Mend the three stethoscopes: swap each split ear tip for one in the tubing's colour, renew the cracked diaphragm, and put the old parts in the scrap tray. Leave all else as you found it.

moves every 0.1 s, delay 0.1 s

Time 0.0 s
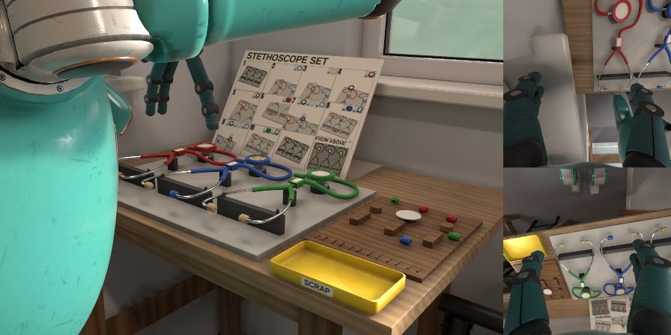C517 R469538444499600500432500573126t500425646i512574647m488574647e529490400 L426523542500600500568500427126t500575645i512426647m488426647e358483516

hold
L511493500
L528482501
L544472502e547491508
L555467502e558478503
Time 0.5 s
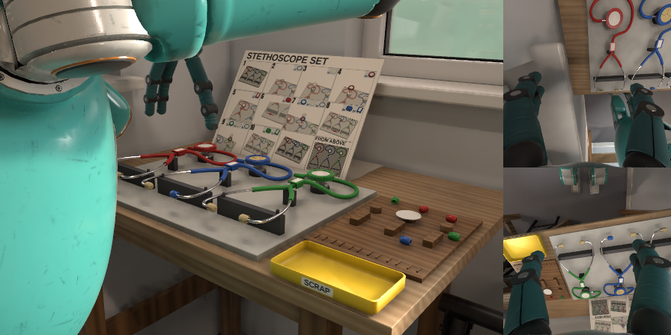C517 R469538444500600500432500573126t500425646i512574647m488574647e529490400 L433518542500600500568500427126t500575645i512426647m488426647e364484518

L561463502e565467495
L560463503e567463486
L555465503e566468480
L549470503e564478476
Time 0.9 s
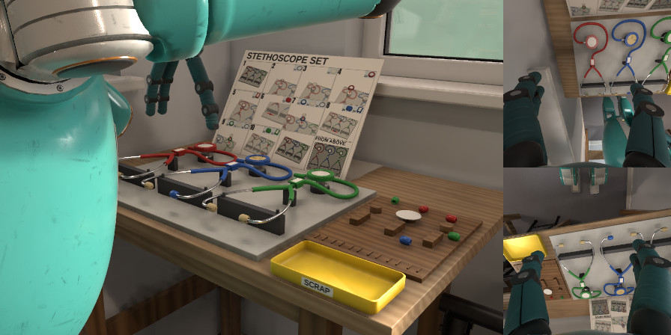C517 R469538444500600500432500573126t500425646i512574647m488574647e529490400 L459502544500600499568500427126t500575645i512426647m488426647e392471516

L533481502
L514492501
hold
hold
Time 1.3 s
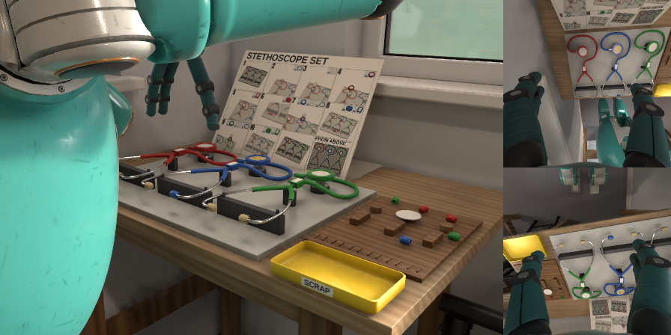C517 R470538444499600500432500573126t500425646i512574647m488574647e529490400 L470495544500600500568500427126t500575645i512426647m488426647e412465508

hold
hold
hold
L501501500
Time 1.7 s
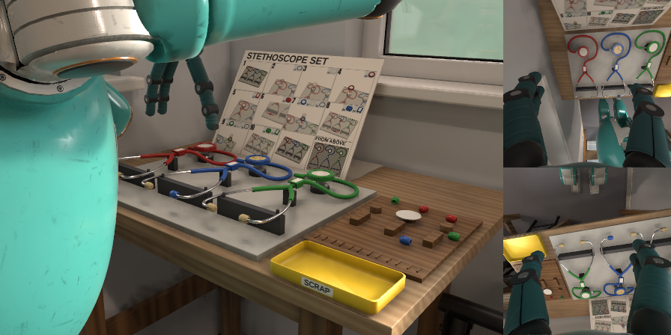C517 R469538444499600500432500573126t500425646i512574647m488574647e529490400 L470495544500600500568500427126t500575645i512426647m488426647e411465508

hold
hold
hold
R500502500 L500501500
R500509500499500501500e503514505 L501510502499500501500e502511506
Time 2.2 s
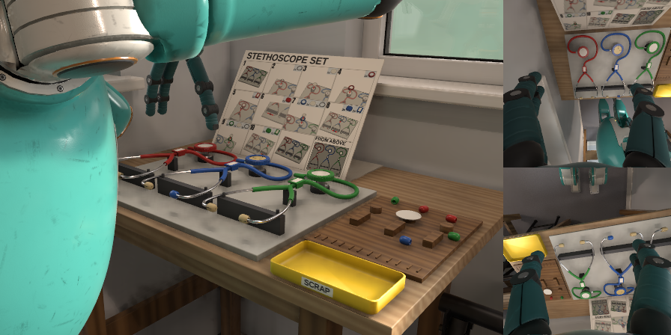C517 R469538444499600500432500573126t500425646i512574647m488574647e529490400 L470495544500600500568500427126t500575645i512426647m488426647e411465508

R500519501e507531512 L503523504498500502500e501524515
R501527501499500501500e510542517 L503532504e498534521
R501526501e508539517 L501527501e492534521
R499521500e506532514 L498519498e491528516
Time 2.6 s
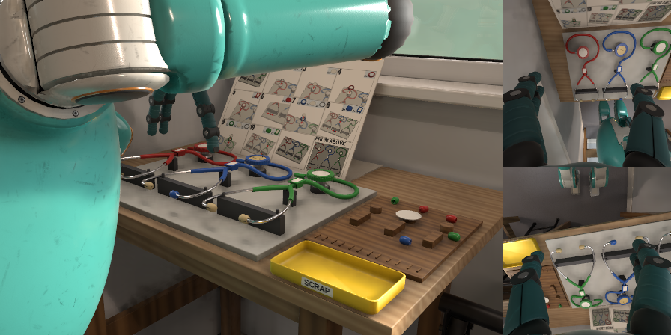C517 R470548444497600498432499573126t500425646i512574647m488574647e531502404 L472507546497600498568500427126t500575645i512426647m488426647e412475513

R498518498e504528513 L497515497501500499500e493522511
R500516499e503525512 L498511498e494517508
R500512500501500499500e502521511 L499508499501500499500e496515505
Re500512509 L499501499e498510502
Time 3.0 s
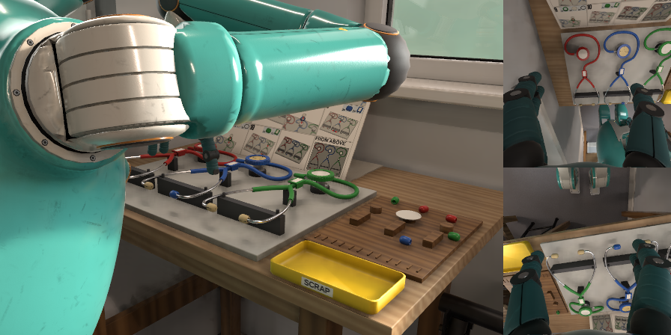C517 R469556444498600499432499573126t500425646i512574647m488574647e534515409 L471514545499600499568500427126t500575645i512426647m488426647e408485519

R500499500501500499500 L498496498500500499500
hold
hold
R500502500499500500500
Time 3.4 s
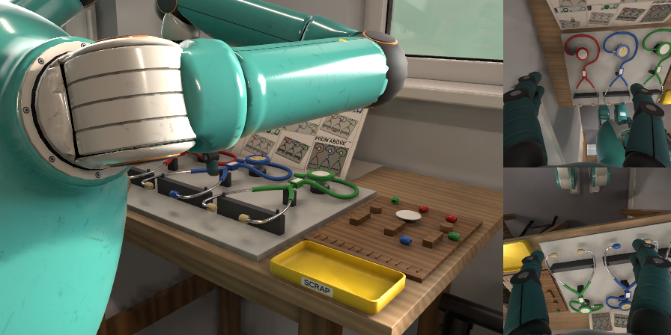C517 R469556444500600501432499573126t500425646i512574647m488574647e534518412 L470512544500600500568500427126t500575645i512426647m488426647e408487519

hold
B504503500
L500501500 B513511500
B522518500
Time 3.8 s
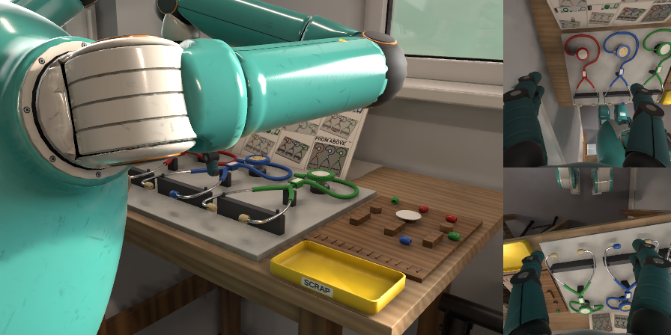C517 R469556444500600500432500573126t500425646i512574647m488574647e534518412 L470512545500600500568500427126t500575645i512426647m488426647e408487520

B526521500
B523519500
B514511500
hold
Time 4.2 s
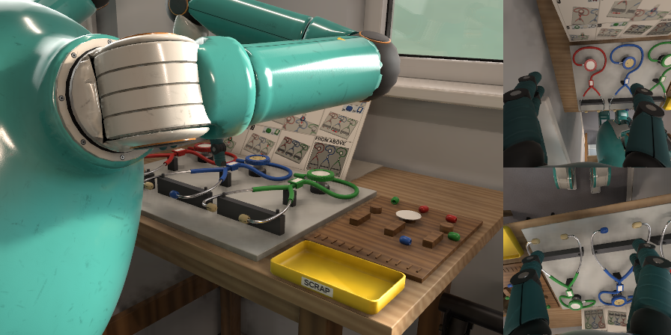C517 R472556459499600500432500573126t500425646i512574647m488574647e535518425 L472514560500600499568500427126t500575645i512426647m488426647e410488533

hold
hold
hold
hold
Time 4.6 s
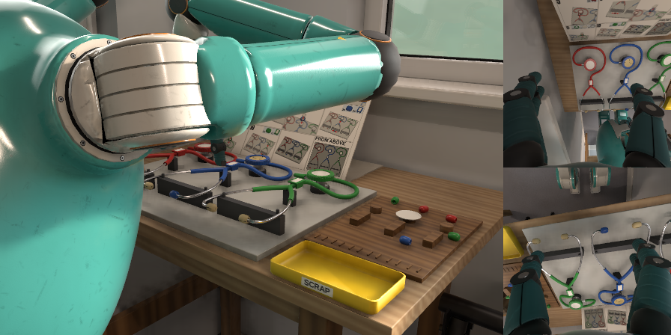C517 R471556458500600500432500573126t500425646i512574647m488574647e536518426 L472513558500600500568500427126t500575645i512426647m488426647e410487534

hold
hold
hold
hold
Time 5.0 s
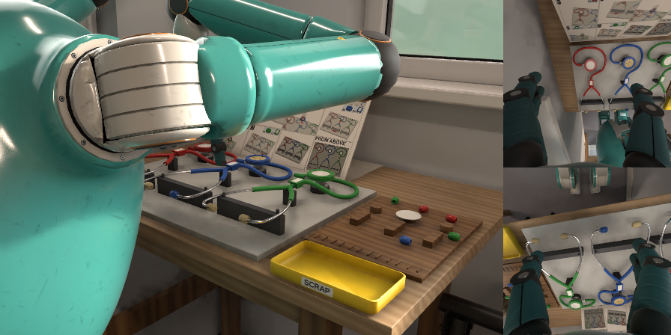C517 R471556458500600500432500573126t500425646i512574647m488574647e536518426 L472513558500600500568500427126t500575645i512426647m488426647e410488534

hold
hold
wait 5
R506504494499511500500t500505500i500495500m500495500e507489490 L497499499
R512508488498523500500t500512500i500488500m500488500e514478479 L494498498
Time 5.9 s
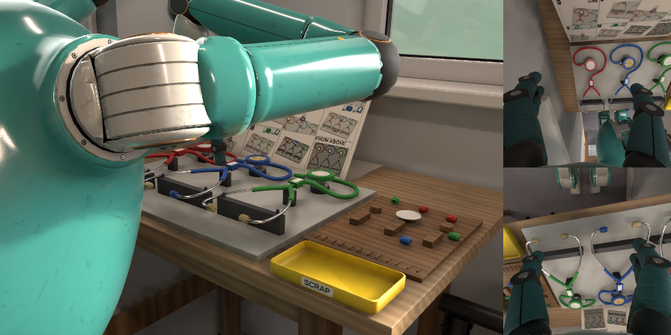C517 R471556458500600500432500573126t500425646i512574647m488574647e536518426 L472513559500600500568500427126t500575645i512426647m488426647e410488534

R515508485498528500500e514478476 L493496498
R516508486498528500500t500510499i500489499m500489499e514489477 L492496498
R516509486498528500500t500507499i500489499m500489499 L491496497e490496500
R516509486498527500500t500506500i500489500m500489500 L490496497e487493499
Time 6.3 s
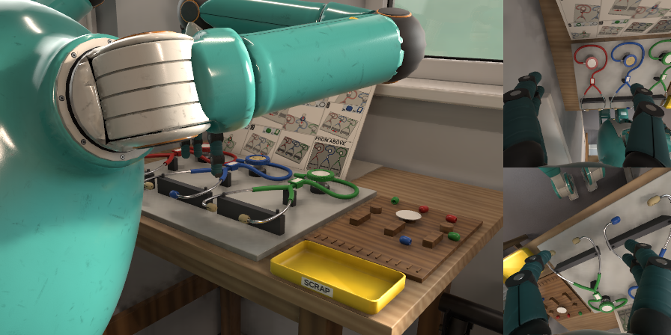C517 R477559452499600497464502593107t500437646i512561647m488561647e541510417 L469512558500600500568500427126t500575645i512426647m488426647e407487534

R515508485498527500500t500506500i500488500m500488500 L489495497e487493499
R514509485498527500500t500506500i500487497m500487497 L489496497e489496500
R515509486498527500500t500507500i500488494m500488494 L489495497e488496499
R516509486498528500500t500508500i500487488m500487488 L488494497e488495499
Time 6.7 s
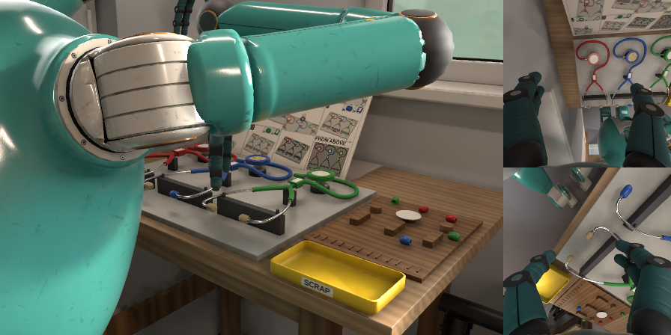C517 R484563446498600495504505600085t500445645i512547646m488547646e546511407 L465510556500600500568500427126t500575645i512426647m488426647e402485534

R515509486498528500500t500509499i500488486m500488486 L487494496e488495499
R514508485498527500500t500509496i500489490m500489490 L487493496e487494498
R513509485498527500500t500510492i500490495m500490495 L487494497e487496498
R513509487498525500500t500510489i500490499m500490499e506508476 L486494497e487495498
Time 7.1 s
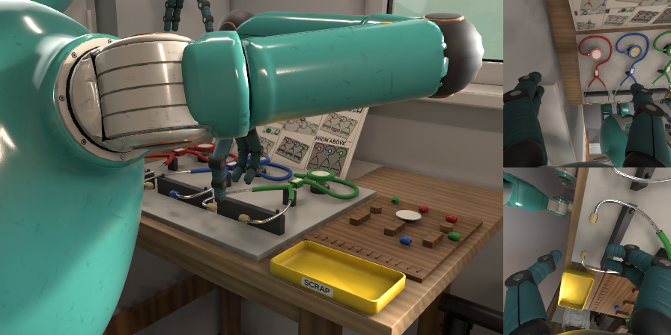C517 R490567440495600494544508589059t500454644i512531632m488531632e550512396 L459507555500600500568500427126t500575645i512426647m488426647e396482534

R509513492498515500500t500512487i500494499m500494499e504513486 L487495497e487495497
R504518497499505500500t500510491i500494500m500494500 L488494496e488494497
R501523500t500508495 L489495497e489495497
R500523501t500506499 L489494497e490495497
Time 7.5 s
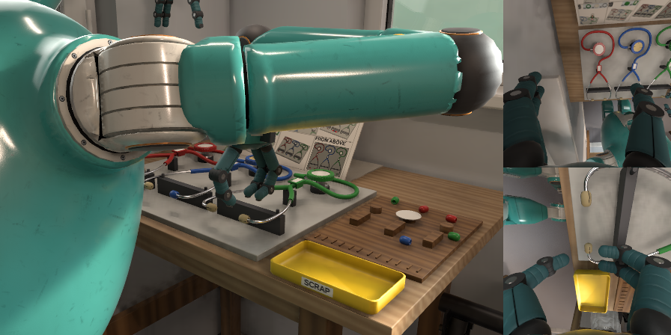C517 R494573436493600493564510576037t500468631i512522631m488522631e552516389 L454505553500600500568500427126t500575645i512426647m488426647e390480533

R500519500t500506500i500499500m500499500 L489495497e490496497
R500512500 L489494497e490495496
R499506500t500505499i500497499m500497499 L490495498e492495497
Rt500507497i500494498m500495498 L492496498e492497497
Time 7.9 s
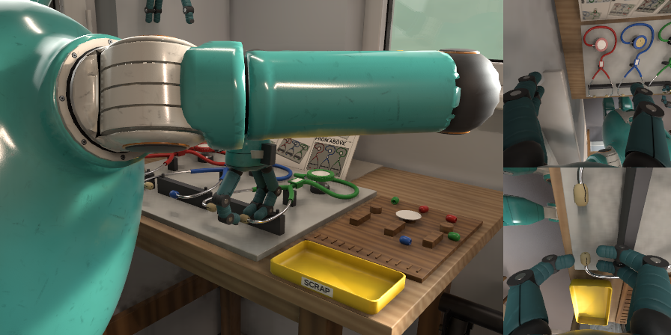C517 R494581436493600493564510576027t500475630i512520631m488520631e552521389 L449502552500600500568500427126t500575645i512426647m488426647e386478531

Rt500511495i500492496m500492496 L493497498e493497497
Rt500501501i500502501m500502501 L494497498e494497497
L496497498
Rt500495503i500506502
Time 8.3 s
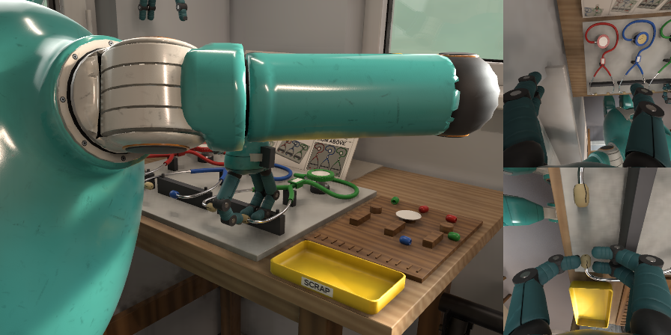C517 R494582436493600493564510576013t500484627i512514628m488514628e552522390 L446501551500600500568500427126t500575645i512426647m488426647e383477530

Rm500503501
Ri500502500
Rt500506500i500496500m500496500
R501500499t500507500m500495500
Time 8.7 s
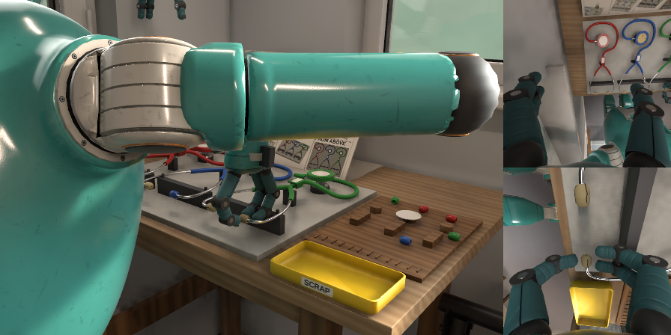C517 R494581436494600493564510576022t500479629i512519630m488518630e552522389 L445500551500600500568500427126t500575645i512426647m488426647e382477530

R500501499t500506500
R499501499t500504500i500496500m500495500
Rt500498500i500496501m500495500
Ri500496501m500495500
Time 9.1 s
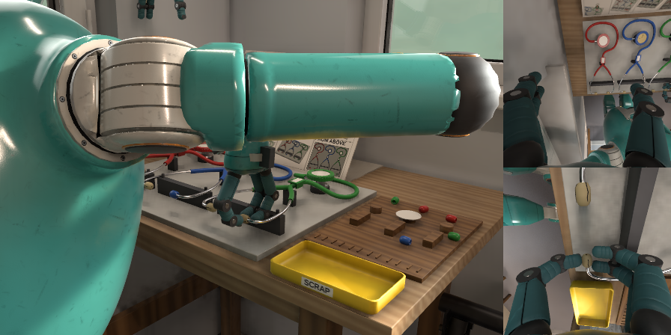C517 R494581436494600493564510576011t500485630i512514630m488513631e552522389 L445500551500600500568500427126t500575645i512426647m488426647e383477530

Ri500495500m500495500
Ri500495500m500501500
Ri500495500
Rt500502500i500499500m500499500
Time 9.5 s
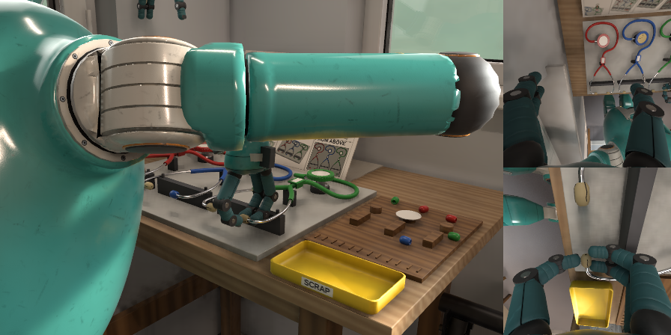C517 R494581436494600493564510576010t500482630i512509631m488511631e552522389 L445500551500600500568500427126t500575645i512426647m488426647e383477530

Rt500506497i500497497m500494497
Rt500511494i500493495m500490495
Rt500511494i500492495m500490495
Rt500507496i500494496m500492496
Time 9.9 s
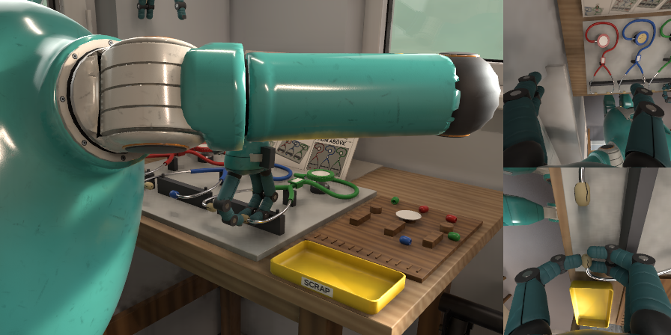C517 R494582436493600493564510576005t500486628i512508630m488509630e552522389 L445500551500600500568500427126t500575645i512426647m488426647e383477530

Rt500507497i500493497m500492496
hold
Ri500494497
hold
R499500501
R497500502
R496500503t500508495i500494496m500491495
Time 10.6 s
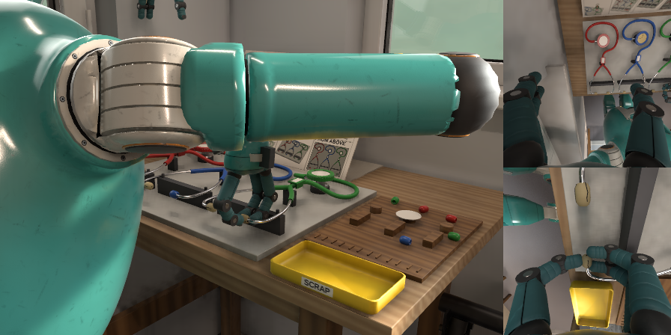C517 R494582436494600493564510576005t500486629i512507630m488509631e552522390 L445500551500600500568500427126t500575645i512426647m488426647e383476530

R495500504t500509495i500493496m500489494
R494500505t500510494
R493499505t500511494i500493496m500488493
R493500505
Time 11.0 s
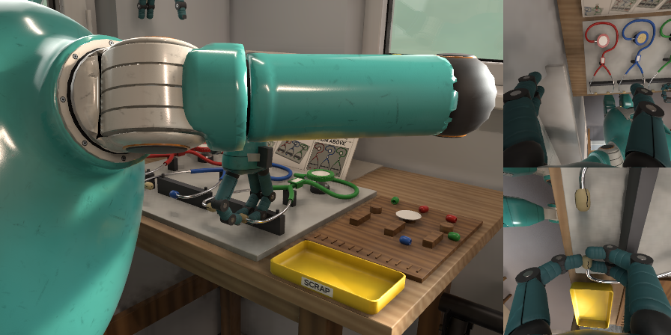C517 R492582437493600493564510576004t500487628i512506629m488509631e552522391 L446500551500600500568500427126t500575645i512426647m488426647e383477530

R494500505t500509495i500494497m500489494
R496496504t500507496i500496498m500491495 L500500500
R497491502
R499487501i500496498
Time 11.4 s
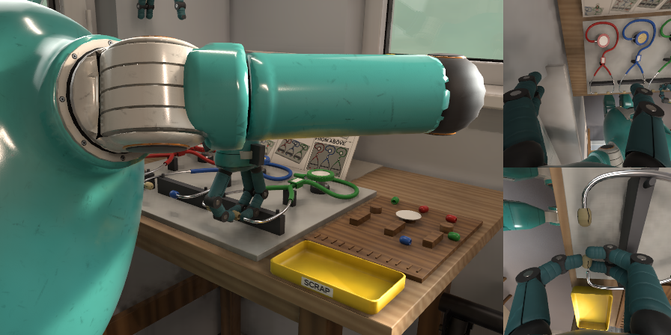C517 R490581439493600493564510576004t500487628i512506630m488509631e551522395 L445500551500600500568500427126t500575645i512426647m488426647e382477530

R499485500
R500490499
hold
hold
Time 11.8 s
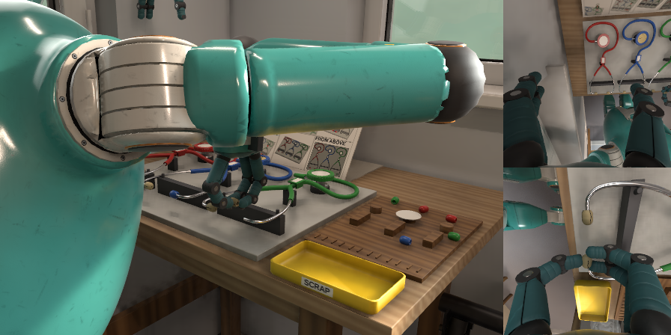C517 R489576439494600493564510576004t500486628i512507630m488509631e551519396 L445500551500600500568500427126t500575645i512426647m488426647e382477530

hold
R506498495499505500500t500506497i500497498m500492495
R513497488497512500500t500505498i500497499m500493496
R522498477495519501500i500498499
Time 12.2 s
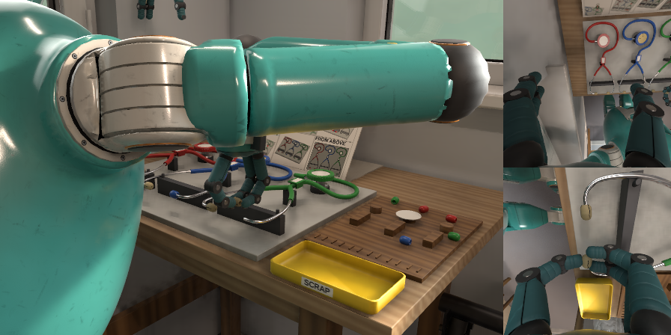C517 R491575437493599492568510572004t500486629i512507630m488509631e551519394 L445500551500600500568500427126t500575645i512426647m488426647e382477530

R530500467492526502500t500504498
R537502460490531501500i500498499m500494497
R540505458490533499500
R536512462491532498500
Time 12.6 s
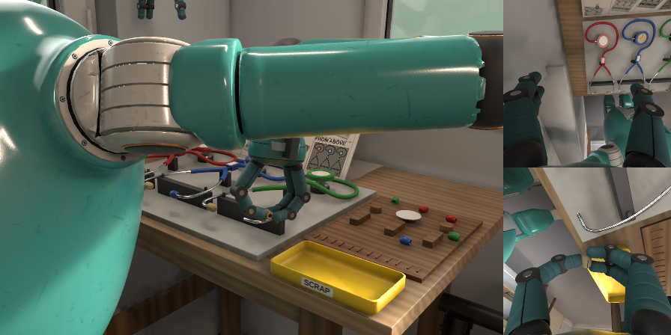C517 R505575422487598484591518538005t500486629i512507630m488509631e553516373 L445500551500600500568500427126t500575645i512426647m488426647e382477530

R528518469493527498500
R518522481494521498500t500504498i500499499
R509523491494516498500
R503519498
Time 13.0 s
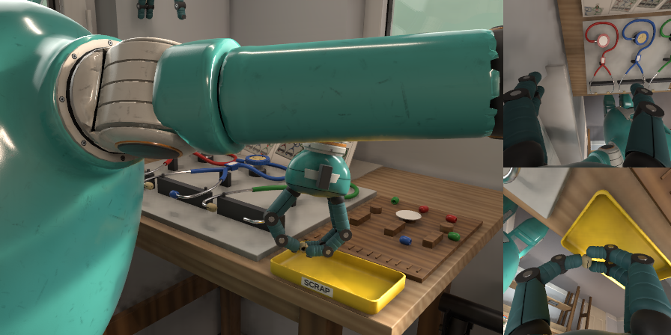C517 R515583411482596480598518499005t500486629i512507630m488509631e550514353 L445500551500600500568500427126t500575645i512426647m488426647e382477530

R501513500499502499500
R500506500
hold
hold
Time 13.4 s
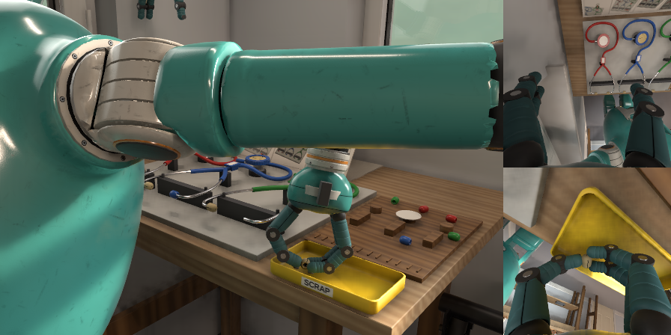C517 R516588411482596479598517495005t500486629i512508630m488509631e550517354 L445500551500600500568500427126t500575645i512426647m488426647e382477530

hold
Rt500502499i500499500m500497499
Rt500499500i500499500m500499500
Rt500498500i500502500m500501500
Rt500497500i500503500m500503500
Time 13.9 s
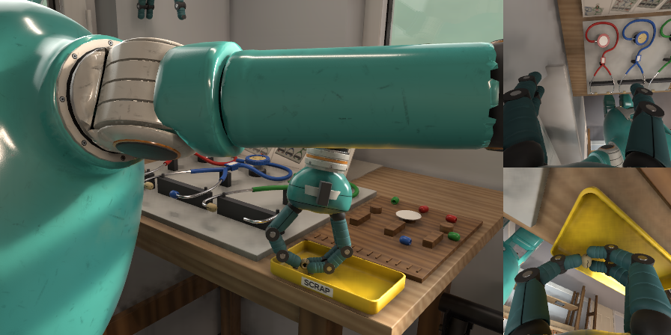C517 R515588411483596479598517495007t500485629i512508631m488509631e550517354 L445500551500600500568500427126t500575645i512426647m488426647e382477530

Rt500497500i500505500m500504500
Rt500493500i500511500m500510499
Ri500510500
Rt500497500i500508500
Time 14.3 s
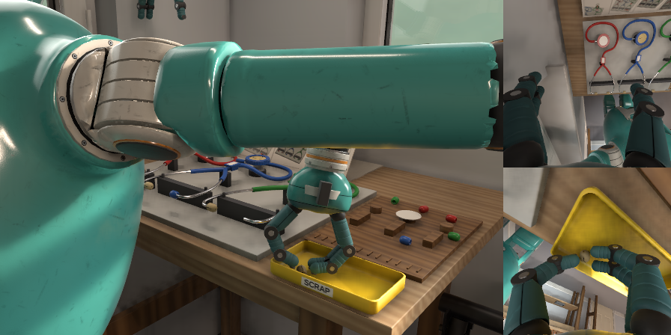C517 R515588411483596479598517495018t500480630i512515630m488515631e550517354 L445500551500600500568500427126t500575645i512426647m488426647e382477530

hold
Rt500501500
hold
hold
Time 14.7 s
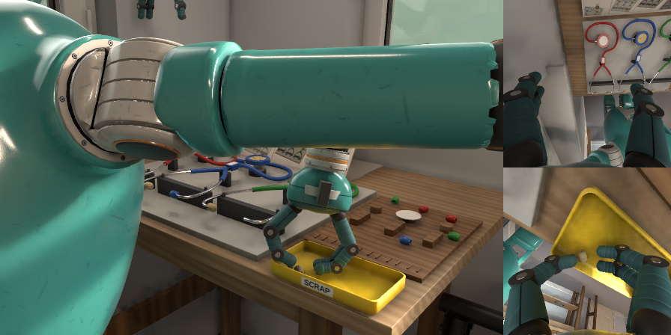C517 R515588411483596479598517495025t500478629i512520631m488520630e550517354 L445500551500600500568500427126t500575645i512426647m488426647e382477530

R500496500
R499487500e499490499
R507482503502497500500
R523484509504492500500
R540491515506487500500
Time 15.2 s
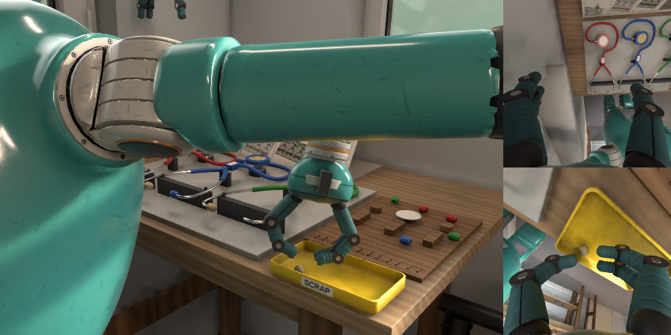C517 R517583411483597480599516497025t500478629i512520631m488520630e550513353 L445500551500600500568500427126t500575645i512426647m488426647e382476530

R554495521508483498500
R560500523508481498500
R562502524508480497500
R562501525508480497500
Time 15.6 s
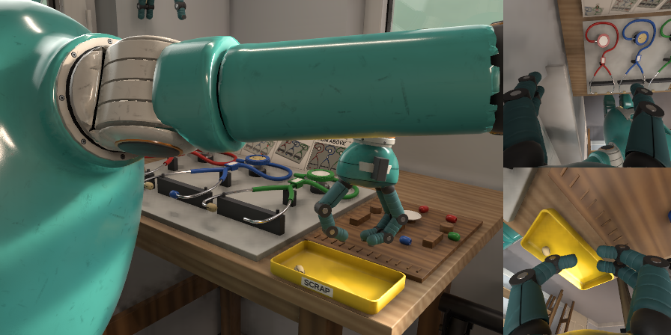C517 R538581419488598487597515521025t500478629i512520631m488520630e550513353 L445500551500600500568500427126t500575645i512426647m488426647e382476530

R560499525508481496500e504503516
R555499524507482496500
R549499523506484496500
R540502518504487496500
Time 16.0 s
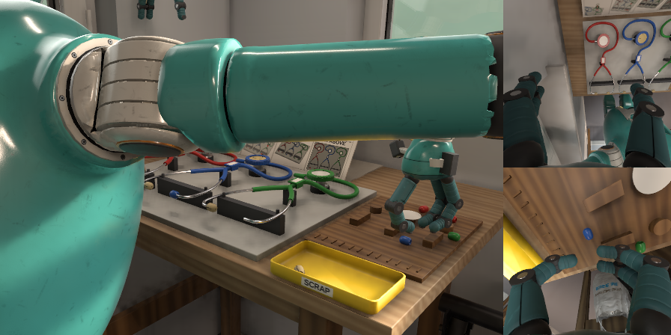C517 R564581430495600495587507549025t500478629i512520631m488520630e552516360 L445500551500600500568500427126t500575645i512426647m488426647e382476530

R532505513503489496500
R522507509503492497500
R510509505502496498500
R503508502501498499500
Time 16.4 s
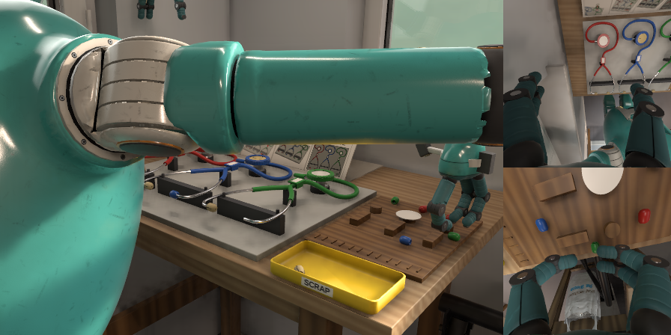C517 R578582435499600499579501562025t500478629i512520631m488520630e553519367 L445500551500600500568500427126t500575645i512426647m488426647e382476530

hold
hold
hold
hold
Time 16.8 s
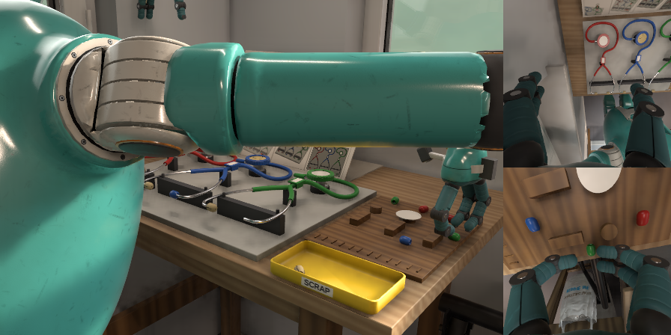C517 R579585436500600501577500564025t500478629i512520631m488520630e553520367 L445500551500600500568500427126t500575645i512426647m488426647e382476530

hold
R501501503500502500500t500502500i500499500m500499500
R501502506500504500500t500504498i500497499m500498499
R501505505t500502500i500499500m500499500
R500508502t500503499i500497499m500498499
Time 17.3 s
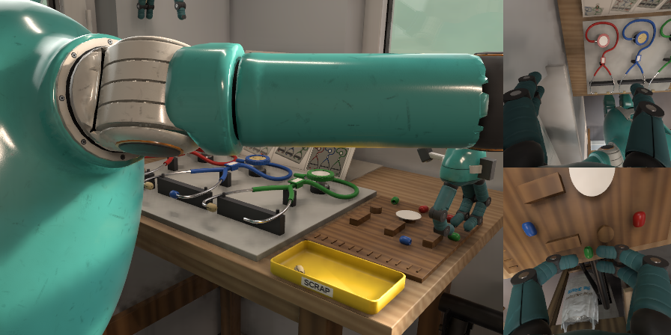C517 R579585438500600501579500561021t500480629i512519630m488519630e553520368 L445500551500600500568500427126t500575645i512426647m488426647e382476530

R500509500t500498501i500500501m500501501
R500507500t500501500i500498500m500499500
R500506501t500499501i500501501m500500501
hold
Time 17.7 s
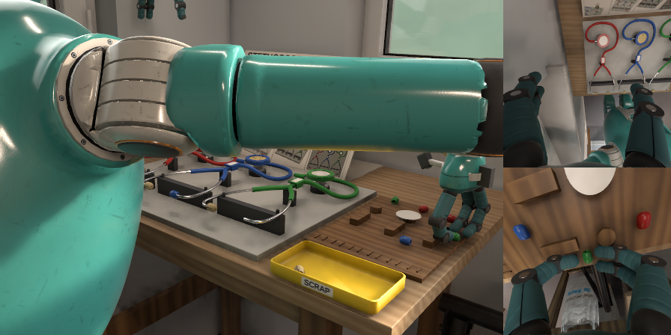C517 R580588438500600501579500561020t500481629i512517630m488519630e553522369 L445500551500600500568500427126t500575645i512426647m488426647e382476530

R499503501i500502501
hold
Ri500502501
hold
hold
Rt500499501
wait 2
Rt500505500i500495500m500495500
hold
Ri500494500m500495500
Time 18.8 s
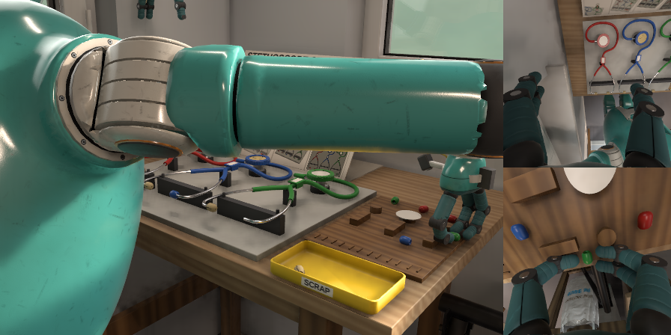C517 R580589438500600500579500561020t500481630i512519631m488518631e553522369 L445500551500600500568500427126t500575645i512426647m488426647e382476530

Rt500503500i500494500m500495500
Rt500503500i500494500m500495500
Ri500494500m500495500
Rt500499500i500499499m500495500
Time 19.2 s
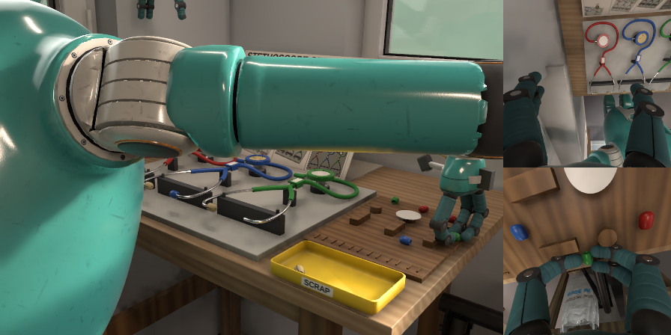C517 R580589438500600501579500561009t500486630i512512631m488512631e553522369 L445500551500600500568500427126t500575645i512426647m488426647e382476530

Rm500497500
Rt500502498i500497498m500499499
Rt500505497i500495498m500498498
Rt500507496i500494497m500496497
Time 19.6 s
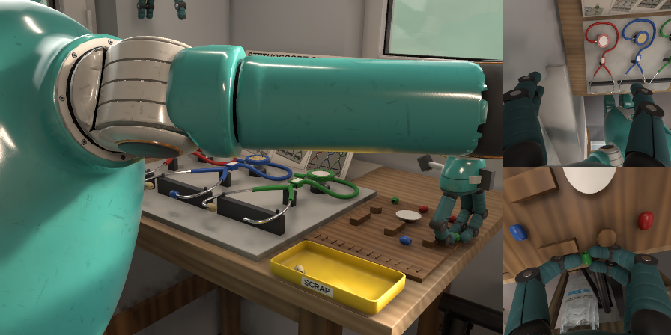C517 R580589438500600501579500561008t500485630i512511631m488509631e553522369 L445500551500600500568500427126t500575645i512426647m488426647e382476530

hold
Rt500506497
R499499502i500494498
R499497502
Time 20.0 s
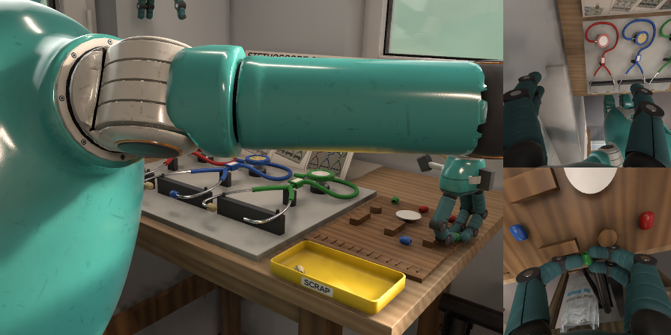C517 R580589438500600501579500561005t500487628i512510630m488509630e553522369 L445500551500600500568500427126t500575645i512426647m488426647e382476530

R499494502
R499490501
R499489501
R500490500t500505498i500495497
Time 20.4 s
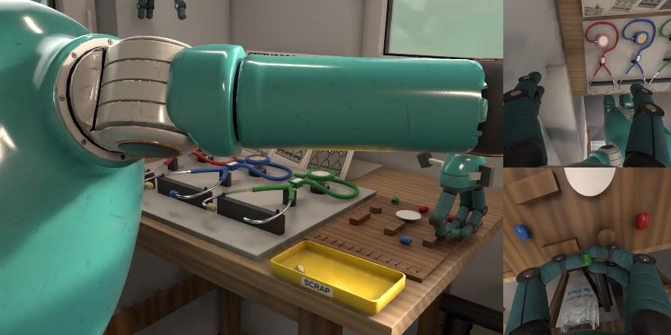C517 R579587438500600501579500561005t500487629i512510631m488509630e553521369 L445500551500600500568500427126t500575645i512426647m488426647e382476530

R500494500t500504499i500496498m500498499
hold
Rt500504498
hold
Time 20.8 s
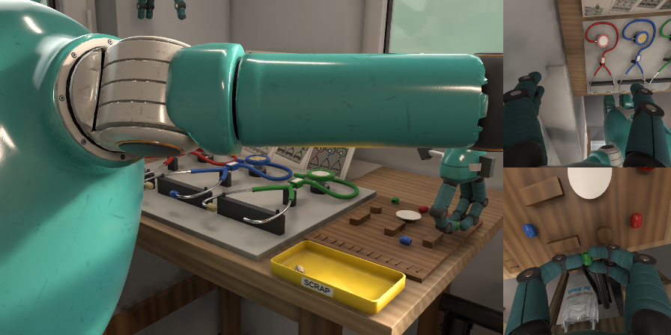C517 R579584438500600501579500561005t500486630i512510631m488509630e553520369 L445500551500600500568500427126t500575645i512426647m488426647e382476530

hold
R497491500500491500500
R492482500500480500500e500490498
R479478500499468500500e499487495
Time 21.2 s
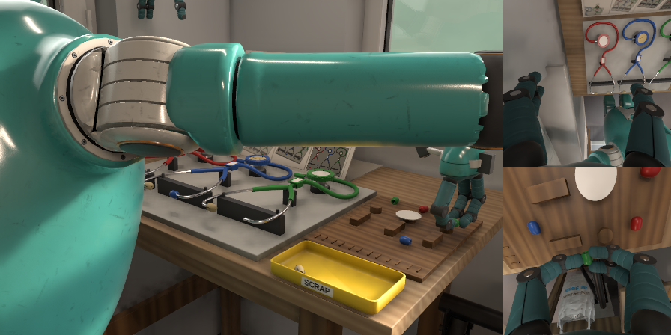C517 R578582438500600501573500568005t500486630i512510631m488509630e553520368 L445500551500600500568500427126t500575645i512426647m488426647e382476530

R465480501499458501500e499489494
R456486501499453502500e499492495
R452494500499451502500t500505497i500495498m500497499e499496495
R450497501500450502500t500506496i500495497m500496498
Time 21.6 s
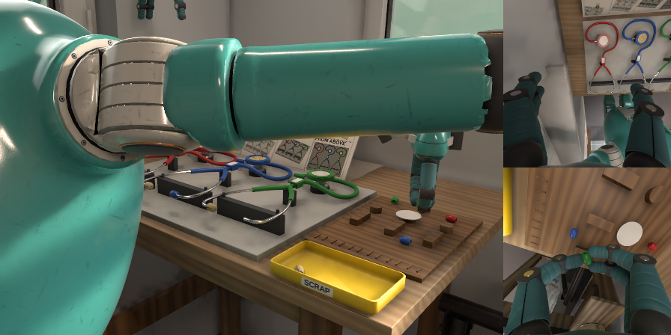C517 R563575439499600499519501598005t500486630i512510631m488509630e553515366 L445500551500600500568500427126t500575645i512426647m488426647e382477530

R449500500499450503500
R450502499499451503500i500494497
R451501500500451503500
R450501501500450504500e502502511
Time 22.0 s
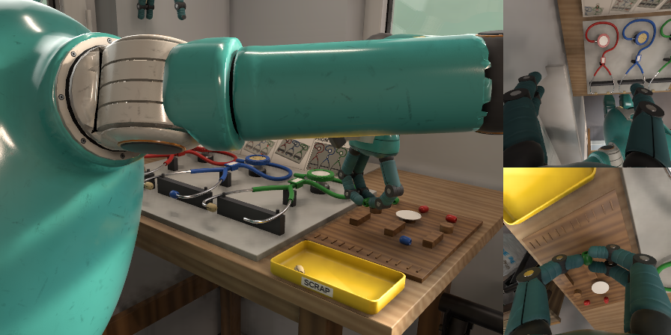C517 R541575438498600497446501584005t500487629i512510631m488509630e553515366 L445500551500600500568500427126t500575645i512426647m488426647e382476530

R450501501500451504500e502501515
R450500500500451504500
R450499500501450504500t500505498i500495498m500497499
R449501500501450504500i500495497m500497498
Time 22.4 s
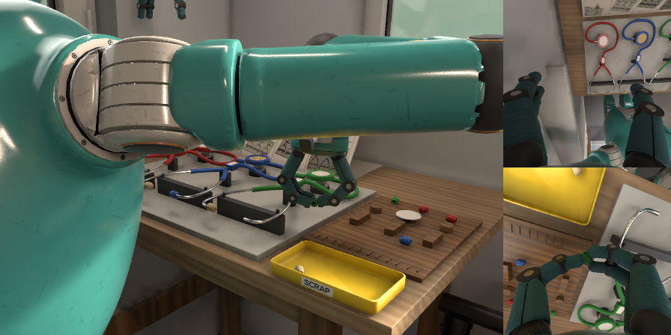C517 R519575439496600495403497526005t500487629i512510631m488509630e553517373 L445500551500600500568500427126t500575645i512426647m488426647e382476530

R449501501501451504500t500506497i500494497m500496498
R450502501501452505500t500505497i500495497m500497498
R454503501501456505500t500504498i500496498m500498499e494508537
R467506500501466504500
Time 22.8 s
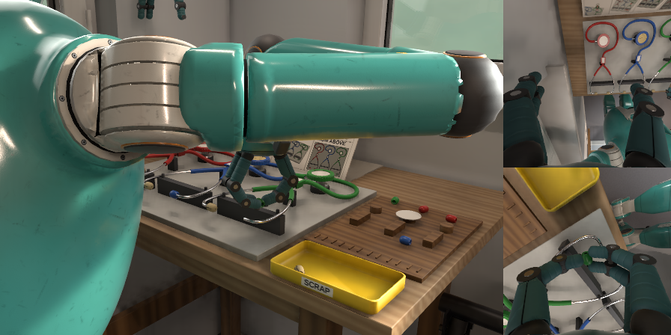C517 R497575439494600493412491454005t500487629i512510631m488509630e552521387 L445500551500600500568500427126t500575645i512426647m488426647e382476530

R480509500501478502500
R491513500501489501500
R497513500500497501500
R502508498
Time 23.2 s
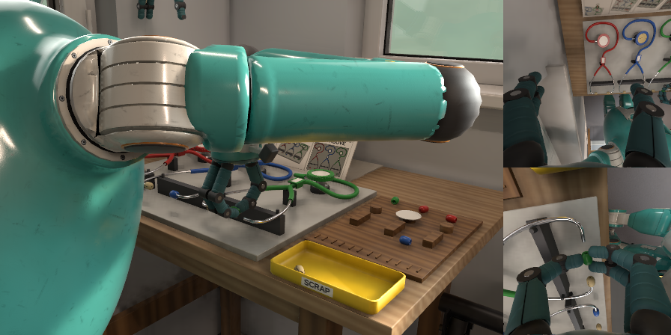C517 R490580439494599492429490431005t500487629i512510631m488509630e551525396 L445500551500600500568500427126t500575645i512426647m488426647e382476530

R504503497
R503500497
hold
hold
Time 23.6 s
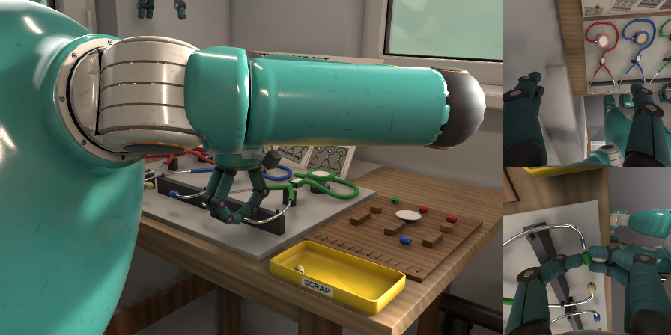C517 R491581438493599492428490431005t500487629i512510631m488509630e551526394 L445500551500600500568500427126t500575645i512426647m488426647e382476530

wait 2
R502500499
R503500498
R503500498
R503500498
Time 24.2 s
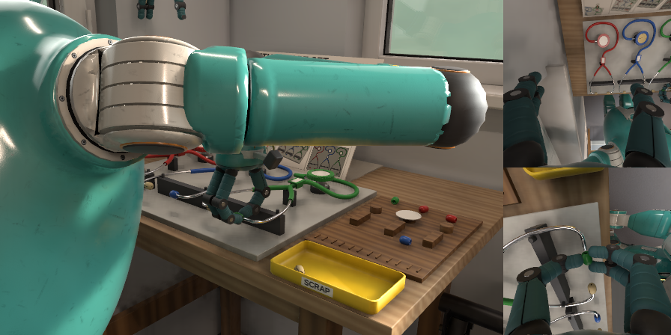C517 R491581438493599492428490431005t500487629i512510631m488509630e551526393 L445500551500600500568500427126t500575645i512426647m488426647e382476530

R502500498
R501500499
hold
hold
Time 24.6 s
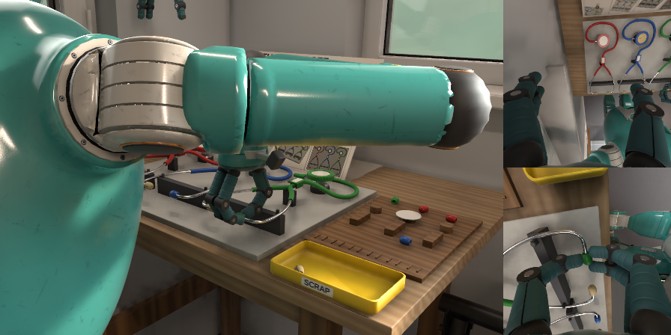C517 R492581437493599492428490431005t500487629i512510631m488509630e551526392 L445500551500600500568500427126t500575645i512426647m488426647e382476530

hold
R501500499t500506497i500494497m500496498
R502500498t500507495i500493496m500495497
R503500498t500508495m500494497
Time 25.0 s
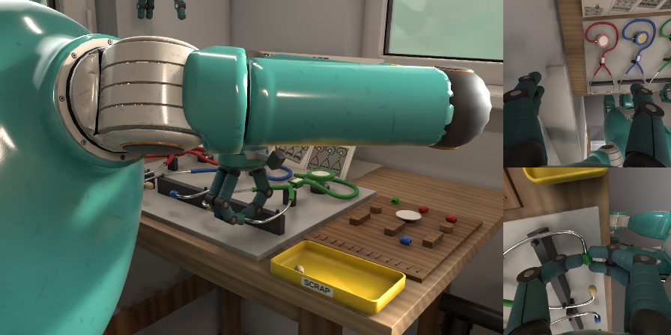C517 R492581437493599492428490431005t500487629i512510631m488509630e552526392 L445500551500600500568500427126t500575645i512426647m488426647e382476530

R504500497t500509495i500492496
R504500496t500509494i500491495m500493496
R505500496t500510494m500492496
R505500495
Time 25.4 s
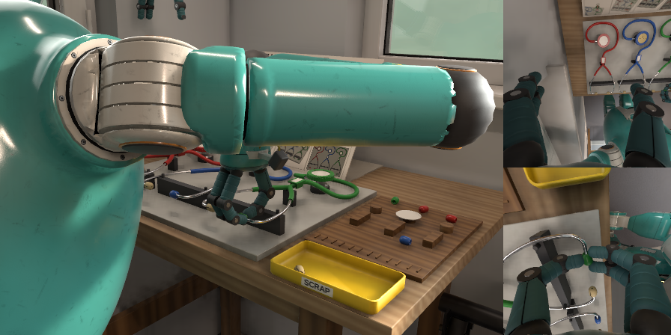C517 R493581436493599492428490431004t500488629i512509630m488509630e552526390 L445500551500600500568500427126t500575645i512426647m488426647e382476530

R506500494
R506500495
R505500495
R504499496
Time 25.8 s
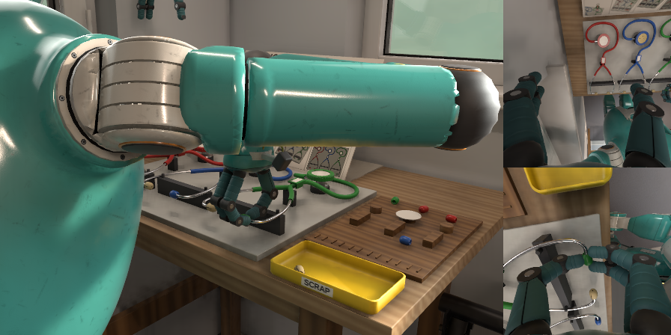C517 R494581436493599492428490431004t500488628i512509630m488509630e552525388 L445500551500600500568500427126t500575645i512426647m488426647e382476530

hold
R504498497
R503498497
R501498498
R499499500m500491494
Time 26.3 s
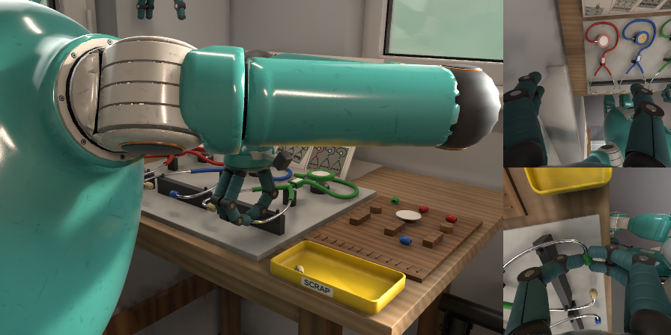C517 R494581435493599492428489431004t500488629i512509631m488509631e552525388 L445500551500600500568500427126t500575645i512426647m488426647e382476530

R498500501
R498500502
hold
hold
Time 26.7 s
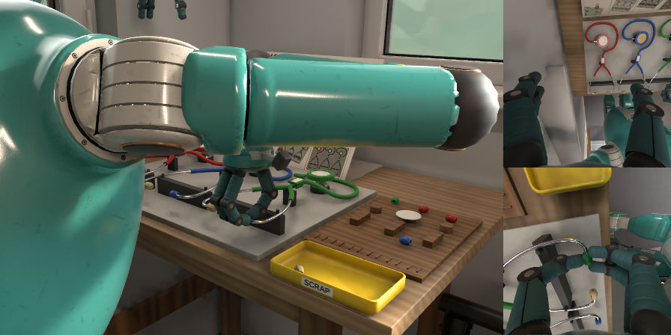C517 R494581436494599492428489431004t500488629i512509631m488509630e552525389 L446500551500600500568500427126t500575645i512426647m488426647e383476530

Rt500505498i500495498m500496498
R499498500t500500501i500499500m500500501
R499492500t500498500i500501500m500502500
R497487502500499500500t500497499i500503499m500503499
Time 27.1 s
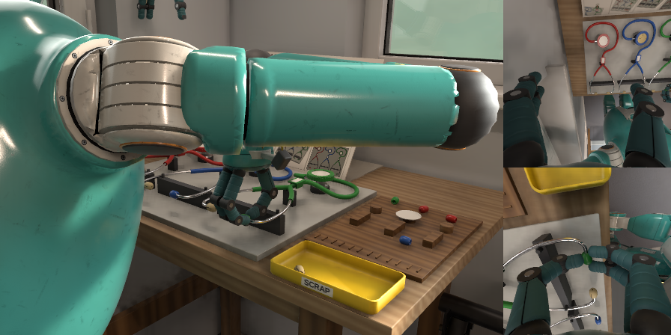C517 R494580436493599492428489431005t500487630i512510632m488509631e552525389 L445500551500600500568500427126t500575645i512426647m488426647e382476530

R488485511502497498500t500497499i500504499m500504499
R477489520504495497500t500492500i500510500m500510500
R471495525505495496500t500494500
R472501525505495497500t500496500i500506500
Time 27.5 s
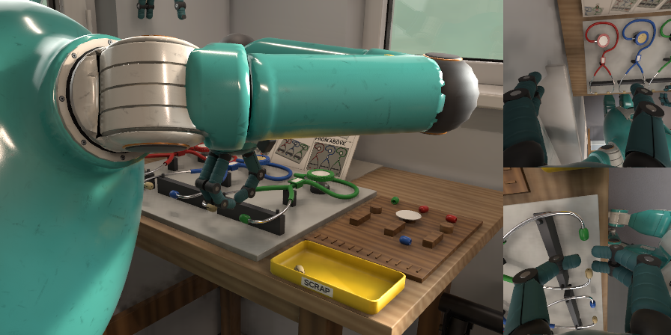C517 R489575440496600494431493428013t500483629i512514631m488513630e550523398 L445500551500600500568500427126t500575645i512426647m488426647e382476530

R481509517503496498500
R491515507502498499500
R497515502
R499511500
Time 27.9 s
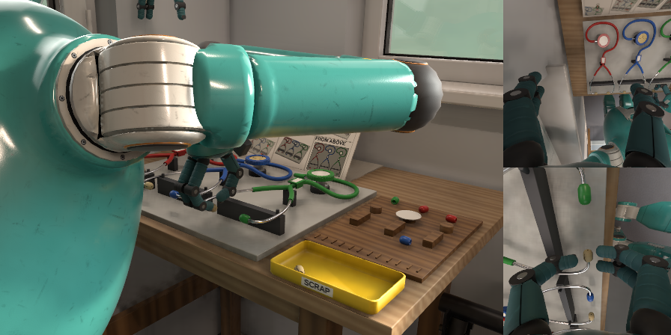C517 R480579448500600499435499424023t500479629i512520631m488520631e545525411 L445500551500600500568500427126t500575645i512426647m488426647e382476530

R499505500
hold
hold
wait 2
R501500499t500506501i500495500m500495500
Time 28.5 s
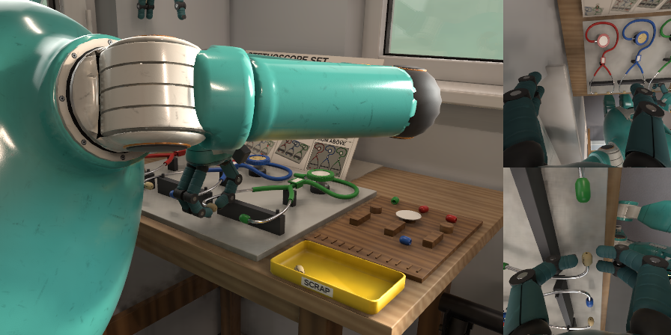C517 R480581448500600500435500424023t500479629i512520631m488520631e545528411 L445500551500600500568500427126t500575645i512426647m488426647e382476530

hold
Ri500495500m500495500
Rt500504500i500495500m500495500
Ri500495500m500495500
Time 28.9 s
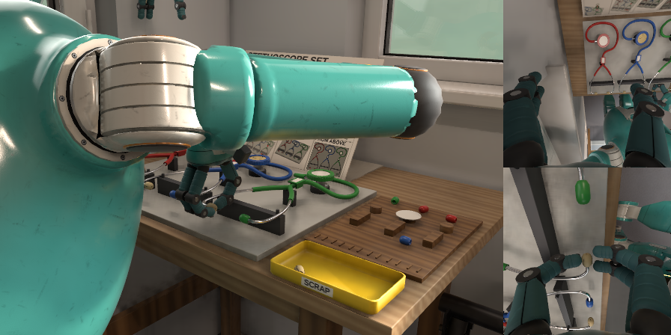C517 R480581448500600500435500424014t500484630i512515631m488516631e545528410 L445500551500600500568500427126t500575645i512426647m488426647e382476530

Rt500498500i500495500m500495500
Ri500495500m500495500
Ri500494500m500500499
R500501500t500503498i500498498m500498498
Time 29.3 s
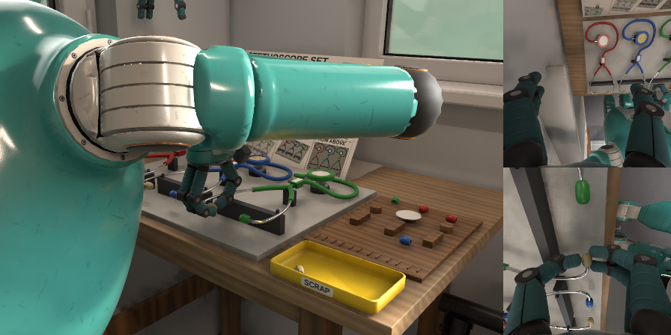C517 R480581448500600500435499424010t500484630i512511631m488511631e545528410 L445500551500600500568500427126t500575645i512426647m488426647e382476530

Rt500509495i500495496m500495496
Rt500513493i500492494m500491495
Rt500509495i500494496m500493497
Rt500508497i500494497
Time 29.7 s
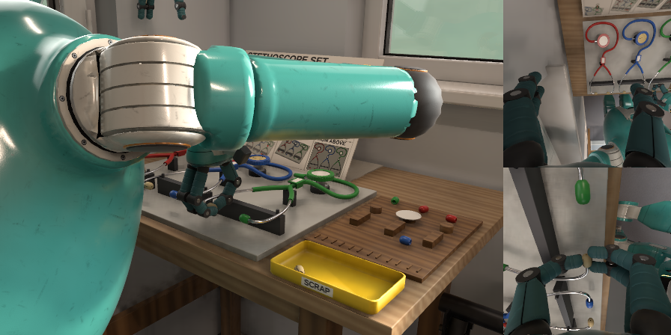C517 R480581448500600500435500424005t500487628i512509630m488510629e545528410 L445500551500600500568500427126t500575645i512426647m488426647e382476530

Ri500493497
Rt500508496m500493497
Ri500493496
Rm500492496
R501500499t500509495i500493496
R502500498
R503500497
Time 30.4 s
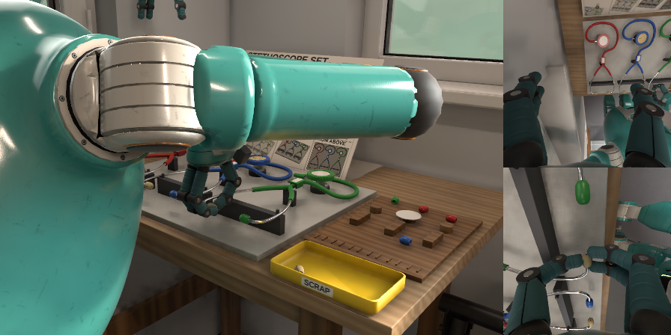C517 R480581448500600500435500424005t500487629i512508630m488510630e545528410 L445500551500600500568500427126t500575645i512426647m488426647e382476530

R505500495t500510494i500492496m500491495
R506500494t500511493m500490494
R507501494
R507501494
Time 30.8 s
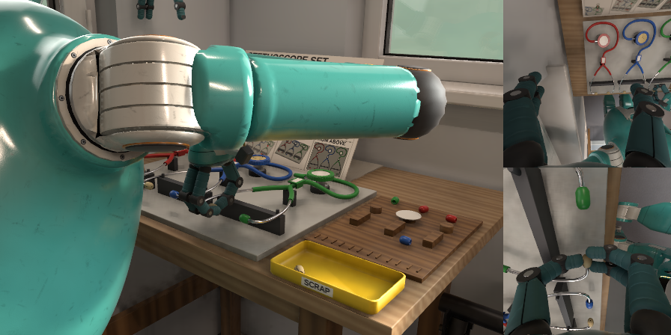C517 R481581447500600500435500424004t500487629i512506629m488510630e546527408 L445500551500600500568500427126t500575645i512426647m488426647e382476530

R505500495
R504496496
R503492498e501490497
R502487499
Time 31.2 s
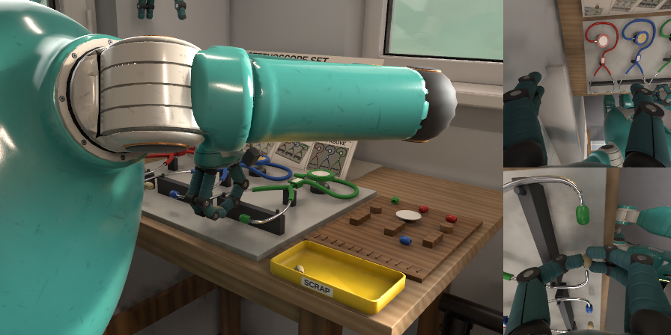C517 R484581444500600500435500424004t500487629i512507630m488509630e548527405 L445500551500600500568500427126t500575645i512426647m488426647e382476530

R501485500
R501490500
hold
hold
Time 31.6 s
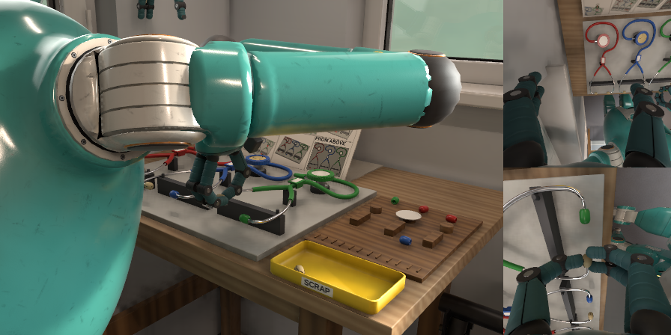C517 R485576444500600500435500424004t500487629i512507630m488509630e548522404 L445500551500600500568500427126t500575645i512426647m488426647e382476530

hold
R506498494497498502500t500509495i500496498m500491496
R515497487495496504500t500508496m500492496
R525498477494494506500t500507496i500497498m500493496
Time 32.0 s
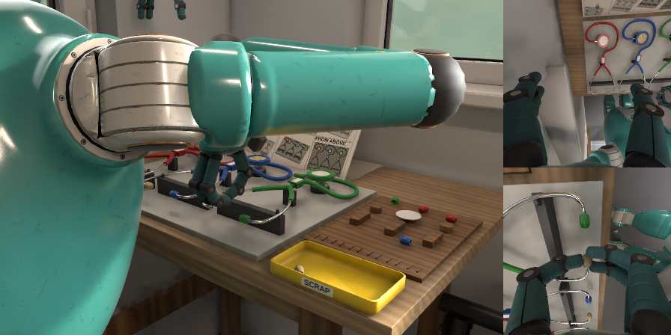C517 R486575442498600497437496423004t500487629i512507630m488510630e549522403 L445500551500600500568500427126t500575645i512426647m488426647e382476530

R534500467493492507500t500506497
R543501458493489507500i500497499
R548501454494488507500i500497499
R548501452497487505500t500505497m500494496
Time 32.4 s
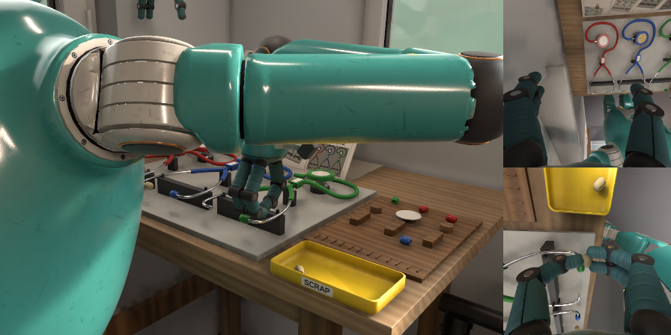C517 R502575427489598487449483416004t500487629i512508630m488509630e553521379 L445500551500600500568500427126t500575645i512426647m488426647e382476530

R546502453500488503500
R540508459501489501500i500497498m500494497
R533515468501490500500
R522522480500492501500
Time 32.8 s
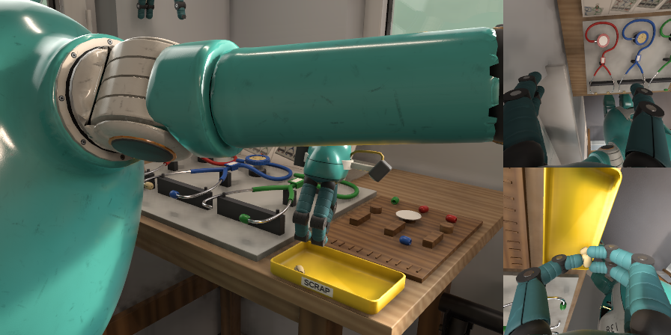C517 R520578408487598485464481409005t500487629i512508630m488509629e548513347 L445500551500600500568500427126t500575645i512426647m488426647e382476530

R512525491499494502500i500498499e497500495
R505521497e502505502
R501514500
R499508501
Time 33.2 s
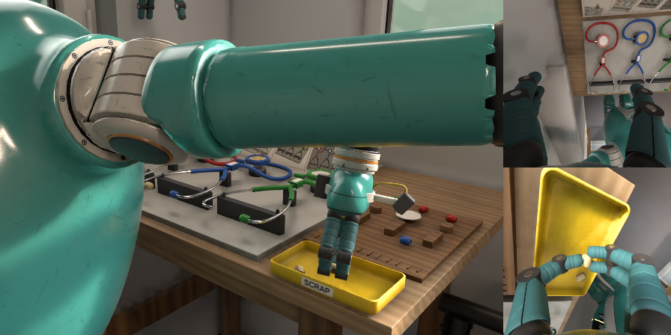C517 R525587404485597483471479407005t500487629i512508630m488510630e545513341 L445500551500600500568500427126t500575645i512426647m488426647e382476530

hold
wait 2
Rt500503498i500499499m500497498
Rt500500501i500499500m500499500
Rt500498500i500501500m500501500
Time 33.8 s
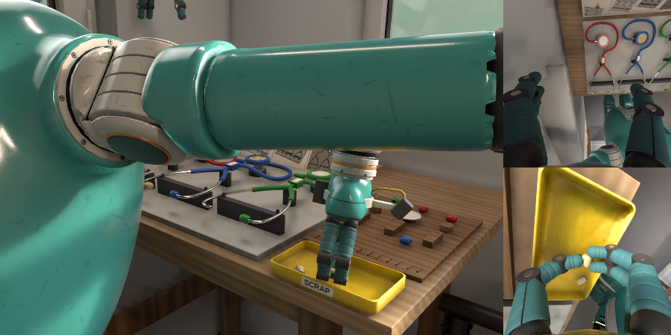C517 R525588404486597483471479407005t500487629i512508631m488510630e546514342 L445500551500600500568500427126t500575645i512426647m488426647e382476530

Rt500497500i500503500m500503500
Rt500496499i500505500m500504500
Rt500493500i500511500m500509500
Ri500510500
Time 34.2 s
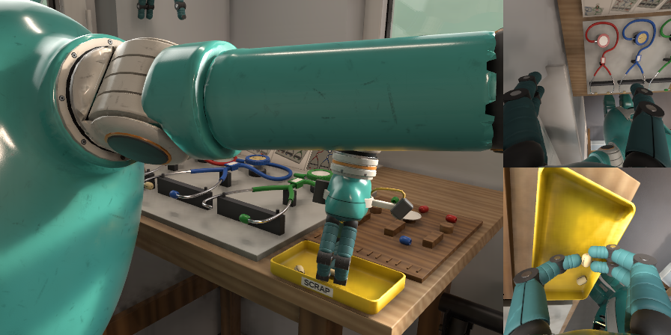C517 R525588404486597483471479407011t500483629i512511631m488512630e546514342 L445500551500600500568500427126t500575645i512426647m488426647e382476530

Rt500497500
Rt500499500
Rm500503501
hold
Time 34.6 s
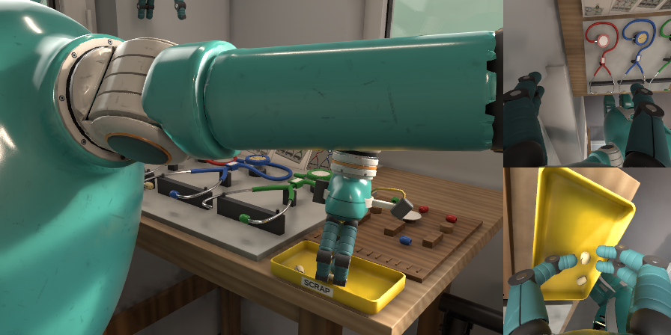C517 R525588404486597483471479407024t500478629i512520631m488519630e546514342 L445500551500600500568500427126t500575645i512426647m488426647e382476530

hold
R500496500
R500487500
R499478503500507498500
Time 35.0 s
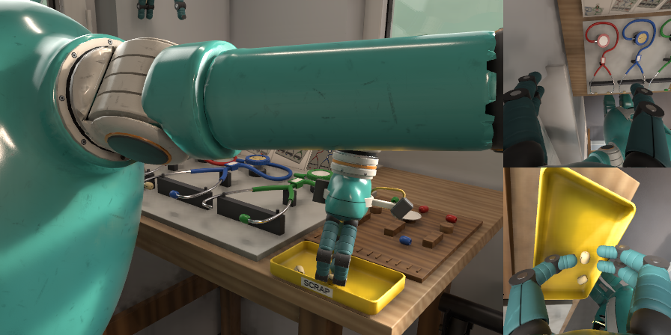C517 R525587404486597483471479407025t500478629i512520631m488521631e546514342 L445500551500600500568500427126t500575645i512426647m488426647e382476530

R498473509499518496500m500499500
R498474522497530494500
R498478541496541493500
R498485554496547492500e518513554
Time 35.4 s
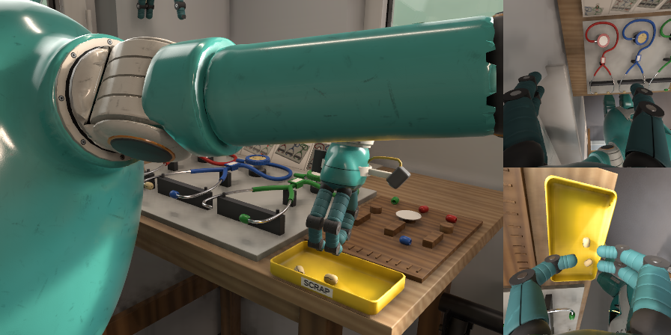C517 R524577409487598485447480418025t500478629i512521631m488521631e547512345 L445500551500600500568500427126t500575645i512426647m488426647e382476530

R498493560496550491500e515512561
R497498560497551491500e509511561
R497500560498551492500e504509558
R498500560498551492500e499505558
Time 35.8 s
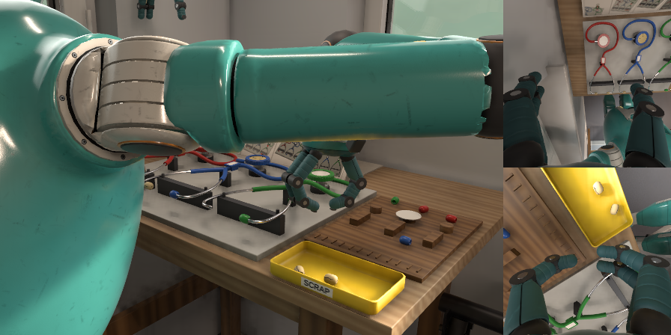C517 R524573433489599487404487475025t500478629i512521631m488520631e553517369 L445500551500600500568500427126t500575645i512426647m488426647e382476530

R499499560498550493500
R499499560499550493500
R498501559500551493500
R498500560501552493500
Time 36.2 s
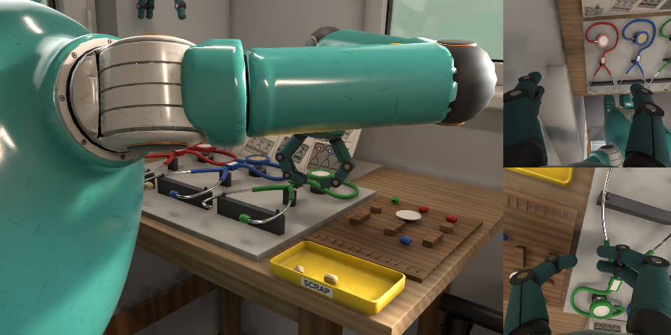C517 R523572460492599491412497548025t500478629i512521631m488520631e551519394 L445500551500600500568500427126t500575645i512426647m488426647e382476530

R497499560501551494500e480496549
R497499559501551495500e476495548
R497499558501551496500e472496546
R498499556502550496500
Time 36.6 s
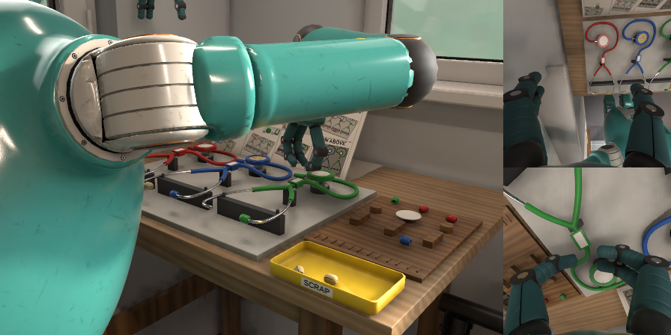C517 R522572486496600495470504595025t500478629i512521631m488520631e542518416 L445500551500600500568500427126t500575645i512426647m488426647e382476530

R499500552502547496500
R500502545502540497500
R500506537503533498500
R501509524502524498500
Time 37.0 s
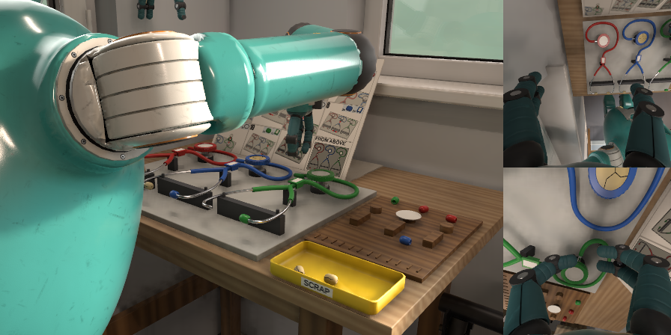C517 R521572508498600498538502593025t500478629i512521631m488520631e527517435 L445500551500600500568500427126t500575645i512426647m488426647e382476530

R501511512502514499500
R501509504501507499500
R501505501
hold
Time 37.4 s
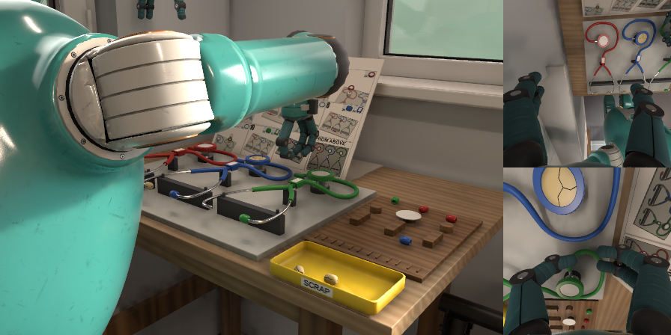C517 R521576515500600500560500580025t500478629i512521631m488520631e521519440 L445500551500600500568500427126t500575645i512426647m488426647e382476530

R501500500501500500500
hold
hold
hold
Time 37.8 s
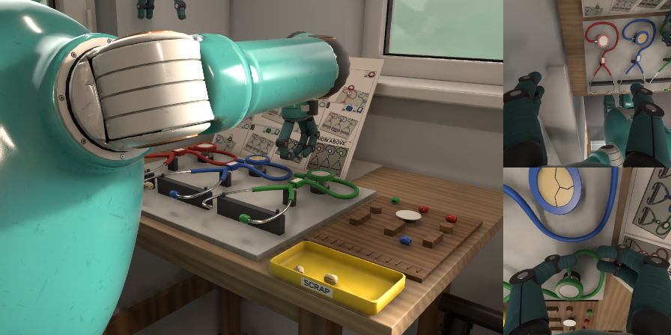C517 R521576515500600501560499580025t500478629i512521631m488520631e521520440 L445500551500600500568500427126t500575645i512426647m488426647e382476530

hold
R506498495500507500500t500501500i500499500m500499500
R515497488500516500500t500503499i500497499m500497499
R528497479500528500500t500501500i500499500m500499500e524496480
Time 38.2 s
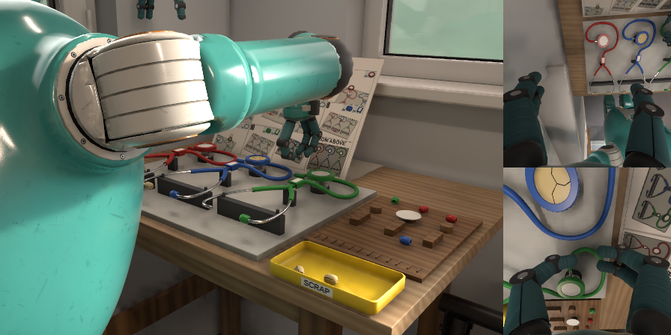C517 R523576514500600501566499575024t500478629i512520631m488520631e522519439 L445500551500600500568500427126t500575645i512426647m488426647e382476530

R537499472500538500500t500503499i500497499m500497499e529497473
R545500466500545500500t500501500i500499500m500499500e531499468
R548501464500548501500t500503499i500497499m500498499e529500466
R549501464500549501500t500500501i500500501m500501501
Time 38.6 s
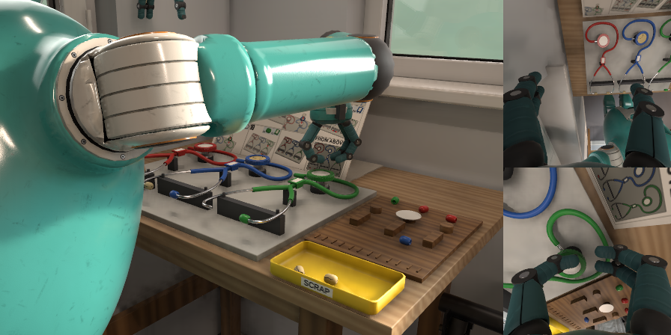C517 R540575501501600501596499527020t500481629i512518630m488518630e534519428 L445500551500600500568500427126t500575645i512426647m488426647e382476530

R547501464500549500500t500499501
R543503467500546500500m500501501
R537508471500541500500i500501500
R527514477499533500500
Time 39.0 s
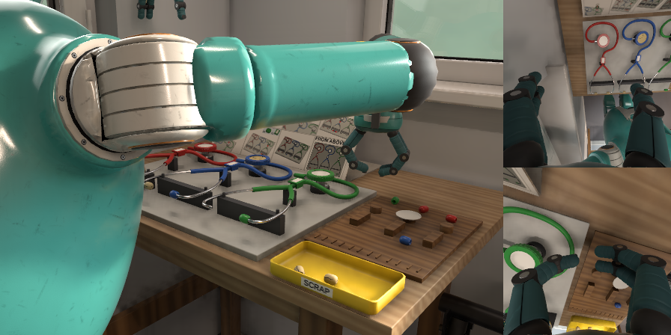C517 R559577486501600501591500458020t500480630i512518631m488518631e544519414 L445500551500600500568500427126t500575645i512426647m488426647e382476530

R519518484499526500500e505505488
R511517491500519500500
R505511497500512500500
R501506499500506500500
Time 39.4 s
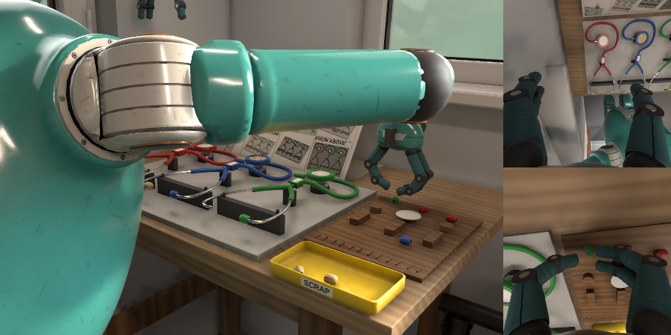C517 R566583480500600500570500429021t500480630i512518631m488518631e547522408 L445500551500600500568500427126t500575645i512426647m488426647e382476530

hold
hold
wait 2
R500501500500490500500
R501501501500480500500
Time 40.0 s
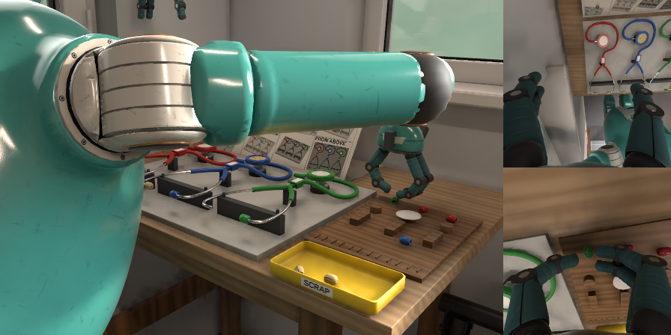C517 R567584480500600500568500426021t500480630i512518631m488518631e547523408 L445500551500600500568500427126t500575645i512426647m488426647e382476530

R501501501500476500500
R501502500500478500500
R501505500500486500500
R501508500
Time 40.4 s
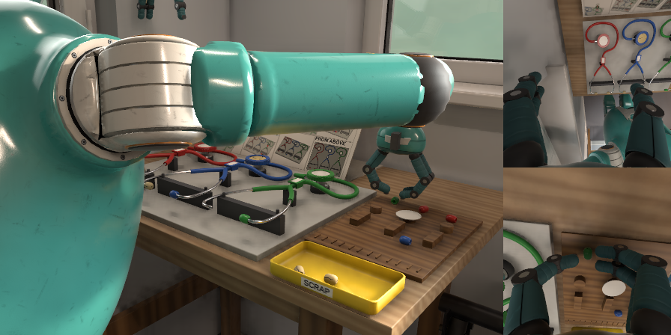C517 R567585480500600500587500451021t500480630i512518631m488518631e546523408 L445500551500600500568500427126t500575645i512426647m488426647e382476530

R500508500
R500507500
R500505500
R500504500
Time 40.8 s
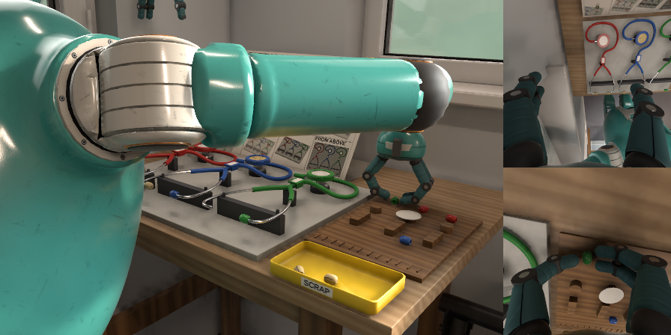C517 R567588480500600500589500455021t500480630i512518631m488518631e546525408 L445500551500600500568500427126t500575645i512426647m488426647e382476530

hold
R500501500
hold
hold
hold
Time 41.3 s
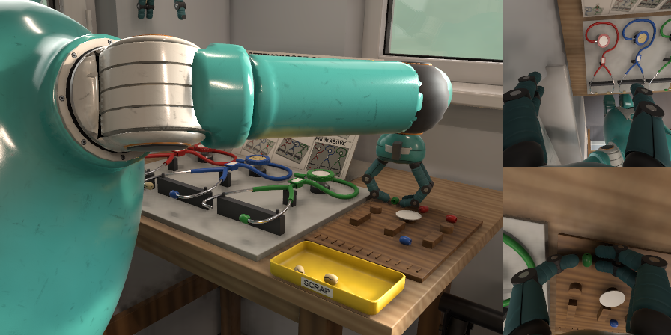C517 R567589480500600500589500455021t500480630i512518631m488518631e546526408 L445500551500600500568500427126t500575645i512426647m488426647e382476530

Rt500506500i500495500m500495500
hold
R500501500i500495500m500495500
Rt500503500i500495500m500495500
Rt500503500i500495500m500495500
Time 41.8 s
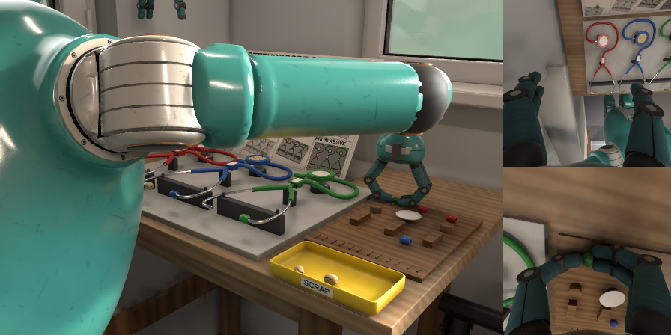C517 R567589480500600500589500455011t500486630i512514631m488514631e546526408 L445500551500600500568500427126t500575645i512426647m488426647e382476530

Rt500500499i500495500m500499500
Rt500498500i500495500
Rt500500499i500499499m500498499
Rt500504498i500499499m500496499
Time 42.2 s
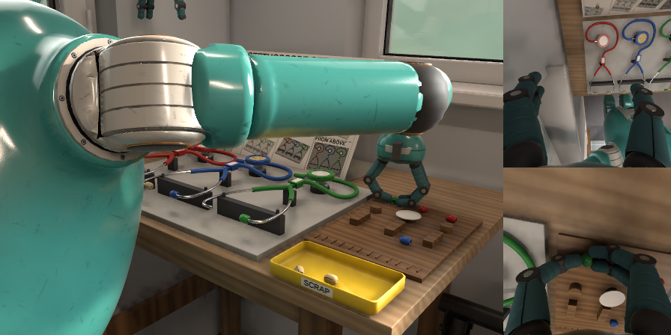C517 R567589480500600500589500455008t500485630i512509631m488512631e546526408 L445500551500600500568500427126t500575645i512426647m488426647e382476530

Rt500507497i500498498m500495498
Rt500505498i500498499m500496499
Rt500505498m500496498
Ri500497498
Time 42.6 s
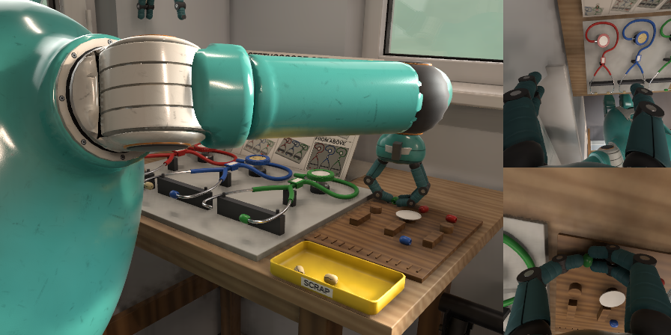C517 R567589480500600500589500455006t500487629i512509630m488511630e546526408 L445500551500600500568500427126t500575645i512426647m488426647e382476530

Rm500495498
Ri500496498
R500499500t500505498
R500497500t500505497
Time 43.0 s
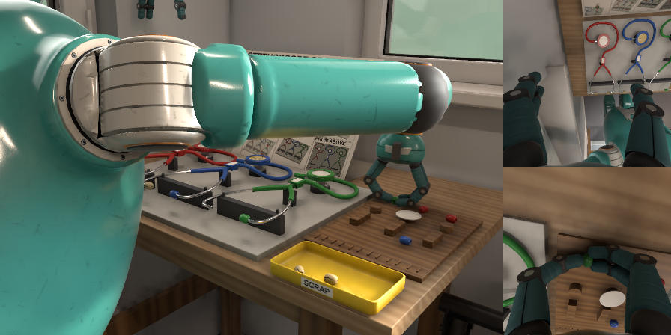C517 R567589480500600500589500455006t500487629i512509630m488511630e546526408 L445500551500600500568500427126t500575645i512426647m488426647e382476530

R500494500m500494497
R500491501
R500490501t500505497
R500491500
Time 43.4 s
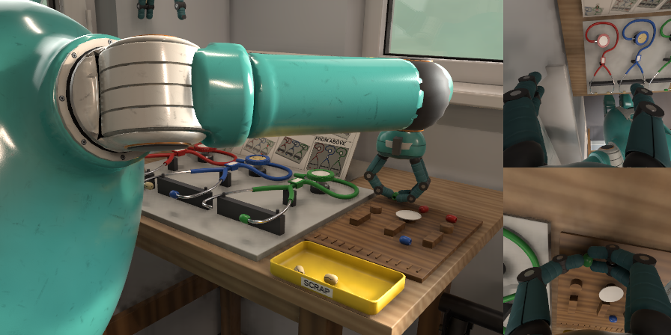C517 R567586480500600500589500455005t500487629i512509630m488511631e546525408 L445500551500600500568500427126t500575645i512426647m488426647e382476530

R500493499
hold
hold
hold
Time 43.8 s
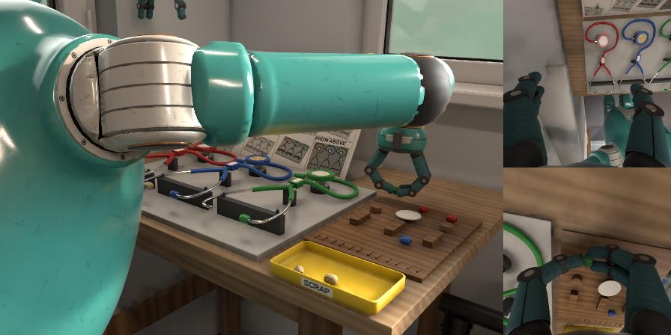C517 R567584480500600500589500455005t500488629i512509630m488511631e546523408 L445500551500600500568500427126t500575645i512426647m488426647e382476530

R498493499500489500500
R495485498500476500500e502489495
R486481494500463500500e505486490
R477482490500454500500e506489484
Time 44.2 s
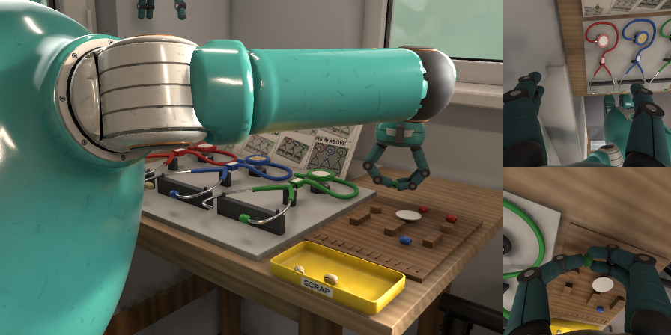C517 R565580479501600501597500477005t500488629i512509630m488511631e547521407 L445500551500600500568500427126t500575645i512426647m488426647e382476530

R470487487500449500500e506493482
R467492486500448500500e506495482
R466498486499448500500e505499485
R466498487499448500500e504499487
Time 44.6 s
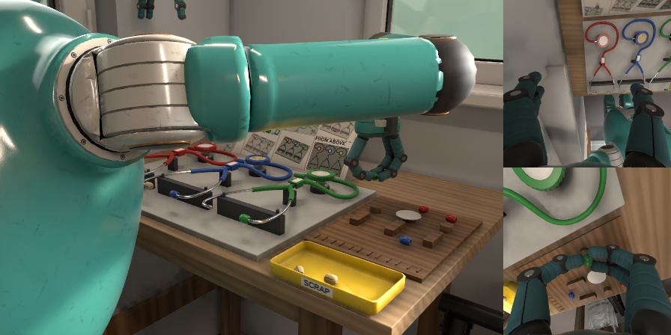C517 R552575473501600501586499551005t500488629i512509630m488511631e550518399 L445501551500600500568500427126t500575645i512426647m488426647e382476530

R466497487500448501500e503498488
R466499485499448501500e502500491
R466500485499448501500e502500491
R465501486499448501500e501501495
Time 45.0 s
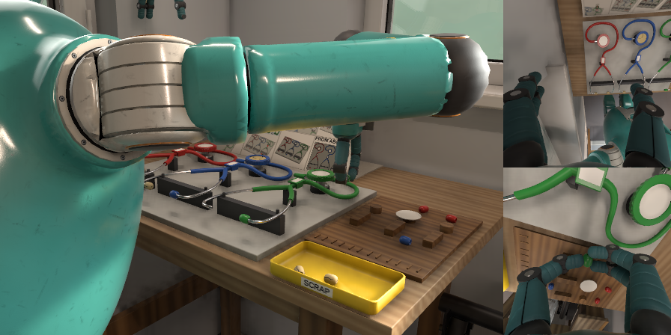C517 R537574467500600501525499597005t500488629i512509630m488511631e551517394 L445500551500600500568500427126t500575645i512426647m488426647e382476530

R466501486500448500500e501501496
R466500486500448500500e501500497
R466501485499448501500e500501500
R466499486499448501500e500500501
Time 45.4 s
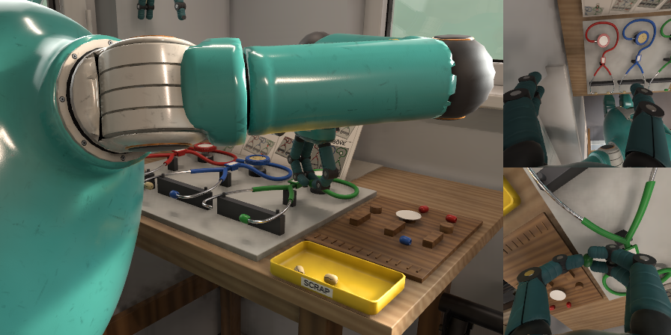C517 R522575461500600501449500586005t500488629i512509630m488511631e552517392 L445500551500600500568500427126t500575645i512426647m488426647e382477530

R467500485500448500500
R467500485500448500500
R467499485500448500500
R467500485499449500500
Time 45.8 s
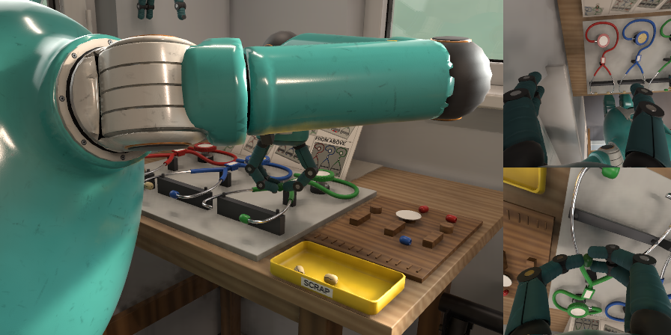C517 R508574455500600500403500525005t500488629i512509630m488511631e551518393 L445500551500600500568500427126t500575645i512426647m488426647e382476530

R466500485499448500500t500505498m500493496e497500513
R465499486499448501500e495499516
R466499486500448501500e495501516
R469501486500451500500
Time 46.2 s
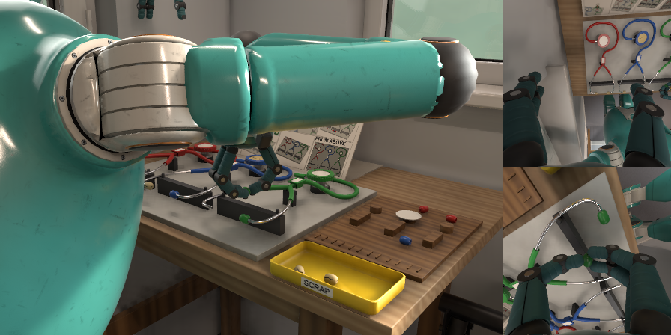C517 R493574449500600500414500450005t500487629i512509630m488511630e550518399 L445500551500600500568500427126t500575645i512426647m488426647e382476530

R476506489500461500500
R485509494500474500500
R493513497499487501500
R497515499
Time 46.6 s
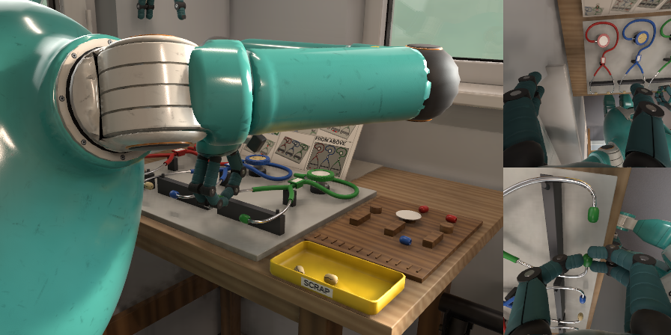C517 R484577445500600500450500414005t500487629i512509630m488511630e548521405 L445500551500600500568500427126t500575645i512426647m488426647e382476530

R499510502500500500500
R498504503
R498501502
R499500501
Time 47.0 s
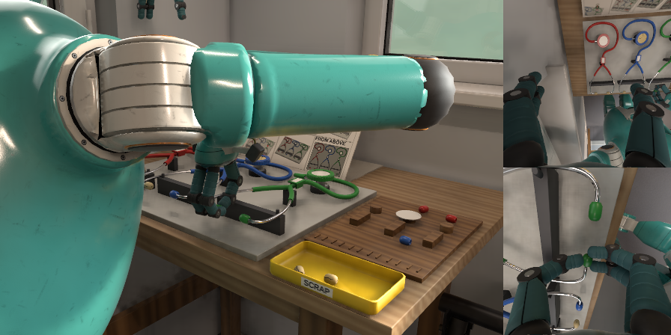C517 R483581445500600499451500413005t500487629i512509630m488511630e547524407 L445500551500600500568500427126t500575645i512426647m488426647e382476530

hold
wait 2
R500501501
R499502502
R498501502
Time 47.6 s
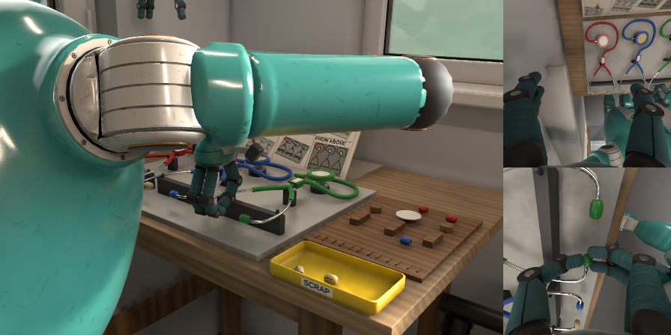C517 R483581446500600500450500413005t500487629i512509630m488511630e547524407 L445500551500600500568500427126t500575645i512426647m488426647e382476530

R498500502
R498500502
hold
R499501501
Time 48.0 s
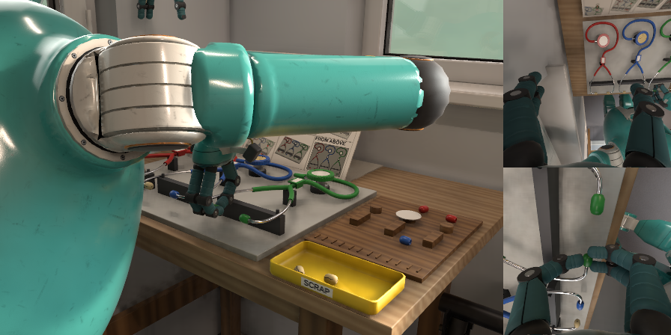C517 R482581446500600499450500413005t500487629i512509630m488510630e546524408 L445500551500600500568500427126t500575645i512426647m488426647e382476530

hold
hold
hold
R499500501t500508495i500494497m500491495
R499500502t500510494i500493496m500490494
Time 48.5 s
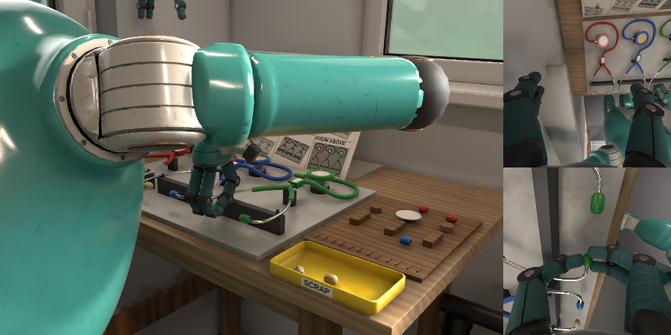C517 R482581447500600500450500413005t500487629i512509630m488510630e546524408 L445500551500600500568500427126t500575645i512426647m488426647e382476530

R498499502i500492496
R497499503t500510495
R495500504
R495500505
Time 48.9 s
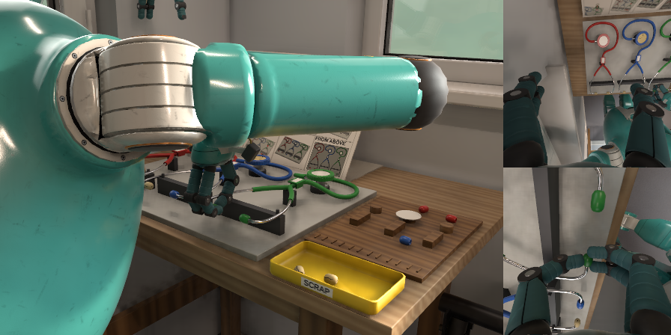C517 R482581447500600499450500413004t500488629i512508630m488510630e546524409 L445500551500600500568500427126t500575645i512426647m488426647e382476530

R494500505
R494500505
R495500505
R495500505
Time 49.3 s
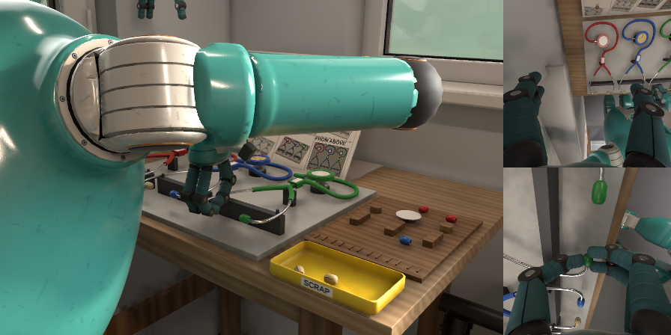C517 R480581448500600499450499413004t500488629i512509630m488510630e545525411 L445500551500600500568500427126t500575645i512426647m488426647e382476530

R495499505
hold
R496498505
R496497504
R498498503
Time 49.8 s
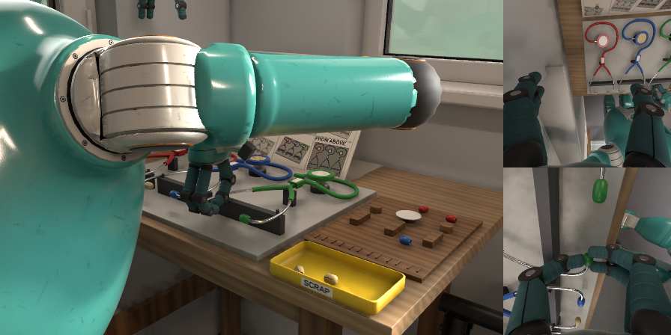C517 R480581448500600499450499413004t500489629i512509630m488510630e545525412 L446500551500600500568500427126t500575645i512426647m488426647e382476530

R499499501
R501500500
R501500499
R501500499
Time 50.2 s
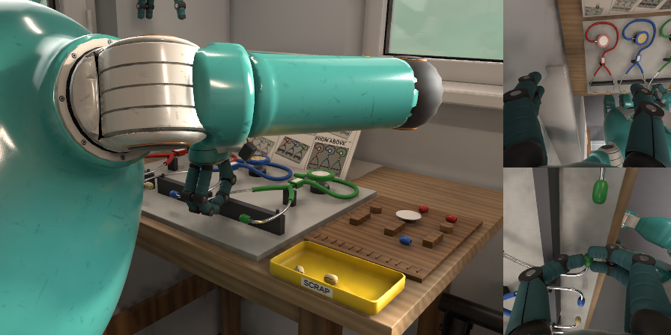C517 R480581448500600500450500413003t500489629i512509630m488511630e545525411 L445500551500600500568500427126t500575645i512426647m488426647e382476530

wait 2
Rt500505497i500496498m500494497
R500499500t500501500i500500501m500499500
R500492500t500499500i500502500m500501500
R497484502t500497500i500503500m500503500
R485484513500502500500t500496499i500504499m500504499
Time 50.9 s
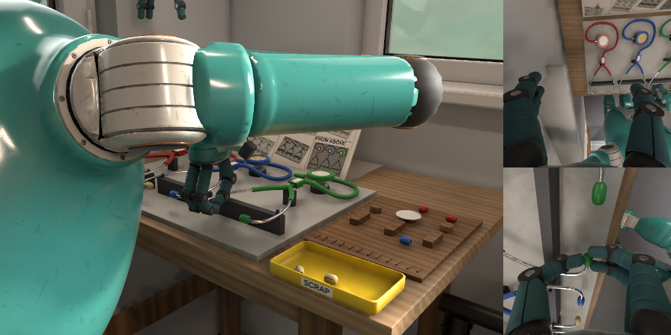C517 R481580448500600499450499413006t500488630i512509631m488512631e545524411 L445500551500600500568500427126t500575645i512426647m488426647e382476530

R470489525500503500500t500492500i500509500m500508500
R457495536500504500500i500509500
R450499542500505500500t500495500
R447500544500506500500e451495550
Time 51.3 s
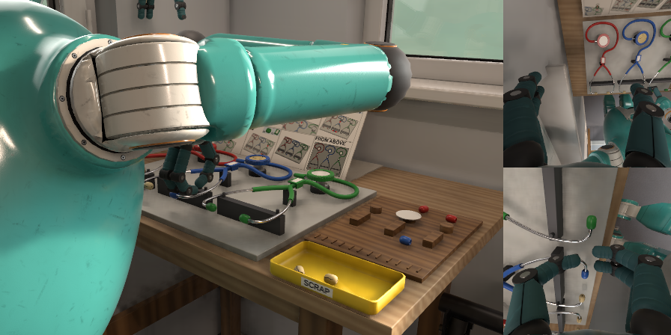C517 R469575458500600499447500415018t500481629i512516630m488518631e536521425 L445500551500600500568500427126t500575645i512426647m488426647e382476530

R447499544501506500500
R449498543501505500500
R452499540501505501500
R458500536501505501500
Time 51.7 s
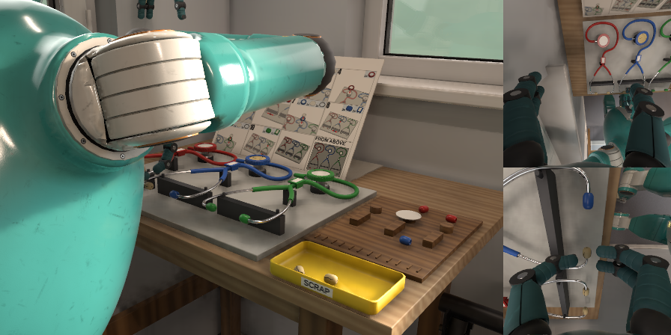C517 R446574477501600499440499420023t500479629i512520630m488520631e513519445 L445500551500600500568500427126t500575645i512426647m488426647e382476530

R465503530501504500500
R476509521501503500500
R487515513
R495515506
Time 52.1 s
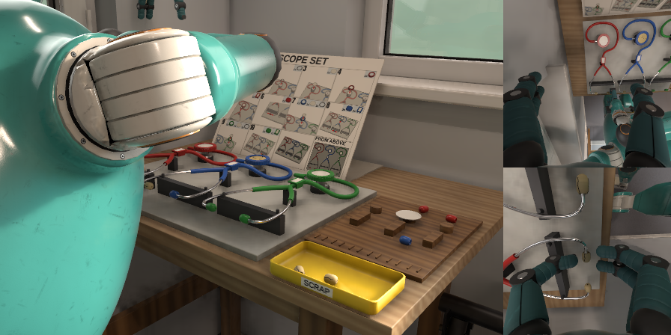C517 R431576489501600498435499424023t500479629i512520630m488520631e496520453 L445500551500600500568500427126t500575645i512426647m488426647e382476530

R499512502
R501507500
hold
hold
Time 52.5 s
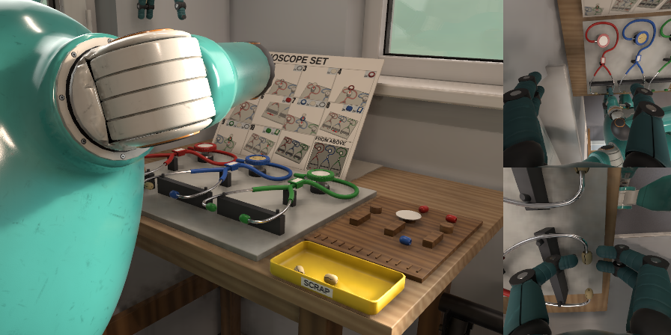C517 R430581491500600499435499424023t500479629i512520630m488520631e494523454 L445500551500600500568500427126t500575645i512426647m488426647e382476530

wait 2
R500500499t500506500i500495500m500495500
hold
R501500499t500506500m500495500
Ri500495500m500495500
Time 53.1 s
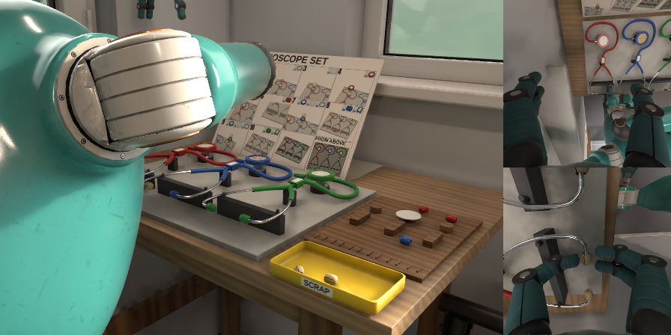C517 R430581491500600499435500424017t500483629i512517631m488517631e495523454 L445500551500600500568500427126t500575645i512426647m488426647e382476530

Rt500498500i500495500m500495500
Rt500497500i500495500m500495500
Ri500495500m500495500
Ri500495500m500495500
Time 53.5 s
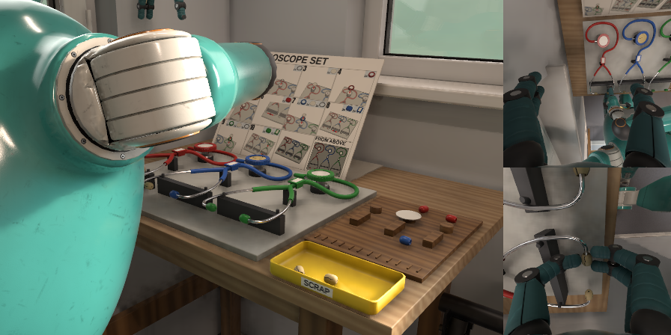C517 R430581490500600499435500424011t500483629i512512631m488512631e495523453 L445500551500600500568500427126t500575645i512426647m488426647e382476530

Ri500499500m500495500
Rt500504498i500498498m500498498
Rt500509496i500495496m500495496
Rt500512494i500492495m500492494
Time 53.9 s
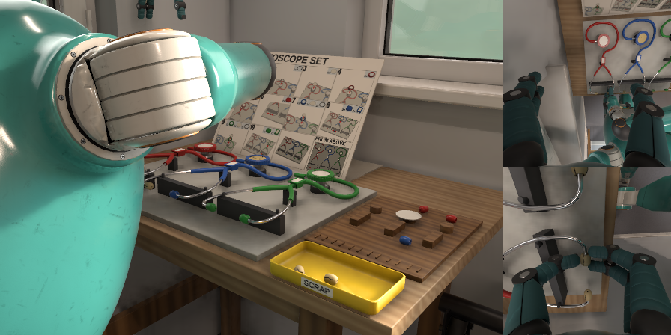C517 R430581490500600499435499424009t500482629i512510631m488508631e495523453 L445500551500600500568500427126t500575645i512426647m488426647e382476530

hold
Rt500508497i500493497m500493497
Rt500507497
hold
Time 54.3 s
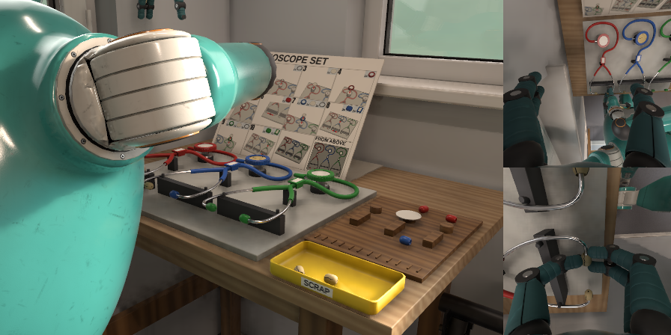C517 R430581490500600499435500424005t500486628i512509630m488508630e495523453 L445500551500600500568500427126t500575645i512426647m488426647e382476530

Rm500493496
R499501501
R497501502
R496500503t500508496i500492496m500492496
R495500504t500509495i500491495m500492496
R494501505t500510494i500490494
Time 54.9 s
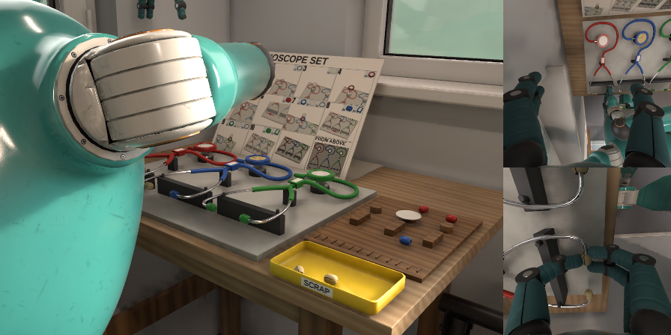C517 R430581491501600499435500424004t500486628i512509630m488507630e494523454 L446500551500600500568500427126t500575645i512426647m488426647e382476530

R493501506t500511494i500489494m500492496
R493501506
R494500505t500509495i500490495m500493496
R495496503t500507497i500492496m500495497
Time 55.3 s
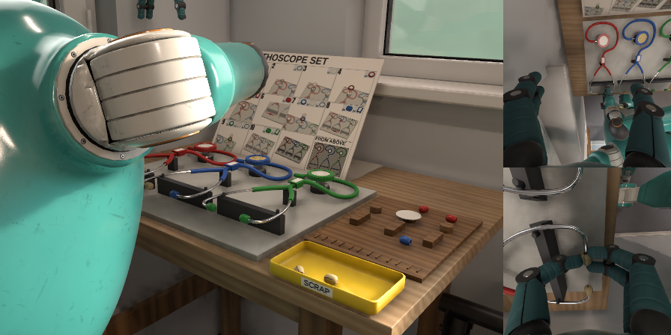C517 R427581493500600499435500424003t500487628i512509630m488506630e491523454 L445500551500600500568500427126t500575645i512426647m488426647e382476530

R496491502
R498487501
R500485500t500507496e501489500
R501490500
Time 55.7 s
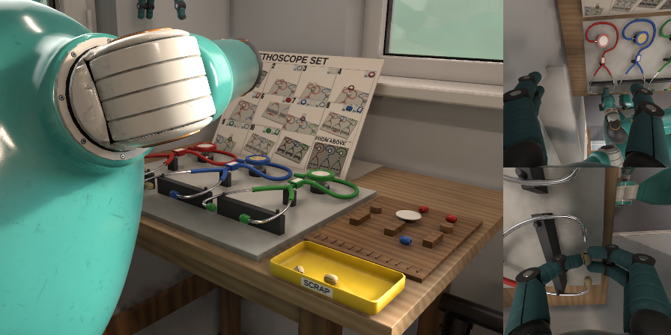C517 R426578494500600499435500424004t500486629i512508630m488507630e489521455 L445500551500600500568500427126t500575645i512426647m488426647e382476530

hold
hold
hold
R507499494500508500500t500506496i500493496m500496497
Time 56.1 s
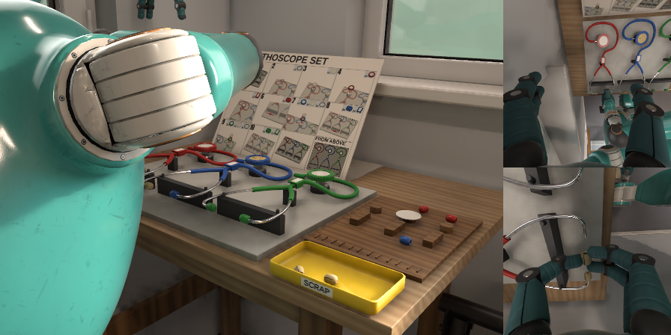C517 R426576494500600499435500424004t500486629i512508630m488507630e490519455 L445500551500600500568500427126t500575645i512426647m488426647e382476530

R516498486500517501500t500505497i500494497m500497498
R528498477499529501500i500495497
R537499468498539501500t500504498m500497499
R544500461498546501500e552502477
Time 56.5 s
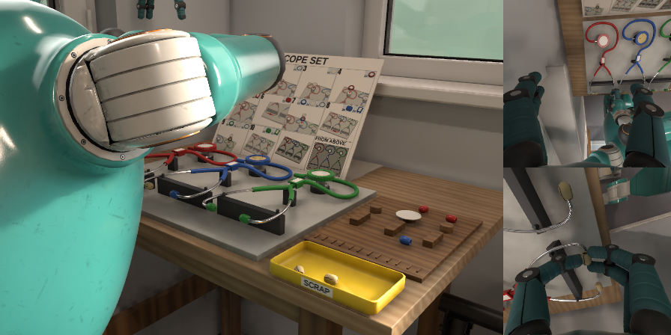C517 R435575486499600499414499449005t500486629i512509630m488507630e498519452 L445500551500600500568500427126t500575645i512426647m488426647e382476530

R547500458497549500500t500505497e554501471
R548500458497551500500t500506497i500494497m500496498e551501467
R547500459496551500500
R548500459496552500500
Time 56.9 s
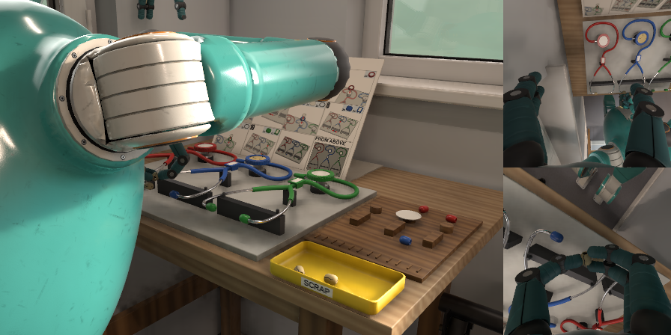C517 R455575468497600498402497519005t500486629i512509630m488507631e521520440 L445500551500600500568500427126t500575645i512426647m488426647e382476530

R548499459496552499500
R547500459495552499500
R547501459495551499500
R548501459494551498500
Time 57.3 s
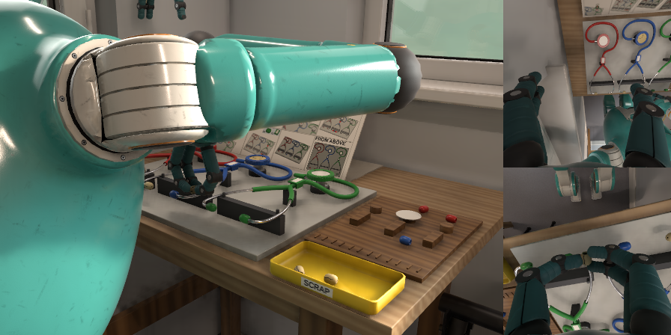C517 R475575450494600496443500582005t500486629i512509630m488507631e541521419 L445500551500600500568500427126t500575645i512426647m488426647e382476530

R549501458493551498500e527489428
R549500459491551499500
R549499460489551500500t500503498i500496498m500498499
R549500459489551498500t500504498
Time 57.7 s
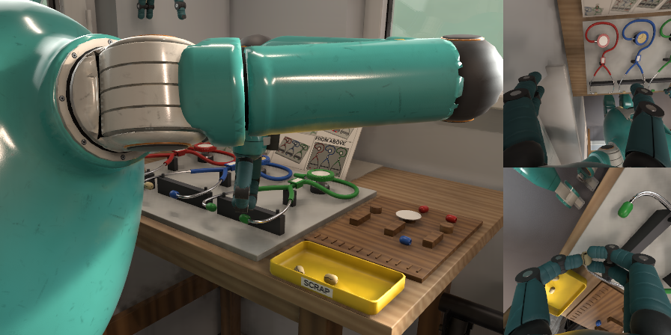C517 R496575432490599490517511598005t500486629i512509630m488507631e552517388 L445500551500600500568500427126t500575645i512426647m488426647e382476530

R548501458491550495500
R547501458493549493500
R547502460495548492500i500495497m500497498
R542508463497545491500t500505497
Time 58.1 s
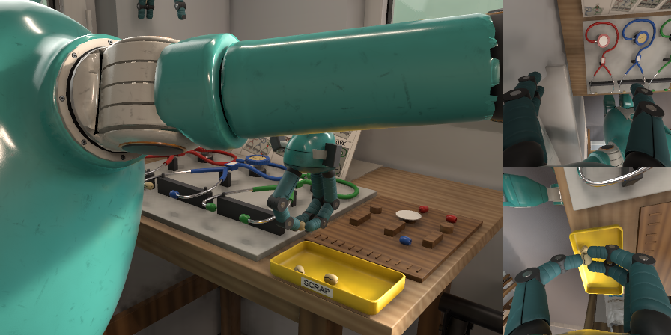C517 R516575414488598487580518558005t500486629i512509630m488508631e550511356 L445500551500600500568500427126t500575645i512426647m488426647e382476530

R534516469498540492500t500506497i500494497m500496498
R522522480497532495500
R512524490497524497500t500505498i500495498m500497499
R504520497498513498500t500504498m500498499
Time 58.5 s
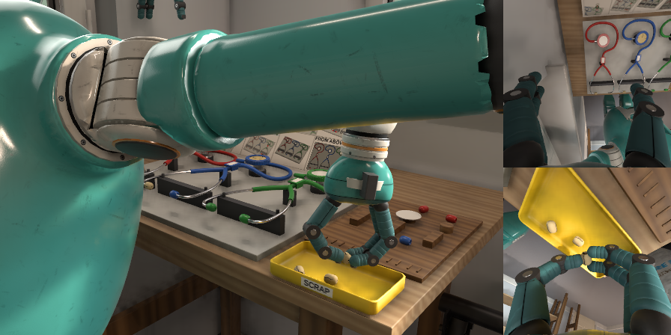C517 R529583402490599489599511506005t500486629i512508630m488507631e542505337 L445500551500600500568500427126t500575645i512426647m488426647e382476530

R501514499500505499500t500503498i500496497
R500507500
hold
hold
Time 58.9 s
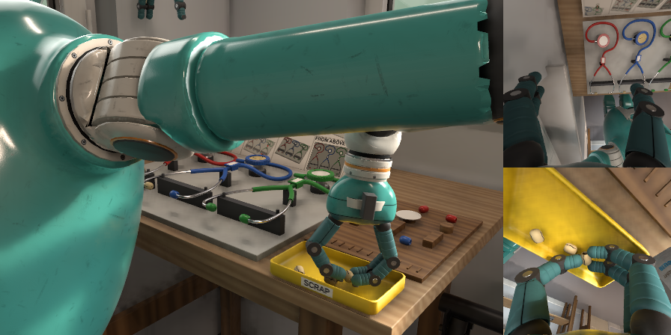C517 R530588402490599489600510498005t500485629i512508630m488508631e543507338 L445500551500600500568500427126t500575645i512426647m488426647e382476530

R500500500
hold
Rt500502499i500498499m500499499
Rt500500501i500499500m500499500
Rt500498500i500501500m500502500
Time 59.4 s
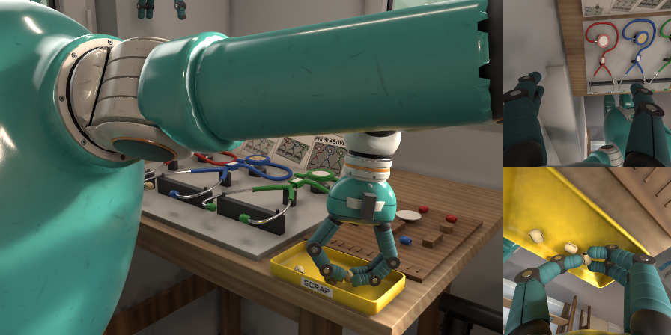C517 R530588402490599489600510498006t500485629i512509630m488508631e543507338 L445500551500600500568500427126t500575645i512426647m488426647e382476530

Rt500497500i500503500m500503500
Rt500496499i500504500m500505500
Rt500493501i500509500m500510500
Rt500496500
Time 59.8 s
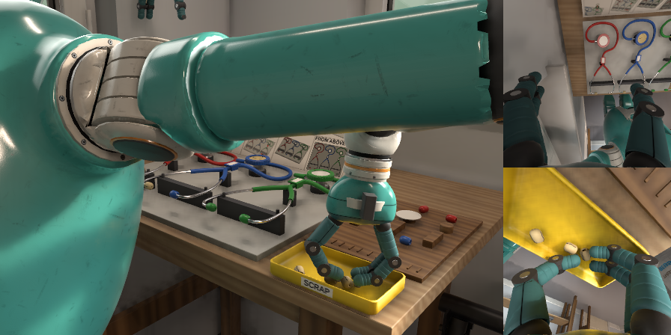C517 R530588402490599489600510498012t500482629i512512630m488511631e543507338 L445500551500600500568500427126t500575645i512426647m488426647e382476530

Rt500499500
Rt500502500
hold
R500495500
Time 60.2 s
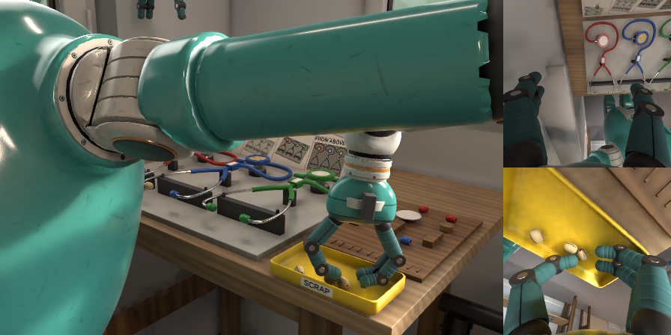C517 R530588402490599489600510498022t500480629i512518630m488519631e543507338 L445500551500600500568500427126t500575645i512426647m488426647e382476530

R501486500500501500500
R507483511500508498500
R518487530499518497500e512503522
R530494547499526496500e520512538
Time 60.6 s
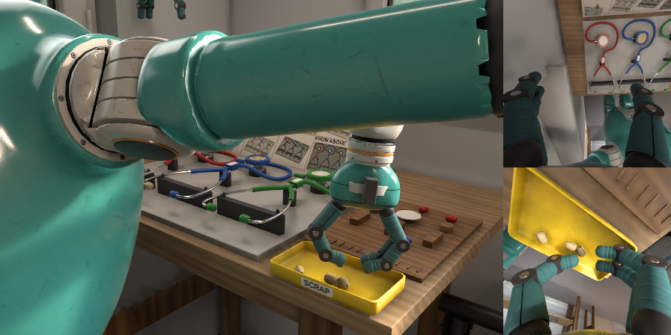C517 R532582405491599490599508489021t500480630i512519630m488519631e542506338 L445500551500600500568500427126t500575645i512426647m488426647e382476530

R540499556500531495500e520517547
R543502559501533494500
R542503560501534494500
R542501561501535494500
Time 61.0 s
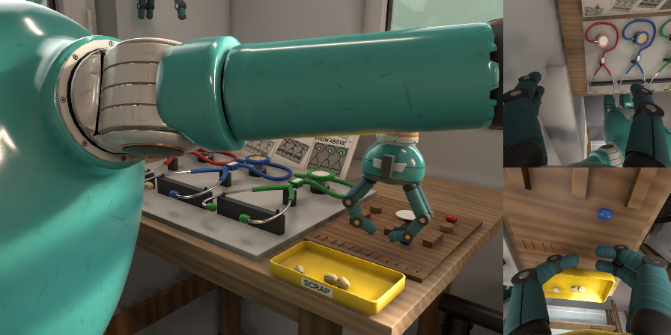C517 R547582426493600493587502451021t500480630i512519630m488519631e551513357 L445500551500600500568500427126t500575645i512426647m488426647e383477530

R542501559502534495500
R541500557503532495500e500507553
R536499551502529496500
R529499543502524497500
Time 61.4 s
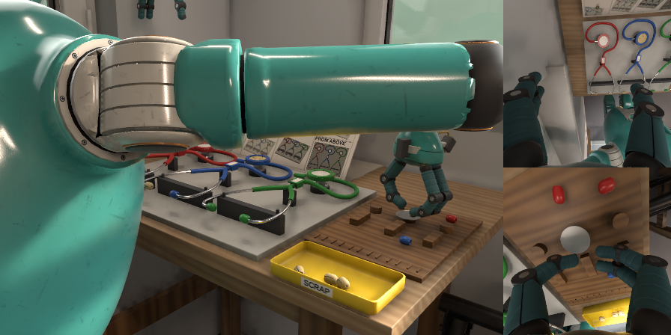C517 R565582452497600497553499415021t500480630i512519630m488519631e553518380 L445500551500600500568500427126t500575645i512426647m488426647e382476530

R524502535502520497500
R518504525502514497500
R510507514501508498500
R504508506501504499500
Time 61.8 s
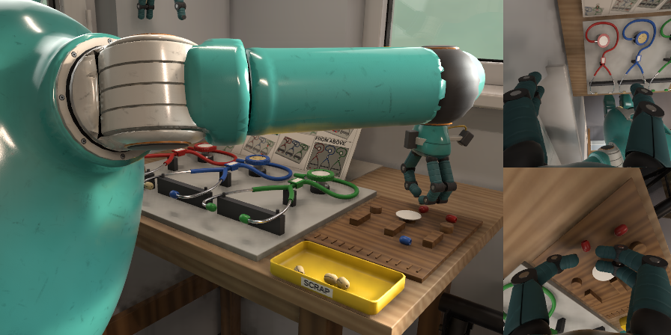C517 R576583468500600499523499403021t500480630i512519630m488519631e550520398 L445500551500600500568500427126t500575645i512426647m488426647e382476530

hold
hold
hold
hold
hold
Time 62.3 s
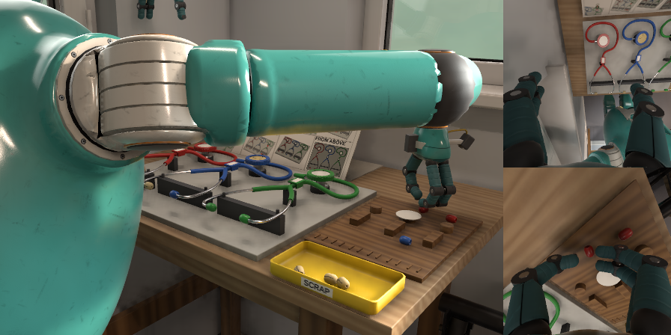C517 R577584469500600500521500402021t500480630i512519630m488519631e550522399 L445500551500600500568500427126t500575645i512426647m488426647e382476530

R501505498500504500500
R502510497500506500500
R502511498500504500500
R501508499
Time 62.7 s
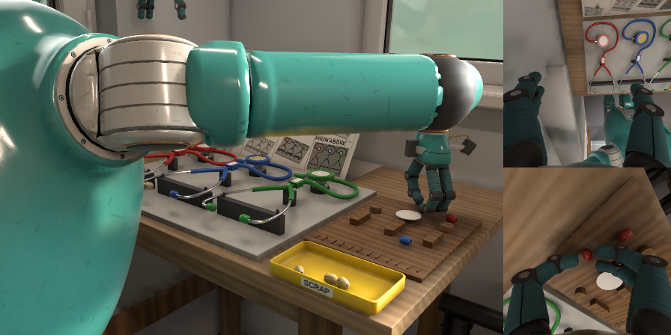C517 R577587468500600500516500401021t500480630i512519630m488519631e550523399 L445500551500600500568500427126t500575645i512426647m488426647e382476530

R500506500
R499504500
hold
hold
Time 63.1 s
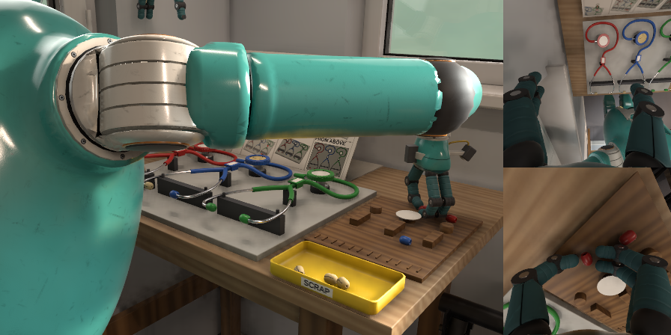C517 R577589468500600500516500401021t500480630i512519630m488518631e550524399 L445500551500600500568500427126t500575645i512426647m488426647e382476530

hold
Rt500506500i500495500m500495500
hold
R500501499m500495500
Rt500503500i500495500m500495500
Rt500502500i500495500m500495500
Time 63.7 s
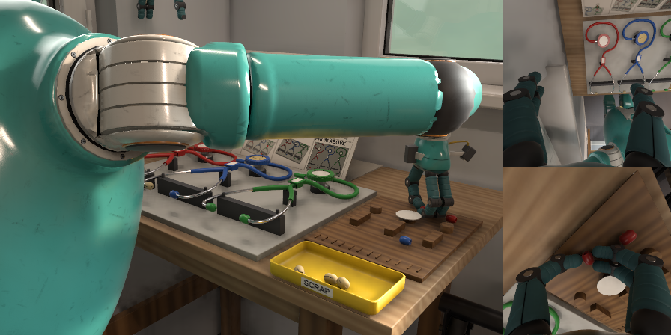C517 R577589468500600500516500401011t500486629i512515630m488514630e550524398 L445500551500600500568500427126t500575645i512426647m488426647e382476530

Rt500503500m500495500
Rt500498500i500501500m500495500
Rm500495500
Rm500495500
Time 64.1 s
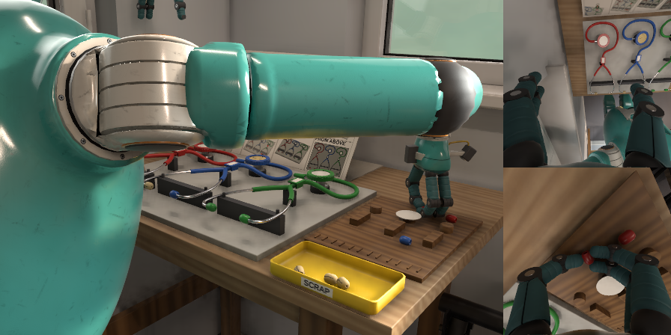C517 R577589468500600500516500401007t500487630i512512631m488510631e550524398 L445500551500600500568500427126t500575645i512426647m488426647e382476530

Rt500502499i500498499m500500499
Rt500505498i500496499m500499499
Rt500507497i500494498m500498498
Rt500503499i500497499m500499499
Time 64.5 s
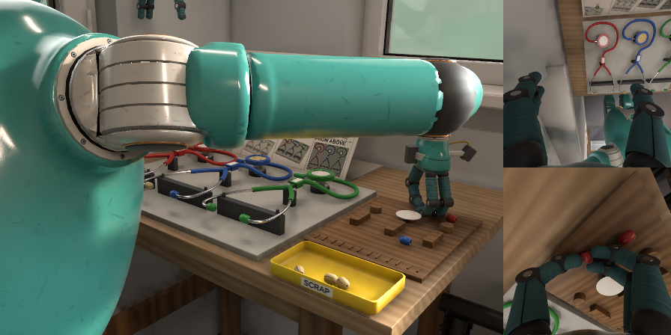C517 R577589468500600500516500401006t500486629i512512630m488507630e550524398 L445500551500600500568500427126t500575645i512426647m488426647e382476530

hold
Ri500497499
hold
hold
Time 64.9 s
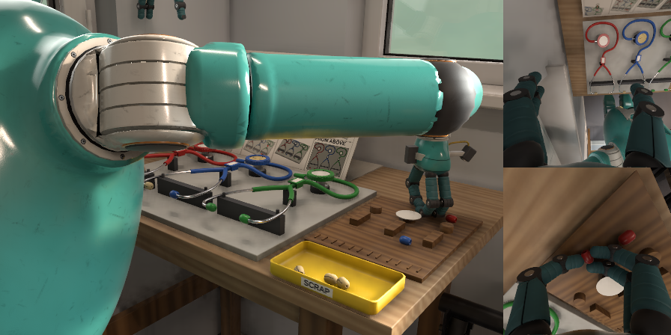C517 R577589468500600500516500401004t500488629i512512630m488506629e550524398 L445500551500600500568500427126t500575645i512426647m488426647e382476530

hold
hold
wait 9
R500498500
R500496500
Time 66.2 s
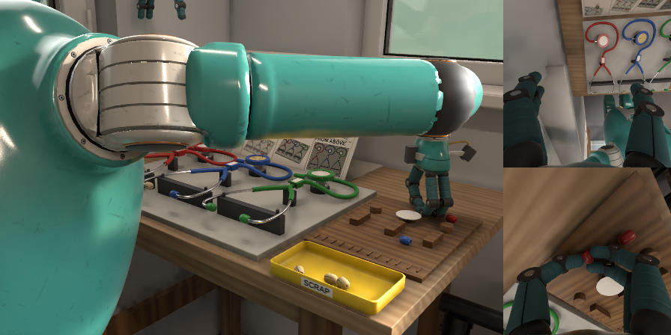C517 R577589468500600500516500401004t500488629i512512630m488506629e550524398 L445500551500600500568500427126t500575645i512426647m488426647e382476530

R500492500
R500490500
R500489500
R500491500
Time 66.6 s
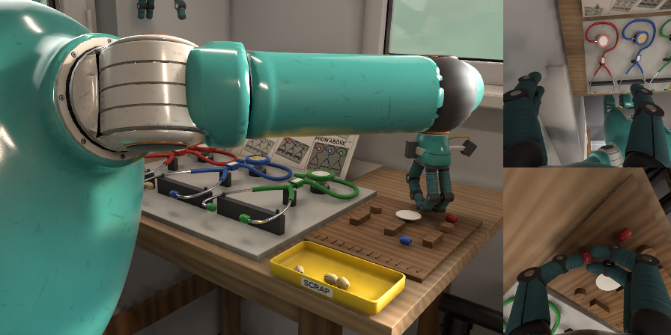C517 R577586468500600500516500401004t500488629i512512630m488506629e550523398 L445500551500600500568500427126t500575645i512426647m488426647e382476530

R501495500
Ri500496498m500500501
hold
hold
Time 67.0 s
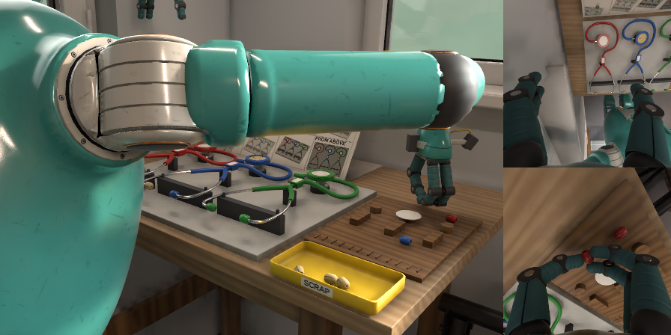C517 R577584468500600500516500401004t500488629i512512630m488506629e550522398 L445500551500600500568500427126t500575645i512426647m488426647e382476530

R497490500500491500500e501492499
R491481501500480500500e501487498
R476477504500467500500e501487496
R460479507500456500500e501489496
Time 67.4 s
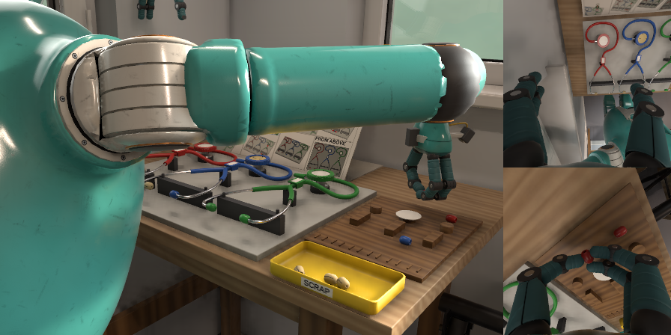C517 R576580468500600500529500404004t500488629i512512630m488506630e550519397 L445500551500600500568500427126t500575645i512426647m488426647e382476530

R450488509499450500500e500495500
R446495511500448500500t500503499i500495498m500499499e499499505
R442499511500447500500m500498499e498500507
R442499509500447500500t500504498i500494497e497500510
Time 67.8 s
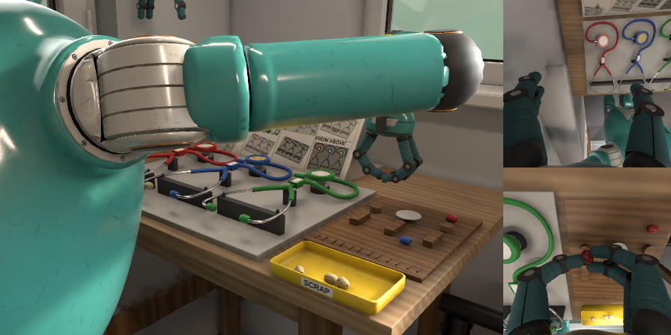C517 R555574472501600500585499448004t500488629i512512630m488506630e550516397 L445500551500600500568500427126t500575645i512426647m488426647e382477530

R442500509499447501500t500505498m500498499e495500515
R444500510499447501500i500493497m500498499
R444501510500447501500
R444501510500447501500t500506497i500492496m500497498
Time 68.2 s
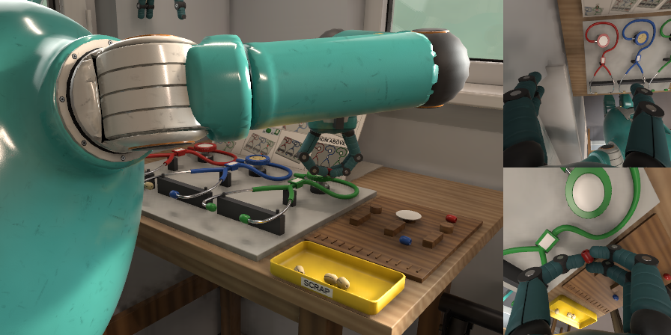C517 R530574476501600500597499524002t500488629i512511630m488505629e548516404 L445500551500600500568500427126t500575645i512426647m488426647e382477530

R445501509500448500500m500498499e487501528
R444500509500447500500e485499529
R443500509500447500500e482501531
R443501509499448501500e478502534
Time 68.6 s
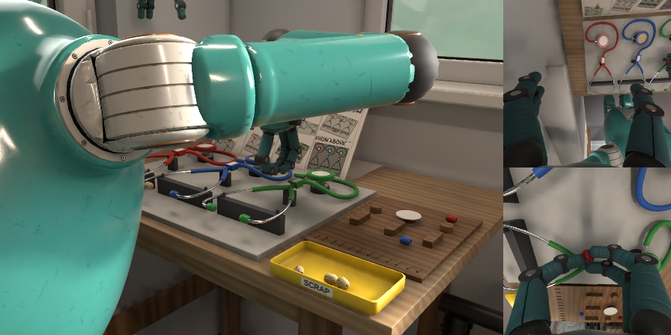C517 R506574480501600501550499587001t500489629i512511631m488504629e543517415 L445500551500600500568500427126t500575645i512426647m488426647e383476530

R444501510500448501500e475501534
R444500510500447500500
R445499510500447500500
R444500510500447501500
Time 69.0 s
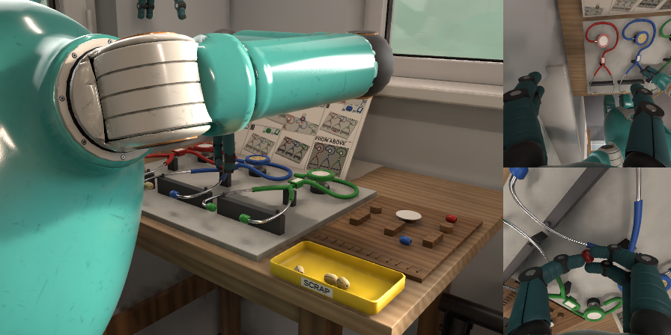C517 R481574484500600500473500596001t500489629i512511631m488504629e532517430 L445500551500600500568500427126t500575645i512426647m488426647e382476530

R444500509500447501500
R444500509501447500500
R443500509501447500500e458496527
R442500509500447500500i500491495m500500501
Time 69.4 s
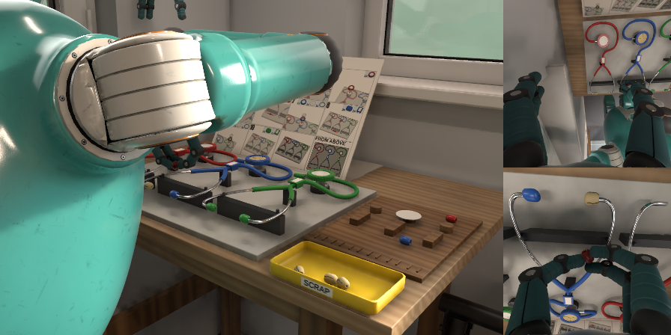C517 R457574489500600500412500548001t500489629i512511631m488504629e517518444 L445500551500600500568500427126t500575645i512426647m488426647e382476530

R446500509500449500500
R450500509500452501500
R461505507500460501500
R474511505501472500500
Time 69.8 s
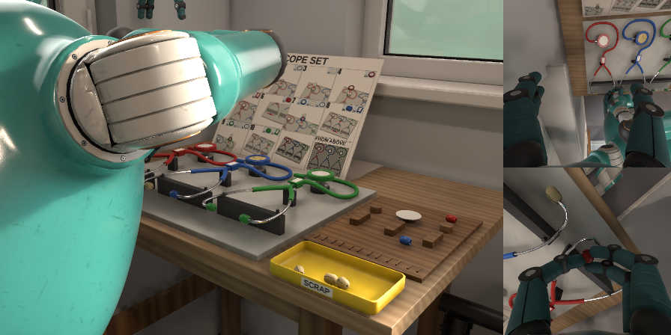C517 R434574493500600499403500474001t500489629i512511631m488504630e497518453 L445500551500600500568500427126t500575645i512426647m488426647e383477530

R488515503501485500500
R497515501t500504498i500492495
R501510500t500503499i500492496m500501501
R503503498
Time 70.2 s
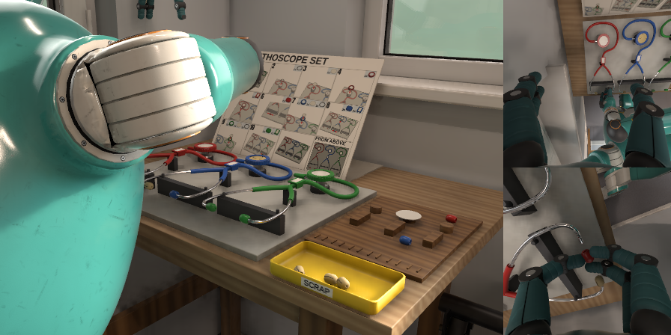C517 R427580494500600499414500449001t500489629i512511630m488504630e490521455 L445500551500600500568500427126t500575645i512426647m488426647e383477530

Rm500501500
Rt500504498i500493496
hold
hold
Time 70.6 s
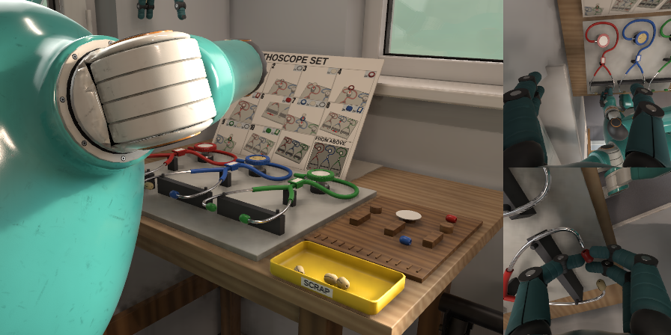C517 R427581494500600500414500450002t500488630i512511630m488505630e491522455 L445500551500600500568500427126t500575645i512426647m488426647e383477530

hold
R501500498
R502500497
R503501497
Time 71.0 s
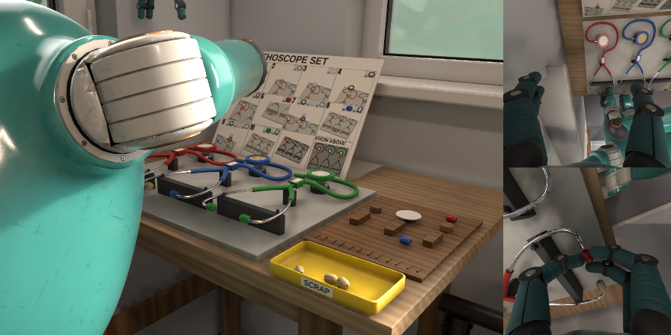C517 R427581494500600500414500450002t500488630i512511630m488505630e491522455 L445500551500600500568500427126t500575645i512426647m488426647e382477530

R503501498e503496499
Re502496499
R501500499
hold
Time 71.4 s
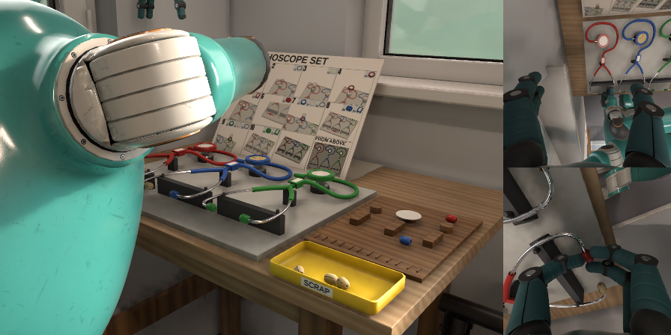C517 R428581493500600500414500450002t500488630i512511630m488505630e492520454 L445500551500600500568500427126t500575645i512426647m488426647e382476530

hold
Rt500505497i500492496
Rm500499500
Rt500506496i500491495
hold
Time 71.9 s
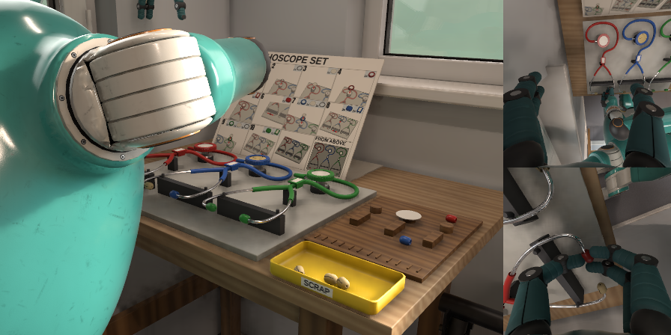C517 R428581493500600499414500450002t500489629i512511630m488505630e492521454 L445500551500600500568500427126t500575645i512426647m488426647e382476530

Rt500507496i500490494m500498499
R501500499t500508495i500489493m500497498
R502499498t500507496i500490494m500497499
R503499497t500508495i500488493m500497499
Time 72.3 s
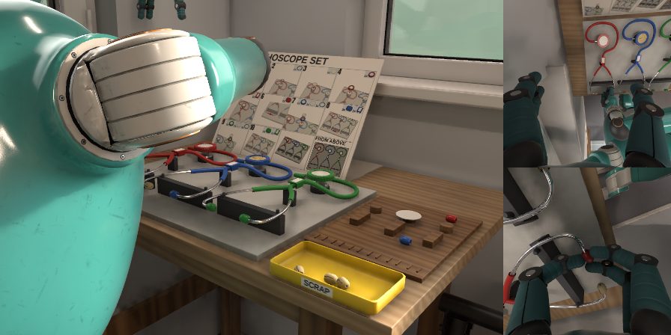C517 R429581492500600500414500450001t500489629i512511630m488504630e493521454 L445500551500600500568500427126t500575645i512426647m488426647e382476530

R503500497t500509494
R504500496t500510494i500487492
R505499495m500498499
R506499494
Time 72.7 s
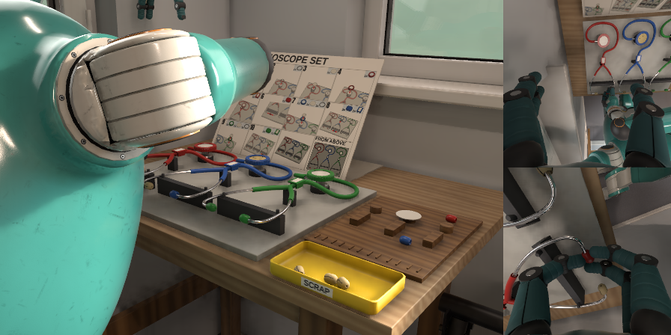C517 R429581492500600500414500450000t500490629i512511630m488503629e494521454 L445500551500600500568500427126t500575645i512426647m488426647e382476530

R506500493
R505500493
R504499494
hold
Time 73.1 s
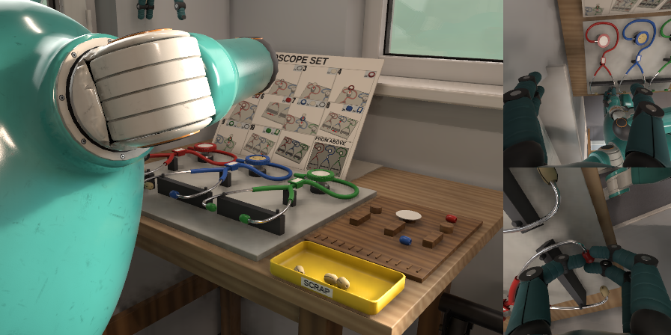C517 R431581491500600500413500450000t500490629i512511630m488502629e496521453 L445500551500600500568500427126t500575645i512426647m488426647e382476530

Ri500489495m500496497
R503498494
R503498495
R501499496
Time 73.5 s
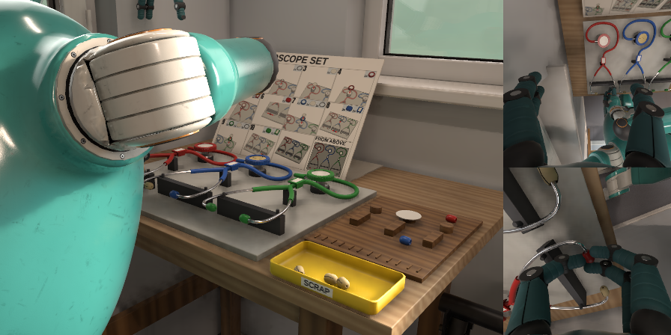C517 R431581491500600500413500450000t500490629i512511631m488502628e496521453 L445500552500600500568500427126t500575645i512426647m488426647e382476530

R499499498
R498500499
R497500500
hold
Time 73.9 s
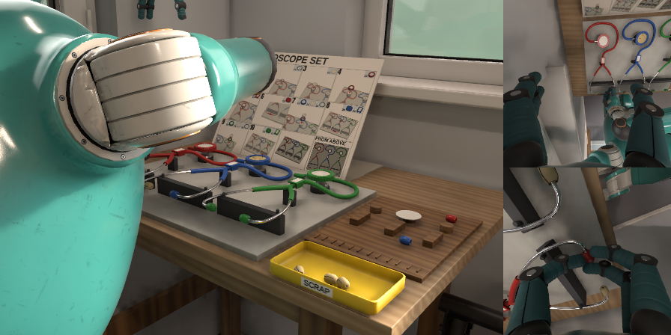C517 R431581491500600499413500450000t500490629i512511631m488500627e495521453 L446500551500600500568500427126t500575645i512426647m488426647e382476530

hold
R498500499t500508495i500492496
R498499498t500503499i500497499m500499500
R498493498500499500500t500499500i500501500m500501500
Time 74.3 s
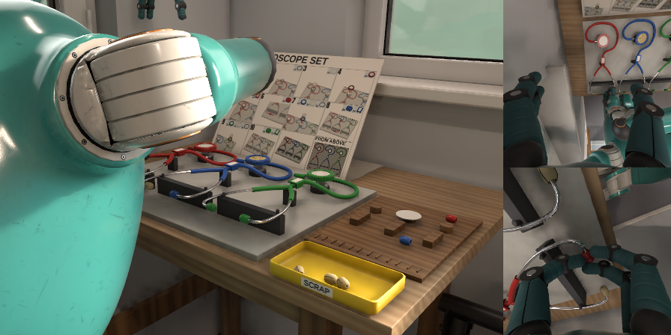C517 R430581491500600500414500450000t500490629i512511631m488500627e495521454 L445500551500600500568500427126t500575645i512426647m488426647e382476530

R497487500500498500500t500498500i500502500m500503500
R487486508500492500500t500498498i500504499m500504500
R477489517500485500500t500495499i500506500m500510501
R471496523500481500500t500491500i500509500m500516503
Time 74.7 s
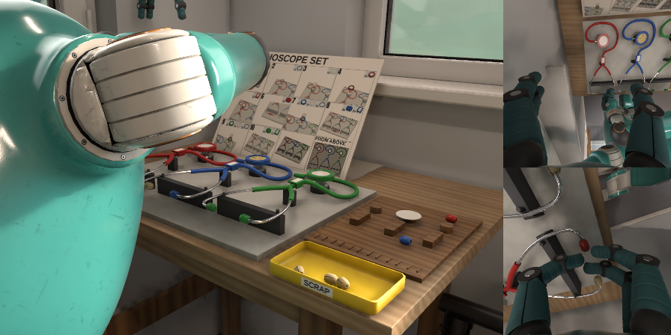C517 R427576493500600499418500442004t500487629i512514631m488502627e492519454 L445500551500600500568500427126t500575645i512426647m488426647e382476530

R472502523500482500500t500493500i500506500m500515503
R480508517501487500500
R490513509501492500500m500506502
R497513504m500503501
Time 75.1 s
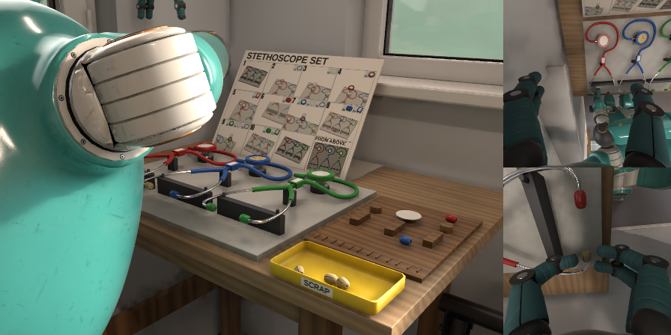C517 R417578502500600499433500425022t500480629i512520631m488517630e477519457 L445500551500600500568500427126t500575645i512426647m488426647e382476530

R500510501
R500506500
R500502500
hold
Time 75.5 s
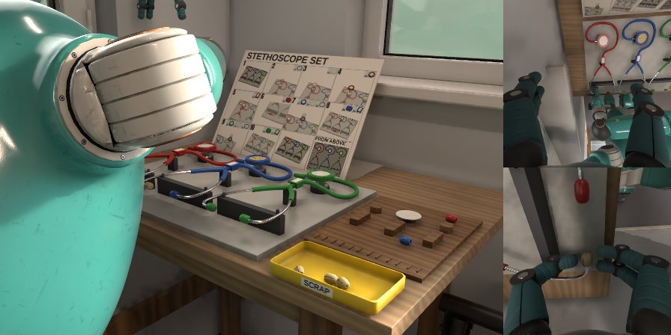C517 R416581502500600499435500424023t500479629i512520631m488520631e475521457 L445500551500600500568500427126t500575645i512426647m488426647e382476530

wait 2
Rt500506500i500494499m500495500
hold
Rm500495500
Rt500503500i500495500m500495500
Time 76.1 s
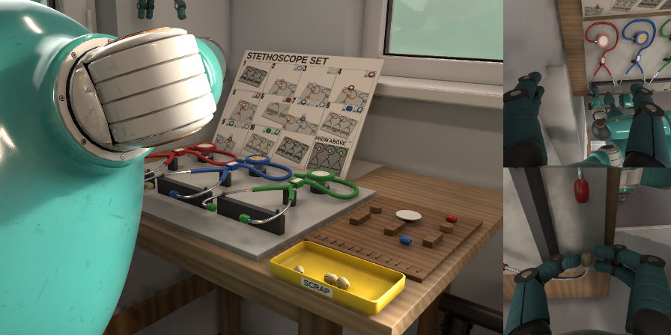C517 R416581502500600500435500424017t500483629i512517631m488517631e475521457 L445500551500600500568500427126t500575645i512426647m488426647e382476530

Rt500497500i500495500m500495500
Rt500497500m500495500
Ri500495500m500495500
Ri500495500m500495500
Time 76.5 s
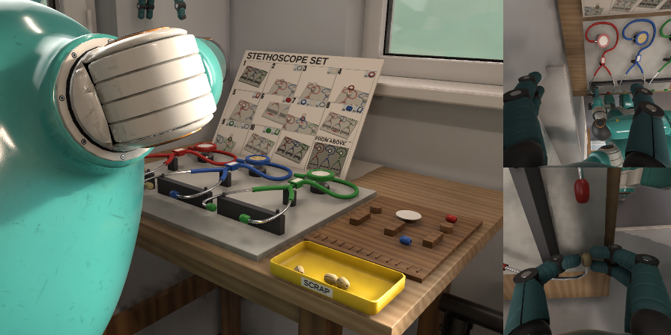C517 R416581502500600499435500424012t500482629i512511630m488511631e475521457 L445500551500600500568500427126t500575645i512426647m488426647e382476530

Ri500495500m500499500
Rt500503499i500499499m500499499
Rt500507497i500497497m500496497
Rt500511494i500494495m500493495
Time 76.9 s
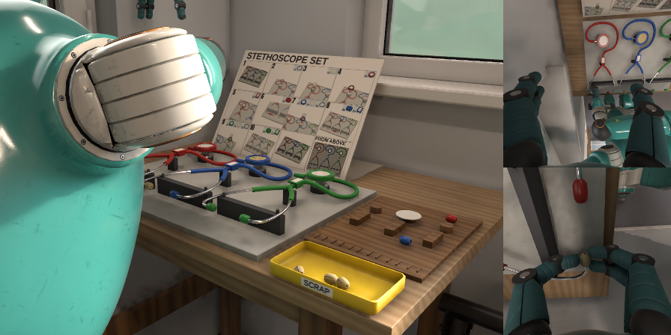C517 R416581502500600499435500424009t500483629i512509631m488509631e475521457 L445500551500600500568500427126t500575645i512426647m488426647e382476530

Rt500511494i500493495m500492495
Rt500507497i500494497m500494497
R500499500t500507498i500493497m500492497
Rt500507497
Rm500492496
hold
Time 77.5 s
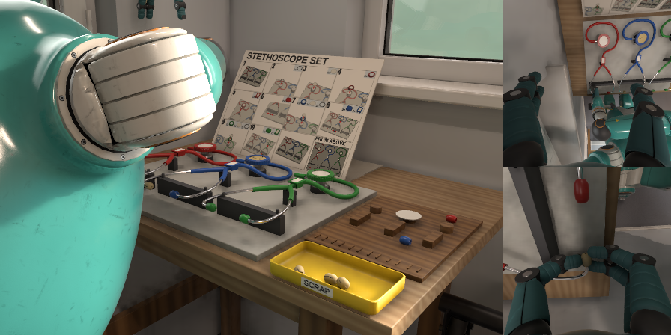C517 R416581502500600500435500424005t500486629i512509630m488508631e475521457 L445500551500600500568500427126t500575645i512426647m488426647e382476530

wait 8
R501500499
R503500498
R504500497
R506500496t500509495i500493496m500491494
R507500495t500510495i500492496m500490494
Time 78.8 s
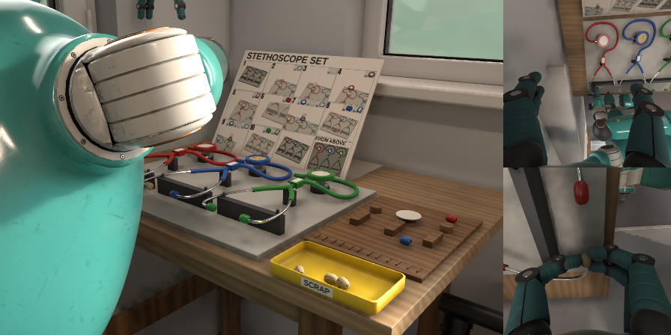C517 R416581502500600500435500424005t500486629i512508630m488508631e476521457 L445500551500600500568500427126t500575645i512426647m488426647e382476530

R508500495500500500500t500511493i500492495m500489493
R508500495e511497499
R506499496t500508496i500494497m500492495
R504496497t500507496m500493496
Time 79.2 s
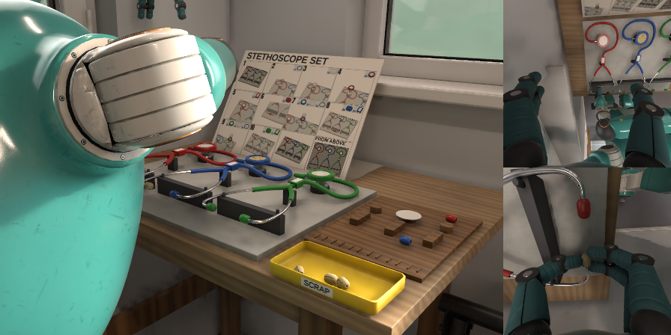C517 R420581500500600500435500424004t500486628i512508630m488508630e480521456 L445500551500600500568500427126t500575645i512426647m488426647e382476530

R502492498
R501487499
R500485499
R500490500
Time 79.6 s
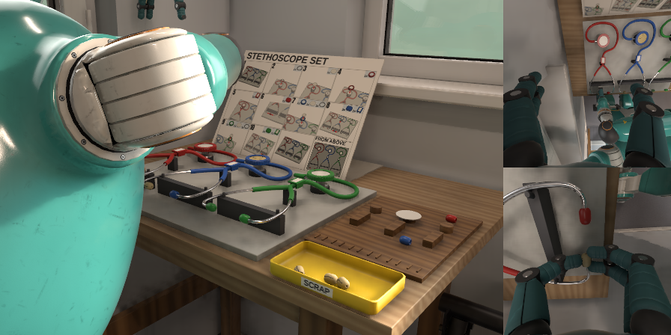C517 R421578499500600500435500424005t500486629i512508630m488508630e482519456 L445500551500600500568500427126t500575645i512426647m488426647e382476530

R500496500
hold
hold
R507499494500502500500
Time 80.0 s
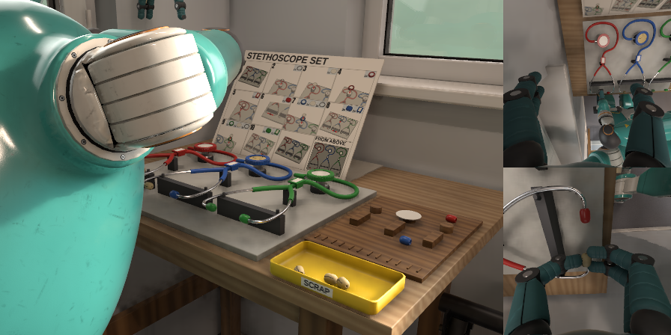C517 R421575499500600500435500424005t500486629i512508630m488508630e482518456 L445500551500600500568500427126t500575645i512426647m488426647e382476530

R516498488500505500500t500506497i500496498m500494497
R528498479499508501500t500505497m500495497
R539499470499511501500e550500487
R549499462499513501500i500496498e559500480
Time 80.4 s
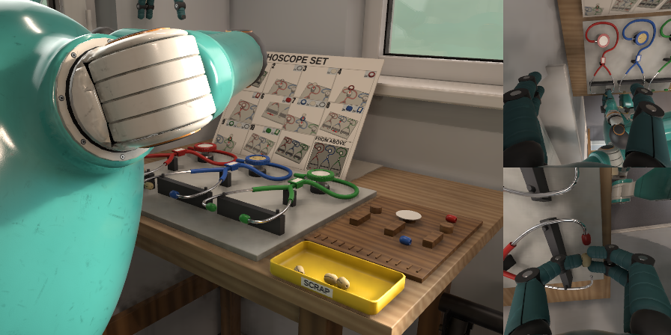C517 R429575492499600499428499430005t500485629i512508630m488508630e491518455 L445500551500600500568500427126t500575645i512426647m488426647e382476530

R555499457498515500500e562501473
R555499457498516500500t500506497
R553499457497516500500
R555500456497516500500
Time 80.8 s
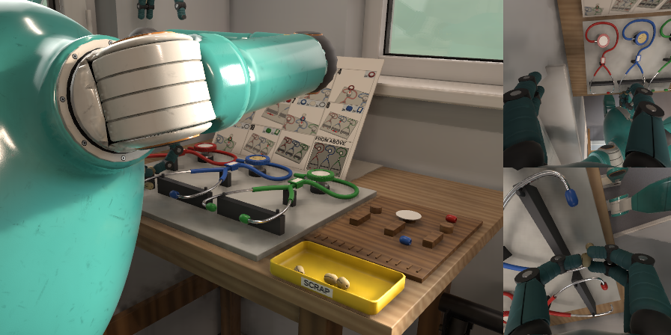C517 R452574474498600499415498448005t500485629i512508630m488508630e517518443 L445500551500600500568500427126t500575645i512426647m488426647e382477530

R557500455498516500500
R557500455498516501500
R556500456497516501500e543497434
R556501456497516500500e536494429
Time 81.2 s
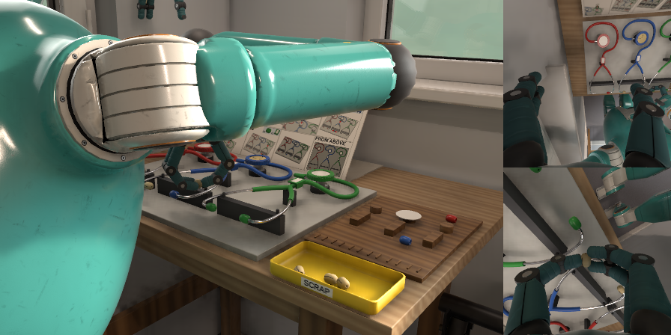C517 R476574454496600497405496470005t500485629i512508630m488508630e540520421 L445500551500600500568500427126t500575645i512426647m488426647e382477530

R557501456497516500500e529494422
R556502457497516500500e521494418
R554502459497516500500e510491421
R552504459497515500500t500505497m500496498e501487422
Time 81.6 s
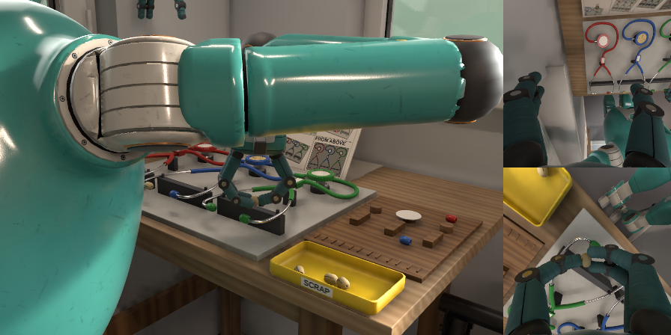C517 R500575435495600495400494494005t500485629i512508630m488508630e552517387 L445500551500600500568500427126t500575645i512426647m488426647e382476530

R551506459498515499500i500497498
R546510463499514499500t500504498
R538515470499512499500m500496498
R525520481499509499500
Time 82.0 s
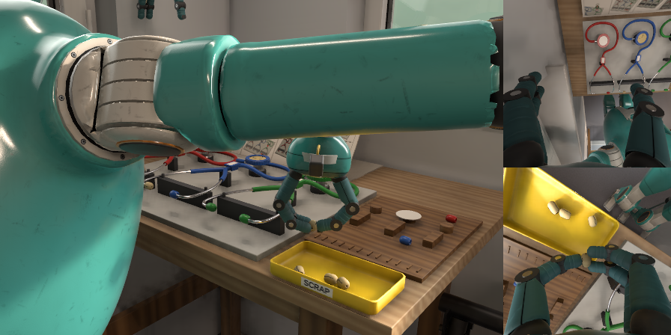C517 R521578419494600494401495516006t500485629i512508630m488508630e550512355 L445500551500600500568500427126t500575645i512426647m488426647e382476530

R514522490499507499500
R506519497499504499500
R502513500
R500507501
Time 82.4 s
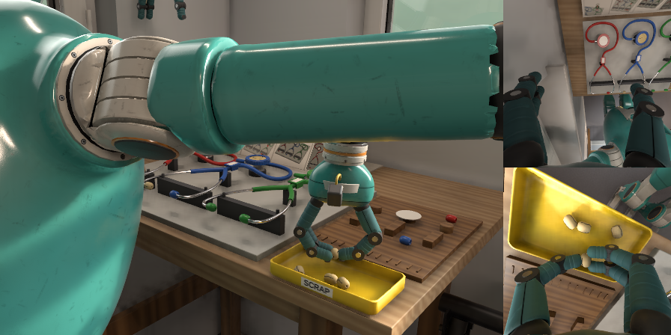C517 R526587415494600493403496524006t500485629i512508630m488508630e548513348 L445500551500600500568500427126t500575645i512426647m488426647e382476530

hold
hold
hold
Rt500502499i500499499m500498499
Rt500501500i500499500m500499500
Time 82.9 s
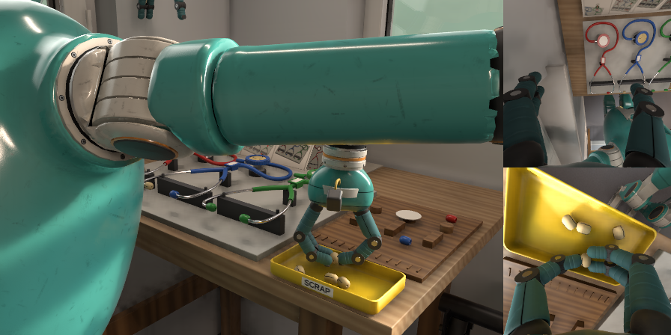C517 R527588415494600493403496524006t500485629i512508630m488508630e548514348 L445500551500600500568500427126t500575645i512426647m488426647e382476530

Rt500498500i500501500m500501500
Rt500497500i500503500m500503500
Rt500496500i500504500m500504500
Rt500495500i500508500m500508500
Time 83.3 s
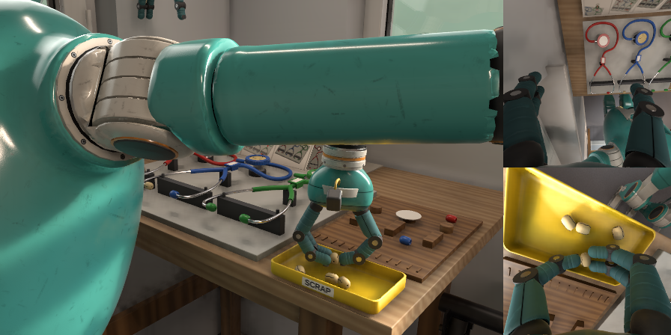C517 R526588415494600493403496524010t500483629i512510631m488510631e548514348 L445500551500600500568500427126t500575645i512426647m488426647e382476530

hold
hold
hold
hold
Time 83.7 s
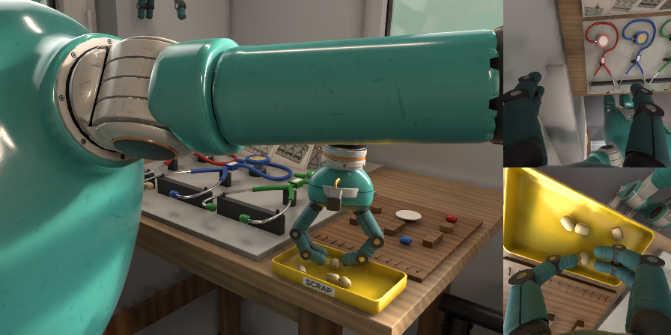C517 R526588415494600493403496524021t500479629i512517631m488517631e548514348 L445500551500600500568500427126t500575645i512426647m488426647e382476530

R500496500t500500501
R501488500500499500500
R511485507501496500500t500503500
R527489520501492500500
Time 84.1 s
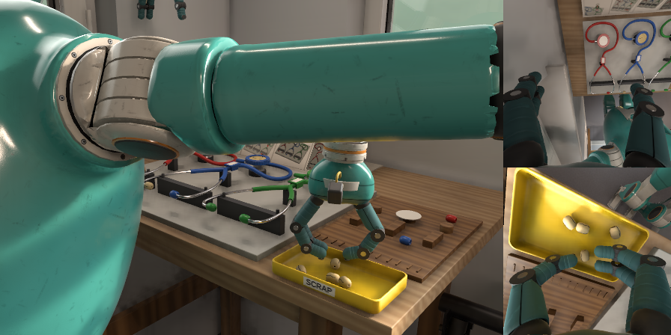C517 R527584415494600493403496523022t500478630i512517631m488517631e548513348 L445500551500600500568500427126t500575645i512426647m488426647e382476530

R541495531502489500500
R550498537502486500500e508507527
R555499539502484499500t500501500 Le500501500
R557500541503484498500
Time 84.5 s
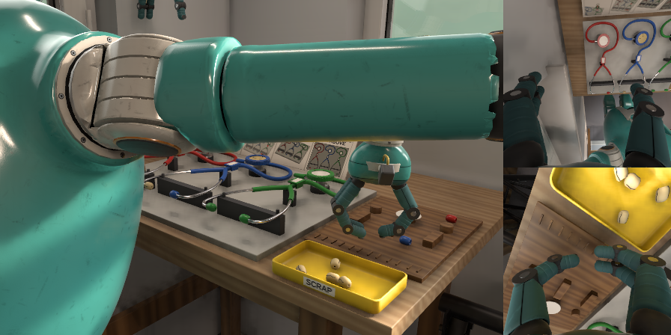C517 R546582429495600495400495505019t500481630i512517631m488517631e551515355 L445500551500600500568500427126t500575645i512426647m488426647e382476530

R555502540502485498500e506512538
R554498540503485497500e504506542
R550500537502485498500e501507542
R545500533502487498500e499507541
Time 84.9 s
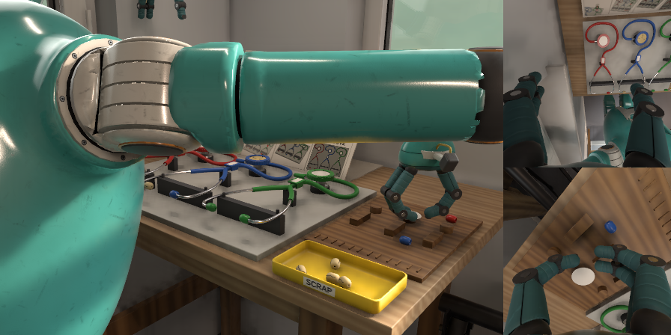C517 R569582446497600497402497482019t500482630i512517631m488517631e553519372 L445500551500600500568500427126t500575645i512426647m488426647e382476530

R538499528502490498500
R530503520501492498500
R521504513501494498500
R511507507501496498500
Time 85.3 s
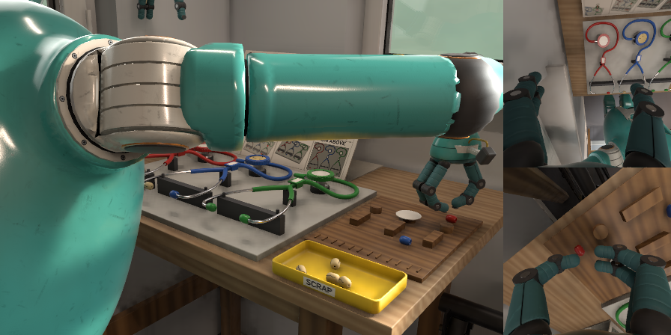C517 R584582457498600499405498468019t500482630i512517631m488517631e552522389 L445500551500600500568500427126t500575645i512426647m488426647e382476530

R504507503
hold
R501501500
hold
hold
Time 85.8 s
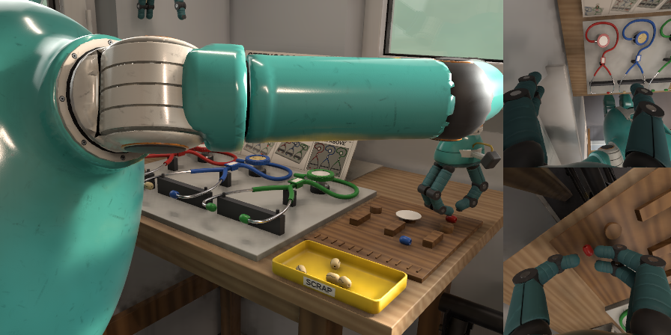C517 R586585458500600500406499465019t500482630i512517631m488517631e552524392 L445500551500600500568500427126t500575645i512426647m488426647e382476530

hold
R499501501500512500500t500499500i500501500m500501500
R498502502500522500500
R498505501500516500500
R499507500
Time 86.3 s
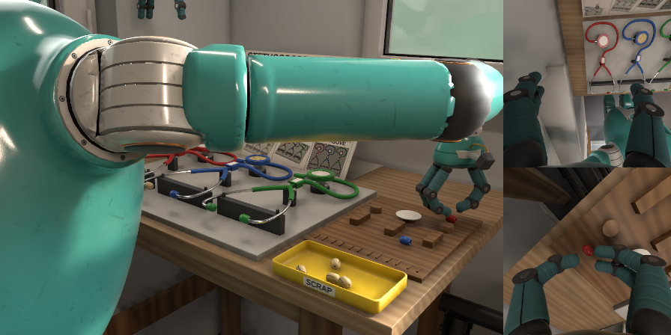C517 R586585458500600500402500481020t500481630i512518631m488518631e552524392 L445500551500600500568500427126t500575645i512426647m488426647e382476530

R500508500
R500508500
R500507500
R500504500
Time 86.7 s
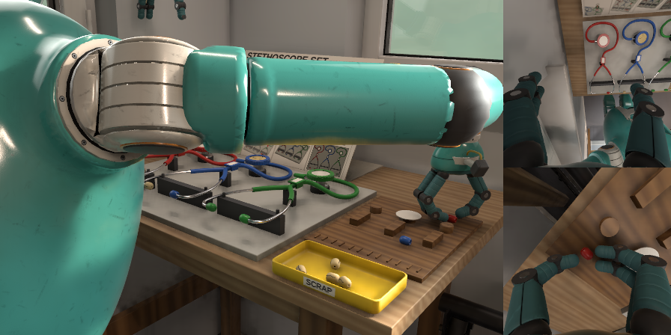C517 R586588458500600500401500486020t500481630i512518631m488518631e552526392 L445500551500600500568500427126t500575645i512426647m488426647e382476530

R500502500
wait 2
Rt500505500i500495500m500495500
R500500501
Rt500505500i500495500m500495500
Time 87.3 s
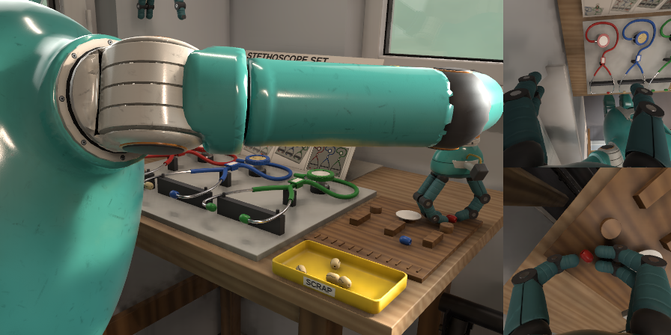C517 R586589458500600500401500486019t500481630i512518631m488518631e551526392 L445500551500600500568500427126t500575645i512426647m488426647e382476530

Rt500504500i500495500m500495500
Ri500495500m500495500
Rt500498500i500499500m500495500
Rm500495500
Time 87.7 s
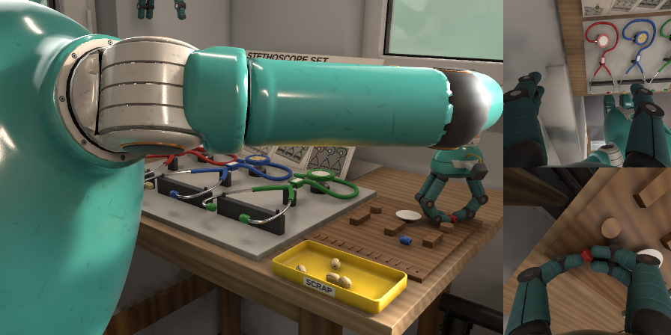C517 R586589458500600500401500486008t500486630i512513631m488512631e551526392 L445500551500600500568500427126t500575645i512426647m488426647e382476530

Ri500501499m500495499
Rt500502499i500499499m500500499
Rt500504499i500497499m500499499
hold
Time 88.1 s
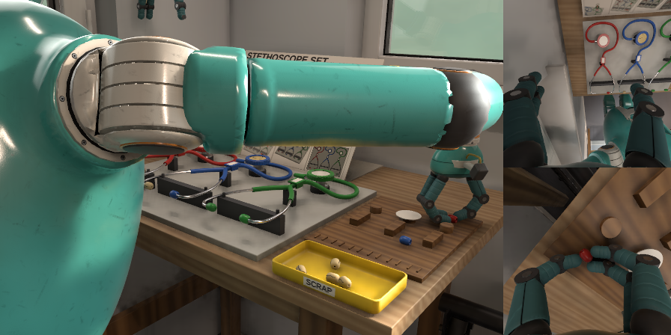C517 R586589458500600500401500486008t500484630i512513631m488506630e551526392 L445500551500600500568500427126t500575645i512426647m488426647e382476530

Rt500503499i500497499
Ri500496499
hold
hold
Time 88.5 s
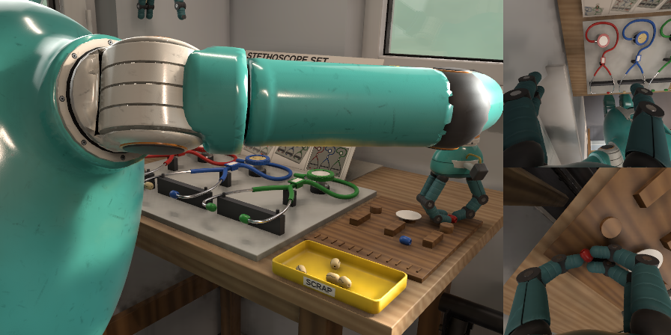C517 R586589458500600500401500486005t500486629i512512631m488507630e551526392 L445500551500600500568500427126t500575645i512426647m488426647e382476530

R500499500t500503499m500499500
hold
R503498502
R506499505
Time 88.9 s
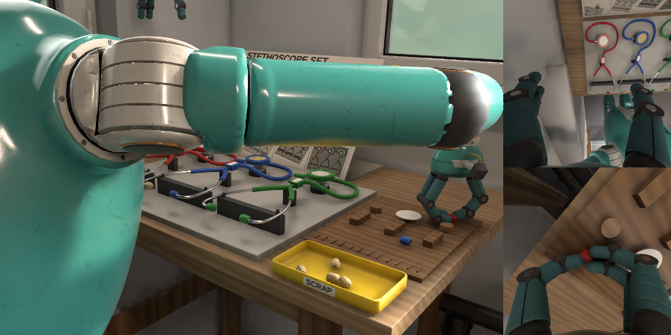C517 R586589458500600500401500486005t500487630i512512631m488506630e551526392 L445500551500600500568500427126t500575645i512426647m488426647e382476530

R508499508
R509500508
R507500506
R503501503
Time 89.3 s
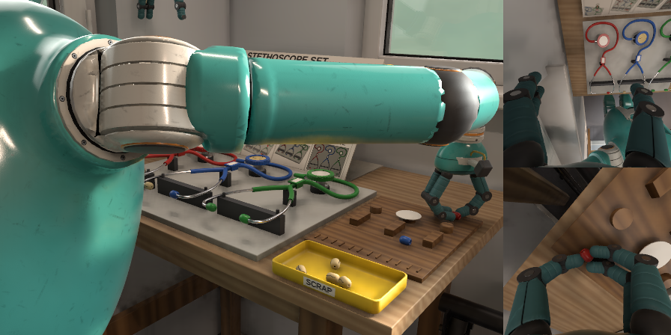C517 R589589461499600500401499486004t500487630i512512631m488506630e550526397 L445500551500600500568500427126t500575645i512426647m488426647e382476530

hold
R500501500
hold
hold
hold
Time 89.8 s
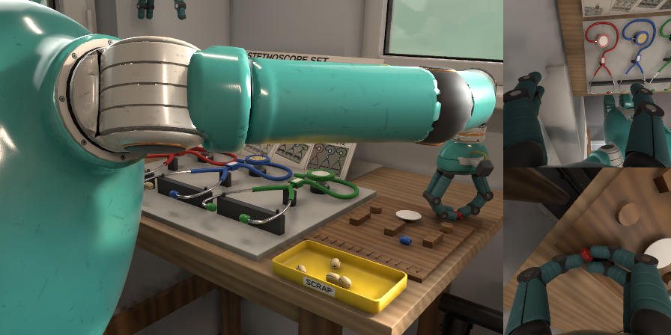C517 R590589462500600500401500486004t500487630i512512631m488506630e550527399 L445500551500600500568500427126t500575645i512426647m488426647e382476530

Rt500501499i500498499
Rt500499500i500499500
Rt500498500i500502500m500502500
Rt500497500i500503500m500503500
Rt500496500i500504500m500505500
Rt500494500i500507500m500511501
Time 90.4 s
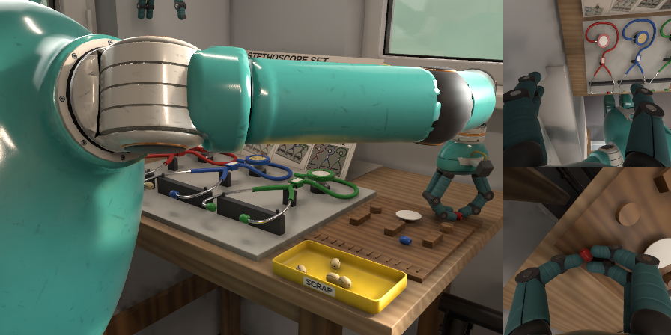C517 R590589462500600500401500486008t500485630i512513631m488507630e550527399 L445500551500600500568500427126t500575645i512426647m488426647e382476530

Rt500496500i500505500
Rt500498500m500508501
Ri500501499
hold
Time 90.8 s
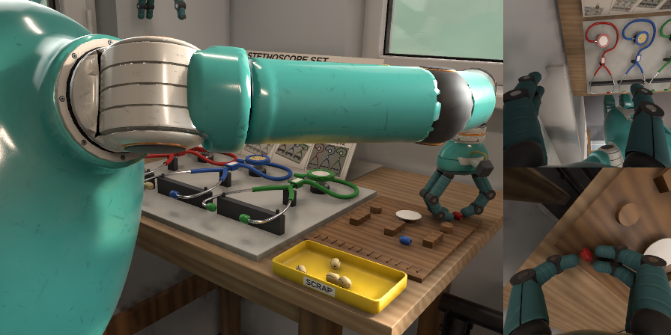C517 R590589462500600500401500486020t500480630i512519631m488517631e550527399 L445500551500600500568500427126t500575645i512426647m488426647e382476530

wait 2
R500497500
R500490500
R500488500500495500500
R500491500500487500500
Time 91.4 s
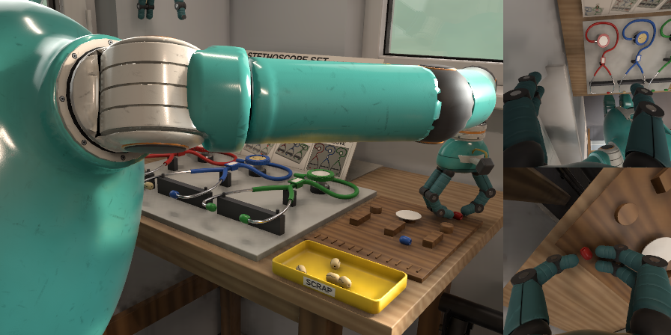C517 R590587462500600500401500486021t500480630i512519630m488518631e550526399 L445500551500600500568500427126t500575645i512426647m488426647e382476530

R501495499500478500500e500494498
R501495497500470500500
R501497497500469500500
R501501498500474500500
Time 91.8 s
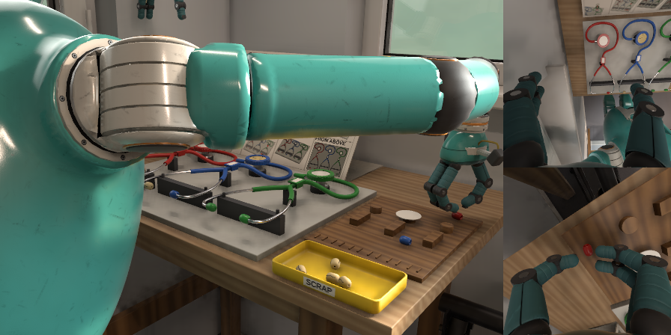C517 R590584462500600500407500462021t500480630i512519630m488518631e550523398 L445500551500600500568500427126t500575645i512426647m488426647e382476530

R501503499500483500500
hold
hold
R500500500500500500500
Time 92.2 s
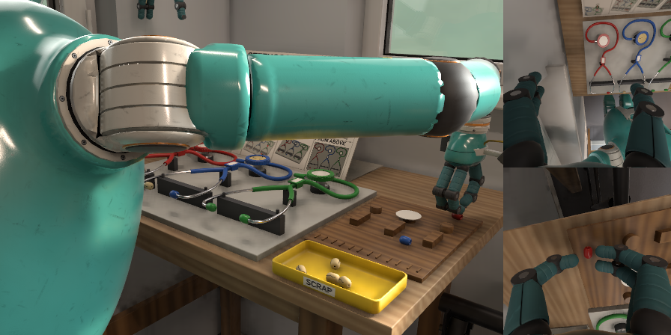C517 R590584461500600500425500434021t500480630i512519630m488518631e550524398 L445500551500600500568500427126t500575645i512426647m488426647e382476530

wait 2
R498501500500509500500
R497503500500516500500
R499506500500512500500
R500508500
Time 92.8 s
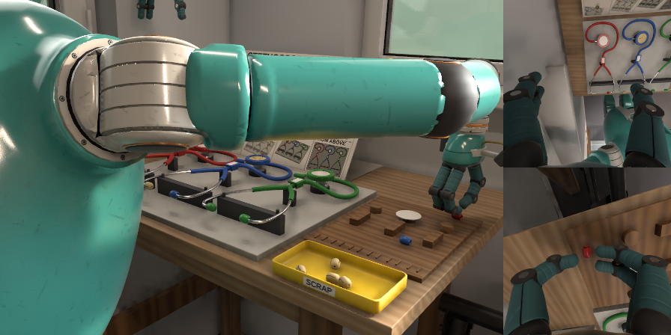C517 R590585461500600500418500443021t500480630i512519630m488518631e550524397 L445500551500600500568500427126t500575645i512426647m488426647e382476530

R500508500
R500507499
R500506499
R500504500
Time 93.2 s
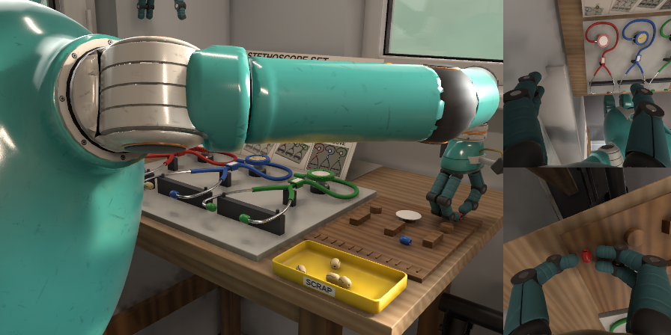C517 R590588461500600500415500447021t500480630i512519630m488518631e550526397 L445500551500600500568500427126t500575645i512426647m488426647e382476530

hold
hold
hold
Rt500506500i500495500m500495500
R500501500
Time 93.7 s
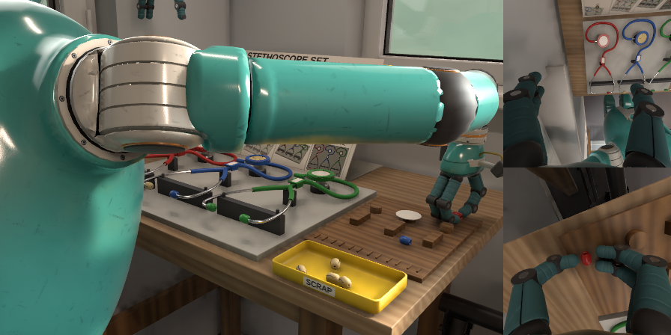C517 R590589461500600500415500447021t500480630i512519630m488518631e550526397 L445500551500600500568500427126t500575645i512426647m488426647e382476530

Rm500495500
Rt500503500i500495500m500495500
Rt500503500i500495500m500495500
Ri500495500m500495500
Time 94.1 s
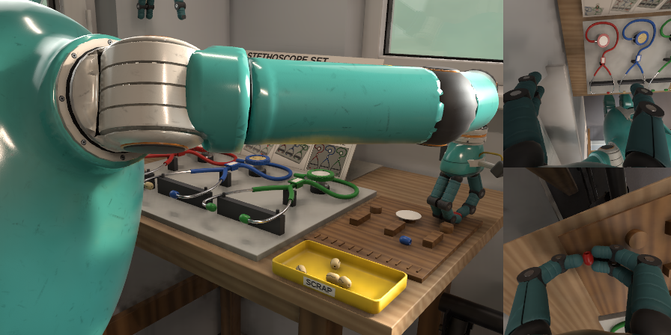C517 R590589461500600500415500447009t500486630i512513631m488512631e550527397 L445500551500600500568500427126t500575645i512426647m488426647e382476530

Rt500498500i500501500m500498500
Rt500501498i500499499m500499499
Rt500504497i500497498m500498498
Rt500506496i500495497m500496497
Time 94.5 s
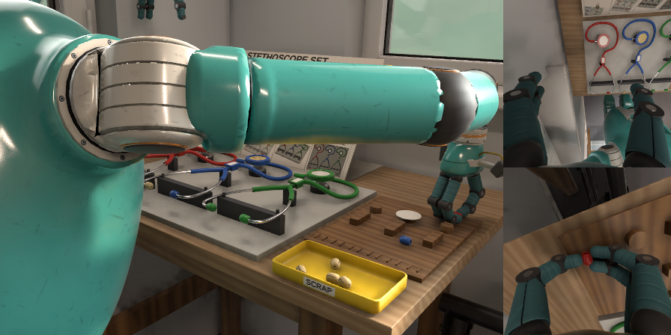C517 R590589461500600500415500447009t500485630i512512631m488510631e550527397 L445500551500600500568500427126t500575645i512426647m488426647e382476530

Rt500503499i500497499m500498499
Rt500503499i500496499m500497499
hold
Rt500504498
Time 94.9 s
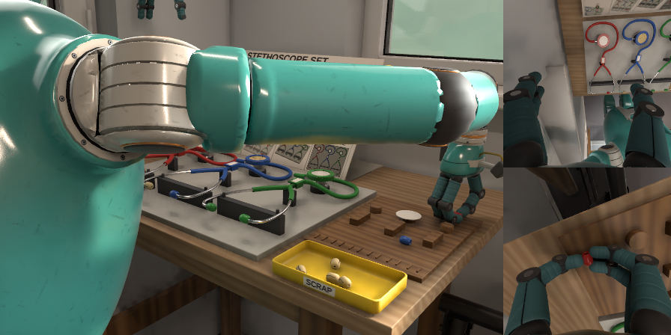C517 R590589461500600500415500447006t500487629i512511630m488510630e550527397 L445500551500600500568500427126t500575645i512426647m488426647e382476530

Rm500497499
R500499501t500505498i500496498
R500497501
R500494501i500495498m500496498
R500490500
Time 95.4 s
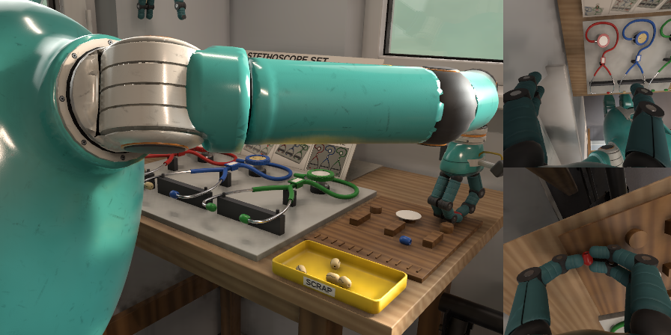C517 R590589461500600500415500447006t500487629i512511630m488510630e550526398 L445500551500600500568500427126t500575645i512426647m488426647e382476530

R500489499
R500491499
R500494500t500505497
R500497500
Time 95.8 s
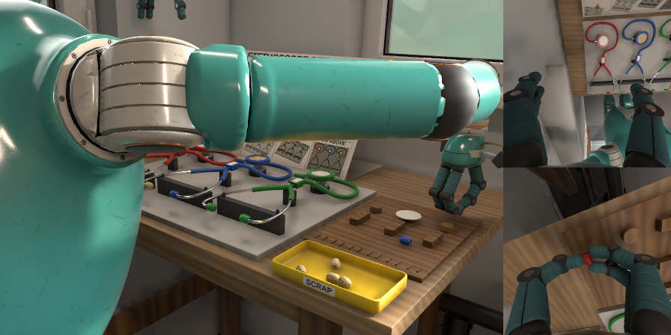C517 R590585461500600500415500447005t500487629i512511630m488509630e550525397 L445500551500600500568500427126t500575645i512426647m488426647e382476530

hold
Rm500496498
Ri500495497
hold
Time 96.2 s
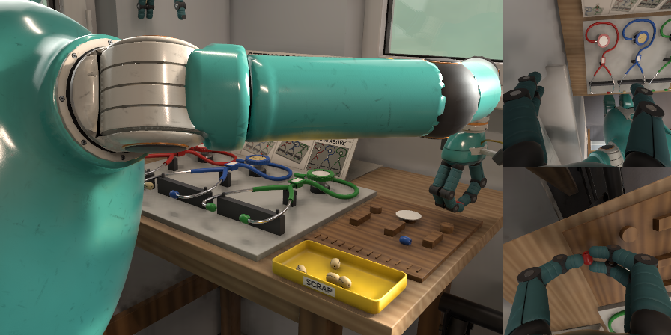C517 R590584461500600500415500447005t500487629i512511630m488509630e550524397 L445500551500600500568500427126t500575645i512426647m488426647e382476530

hold
R497491500500505500500
R491481502500511500500e501487495
R474476505500518500500
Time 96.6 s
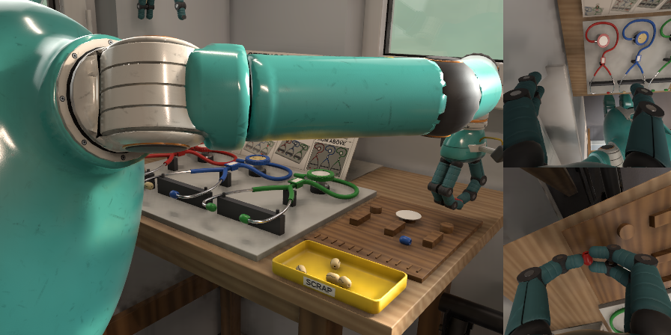C517 R589583461500600500414500449005t500487629i512511630m488509630e550524397 L445500551500600500568500427126t500575645i512426647m488426647e382476530

R456479509500524500500
R441486511500530500500
R432493512500533501500
R429498513500535501500e499498504
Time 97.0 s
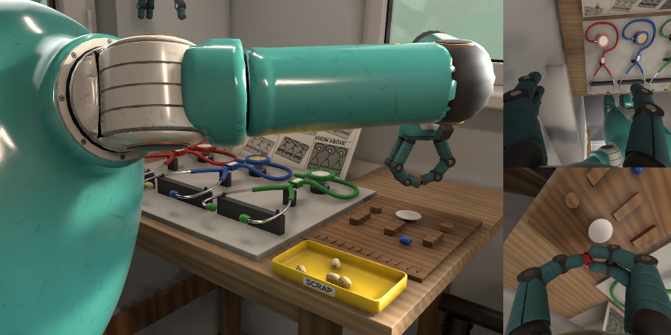C517 R568574465501600500401501487005t500487629i512511630m488509630e552519392 L445500551500600500568500427126t500575645i512426647m488426647e382476530

R427500515500535501500e497498513
R428501517500535501500e495500520
R429502518500535501500
R429501518500535501500
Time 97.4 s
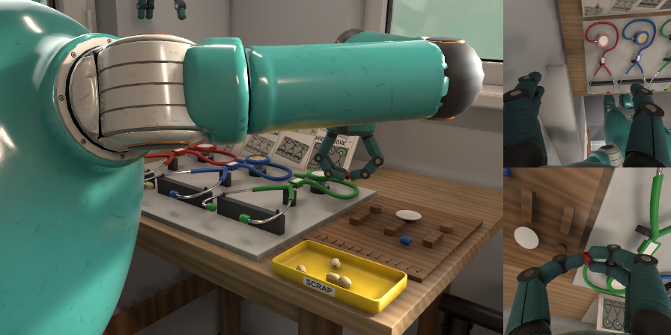C517 R537574471501600500408500538005t500487629i512510630m488509630e550518396 L445500551500600500568500427126t500575645i512426647m488426647e382476530

R428502516500535501500
R427501515500536501500e483501539
R427500515500536501500e478499542
R427499516500536501500e473500544
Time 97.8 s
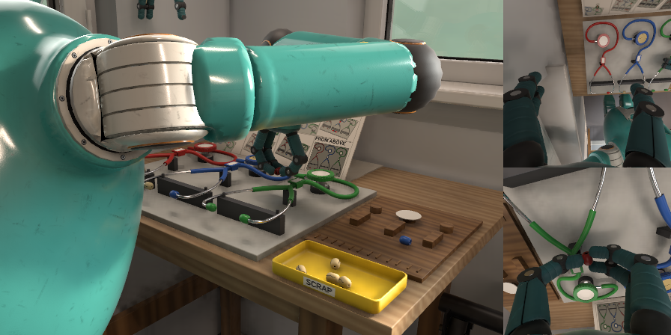C517 R506574479500600500439500579005t500487629i512510630m488509630e545519412 L445500551500600500568500427126t500575645i512426647m488426647e382476530

R429499516500535501500e468500545
R430501517500535501500
R430502517500535500500
R430500516501535500500
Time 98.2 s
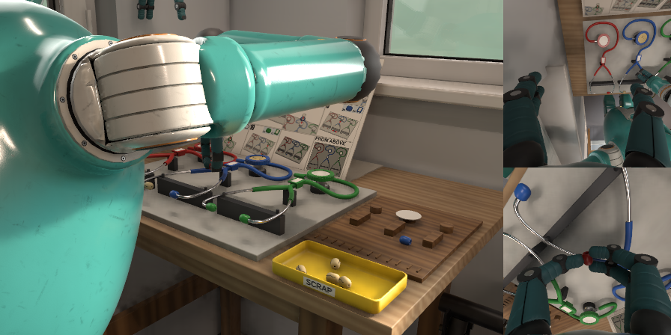C517 R475574486500600500487500599005t500487629i512510630m488509630e531519432 L445500551500600500568500427126t500575645i512426647m488426647e383477530

R429500515501535501500
R430500515501535501500
R432500514500534500500e443495527
R436500514500532500500
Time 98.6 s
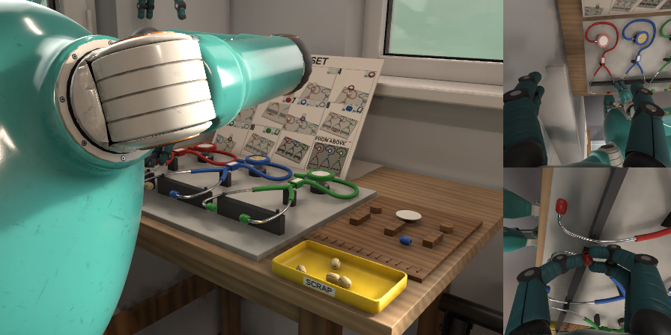C517 R444574493500600500538500593005t500487629i512510630m488509630e508520448 L445500551500600500568500427126t500575645i512426647m488426647e383477530

R443500513501528500500
R456505511501523501500
R469510508501517501500
R484514505501509501500
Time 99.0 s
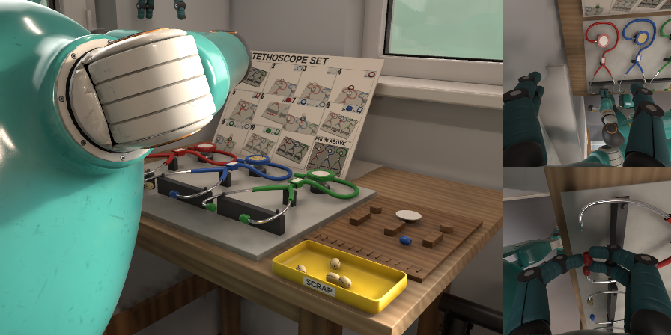C517 R422576498500600500570500571005t500487629i512510630m488509630e485518456 L445500551500600500568500427126t500575645i512426647m488426647e382477530

R496515501501503500500
R500510501
R498504502
hold
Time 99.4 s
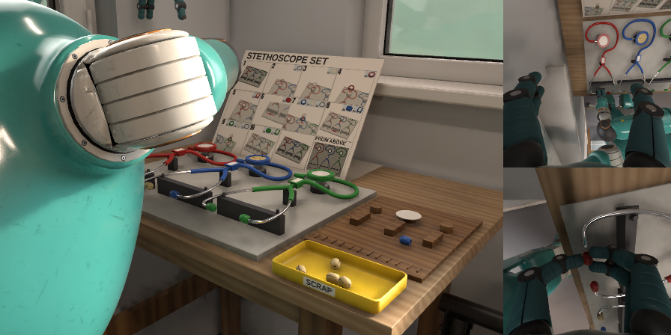C517 R419581499500600501574499567005t500487629i512510630m488509630e481521456 L445500551500600500568500427126t500575645i512426647m488426647e382477530

R498500501
hold
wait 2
R500500501
R499500502
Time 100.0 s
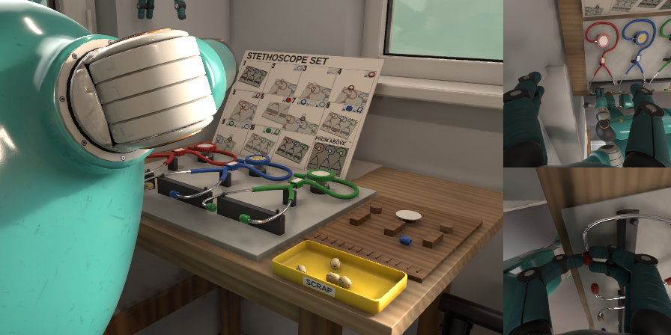C517 R418581499500600501574499567005t500487629i512510630m488509630e480522457 L445500551500600500568500427126t500575645i512426647m488426647e382477530

R498500503
R497500503
R498500502
R498500502
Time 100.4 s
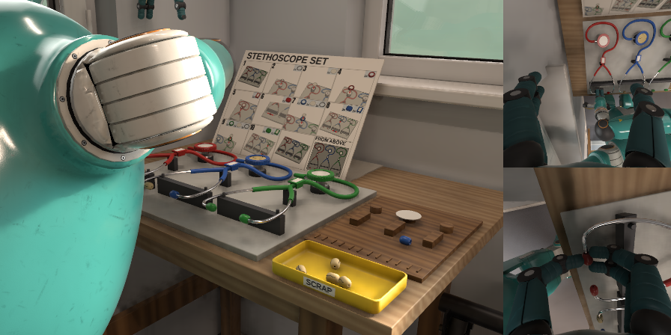C517 R418581501500600501574499567005t500488629i512511630m488509630e478522457 L445500551500600500568500427126t500575645i512426647m488426647e382477530

hold
hold
hold
R498501501t500508496i500493497m500493497
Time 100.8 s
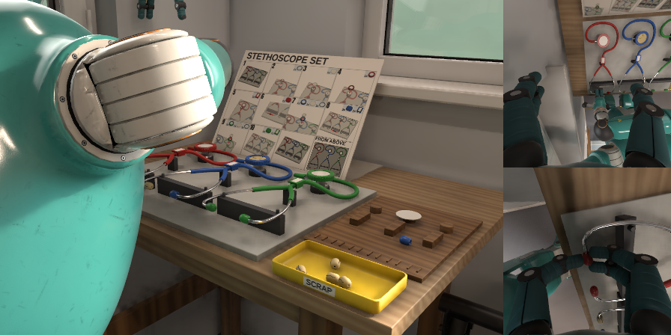C517 R417581501500600501574499567005t500488629i512510630m488509630e478522457 L445500551500600500568500427126t500575645i512426647m488426647e382477530

R497501501t500510494i500491496m500492496
R497500502
R496500503t500510494
R495500504i500491495
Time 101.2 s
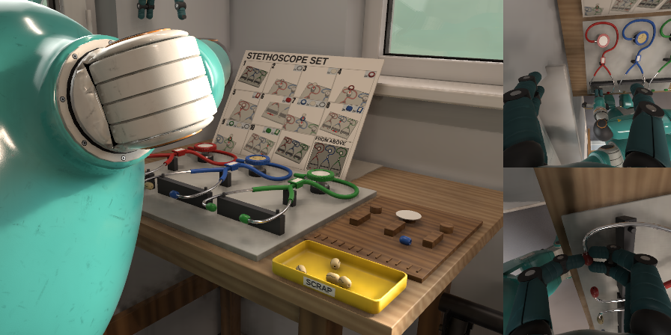C517 R417581501500600501574499567004t500488629i512510630m488509630e477522457 L445500551500600500568500427126t500575645i512426647m488426647e382477530

R494500504m500492495
R494500505
R494500504
R494500504
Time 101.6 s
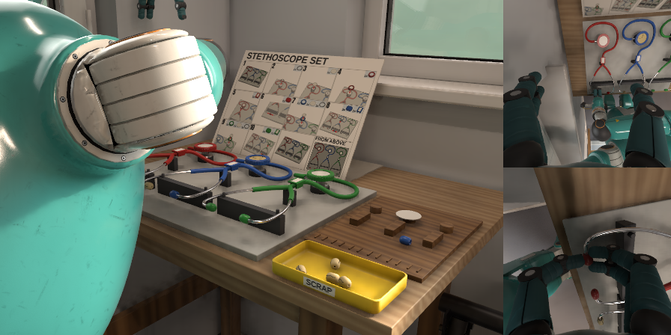C517 R416581502500600500574499567003t500488628i512510630m488509630e475522457 L446500551500600500568500427126t500575645i512426647m488426647e383477530

R493500505
hold
R494499504
R494498504
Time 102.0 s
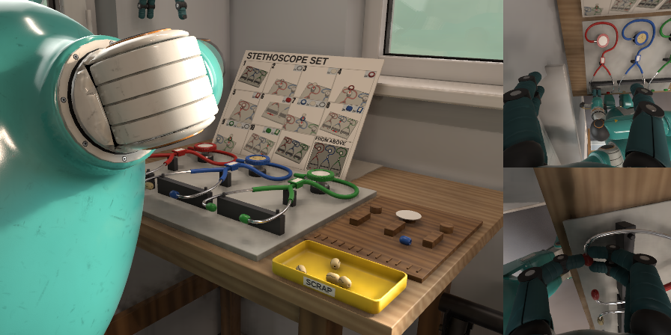C517 R416581502501600500574499567004t500489628i512509630m488510630e474522457 L446500551500600500568500427126t500575645i512426647m488426647e383477530

hold
R496498502
R498499501
R499500500
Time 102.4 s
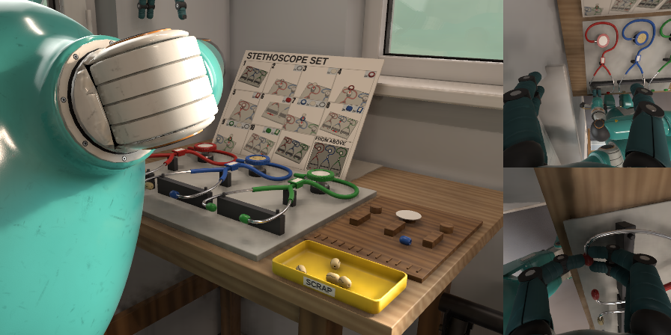C517 R416581502500600501574499567004t500489628i512510630m488510630e474522457 L446500551500600500568500427126t500575645i512426647m488426647e382477530

R500500499
hold
hold
Rt500507496i500493496m500493497
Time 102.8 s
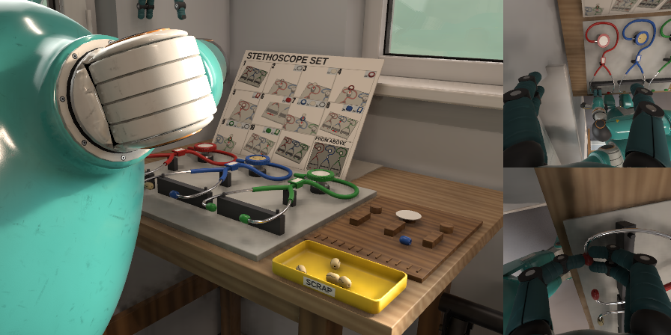C517 R416581502500600501574499567003t500489628i512510630m488510630e475522457 L445500551500600500568500427126t500575645i512426647m488426647e382477530

R499498500t500502499i500497499m500498499
R500490500t500499500i500501500m500501500
R503482497500499500500t500498500i500502500m500502500e505487500
R518482485500498500500t500497499i500502498m500502498e527487498
R535489471500496500500t500493500i500507499m500507499
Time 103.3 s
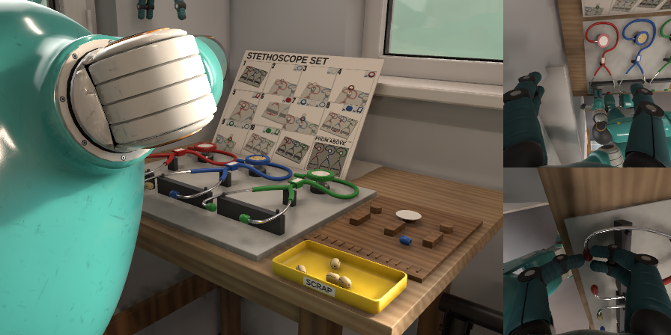C517 R416577502500600501573500568006t500488629i512511631m488511631e476519457 L445500551500600500568500427126t500575645i512426647m488426647e382476530

R547496461500495500500t500492501i500508500m500508500
R551500457500495500500
R548502459499495500500m500504501
R541504466499496500500e545503479
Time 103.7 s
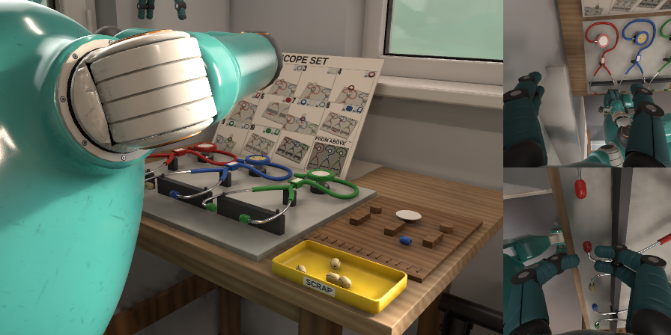C517 R434574486500600502569499573020t500480629i512518631m488518630e501519452 L445500551500600500568500427126t500575645i512426647m488426647e382477530

R530509476499497499500
R519514484
R510515492498499500500
R504513498
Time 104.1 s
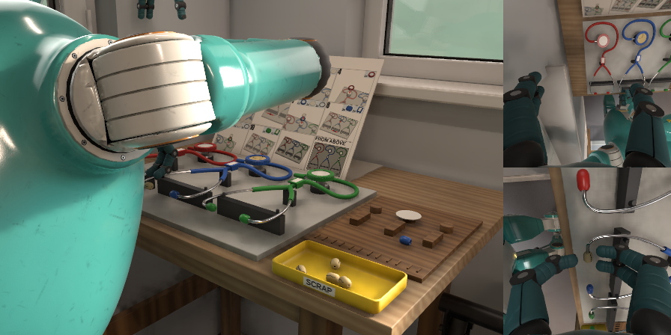C517 R447578475500600502565499576023t500479630i512520631m488519631e516521444 L445500551500600500568500427126t500575645i512426647m488426647e382476530

R501508501
hold
hold
hold
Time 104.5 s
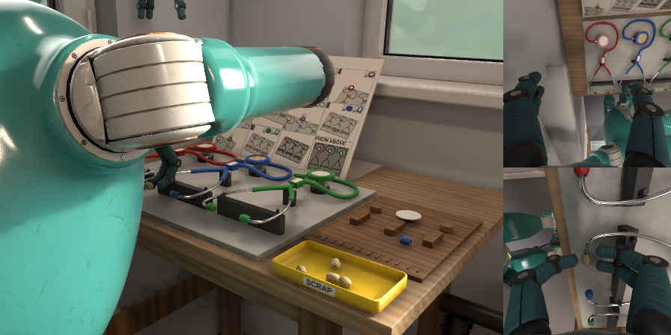C517 R448581475500600500565500576023t500479630i512520631m488519631e516524444 L445500551500600500568500427126t500575645i512426647m488426647e382476530

hold
R499500500t500506500i500495500m500495500
hold
R499500501i500495500m500495500
Rt500503500i500495500m500495500
Rt500503500i500495500m500495500
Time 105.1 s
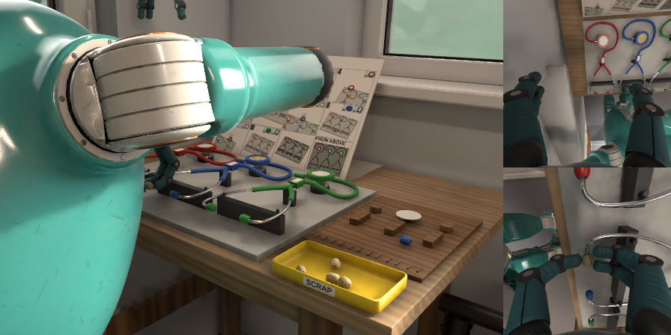C517 R448581475500600500565500576013t500484630i512515631m488515631e516524444 L445500551500600500568500427126t500575645i512426647m488426647e382476530

Ri500495500m500495500
Rt500498500i500495500m500495500
Ri500495500m500500499
Rt500502498i500498498m500497498
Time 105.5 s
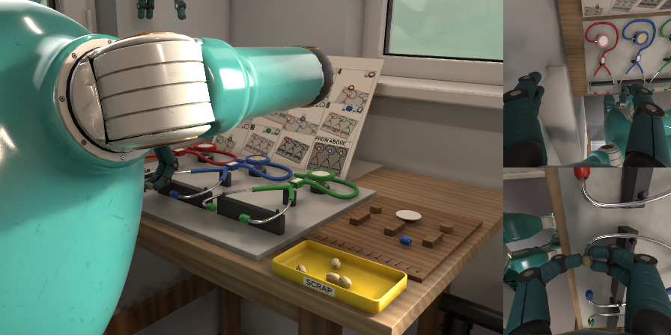C517 R448581475500600500565500576009t500485630i512510631m488511632e516524444 L445500551500600500568500427126t500575645i512426647m488426647e382476530

Rt500508495i500495496m500494496
Rt500513493i500492494m500490495
Rt500509495i500493496m500493496
Rt500508496m500492496
Rt500507497
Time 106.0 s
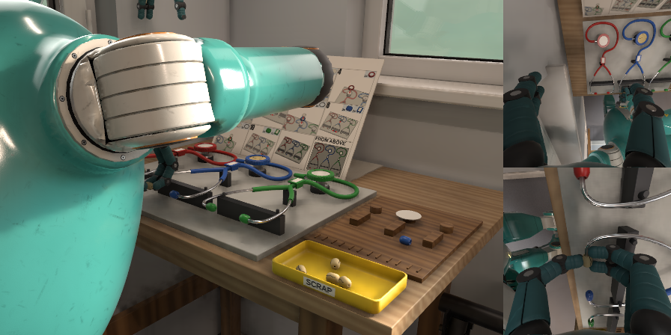C517 R448581475500600500565500576005t500487628i512509630m488510630e516524444 L445500551500600500568500427126t500575645i512426647m488426647e382476530

hold
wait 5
R501500498
R502500497
R504500496t500508496
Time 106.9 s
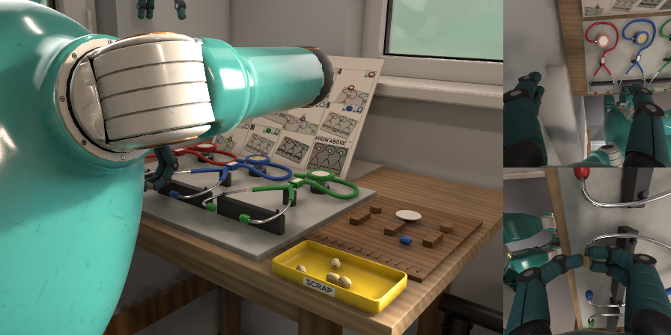C517 R448581475500600500565500576005t500487629i512509630m488510630e516524444 L445500551500600500568500427126t500575645i512426647m488426647e382476530

R505500495t500509495i500492496m500491495
R506500494t500510494i500491495m500490495
R506500494t500511493i500490494m500490494
R506500494
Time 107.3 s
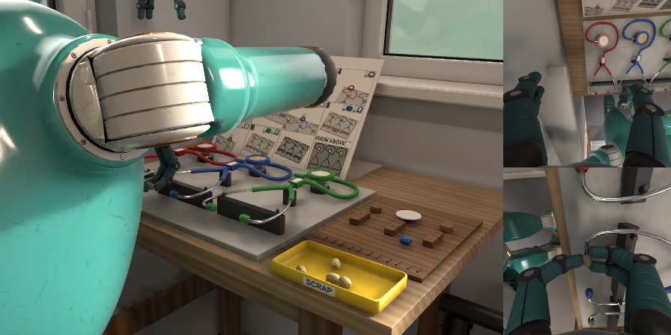C517 R449581474500600500565500576005t500487629i512509630m488509630e518524443 L445500551500600500568500427126t500575645i512426647m488426647e382476530

R505500495t500509495i500492496m500491495
R504497496t500507497i500494498m500493496
R503492498
R502486499t500507496
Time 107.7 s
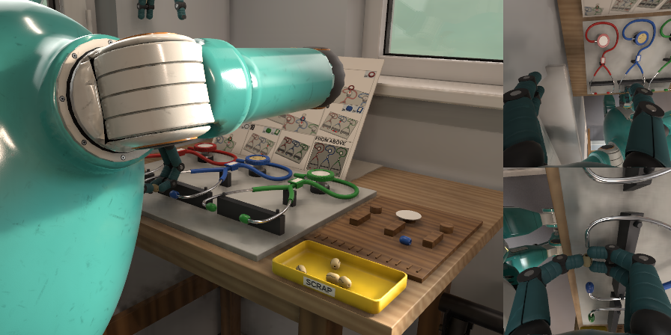C517 R451581471500600500565500576004t500487629i512508630m488510630e520524441 L445500551500600500568500427126t500575645i512426647m488426647e382476530

R501484499i500494497
R500489500
hold
hold
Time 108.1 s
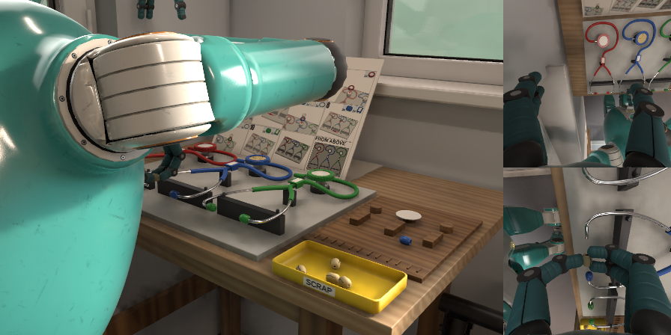C517 R452575471500600500565500576005t500487629i512509631m488510630e520520441 L445500551500600500568500427126t500575645i512426647m488426647e382476530

hold
R507499495500496500500t500506496i500495497
R516498488500490500500t500506497i500496498m500494497
R528498479500483500500t500505497i500497498m500495497
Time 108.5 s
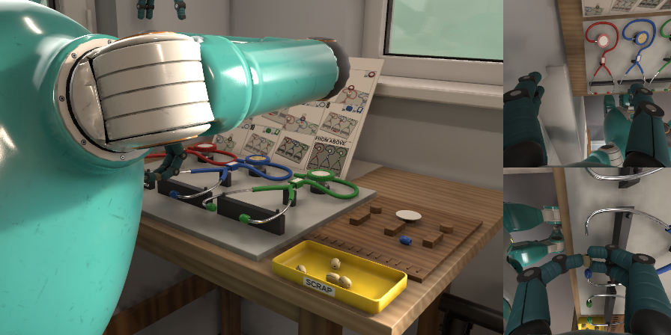C517 R453575470500600500563500577005t500487629i512509631m488510630e521520440 L445500551500600500568500427126t500575645i512426647m488426647e382476530

R538500471500477500500
R548500463500472500500t500504497
R555500458500468500500e545498440
R556500457499467500500t500505497
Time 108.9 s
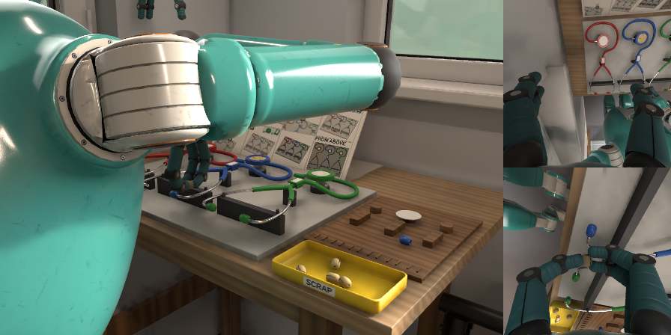C517 R472575456499600501529499596005t500487629i512509631m488510630e536521425 L445500551500600500568500427126t500575645i512426647m488426647e382476530

R556501457498466501500t500506497i500496498
R556501458497466503500
R557501457495466505500
R557501456496467505500
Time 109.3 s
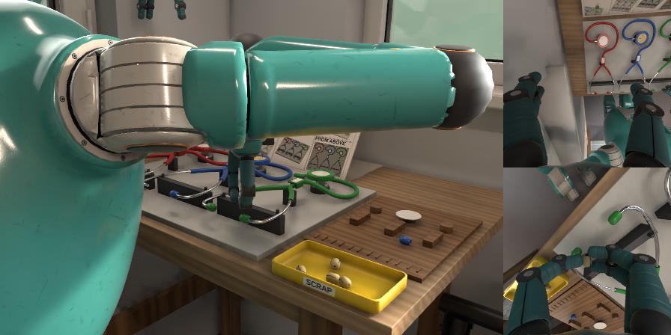C517 R496575437496600498479501598005t500487629i512509630m488510630e552520392 L445500551500600500568500427126t500575645i512426647m488426647e382477530

R556501456498467503500
R555501457502466500500
R553503460504467499500
R547508464504471497500
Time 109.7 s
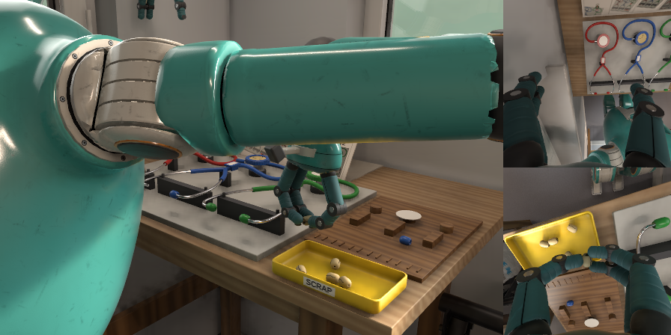C517 R520575418494600495435500576005t500487629i512509630m488510630e551515355 L445500551500600500568500427126t500575645i512426647m488426647e382477530

R538514471504475497500
R526522481503479498500
R515526491501484499500
R507522497500491499500t500505498i500497499
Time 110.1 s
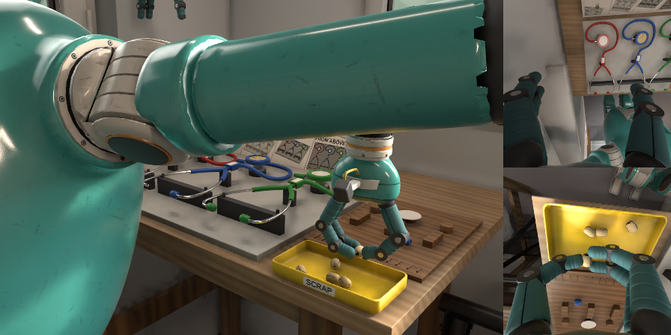C517 R534581408498600499415499552005t500487629i512509630m488510630e542507336 L445500551500600500568500427126t500575645i512426647m488426647e382477530

R502515499t500504498i500498499m500496498
R499507500500499500500
hold
hold
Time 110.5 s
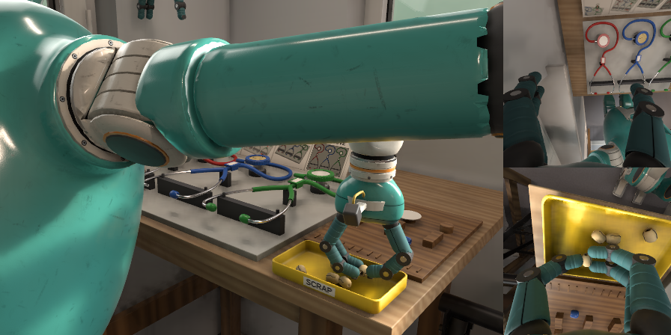C517 R536588407498600499411499545006t500487629i512509631m488510630e542510336 L445500551500600500568500427126t500575645i512426647m488426647e382477530

hold
Rt500502499i500499499m500498499
Rt500499500i500499500m500499500
Rt500498500i500501500m500501500
Rt500497500i500503500m500503500
Rt500497500i500505500m500504500
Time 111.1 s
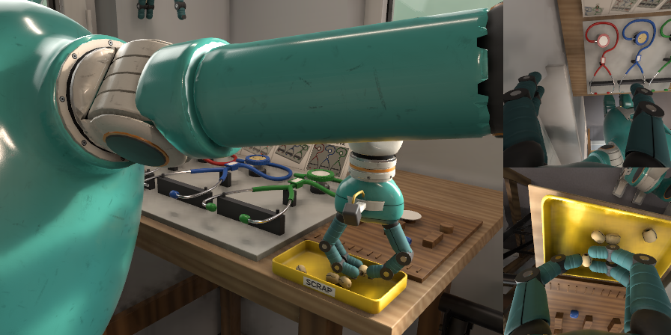C517 R536588407498600499411499545008t500485630i512510631m488510631e542510336 L445500551500600500568500427126t500575645i512426647m488426647e382477530

Rt500494500i500509500m500508500
Rt500496500i500507500m500506500
Rt500498500
hold
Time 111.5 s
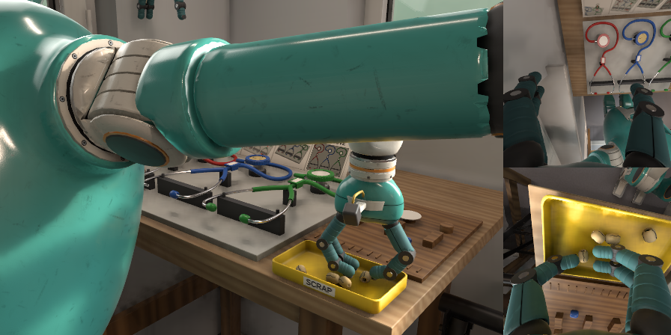C517 R536588407498600499411499545019t500480630i512517631m488517631e542510336 L445500551500600500568500427126t500575645i512426647m488426647e382477530

hold
R500496500
R500489500500498500500
R504486505500491500500
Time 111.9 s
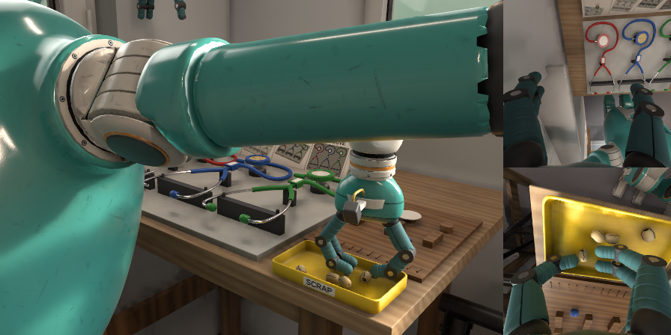C517 R536587407498600499410499545021t500480629i512519631m488518631e542509336 L445500551500600500568500427126t500575645i512426647m488426647e382477530

R512488515500480500500e506499510
R521493526501468500500e512507521
R530497535501458500500e515516529
R533500537501453500500e516522534
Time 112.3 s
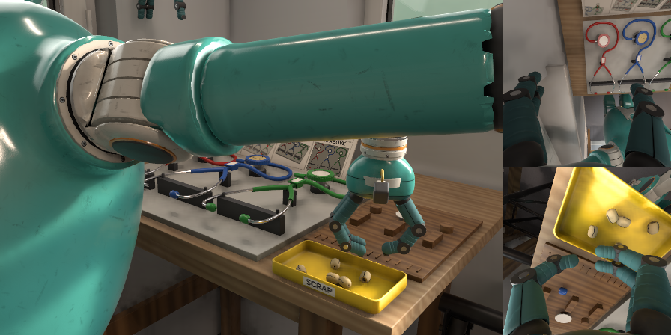C517 R542582415499600499400499510021t500480629i512519631m488518631e544510340 L445500551500600500568500427126t500575645i512426647m488426647e383477530

R531501536501454499500e513519532
R526500532501459499500e510514530
R522500527501465499500e508511528
R515505519500475499500e505509519
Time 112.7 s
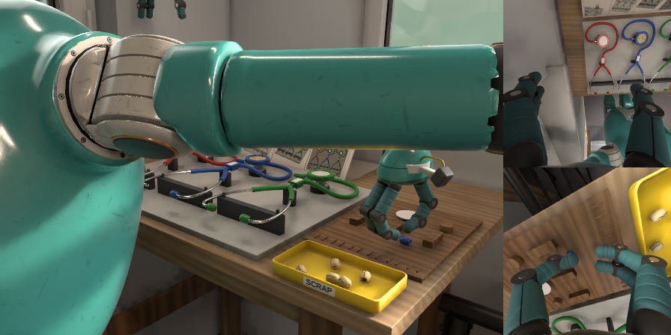C517 R555583430499600499415499448021t500480629i512519631m488518631e550517354 L445500551500600500568500427126t500575645i512426647m488426647e382476530

R509504511501485499500
R504504504501493499500
R501505500
hold
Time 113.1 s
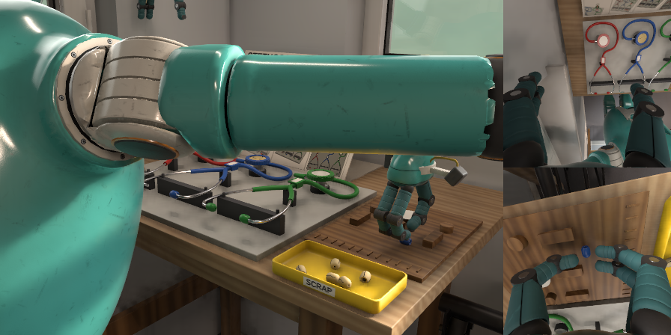C517 R558585434500600500427500432021t500480629i512519631m488518631e552520360 L445500551500600500568500427126t500575645i512426647m488426647e382476530

hold
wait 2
R501505500500501500500
R501510501500502500500
R500510501500502500500
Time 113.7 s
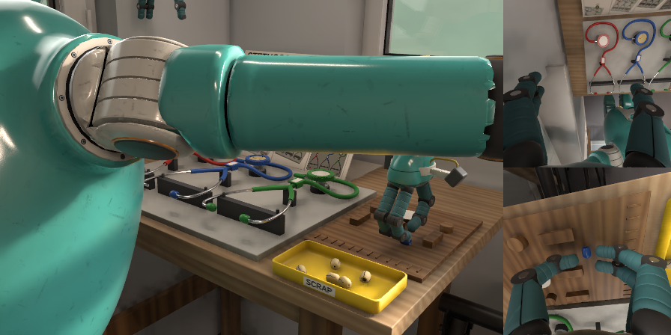C517 R559585434500600500426500433021t500480629i512519631m488518631e552520360 L445500551500600500568500427126t500575645i512426647m488426647e382476530

R500507501
R500505500
R500504500
hold
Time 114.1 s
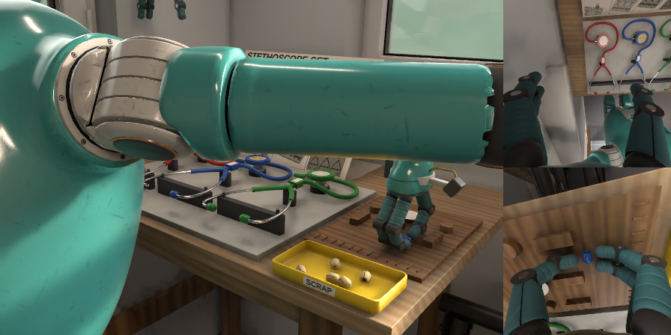C517 R559589434500600500425500434021t500480629i512519631m488518631e552522360 L445500551500600500568500427126t500575645i512426647m488426647e382476530

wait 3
R500500499
hold
R500501500
hold
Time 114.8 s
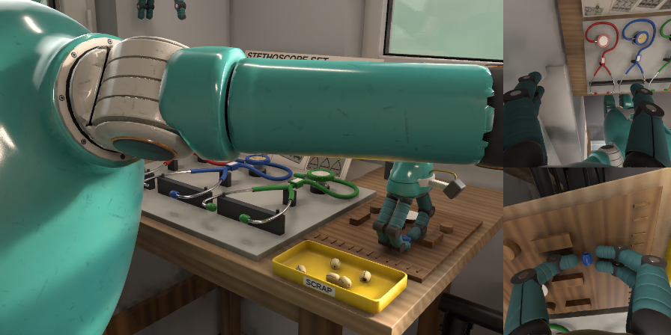C517 R559589434500600500425500434021t500480629i512518630m488518630e552522360 L445500551500600500568500427126t500575645i512426647m488426647e382476530

hold
Rt500506500i500495500m500495500
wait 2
Rt500503500i500495500m500495500
Rt500503500i500495500m500495500
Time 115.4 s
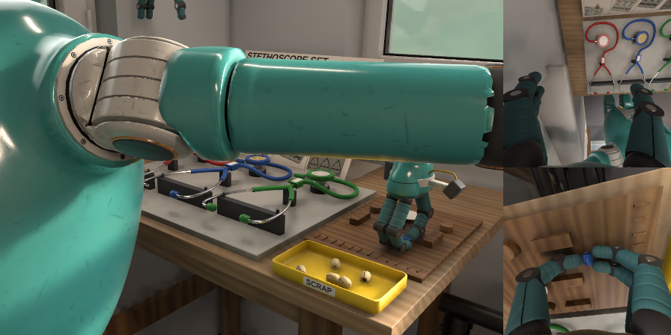C517 R559589434500600500425500434012t500485629i512514630m488514630e552522360 L445500551500600500568500427126t500575645i512426647m488426647e382476530

Rm500495500
Rt500499500i500500501m500499500
Rt500501498i500499499m500499499
Rt500504497i500497498m500498498
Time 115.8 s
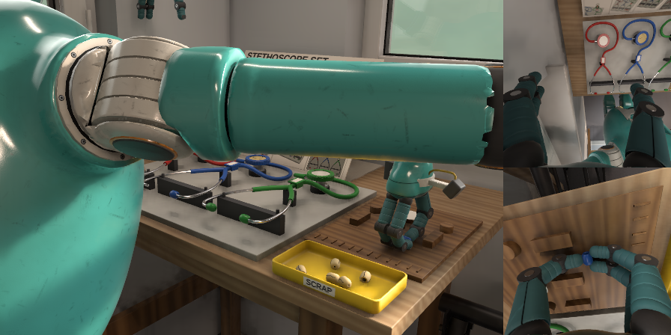C517 R559589434500600500425500434007t500486630i512511631m488511631e552522360 L445500551500600500568500427126t500575645i512426647m488426647e382476530

Rt500506496i500496497m500496497
hold
Rt500505498i500495498m500495498
hold
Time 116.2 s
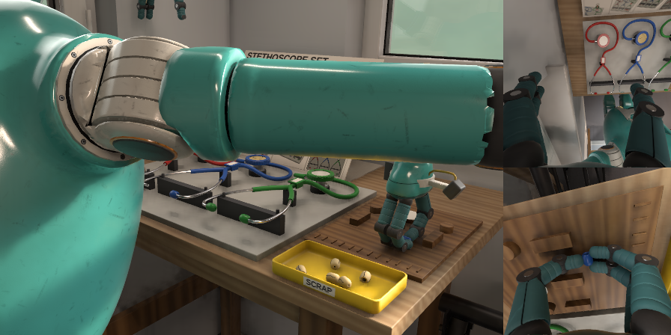C517 R559589434500600500425500434006t500487628i512511630m488510630e552522360 L445500551500600500568500427126t500575645i512426647m488426647e382476530

hold
Rt500505498
R500499500
R500497500
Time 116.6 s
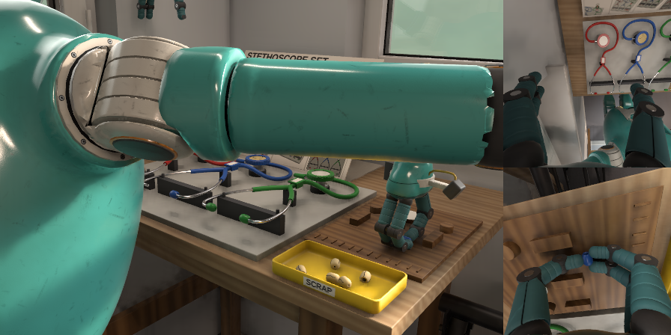C517 R559589434500600500425500434005t500487629i512511630m488509630e552522360 L445500551500600500568500427126t500575645i512426647m488426647e382476530

R500494500
R500491500
R501489500
R501490500
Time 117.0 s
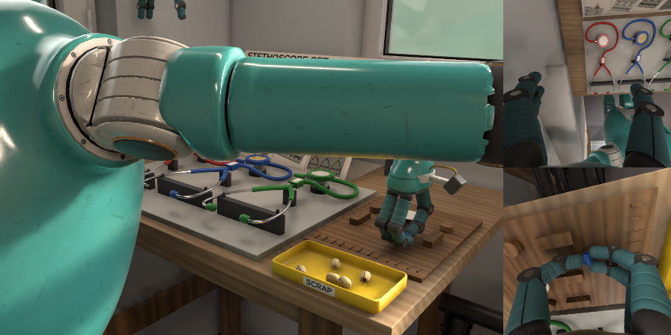C517 R559587434500600500425500434005t500487629i512511630m488509630e552521360 L445500551500600500568500427126t500575645i512426647m488426647e382476530

R500493500
hold
hold
hold
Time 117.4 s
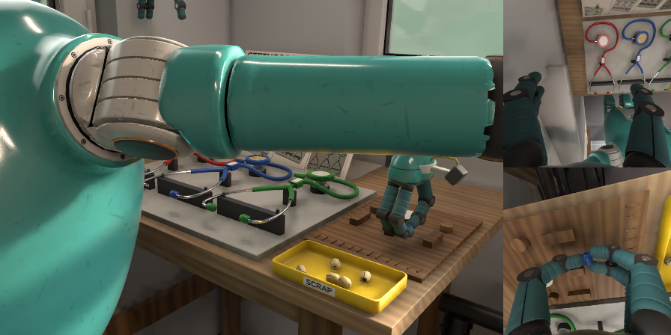C517 R559584434500600500425500434005t500487629i512511630m488509630e552520360 L445500551500600500568500427126t500575645i512426647m488426647e382476530

R498492500499507500500
R493484502499516500500
R477479508500526500500
R461480514500535500500
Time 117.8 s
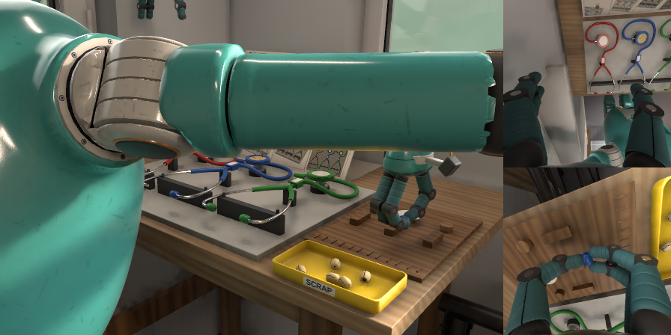C517 R556580435500600499415500447005t500487629i512511630m488509630e552519360 L445500551500600500568500427126t500575645i512426647m488426647e382476530

R452487517500540500500e503497520
R449495517500541500500e503500524
R448498517500542501500e502504530
R448497518500543501500e501504535
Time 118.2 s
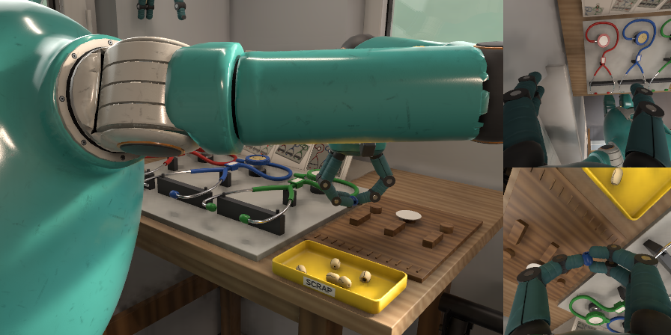C517 R535575442500600500400500503005t500487629i512511630m488509630e553518368 L445500551500600500568500427126t500575645i512426647m488426647e382477530

R448499518500543501500
R448501517500542500500
R448502517500542500500
R447502517501543501500
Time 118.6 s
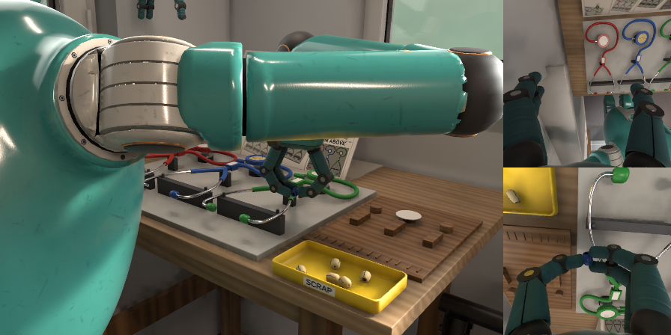C517 R513575450500600500421500561005t500487629i512511630m488509630e553520385 L445500551500600500568500427126t500575645i512426647m488426647e382476530

R445501518501543501500
R444500519500543501500e481501554
R443501520500545501500
R443501521500546500500
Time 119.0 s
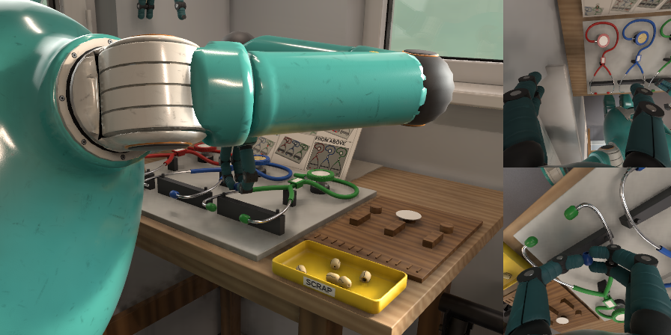C517 R489575458500600500473500596005t500487629i512511630m488509630e547523407 L445500551500600500568500427126t500575645i512426647m488426647e382476530

R441501521500548500500
R442500520501548501500
R445499518501545501500
R454500515500538500500
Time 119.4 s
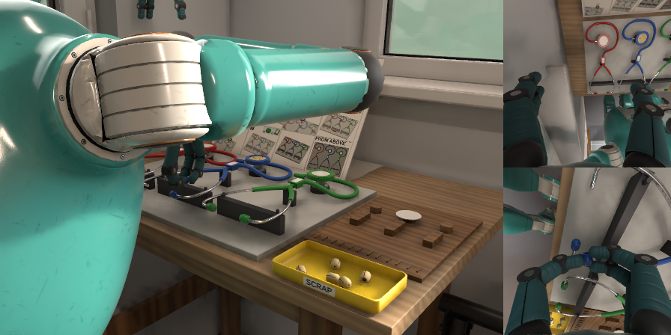C517 R463575467500600500542500591005t500487629i512511630m488509630e532523431 L445500551500600500568500427126t500575645i512426647m488426647e382476530

R468506511500529500500
R481511507501520501500
R492514504501510501500
R499513502
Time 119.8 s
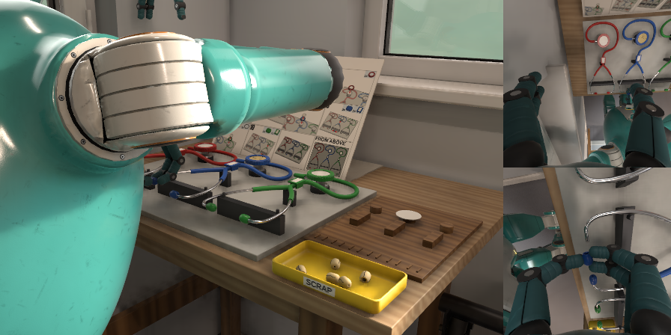C517 R451578471500600500573500569005t500487629i512511630m488509630e519524441 L445500551500600500568500427126t500575645i512426647m488426647e382476530

R500507502i500494497
R498502502
R498500502
R499500501
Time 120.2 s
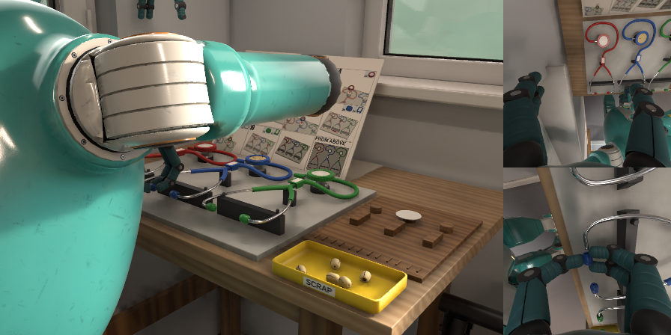C517 R450581472500600501573500568005t500487629i512510630m488509630e519527442 L445500551500600500568500427126t500575645i512426647m488426647e382476530

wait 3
R500500501
R500500503
R499500503
R498500502
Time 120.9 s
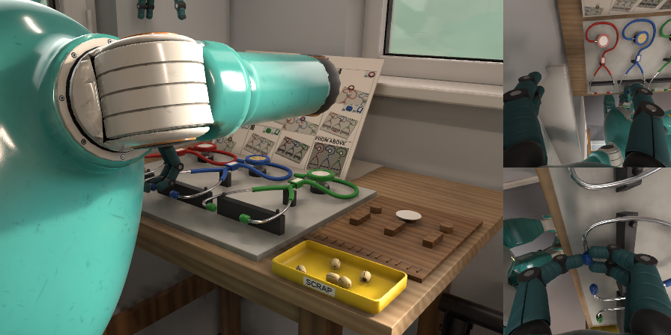C517 R450581473500600501573500568005t500487629i512510630m488509630e518527442 L445500551500600500568500427126t500575645i512426647m488426647e382476530

R498500502
hold
hold
hold
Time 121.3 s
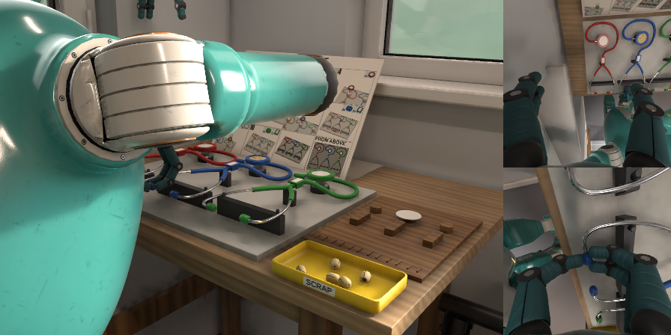C517 R450581473500600501573500568005t500487629i512510630m488509630e518526442 L445500551500600500568500427126t500575645i512426647m488426647e382476530

hold
R498500502t500508496i500493496m500494497
R497500502t500509495i500491495m500493496
R497500503t500510494m500492496
R497500504i500491495
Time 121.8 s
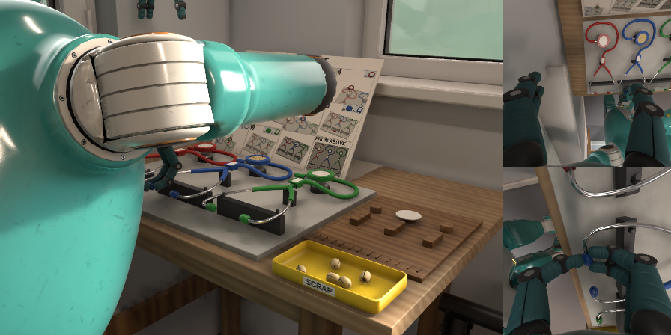C517 R449581474500600501573500568004t500488629i512510630m488509630e517527443 L445500551500600500568500427126t500575645i512426647m488426647e382476530

R496500504t500510495m500491496
R495500505
R494500506
R494500506
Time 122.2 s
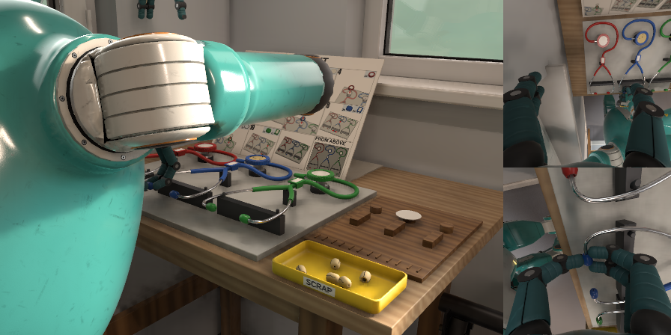C517 R448581475500600500573500568004t500488629i512509630m488509630e516526443 L446500551500600500568500427126t500575645i512426647m488426647e382476530

R495499505
R495499505
R495499505
R495498505
Rt500511493i500492496
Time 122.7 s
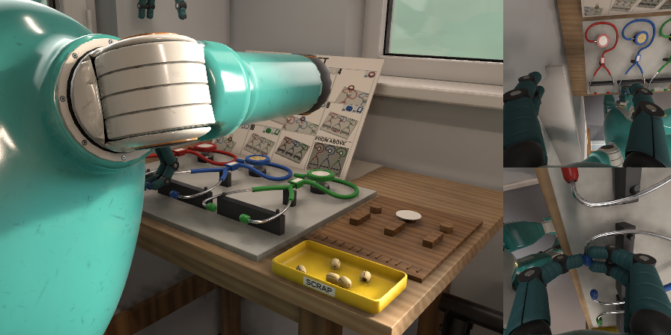C517 R448581475500600500573499568004t500488629i512509630m488509630e515526444 L446500551500600500568500427126t500575645i512426647m488426647e382476530

R495497504
R497498503
R499499501
R500500500
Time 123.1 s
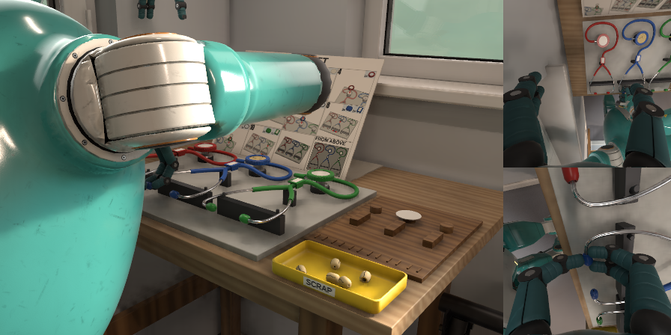C517 R448581475500600500573499568004t500488629i512509630m488510631e515526444 L446500551500600500568500427126t500575645i512426647m488426647e382476530

R501500499
hold
R501500500
hold
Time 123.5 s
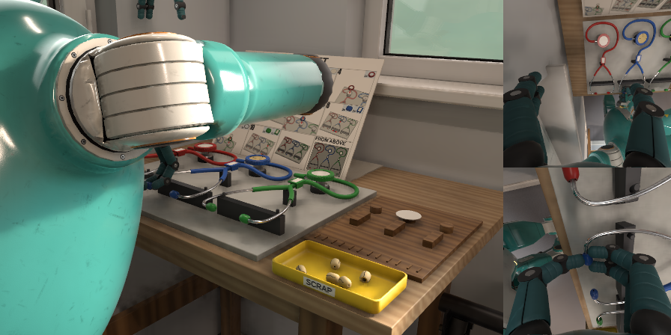C517 R448581475500600501573499568003t500488629i512509631m488509630e516526444 L445500551500600500568500427126t500575645i512426647m488426647e382476530

hold
Rt500505497i500495497m500496498
R500499501t500500501i500499500m500499500
R500492501500501500500t500498500i500501500m500502500e500492501
R501484502500503500500t500498500i500503500m500503500
R509480509500512500500t500497499i500504499m500504499
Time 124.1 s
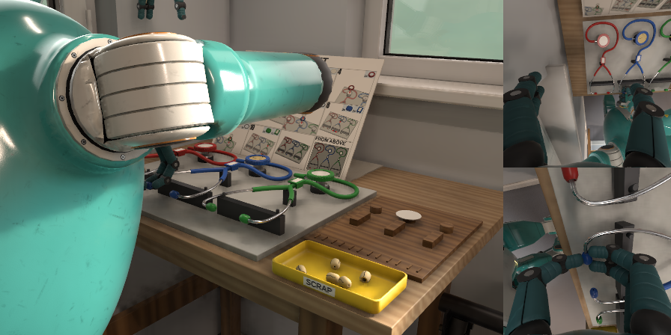C517 R448580475500600501573499568006t500486630i512510632m488510632e516525444 L445500551500600500568500427126t500575645i512426647m488426647e382476530

R520482518500524500500t500492500i500510500m500509500
R535489531500535500500t500494500
R545496541500543500500
R551501546500546500500
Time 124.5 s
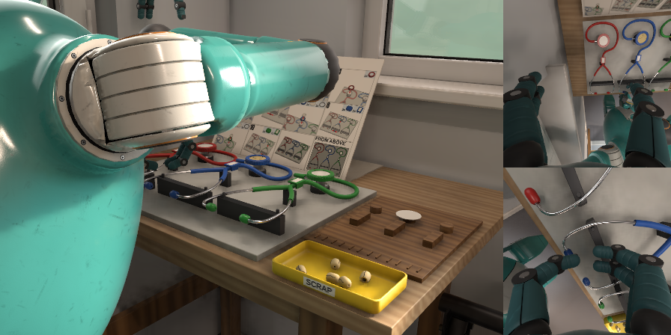C517 R456572483500600501592499540019t500480629i512517631m488517631e519521442 L445500551500600500568500427126t500575645i512426647m488426647e382476530

R553502547500547500500e504497497
R553501545501547500500e500495500
R548499542501544499500
R542498539501539499500
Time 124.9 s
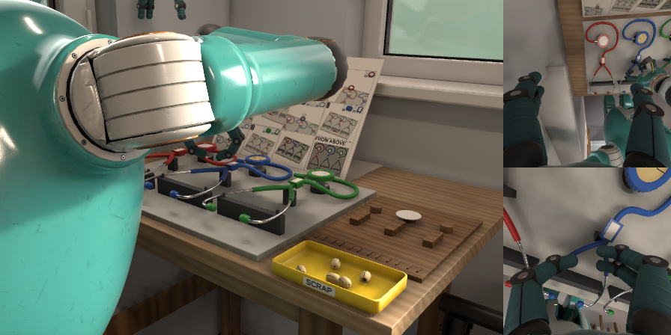C517 R479573503500600500596500472023t500479629i512520631m488519631e520520441 L445500551500600500568500427126t500575645i512426647m488426647e382476530

R535497534501534499500
R528498527501528499500
R522499521501522499500
R516500515501515499500
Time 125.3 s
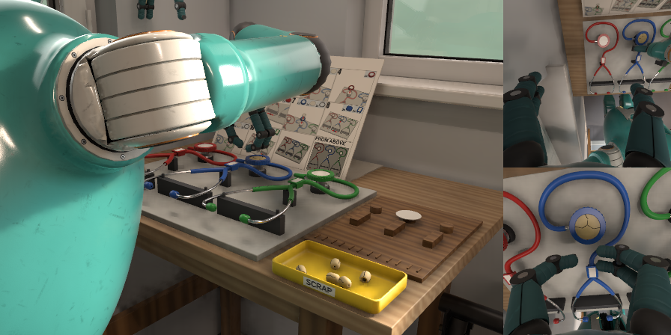C517 R495572517500600499569500427023t500479629i512520631m488519631e514519445 L445500551500600500568500427126t500575645i512426647m488426647e382476530

R510500510501509499500
R504500505500504500500
R501500502500501500500
hold
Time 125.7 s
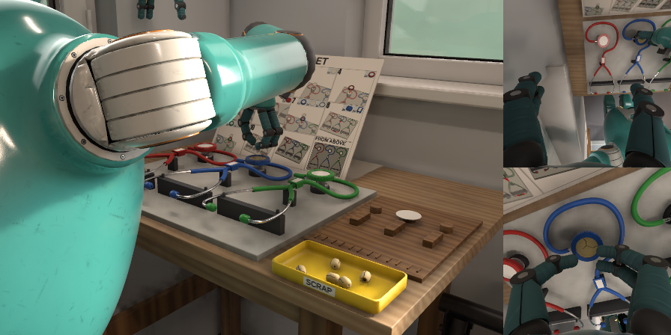C517 R500572522500600500556500417023t500479629i512520631m488519631e509518448 L445500551500600500568500427126t500575645i512426647m488426647e382476530

hold
hold
Rt500498503i500502502m500502502
Rt500487512i500513511m500514511
Rt500470517i500533517m500533517
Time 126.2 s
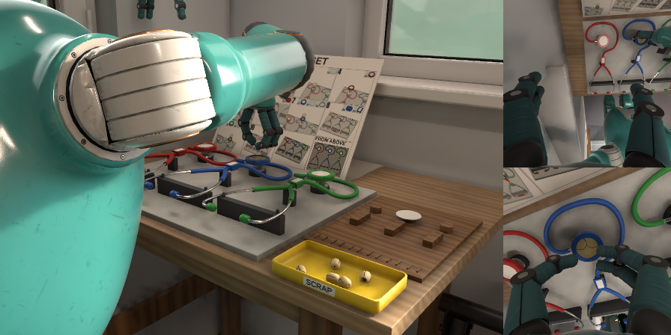C517 R500572522501600500556500417025t500478631i512521632m488520632e509518448 L445500551500600500568500427126t500575645i512426647m488426647e382476530

Rt500453514i500542514m500543514
Ri500538506m500538506
Rt500476500
Rt500488497i500514498m500514498
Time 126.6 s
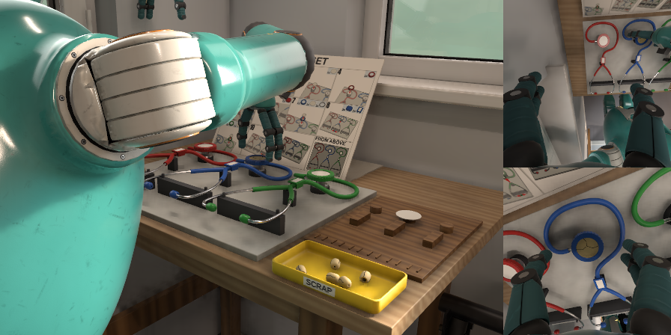C517 R500572522500600500556500417114t500433648i512564648m488564648e509518448 L445500551500600500568500427126t500575645i512426647m488426647e382476530

Rt500494498
hold
Rt500503500i500497500m500497500
Rt500512500i500488500m500488500
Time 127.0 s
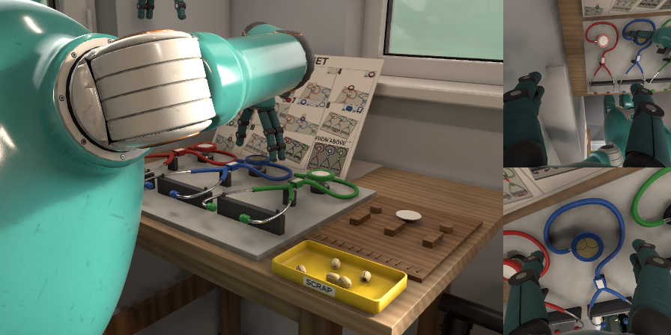C517 R500572522500600500556500417126t500425646i512574647m488574647e509518448 L445500551500600500568500427126t500575645i512426647m488426647e382476530

R501501500t500512500
Rt500510499i500490499m500490499
R501502500t500507499i500490499m500490499
R500505500500501500500t500506500i500489500m500489500
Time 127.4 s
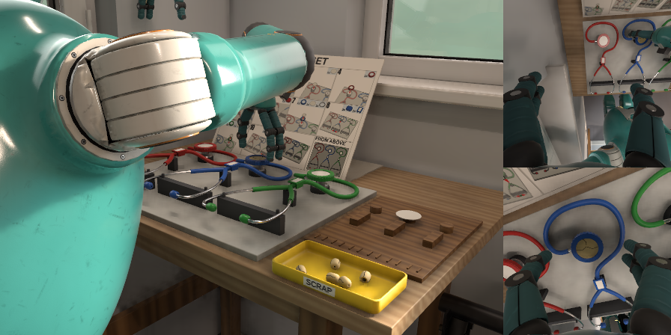C517 R500572522500600500556500417104t500439646i512560647m488560647e509518448 L445500551500600500568500427126t500575645i512426647m488426647e382476530

R500508500t500505500i500488500m500488500
R500509500t500506500i500488500m500487500
R500508500t500507500i500488500m500488500
R500506500t500508500i500495500m500495500
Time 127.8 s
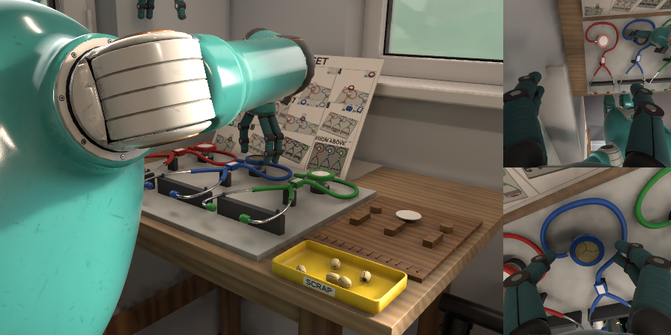C517 R501575522500600500555500417084t500445646i512546647m488546646e509520448 L445500551500600500568500427126t500575645i512426647m488426647e382476530

R500504500t500509500i500495500m500495500
R500503500t500509500i500496500m500496500
Rt500509500
Rt500501500i500496500m500496500
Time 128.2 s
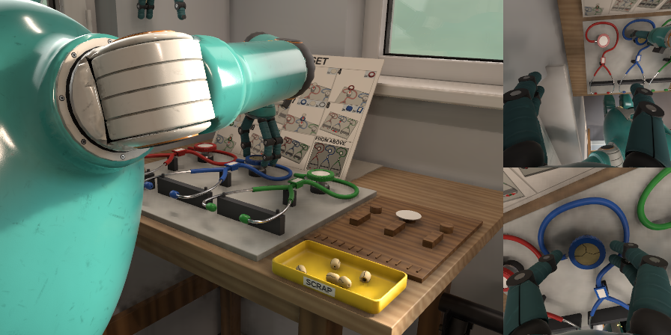C517 R500577522501600500555500417067t500455646i512540647m488540646e509521448 L445500551500600500568500427126t500575645i512426647m488426647e382476530

Rt500501500i500499500m500499500
Rt500503500i500497500m500497500
Rt500502500
Rt500510500i500489500m500489500
Rt500512500i500488500m500488500
Rt500512500i500489500m500489500
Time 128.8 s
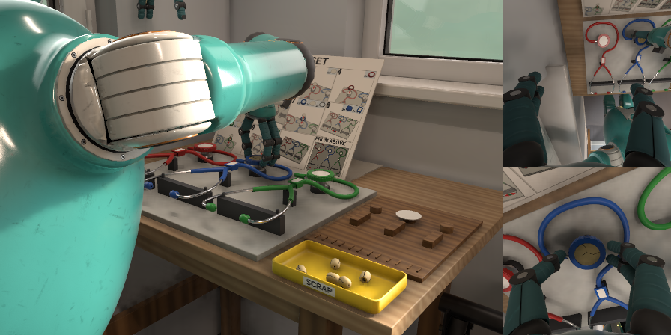C517 R500577522500600500555500417058t500460646i512535647m488535647e509521448 L445500551500600500568500427126t500575645i512426647m488426647e382476530

Rt500502499i500498499m500498499
Rt500508498i500494498m500494498
Rt500515496i500489497m500489497
Rt500517496i500487497m500486497
Rt500518496i500486497m500485497
Rt500517496
R500499500500499500500
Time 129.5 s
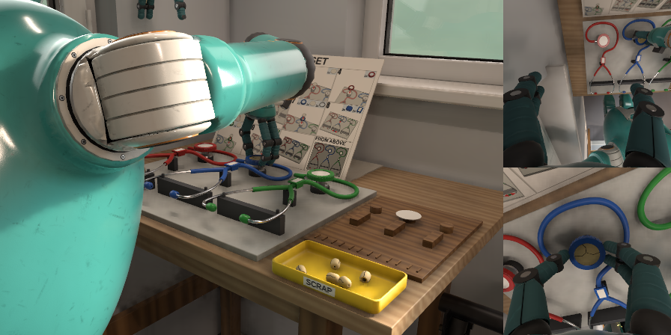C517 R501577522500600500555500417048t500466645i512531647m488532647e509521448 L445500551500600500568500427126t500575645i512426647m488426647e382476530

R500499500500497500500
R500499500500486500500
R500499500500473500500
R500499500500461500500e501496500
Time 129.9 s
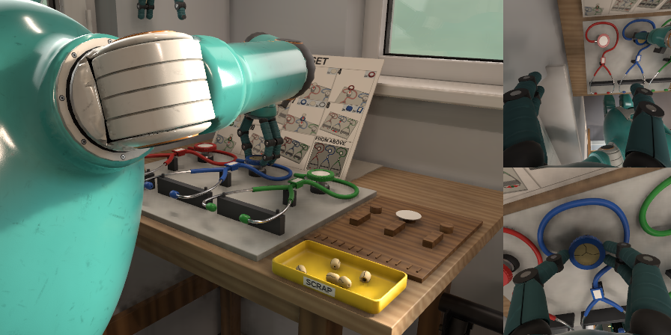C517 R501577522500600500567500426048t500465645i512531647m488531647e509521448 L445500551500600500568500427126t500575645i512426647m488426647e382476530

R500499500500452500500
R500499500500448500500
R500499500500448500500
R500500499500448500500
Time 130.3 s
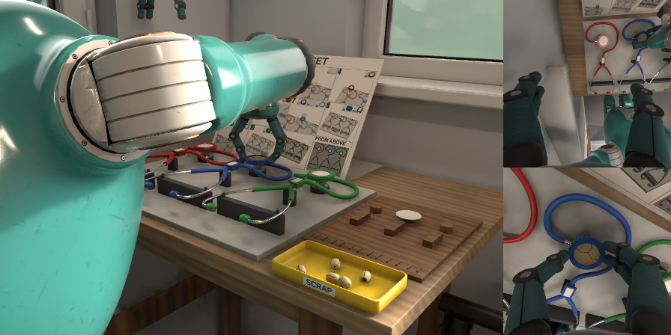C517 R500577522500600500599500486048t500465645i512531647m488532647e510521448 L445500551500600500568500427126t500575645i512426647m488426647e382477530

R500499499500448500500e501497499
R500499499500448500500
R501499499500448500500
R501499499500448500500
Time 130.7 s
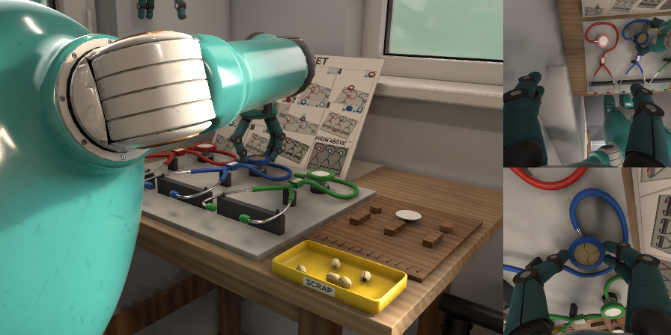C517 R500577522500600501580500560048t500465645i512531647m488532647e510520448 L445500551500600500568500427126t500575645i512426647m488426647e382476530

R501499499500448500500
R501499499500448500500e501497500
R501500500500449499500
R501499500500449499500
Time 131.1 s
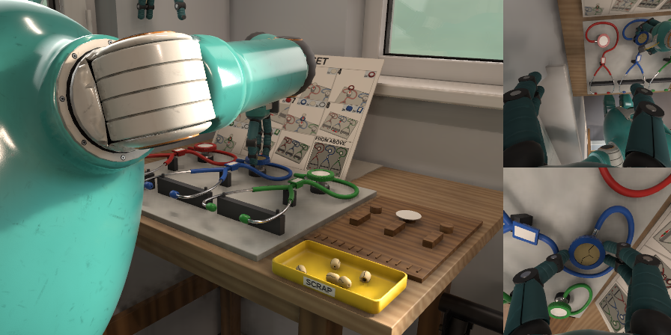C517 R500577522499600501516500599048t500465645i512531647m488532647e510520448 L445500551500600500568500427126t500575645i512426647m488426647e382477530

R501499500500449500500
R501500500500448500500
R501499500500448500500e500497500
R501499500500448500500
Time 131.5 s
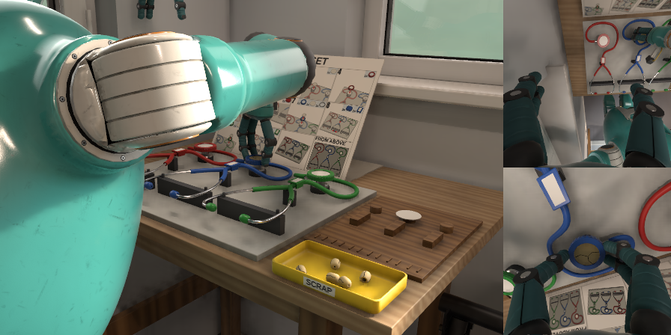C517 R500577522499600500443500582048t500465645i512531647m488532647e510521448 L445500551500600500568500427126t500575645i512426647m488426647e382477530

R501499501500448500500
R501499501500448500500
R501499501501448500500
R501499501501448500500e501497499
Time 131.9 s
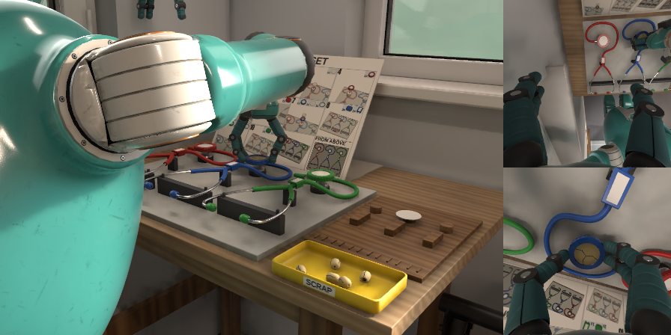C517 R500577522499600499402500519048t500465645i512531647m488532647e509520448 L445500551500600500568500427126t500575645i512426647m488426647e382477530

R500499501500448500500
R500499501500448500500
R500500501500448500500
R499500501501448500500
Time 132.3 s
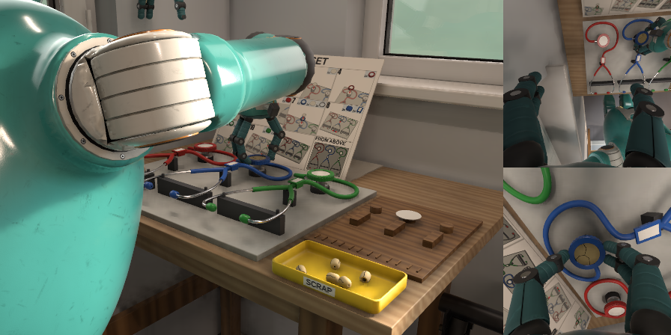C517 R501577522500600499417499444048t500466645i512531647m488532647e509520448 L445500551500600500568500427126t500575645i512426647m488426647e382476530

R499500501501449500500e501497501
R499500501500455500500
R499500501500463500500
R499500501500478500500
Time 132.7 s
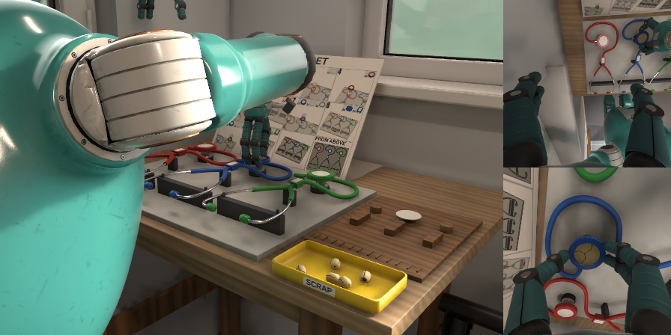C517 R501577522500600499472500404048t500466645i512531647m488532647e510519448 L445500551500600500568500427126t500575645i512426647m488426647e382476530

hold
hold
Rt500513497i500489497m500488497
R499500500500503500500t500505499i500496499m500495499
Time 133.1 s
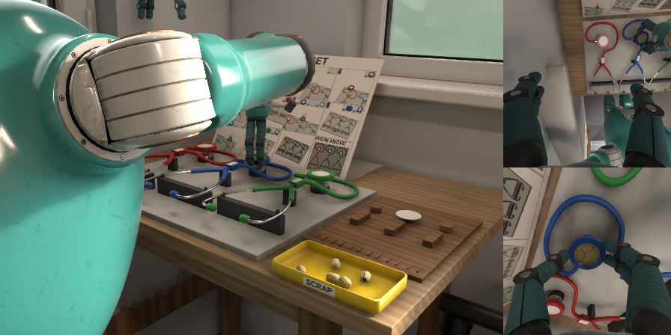C517 R501577522501600499485500401048t500466645i512531647m488532647e509520448 L445500551500600500568500427126t500575645i512426647m488426647e382476530

R500500501500512500500t500499500i500501500m500501500
R500500501500523500500t500498500i500502500m500502500
R499500500500537500500t500497500i500503500m500503500
R499500500500548500500t500496500i500503500m500503500
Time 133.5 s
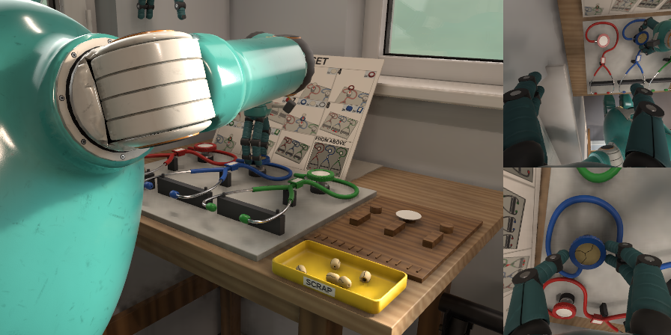C517 R501577522500600499461500408053t500464645i512534647m488534647e509520448 L445500551500600500568500427126t500575645i512426647m488426647e382476530

R500500500500551500500t500496500i500505500m500504500e501498499
R500500500500552500500t500498500i500504500
R500499500500552500500
R500500500500553500500
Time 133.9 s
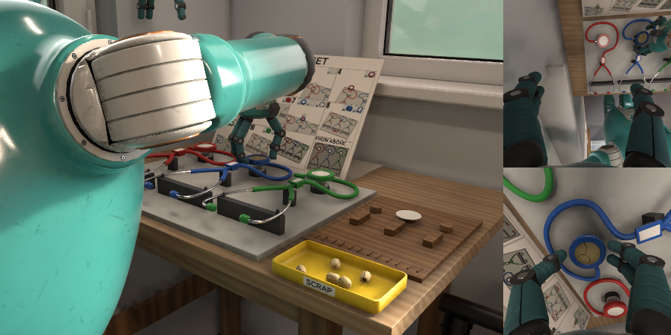C517 R501577522500600499408500460060t500460645i512538647m488538647e509520448 L445500551500600500568500427126t500575645i512426647m488426647e382477530

R500500500500553500500
R500500500500552500500e500498500
R500500500500552500500
R500499500501553500500
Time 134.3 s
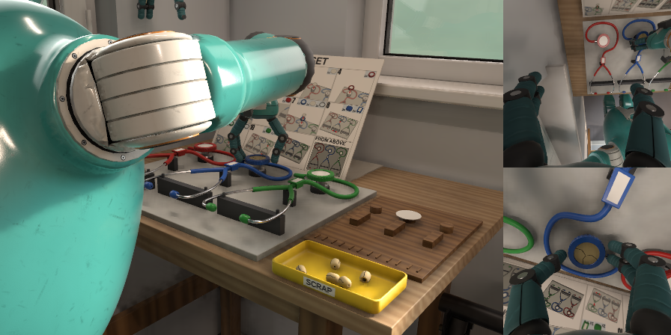C517 R501577522500600500407500536060t500460645i512538647m488538647e509520448 L445500551500600500568500427126t500575645i512426647m488426647e382476530

R499500500500553500500
R500500500500552500500
R500500500500552500500e500498500
R501500500500552500500
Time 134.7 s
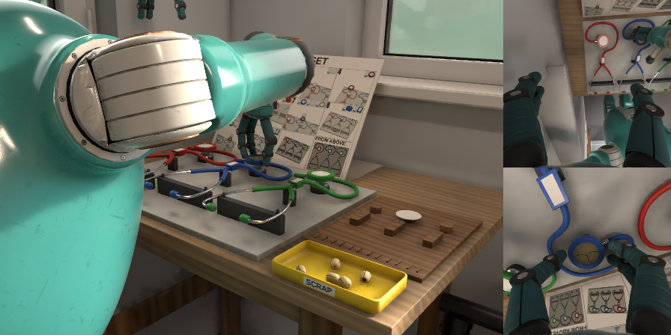C517 R500577522500600500459500591060t500460645i512538647m488538647e509520448 L445500551500600500568500427126t500575645i512426647m488426647e382476530

R501500500500553500500
R500501499500553500500
R500500500501552500500e502499500
R500500500501552500500
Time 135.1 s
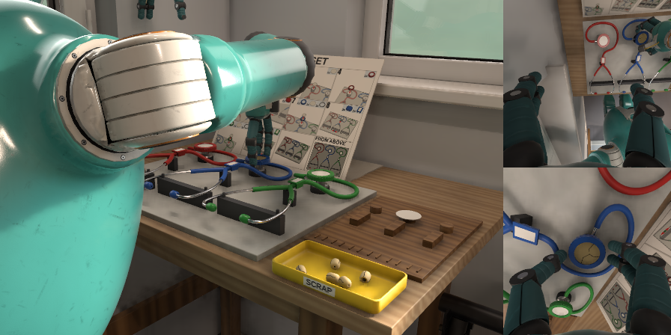C517 R500577522500600500536500593060t500461645i512538647m488538647e509521448 L445500551500600500568500427126t500575645i512426647m488426647e382476530

R500499500500552500500
R500500500500551501500
R500500500500542500500
R500500500500530500500e500497500
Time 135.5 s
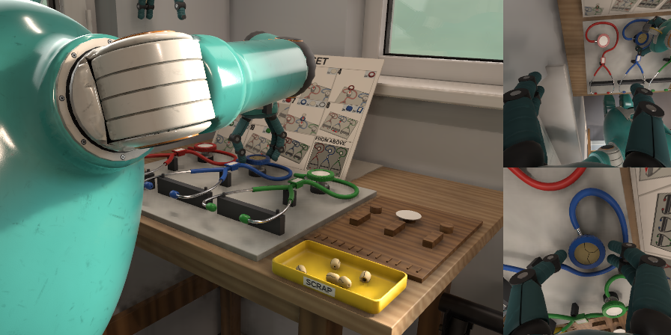C517 R500577522500600501590500543060t500461645i512538647m488538647e510521448 L445500551500600500568500427126t500575645i512426647m488426647e382476530

R500500500500517500500
R500500500
hold
hold
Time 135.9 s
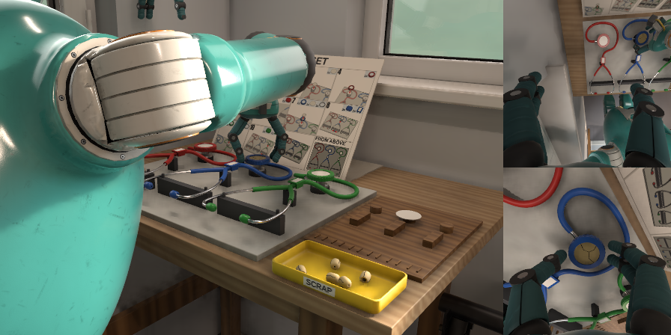C517 R500577522500600500597499523060t500461645i512538647m488538647e510520448 L445500551500600500568500427126t500575645i512426647m488426647e382476530

Rt500504500i500496500m500496500
Rt500512500i500488500m500488500
Ri500488500m500488500
Rt500501500i500500499m500500499
Rt500505499i500498499m500498499
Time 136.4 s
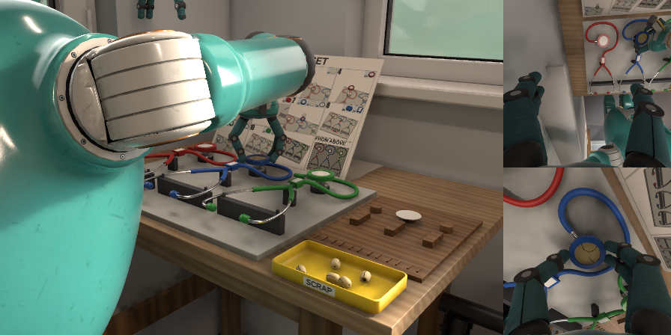C517 R500577522500600501597499523050t500465646i512533647m488533647e510520448 L445500551500600500568500427126t500575645i512426647m488426647e382476530

Rt500512497i500493498m500493498
Rt500517496i500489498m500488498
R501500500500499500500
R501500500500496500500t500518496i500487498m500486498
R501500500500485500500
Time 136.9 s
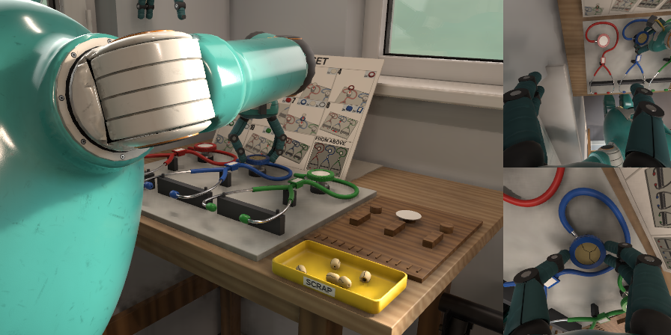C517 R500577522500600500597500525049t500466645i512533646m488532646e510520448 L445500551500600500568500427126t500575645i512426647m488426647e382476530

R501500501500472500500
R501500501500460500500m500487497
R501500501500453499500
R501500501501450499500
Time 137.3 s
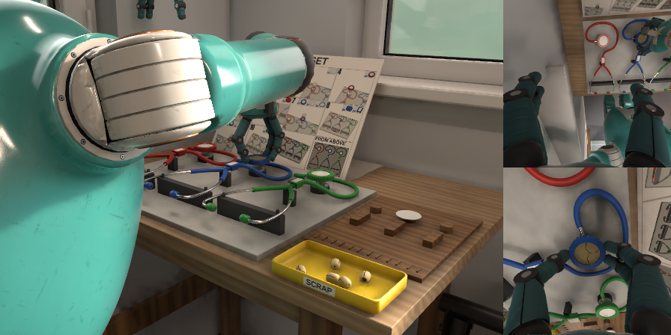C517 R500577522500600500575500566048t500466645i512532647m488532647e509520448 L445500551500600500568500427126t500575645i512426647m488426647e382476530

R501500501500449500500e501497498
R501500501500448500500
R500500501500449500500
R500500501500449500500
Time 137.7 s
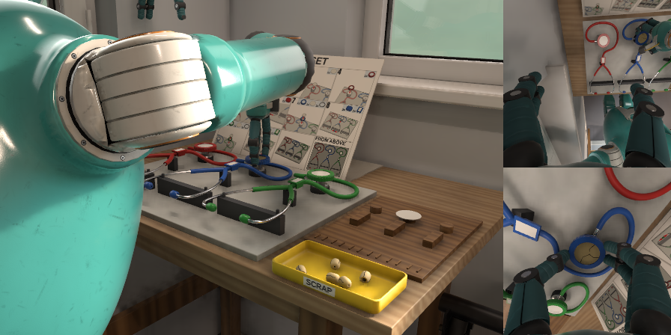C517 R500577522500600500509500600048t500466645i512532647m488532647e509520448 L445500551500600500568500427126t500575645i512426647m488426647e382477530

R500501501501449500500
R500500501501449500500
R500500501500449500500e499497500
R500500501500449500500
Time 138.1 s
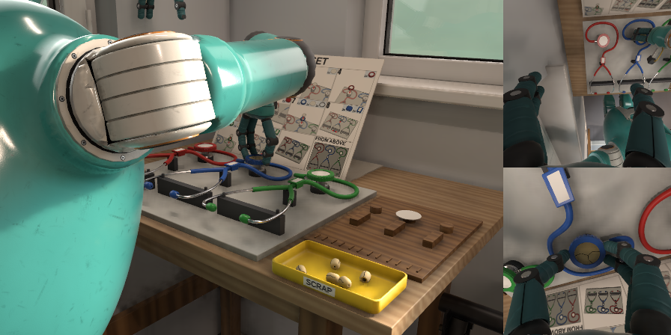C517 R500577522500600500438500579048t500466645i512532647m488532647e510520448 L445500551500600500568500427126t500575645i512426647m488426647e382476530

R500500501500449500500
R500500500500449500500
R500500501500449500500
R500500501500449500500e501498498
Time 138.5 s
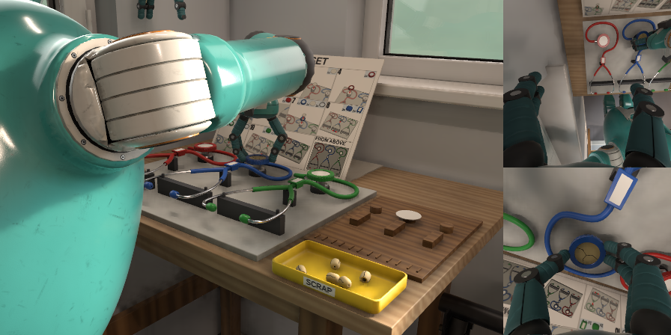C517 R501577522500600500403500524048t500466645i512532647m488532647e509520448 L445500551500600500568500427126t500575645i512426647m488426647e382476530

R500500500500448501500
R500500500500449501500
R500500500500449500500
R499500500500449500500
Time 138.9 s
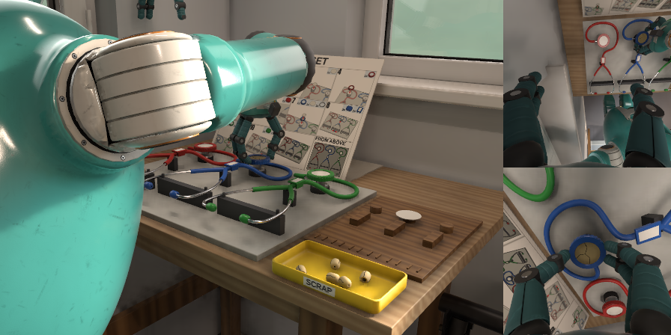C517 R501577522500600499418500442048t500467645i512532647m488532647e510520448 L445500551500600500568500427126t500575645i512426647m488426647e382477530

R500500500500450500500e500497500
R500501500500456500500
R500500500500465500500
R500500500500480500500
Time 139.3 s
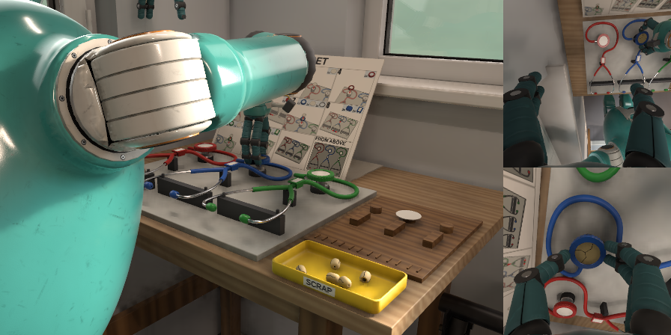C517 R501576522500600500474500404048t500467645i512532647m488532647e510519448 L445500551500600500568500427126t500575645i512426647m488426647e382476530

hold
hold
Rt500513497i500490498m500490498
R500501500500503500500t500504499i500497499m500497499
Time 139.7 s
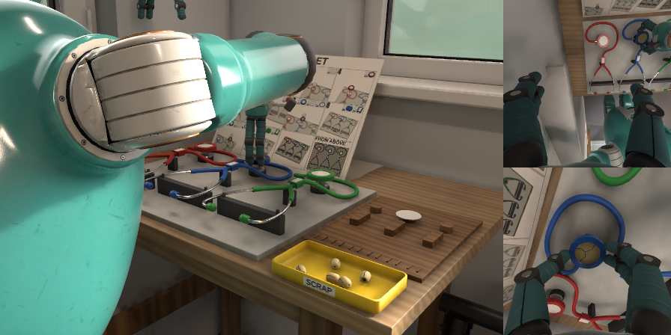C517 R500576522501600500485500401048t500467645i512532647m488532647e510519448 L445500551500600500568500427126t500575645i512426647m488426647e382476530

R500501500500512500500t500499500i500501500m500501500
R500500500499523501500t500498500i500502500m500502500
R500500500499536501500t500497500i500503500m500503500
R500501500500547500500t500496500i500504500m500504500e500498500
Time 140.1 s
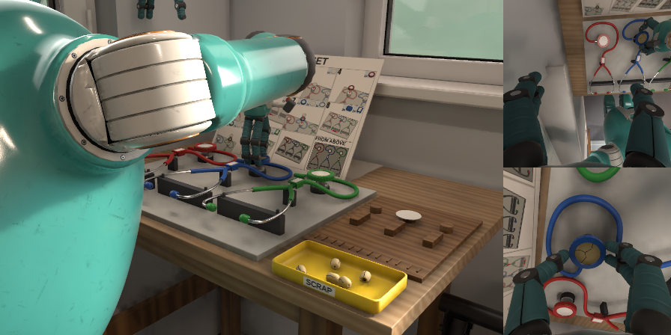C517 R501576522500600499461499408052t500464646i512534647m488534647e510520448 L445500551500600500568500427126t500575645i512426647m488426647e382476530

R500501500500551500500t500496500i500504500m500504500
R500499500500552500500
R500500500500553500500
R500500500500553500500
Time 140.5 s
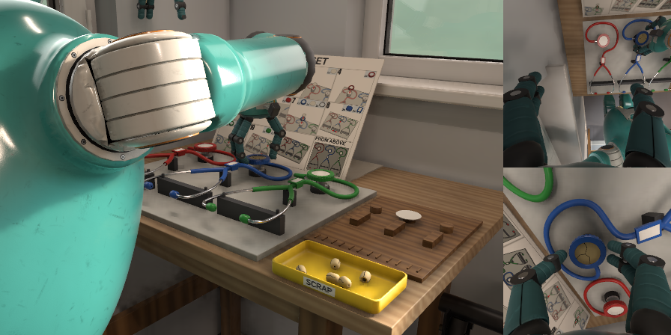C517 R501577522500600500408500460060t500461645i512538647m488538647e509520448 L445500551500600500568500427126t500575645i512426647m488426647e382476530

R500500500500552500500e500498500
R499500500500552500500
R500499500500552500500
R500500500500552500500
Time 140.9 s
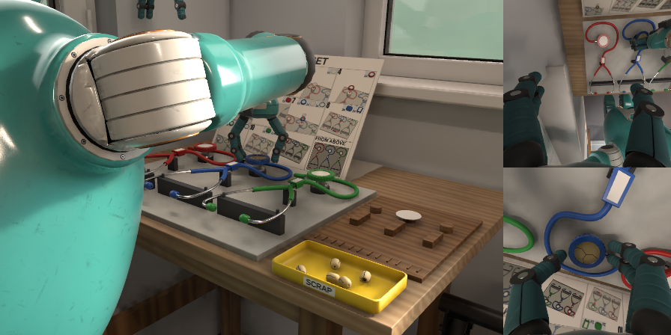C517 R500577522500600500407500537060t500460645i512538647m488538647e510519448 L445500551500600500568500427126t500575645i512426647m488426647e382476530

R501500500500552500500
R500500500500552500500e500498500
R500500500500552500500
R501500500500553500500
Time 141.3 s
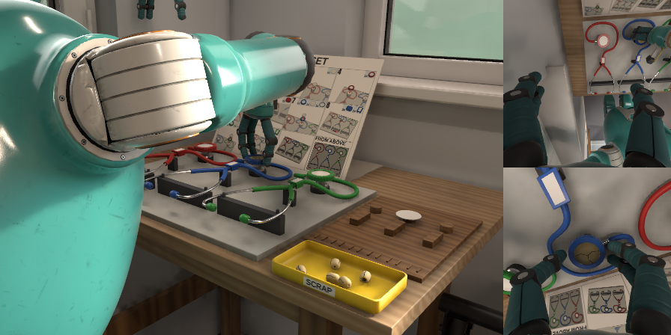C517 R500577522500600500459500591060t500460645i512538647m488538647e509520448 L445500551500600500568500427126t500575645i512426647m488426647e382476530

R500501500500553501500
R500500500500552500500
R500500500500552500500e501498499
R500500500500552500500
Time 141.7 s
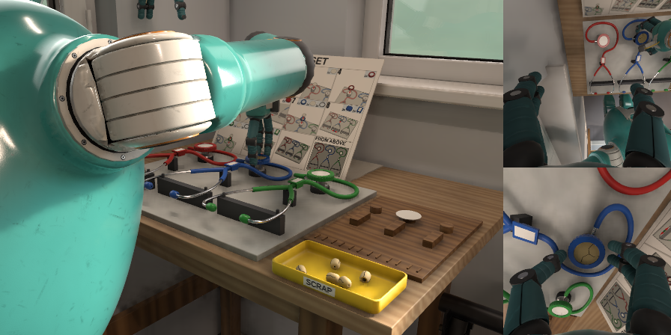C517 R500577522500600500536500593061t500460645i512538647m488538647e509521448 L445500551500600500568500427126t500575645i512426647m488426647e382476530

R501499500500552500500
R500500500500551500500
R500500500500542500500
R500500500500530500500
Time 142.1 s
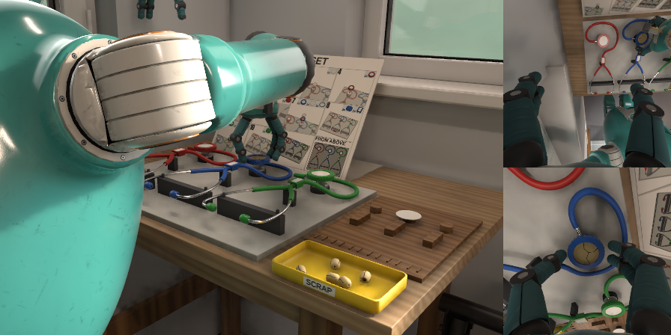C517 R500577522500600500590500543060t500460645i512538647m488538647e509520448 L445500551500600500568500427126t500575645i512426647m488426647e382476530

R500500500500516500500
R500500500500506500500
hold
R500500500
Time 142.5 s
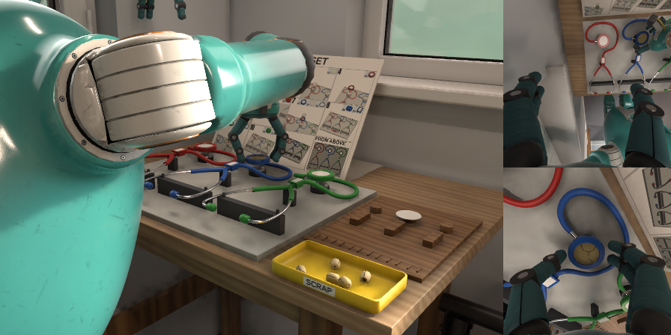C517 R500577522500600500597500523060t500460645i512538647m488538647e509521448 L445500551500600500568500427126t500575645i512426647m488426647e382476530

Rt500504500i500496500m500496500
Rt500512500i500488500m500488500
Rt500512500i500488500
Rt500501500i500497500m500497500
Rt500503499i500500499m500500499
Rt500508498i500497499m500497499
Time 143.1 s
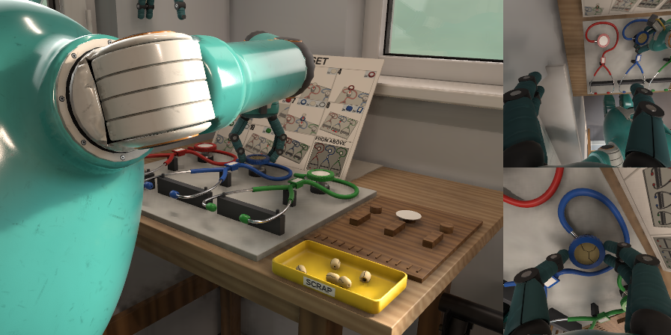C517 R500577522500600500597500523052t500464646i512533647m488533647e509521448 L445500551500600500568500427126t500575645i512426647m488426647e382476530

Rt500512497i500494498m500494498
R500500500500499500500
R501500500500496500500t500513497i500491498m500492498
R501500500500484500500t500512498m500492499e501496499
R500500500501472499500
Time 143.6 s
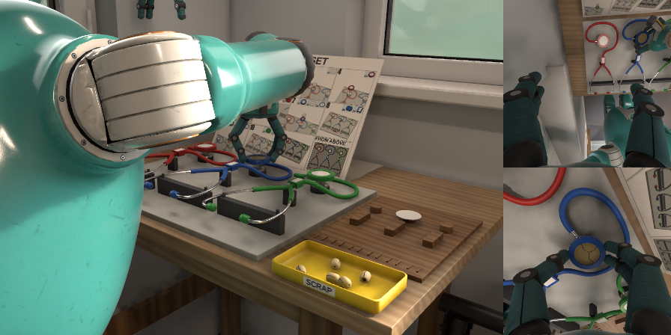C517 R500577522500600500596500529049t500466645i512532646m488532646e509521448 L445500551500600500568500427126t500575645i512426647m488426647e382476530

R500500500501461499500
R500500500500452500500i500492499
R500500500499450500500
R500500500500449500500
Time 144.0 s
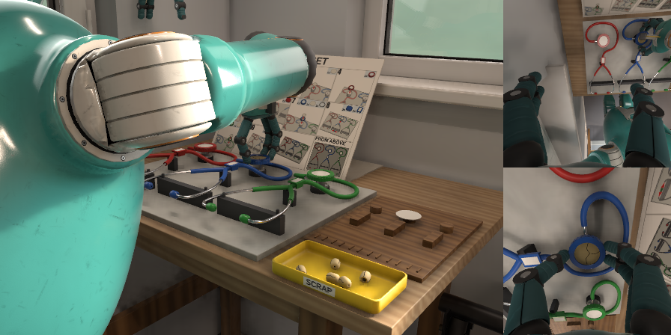C517 R500577522500600501569499573049t500466645i512532646m488532646e510520448 L445500551500600500568500427126t500575645i512426647m488426647e382477530

R500500500500449500500e500497499
R500500500500449500500
R501500500500449500500
R501500500500449500500
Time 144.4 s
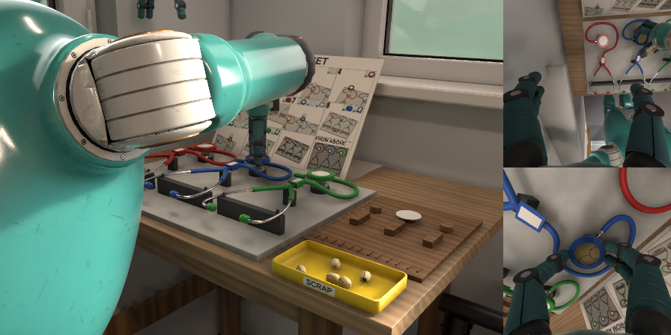C517 R500577522500600500491500600049t500466645i512532647m488532646e510520448 L445500551500600500568500427126t500575645i512426647m488426647e382476530

R501500500500449500500
R500500501500449500500
R500500501500449500500e499497500
R500500501501449500500
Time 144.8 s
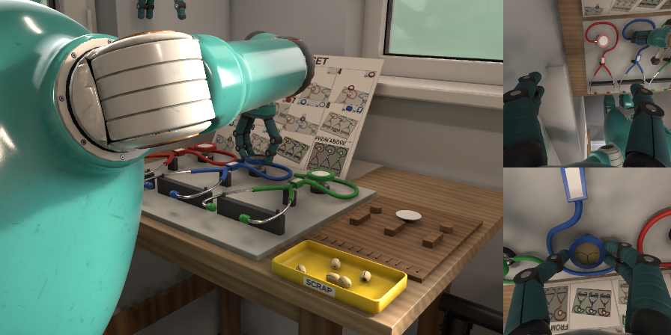C517 R501577522499600500424500565049t500466645i512532647m488532646e509520448 L445500551500600500568500427126t500575645i512426647m488426647e382476530

R500500501501449500500
R500500501500449500500
R500500501500449500500
R500500501500449500500e499497500
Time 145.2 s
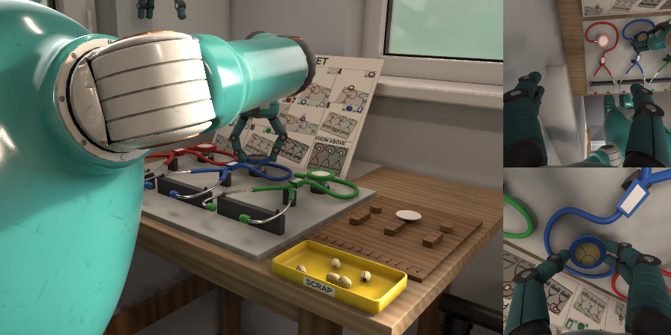C517 R501577522500600500400500505049t500466645i512532647m488532647e510520448 L445500551500600500568500427126t500575645i512426647m488426647e382476530

R500500500500449500500
R499500500500449500500
R500501500500449500500
R500500500500451500500
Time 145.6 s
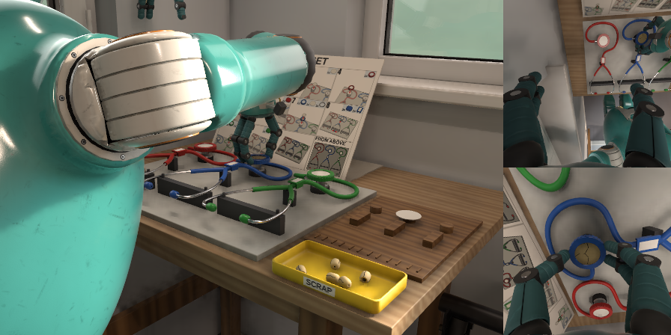C517 R501576522500600500431500428049t500466645i512532647m488533647e510520448 L445500551500600500568500427126t500575645i512426647m488426647e382476530

R500500500500456500500
R499500500500465500500
R500499500500480500500e501496499
R500498500
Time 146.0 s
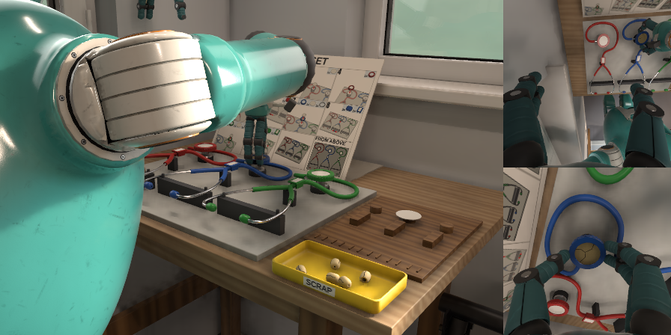C517 R500576522500600500482500402049t500466645i512532647m488533647e509520448 L445500551500600500568500427126t500575645i512426647m488426647e382476530

R500497500500499500500
hold
R500499500
R500499500
hold
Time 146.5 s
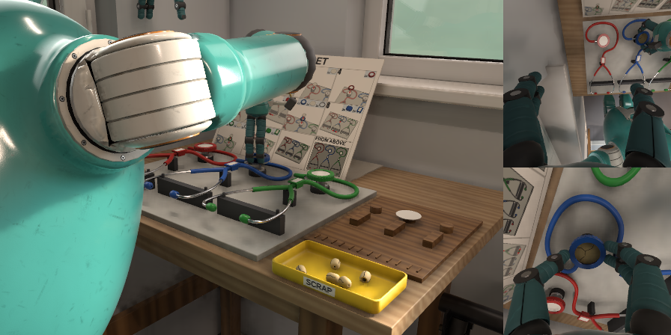C517 R501576522500600500485500401049t500466645i512532647m488533647e510519448 L445500551500600500568500427126t500575645i512426647m488426647e382476530

hold
R500493499500503500500
R500487496500509500500
R500487483500523500500
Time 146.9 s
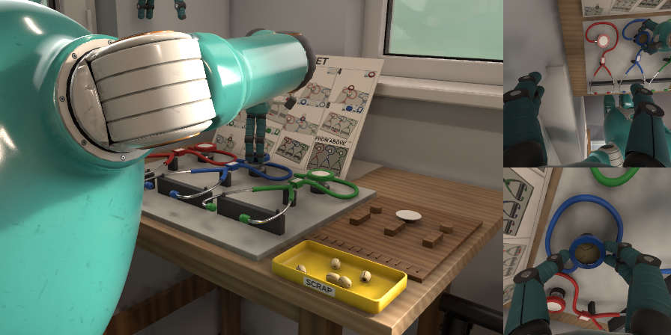C517 R500574522500600499483499401049t500466645i512532647m488533647e510518448 L445500551500600500568500427126t500575645i512426647m488426647e382477530

R500492469500537500500
R500497461500545500500e540499471
R499500457500547500500
R498506456499548501500
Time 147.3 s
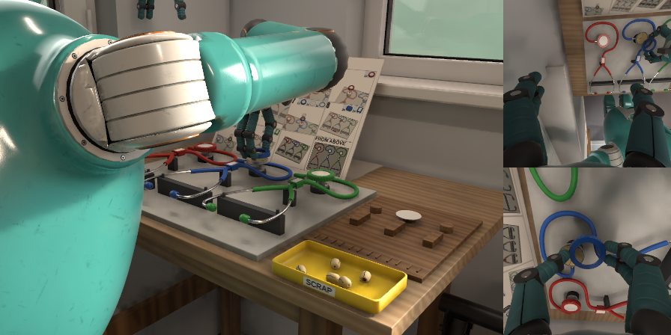C517 R500570511500600500440501420049t500466645i512532647m488533647e523517439 L445500551500600500568500427126t500575645i512426647m488426647e382476530

R498513456499550501500
R499521463499548501500
R500528475499542501500e514513483
R500527486499533501500
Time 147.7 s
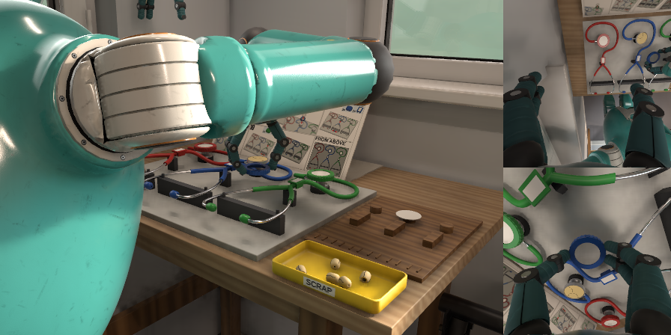C517 R500575493500600500402500480049t500466645i512532647m488533647e535521427 L445500551500600500568500427126t500575645i512426647m488426647e382476530

R500519494500523500500
R500511498500513500500
hold
hold
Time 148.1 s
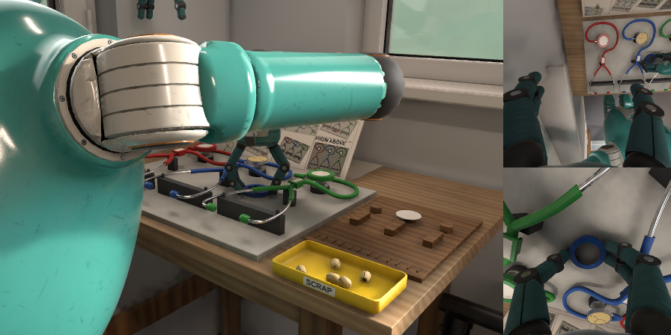C517 R500584489500600500401500516049t500466645i512532647m488533647e537525424 L445500551500600500568500427126t500575645i512426647m488426647e382476530

Rt500511498
Rt500505499i500496499m500496499
Rt500499500i500501500m500501500
Rt500498500i500502500m500502500
Rt500498500i500503500m500503500
Rt500497500i500504500m500504500
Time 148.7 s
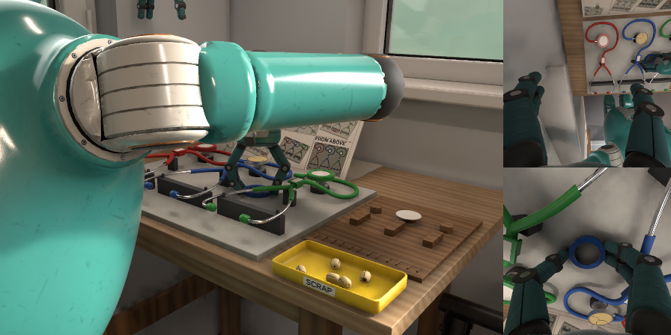C517 R500584489500600500401500517052t500464645i512533646m488534646e537525424 L445500551500600500568500427126t500575645i512426647m488426647e382476530

Rt500495500i500507500m500507500
Rt500496500i500507500m500507500
Ri500507500m500506500
Ri500505500m500504500
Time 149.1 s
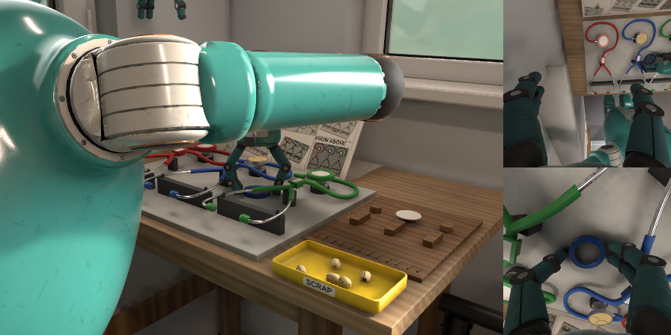C517 R500584489500600500401500517062t500460645i512539646m488539646e537525424 L445500551500600500568500427126t500575645i512426647m488426647e382476530

Rm500503500
R500495500
R500486500500501500500i500503501
R500478502501508502500m500499500
R500474505502519504500i500499500m500498500
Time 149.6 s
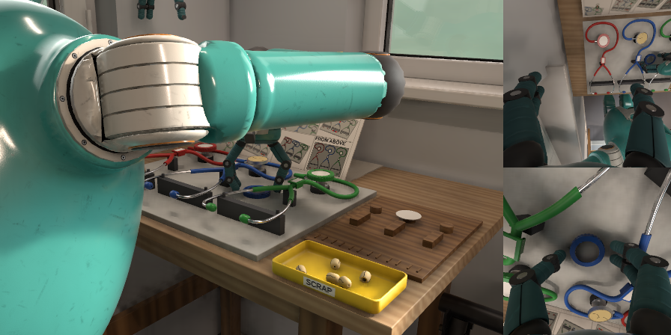C517 R500581489499600500401499517065t500459645i512542646m488542646e537523424 L445500551500600500568500427126t500575645i512426647m488426647e382476530

R501475516502531507500i500497500m500497500
R502477531501540510500
R501484543500544511500i500498500e484495519
R500492548500546512500e481498521
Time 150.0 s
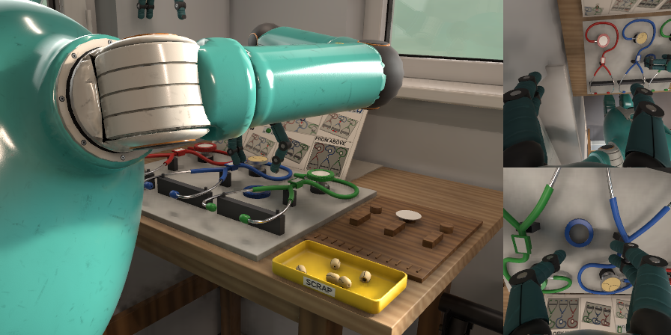C517 R500571496490599505418489556064t500459645i512541647m488540646e536520426 L445500551500600500568500427126t500575645i512426647m488426647e382476530

R500498546499543512500e479502522
R500500541498538512500e478503522
R500502533498530510500
R499505524498523508500
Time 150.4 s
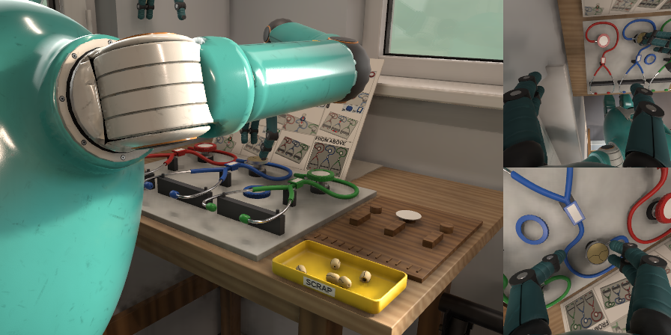C517 R500569516478597512470481594063t500459645i512540647m488540646e526520436 L445500551500600500568500427126t500575645i512426647m488426647e382477530

R499505513499514504500
R500503505500505501500
hold
hold
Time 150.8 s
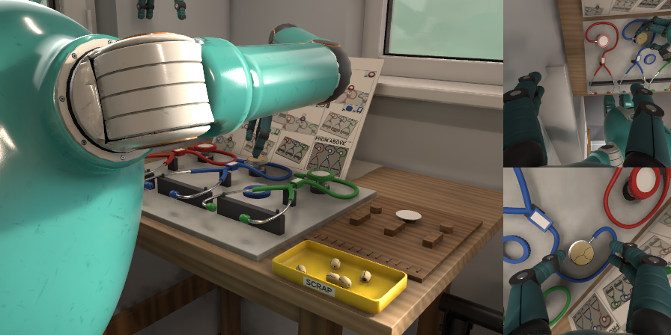C517 R499570523474595515494482598063t500459645i512540647m488540646e522521440 L445500551500600500568500427126t500575645i512426647m488426647e382476530

Rt500501500i500499500
R500502500500500500500t500509500i500491500m500491500
R500504500t500512500i500488500m500488500
R500504500t500512500i500488500m500488500
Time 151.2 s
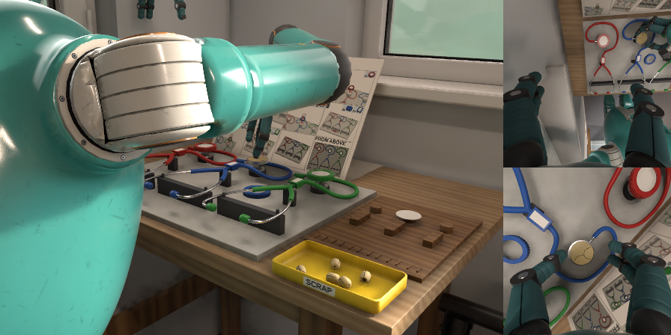C517 R499571523474595516494482598056t500463646i512537647m488536646e522522440 L445500551500600500568500427126t500575645i512426647m488426647e382476530

R500504501t500504499i500496499m500497499
R500503501t500514496i500489497m500489498
R500502500t500504499i500496499m500497500
Rt500513497i500490498m500490498
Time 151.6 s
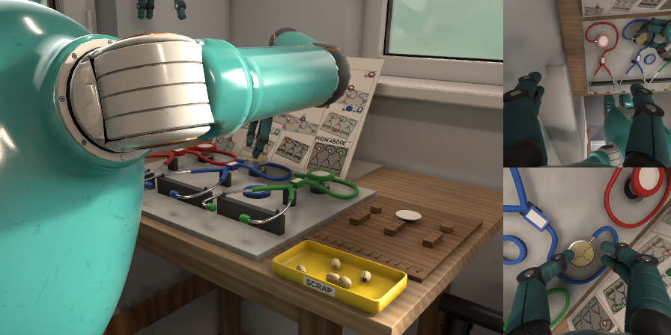C517 R499572523474595516493482598033t500476644i512526645m488526645e522523440 L445500551500600500568500427126t500575645i512426647m488426647e382476530

Rt500495502i500502501m500502501
hold
Ri500505502
hold
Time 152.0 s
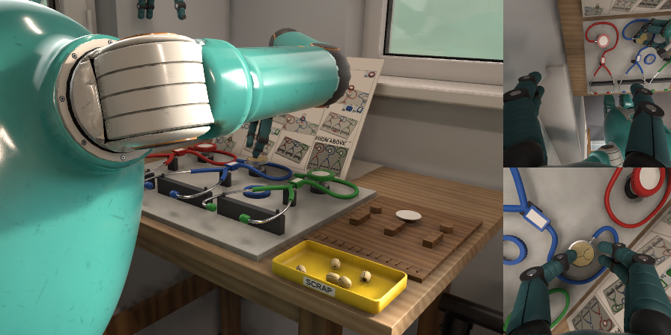C517 R499572523474595516493482598030t500476644i512524646m488524646e522523440 L445500551500600500568500427126t500575645i512426647m488426647e382476530

hold
R501502500
R501503499
R500503499
R500502500
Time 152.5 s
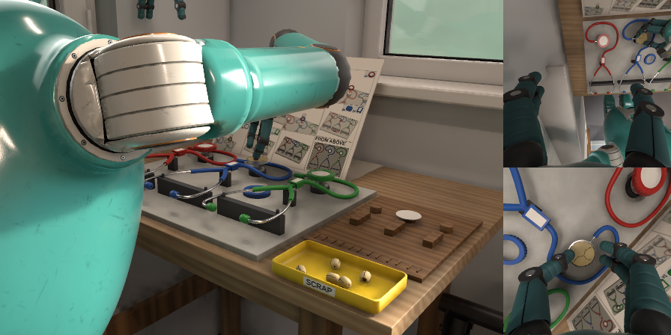C517 R500573523474595516493482598036t500473645i512526647m488526646e522523440 L445500551500600500568500427126t500575645i512426647m488426647e382476530

hold
R500501500
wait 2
R499501501
hold
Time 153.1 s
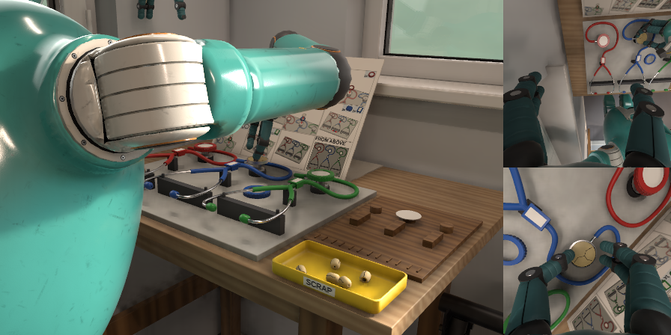C517 R500573523474595516493482598036t500473645i512526647m488526646e522523440 L445500551500600500568500427126t500575645i512426647m488426647e382476530

R500501502t500499501
hold
R500501501
R500503501t500499500
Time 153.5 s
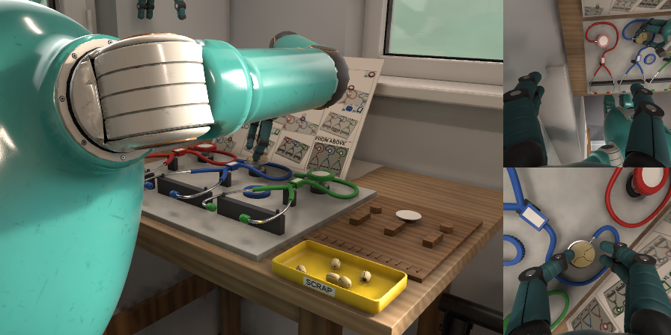C517 R499574523474595515493482598036t500473646i512526647m488526646e521523440 L445500551500600500568500427126t500575645i512426647m488426647e382476530

R500503502
R500503503
R500503504
R500503504
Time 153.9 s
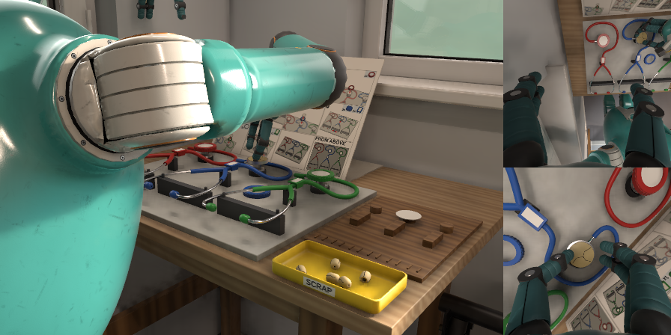C517 R499574524474595515493482598038t500471646i512526647m488526646e520523441 L445500551500600500568500427126t500575645i512426647m488426647e382476530

R501503504t500502500
R501503504t500503500
R501502503t500504500
R501500502t500506500
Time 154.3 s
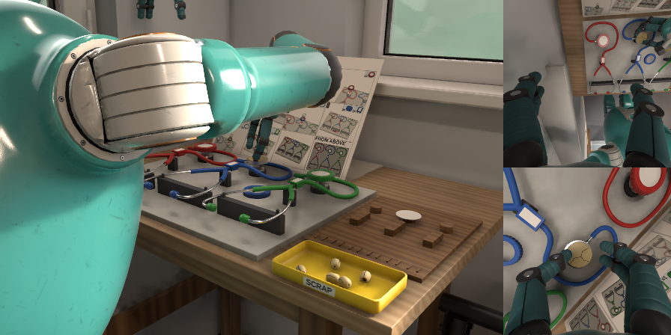C517 R499573524474595515493483598040t500469646i512526647m488526646e519523442 L445500551500600500568500427126t500575645i512426647m488426647e382476530

R501499501500500500500t500507499
R501498501498499500500
R500497501496498499500t500506499
R499498500495498499500t500505499
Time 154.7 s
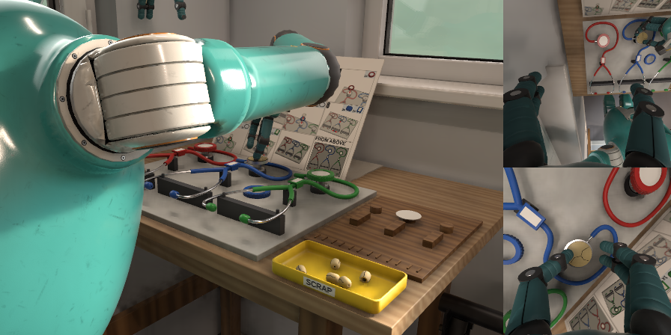C517 R500573524473596513493485599038t500471646i512526647m488526646e518522443 L445500551500600500568500427126t500575645i512426647m488426647e382477530

Rt500505499
R500500501499500500500
hold
Rt500503499
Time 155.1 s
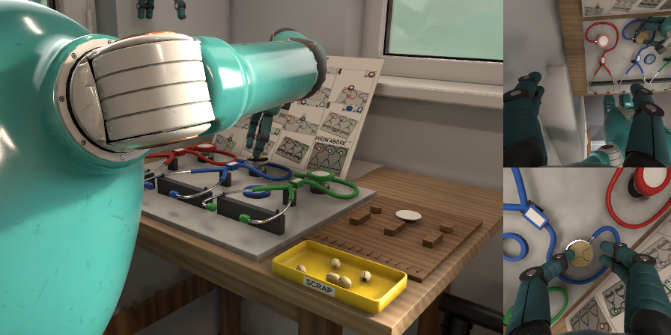C517 R500573524474596508491490599036t500473646i512526647m488526646e513521446 L445500551500600500568500427126t500575645i512426647m488426647e382476530

hold
R499500500500500496500
R497500500501501489500t500502499
R496500500502502483500
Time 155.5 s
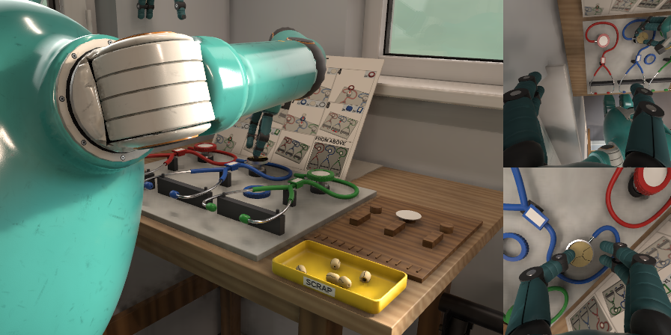C517 R499572524476597507491490599035t500474645i512526647m488526646e513521446 L445500551500600500568500427126t500575645i512426647m488426647e382476530

R495501500503503480500
R495501500502503481500
R496501501501503483500e491488504
R496501501501503484500t500501500
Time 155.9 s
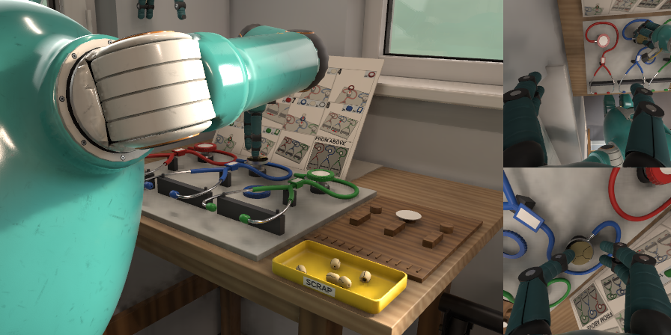C517 R498573524503599511492489599036t500473645i512526647m488526646e514517445 L445500551500600500568500427126t500575645i512426647m488426647e382476530

R497501501501502485500
R498501501501502489500
R499501500500501494500t500503499
R500501500
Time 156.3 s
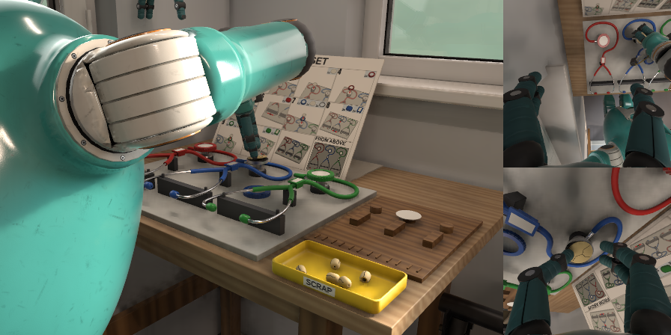C517 R498573524524596512494490599037t500471646i512527647m488526646e509514448 L445500551500600500568500427126t500575645i512426647m488426647e382476530

hold
hold
R500501499
R500501497t500503500
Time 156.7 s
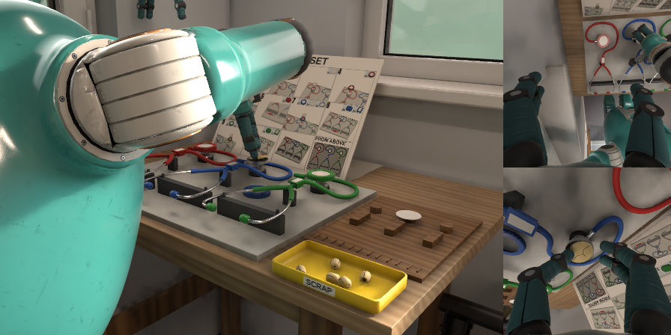C517 R498573524526596511494490599037t500472645i512526647m488526646e508514448 L445500551500600500568500427126t500575645i512426647m488426647e382476530

R501500495t500501500
R501498494t500499501
R501493495
R500488497
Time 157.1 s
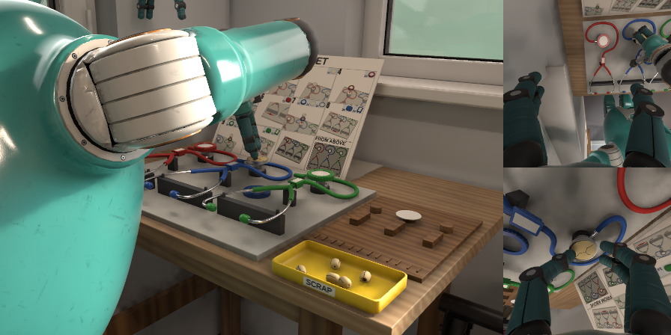C517 R498573522526596511494490599035t500474645i512527647m488526646e511513447 L445500551500600500568500427126t500575645i512426647m488426647e382476530

R500491498t500499500
R500497499
hold
hold
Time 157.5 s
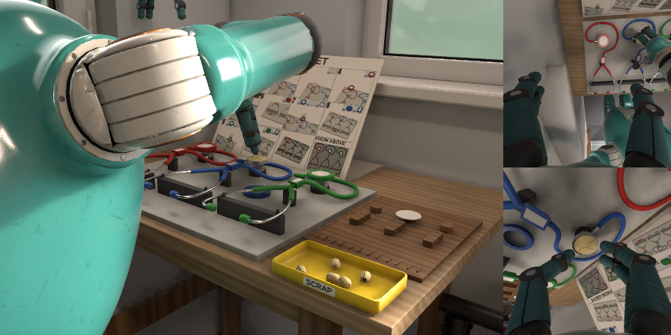C517 R498570521526596511494490599036t500473646i512526647m488526646e512512446 L445500551500600500568500427126t500575645i512426647m488426647e382476530

hold
R501500501502502505500t500503499i500498499m500499500
R502500501503504510500t500512496i500491497m500492498
R505500501505507516500t500503499i500497499m500498500
R506500502506509520500t500512497i500490498m500491498
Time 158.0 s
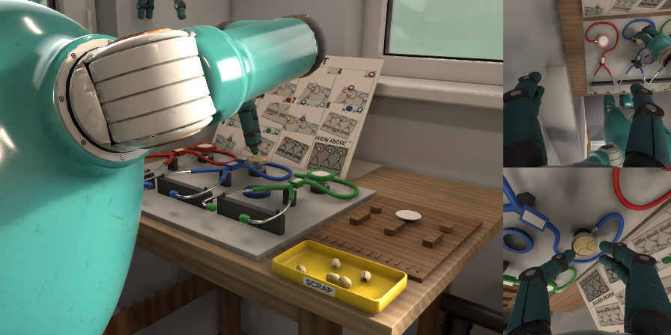C517 R498570522521597512497488599035t500474645i512526646m488526646e514513445 L445500551500600500568500427126t500575645i512426647m488426647e382476530

R506500502505509522500t500496502i500503501m500502501
R505501502505509523500t500505499i500496499m500495499
R504502501504507519500t500493503i500504502m500504502
R502502500502505513500
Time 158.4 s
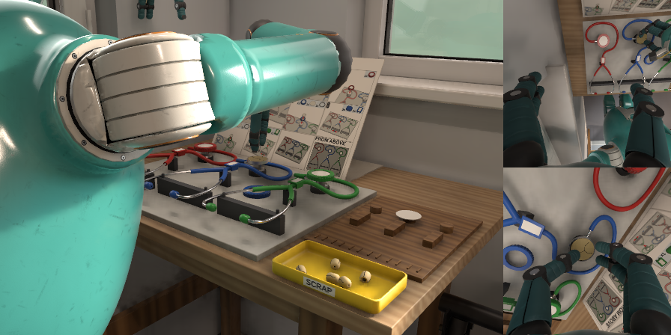C517 R500570523490597520516482597023t500480644i512520645m488521646e523519439 L445500551500600500568500427126t500575645i512426647m488426647e382476530

R500501500501503507500
hold
R500500500t500499500i500501500
hold
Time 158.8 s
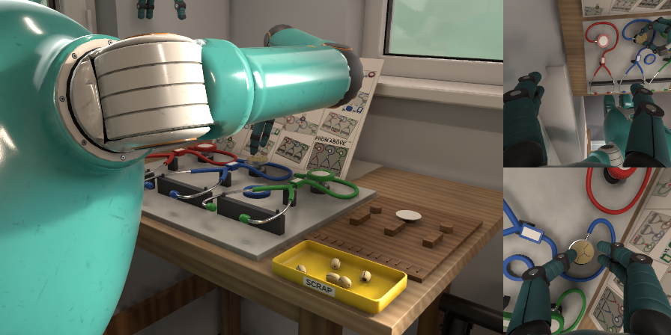C517 R500570523479595523523482596030t500476646i512523647m488523647e526522437 L445500551500600500568500427126t500575645i512426647m488426647e382476530

Rt500497500i500504500m500503500
R500502500
R499504500
R499505501
R500504501
R500503500
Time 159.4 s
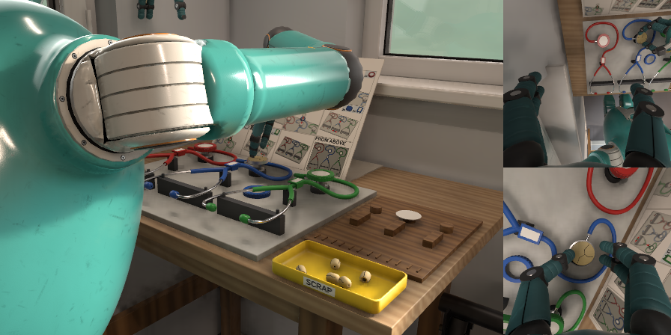C517 R500571523479595523523482596036t500473646i512526647m488526647e525523437 L445500551500600500568500427126t500575645i512426647m488426647e382476530

R500502499
hold
hold
hold
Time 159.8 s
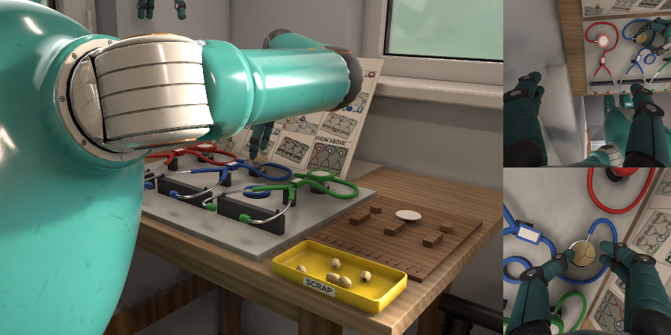C517 R500572523479595523523482596036t500473646i512526647m488526647e526524437 L445500551500600500568500427126t500575645i512426647m488426647e382476530

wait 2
R500501501
R501503502
R500503501
R500502500e500497500
hold
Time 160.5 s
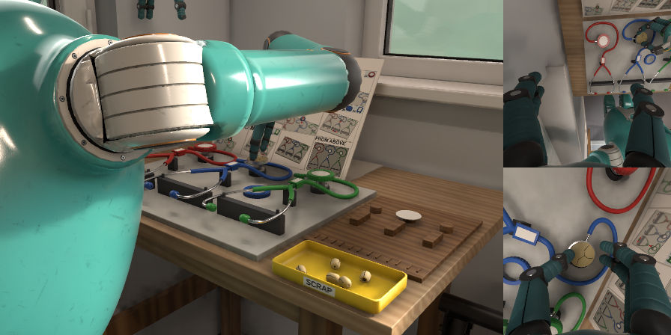C517 R500573523479595523523482596036t500473646i512526647m488526647e525524437 L445500551500600500568500427126t500575645i512426647m488426647e382476530

hold
R500501500
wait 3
R500500501
R500500502t500499500
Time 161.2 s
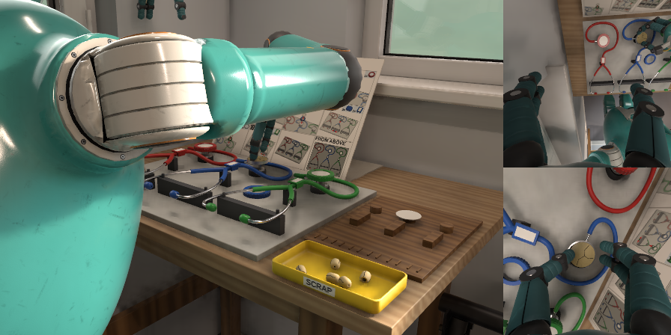C517 R500573523479595523523482596036t500473646i512526647m488526647e525523437 L445500551500600500568500427126t500575645i512426647m488426647e382476530

R501501502t500499499
R501502502
R501503501
R501503502
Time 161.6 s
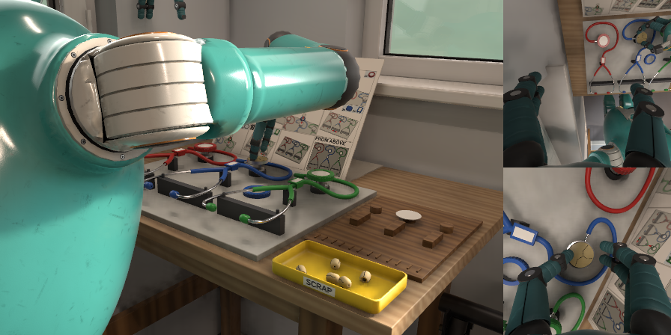C517 R500574524479595523523482596038t500471645i512526647m488526647e525523437 L445500551500600500568500427126t500575645i512426647m488426647e382476530

R501503503t500502500
R501504503
R502504504
R502504504t500504500
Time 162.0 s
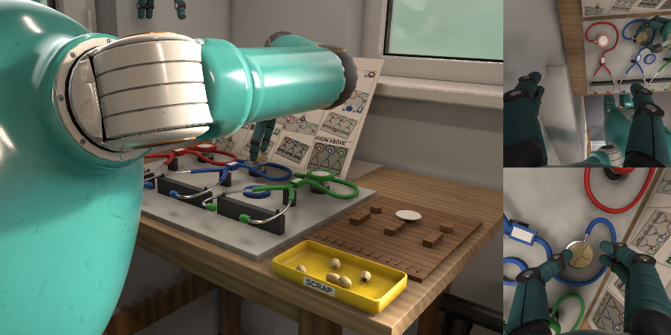C517 R500574524479595522523482596039t500470645i512526647m488526647e524523438 L445500551500600500568500427126t500575645i512426647m488426647e382476530

R503504504t500506500
R503502504
R503501503t500508500
R502499502500499500500t500510499
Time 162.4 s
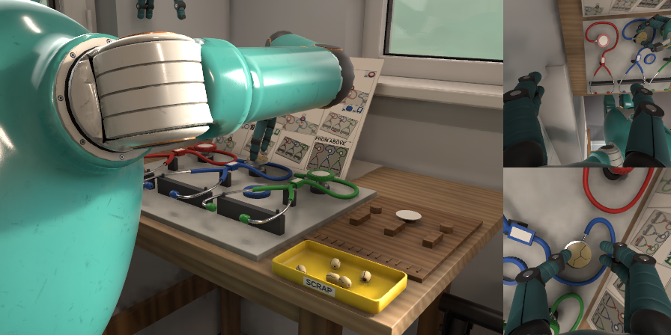C517 R500573525479595522523483596041t500467646i512526647m488526647e523523439 L445500551500600500568500427126t500575645i512426647m488426647e382476530

R502498501498499500500
R501497501496499500500t500511498
R500498502495498500500t500512498
R501499502t500511497
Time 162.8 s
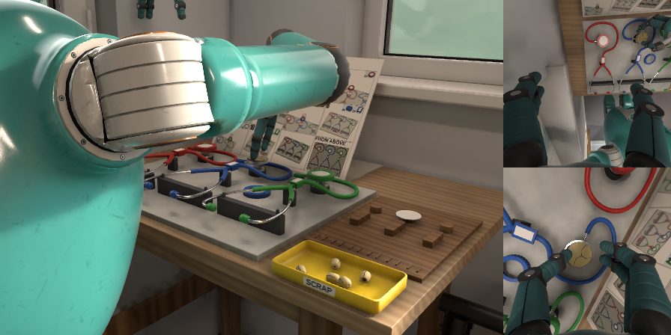C517 R500573525478596518522487597040t500469647i512526647m488526647e521522441 L445500551500600500568500427126t500575645i512426647m488426647e382476530

Rt500511497
hold
R502500502t500510497
Rt500510497
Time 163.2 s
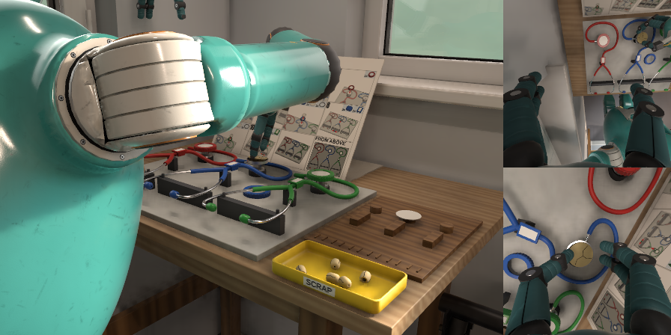C517 R500572524477596514521490597037t500471646i512526647m488526647e518521442 L445500551500600500568500427126t500575645i512426647m488426647e382476530

R502501503502501500500
R502502503505502499500t500510497
R501503502507502498500
R501505503508501499500t500512497
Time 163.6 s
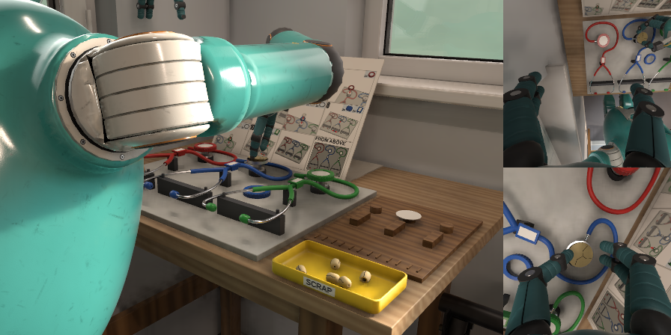C517 R500573524478596517522488597038t500471646i512526647m488526647e520522441 L445500551500600500568500427126t500575645i512426647m488426647e382476530

R502505504506501499500
Rt500513496
R503502504t500510497
hold
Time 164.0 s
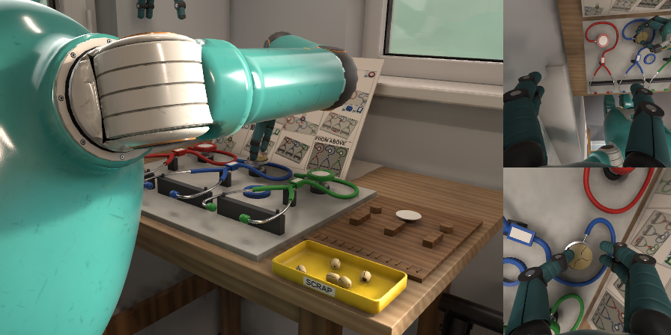C517 R500574524480595523523481596037t500472645i512526647m488526647e524523438 L445500551500600500568500427126t500575645i512426647m488426647e382476530

R503501504501500500500
R503500504500500500500
R502498503499500500500
R502496503498499500500
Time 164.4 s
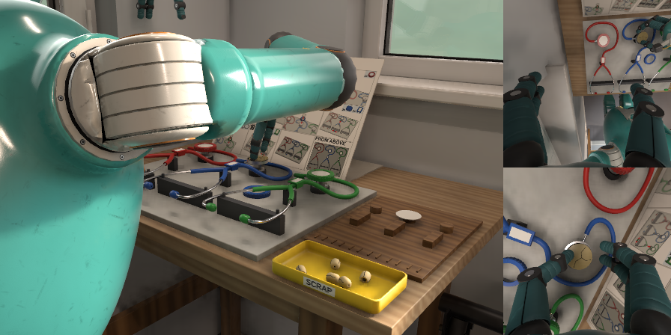C517 R500574525479595523523482596037t500472645i512526647m488526647e523523438 L445500551500600500568500427126t500575645i512426647m488426647e382476530

R501496503497499500500t500511498
R500498501495498501500t500503500
R499498499495498501500t500494502
Rt500492503
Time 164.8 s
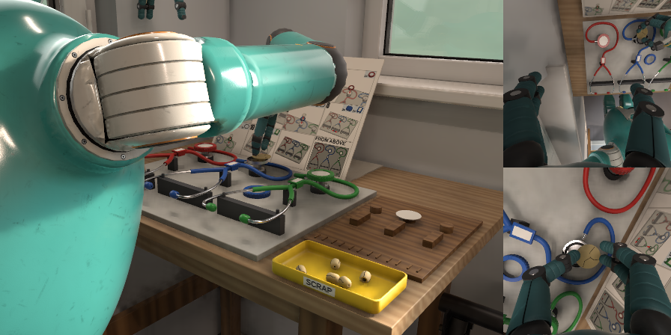C517 R501573525478596517521488597028t500481643i512526647m488526647e520522441 L445500551500600500568500427126t500575645i512426647m488426647e382476530

Rt500493502
hold
Rt500498500
R500501499
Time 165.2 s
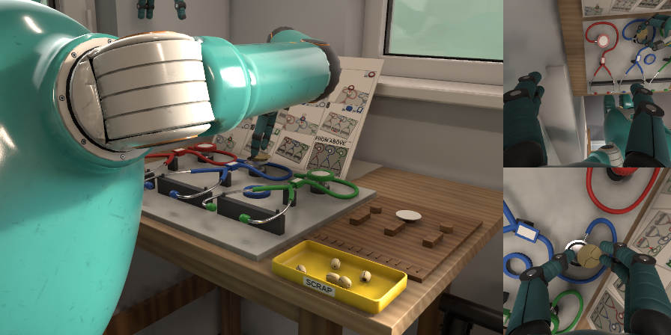C517 R500572525477596515521490597036t500473646i512526647m488526647e518521442 L445500551500600500568500427126t500575645i512426647m488426647e382476530

R499501497
R499501496
R499500495
R499496495
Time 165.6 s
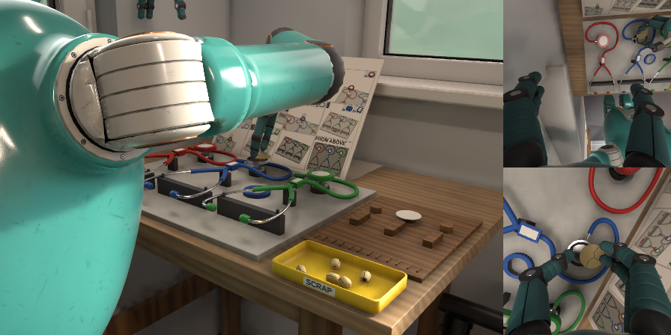C517 R500572524478596515521490597036t500472646i512526647m488526647e520522441 L445500551500600500568500427126t500575645i512426647m488426647e382476530

R500490496
R500488498
hold
hold
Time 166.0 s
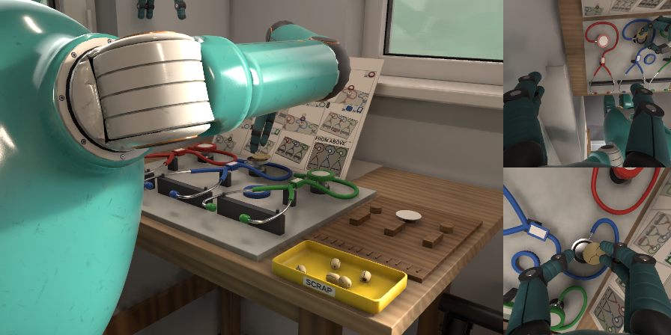C517 R500569522478596515521490597037t500472646i512526647m488526647e521520440 L445500551500600500568500427126t500575645i512426647m488426647e382476530

hold
hold
R501500501498502498500t500497500i500503500m500503500
R502501502496505495500t500489500i500511500m500511500
R502505503493509491500t500484500i500516500m500517500
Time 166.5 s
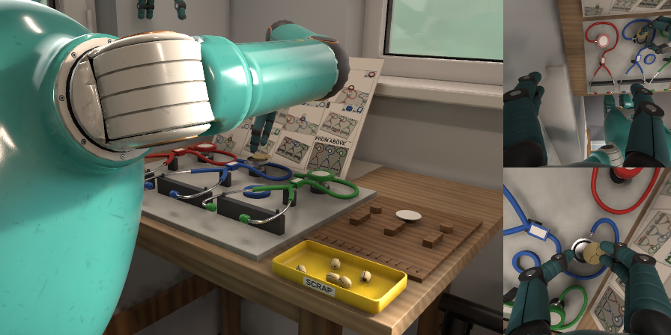C517 R500569522479597514522491597037t500472646i512527647m488526647e521520441 L445500551500600500568500427126t500575645i512426647m488426647e382476530

R501510504490512488500
R500510503491511488500
R499507501493508490500
R500504500496505494500
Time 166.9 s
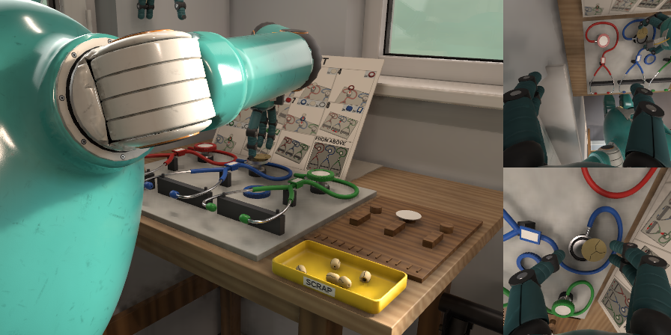C517 R501572523495600504535498594067t500457646i512541647m488542647e510518447 L445500551500600500568500427126t500575645i512426647m488426647e382476530

hold
hold
hold
hold
hold
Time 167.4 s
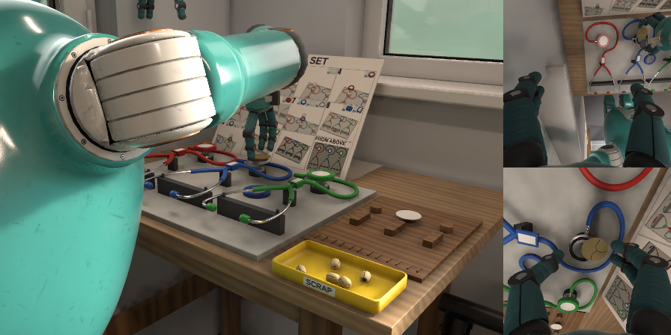C517 R501573523500600500539500592069t500456646i512542647m488543647e507517449 L445500551500600500568500427126t500575645i512426647m488426647e382476530

hold
R501505500
R501509501
R500509501
R500506500
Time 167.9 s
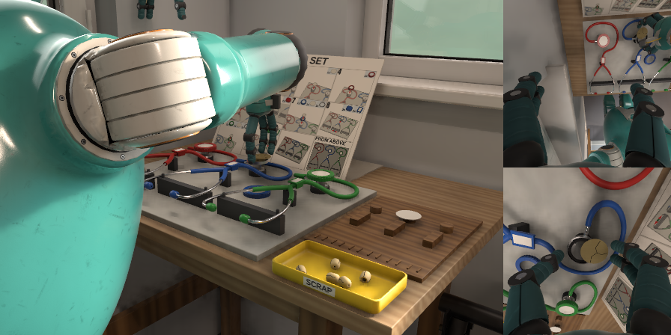C517 R501576524500600500539500592069t500456646i512542647m488543647e506518449 L445500551500600500568500427126t500575645i512426647m488426647e382476530

R500503498
R500501497
R499500497
R498500496
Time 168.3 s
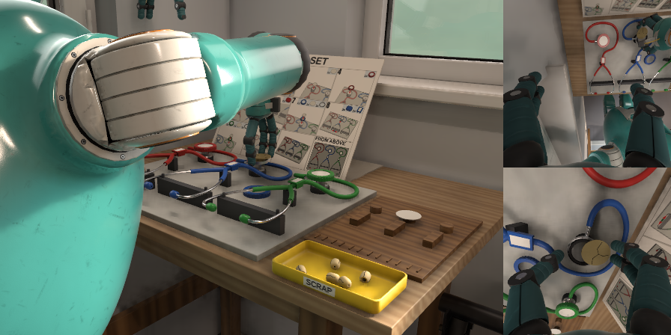C517 R501577523500600501539499592069t500456646i512542647m488543647e508519449 L445500551500600500568500427126t500575645i512426647m488426647e382476530

R498500496e507497496
R497501495t500498500
R497501495t500496500
R497501495t500494500
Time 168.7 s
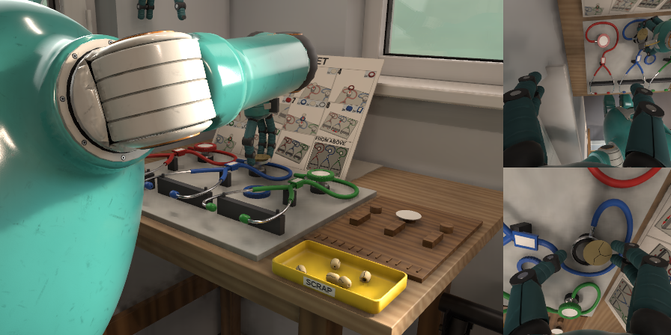C517 R500577521500600501539499592064t500462645i512542647m488543647e510519447 L445500551500600500568500427126t500575645i512426647m488426647e382477530

Rt500491501
Rt500488501
R499500500t500487501
R500498501t500485500
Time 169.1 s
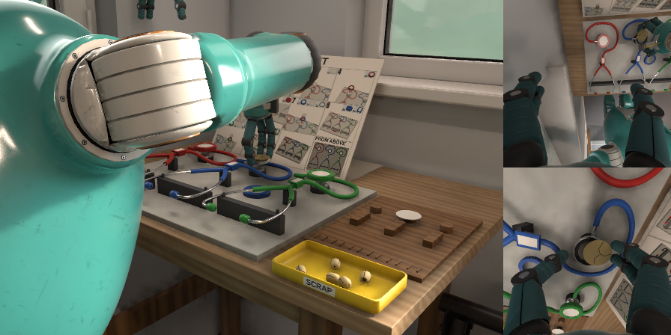C517 R500577521500600501539499592062t500463645i512542647m488543647e512519447 L445500551500600500568500427126t500575645i512426647m488426647e382476530

R500493501t500484500
R499488500t500485500
R499491499t500487500
Rt500502500
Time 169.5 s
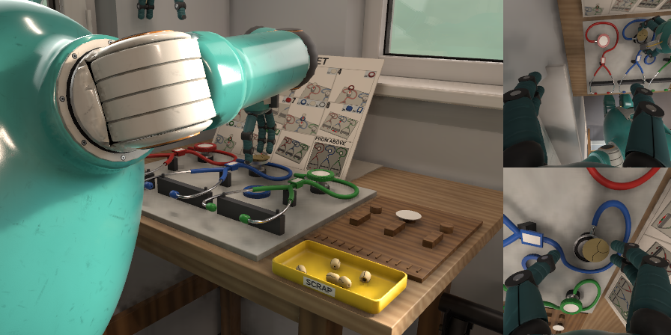C517 R500573521500600500539500592077t500449646i512542647m488543647e510517447 L445500551500600500568500427126t500575645i512426647m488426647e382477530

Rt500507500
Rt500509500
R500499500
hold
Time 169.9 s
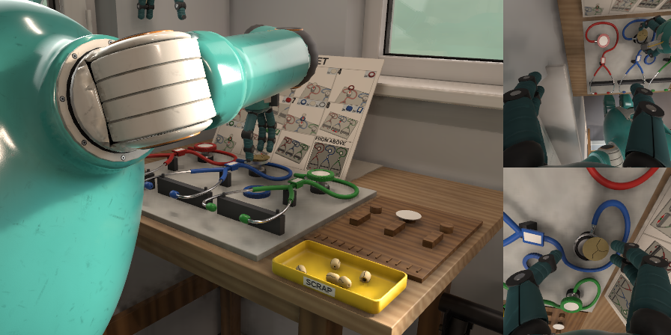C517 R500573521500600500539500592071t500454646i512542647m488543647e510517447 L445500551500600500568500427126t500575645i512426647m488426647e382477530

hold
hold
R502497505500502500500t500508500i500492500m500492500
R503495508500504500500t500512500i500488500m500488500
R502499508500505500500t500512500i500488500
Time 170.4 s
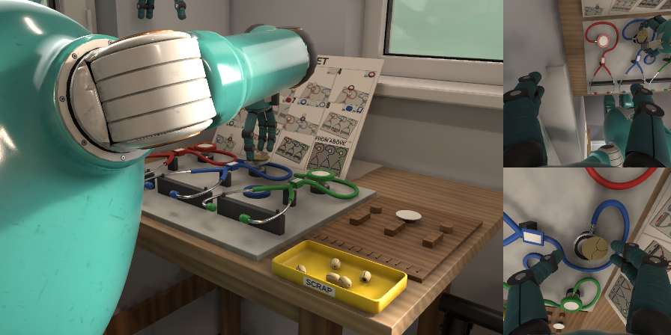C517 R501573522500600500540500591068t500457646i512542647m488542647e509517448 L445500551500600500568500427126t500575645i512426647m488426647e382477530

R502504506500505500500t500512500i500488500m500488500
R501504503i500493500
R501502501t500508498i500493498m500492498
Rt500503500i500497500m500496500
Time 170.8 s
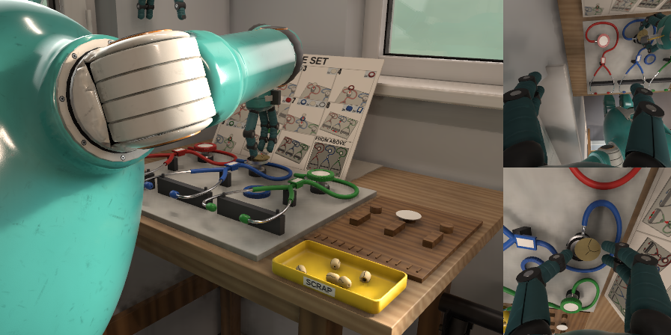C517 R501573524500600500546500589040t500471646i512528647m488529647e505517450 L445500551500600500568500427126t500575645i512426647m488426647e382477530

Rt500507498i500494498m500494498
Rt500517494i500487496m500486496
Rt500502500i500498500m500498500
Rt500510497i500492498m500491498
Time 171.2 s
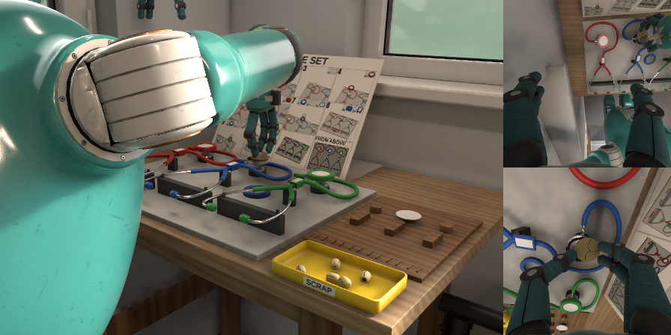C517 R502573524500600500546500589024t500479644i512521645m488521645e505517450 L445500551500600500568500427126t500575645i512426647m488426647e382476530

Rt500492504i500505503m500506503
R500500499i500504502
R499503497t500492503m500506502
R498506495
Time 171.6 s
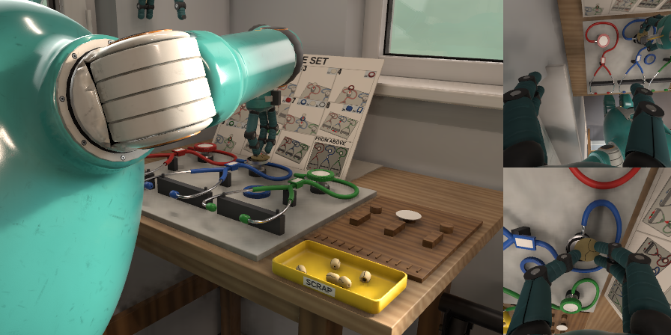C517 R502573524500600500546500589022t500480644i512520646m488520646e505517450 L445500551500600500568500427126t500575645i512426647m488426647e382476530

R498505496
R499502498
hold
hold
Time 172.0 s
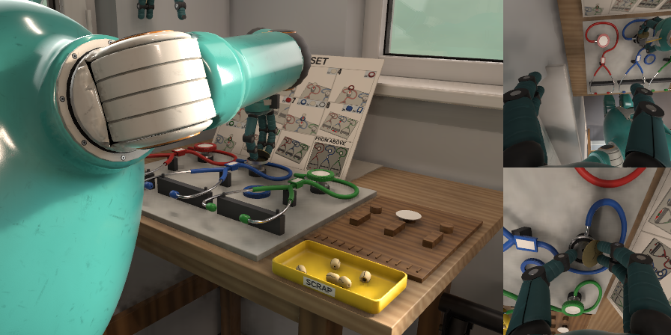C517 R501575523500600501546499589028t500477646i512522647m488523647e508518449 L445500551500600500568500427126t500575645i512426647m488426647e382477530

Rt500503500m500496500
Rt500505500m500494500
Rt500505500m500499500
Rt500505500
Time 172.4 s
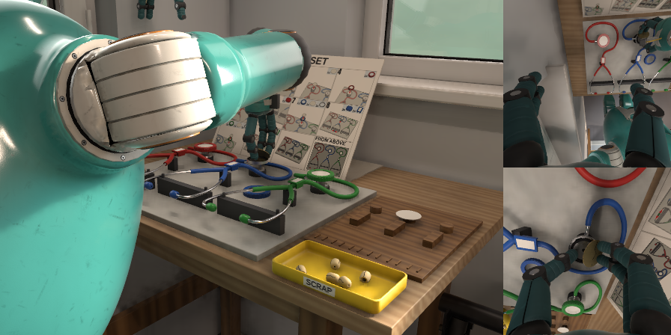C517 R501575523500600500546500589026t500479646i512523647m488522647e508518449 L445500551500600500568500427126t500575645i512426647m488426647e382476530

Rt500505500
Rt500502499i500497499m500495499
Rt500502499i500496499m500494499
Rt500502499i500495499m500492499
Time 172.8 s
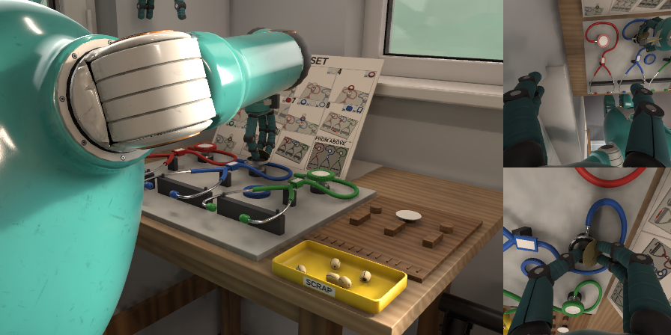C517 R501575523500600500546500589021t500484645i512523647m488522647e508518449 L445500551500600500568500427126t500575645i512426647m488426647e382477530

Rt500502499
hold
Rm500494498
hold
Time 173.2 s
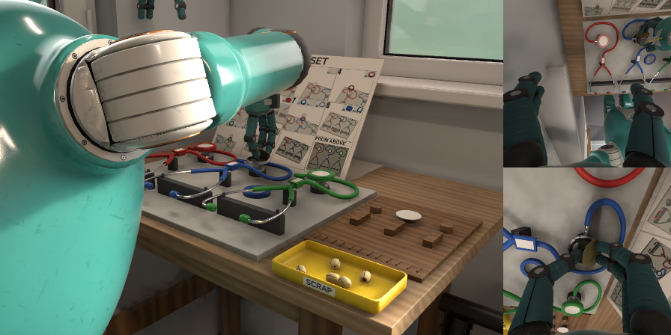C517 R501575523500600501546499589017t500486644i512520646m488520647e508518449 L445500551500600500568500427126t500575645i512426647m488426647e382476530

hold
hold
hold
hold
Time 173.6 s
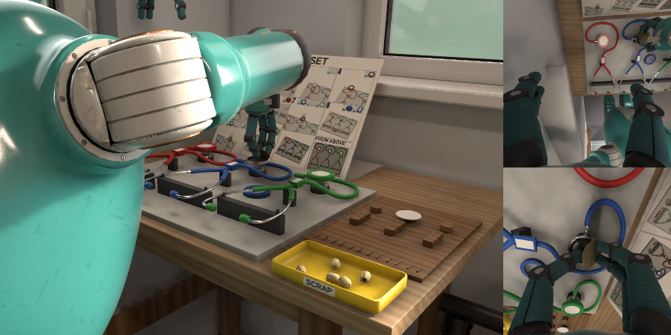C517 R501575523500600501546499589016t500486644i512520646m488520647e508518449 L445500551500600500568500427126t500575645i512426647m488426647e382476530

hold
hold
hold
hold
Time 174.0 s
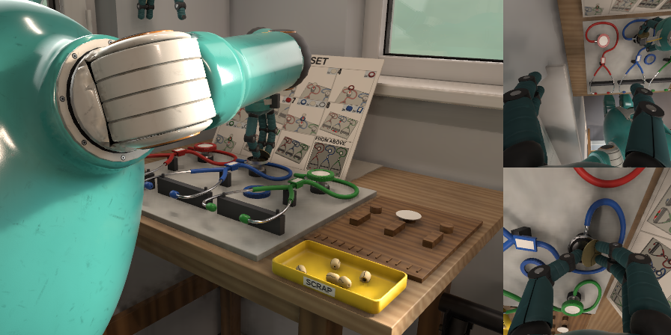C517 R501575523500600501546499589016t500486644i512520646m488519647e508518449 L445500551500600500568500427126t500575645i512426647m488426647e382477530

hold
hold
hold
hold
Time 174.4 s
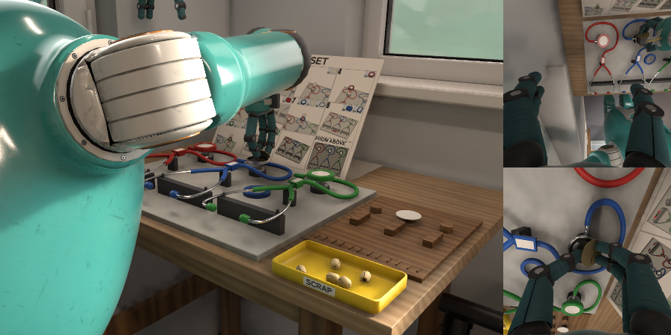C517 R501575523500600501546499589016t500486644i512520646m488519647e508518449 L445500551500600500568500427126t500575645i512426647m488426647e382477530

hold
hold
hold
hold
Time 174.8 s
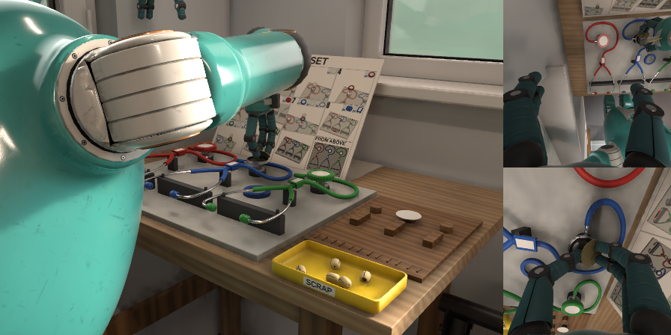C517 R501575523500600501546499589016t500486644i512520646m488519647e508518449 L445500551500600500568500427126t500575645i512426647m488426647e382477530

hold
hold
hold
hold
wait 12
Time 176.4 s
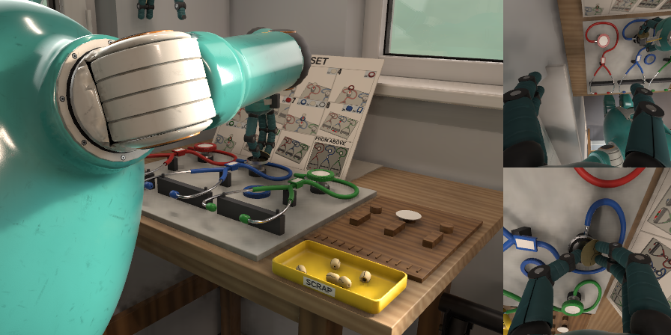C517 R501575523500600501546499589016t500486644i512520646m488519647e508518449 L445500551500600500568500427126t500575645i512426647m488426647e382476530

hold
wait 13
R499499499
R499496499
R500492499
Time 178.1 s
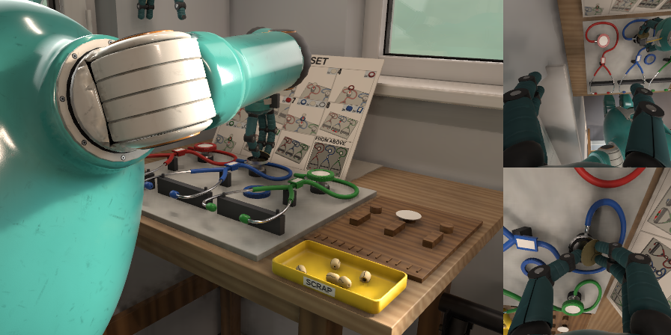C517 R501574523500600501546500589015t500486644i512519646m488518646e508518449 L445500551500600500568500427126t500575645i512426647m488426647e382477530

R500490500
R500493501t500501500i500499500m500498500
hold
R500501500t500499502i500497501m500499501
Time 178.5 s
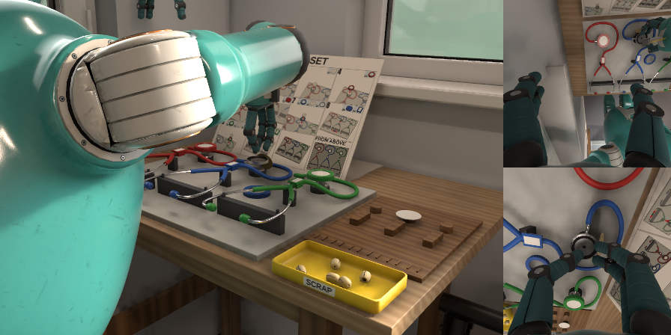C517 R501571523500600500546500589012t500487644i512518646m488514646e507516449 L445500551500600500568500427126t500575645i512426647m488426647e382476530

Ri500497501m500499501
Ri500496501
Rt500502499i500499499m500498499
Rt500505498i500497499m500496499
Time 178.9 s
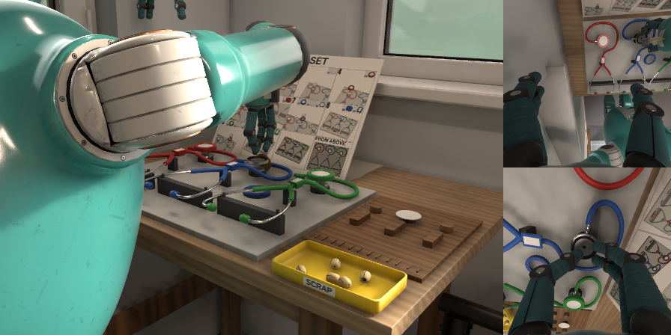C517 R501571523500600500546500589012t500485646i512515647m488514647e507516449 L445500551500600500568500427126t500575645i512426647m488426647e382476530

R500499500500497500500t500494500i500505500m500506500
R501498500501489499500t500484501i500514501m500515501
R501497502503479498500t500476501i500522501m500524501
R502497505504468497500t500481500i500518500
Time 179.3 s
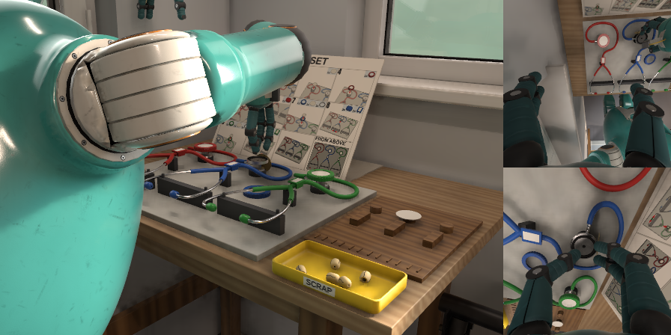C517 R501571523501600502535498594025t500478646i512521647m488520647e508516448 L445500551500600500568500427126t500575645i512426647m488426647e382476530

R503497507504459496500
R504498508503455495500
R504500508503455494500e502497499
R503503508503455493500
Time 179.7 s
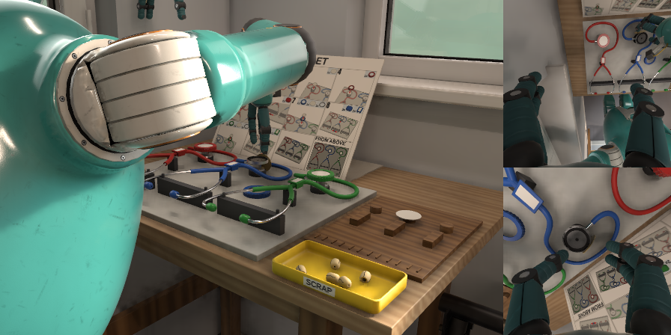C517 R502570526504600508484493598054t500463645i512535647m488535647e510516448 L445500551500600500568500427126t500575645i512426647m488426647e382476530

R502504506503459492500
R501505504502467493500
R501504502501478495500
R501503500500489498500
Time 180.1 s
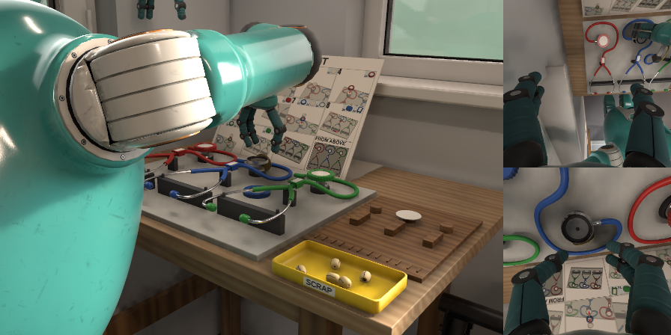C517 R504571529508598515428495569055t500463645i512536647m488536647e512516446 L445500551500600500568500427126t500575645i512426647m488426647e382476530

hold
R500500500
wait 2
R501506500t500502500i500498500m500498500
R501513499500499500500t500503500m500497500
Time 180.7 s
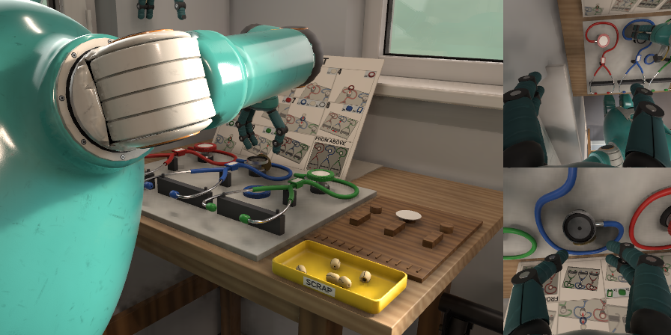C517 R504572529508598516424496565055t500463645i512536647m488536647e512516446 L445500551500600500568500427126t500575645i512426647m488426647e382476530

R501516499t500510499i500493499m500492499
R501513500t500504499i500497499m500497499
R500511500t500499500i500501500m500501500
R500509499i500502501
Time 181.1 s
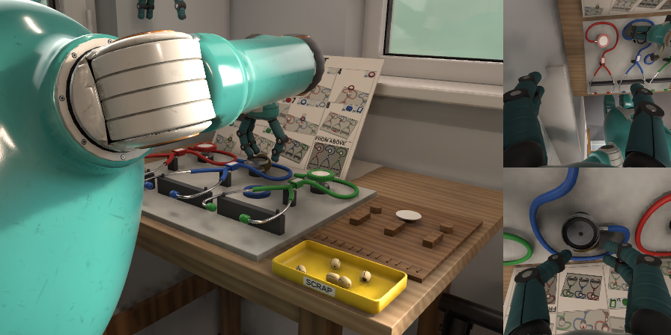C517 R504578528508598516423496564044t500470645i512531646m488531646e513520446 L445500551500600500568500427126t500575645i512426647m488426647e382476530

R500507499i500502501
R500504500m500501500
R500502501
hold
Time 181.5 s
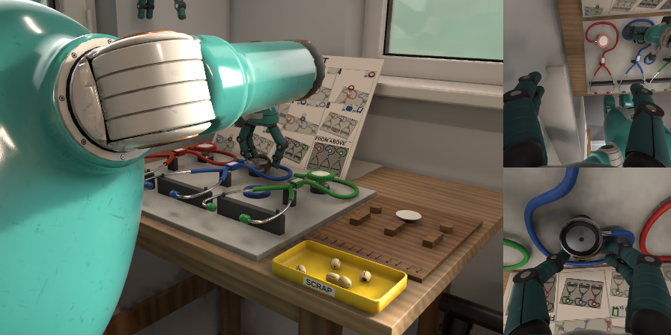C517 R504581528508598516423496564051t500466645i512534647m488534647e513521446 L445500551500600500568500427126t500575645i512426647m488426647e382476530

hold
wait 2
Rt500505500i500495500m500495500
hold
Ri500495500m500495500
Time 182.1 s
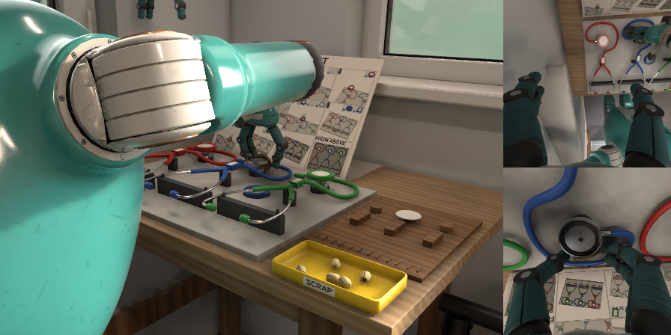C517 R504581528508598516423496564047t500467645i512532647m488532647e513522446 L445500551500600500568500427126t500575645i512426647m488426647e382476530

Rt500501500i500498500m500499500
Rt500504499i500496499m500496499
Rt500502500i500498500m500499500
Rt500504499i500496499m500496499
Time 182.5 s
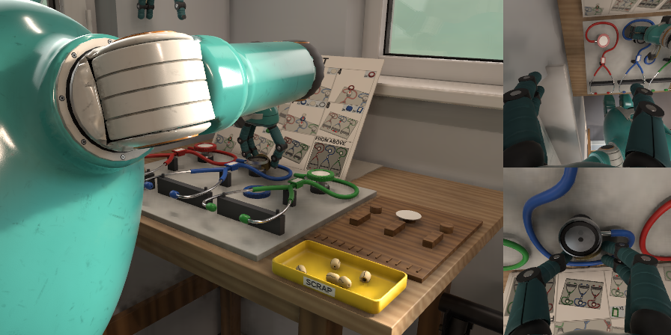C517 R504581528508598516423496564040t500471645i512528647m488528646e513522446 L445500551500600500568500427126t500575645i512426647m488426647e382476530

hold
Rt500504499i500496499
Rm500498500
Ri500496499
hold
Ri500495499
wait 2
R500499500t500503500i500496499
R499497500
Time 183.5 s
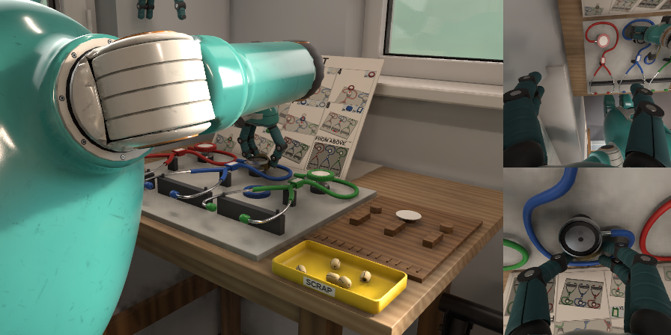C517 R504581528508598516423496564036t500472645i512528646m488524646e513522446 L445500551500600500568500427126t500575645i512426647m488426647e382476530

R499494500
R500491500t500502500i500497500
R500486500t500501500m500501501e500489500
R500481500i500498500
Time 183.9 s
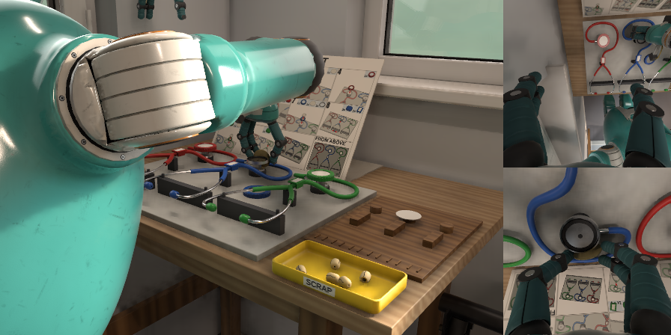C517 R504578528508598516423496564037t500472645i512528647m488524646e513520446 L445500551500600500568500427126t500575645i512426647m488426647e382476530

R500479500t500501500m500502501
R500481499m500501500
R500485500
R500491500t500501500
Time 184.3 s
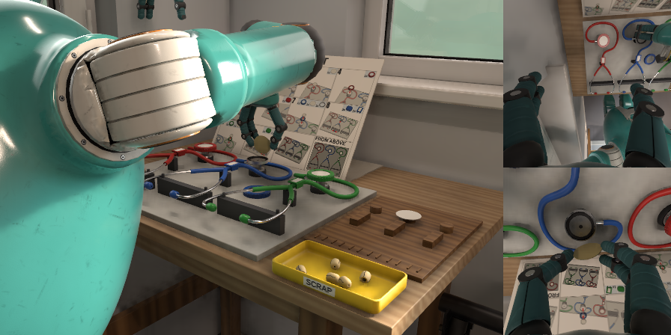C517 R504569528508598516423496564038t500472646i512528647m488526647e513515446 L445500551500600500568500427126t500575645i512426647m488426647e382476530

R500496500m500501500
hold
Ri500498500
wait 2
R502498492501498500500t500504499i500496499m500498499
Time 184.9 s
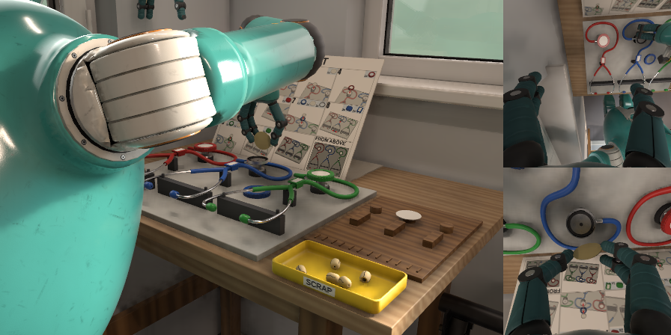C517 R504568528508598516423496564039t500471646i512528647m488527647e513514446 L445500551500600500568500427126t500575645i512426647m488426647e382476530

R505496481501496500500i500495499
R510498466501494501500t500505499m500497500
R513501453502492501500i500495499m500498500e549500459
R515501442503490501500i500494499m500498500e552499448
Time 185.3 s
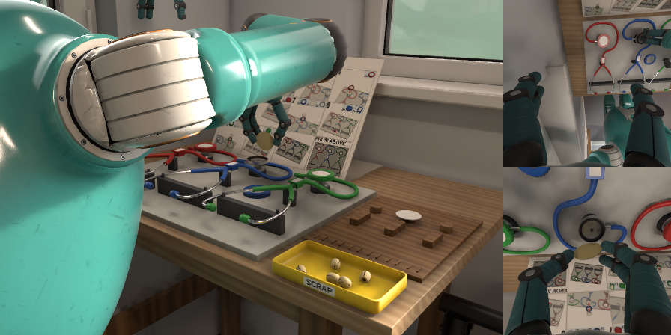C517 R506567520507598518420495560037t500472646i512528647m488525646e523514439 L445500551500600500568500427126t500575645i512426647m488426647e382476530

R516501434503489501500e550501438
R516501430502488502500e543503434
R516500430502488501500e535501431
R516501431503488501500e527500428
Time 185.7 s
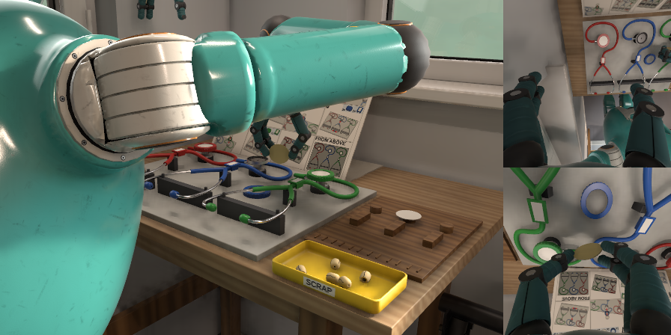C517 R513567493503597524412491546035t500473646i512528647m488524646e544514413 L445500551500600500568500427126t500575645i512426647m488426647e382476530

R517501432503488501500
R518501431503488501500
R517501432503488500500
R517500432504488500500
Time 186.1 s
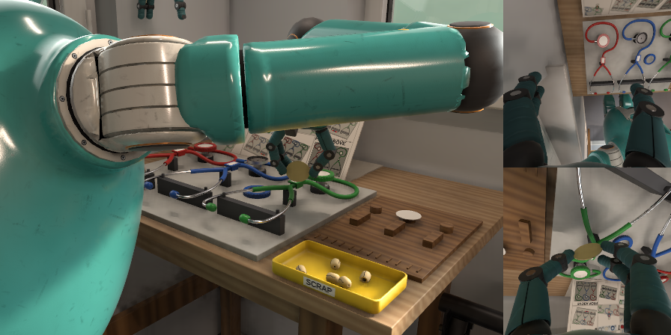C517 R519567468498596529406489531035t500473646i512528647m488523646e553514380 L445500551500600500568500427126t500575645i512426647m488426647e382476530

R517499433504488500500
R517500434503488500500
R517501435503488500500
R518503436504489500500
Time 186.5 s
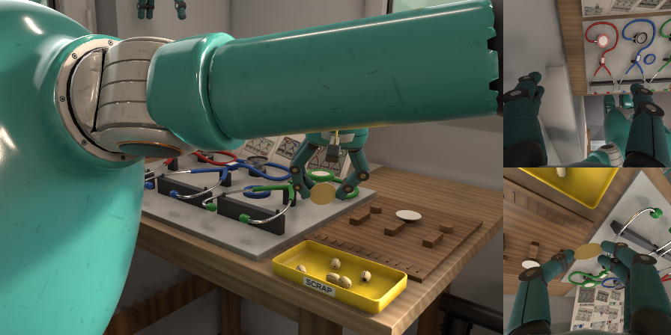C517 R527567435493594534401488511035t500473646i512528647m488523646e544506342 L445500551500600500568500427126t500575645i512426647m488426647e382476530

R517506440504489500500e445465449
R514514449504490499500e455476466
R511522460505492498500e469486480
R506527476503494498500
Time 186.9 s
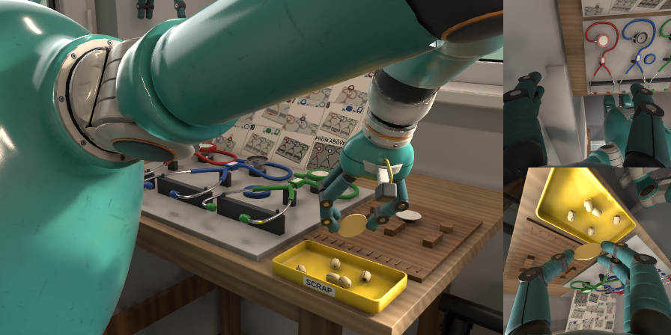C517 R533570410487591539401489495035t500473646i512528647m488523646e522492319 L445500551500600500568500427126t500575645i512426647m488426647e382477530

R502527490501496498500
R500523497500497499500
R501514500
R500507500
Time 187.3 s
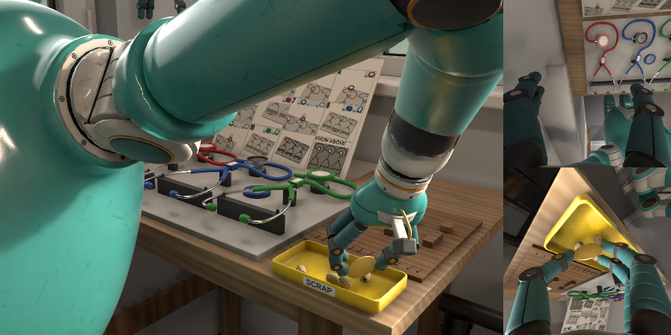C517 R535581403487590541401491488035t500473646i512528647m488523646e520491318 L445500551500600500568500427126t500575645i512426647m488426647e382476530

hold
hold
hold
Ri500495499
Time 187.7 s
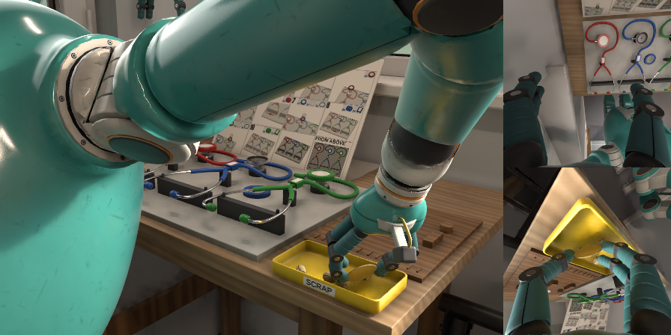C517 R535583403487590541401491488036t500473646i512528647m488523646e521491318 L445500551500600500568500427126t500575645i512426647m488426647e382476530

R500501500500500500500t500501500i500498500
Rt500499500i500501500m500501500
Rt500498500i500502500m500502500
Rt500497500i500503500m500504500
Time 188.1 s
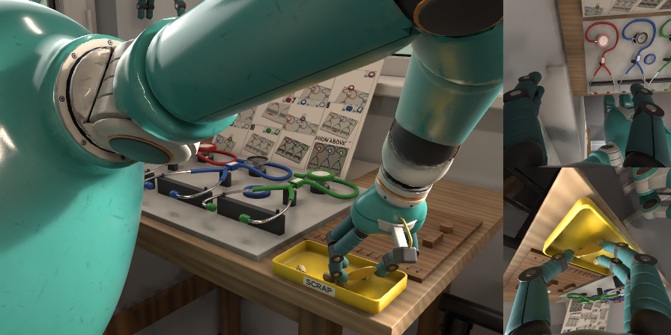C517 R535583403486590541401491488037t500472646i512529647m488524646e521492318 L445500551500600500568500427126t500575645i512426647m488426647e382476530

Rt500496500i500504500m500505500
hold
Ri500501500m500504500
hold
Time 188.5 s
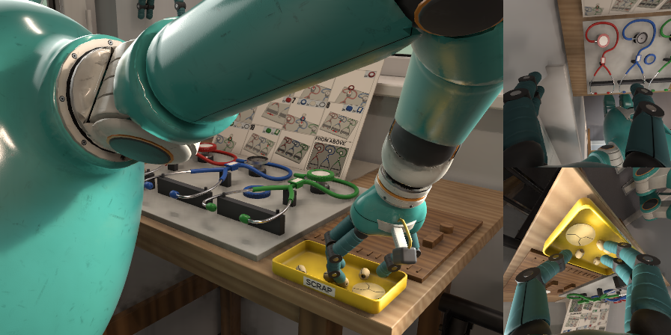C517 R535583403486590541401491488045t500468646i512532647m488528646e521492318 L445500551500600500568500427126t500575645i512426647m488426647e382476530

Ri500499500
hold
R500497501
R500494501
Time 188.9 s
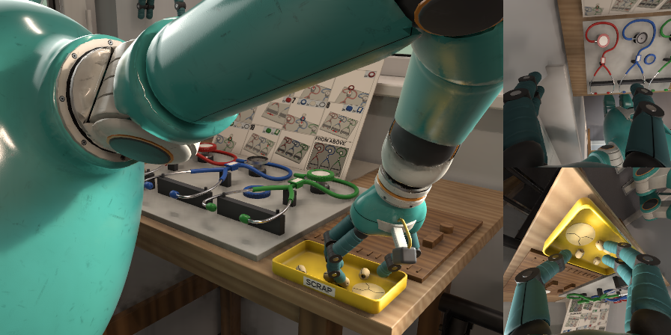C517 R535583403486590541401491488046t500468646i512532647m488530646e521492318 L445500551500600500568500427126t500575645i512426647m488426647e382476530

R500487500
R501480500
R500484500
hold
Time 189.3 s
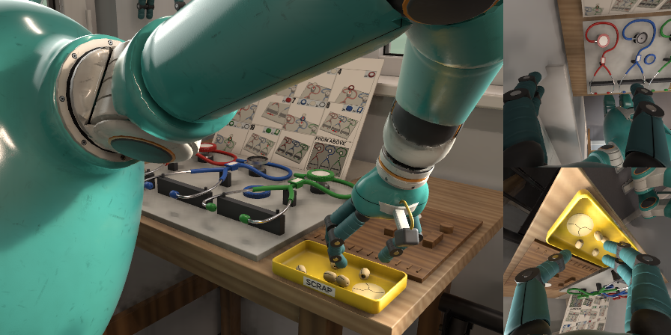C517 R535578403487590541401491487046t500468646i512532647m488530646e519490317 L445500551500600500568500427126t500575645i512426647m488426647e382476530

hold
hold
hold
R505500508498501500500t500503500i500497500m500498501
R510499518496502499500t500505500i500494500m500496501
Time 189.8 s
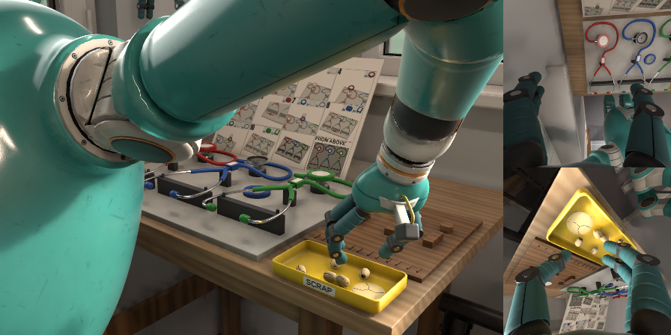C517 R535576404487590541401491488046t500468646i512532647m488530646e518490317 L445500551500600500568500427126t500575645i512426647m488426647e382476530

R517499531493502499500t500505500
R523499543491503499500t500502499i500498499m500499499
R530499553489504498500t500505499i500496499m500496499
R535499559487505497500t500502499i500498499m500498499e551540568
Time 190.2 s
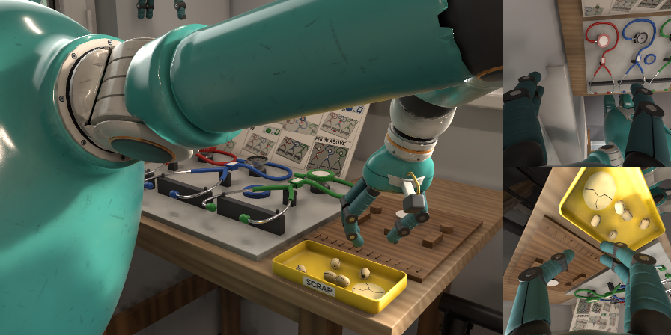C517 R543576418489594531401491492037t500472645i512527647m488527647e533498327 L445500551500600500568500427126t500575645i512426647m488426647e382476530

R535501560487505496500t500505499i500496499m500496499e541532576
R532501558487505495500m500497500
R528501551488505496500t500499501i500500501m500500501
R524501543490504497500
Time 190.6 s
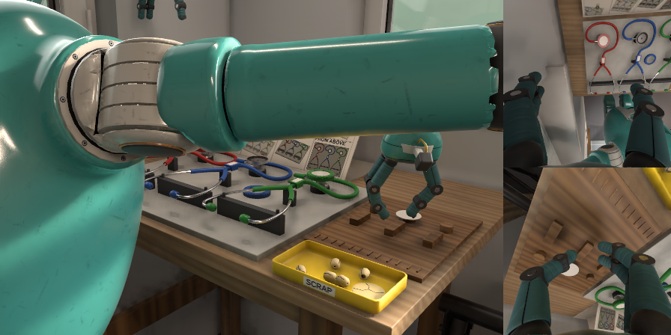C517 R558576443495599512400495501029t500477644i512523646m488524646e551513358 L445500551500600500568500427126t500575645i512426647m488426647e383477530

R520503533492503497500i500502501
R516506525494502497500
R511508516496501497500
R506508508498501498500
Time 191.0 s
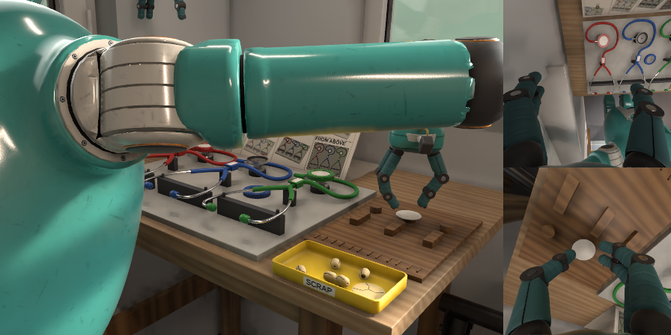C517 R566578457498600501400498506033t500474646i512525647m488525647e553517381 L445500551500600500568500427126t500575645i512426647m488426647e382477530

hold
R501502500
hold
R500501500
hold
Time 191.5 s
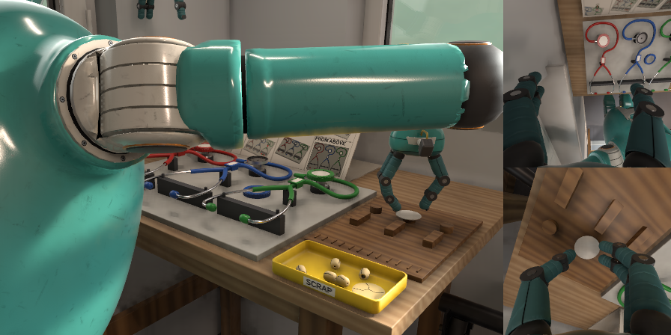C517 R567579458500600500400500507033t500474646i512525647m488525647e553519384 L445500551500600500568500427126t500575645i512426647m488426647e383477530

hold
hold
R500503500
R499507499
R499507499
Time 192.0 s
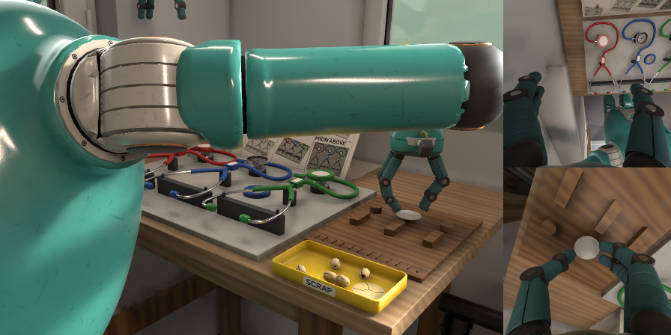C517 R567580458500600500400500507033t500474646i512525647m488525647e553519384 L445500551500600500568500427126t500575645i512426647m488426647e382477530

R500505500
hold
R500501500
hold
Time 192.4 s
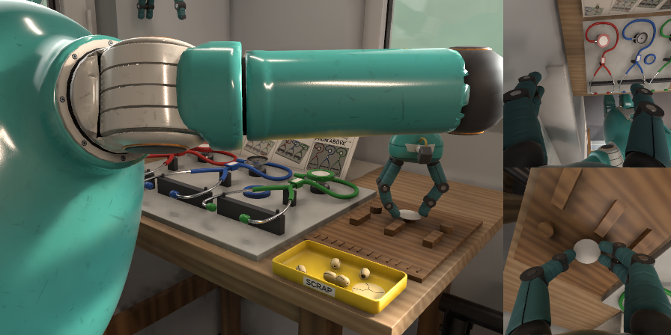C517 R567582457500600500400500507033t500474646i512525647m488525647e553520384 L445500551500600500568500427126t500575645i512426647m488426647e382477530

hold
Rt500509500i500491500m500491500
R500499500t500502500i500498500m500498500
Rt500505499i500496499m500496499
Rt500505499i500496499m500495499
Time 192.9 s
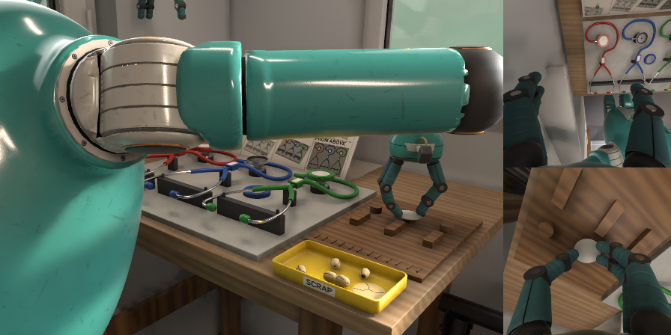C517 R567582457500600500400500507025t500479646i512521647m488521647e553520384 L445500551500600500568500427126t500575645i512426647m488426647e382477530

Rm500495499
Rt500504499
hold
hold
hold
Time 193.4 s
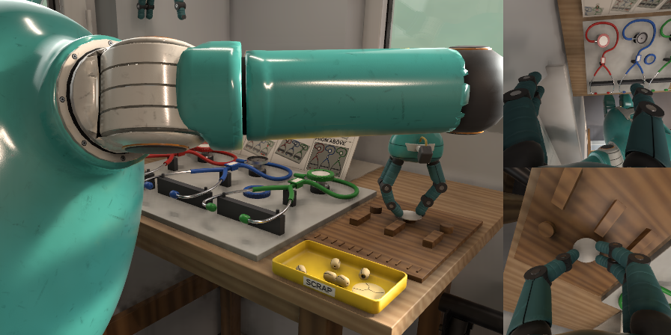C517 R567582457500600500400500507023t500480646i512520647m488520647e553520384 L445500551500600500568500427126t500575645i512426647m488426647e382477530

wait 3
R500498500
R500495501
R500492500
R500491500e500493502
R500494500
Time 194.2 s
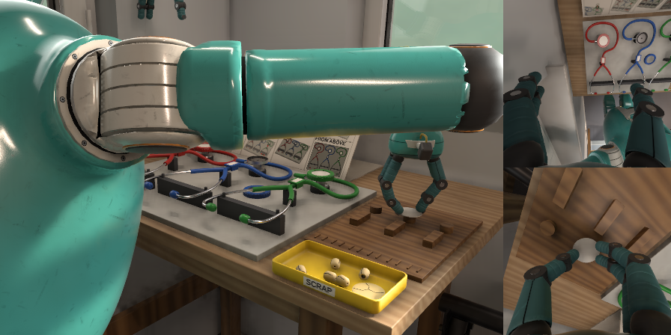C517 R567580458500600500400500507023t500479645i512520647m488520647e553519384 L445500551500600500568500427126t500575645i512426647m488426647e382477530

hold
hold
hold
R498492502499496500500
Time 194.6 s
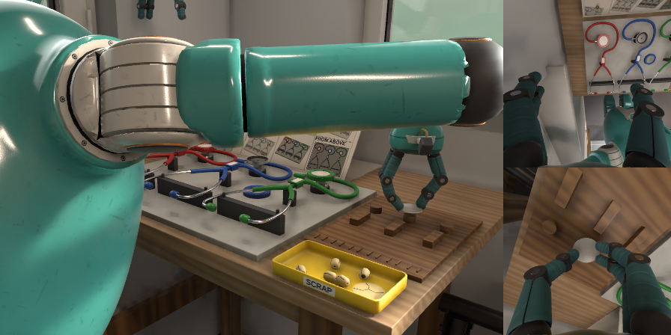C517 R567579458500600500400500507023t500479645i512520647m488520647e553518384 L445500551500600500568500427126t500575645i512426647m488426647e382477530

R493485506499490500500
R481483519500484500500
R468487531500478500500
R458491540500473500500e492497536
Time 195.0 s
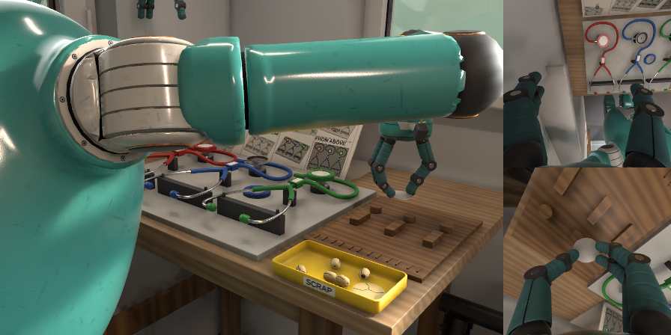C517 R561573463500600500401500488023t500479645i512520647m488520647e552516387 L445500551500600500568500427126t500575645i512426647m488426647e383477530

R452496544500470500500e489499541
R449499546500469500500e484501548
R450502547500468500500e480503549
R451501548501468500500e475501550
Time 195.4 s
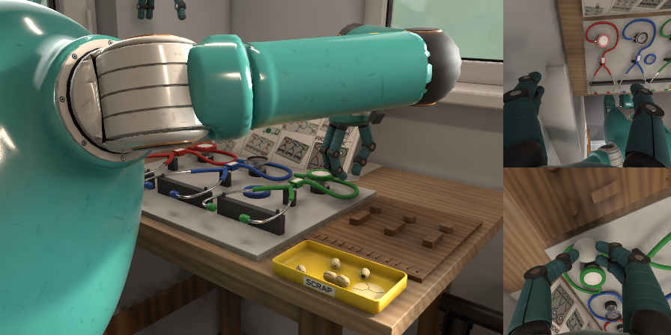C517 R540571482500600499416499446023t500479645i512520647m488520647e548516405 L445500551500600500568500427126t500575645i512426647m488426647e383477530

R450502548500468500500e470502551
R450498548501469500500e465500549
R451499545501471500500e462500545
R456499542501474500500e459499541
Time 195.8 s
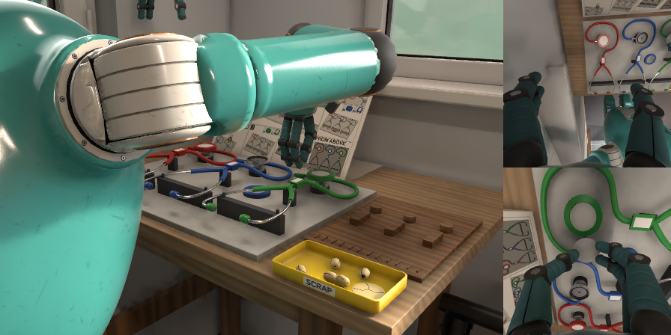C517 R522572501500600499445499416023t500479645i512520647m488520647e535516427 L445500551500600500568500427126t500575645i512426647m488426647e383477530

R462502538500477500500e457501537
R471500531501481500500e463499529
R478499523501485500500
R485500516501489500500
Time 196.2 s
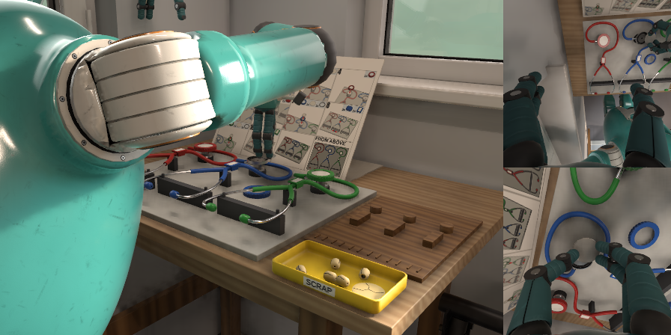C517 R504572518500600499480499402023t500479645i512520647m488520647e517516443 L445500551500600500568500427126t500575645i512426647m488426647e382477530

R490501510501493500500
hold
R499500501
R500500500500500499500
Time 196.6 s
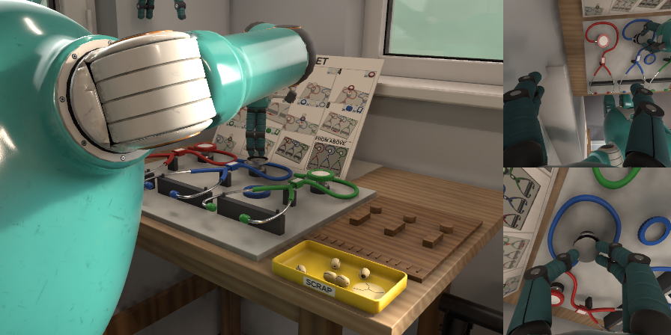C517 R500572522500600500489500401023t500479645i512520647m488520647e510516448 L445500551500600500568500427126t500575645i512426647m488426647e383477530

hold
hold
R500502500
R500505500
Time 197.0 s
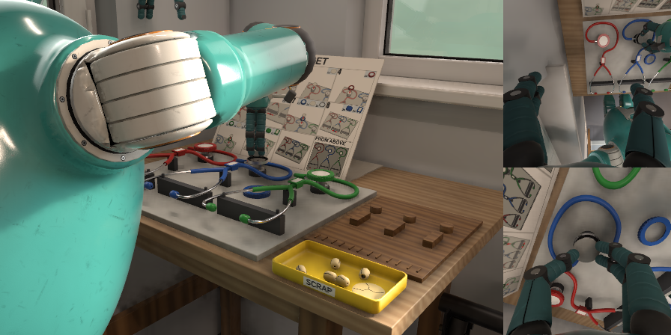C517 R500572522501600500489500401023t500479645i512520647m488520647e510516448 L445500551500600500568500427126t500575645i512426647m488426647e382477530

R500506499
R500505499
R501503500
hold
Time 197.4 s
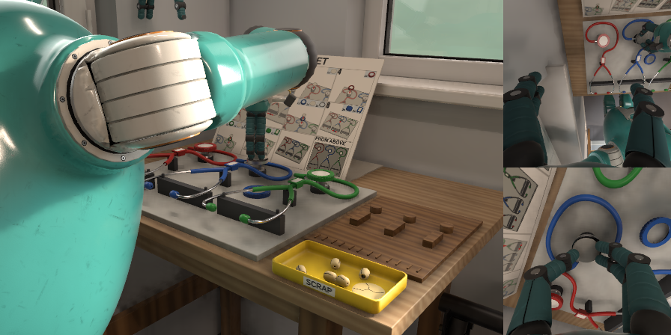C517 R500574522501600500489500401023t500479645i512520647m488520647e510517447 L445500551500600500568500427126t500575645i512426647m488426647e382477530

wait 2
Rt500503499i500498499m500497499
R500501499t500499500i500502500m500502500
Rt500494500i500506500m500506500
Rt500492500i500508500m500508500
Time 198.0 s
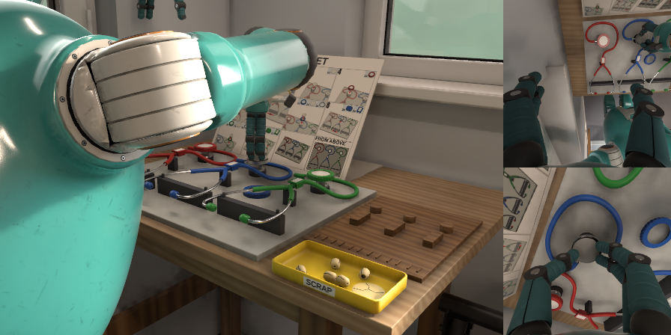C517 R500574522501600500489500401024t500479645i512520647m488520647e510518447 L445500551500600500568500427126t500575645i512426647m488426647e382477530

hold
hold
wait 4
R499499500
R499497500
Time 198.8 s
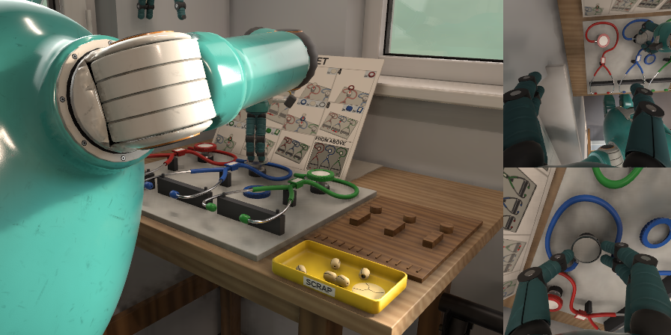C517 R500574522501600500489500401039t500471645i512528647m488528647e510518447 L445500551500600500568500427126t500575645i512426647m488426647e382477530

R500494500
R500491499
R500491499
hold
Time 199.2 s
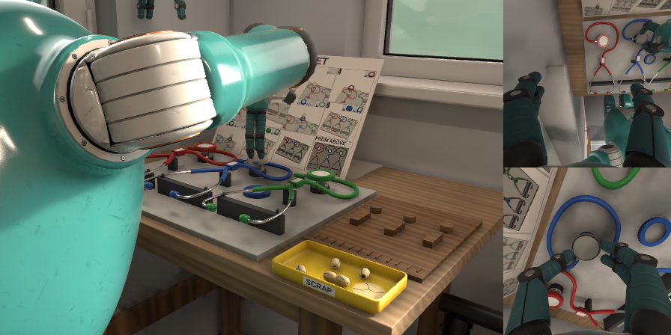C517 R500572522501600500489500401039t500471645i512528647m488528647e510516447 L445500551500600500568500427126t500575645i512426647m488426647e382477530

R500499500
hold
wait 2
R500499491500503500500t500491500i500508500m500508500
R500499480500507500500t500486500i500513500m500513500
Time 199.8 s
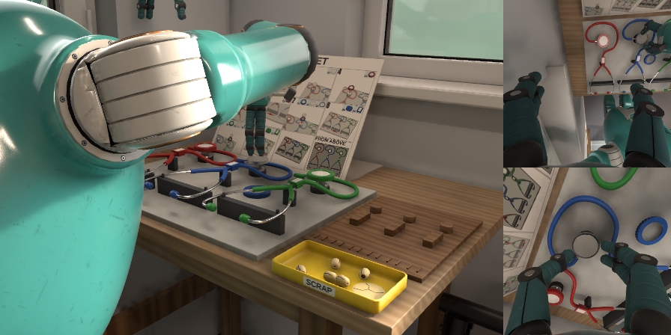C517 R500571521501600500489500401039t500471645i512528647m488528647e510516447 L445500551500600500568500427126t500575645i512426647m488426647e382477530

R500499466500511501500
R499500455500514501500t500493500e542499468
R498502450499516500500
R497506450499516500500
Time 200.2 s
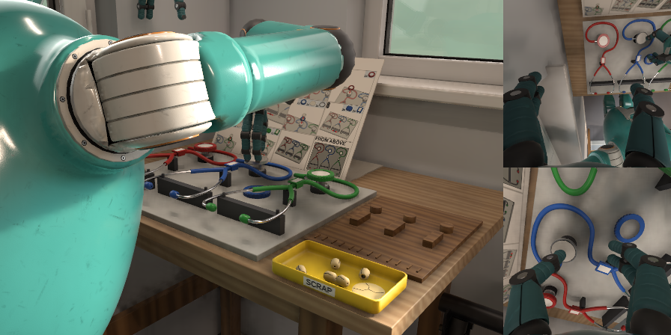C517 R500570511500600500477500403062t500459646i512539647m488539647e525516437 L445500551500600500568500427126t500575645i512426647m488426647e382477530

R498512459499514501500
R499517472499512501500
R499518485499509501500
R500516493499506500500
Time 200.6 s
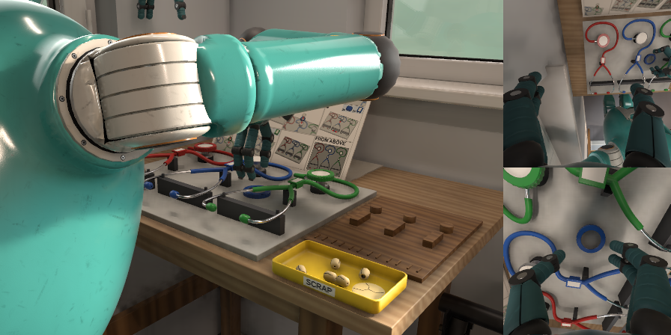C517 R499575491501600500454500411065t500458646i512541647m488540647e536518425 L445500551500600500568500427126t500575645i512426647m488426647e382476530

R500509498
hold
hold
hold
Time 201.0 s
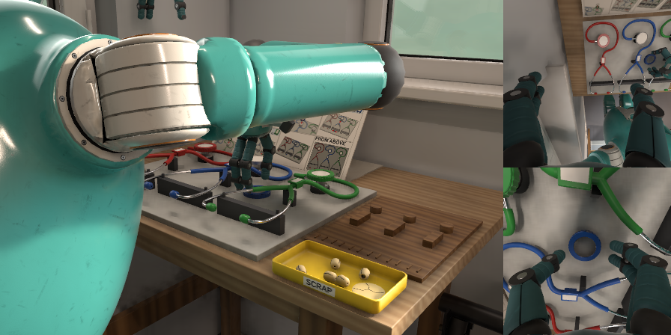C517 R499579489501600499449500414065t500458646i512541647m488540647e537521425 L445500551500600500568500427126t500575645i512426647m488426647e382476530

hold
R502504501
R504509501
R503510501
R501508501
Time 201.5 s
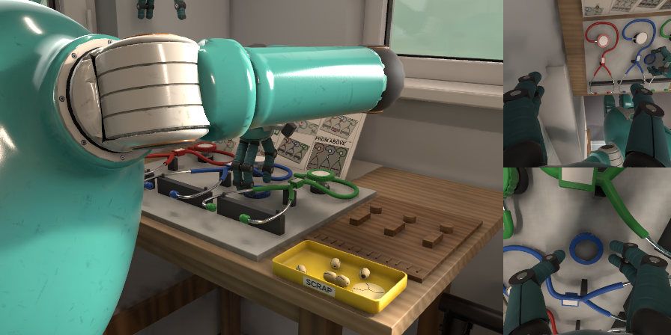C517 R500582489500600499449500414065t500458646i512541647m488540647e537522424 L445500551500600500568500427126t500575645i512426647m488426647e382476530

R500506500
hold
R500501500
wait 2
Rt500504500i500496500m500496500
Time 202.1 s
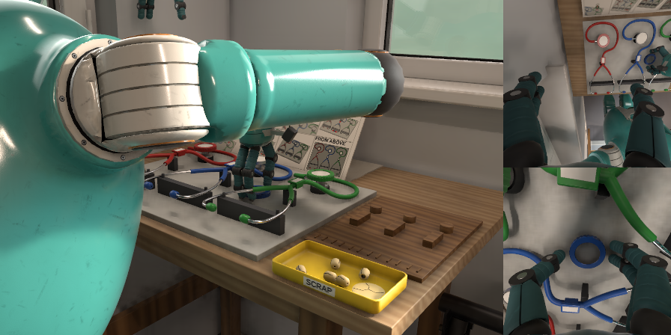C517 R500584489501600499449500414065t500458646i512541647m488540647e537523424 L445500551500600500568500427126t500575645i512426647m488426647e382476530

Rt500512500i500488500m500488500
Rt500512500
Rt500512500i500488500m500488500
Rt500501499i500501499m500499499
Rt500504498i500499499m500497499
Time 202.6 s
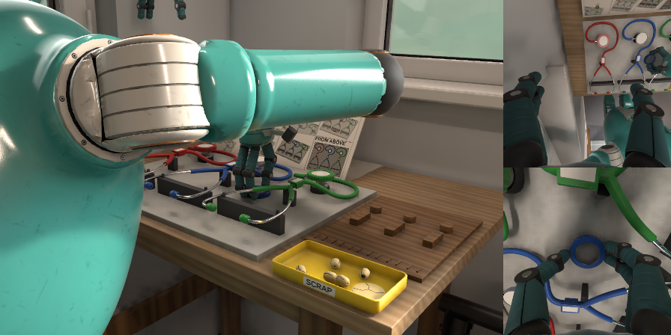C517 R500584489501600499449500414049t500466646i512532647m488533647e537523424 L445500551500600500568500427126t500575645i512426647m488426647e382476530

hold
Rt500507499i500496500m500494499
hold
hold
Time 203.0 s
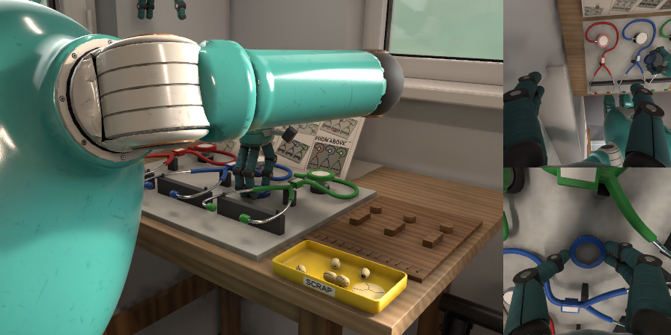C517 R500584489501600499449500414049t500466645i512533646m488533647e537523424 L445500551500600500568500427126t500575645i512426647m488426647e382476530

Ri500496499
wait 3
R500498500
R501496500
R501496500
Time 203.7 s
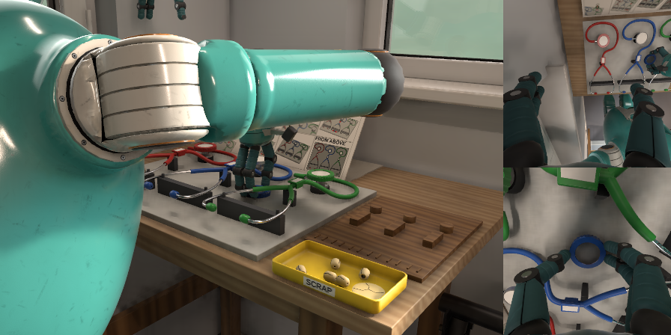C517 R500584489501600499449500414049t500467645i512532646m488533647e537523424 L445500551500600500568500427126t500575645i512426647m488426647e382476530

hold
hold
hold
R500490501500498500500
R500479505500494500500e498486503
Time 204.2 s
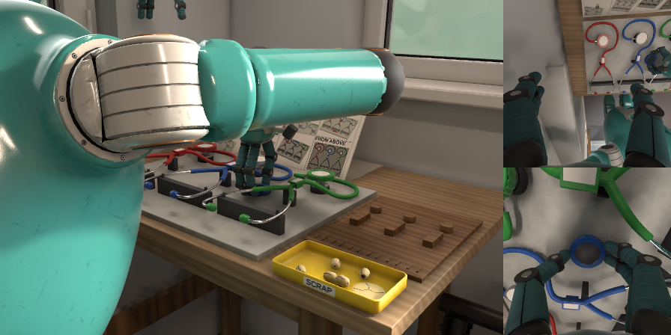C517 R500583489501600499449500414049t500467645i512532646m488533647e537523424 L445500551500600500568500427126t500575645i512426647m488426647e382476530

R500472522500489500500e489482513
R500473539500486500500e477484526
R500481550500485500500
R500492553500485500500
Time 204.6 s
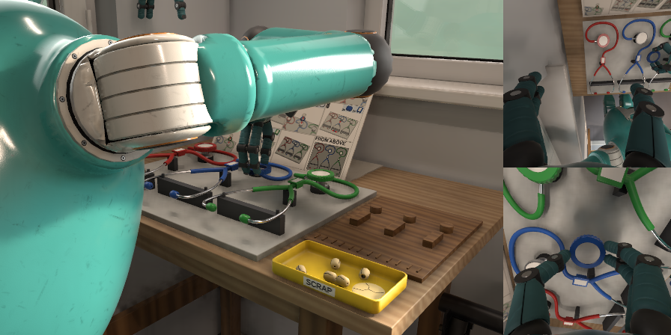C517 R500572498500600499462500407048t500467645i512532646m488533647e532516430 L445500551500600500568500427126t500575645i512426647m488426647e382477530

R501499548500487500500
R501503540501490500500
R500507526501493499500t500504499i500496500m500496500
R500500500500500500500t500501501i500499501m500499501
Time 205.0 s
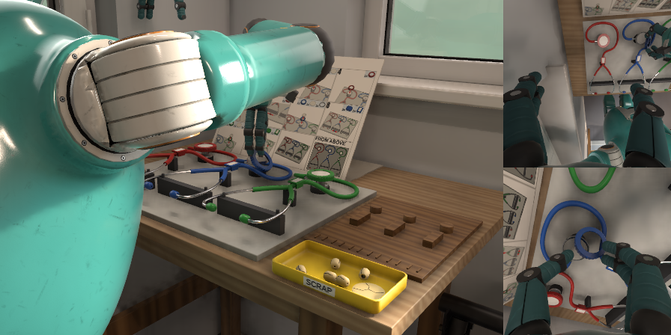C517 R501570518499600499481498402040t500472645i512529646m488528646e514516445 L445500551500600500568500427126t500575645i512426647m488426647e383477530

Rt500502501i500496501m500497501
Rt500499501i500500501m500500501
Rt500504499i500497499m500496499
Rt500506499i500496499m500495499
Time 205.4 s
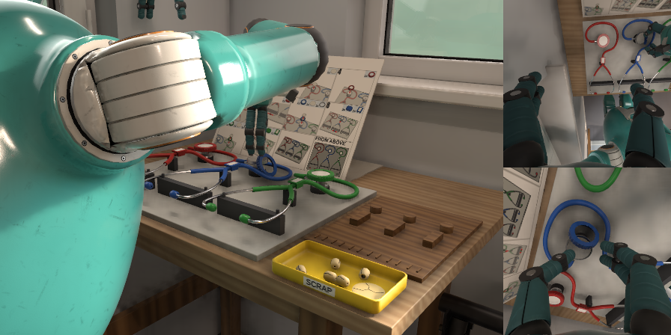C517 R501570518499600499481498402035t500474645i512527647m488526647e514516445 L446500551500600500568500427126t500575645i512426647m488426647e383477530

hold
R500499500500503500500t500512497i500490498m500490498
R500497500500509500500t500502501i500497501m500497501
R501496500500520500500i500497501
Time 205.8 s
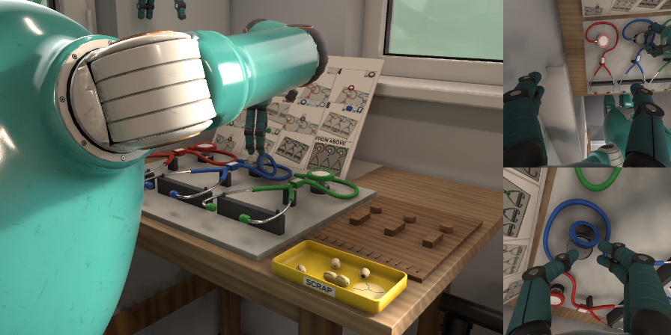C517 R501570518499600499479498402024t500480644i512522646m488521646e514516445 L445500551500600500568500427126t500575645i512426647m488426647e382477530

R502497500500532499500t500504500i500497500m500496500
R503499501500541499500t500498501i500499500m500501500
R503500501500546500500e500497500
R503500501500548500500i500501501
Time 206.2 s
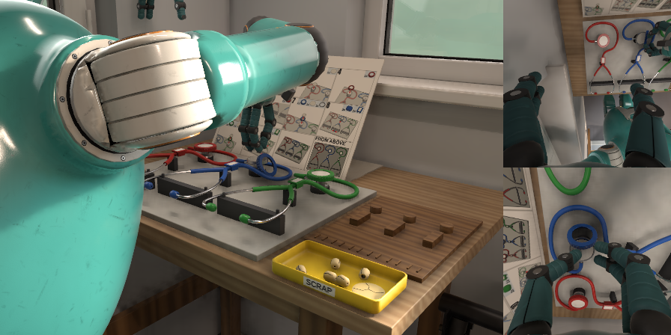C517 R501569519500600499440499420016t500484645i512518646m488517646e514516445 L445500551500600500568500427126t500575645i512426647m488426647e382477530

R504499501500548499500m500501500
R503500501500548500500
R503501501500548500500
R503502501500547500500e500499500
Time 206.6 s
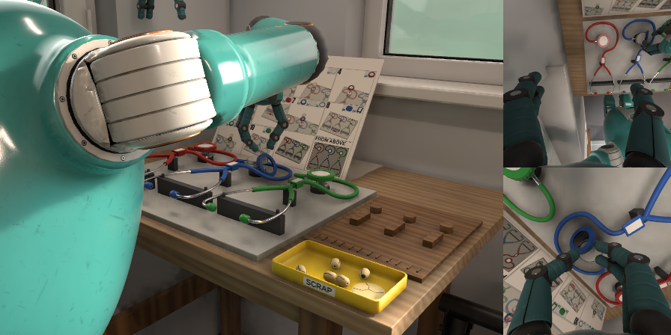C517 R503569519499600499402499480022t500480646i512519647m488519646e514515445 L445500551500600500568500427126t500575645i512426647m488426647e382477530

R503503501500547500500
R502502500500541499500
R500502500500531500500
R500501500500519500500
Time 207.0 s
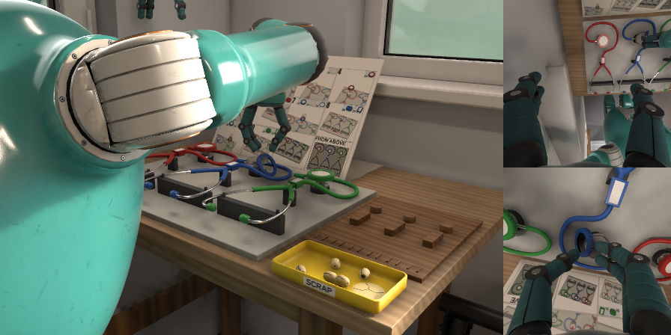C517 R504570519499600500411500545022t500480646i512519647m488519646e514515445 L445500551500600500568500427126t500575645i512426647m488426647e382477530

R501501500500508500500
hold
hold
hold
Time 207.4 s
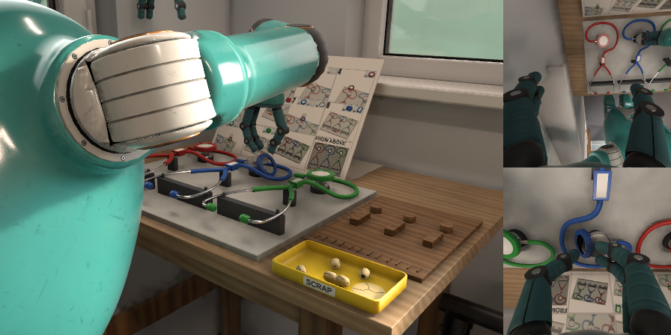C517 R504570519499600500420499560022t500480646i512519647m488519646e514516445 L445500551500600500568500427126t500575645i512426647m488426647e382477530

R499504500
R498509501
R498510501
R499508500
R500505500
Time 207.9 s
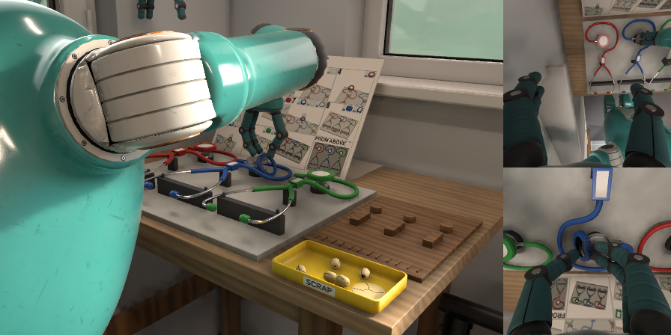C517 R504573519499600500420500560022t500480646i512519647m488519646e514517445 L445500551500600500568500427126t500575645i512426647m488426647e382477530

R501502499
R502501498
R503500497
R503499498
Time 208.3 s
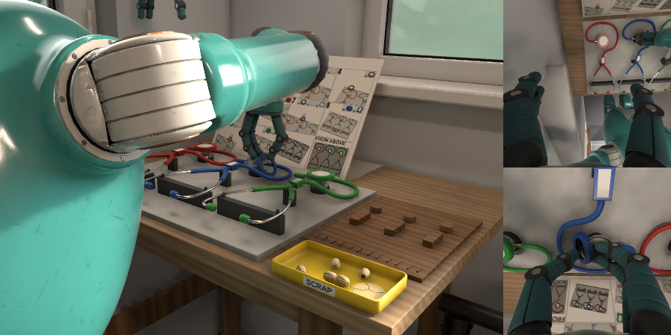C517 R504574519499600500420500560022t500480646i512519647m488519646e514518445 L445500551500600500568500427126t500575645i512426647m488426647e382477530

R504499498
R504499498
R504500497
R503501498
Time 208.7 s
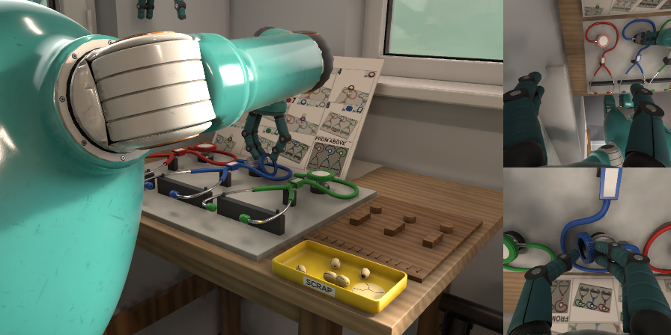C517 R505574518499600500420499560022t500480646i512519647m488519646e516518444 L445500551500600500568500427126t500575645i512426647m488426647e382477530

R502501498
hold
R500500500
hold
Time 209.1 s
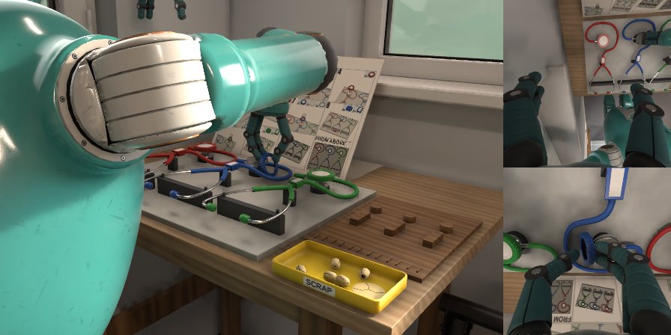C517 R506574517499600500420499560022t500480646i512519647m488519646e517518443 L445500551500600500568500427126t500575645i512426647m488426647e382477530

hold
Rt500505500i500495500m500496500
hold
Rt500505500i500495500m500496500
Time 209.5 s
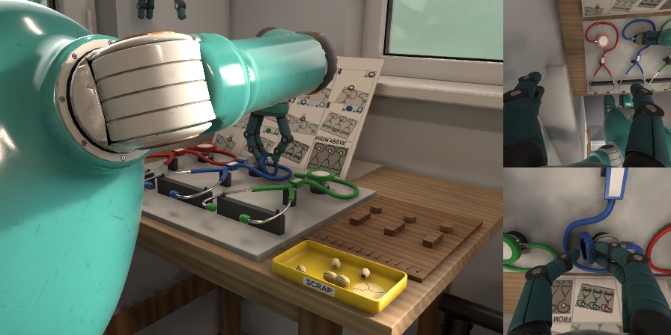C517 R506574517499600500420499560018t500482646i512518647m488518646e517518443 L445500551500600500568500427126t500575645i512426647m488426647e382477530

Rt500505500i500494500m500496500
Rt500505500i500495500m500496500
Rt500505500i500494500m500496500
Rt500501500i500494500m500495500
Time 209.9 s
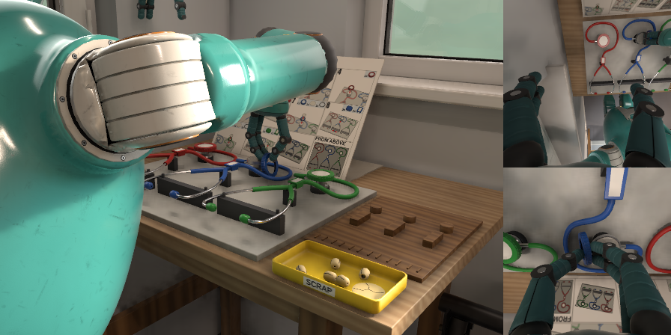C517 R506574517499600500420499560008t500488646i512512647m488514647e517518443 L445500551500600500568500427126t500575645i512426647m488426647e382477530

Rt500502499i500498499m500499500
Rt500506497i500496497m500497498
Rt500510496i500495497m500496498
Rt500509496
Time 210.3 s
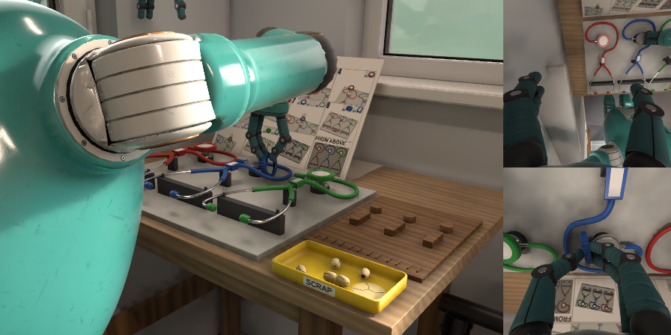C517 R506574517499600500420499560005t500489645i512509646m488512646e517518443 L445500551500600500568500427126t500575645i512426647m488426647e382477530

Rm500495499
Rt500505498m500494498
Ri500496499
hold
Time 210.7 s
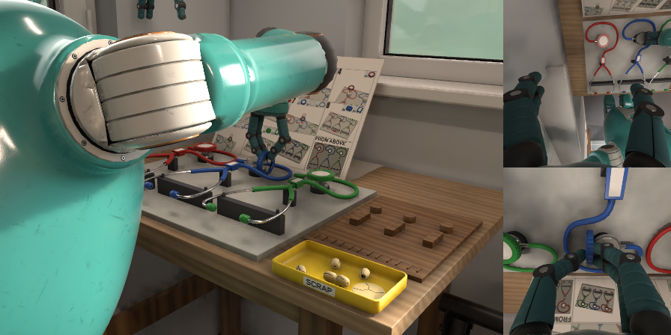C517 R506574517499600500420500560001t500492644i512509646m488512646e517518443 L445500551500600500568500427126t500575645i512426647m488426647e382477530

hold
hold
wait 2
R502499499t500506498i500495498m500493497
R503498498t500507497
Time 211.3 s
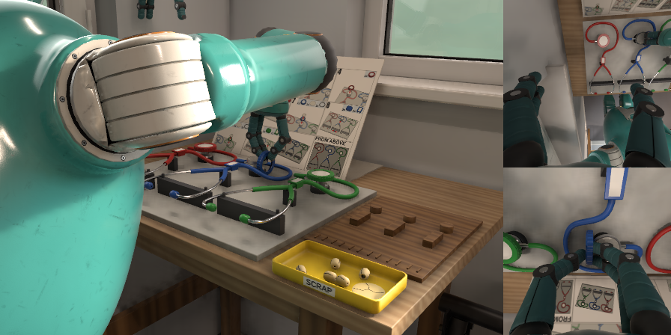C517 R506574517499600500420500560001t500491644i512508646m488511646e517518443 L445500551500600500568500427126t500575645i512426647m488426647e382477530

R503494499i500494498
R501489501e498490501
R500482502t500504498m500497499
R500478500t500504499i500496499
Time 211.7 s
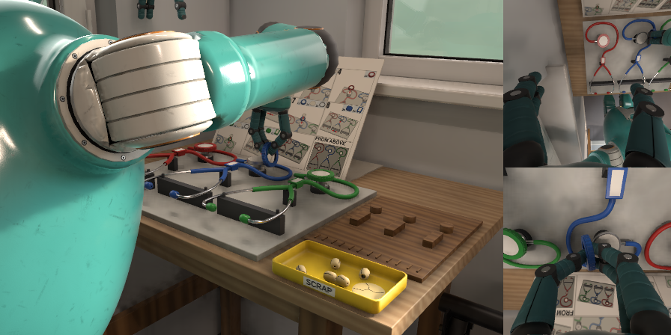C517 R507571517499600500420500560000t500496643i512505645m488506644e517516443 L445500551500600500568500427126t500575645i512426647m488426647e382476530

R499481492498501498500t500499503i500499502m500501503
R498488482496501495500
R495494468494501493500i500499501m500499502
R494499457492502491500t500499500m500501500
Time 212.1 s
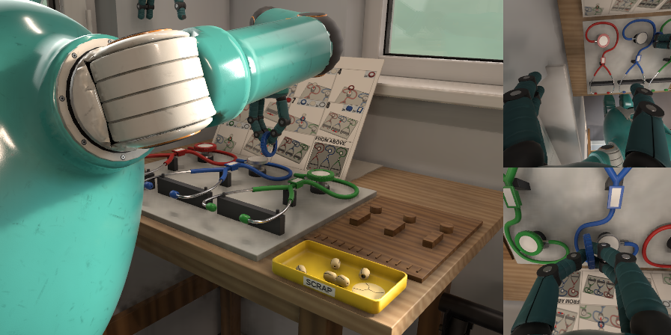C517 R507564512504600496421506561000t500495645i512505647m488507646e519512442 L445500551500600500568500427126t500575645i512426647m488426647e382476530

R494505453491503490500t500504498i500496498m500497499
R493511456491503490500t500507497i500493497m500495498e512491488
R494519465492503491500t500510496i500492496m500493497e505490494
R497524477493502492500e499499501
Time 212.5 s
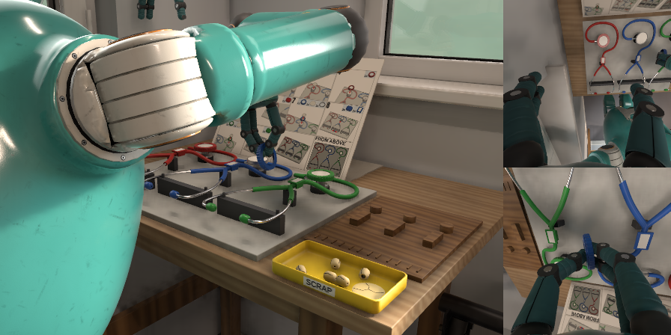C517 R504567492519597484425524562000t500496645i512504647m488505646e526509435 L445500551500600500568500427126t500575645i512426647m488426647e382476530

R498522488495501495500t500507497
R499515495497501497500i500494497m500496498
R500507499
hold
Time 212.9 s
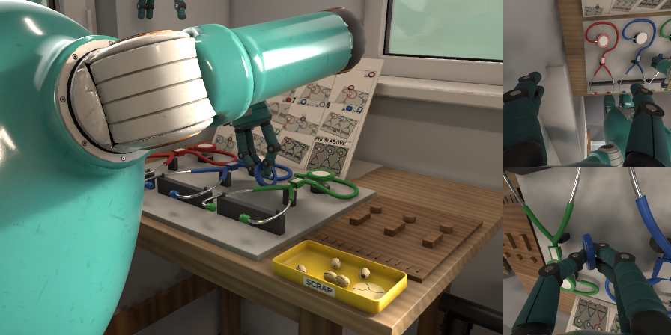C517 R504575487525594478429534561000t500497644i512504646m488505646e526510436 L445500551500600500568500427126t500575645i512426647m488426647e382477530

hold
Ri500493497m500495498
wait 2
R498504501
R495508501
R495508501
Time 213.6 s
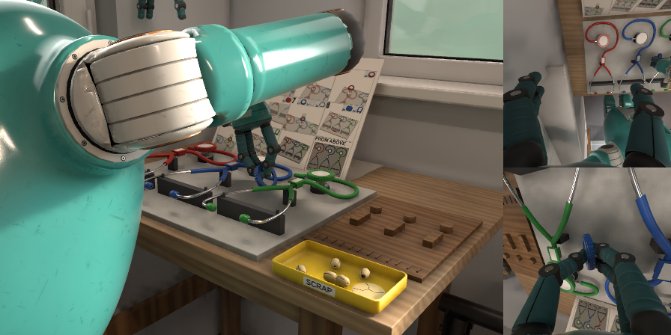C517 R503575488525594478429533561000t500497644i512504646m488505646e525511436 L445500551500600500568500427126t500575645i512426647m488426647e383477530

R497505501
R499502501
hold
hold
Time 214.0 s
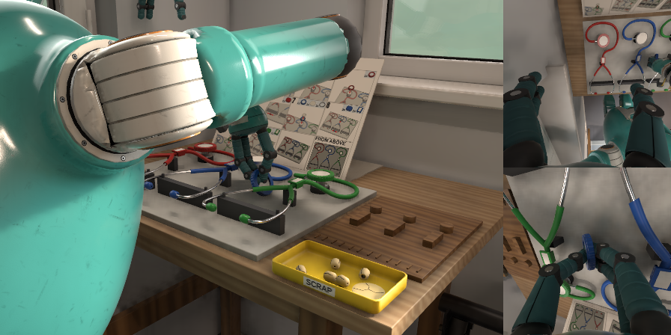C517 R502578488525594478429533561000t500497644i512504646m488505646e524512437 L445500551500600500568500427126t500575645i512426647m488426647e382477530

R503500498502500503500t500506497i500494497m500496498
R506500496505500506500t500499499i500501499m500502500
R507501495508500509500t500486501i500513500m500513501
R505503497509500510500t500480501i500521500m500519501
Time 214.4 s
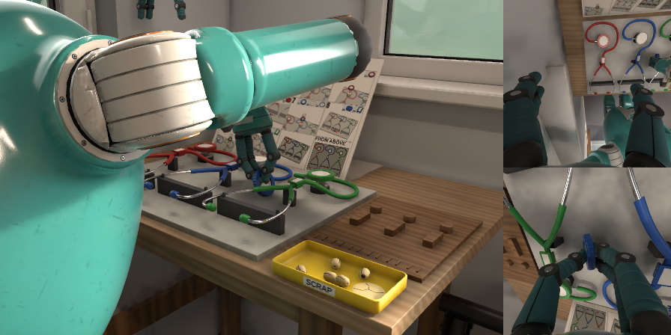C517 R503578487519597483427526563000t500496644i512505646m488506646e528513434 L445500551500600500568500427126t500575645i512426647m488426647e382477530

R501505500508500509500t500478501i500520501m500519501
R498506502506500508500
R496506503505500507500m500506500
R497505503504500505500
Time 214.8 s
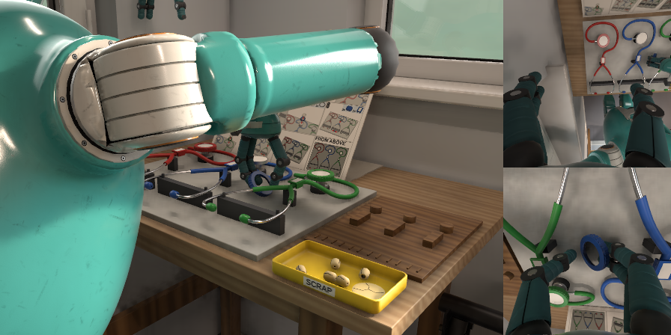C517 R503580488507600494425509565033t500474645i512524647m488525647e535516427 L445500551500600500568500427126t500575645i512426647m488426647e382477530

R498503502
R499501501501500501500
hold
hold
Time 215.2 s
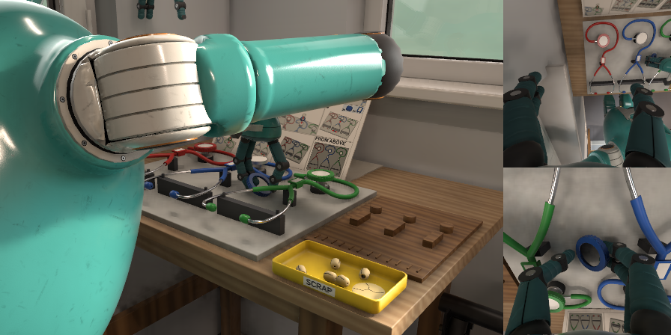C517 R502581488503600497424504565035t500473645i512525647m488526647e536518425 L445500551500600500568500427126t500575645i512426647m488426647e382477530

R499501501t500496500i500505500m500504500
R497503503t500487500i500513500m500513500
R496503503t500485500i500515500m500514500
R495502503
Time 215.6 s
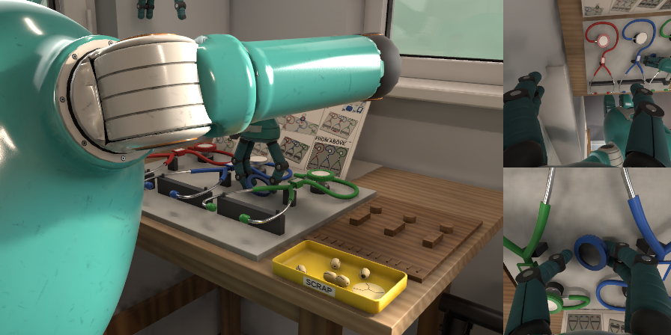C517 R501582489503600497424504565048t500466645i512532647m488532647e536518426 L445500551500600500568500427126t500575645i512426647m488426647e382477530

R496502503m500506500
R497501503t500498500
R498500502
hold
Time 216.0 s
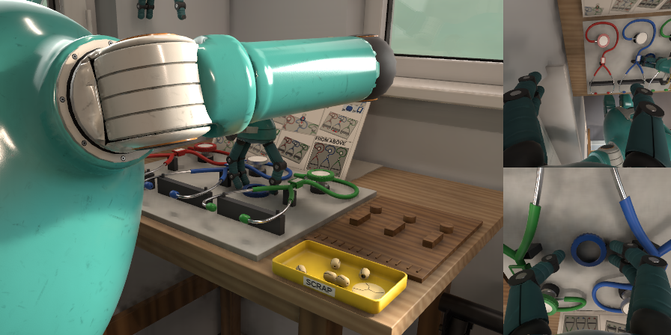C517 R500583490503600497424504565065t500458645i512541647m488540647e535519427 L445500551500600500568500427126t500575645i512426647m488426647e382477530

R500500500
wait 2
R499503499502500502500t500502500i500499500m500499500
R499505499503500504500t500505500i500496500m500496500e506502493
R500504499t500501500i500499500m500499500
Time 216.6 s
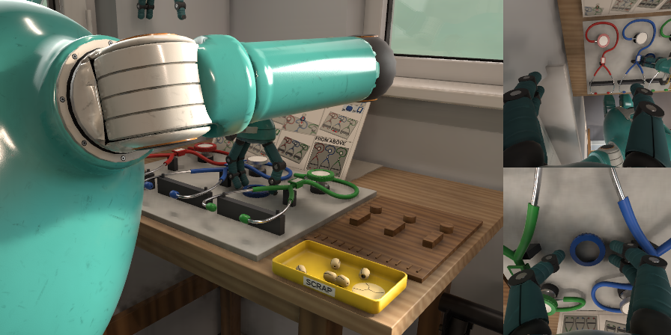C517 R499583490502600498424503565065t500458645i512541647m488541647e535519427 L445500551500600500568500427126t500575645i512426647m488426647e382477530

R500502499501500501500t500505500i500496500m500496500
R500502500t500509499i500493499m500493499
Rt500511499i500491499m500491499
Rt500499500i500499500m500499500
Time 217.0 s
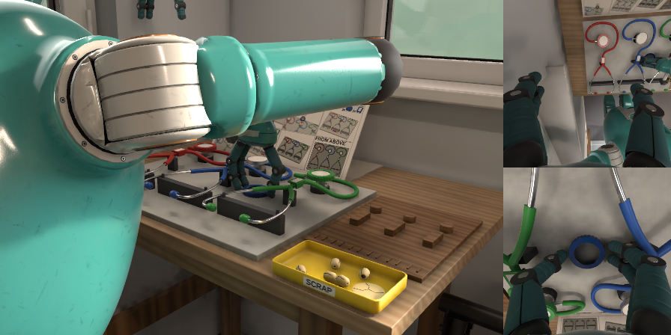C517 R499584490499600500424499565057t500463645i512538647m488537647e536519425 L445500551500600500568500427126t500575645i512426647m488426647e383477530

Rt500495501m500502501
Rt500494501i500503501m500503501
hold
Rt500504500i500497500m500497500
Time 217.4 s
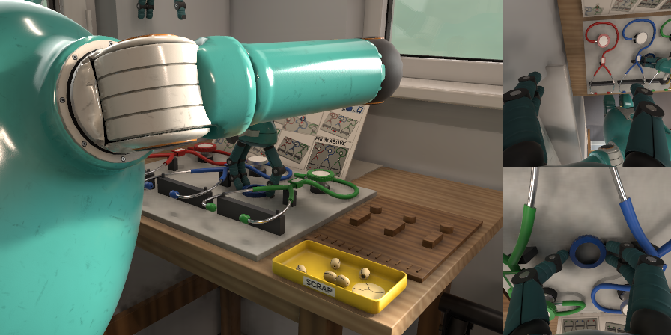C517 R499584490499600500424499565055t500463645i512535646m488535646e536519425 L445500551500600500568500427126t500575645i512426647m488426647e383477530

Rt500512500i500489500m500489500
hold
Rt500502500i500498500m500498500
Rt500505498i500497499m500497499
Rt500509497i500495498m500495498
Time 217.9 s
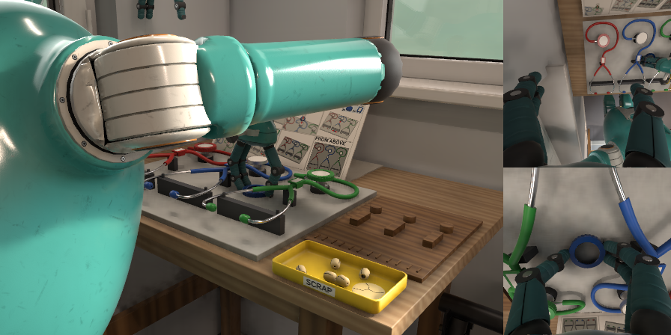C517 R499584490499600500424499565050t500465646i512532647m488533647e536519425 L445500551500600500568500427126t500575645i512426647m488426647e383477530

hold
Rt500510498i500493499m500492499
Ri500492499
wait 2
R500499499
R500497499
R500496500
hold
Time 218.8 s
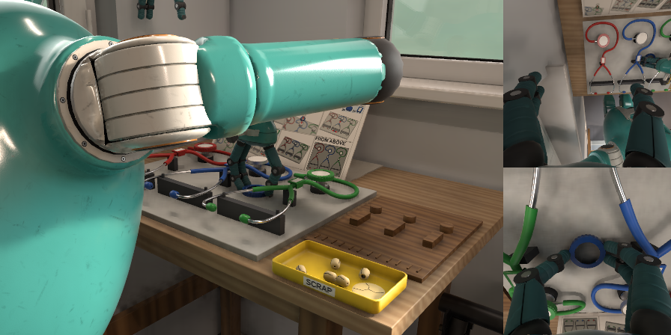C517 R499584490499600500424499565048t500467645i512532646m488532647e536519425 L445500551500600500568500427126t500575645i512426647m488426647e383477530

hold
hold
R500494501500490500500
R500487503500478500500
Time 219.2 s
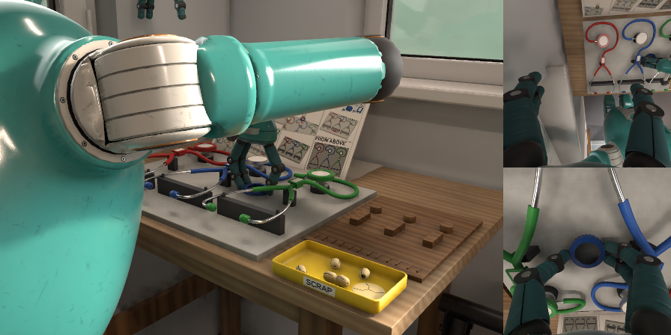C517 R499583490499600500423499564048t500466645i512532646m488532647e536519425 L445500551500600500568500427126t500575645i512426647m488426647e383477530

R501479508500466500500
R501476514500457500500
R501478521500451500500e487489514
R501485527500450500500e482490519
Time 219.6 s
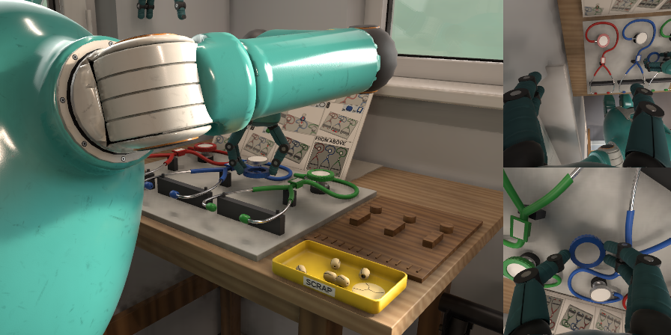C517 R500574495499600500401499514048t500466645i512532646m488532647e535516427 L445500551500600500568500427126t500575645i512426647m488426647e383477530

R502492530500450499500
R501497531500450499500
R501498532500450500500
R501499532501450500500
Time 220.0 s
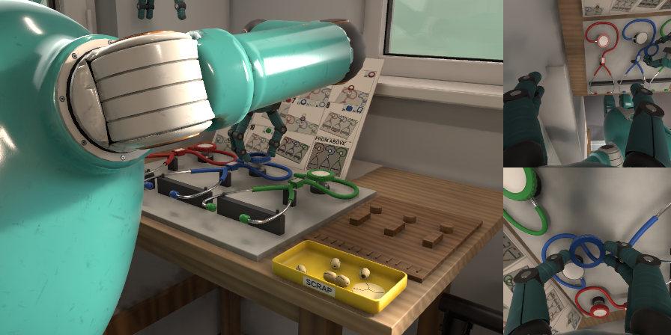C517 R500570508500600499418499443048t500467645i512532646m488532647e526514436 L445500551500600500568500427126t500575645i512426647m488426647e382477530

R501502531501452500500
R500504528501457500500
R499507520501467499500
R499508510501478499500
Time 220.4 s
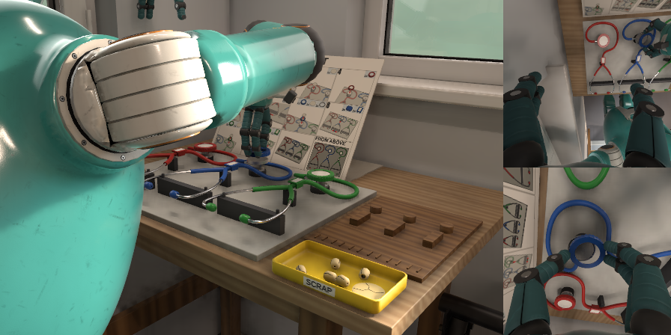C517 R501571520499600499471499404048t500466645i512532646m488532647e513516446 L445500551500600500568500427126t500575645i512426647m488426647e382476530

R500506504501488500500
hold
hold
hold
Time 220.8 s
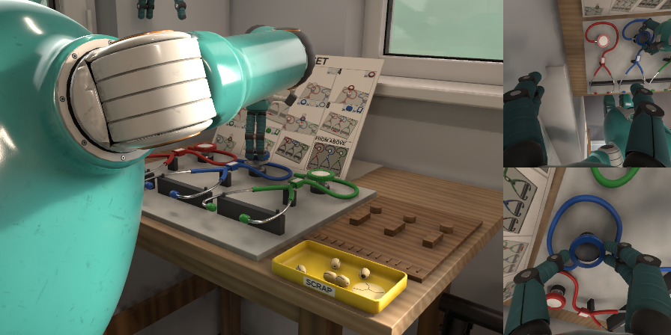C517 R500573522500600500486500401048t500467645i512532646m488532647e509517448 L445500551500600500568500427126t500575645i512426647m488426647e382476530

hold
R501503500
R501505500
R500506499
R500505499
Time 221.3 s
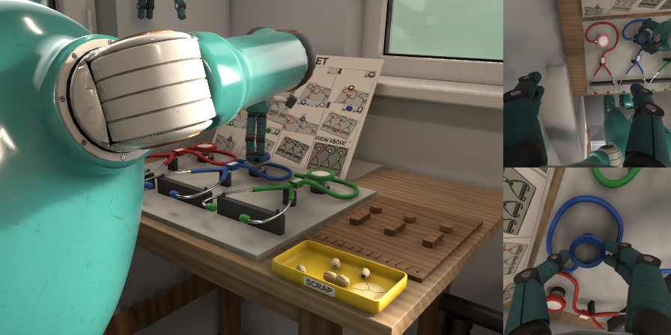C517 R501575522500600500485500401048t500467645i512532646m488532647e510518448 L445500551500600500568500427126t500575645i512426647m488426647e382477530

R500504500
hold
R500502500
hold
hold
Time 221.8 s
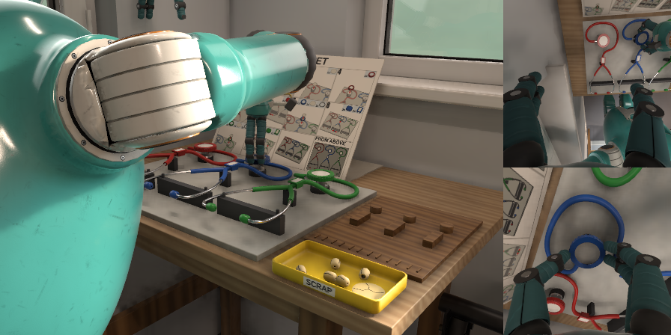C517 R501576522500600500485500401048t500466645i512532646m488532647e510519448 L445500551500600500568500427126t500575645i512426647m488426647e382476530

R500502500500506500500e500497501
R500502500500512500500
R500502500500521500500
R500502500500531500500
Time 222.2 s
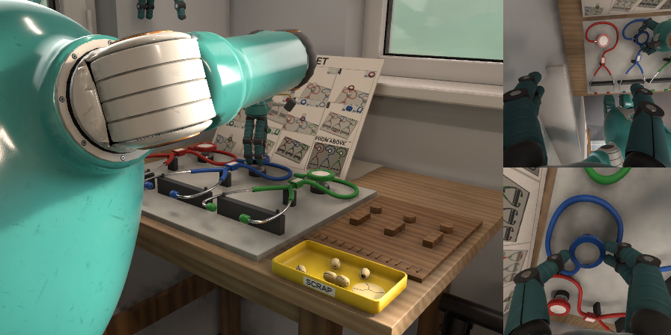C517 R501576522500600500473500404048t500466645i512532646m488532647e510518448 L445500551500600500568500427126t500575645i512426647m488426647e382477530

R500502500500540500500
R500502500500547500500
R500502500500551500500e500498501
R500502500500551500500
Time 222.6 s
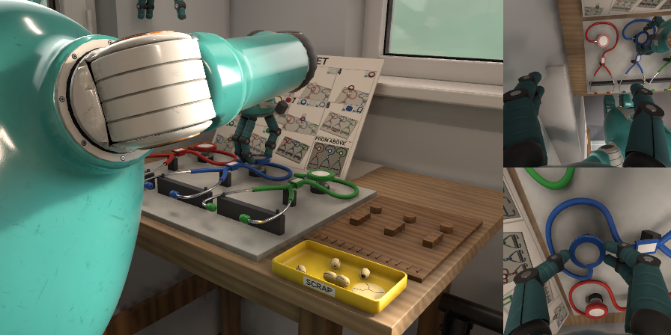C517 R501576522500600500422500437048t500466645i512532646m488532647e510518447 L445500551500600500568500427126t500575645i512426647m488426647e382477530

R500502500500551500500
R500502500500552500500
R500502501499552500500
R500502501500552500500e498498501
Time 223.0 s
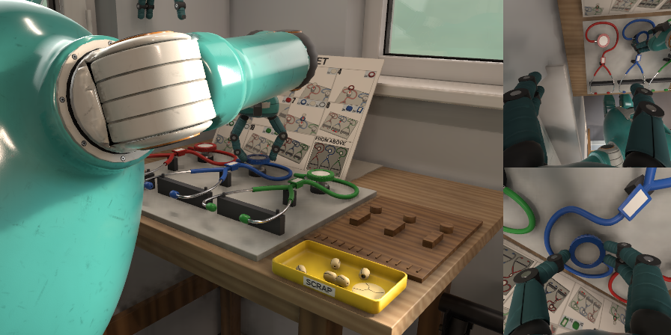C517 R501576522500600500400500498048t500466645i512532646m488532647e510518447 L445500551500600500568500427126t500575645i512426647m488426647e383477530

R500502501500551500500
R500502501500552500500
R500502501500552500500
R500502501500551500500
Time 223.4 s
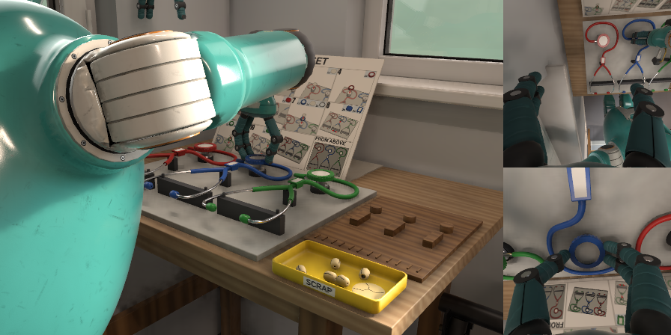C517 R500576522500600500433500575048t500466645i512532646m488532647e509518448 L445500551500600500568500427126t500575645i512426647m488426647e382477530

R500502500500551500500e501498499
R500502500500552500500
R501502501500552500500
R501502501500552500500
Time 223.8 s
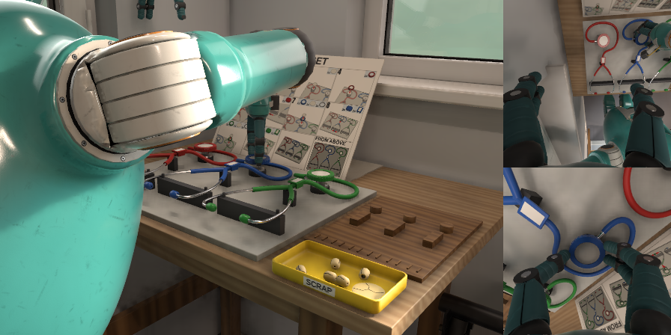C517 R500576522500600500503500600048t500466645i512531646m488532647e509517448 L445500551500600500568500427126t500575645i512426647m488426647e383477530

R500502500500552500500e500499500
R500502500500551500500
R500502500500551500500
R500502500500551500500
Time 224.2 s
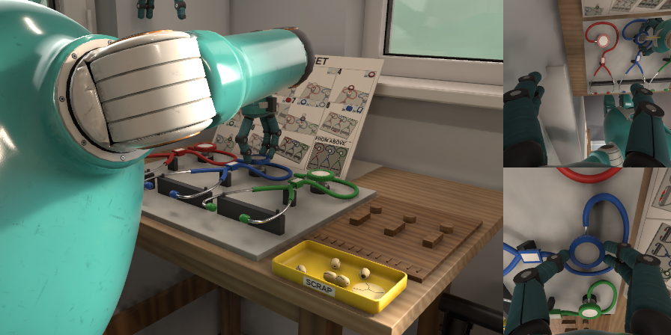C517 R500576522500600500571500571048t500466645i512531646m488532647e509517448 L445500551500600500568500427126t500575645i512426647m488426647e382476530

R500502500500552500500e500499500
R500502500500552500500
R500502500500551500500
R500502500500551500500
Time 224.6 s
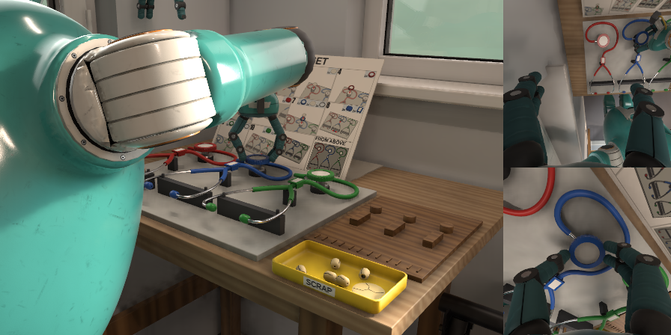C517 R500576522500600500600500502048t500466645i512531646m488532647e509517448 L445500551500600500568500427126t500575645i512426647m488426647e382476530

R500502500500551500500e500498500
R500502500500551500500
R500502500500545500500
R500502500500535500500
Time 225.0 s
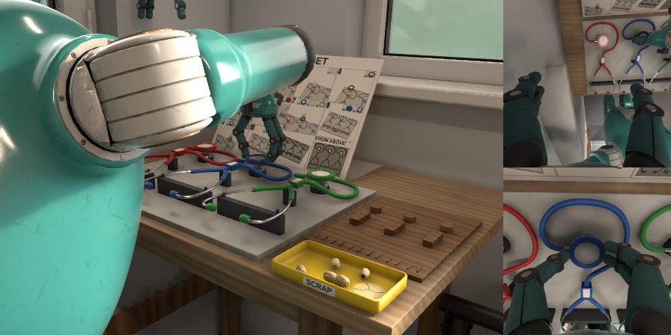C517 R500576522501600500575500434048t500466645i512531646m488532647e509516448 L445500551500600500568500427126t500575645i512426647m488426647e382476530

R500502500500521500500
hold
hold
hold
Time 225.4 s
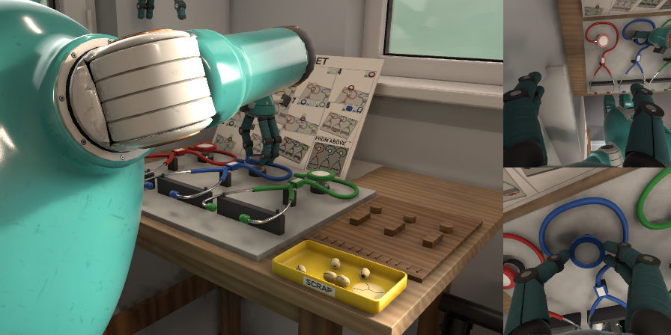C517 R500576522501600500556500417048t500466645i512531646m488532647e510516448 L445500551500600500568500427126t500575645i512426647m488426647e382476530

R500500500
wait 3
R500502500t500505499i500496499m500495499
R500502500500497500500t500501500i500499500m500499500
R500502500500488500500t500499500i500501500m500501500
R500502500500477500500t500498500i500503500m500503500
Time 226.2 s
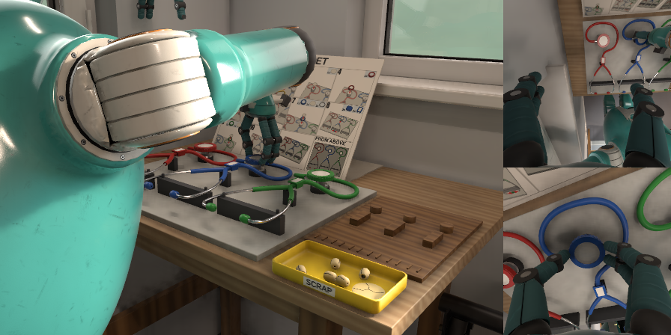C517 R500576522501600500559500419049t500465645i512532646m488532647e510517448 L445500551500600500568500427126t500575645i512426647m488426647e382476530

R500502500500463500500t500497500i500504500m500504500
R500502500500452500500t500495500i500506500m500506500
R500500500500448500500i500504500m500504500
R500499500500448500500t500498500i500503500e499498501
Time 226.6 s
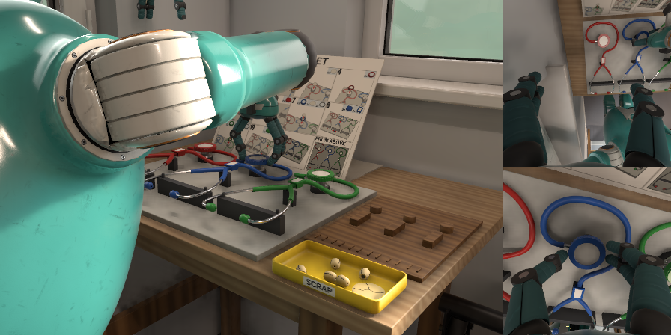C517 R500577522500600500594500466058t500461645i512536647m488537647e510518447 L445500551500600500568500427126t500575645i512426647m488426647e382476530

R500500500500448500500
R500500501500447500500
R500501500500447500500
R500500500500447500500e500499500
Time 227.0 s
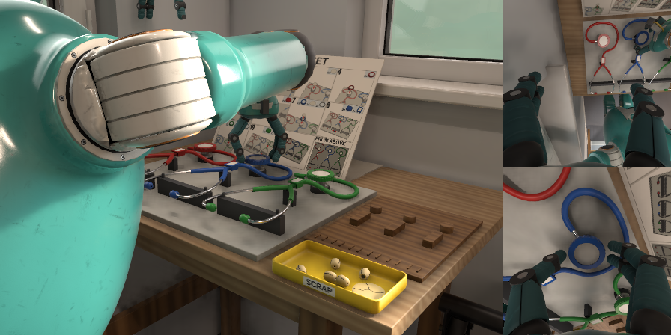C517 R500577522500600501591500542061t500460645i512538646m488538647e509518448 L445500551500600500568500427126t500575645i512426647m488426647e382476530

R500500500500447500500
R500500500500447500500
R499501500500447500500
R500501500500447500500e499499500
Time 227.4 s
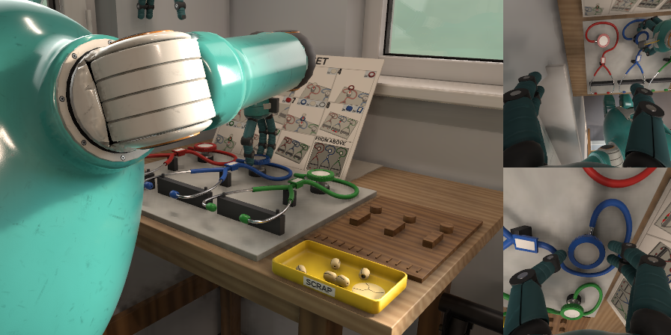C517 R500577522500600500534500594060t500460645i512538646m488538647e510518448 L445500551500600500568500427126t500575645i512426647m488426647e382477530

R500500500500447500500
R500499500500447500500
R500501500500447500500
R500500500500447500500
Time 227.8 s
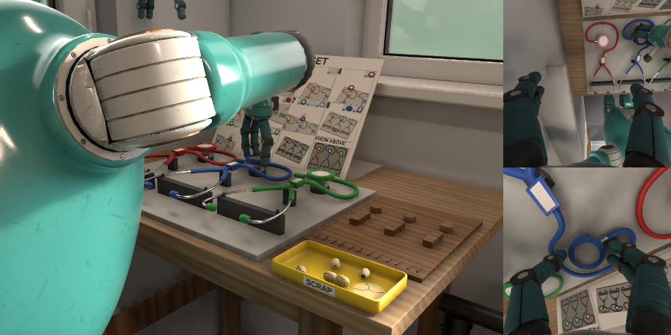C517 R500577522499600500457500590060t500461645i512538646m488538647e509518448 L445500551500600500568500427126t500575645i512426647m488426647e382476530

R500500500500447500500e500498500
R500501500500447500500
R500500500500447500500
R500500500500447500500
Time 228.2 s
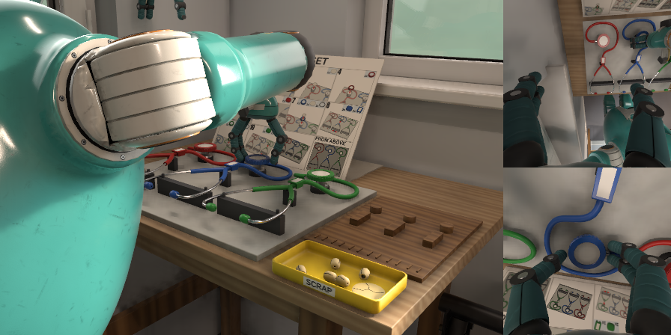C517 R501577522499600500405500533060t500461645i512538646m488538647e509518448 L445500551500600500568500427126t500575645i512426647m488426647e382476530

R500500500500448500500
R500501500500447500500e500498500
R500501500500447500500
R501499500500447500500
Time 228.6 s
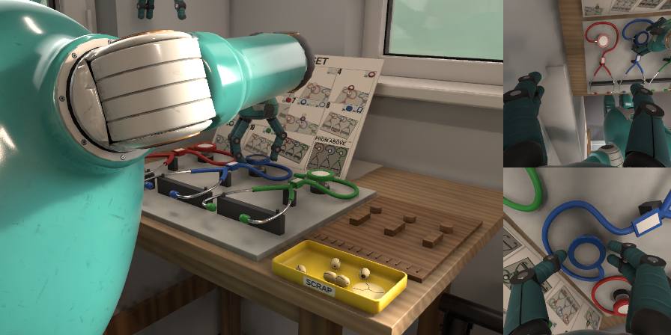C517 R501577522500600499410499456060t500461645i512538646m488538647e509519448 L445500551500600500568500427126t500575645i512426647m488426647e382476530

R500500500500448500500
R500500500500449500500
R500500500500458500500
R500500500500470500500e501497498
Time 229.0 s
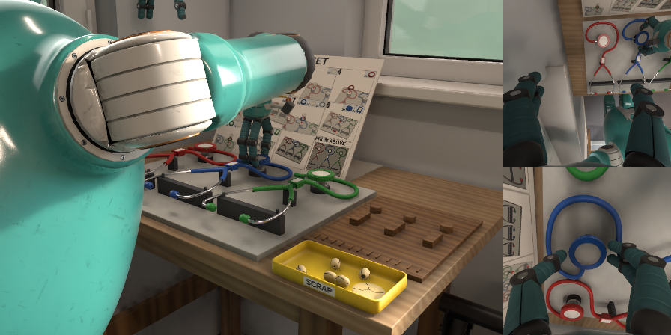C517 R501577522500600499465499406060t500461645i512538646m488538647e509519448 L445500551500600500568500427126t500575645i512426647m488426647e382476530

R500500500500483500500
hold
hold
hold
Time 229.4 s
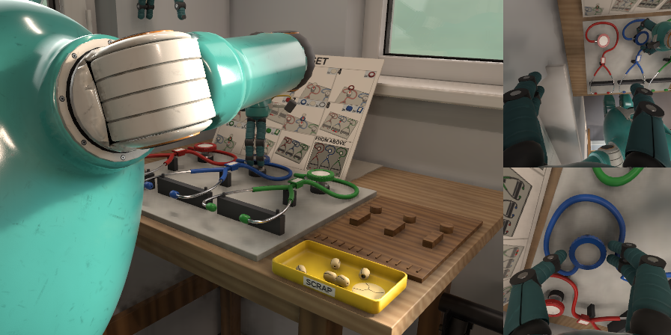C517 R501577522500600499485499401060t500461645i512538646m488538647e509518448 L445500551500600500568500427126t500575645i512426647m488426647e382476530

Rt500508500i500492500m500492500
Rt500512500i500488500m500488500
Rt500512500i500488500m500488500
Rt500501500i500500499m500499500
Rt500506498i500497499m500496498
R500501500t500512497i500493498m500492498
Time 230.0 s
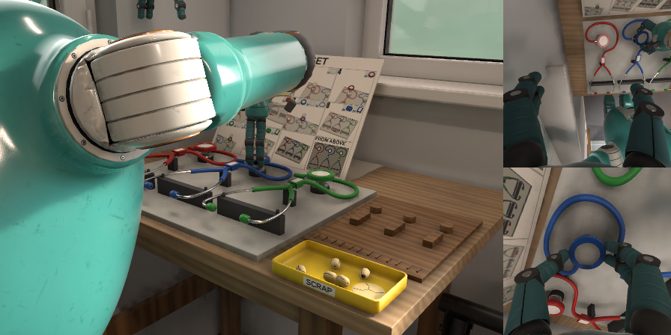C517 R501577522500600499485499401051t500465646i512533647m488533647e509518448 L445500551500600500568500427126t500575645i512426647m488426647e382476530

Rt500513497i500491499m500490498
R500500500500501500500t500514497i500489498m500489498
R500500499500509500500t500514497
R500500499500522500500m500489498
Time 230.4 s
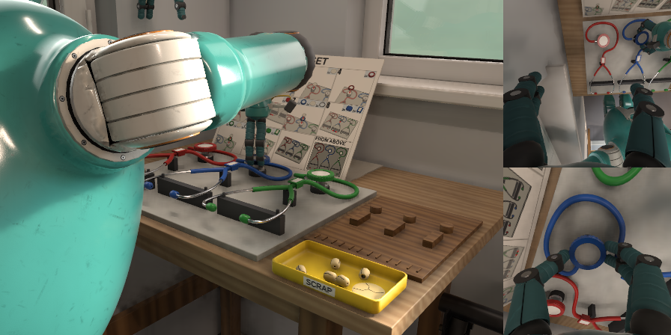C517 R501577522500600499483499401049t500466645i512532646m488533647e509518448 L445500551500600500568500427126t500575645i512426647m488426647e382476530

R500500500500535500500
R500500500500545500500
R500500500500549500500e500498499
R500500500500551500500
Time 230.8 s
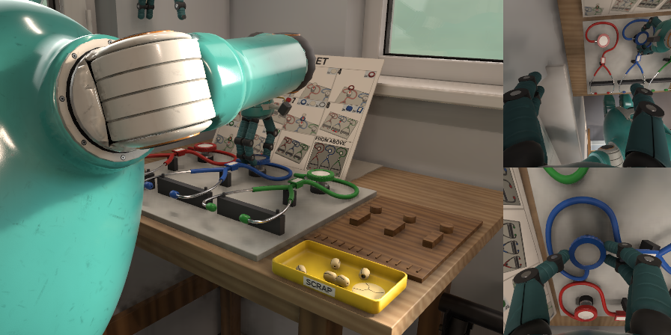C517 R501577522500600499434499425049t500466645i512532646m488532647e509519448 L445500551500600500568500427126t500575645i512426647m488426647e382476530

R500500500500552500500
R500501500500552500500
R500501500500552500500
R500500500500552500500e500497500
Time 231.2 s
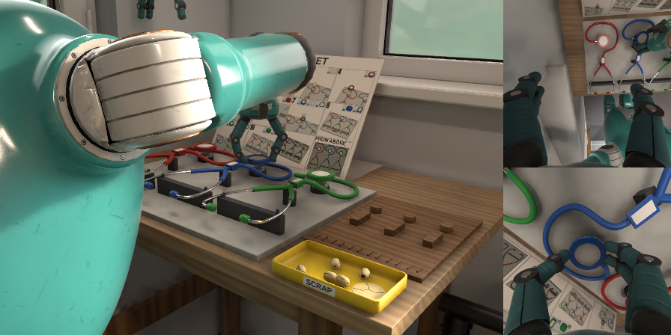C517 R501577522500600499400499492049t500466645i512532646m488533647e510519448 L445500551500600500568500427126t500575645i512426647m488426647e382476530

R500501501500552500500
R500501501500552500500
R500500500500552500500
R501500500500552500500
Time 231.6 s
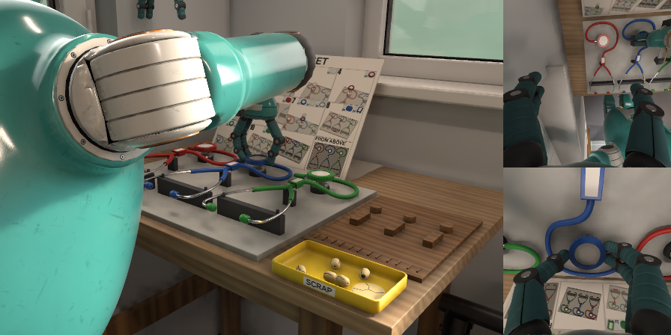C517 R501577522499600500424500564049t500466645i512532646m488532647e509518448 L445500551500600500568500427126t500575645i512426647m488426647e382476530

R501500501500552500500e500497500
R500500501500551500500
R500500501500552500500
R501500501500552500500
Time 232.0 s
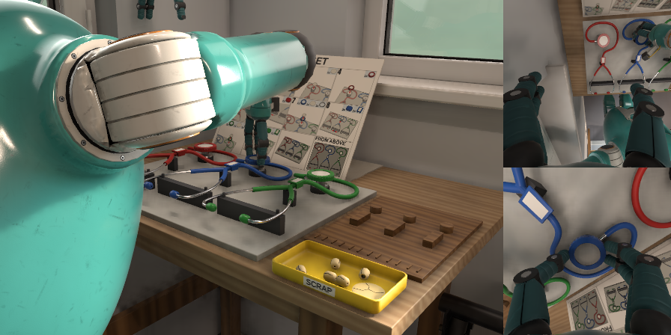C517 R500577522499600500490500600049t500466645i512532646m488532647e510518448 L445500551500600500568500427126t500575645i512426647m488426647e382477530

R501500501500552500500
R501500501500552500500e499497500
R501500500500552500500
R501500500500552499500
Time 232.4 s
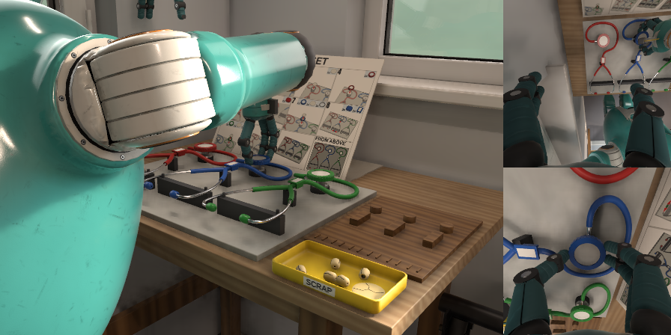C517 R500577522500600500563500578049t500466645i512532646m488532647e509518448 L445500551500600500568500427126t500575645i512426647m488426647e382476530

R501500500500552500500
R501500500500552500500
R501500500500551500500e500497500
R501500500500552500500
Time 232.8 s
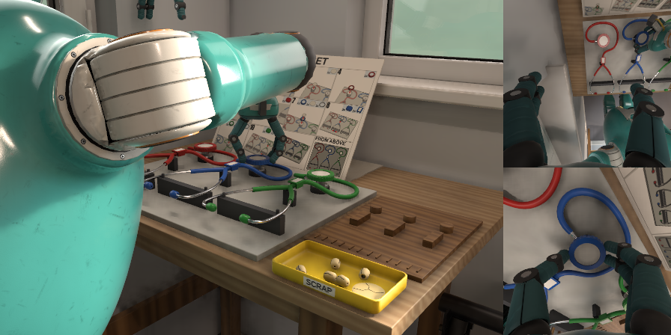C517 R500577522500600500599500512049t500466645i512532646m488532647e510518448 L445500551500600500568500427126t500575645i512426647m488426647e382476530

R501500500500552500500
R501500500500552500500
R500500500500548500500
R500500499500540500500e501497501
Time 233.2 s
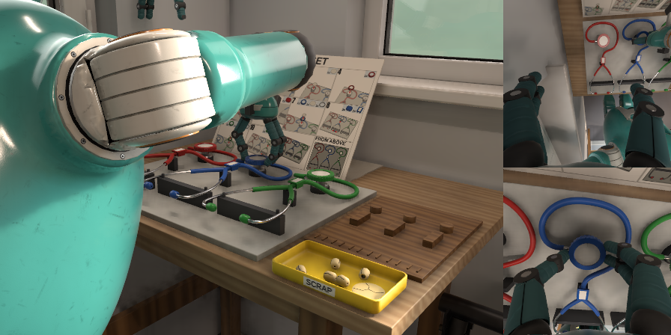C517 R500577522500600500580500440049t500466645i512532646m488532647e509518448 L445500551500600500568500427126t500575645i512426647m488426647e382476530

R500500499500528500500
R500500500500513500500
hold
hold
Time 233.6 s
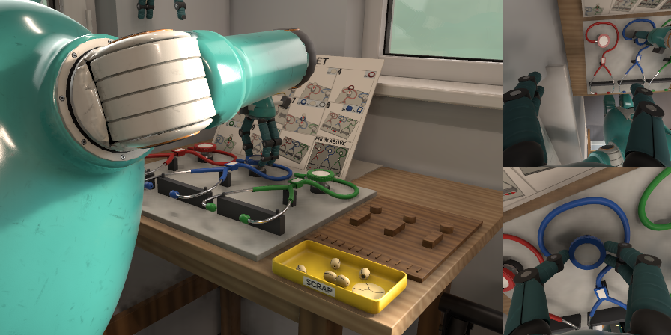C517 R500577522501600500556500417049t500466645i512532646m488532647e510517448 L445500551500600500568500427126t500575645i512426647m488426647e382476530

hold
Rt500507498i500495499m500495499
R500500499500497500500t500499500i500499500m500499500
R500500499500488500500t500498500i500502500m500502500
R500500500500477500500t500498500i500503500m500503500
R500500500500463500500t500497500i500504500m500505500
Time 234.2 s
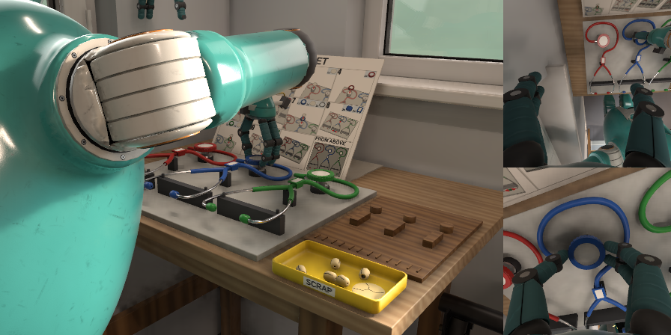C517 R500577522501600500562500422052t500463646i512533646m488533647e510517447 L445500551500600500568500427126t500575645i512426647m488426647e382476530

R500500500500452500500t500497500i500504500
R500500500500448500500e500499500
R500500500500447500500t500499500i500503500m500502500
R501499500500447500500
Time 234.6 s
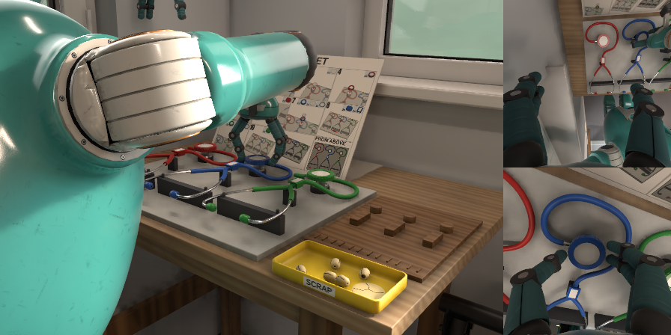C517 R500577522500600500597500475059t500461645i512537646m488537647e510518447 L445500551500600500568500427126t500575645i512426647m488426647e382476530

R500500500500447500500
R500500500500447500500e499498501
R499500500500446500500
R500499500500447500500
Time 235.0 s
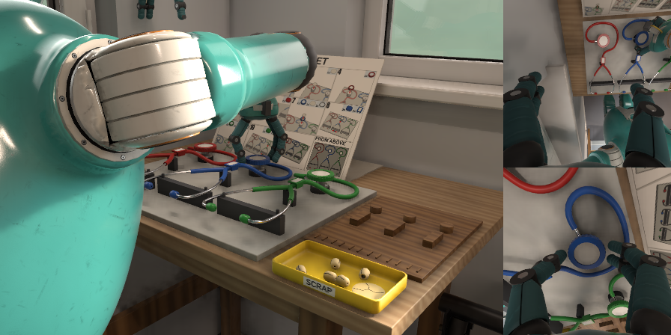C517 R500577522500600500586500552060t500460645i512538646m488538647e510518447 L445500551500600500568500427126t500575645i512426647m488426647e382476530

R500501500500448500500
R501500500500458500500
R500500500500470500500
R500500500500483500500
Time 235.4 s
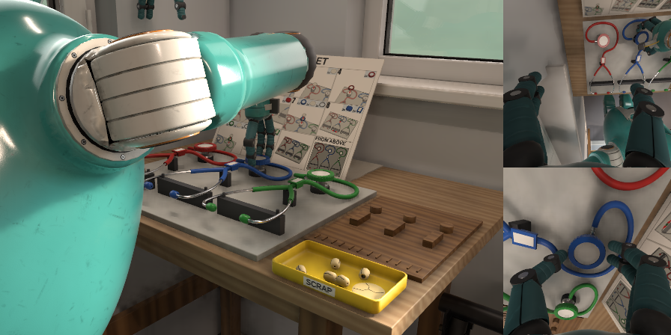C517 R500577522500600501535500594059t500461645i512538646m488538647e510518448 L445500551500600500568500427126t500575645i512426647m488426647e382476530

hold
hold
hold
Rt500508500i500492500m500492500
Rt500512500i500488500m500488500
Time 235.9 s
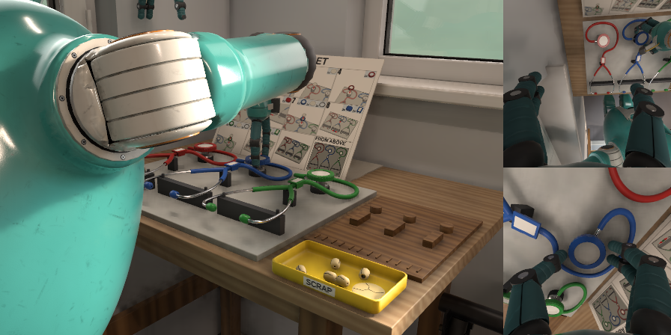C517 R501577522500600500515500599060t500461645i512538646m488538647e510519448 L445500551500600500568500427126t500575645i512426647m488426647e382476530

Rt500512500i500488500m500488500
Rt500503499i500499500m500499500
Rt500512497i500493498m500493498
Rt500520494i500487497m500487497
R500501500500501500500t500523493i500485496m500485496
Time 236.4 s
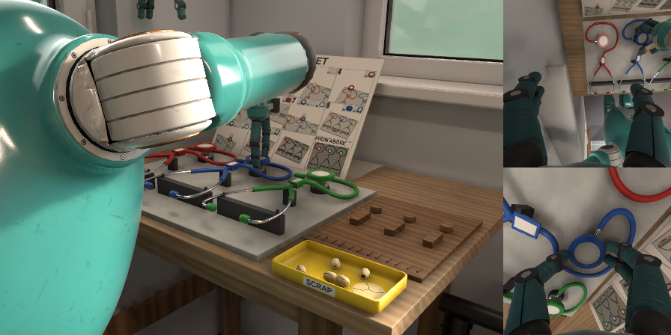C517 R501577522500600500515500599050t500466646i512533647m488532647e510519448 L445500551500600500568500427126t500575645i512426647m488426647e382476530

R500500500500502500500t500524493i500483496m500483496
R500500500500509500500
R500500501500522500500e499496500
R500500501500534500500m500483496
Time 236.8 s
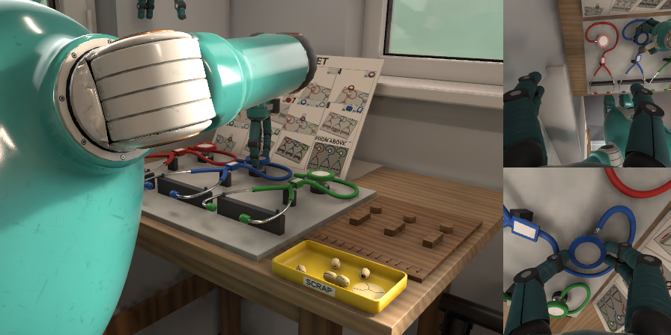C517 R501577521500600500525500597048t500467645i512532646m488532647e510519447 L445500551500600500568500427126t500575645i512426647m488426647e382476530

R500500501500543500500
R500500501500549500500
R500500501500551500500
R500500501500551500500e499497501
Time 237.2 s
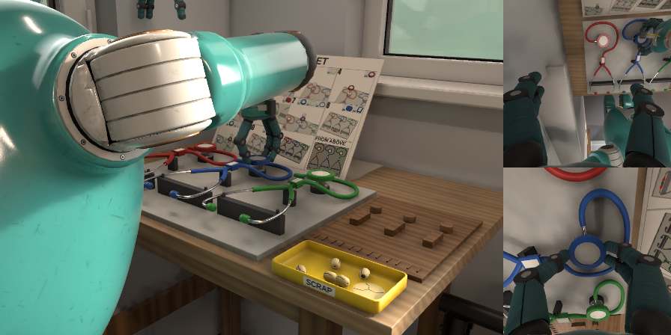C517 R500577521500600500579500562048t500466645i512532646m488532647e510518447 L445500551500600500568500427126t500575645i512426647m488426647e382476530

R501500501500551500500
R501500501500550500500
R501500501500551500500
R501500501500551500500
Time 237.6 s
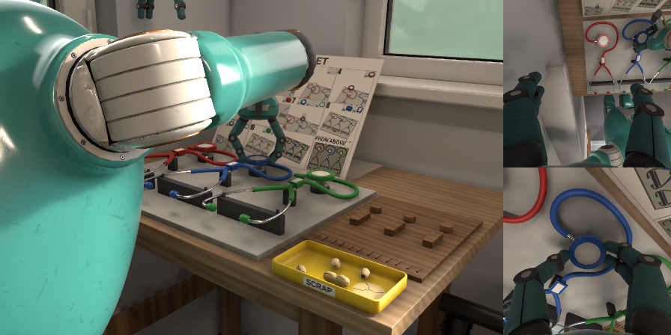C517 R500577522500600500600500492048t500467645i512532646m488532647e510518448 L445500551500600500568500427126t500575645i512426647m488426647e382476530

R501500500500551500500e500497501
R501500500500542500500
R499500500500489500500
R498500498
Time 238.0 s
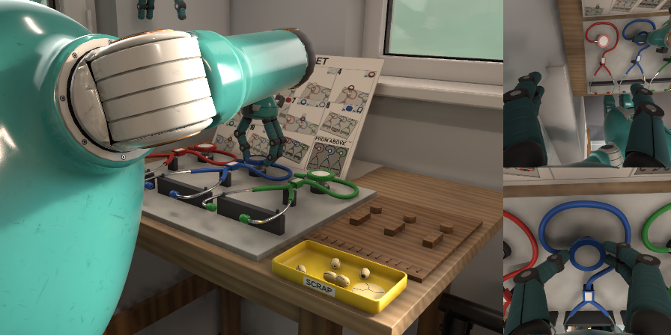C517 R501577523501600501579500439047t500467645i512530646m488533647e510517448 L445500551500600500568500427126t500575645i512426647m488426647e382476530

Ri500486497m500481495
hold
hold
R500500499500500500500
hold
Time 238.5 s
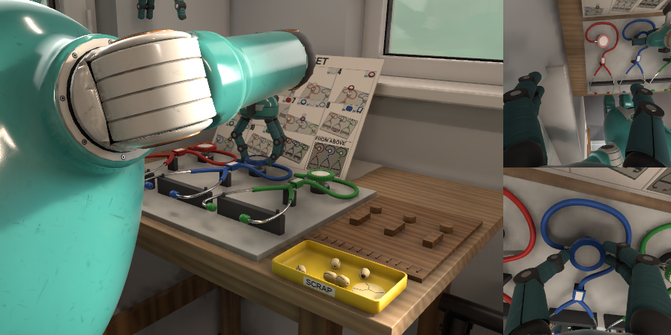C517 R501577523501600501589500455048t500467645i512530646m488533647e509518448 L445500551500600500568500427126t500575645i512426647m488426647e382476530

hold
hold
R500500500500500500500
hold
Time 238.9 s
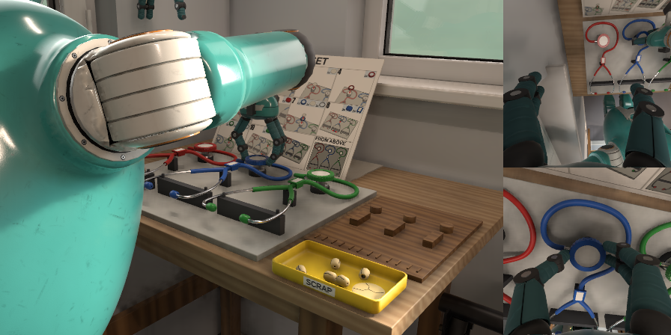C517 R501577523501600501589500454047t500467645i512530646m488533647e509518448 L445500551500600500568500427126t500575645i512426647m488426647e382476530

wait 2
Rt500521494i500488497m500482496
Rt500510498i500494499m500492499
Rt500499500i500501500m500501500
Rt500498500i500502500m500502500
Rt500497500i500503500m500503500
Rt500497500i500504500m500504500
Rt500492500i500510500m500508500
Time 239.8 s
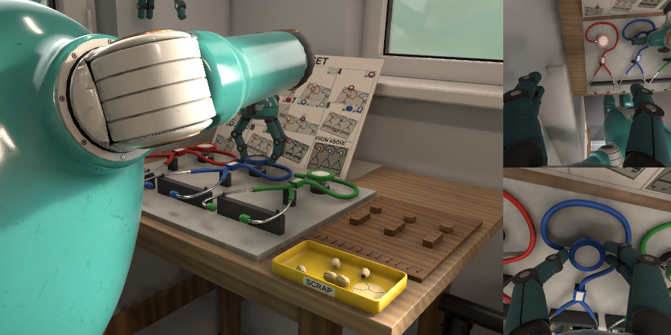C517 R501577523501600501589500454052t500464645i512532646m488535647e509518448 L445500551500600500568500427126t500575645i512426647m488426647e382476530

Rt500493500m500506500
Rt500495500
hold
hold
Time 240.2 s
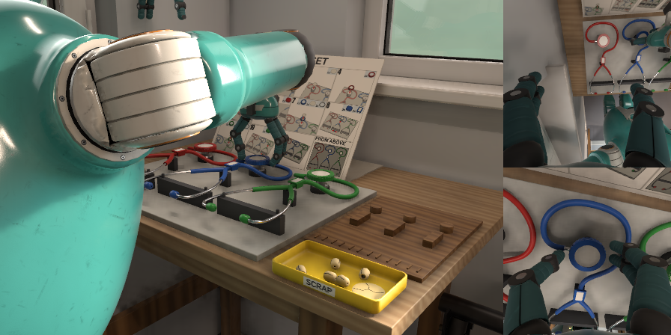C517 R501577523501600501589500454067t500457645i512541646m488541647e509518448 L445500551500600500568500427126t500575645i512426647m488426647e382476530

R499494499499498500500
R499486497
R499472494
R501460490
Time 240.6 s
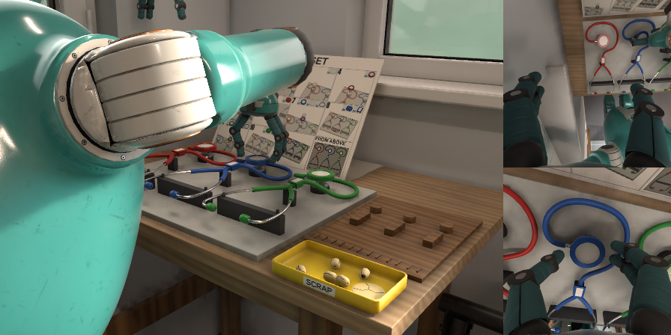C517 R500575522501600500590500456068t500457645i512542646m488542647e509516448 L445500551500600500568500427126t500575645i512426647m488426647e382476530

R504454479
R507454465e535472472
R512461452
R515470443499499501500
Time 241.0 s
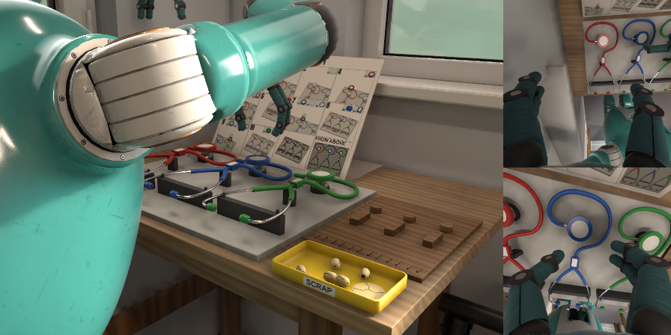C517 R502556513501600501590499455068t500457645i512542646m488542647e519506440 L445500551500600500568500427126t500575645i512426647m488426647e382476530

R517482438
R516489438
R515494441
R514497447e525497454
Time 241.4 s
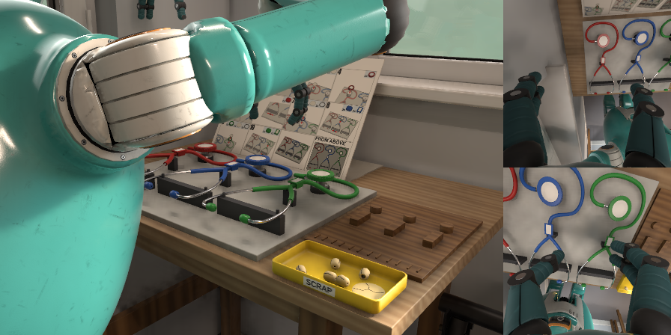C517 R508547488501600501590500456068t500457645i512542646m488542647e538502420 L445500551500600500568500427126t500575645i512426647m488426647e382476530

R512499455
R509501463
R507502472
R505500479
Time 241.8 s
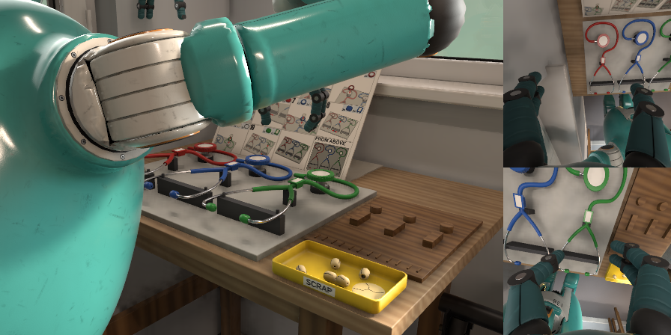C517 R513546468500600501590500456068t500457645i512542646m488542647e547501402 L445500551500600500568500427126t500575645i512426647m488426647e382476530

R503500488
hold
hold
R500500500
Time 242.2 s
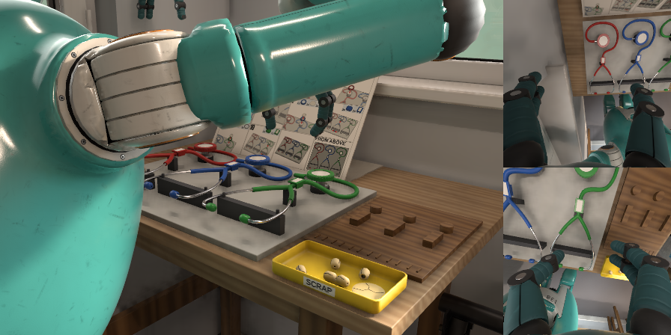C517 R515546462500600500590500456068t500457645i512542646m488542647e548501396 L445500551500600500568500427126t500575645i512426647m488426647e382476530

hold
hold
hold
hold
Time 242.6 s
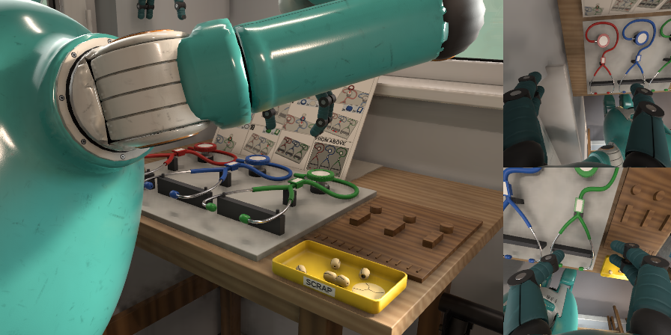C517 R515546462500600500590500456068t500457645i512542646m488542647e548501396 L445500551500600500568500427126t500575645i512426647m488426647e382476530

hold
hold
hold
hold
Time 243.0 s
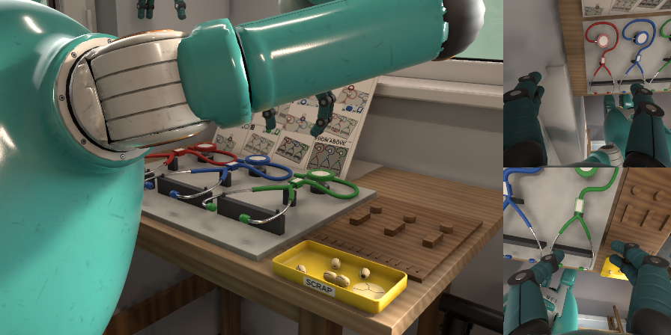C517 R515546462500600500590500456068t500457645i512542646m488542647e548501396 L445500551500600500568500427126t500575645i512426647m488426647e382476530

done
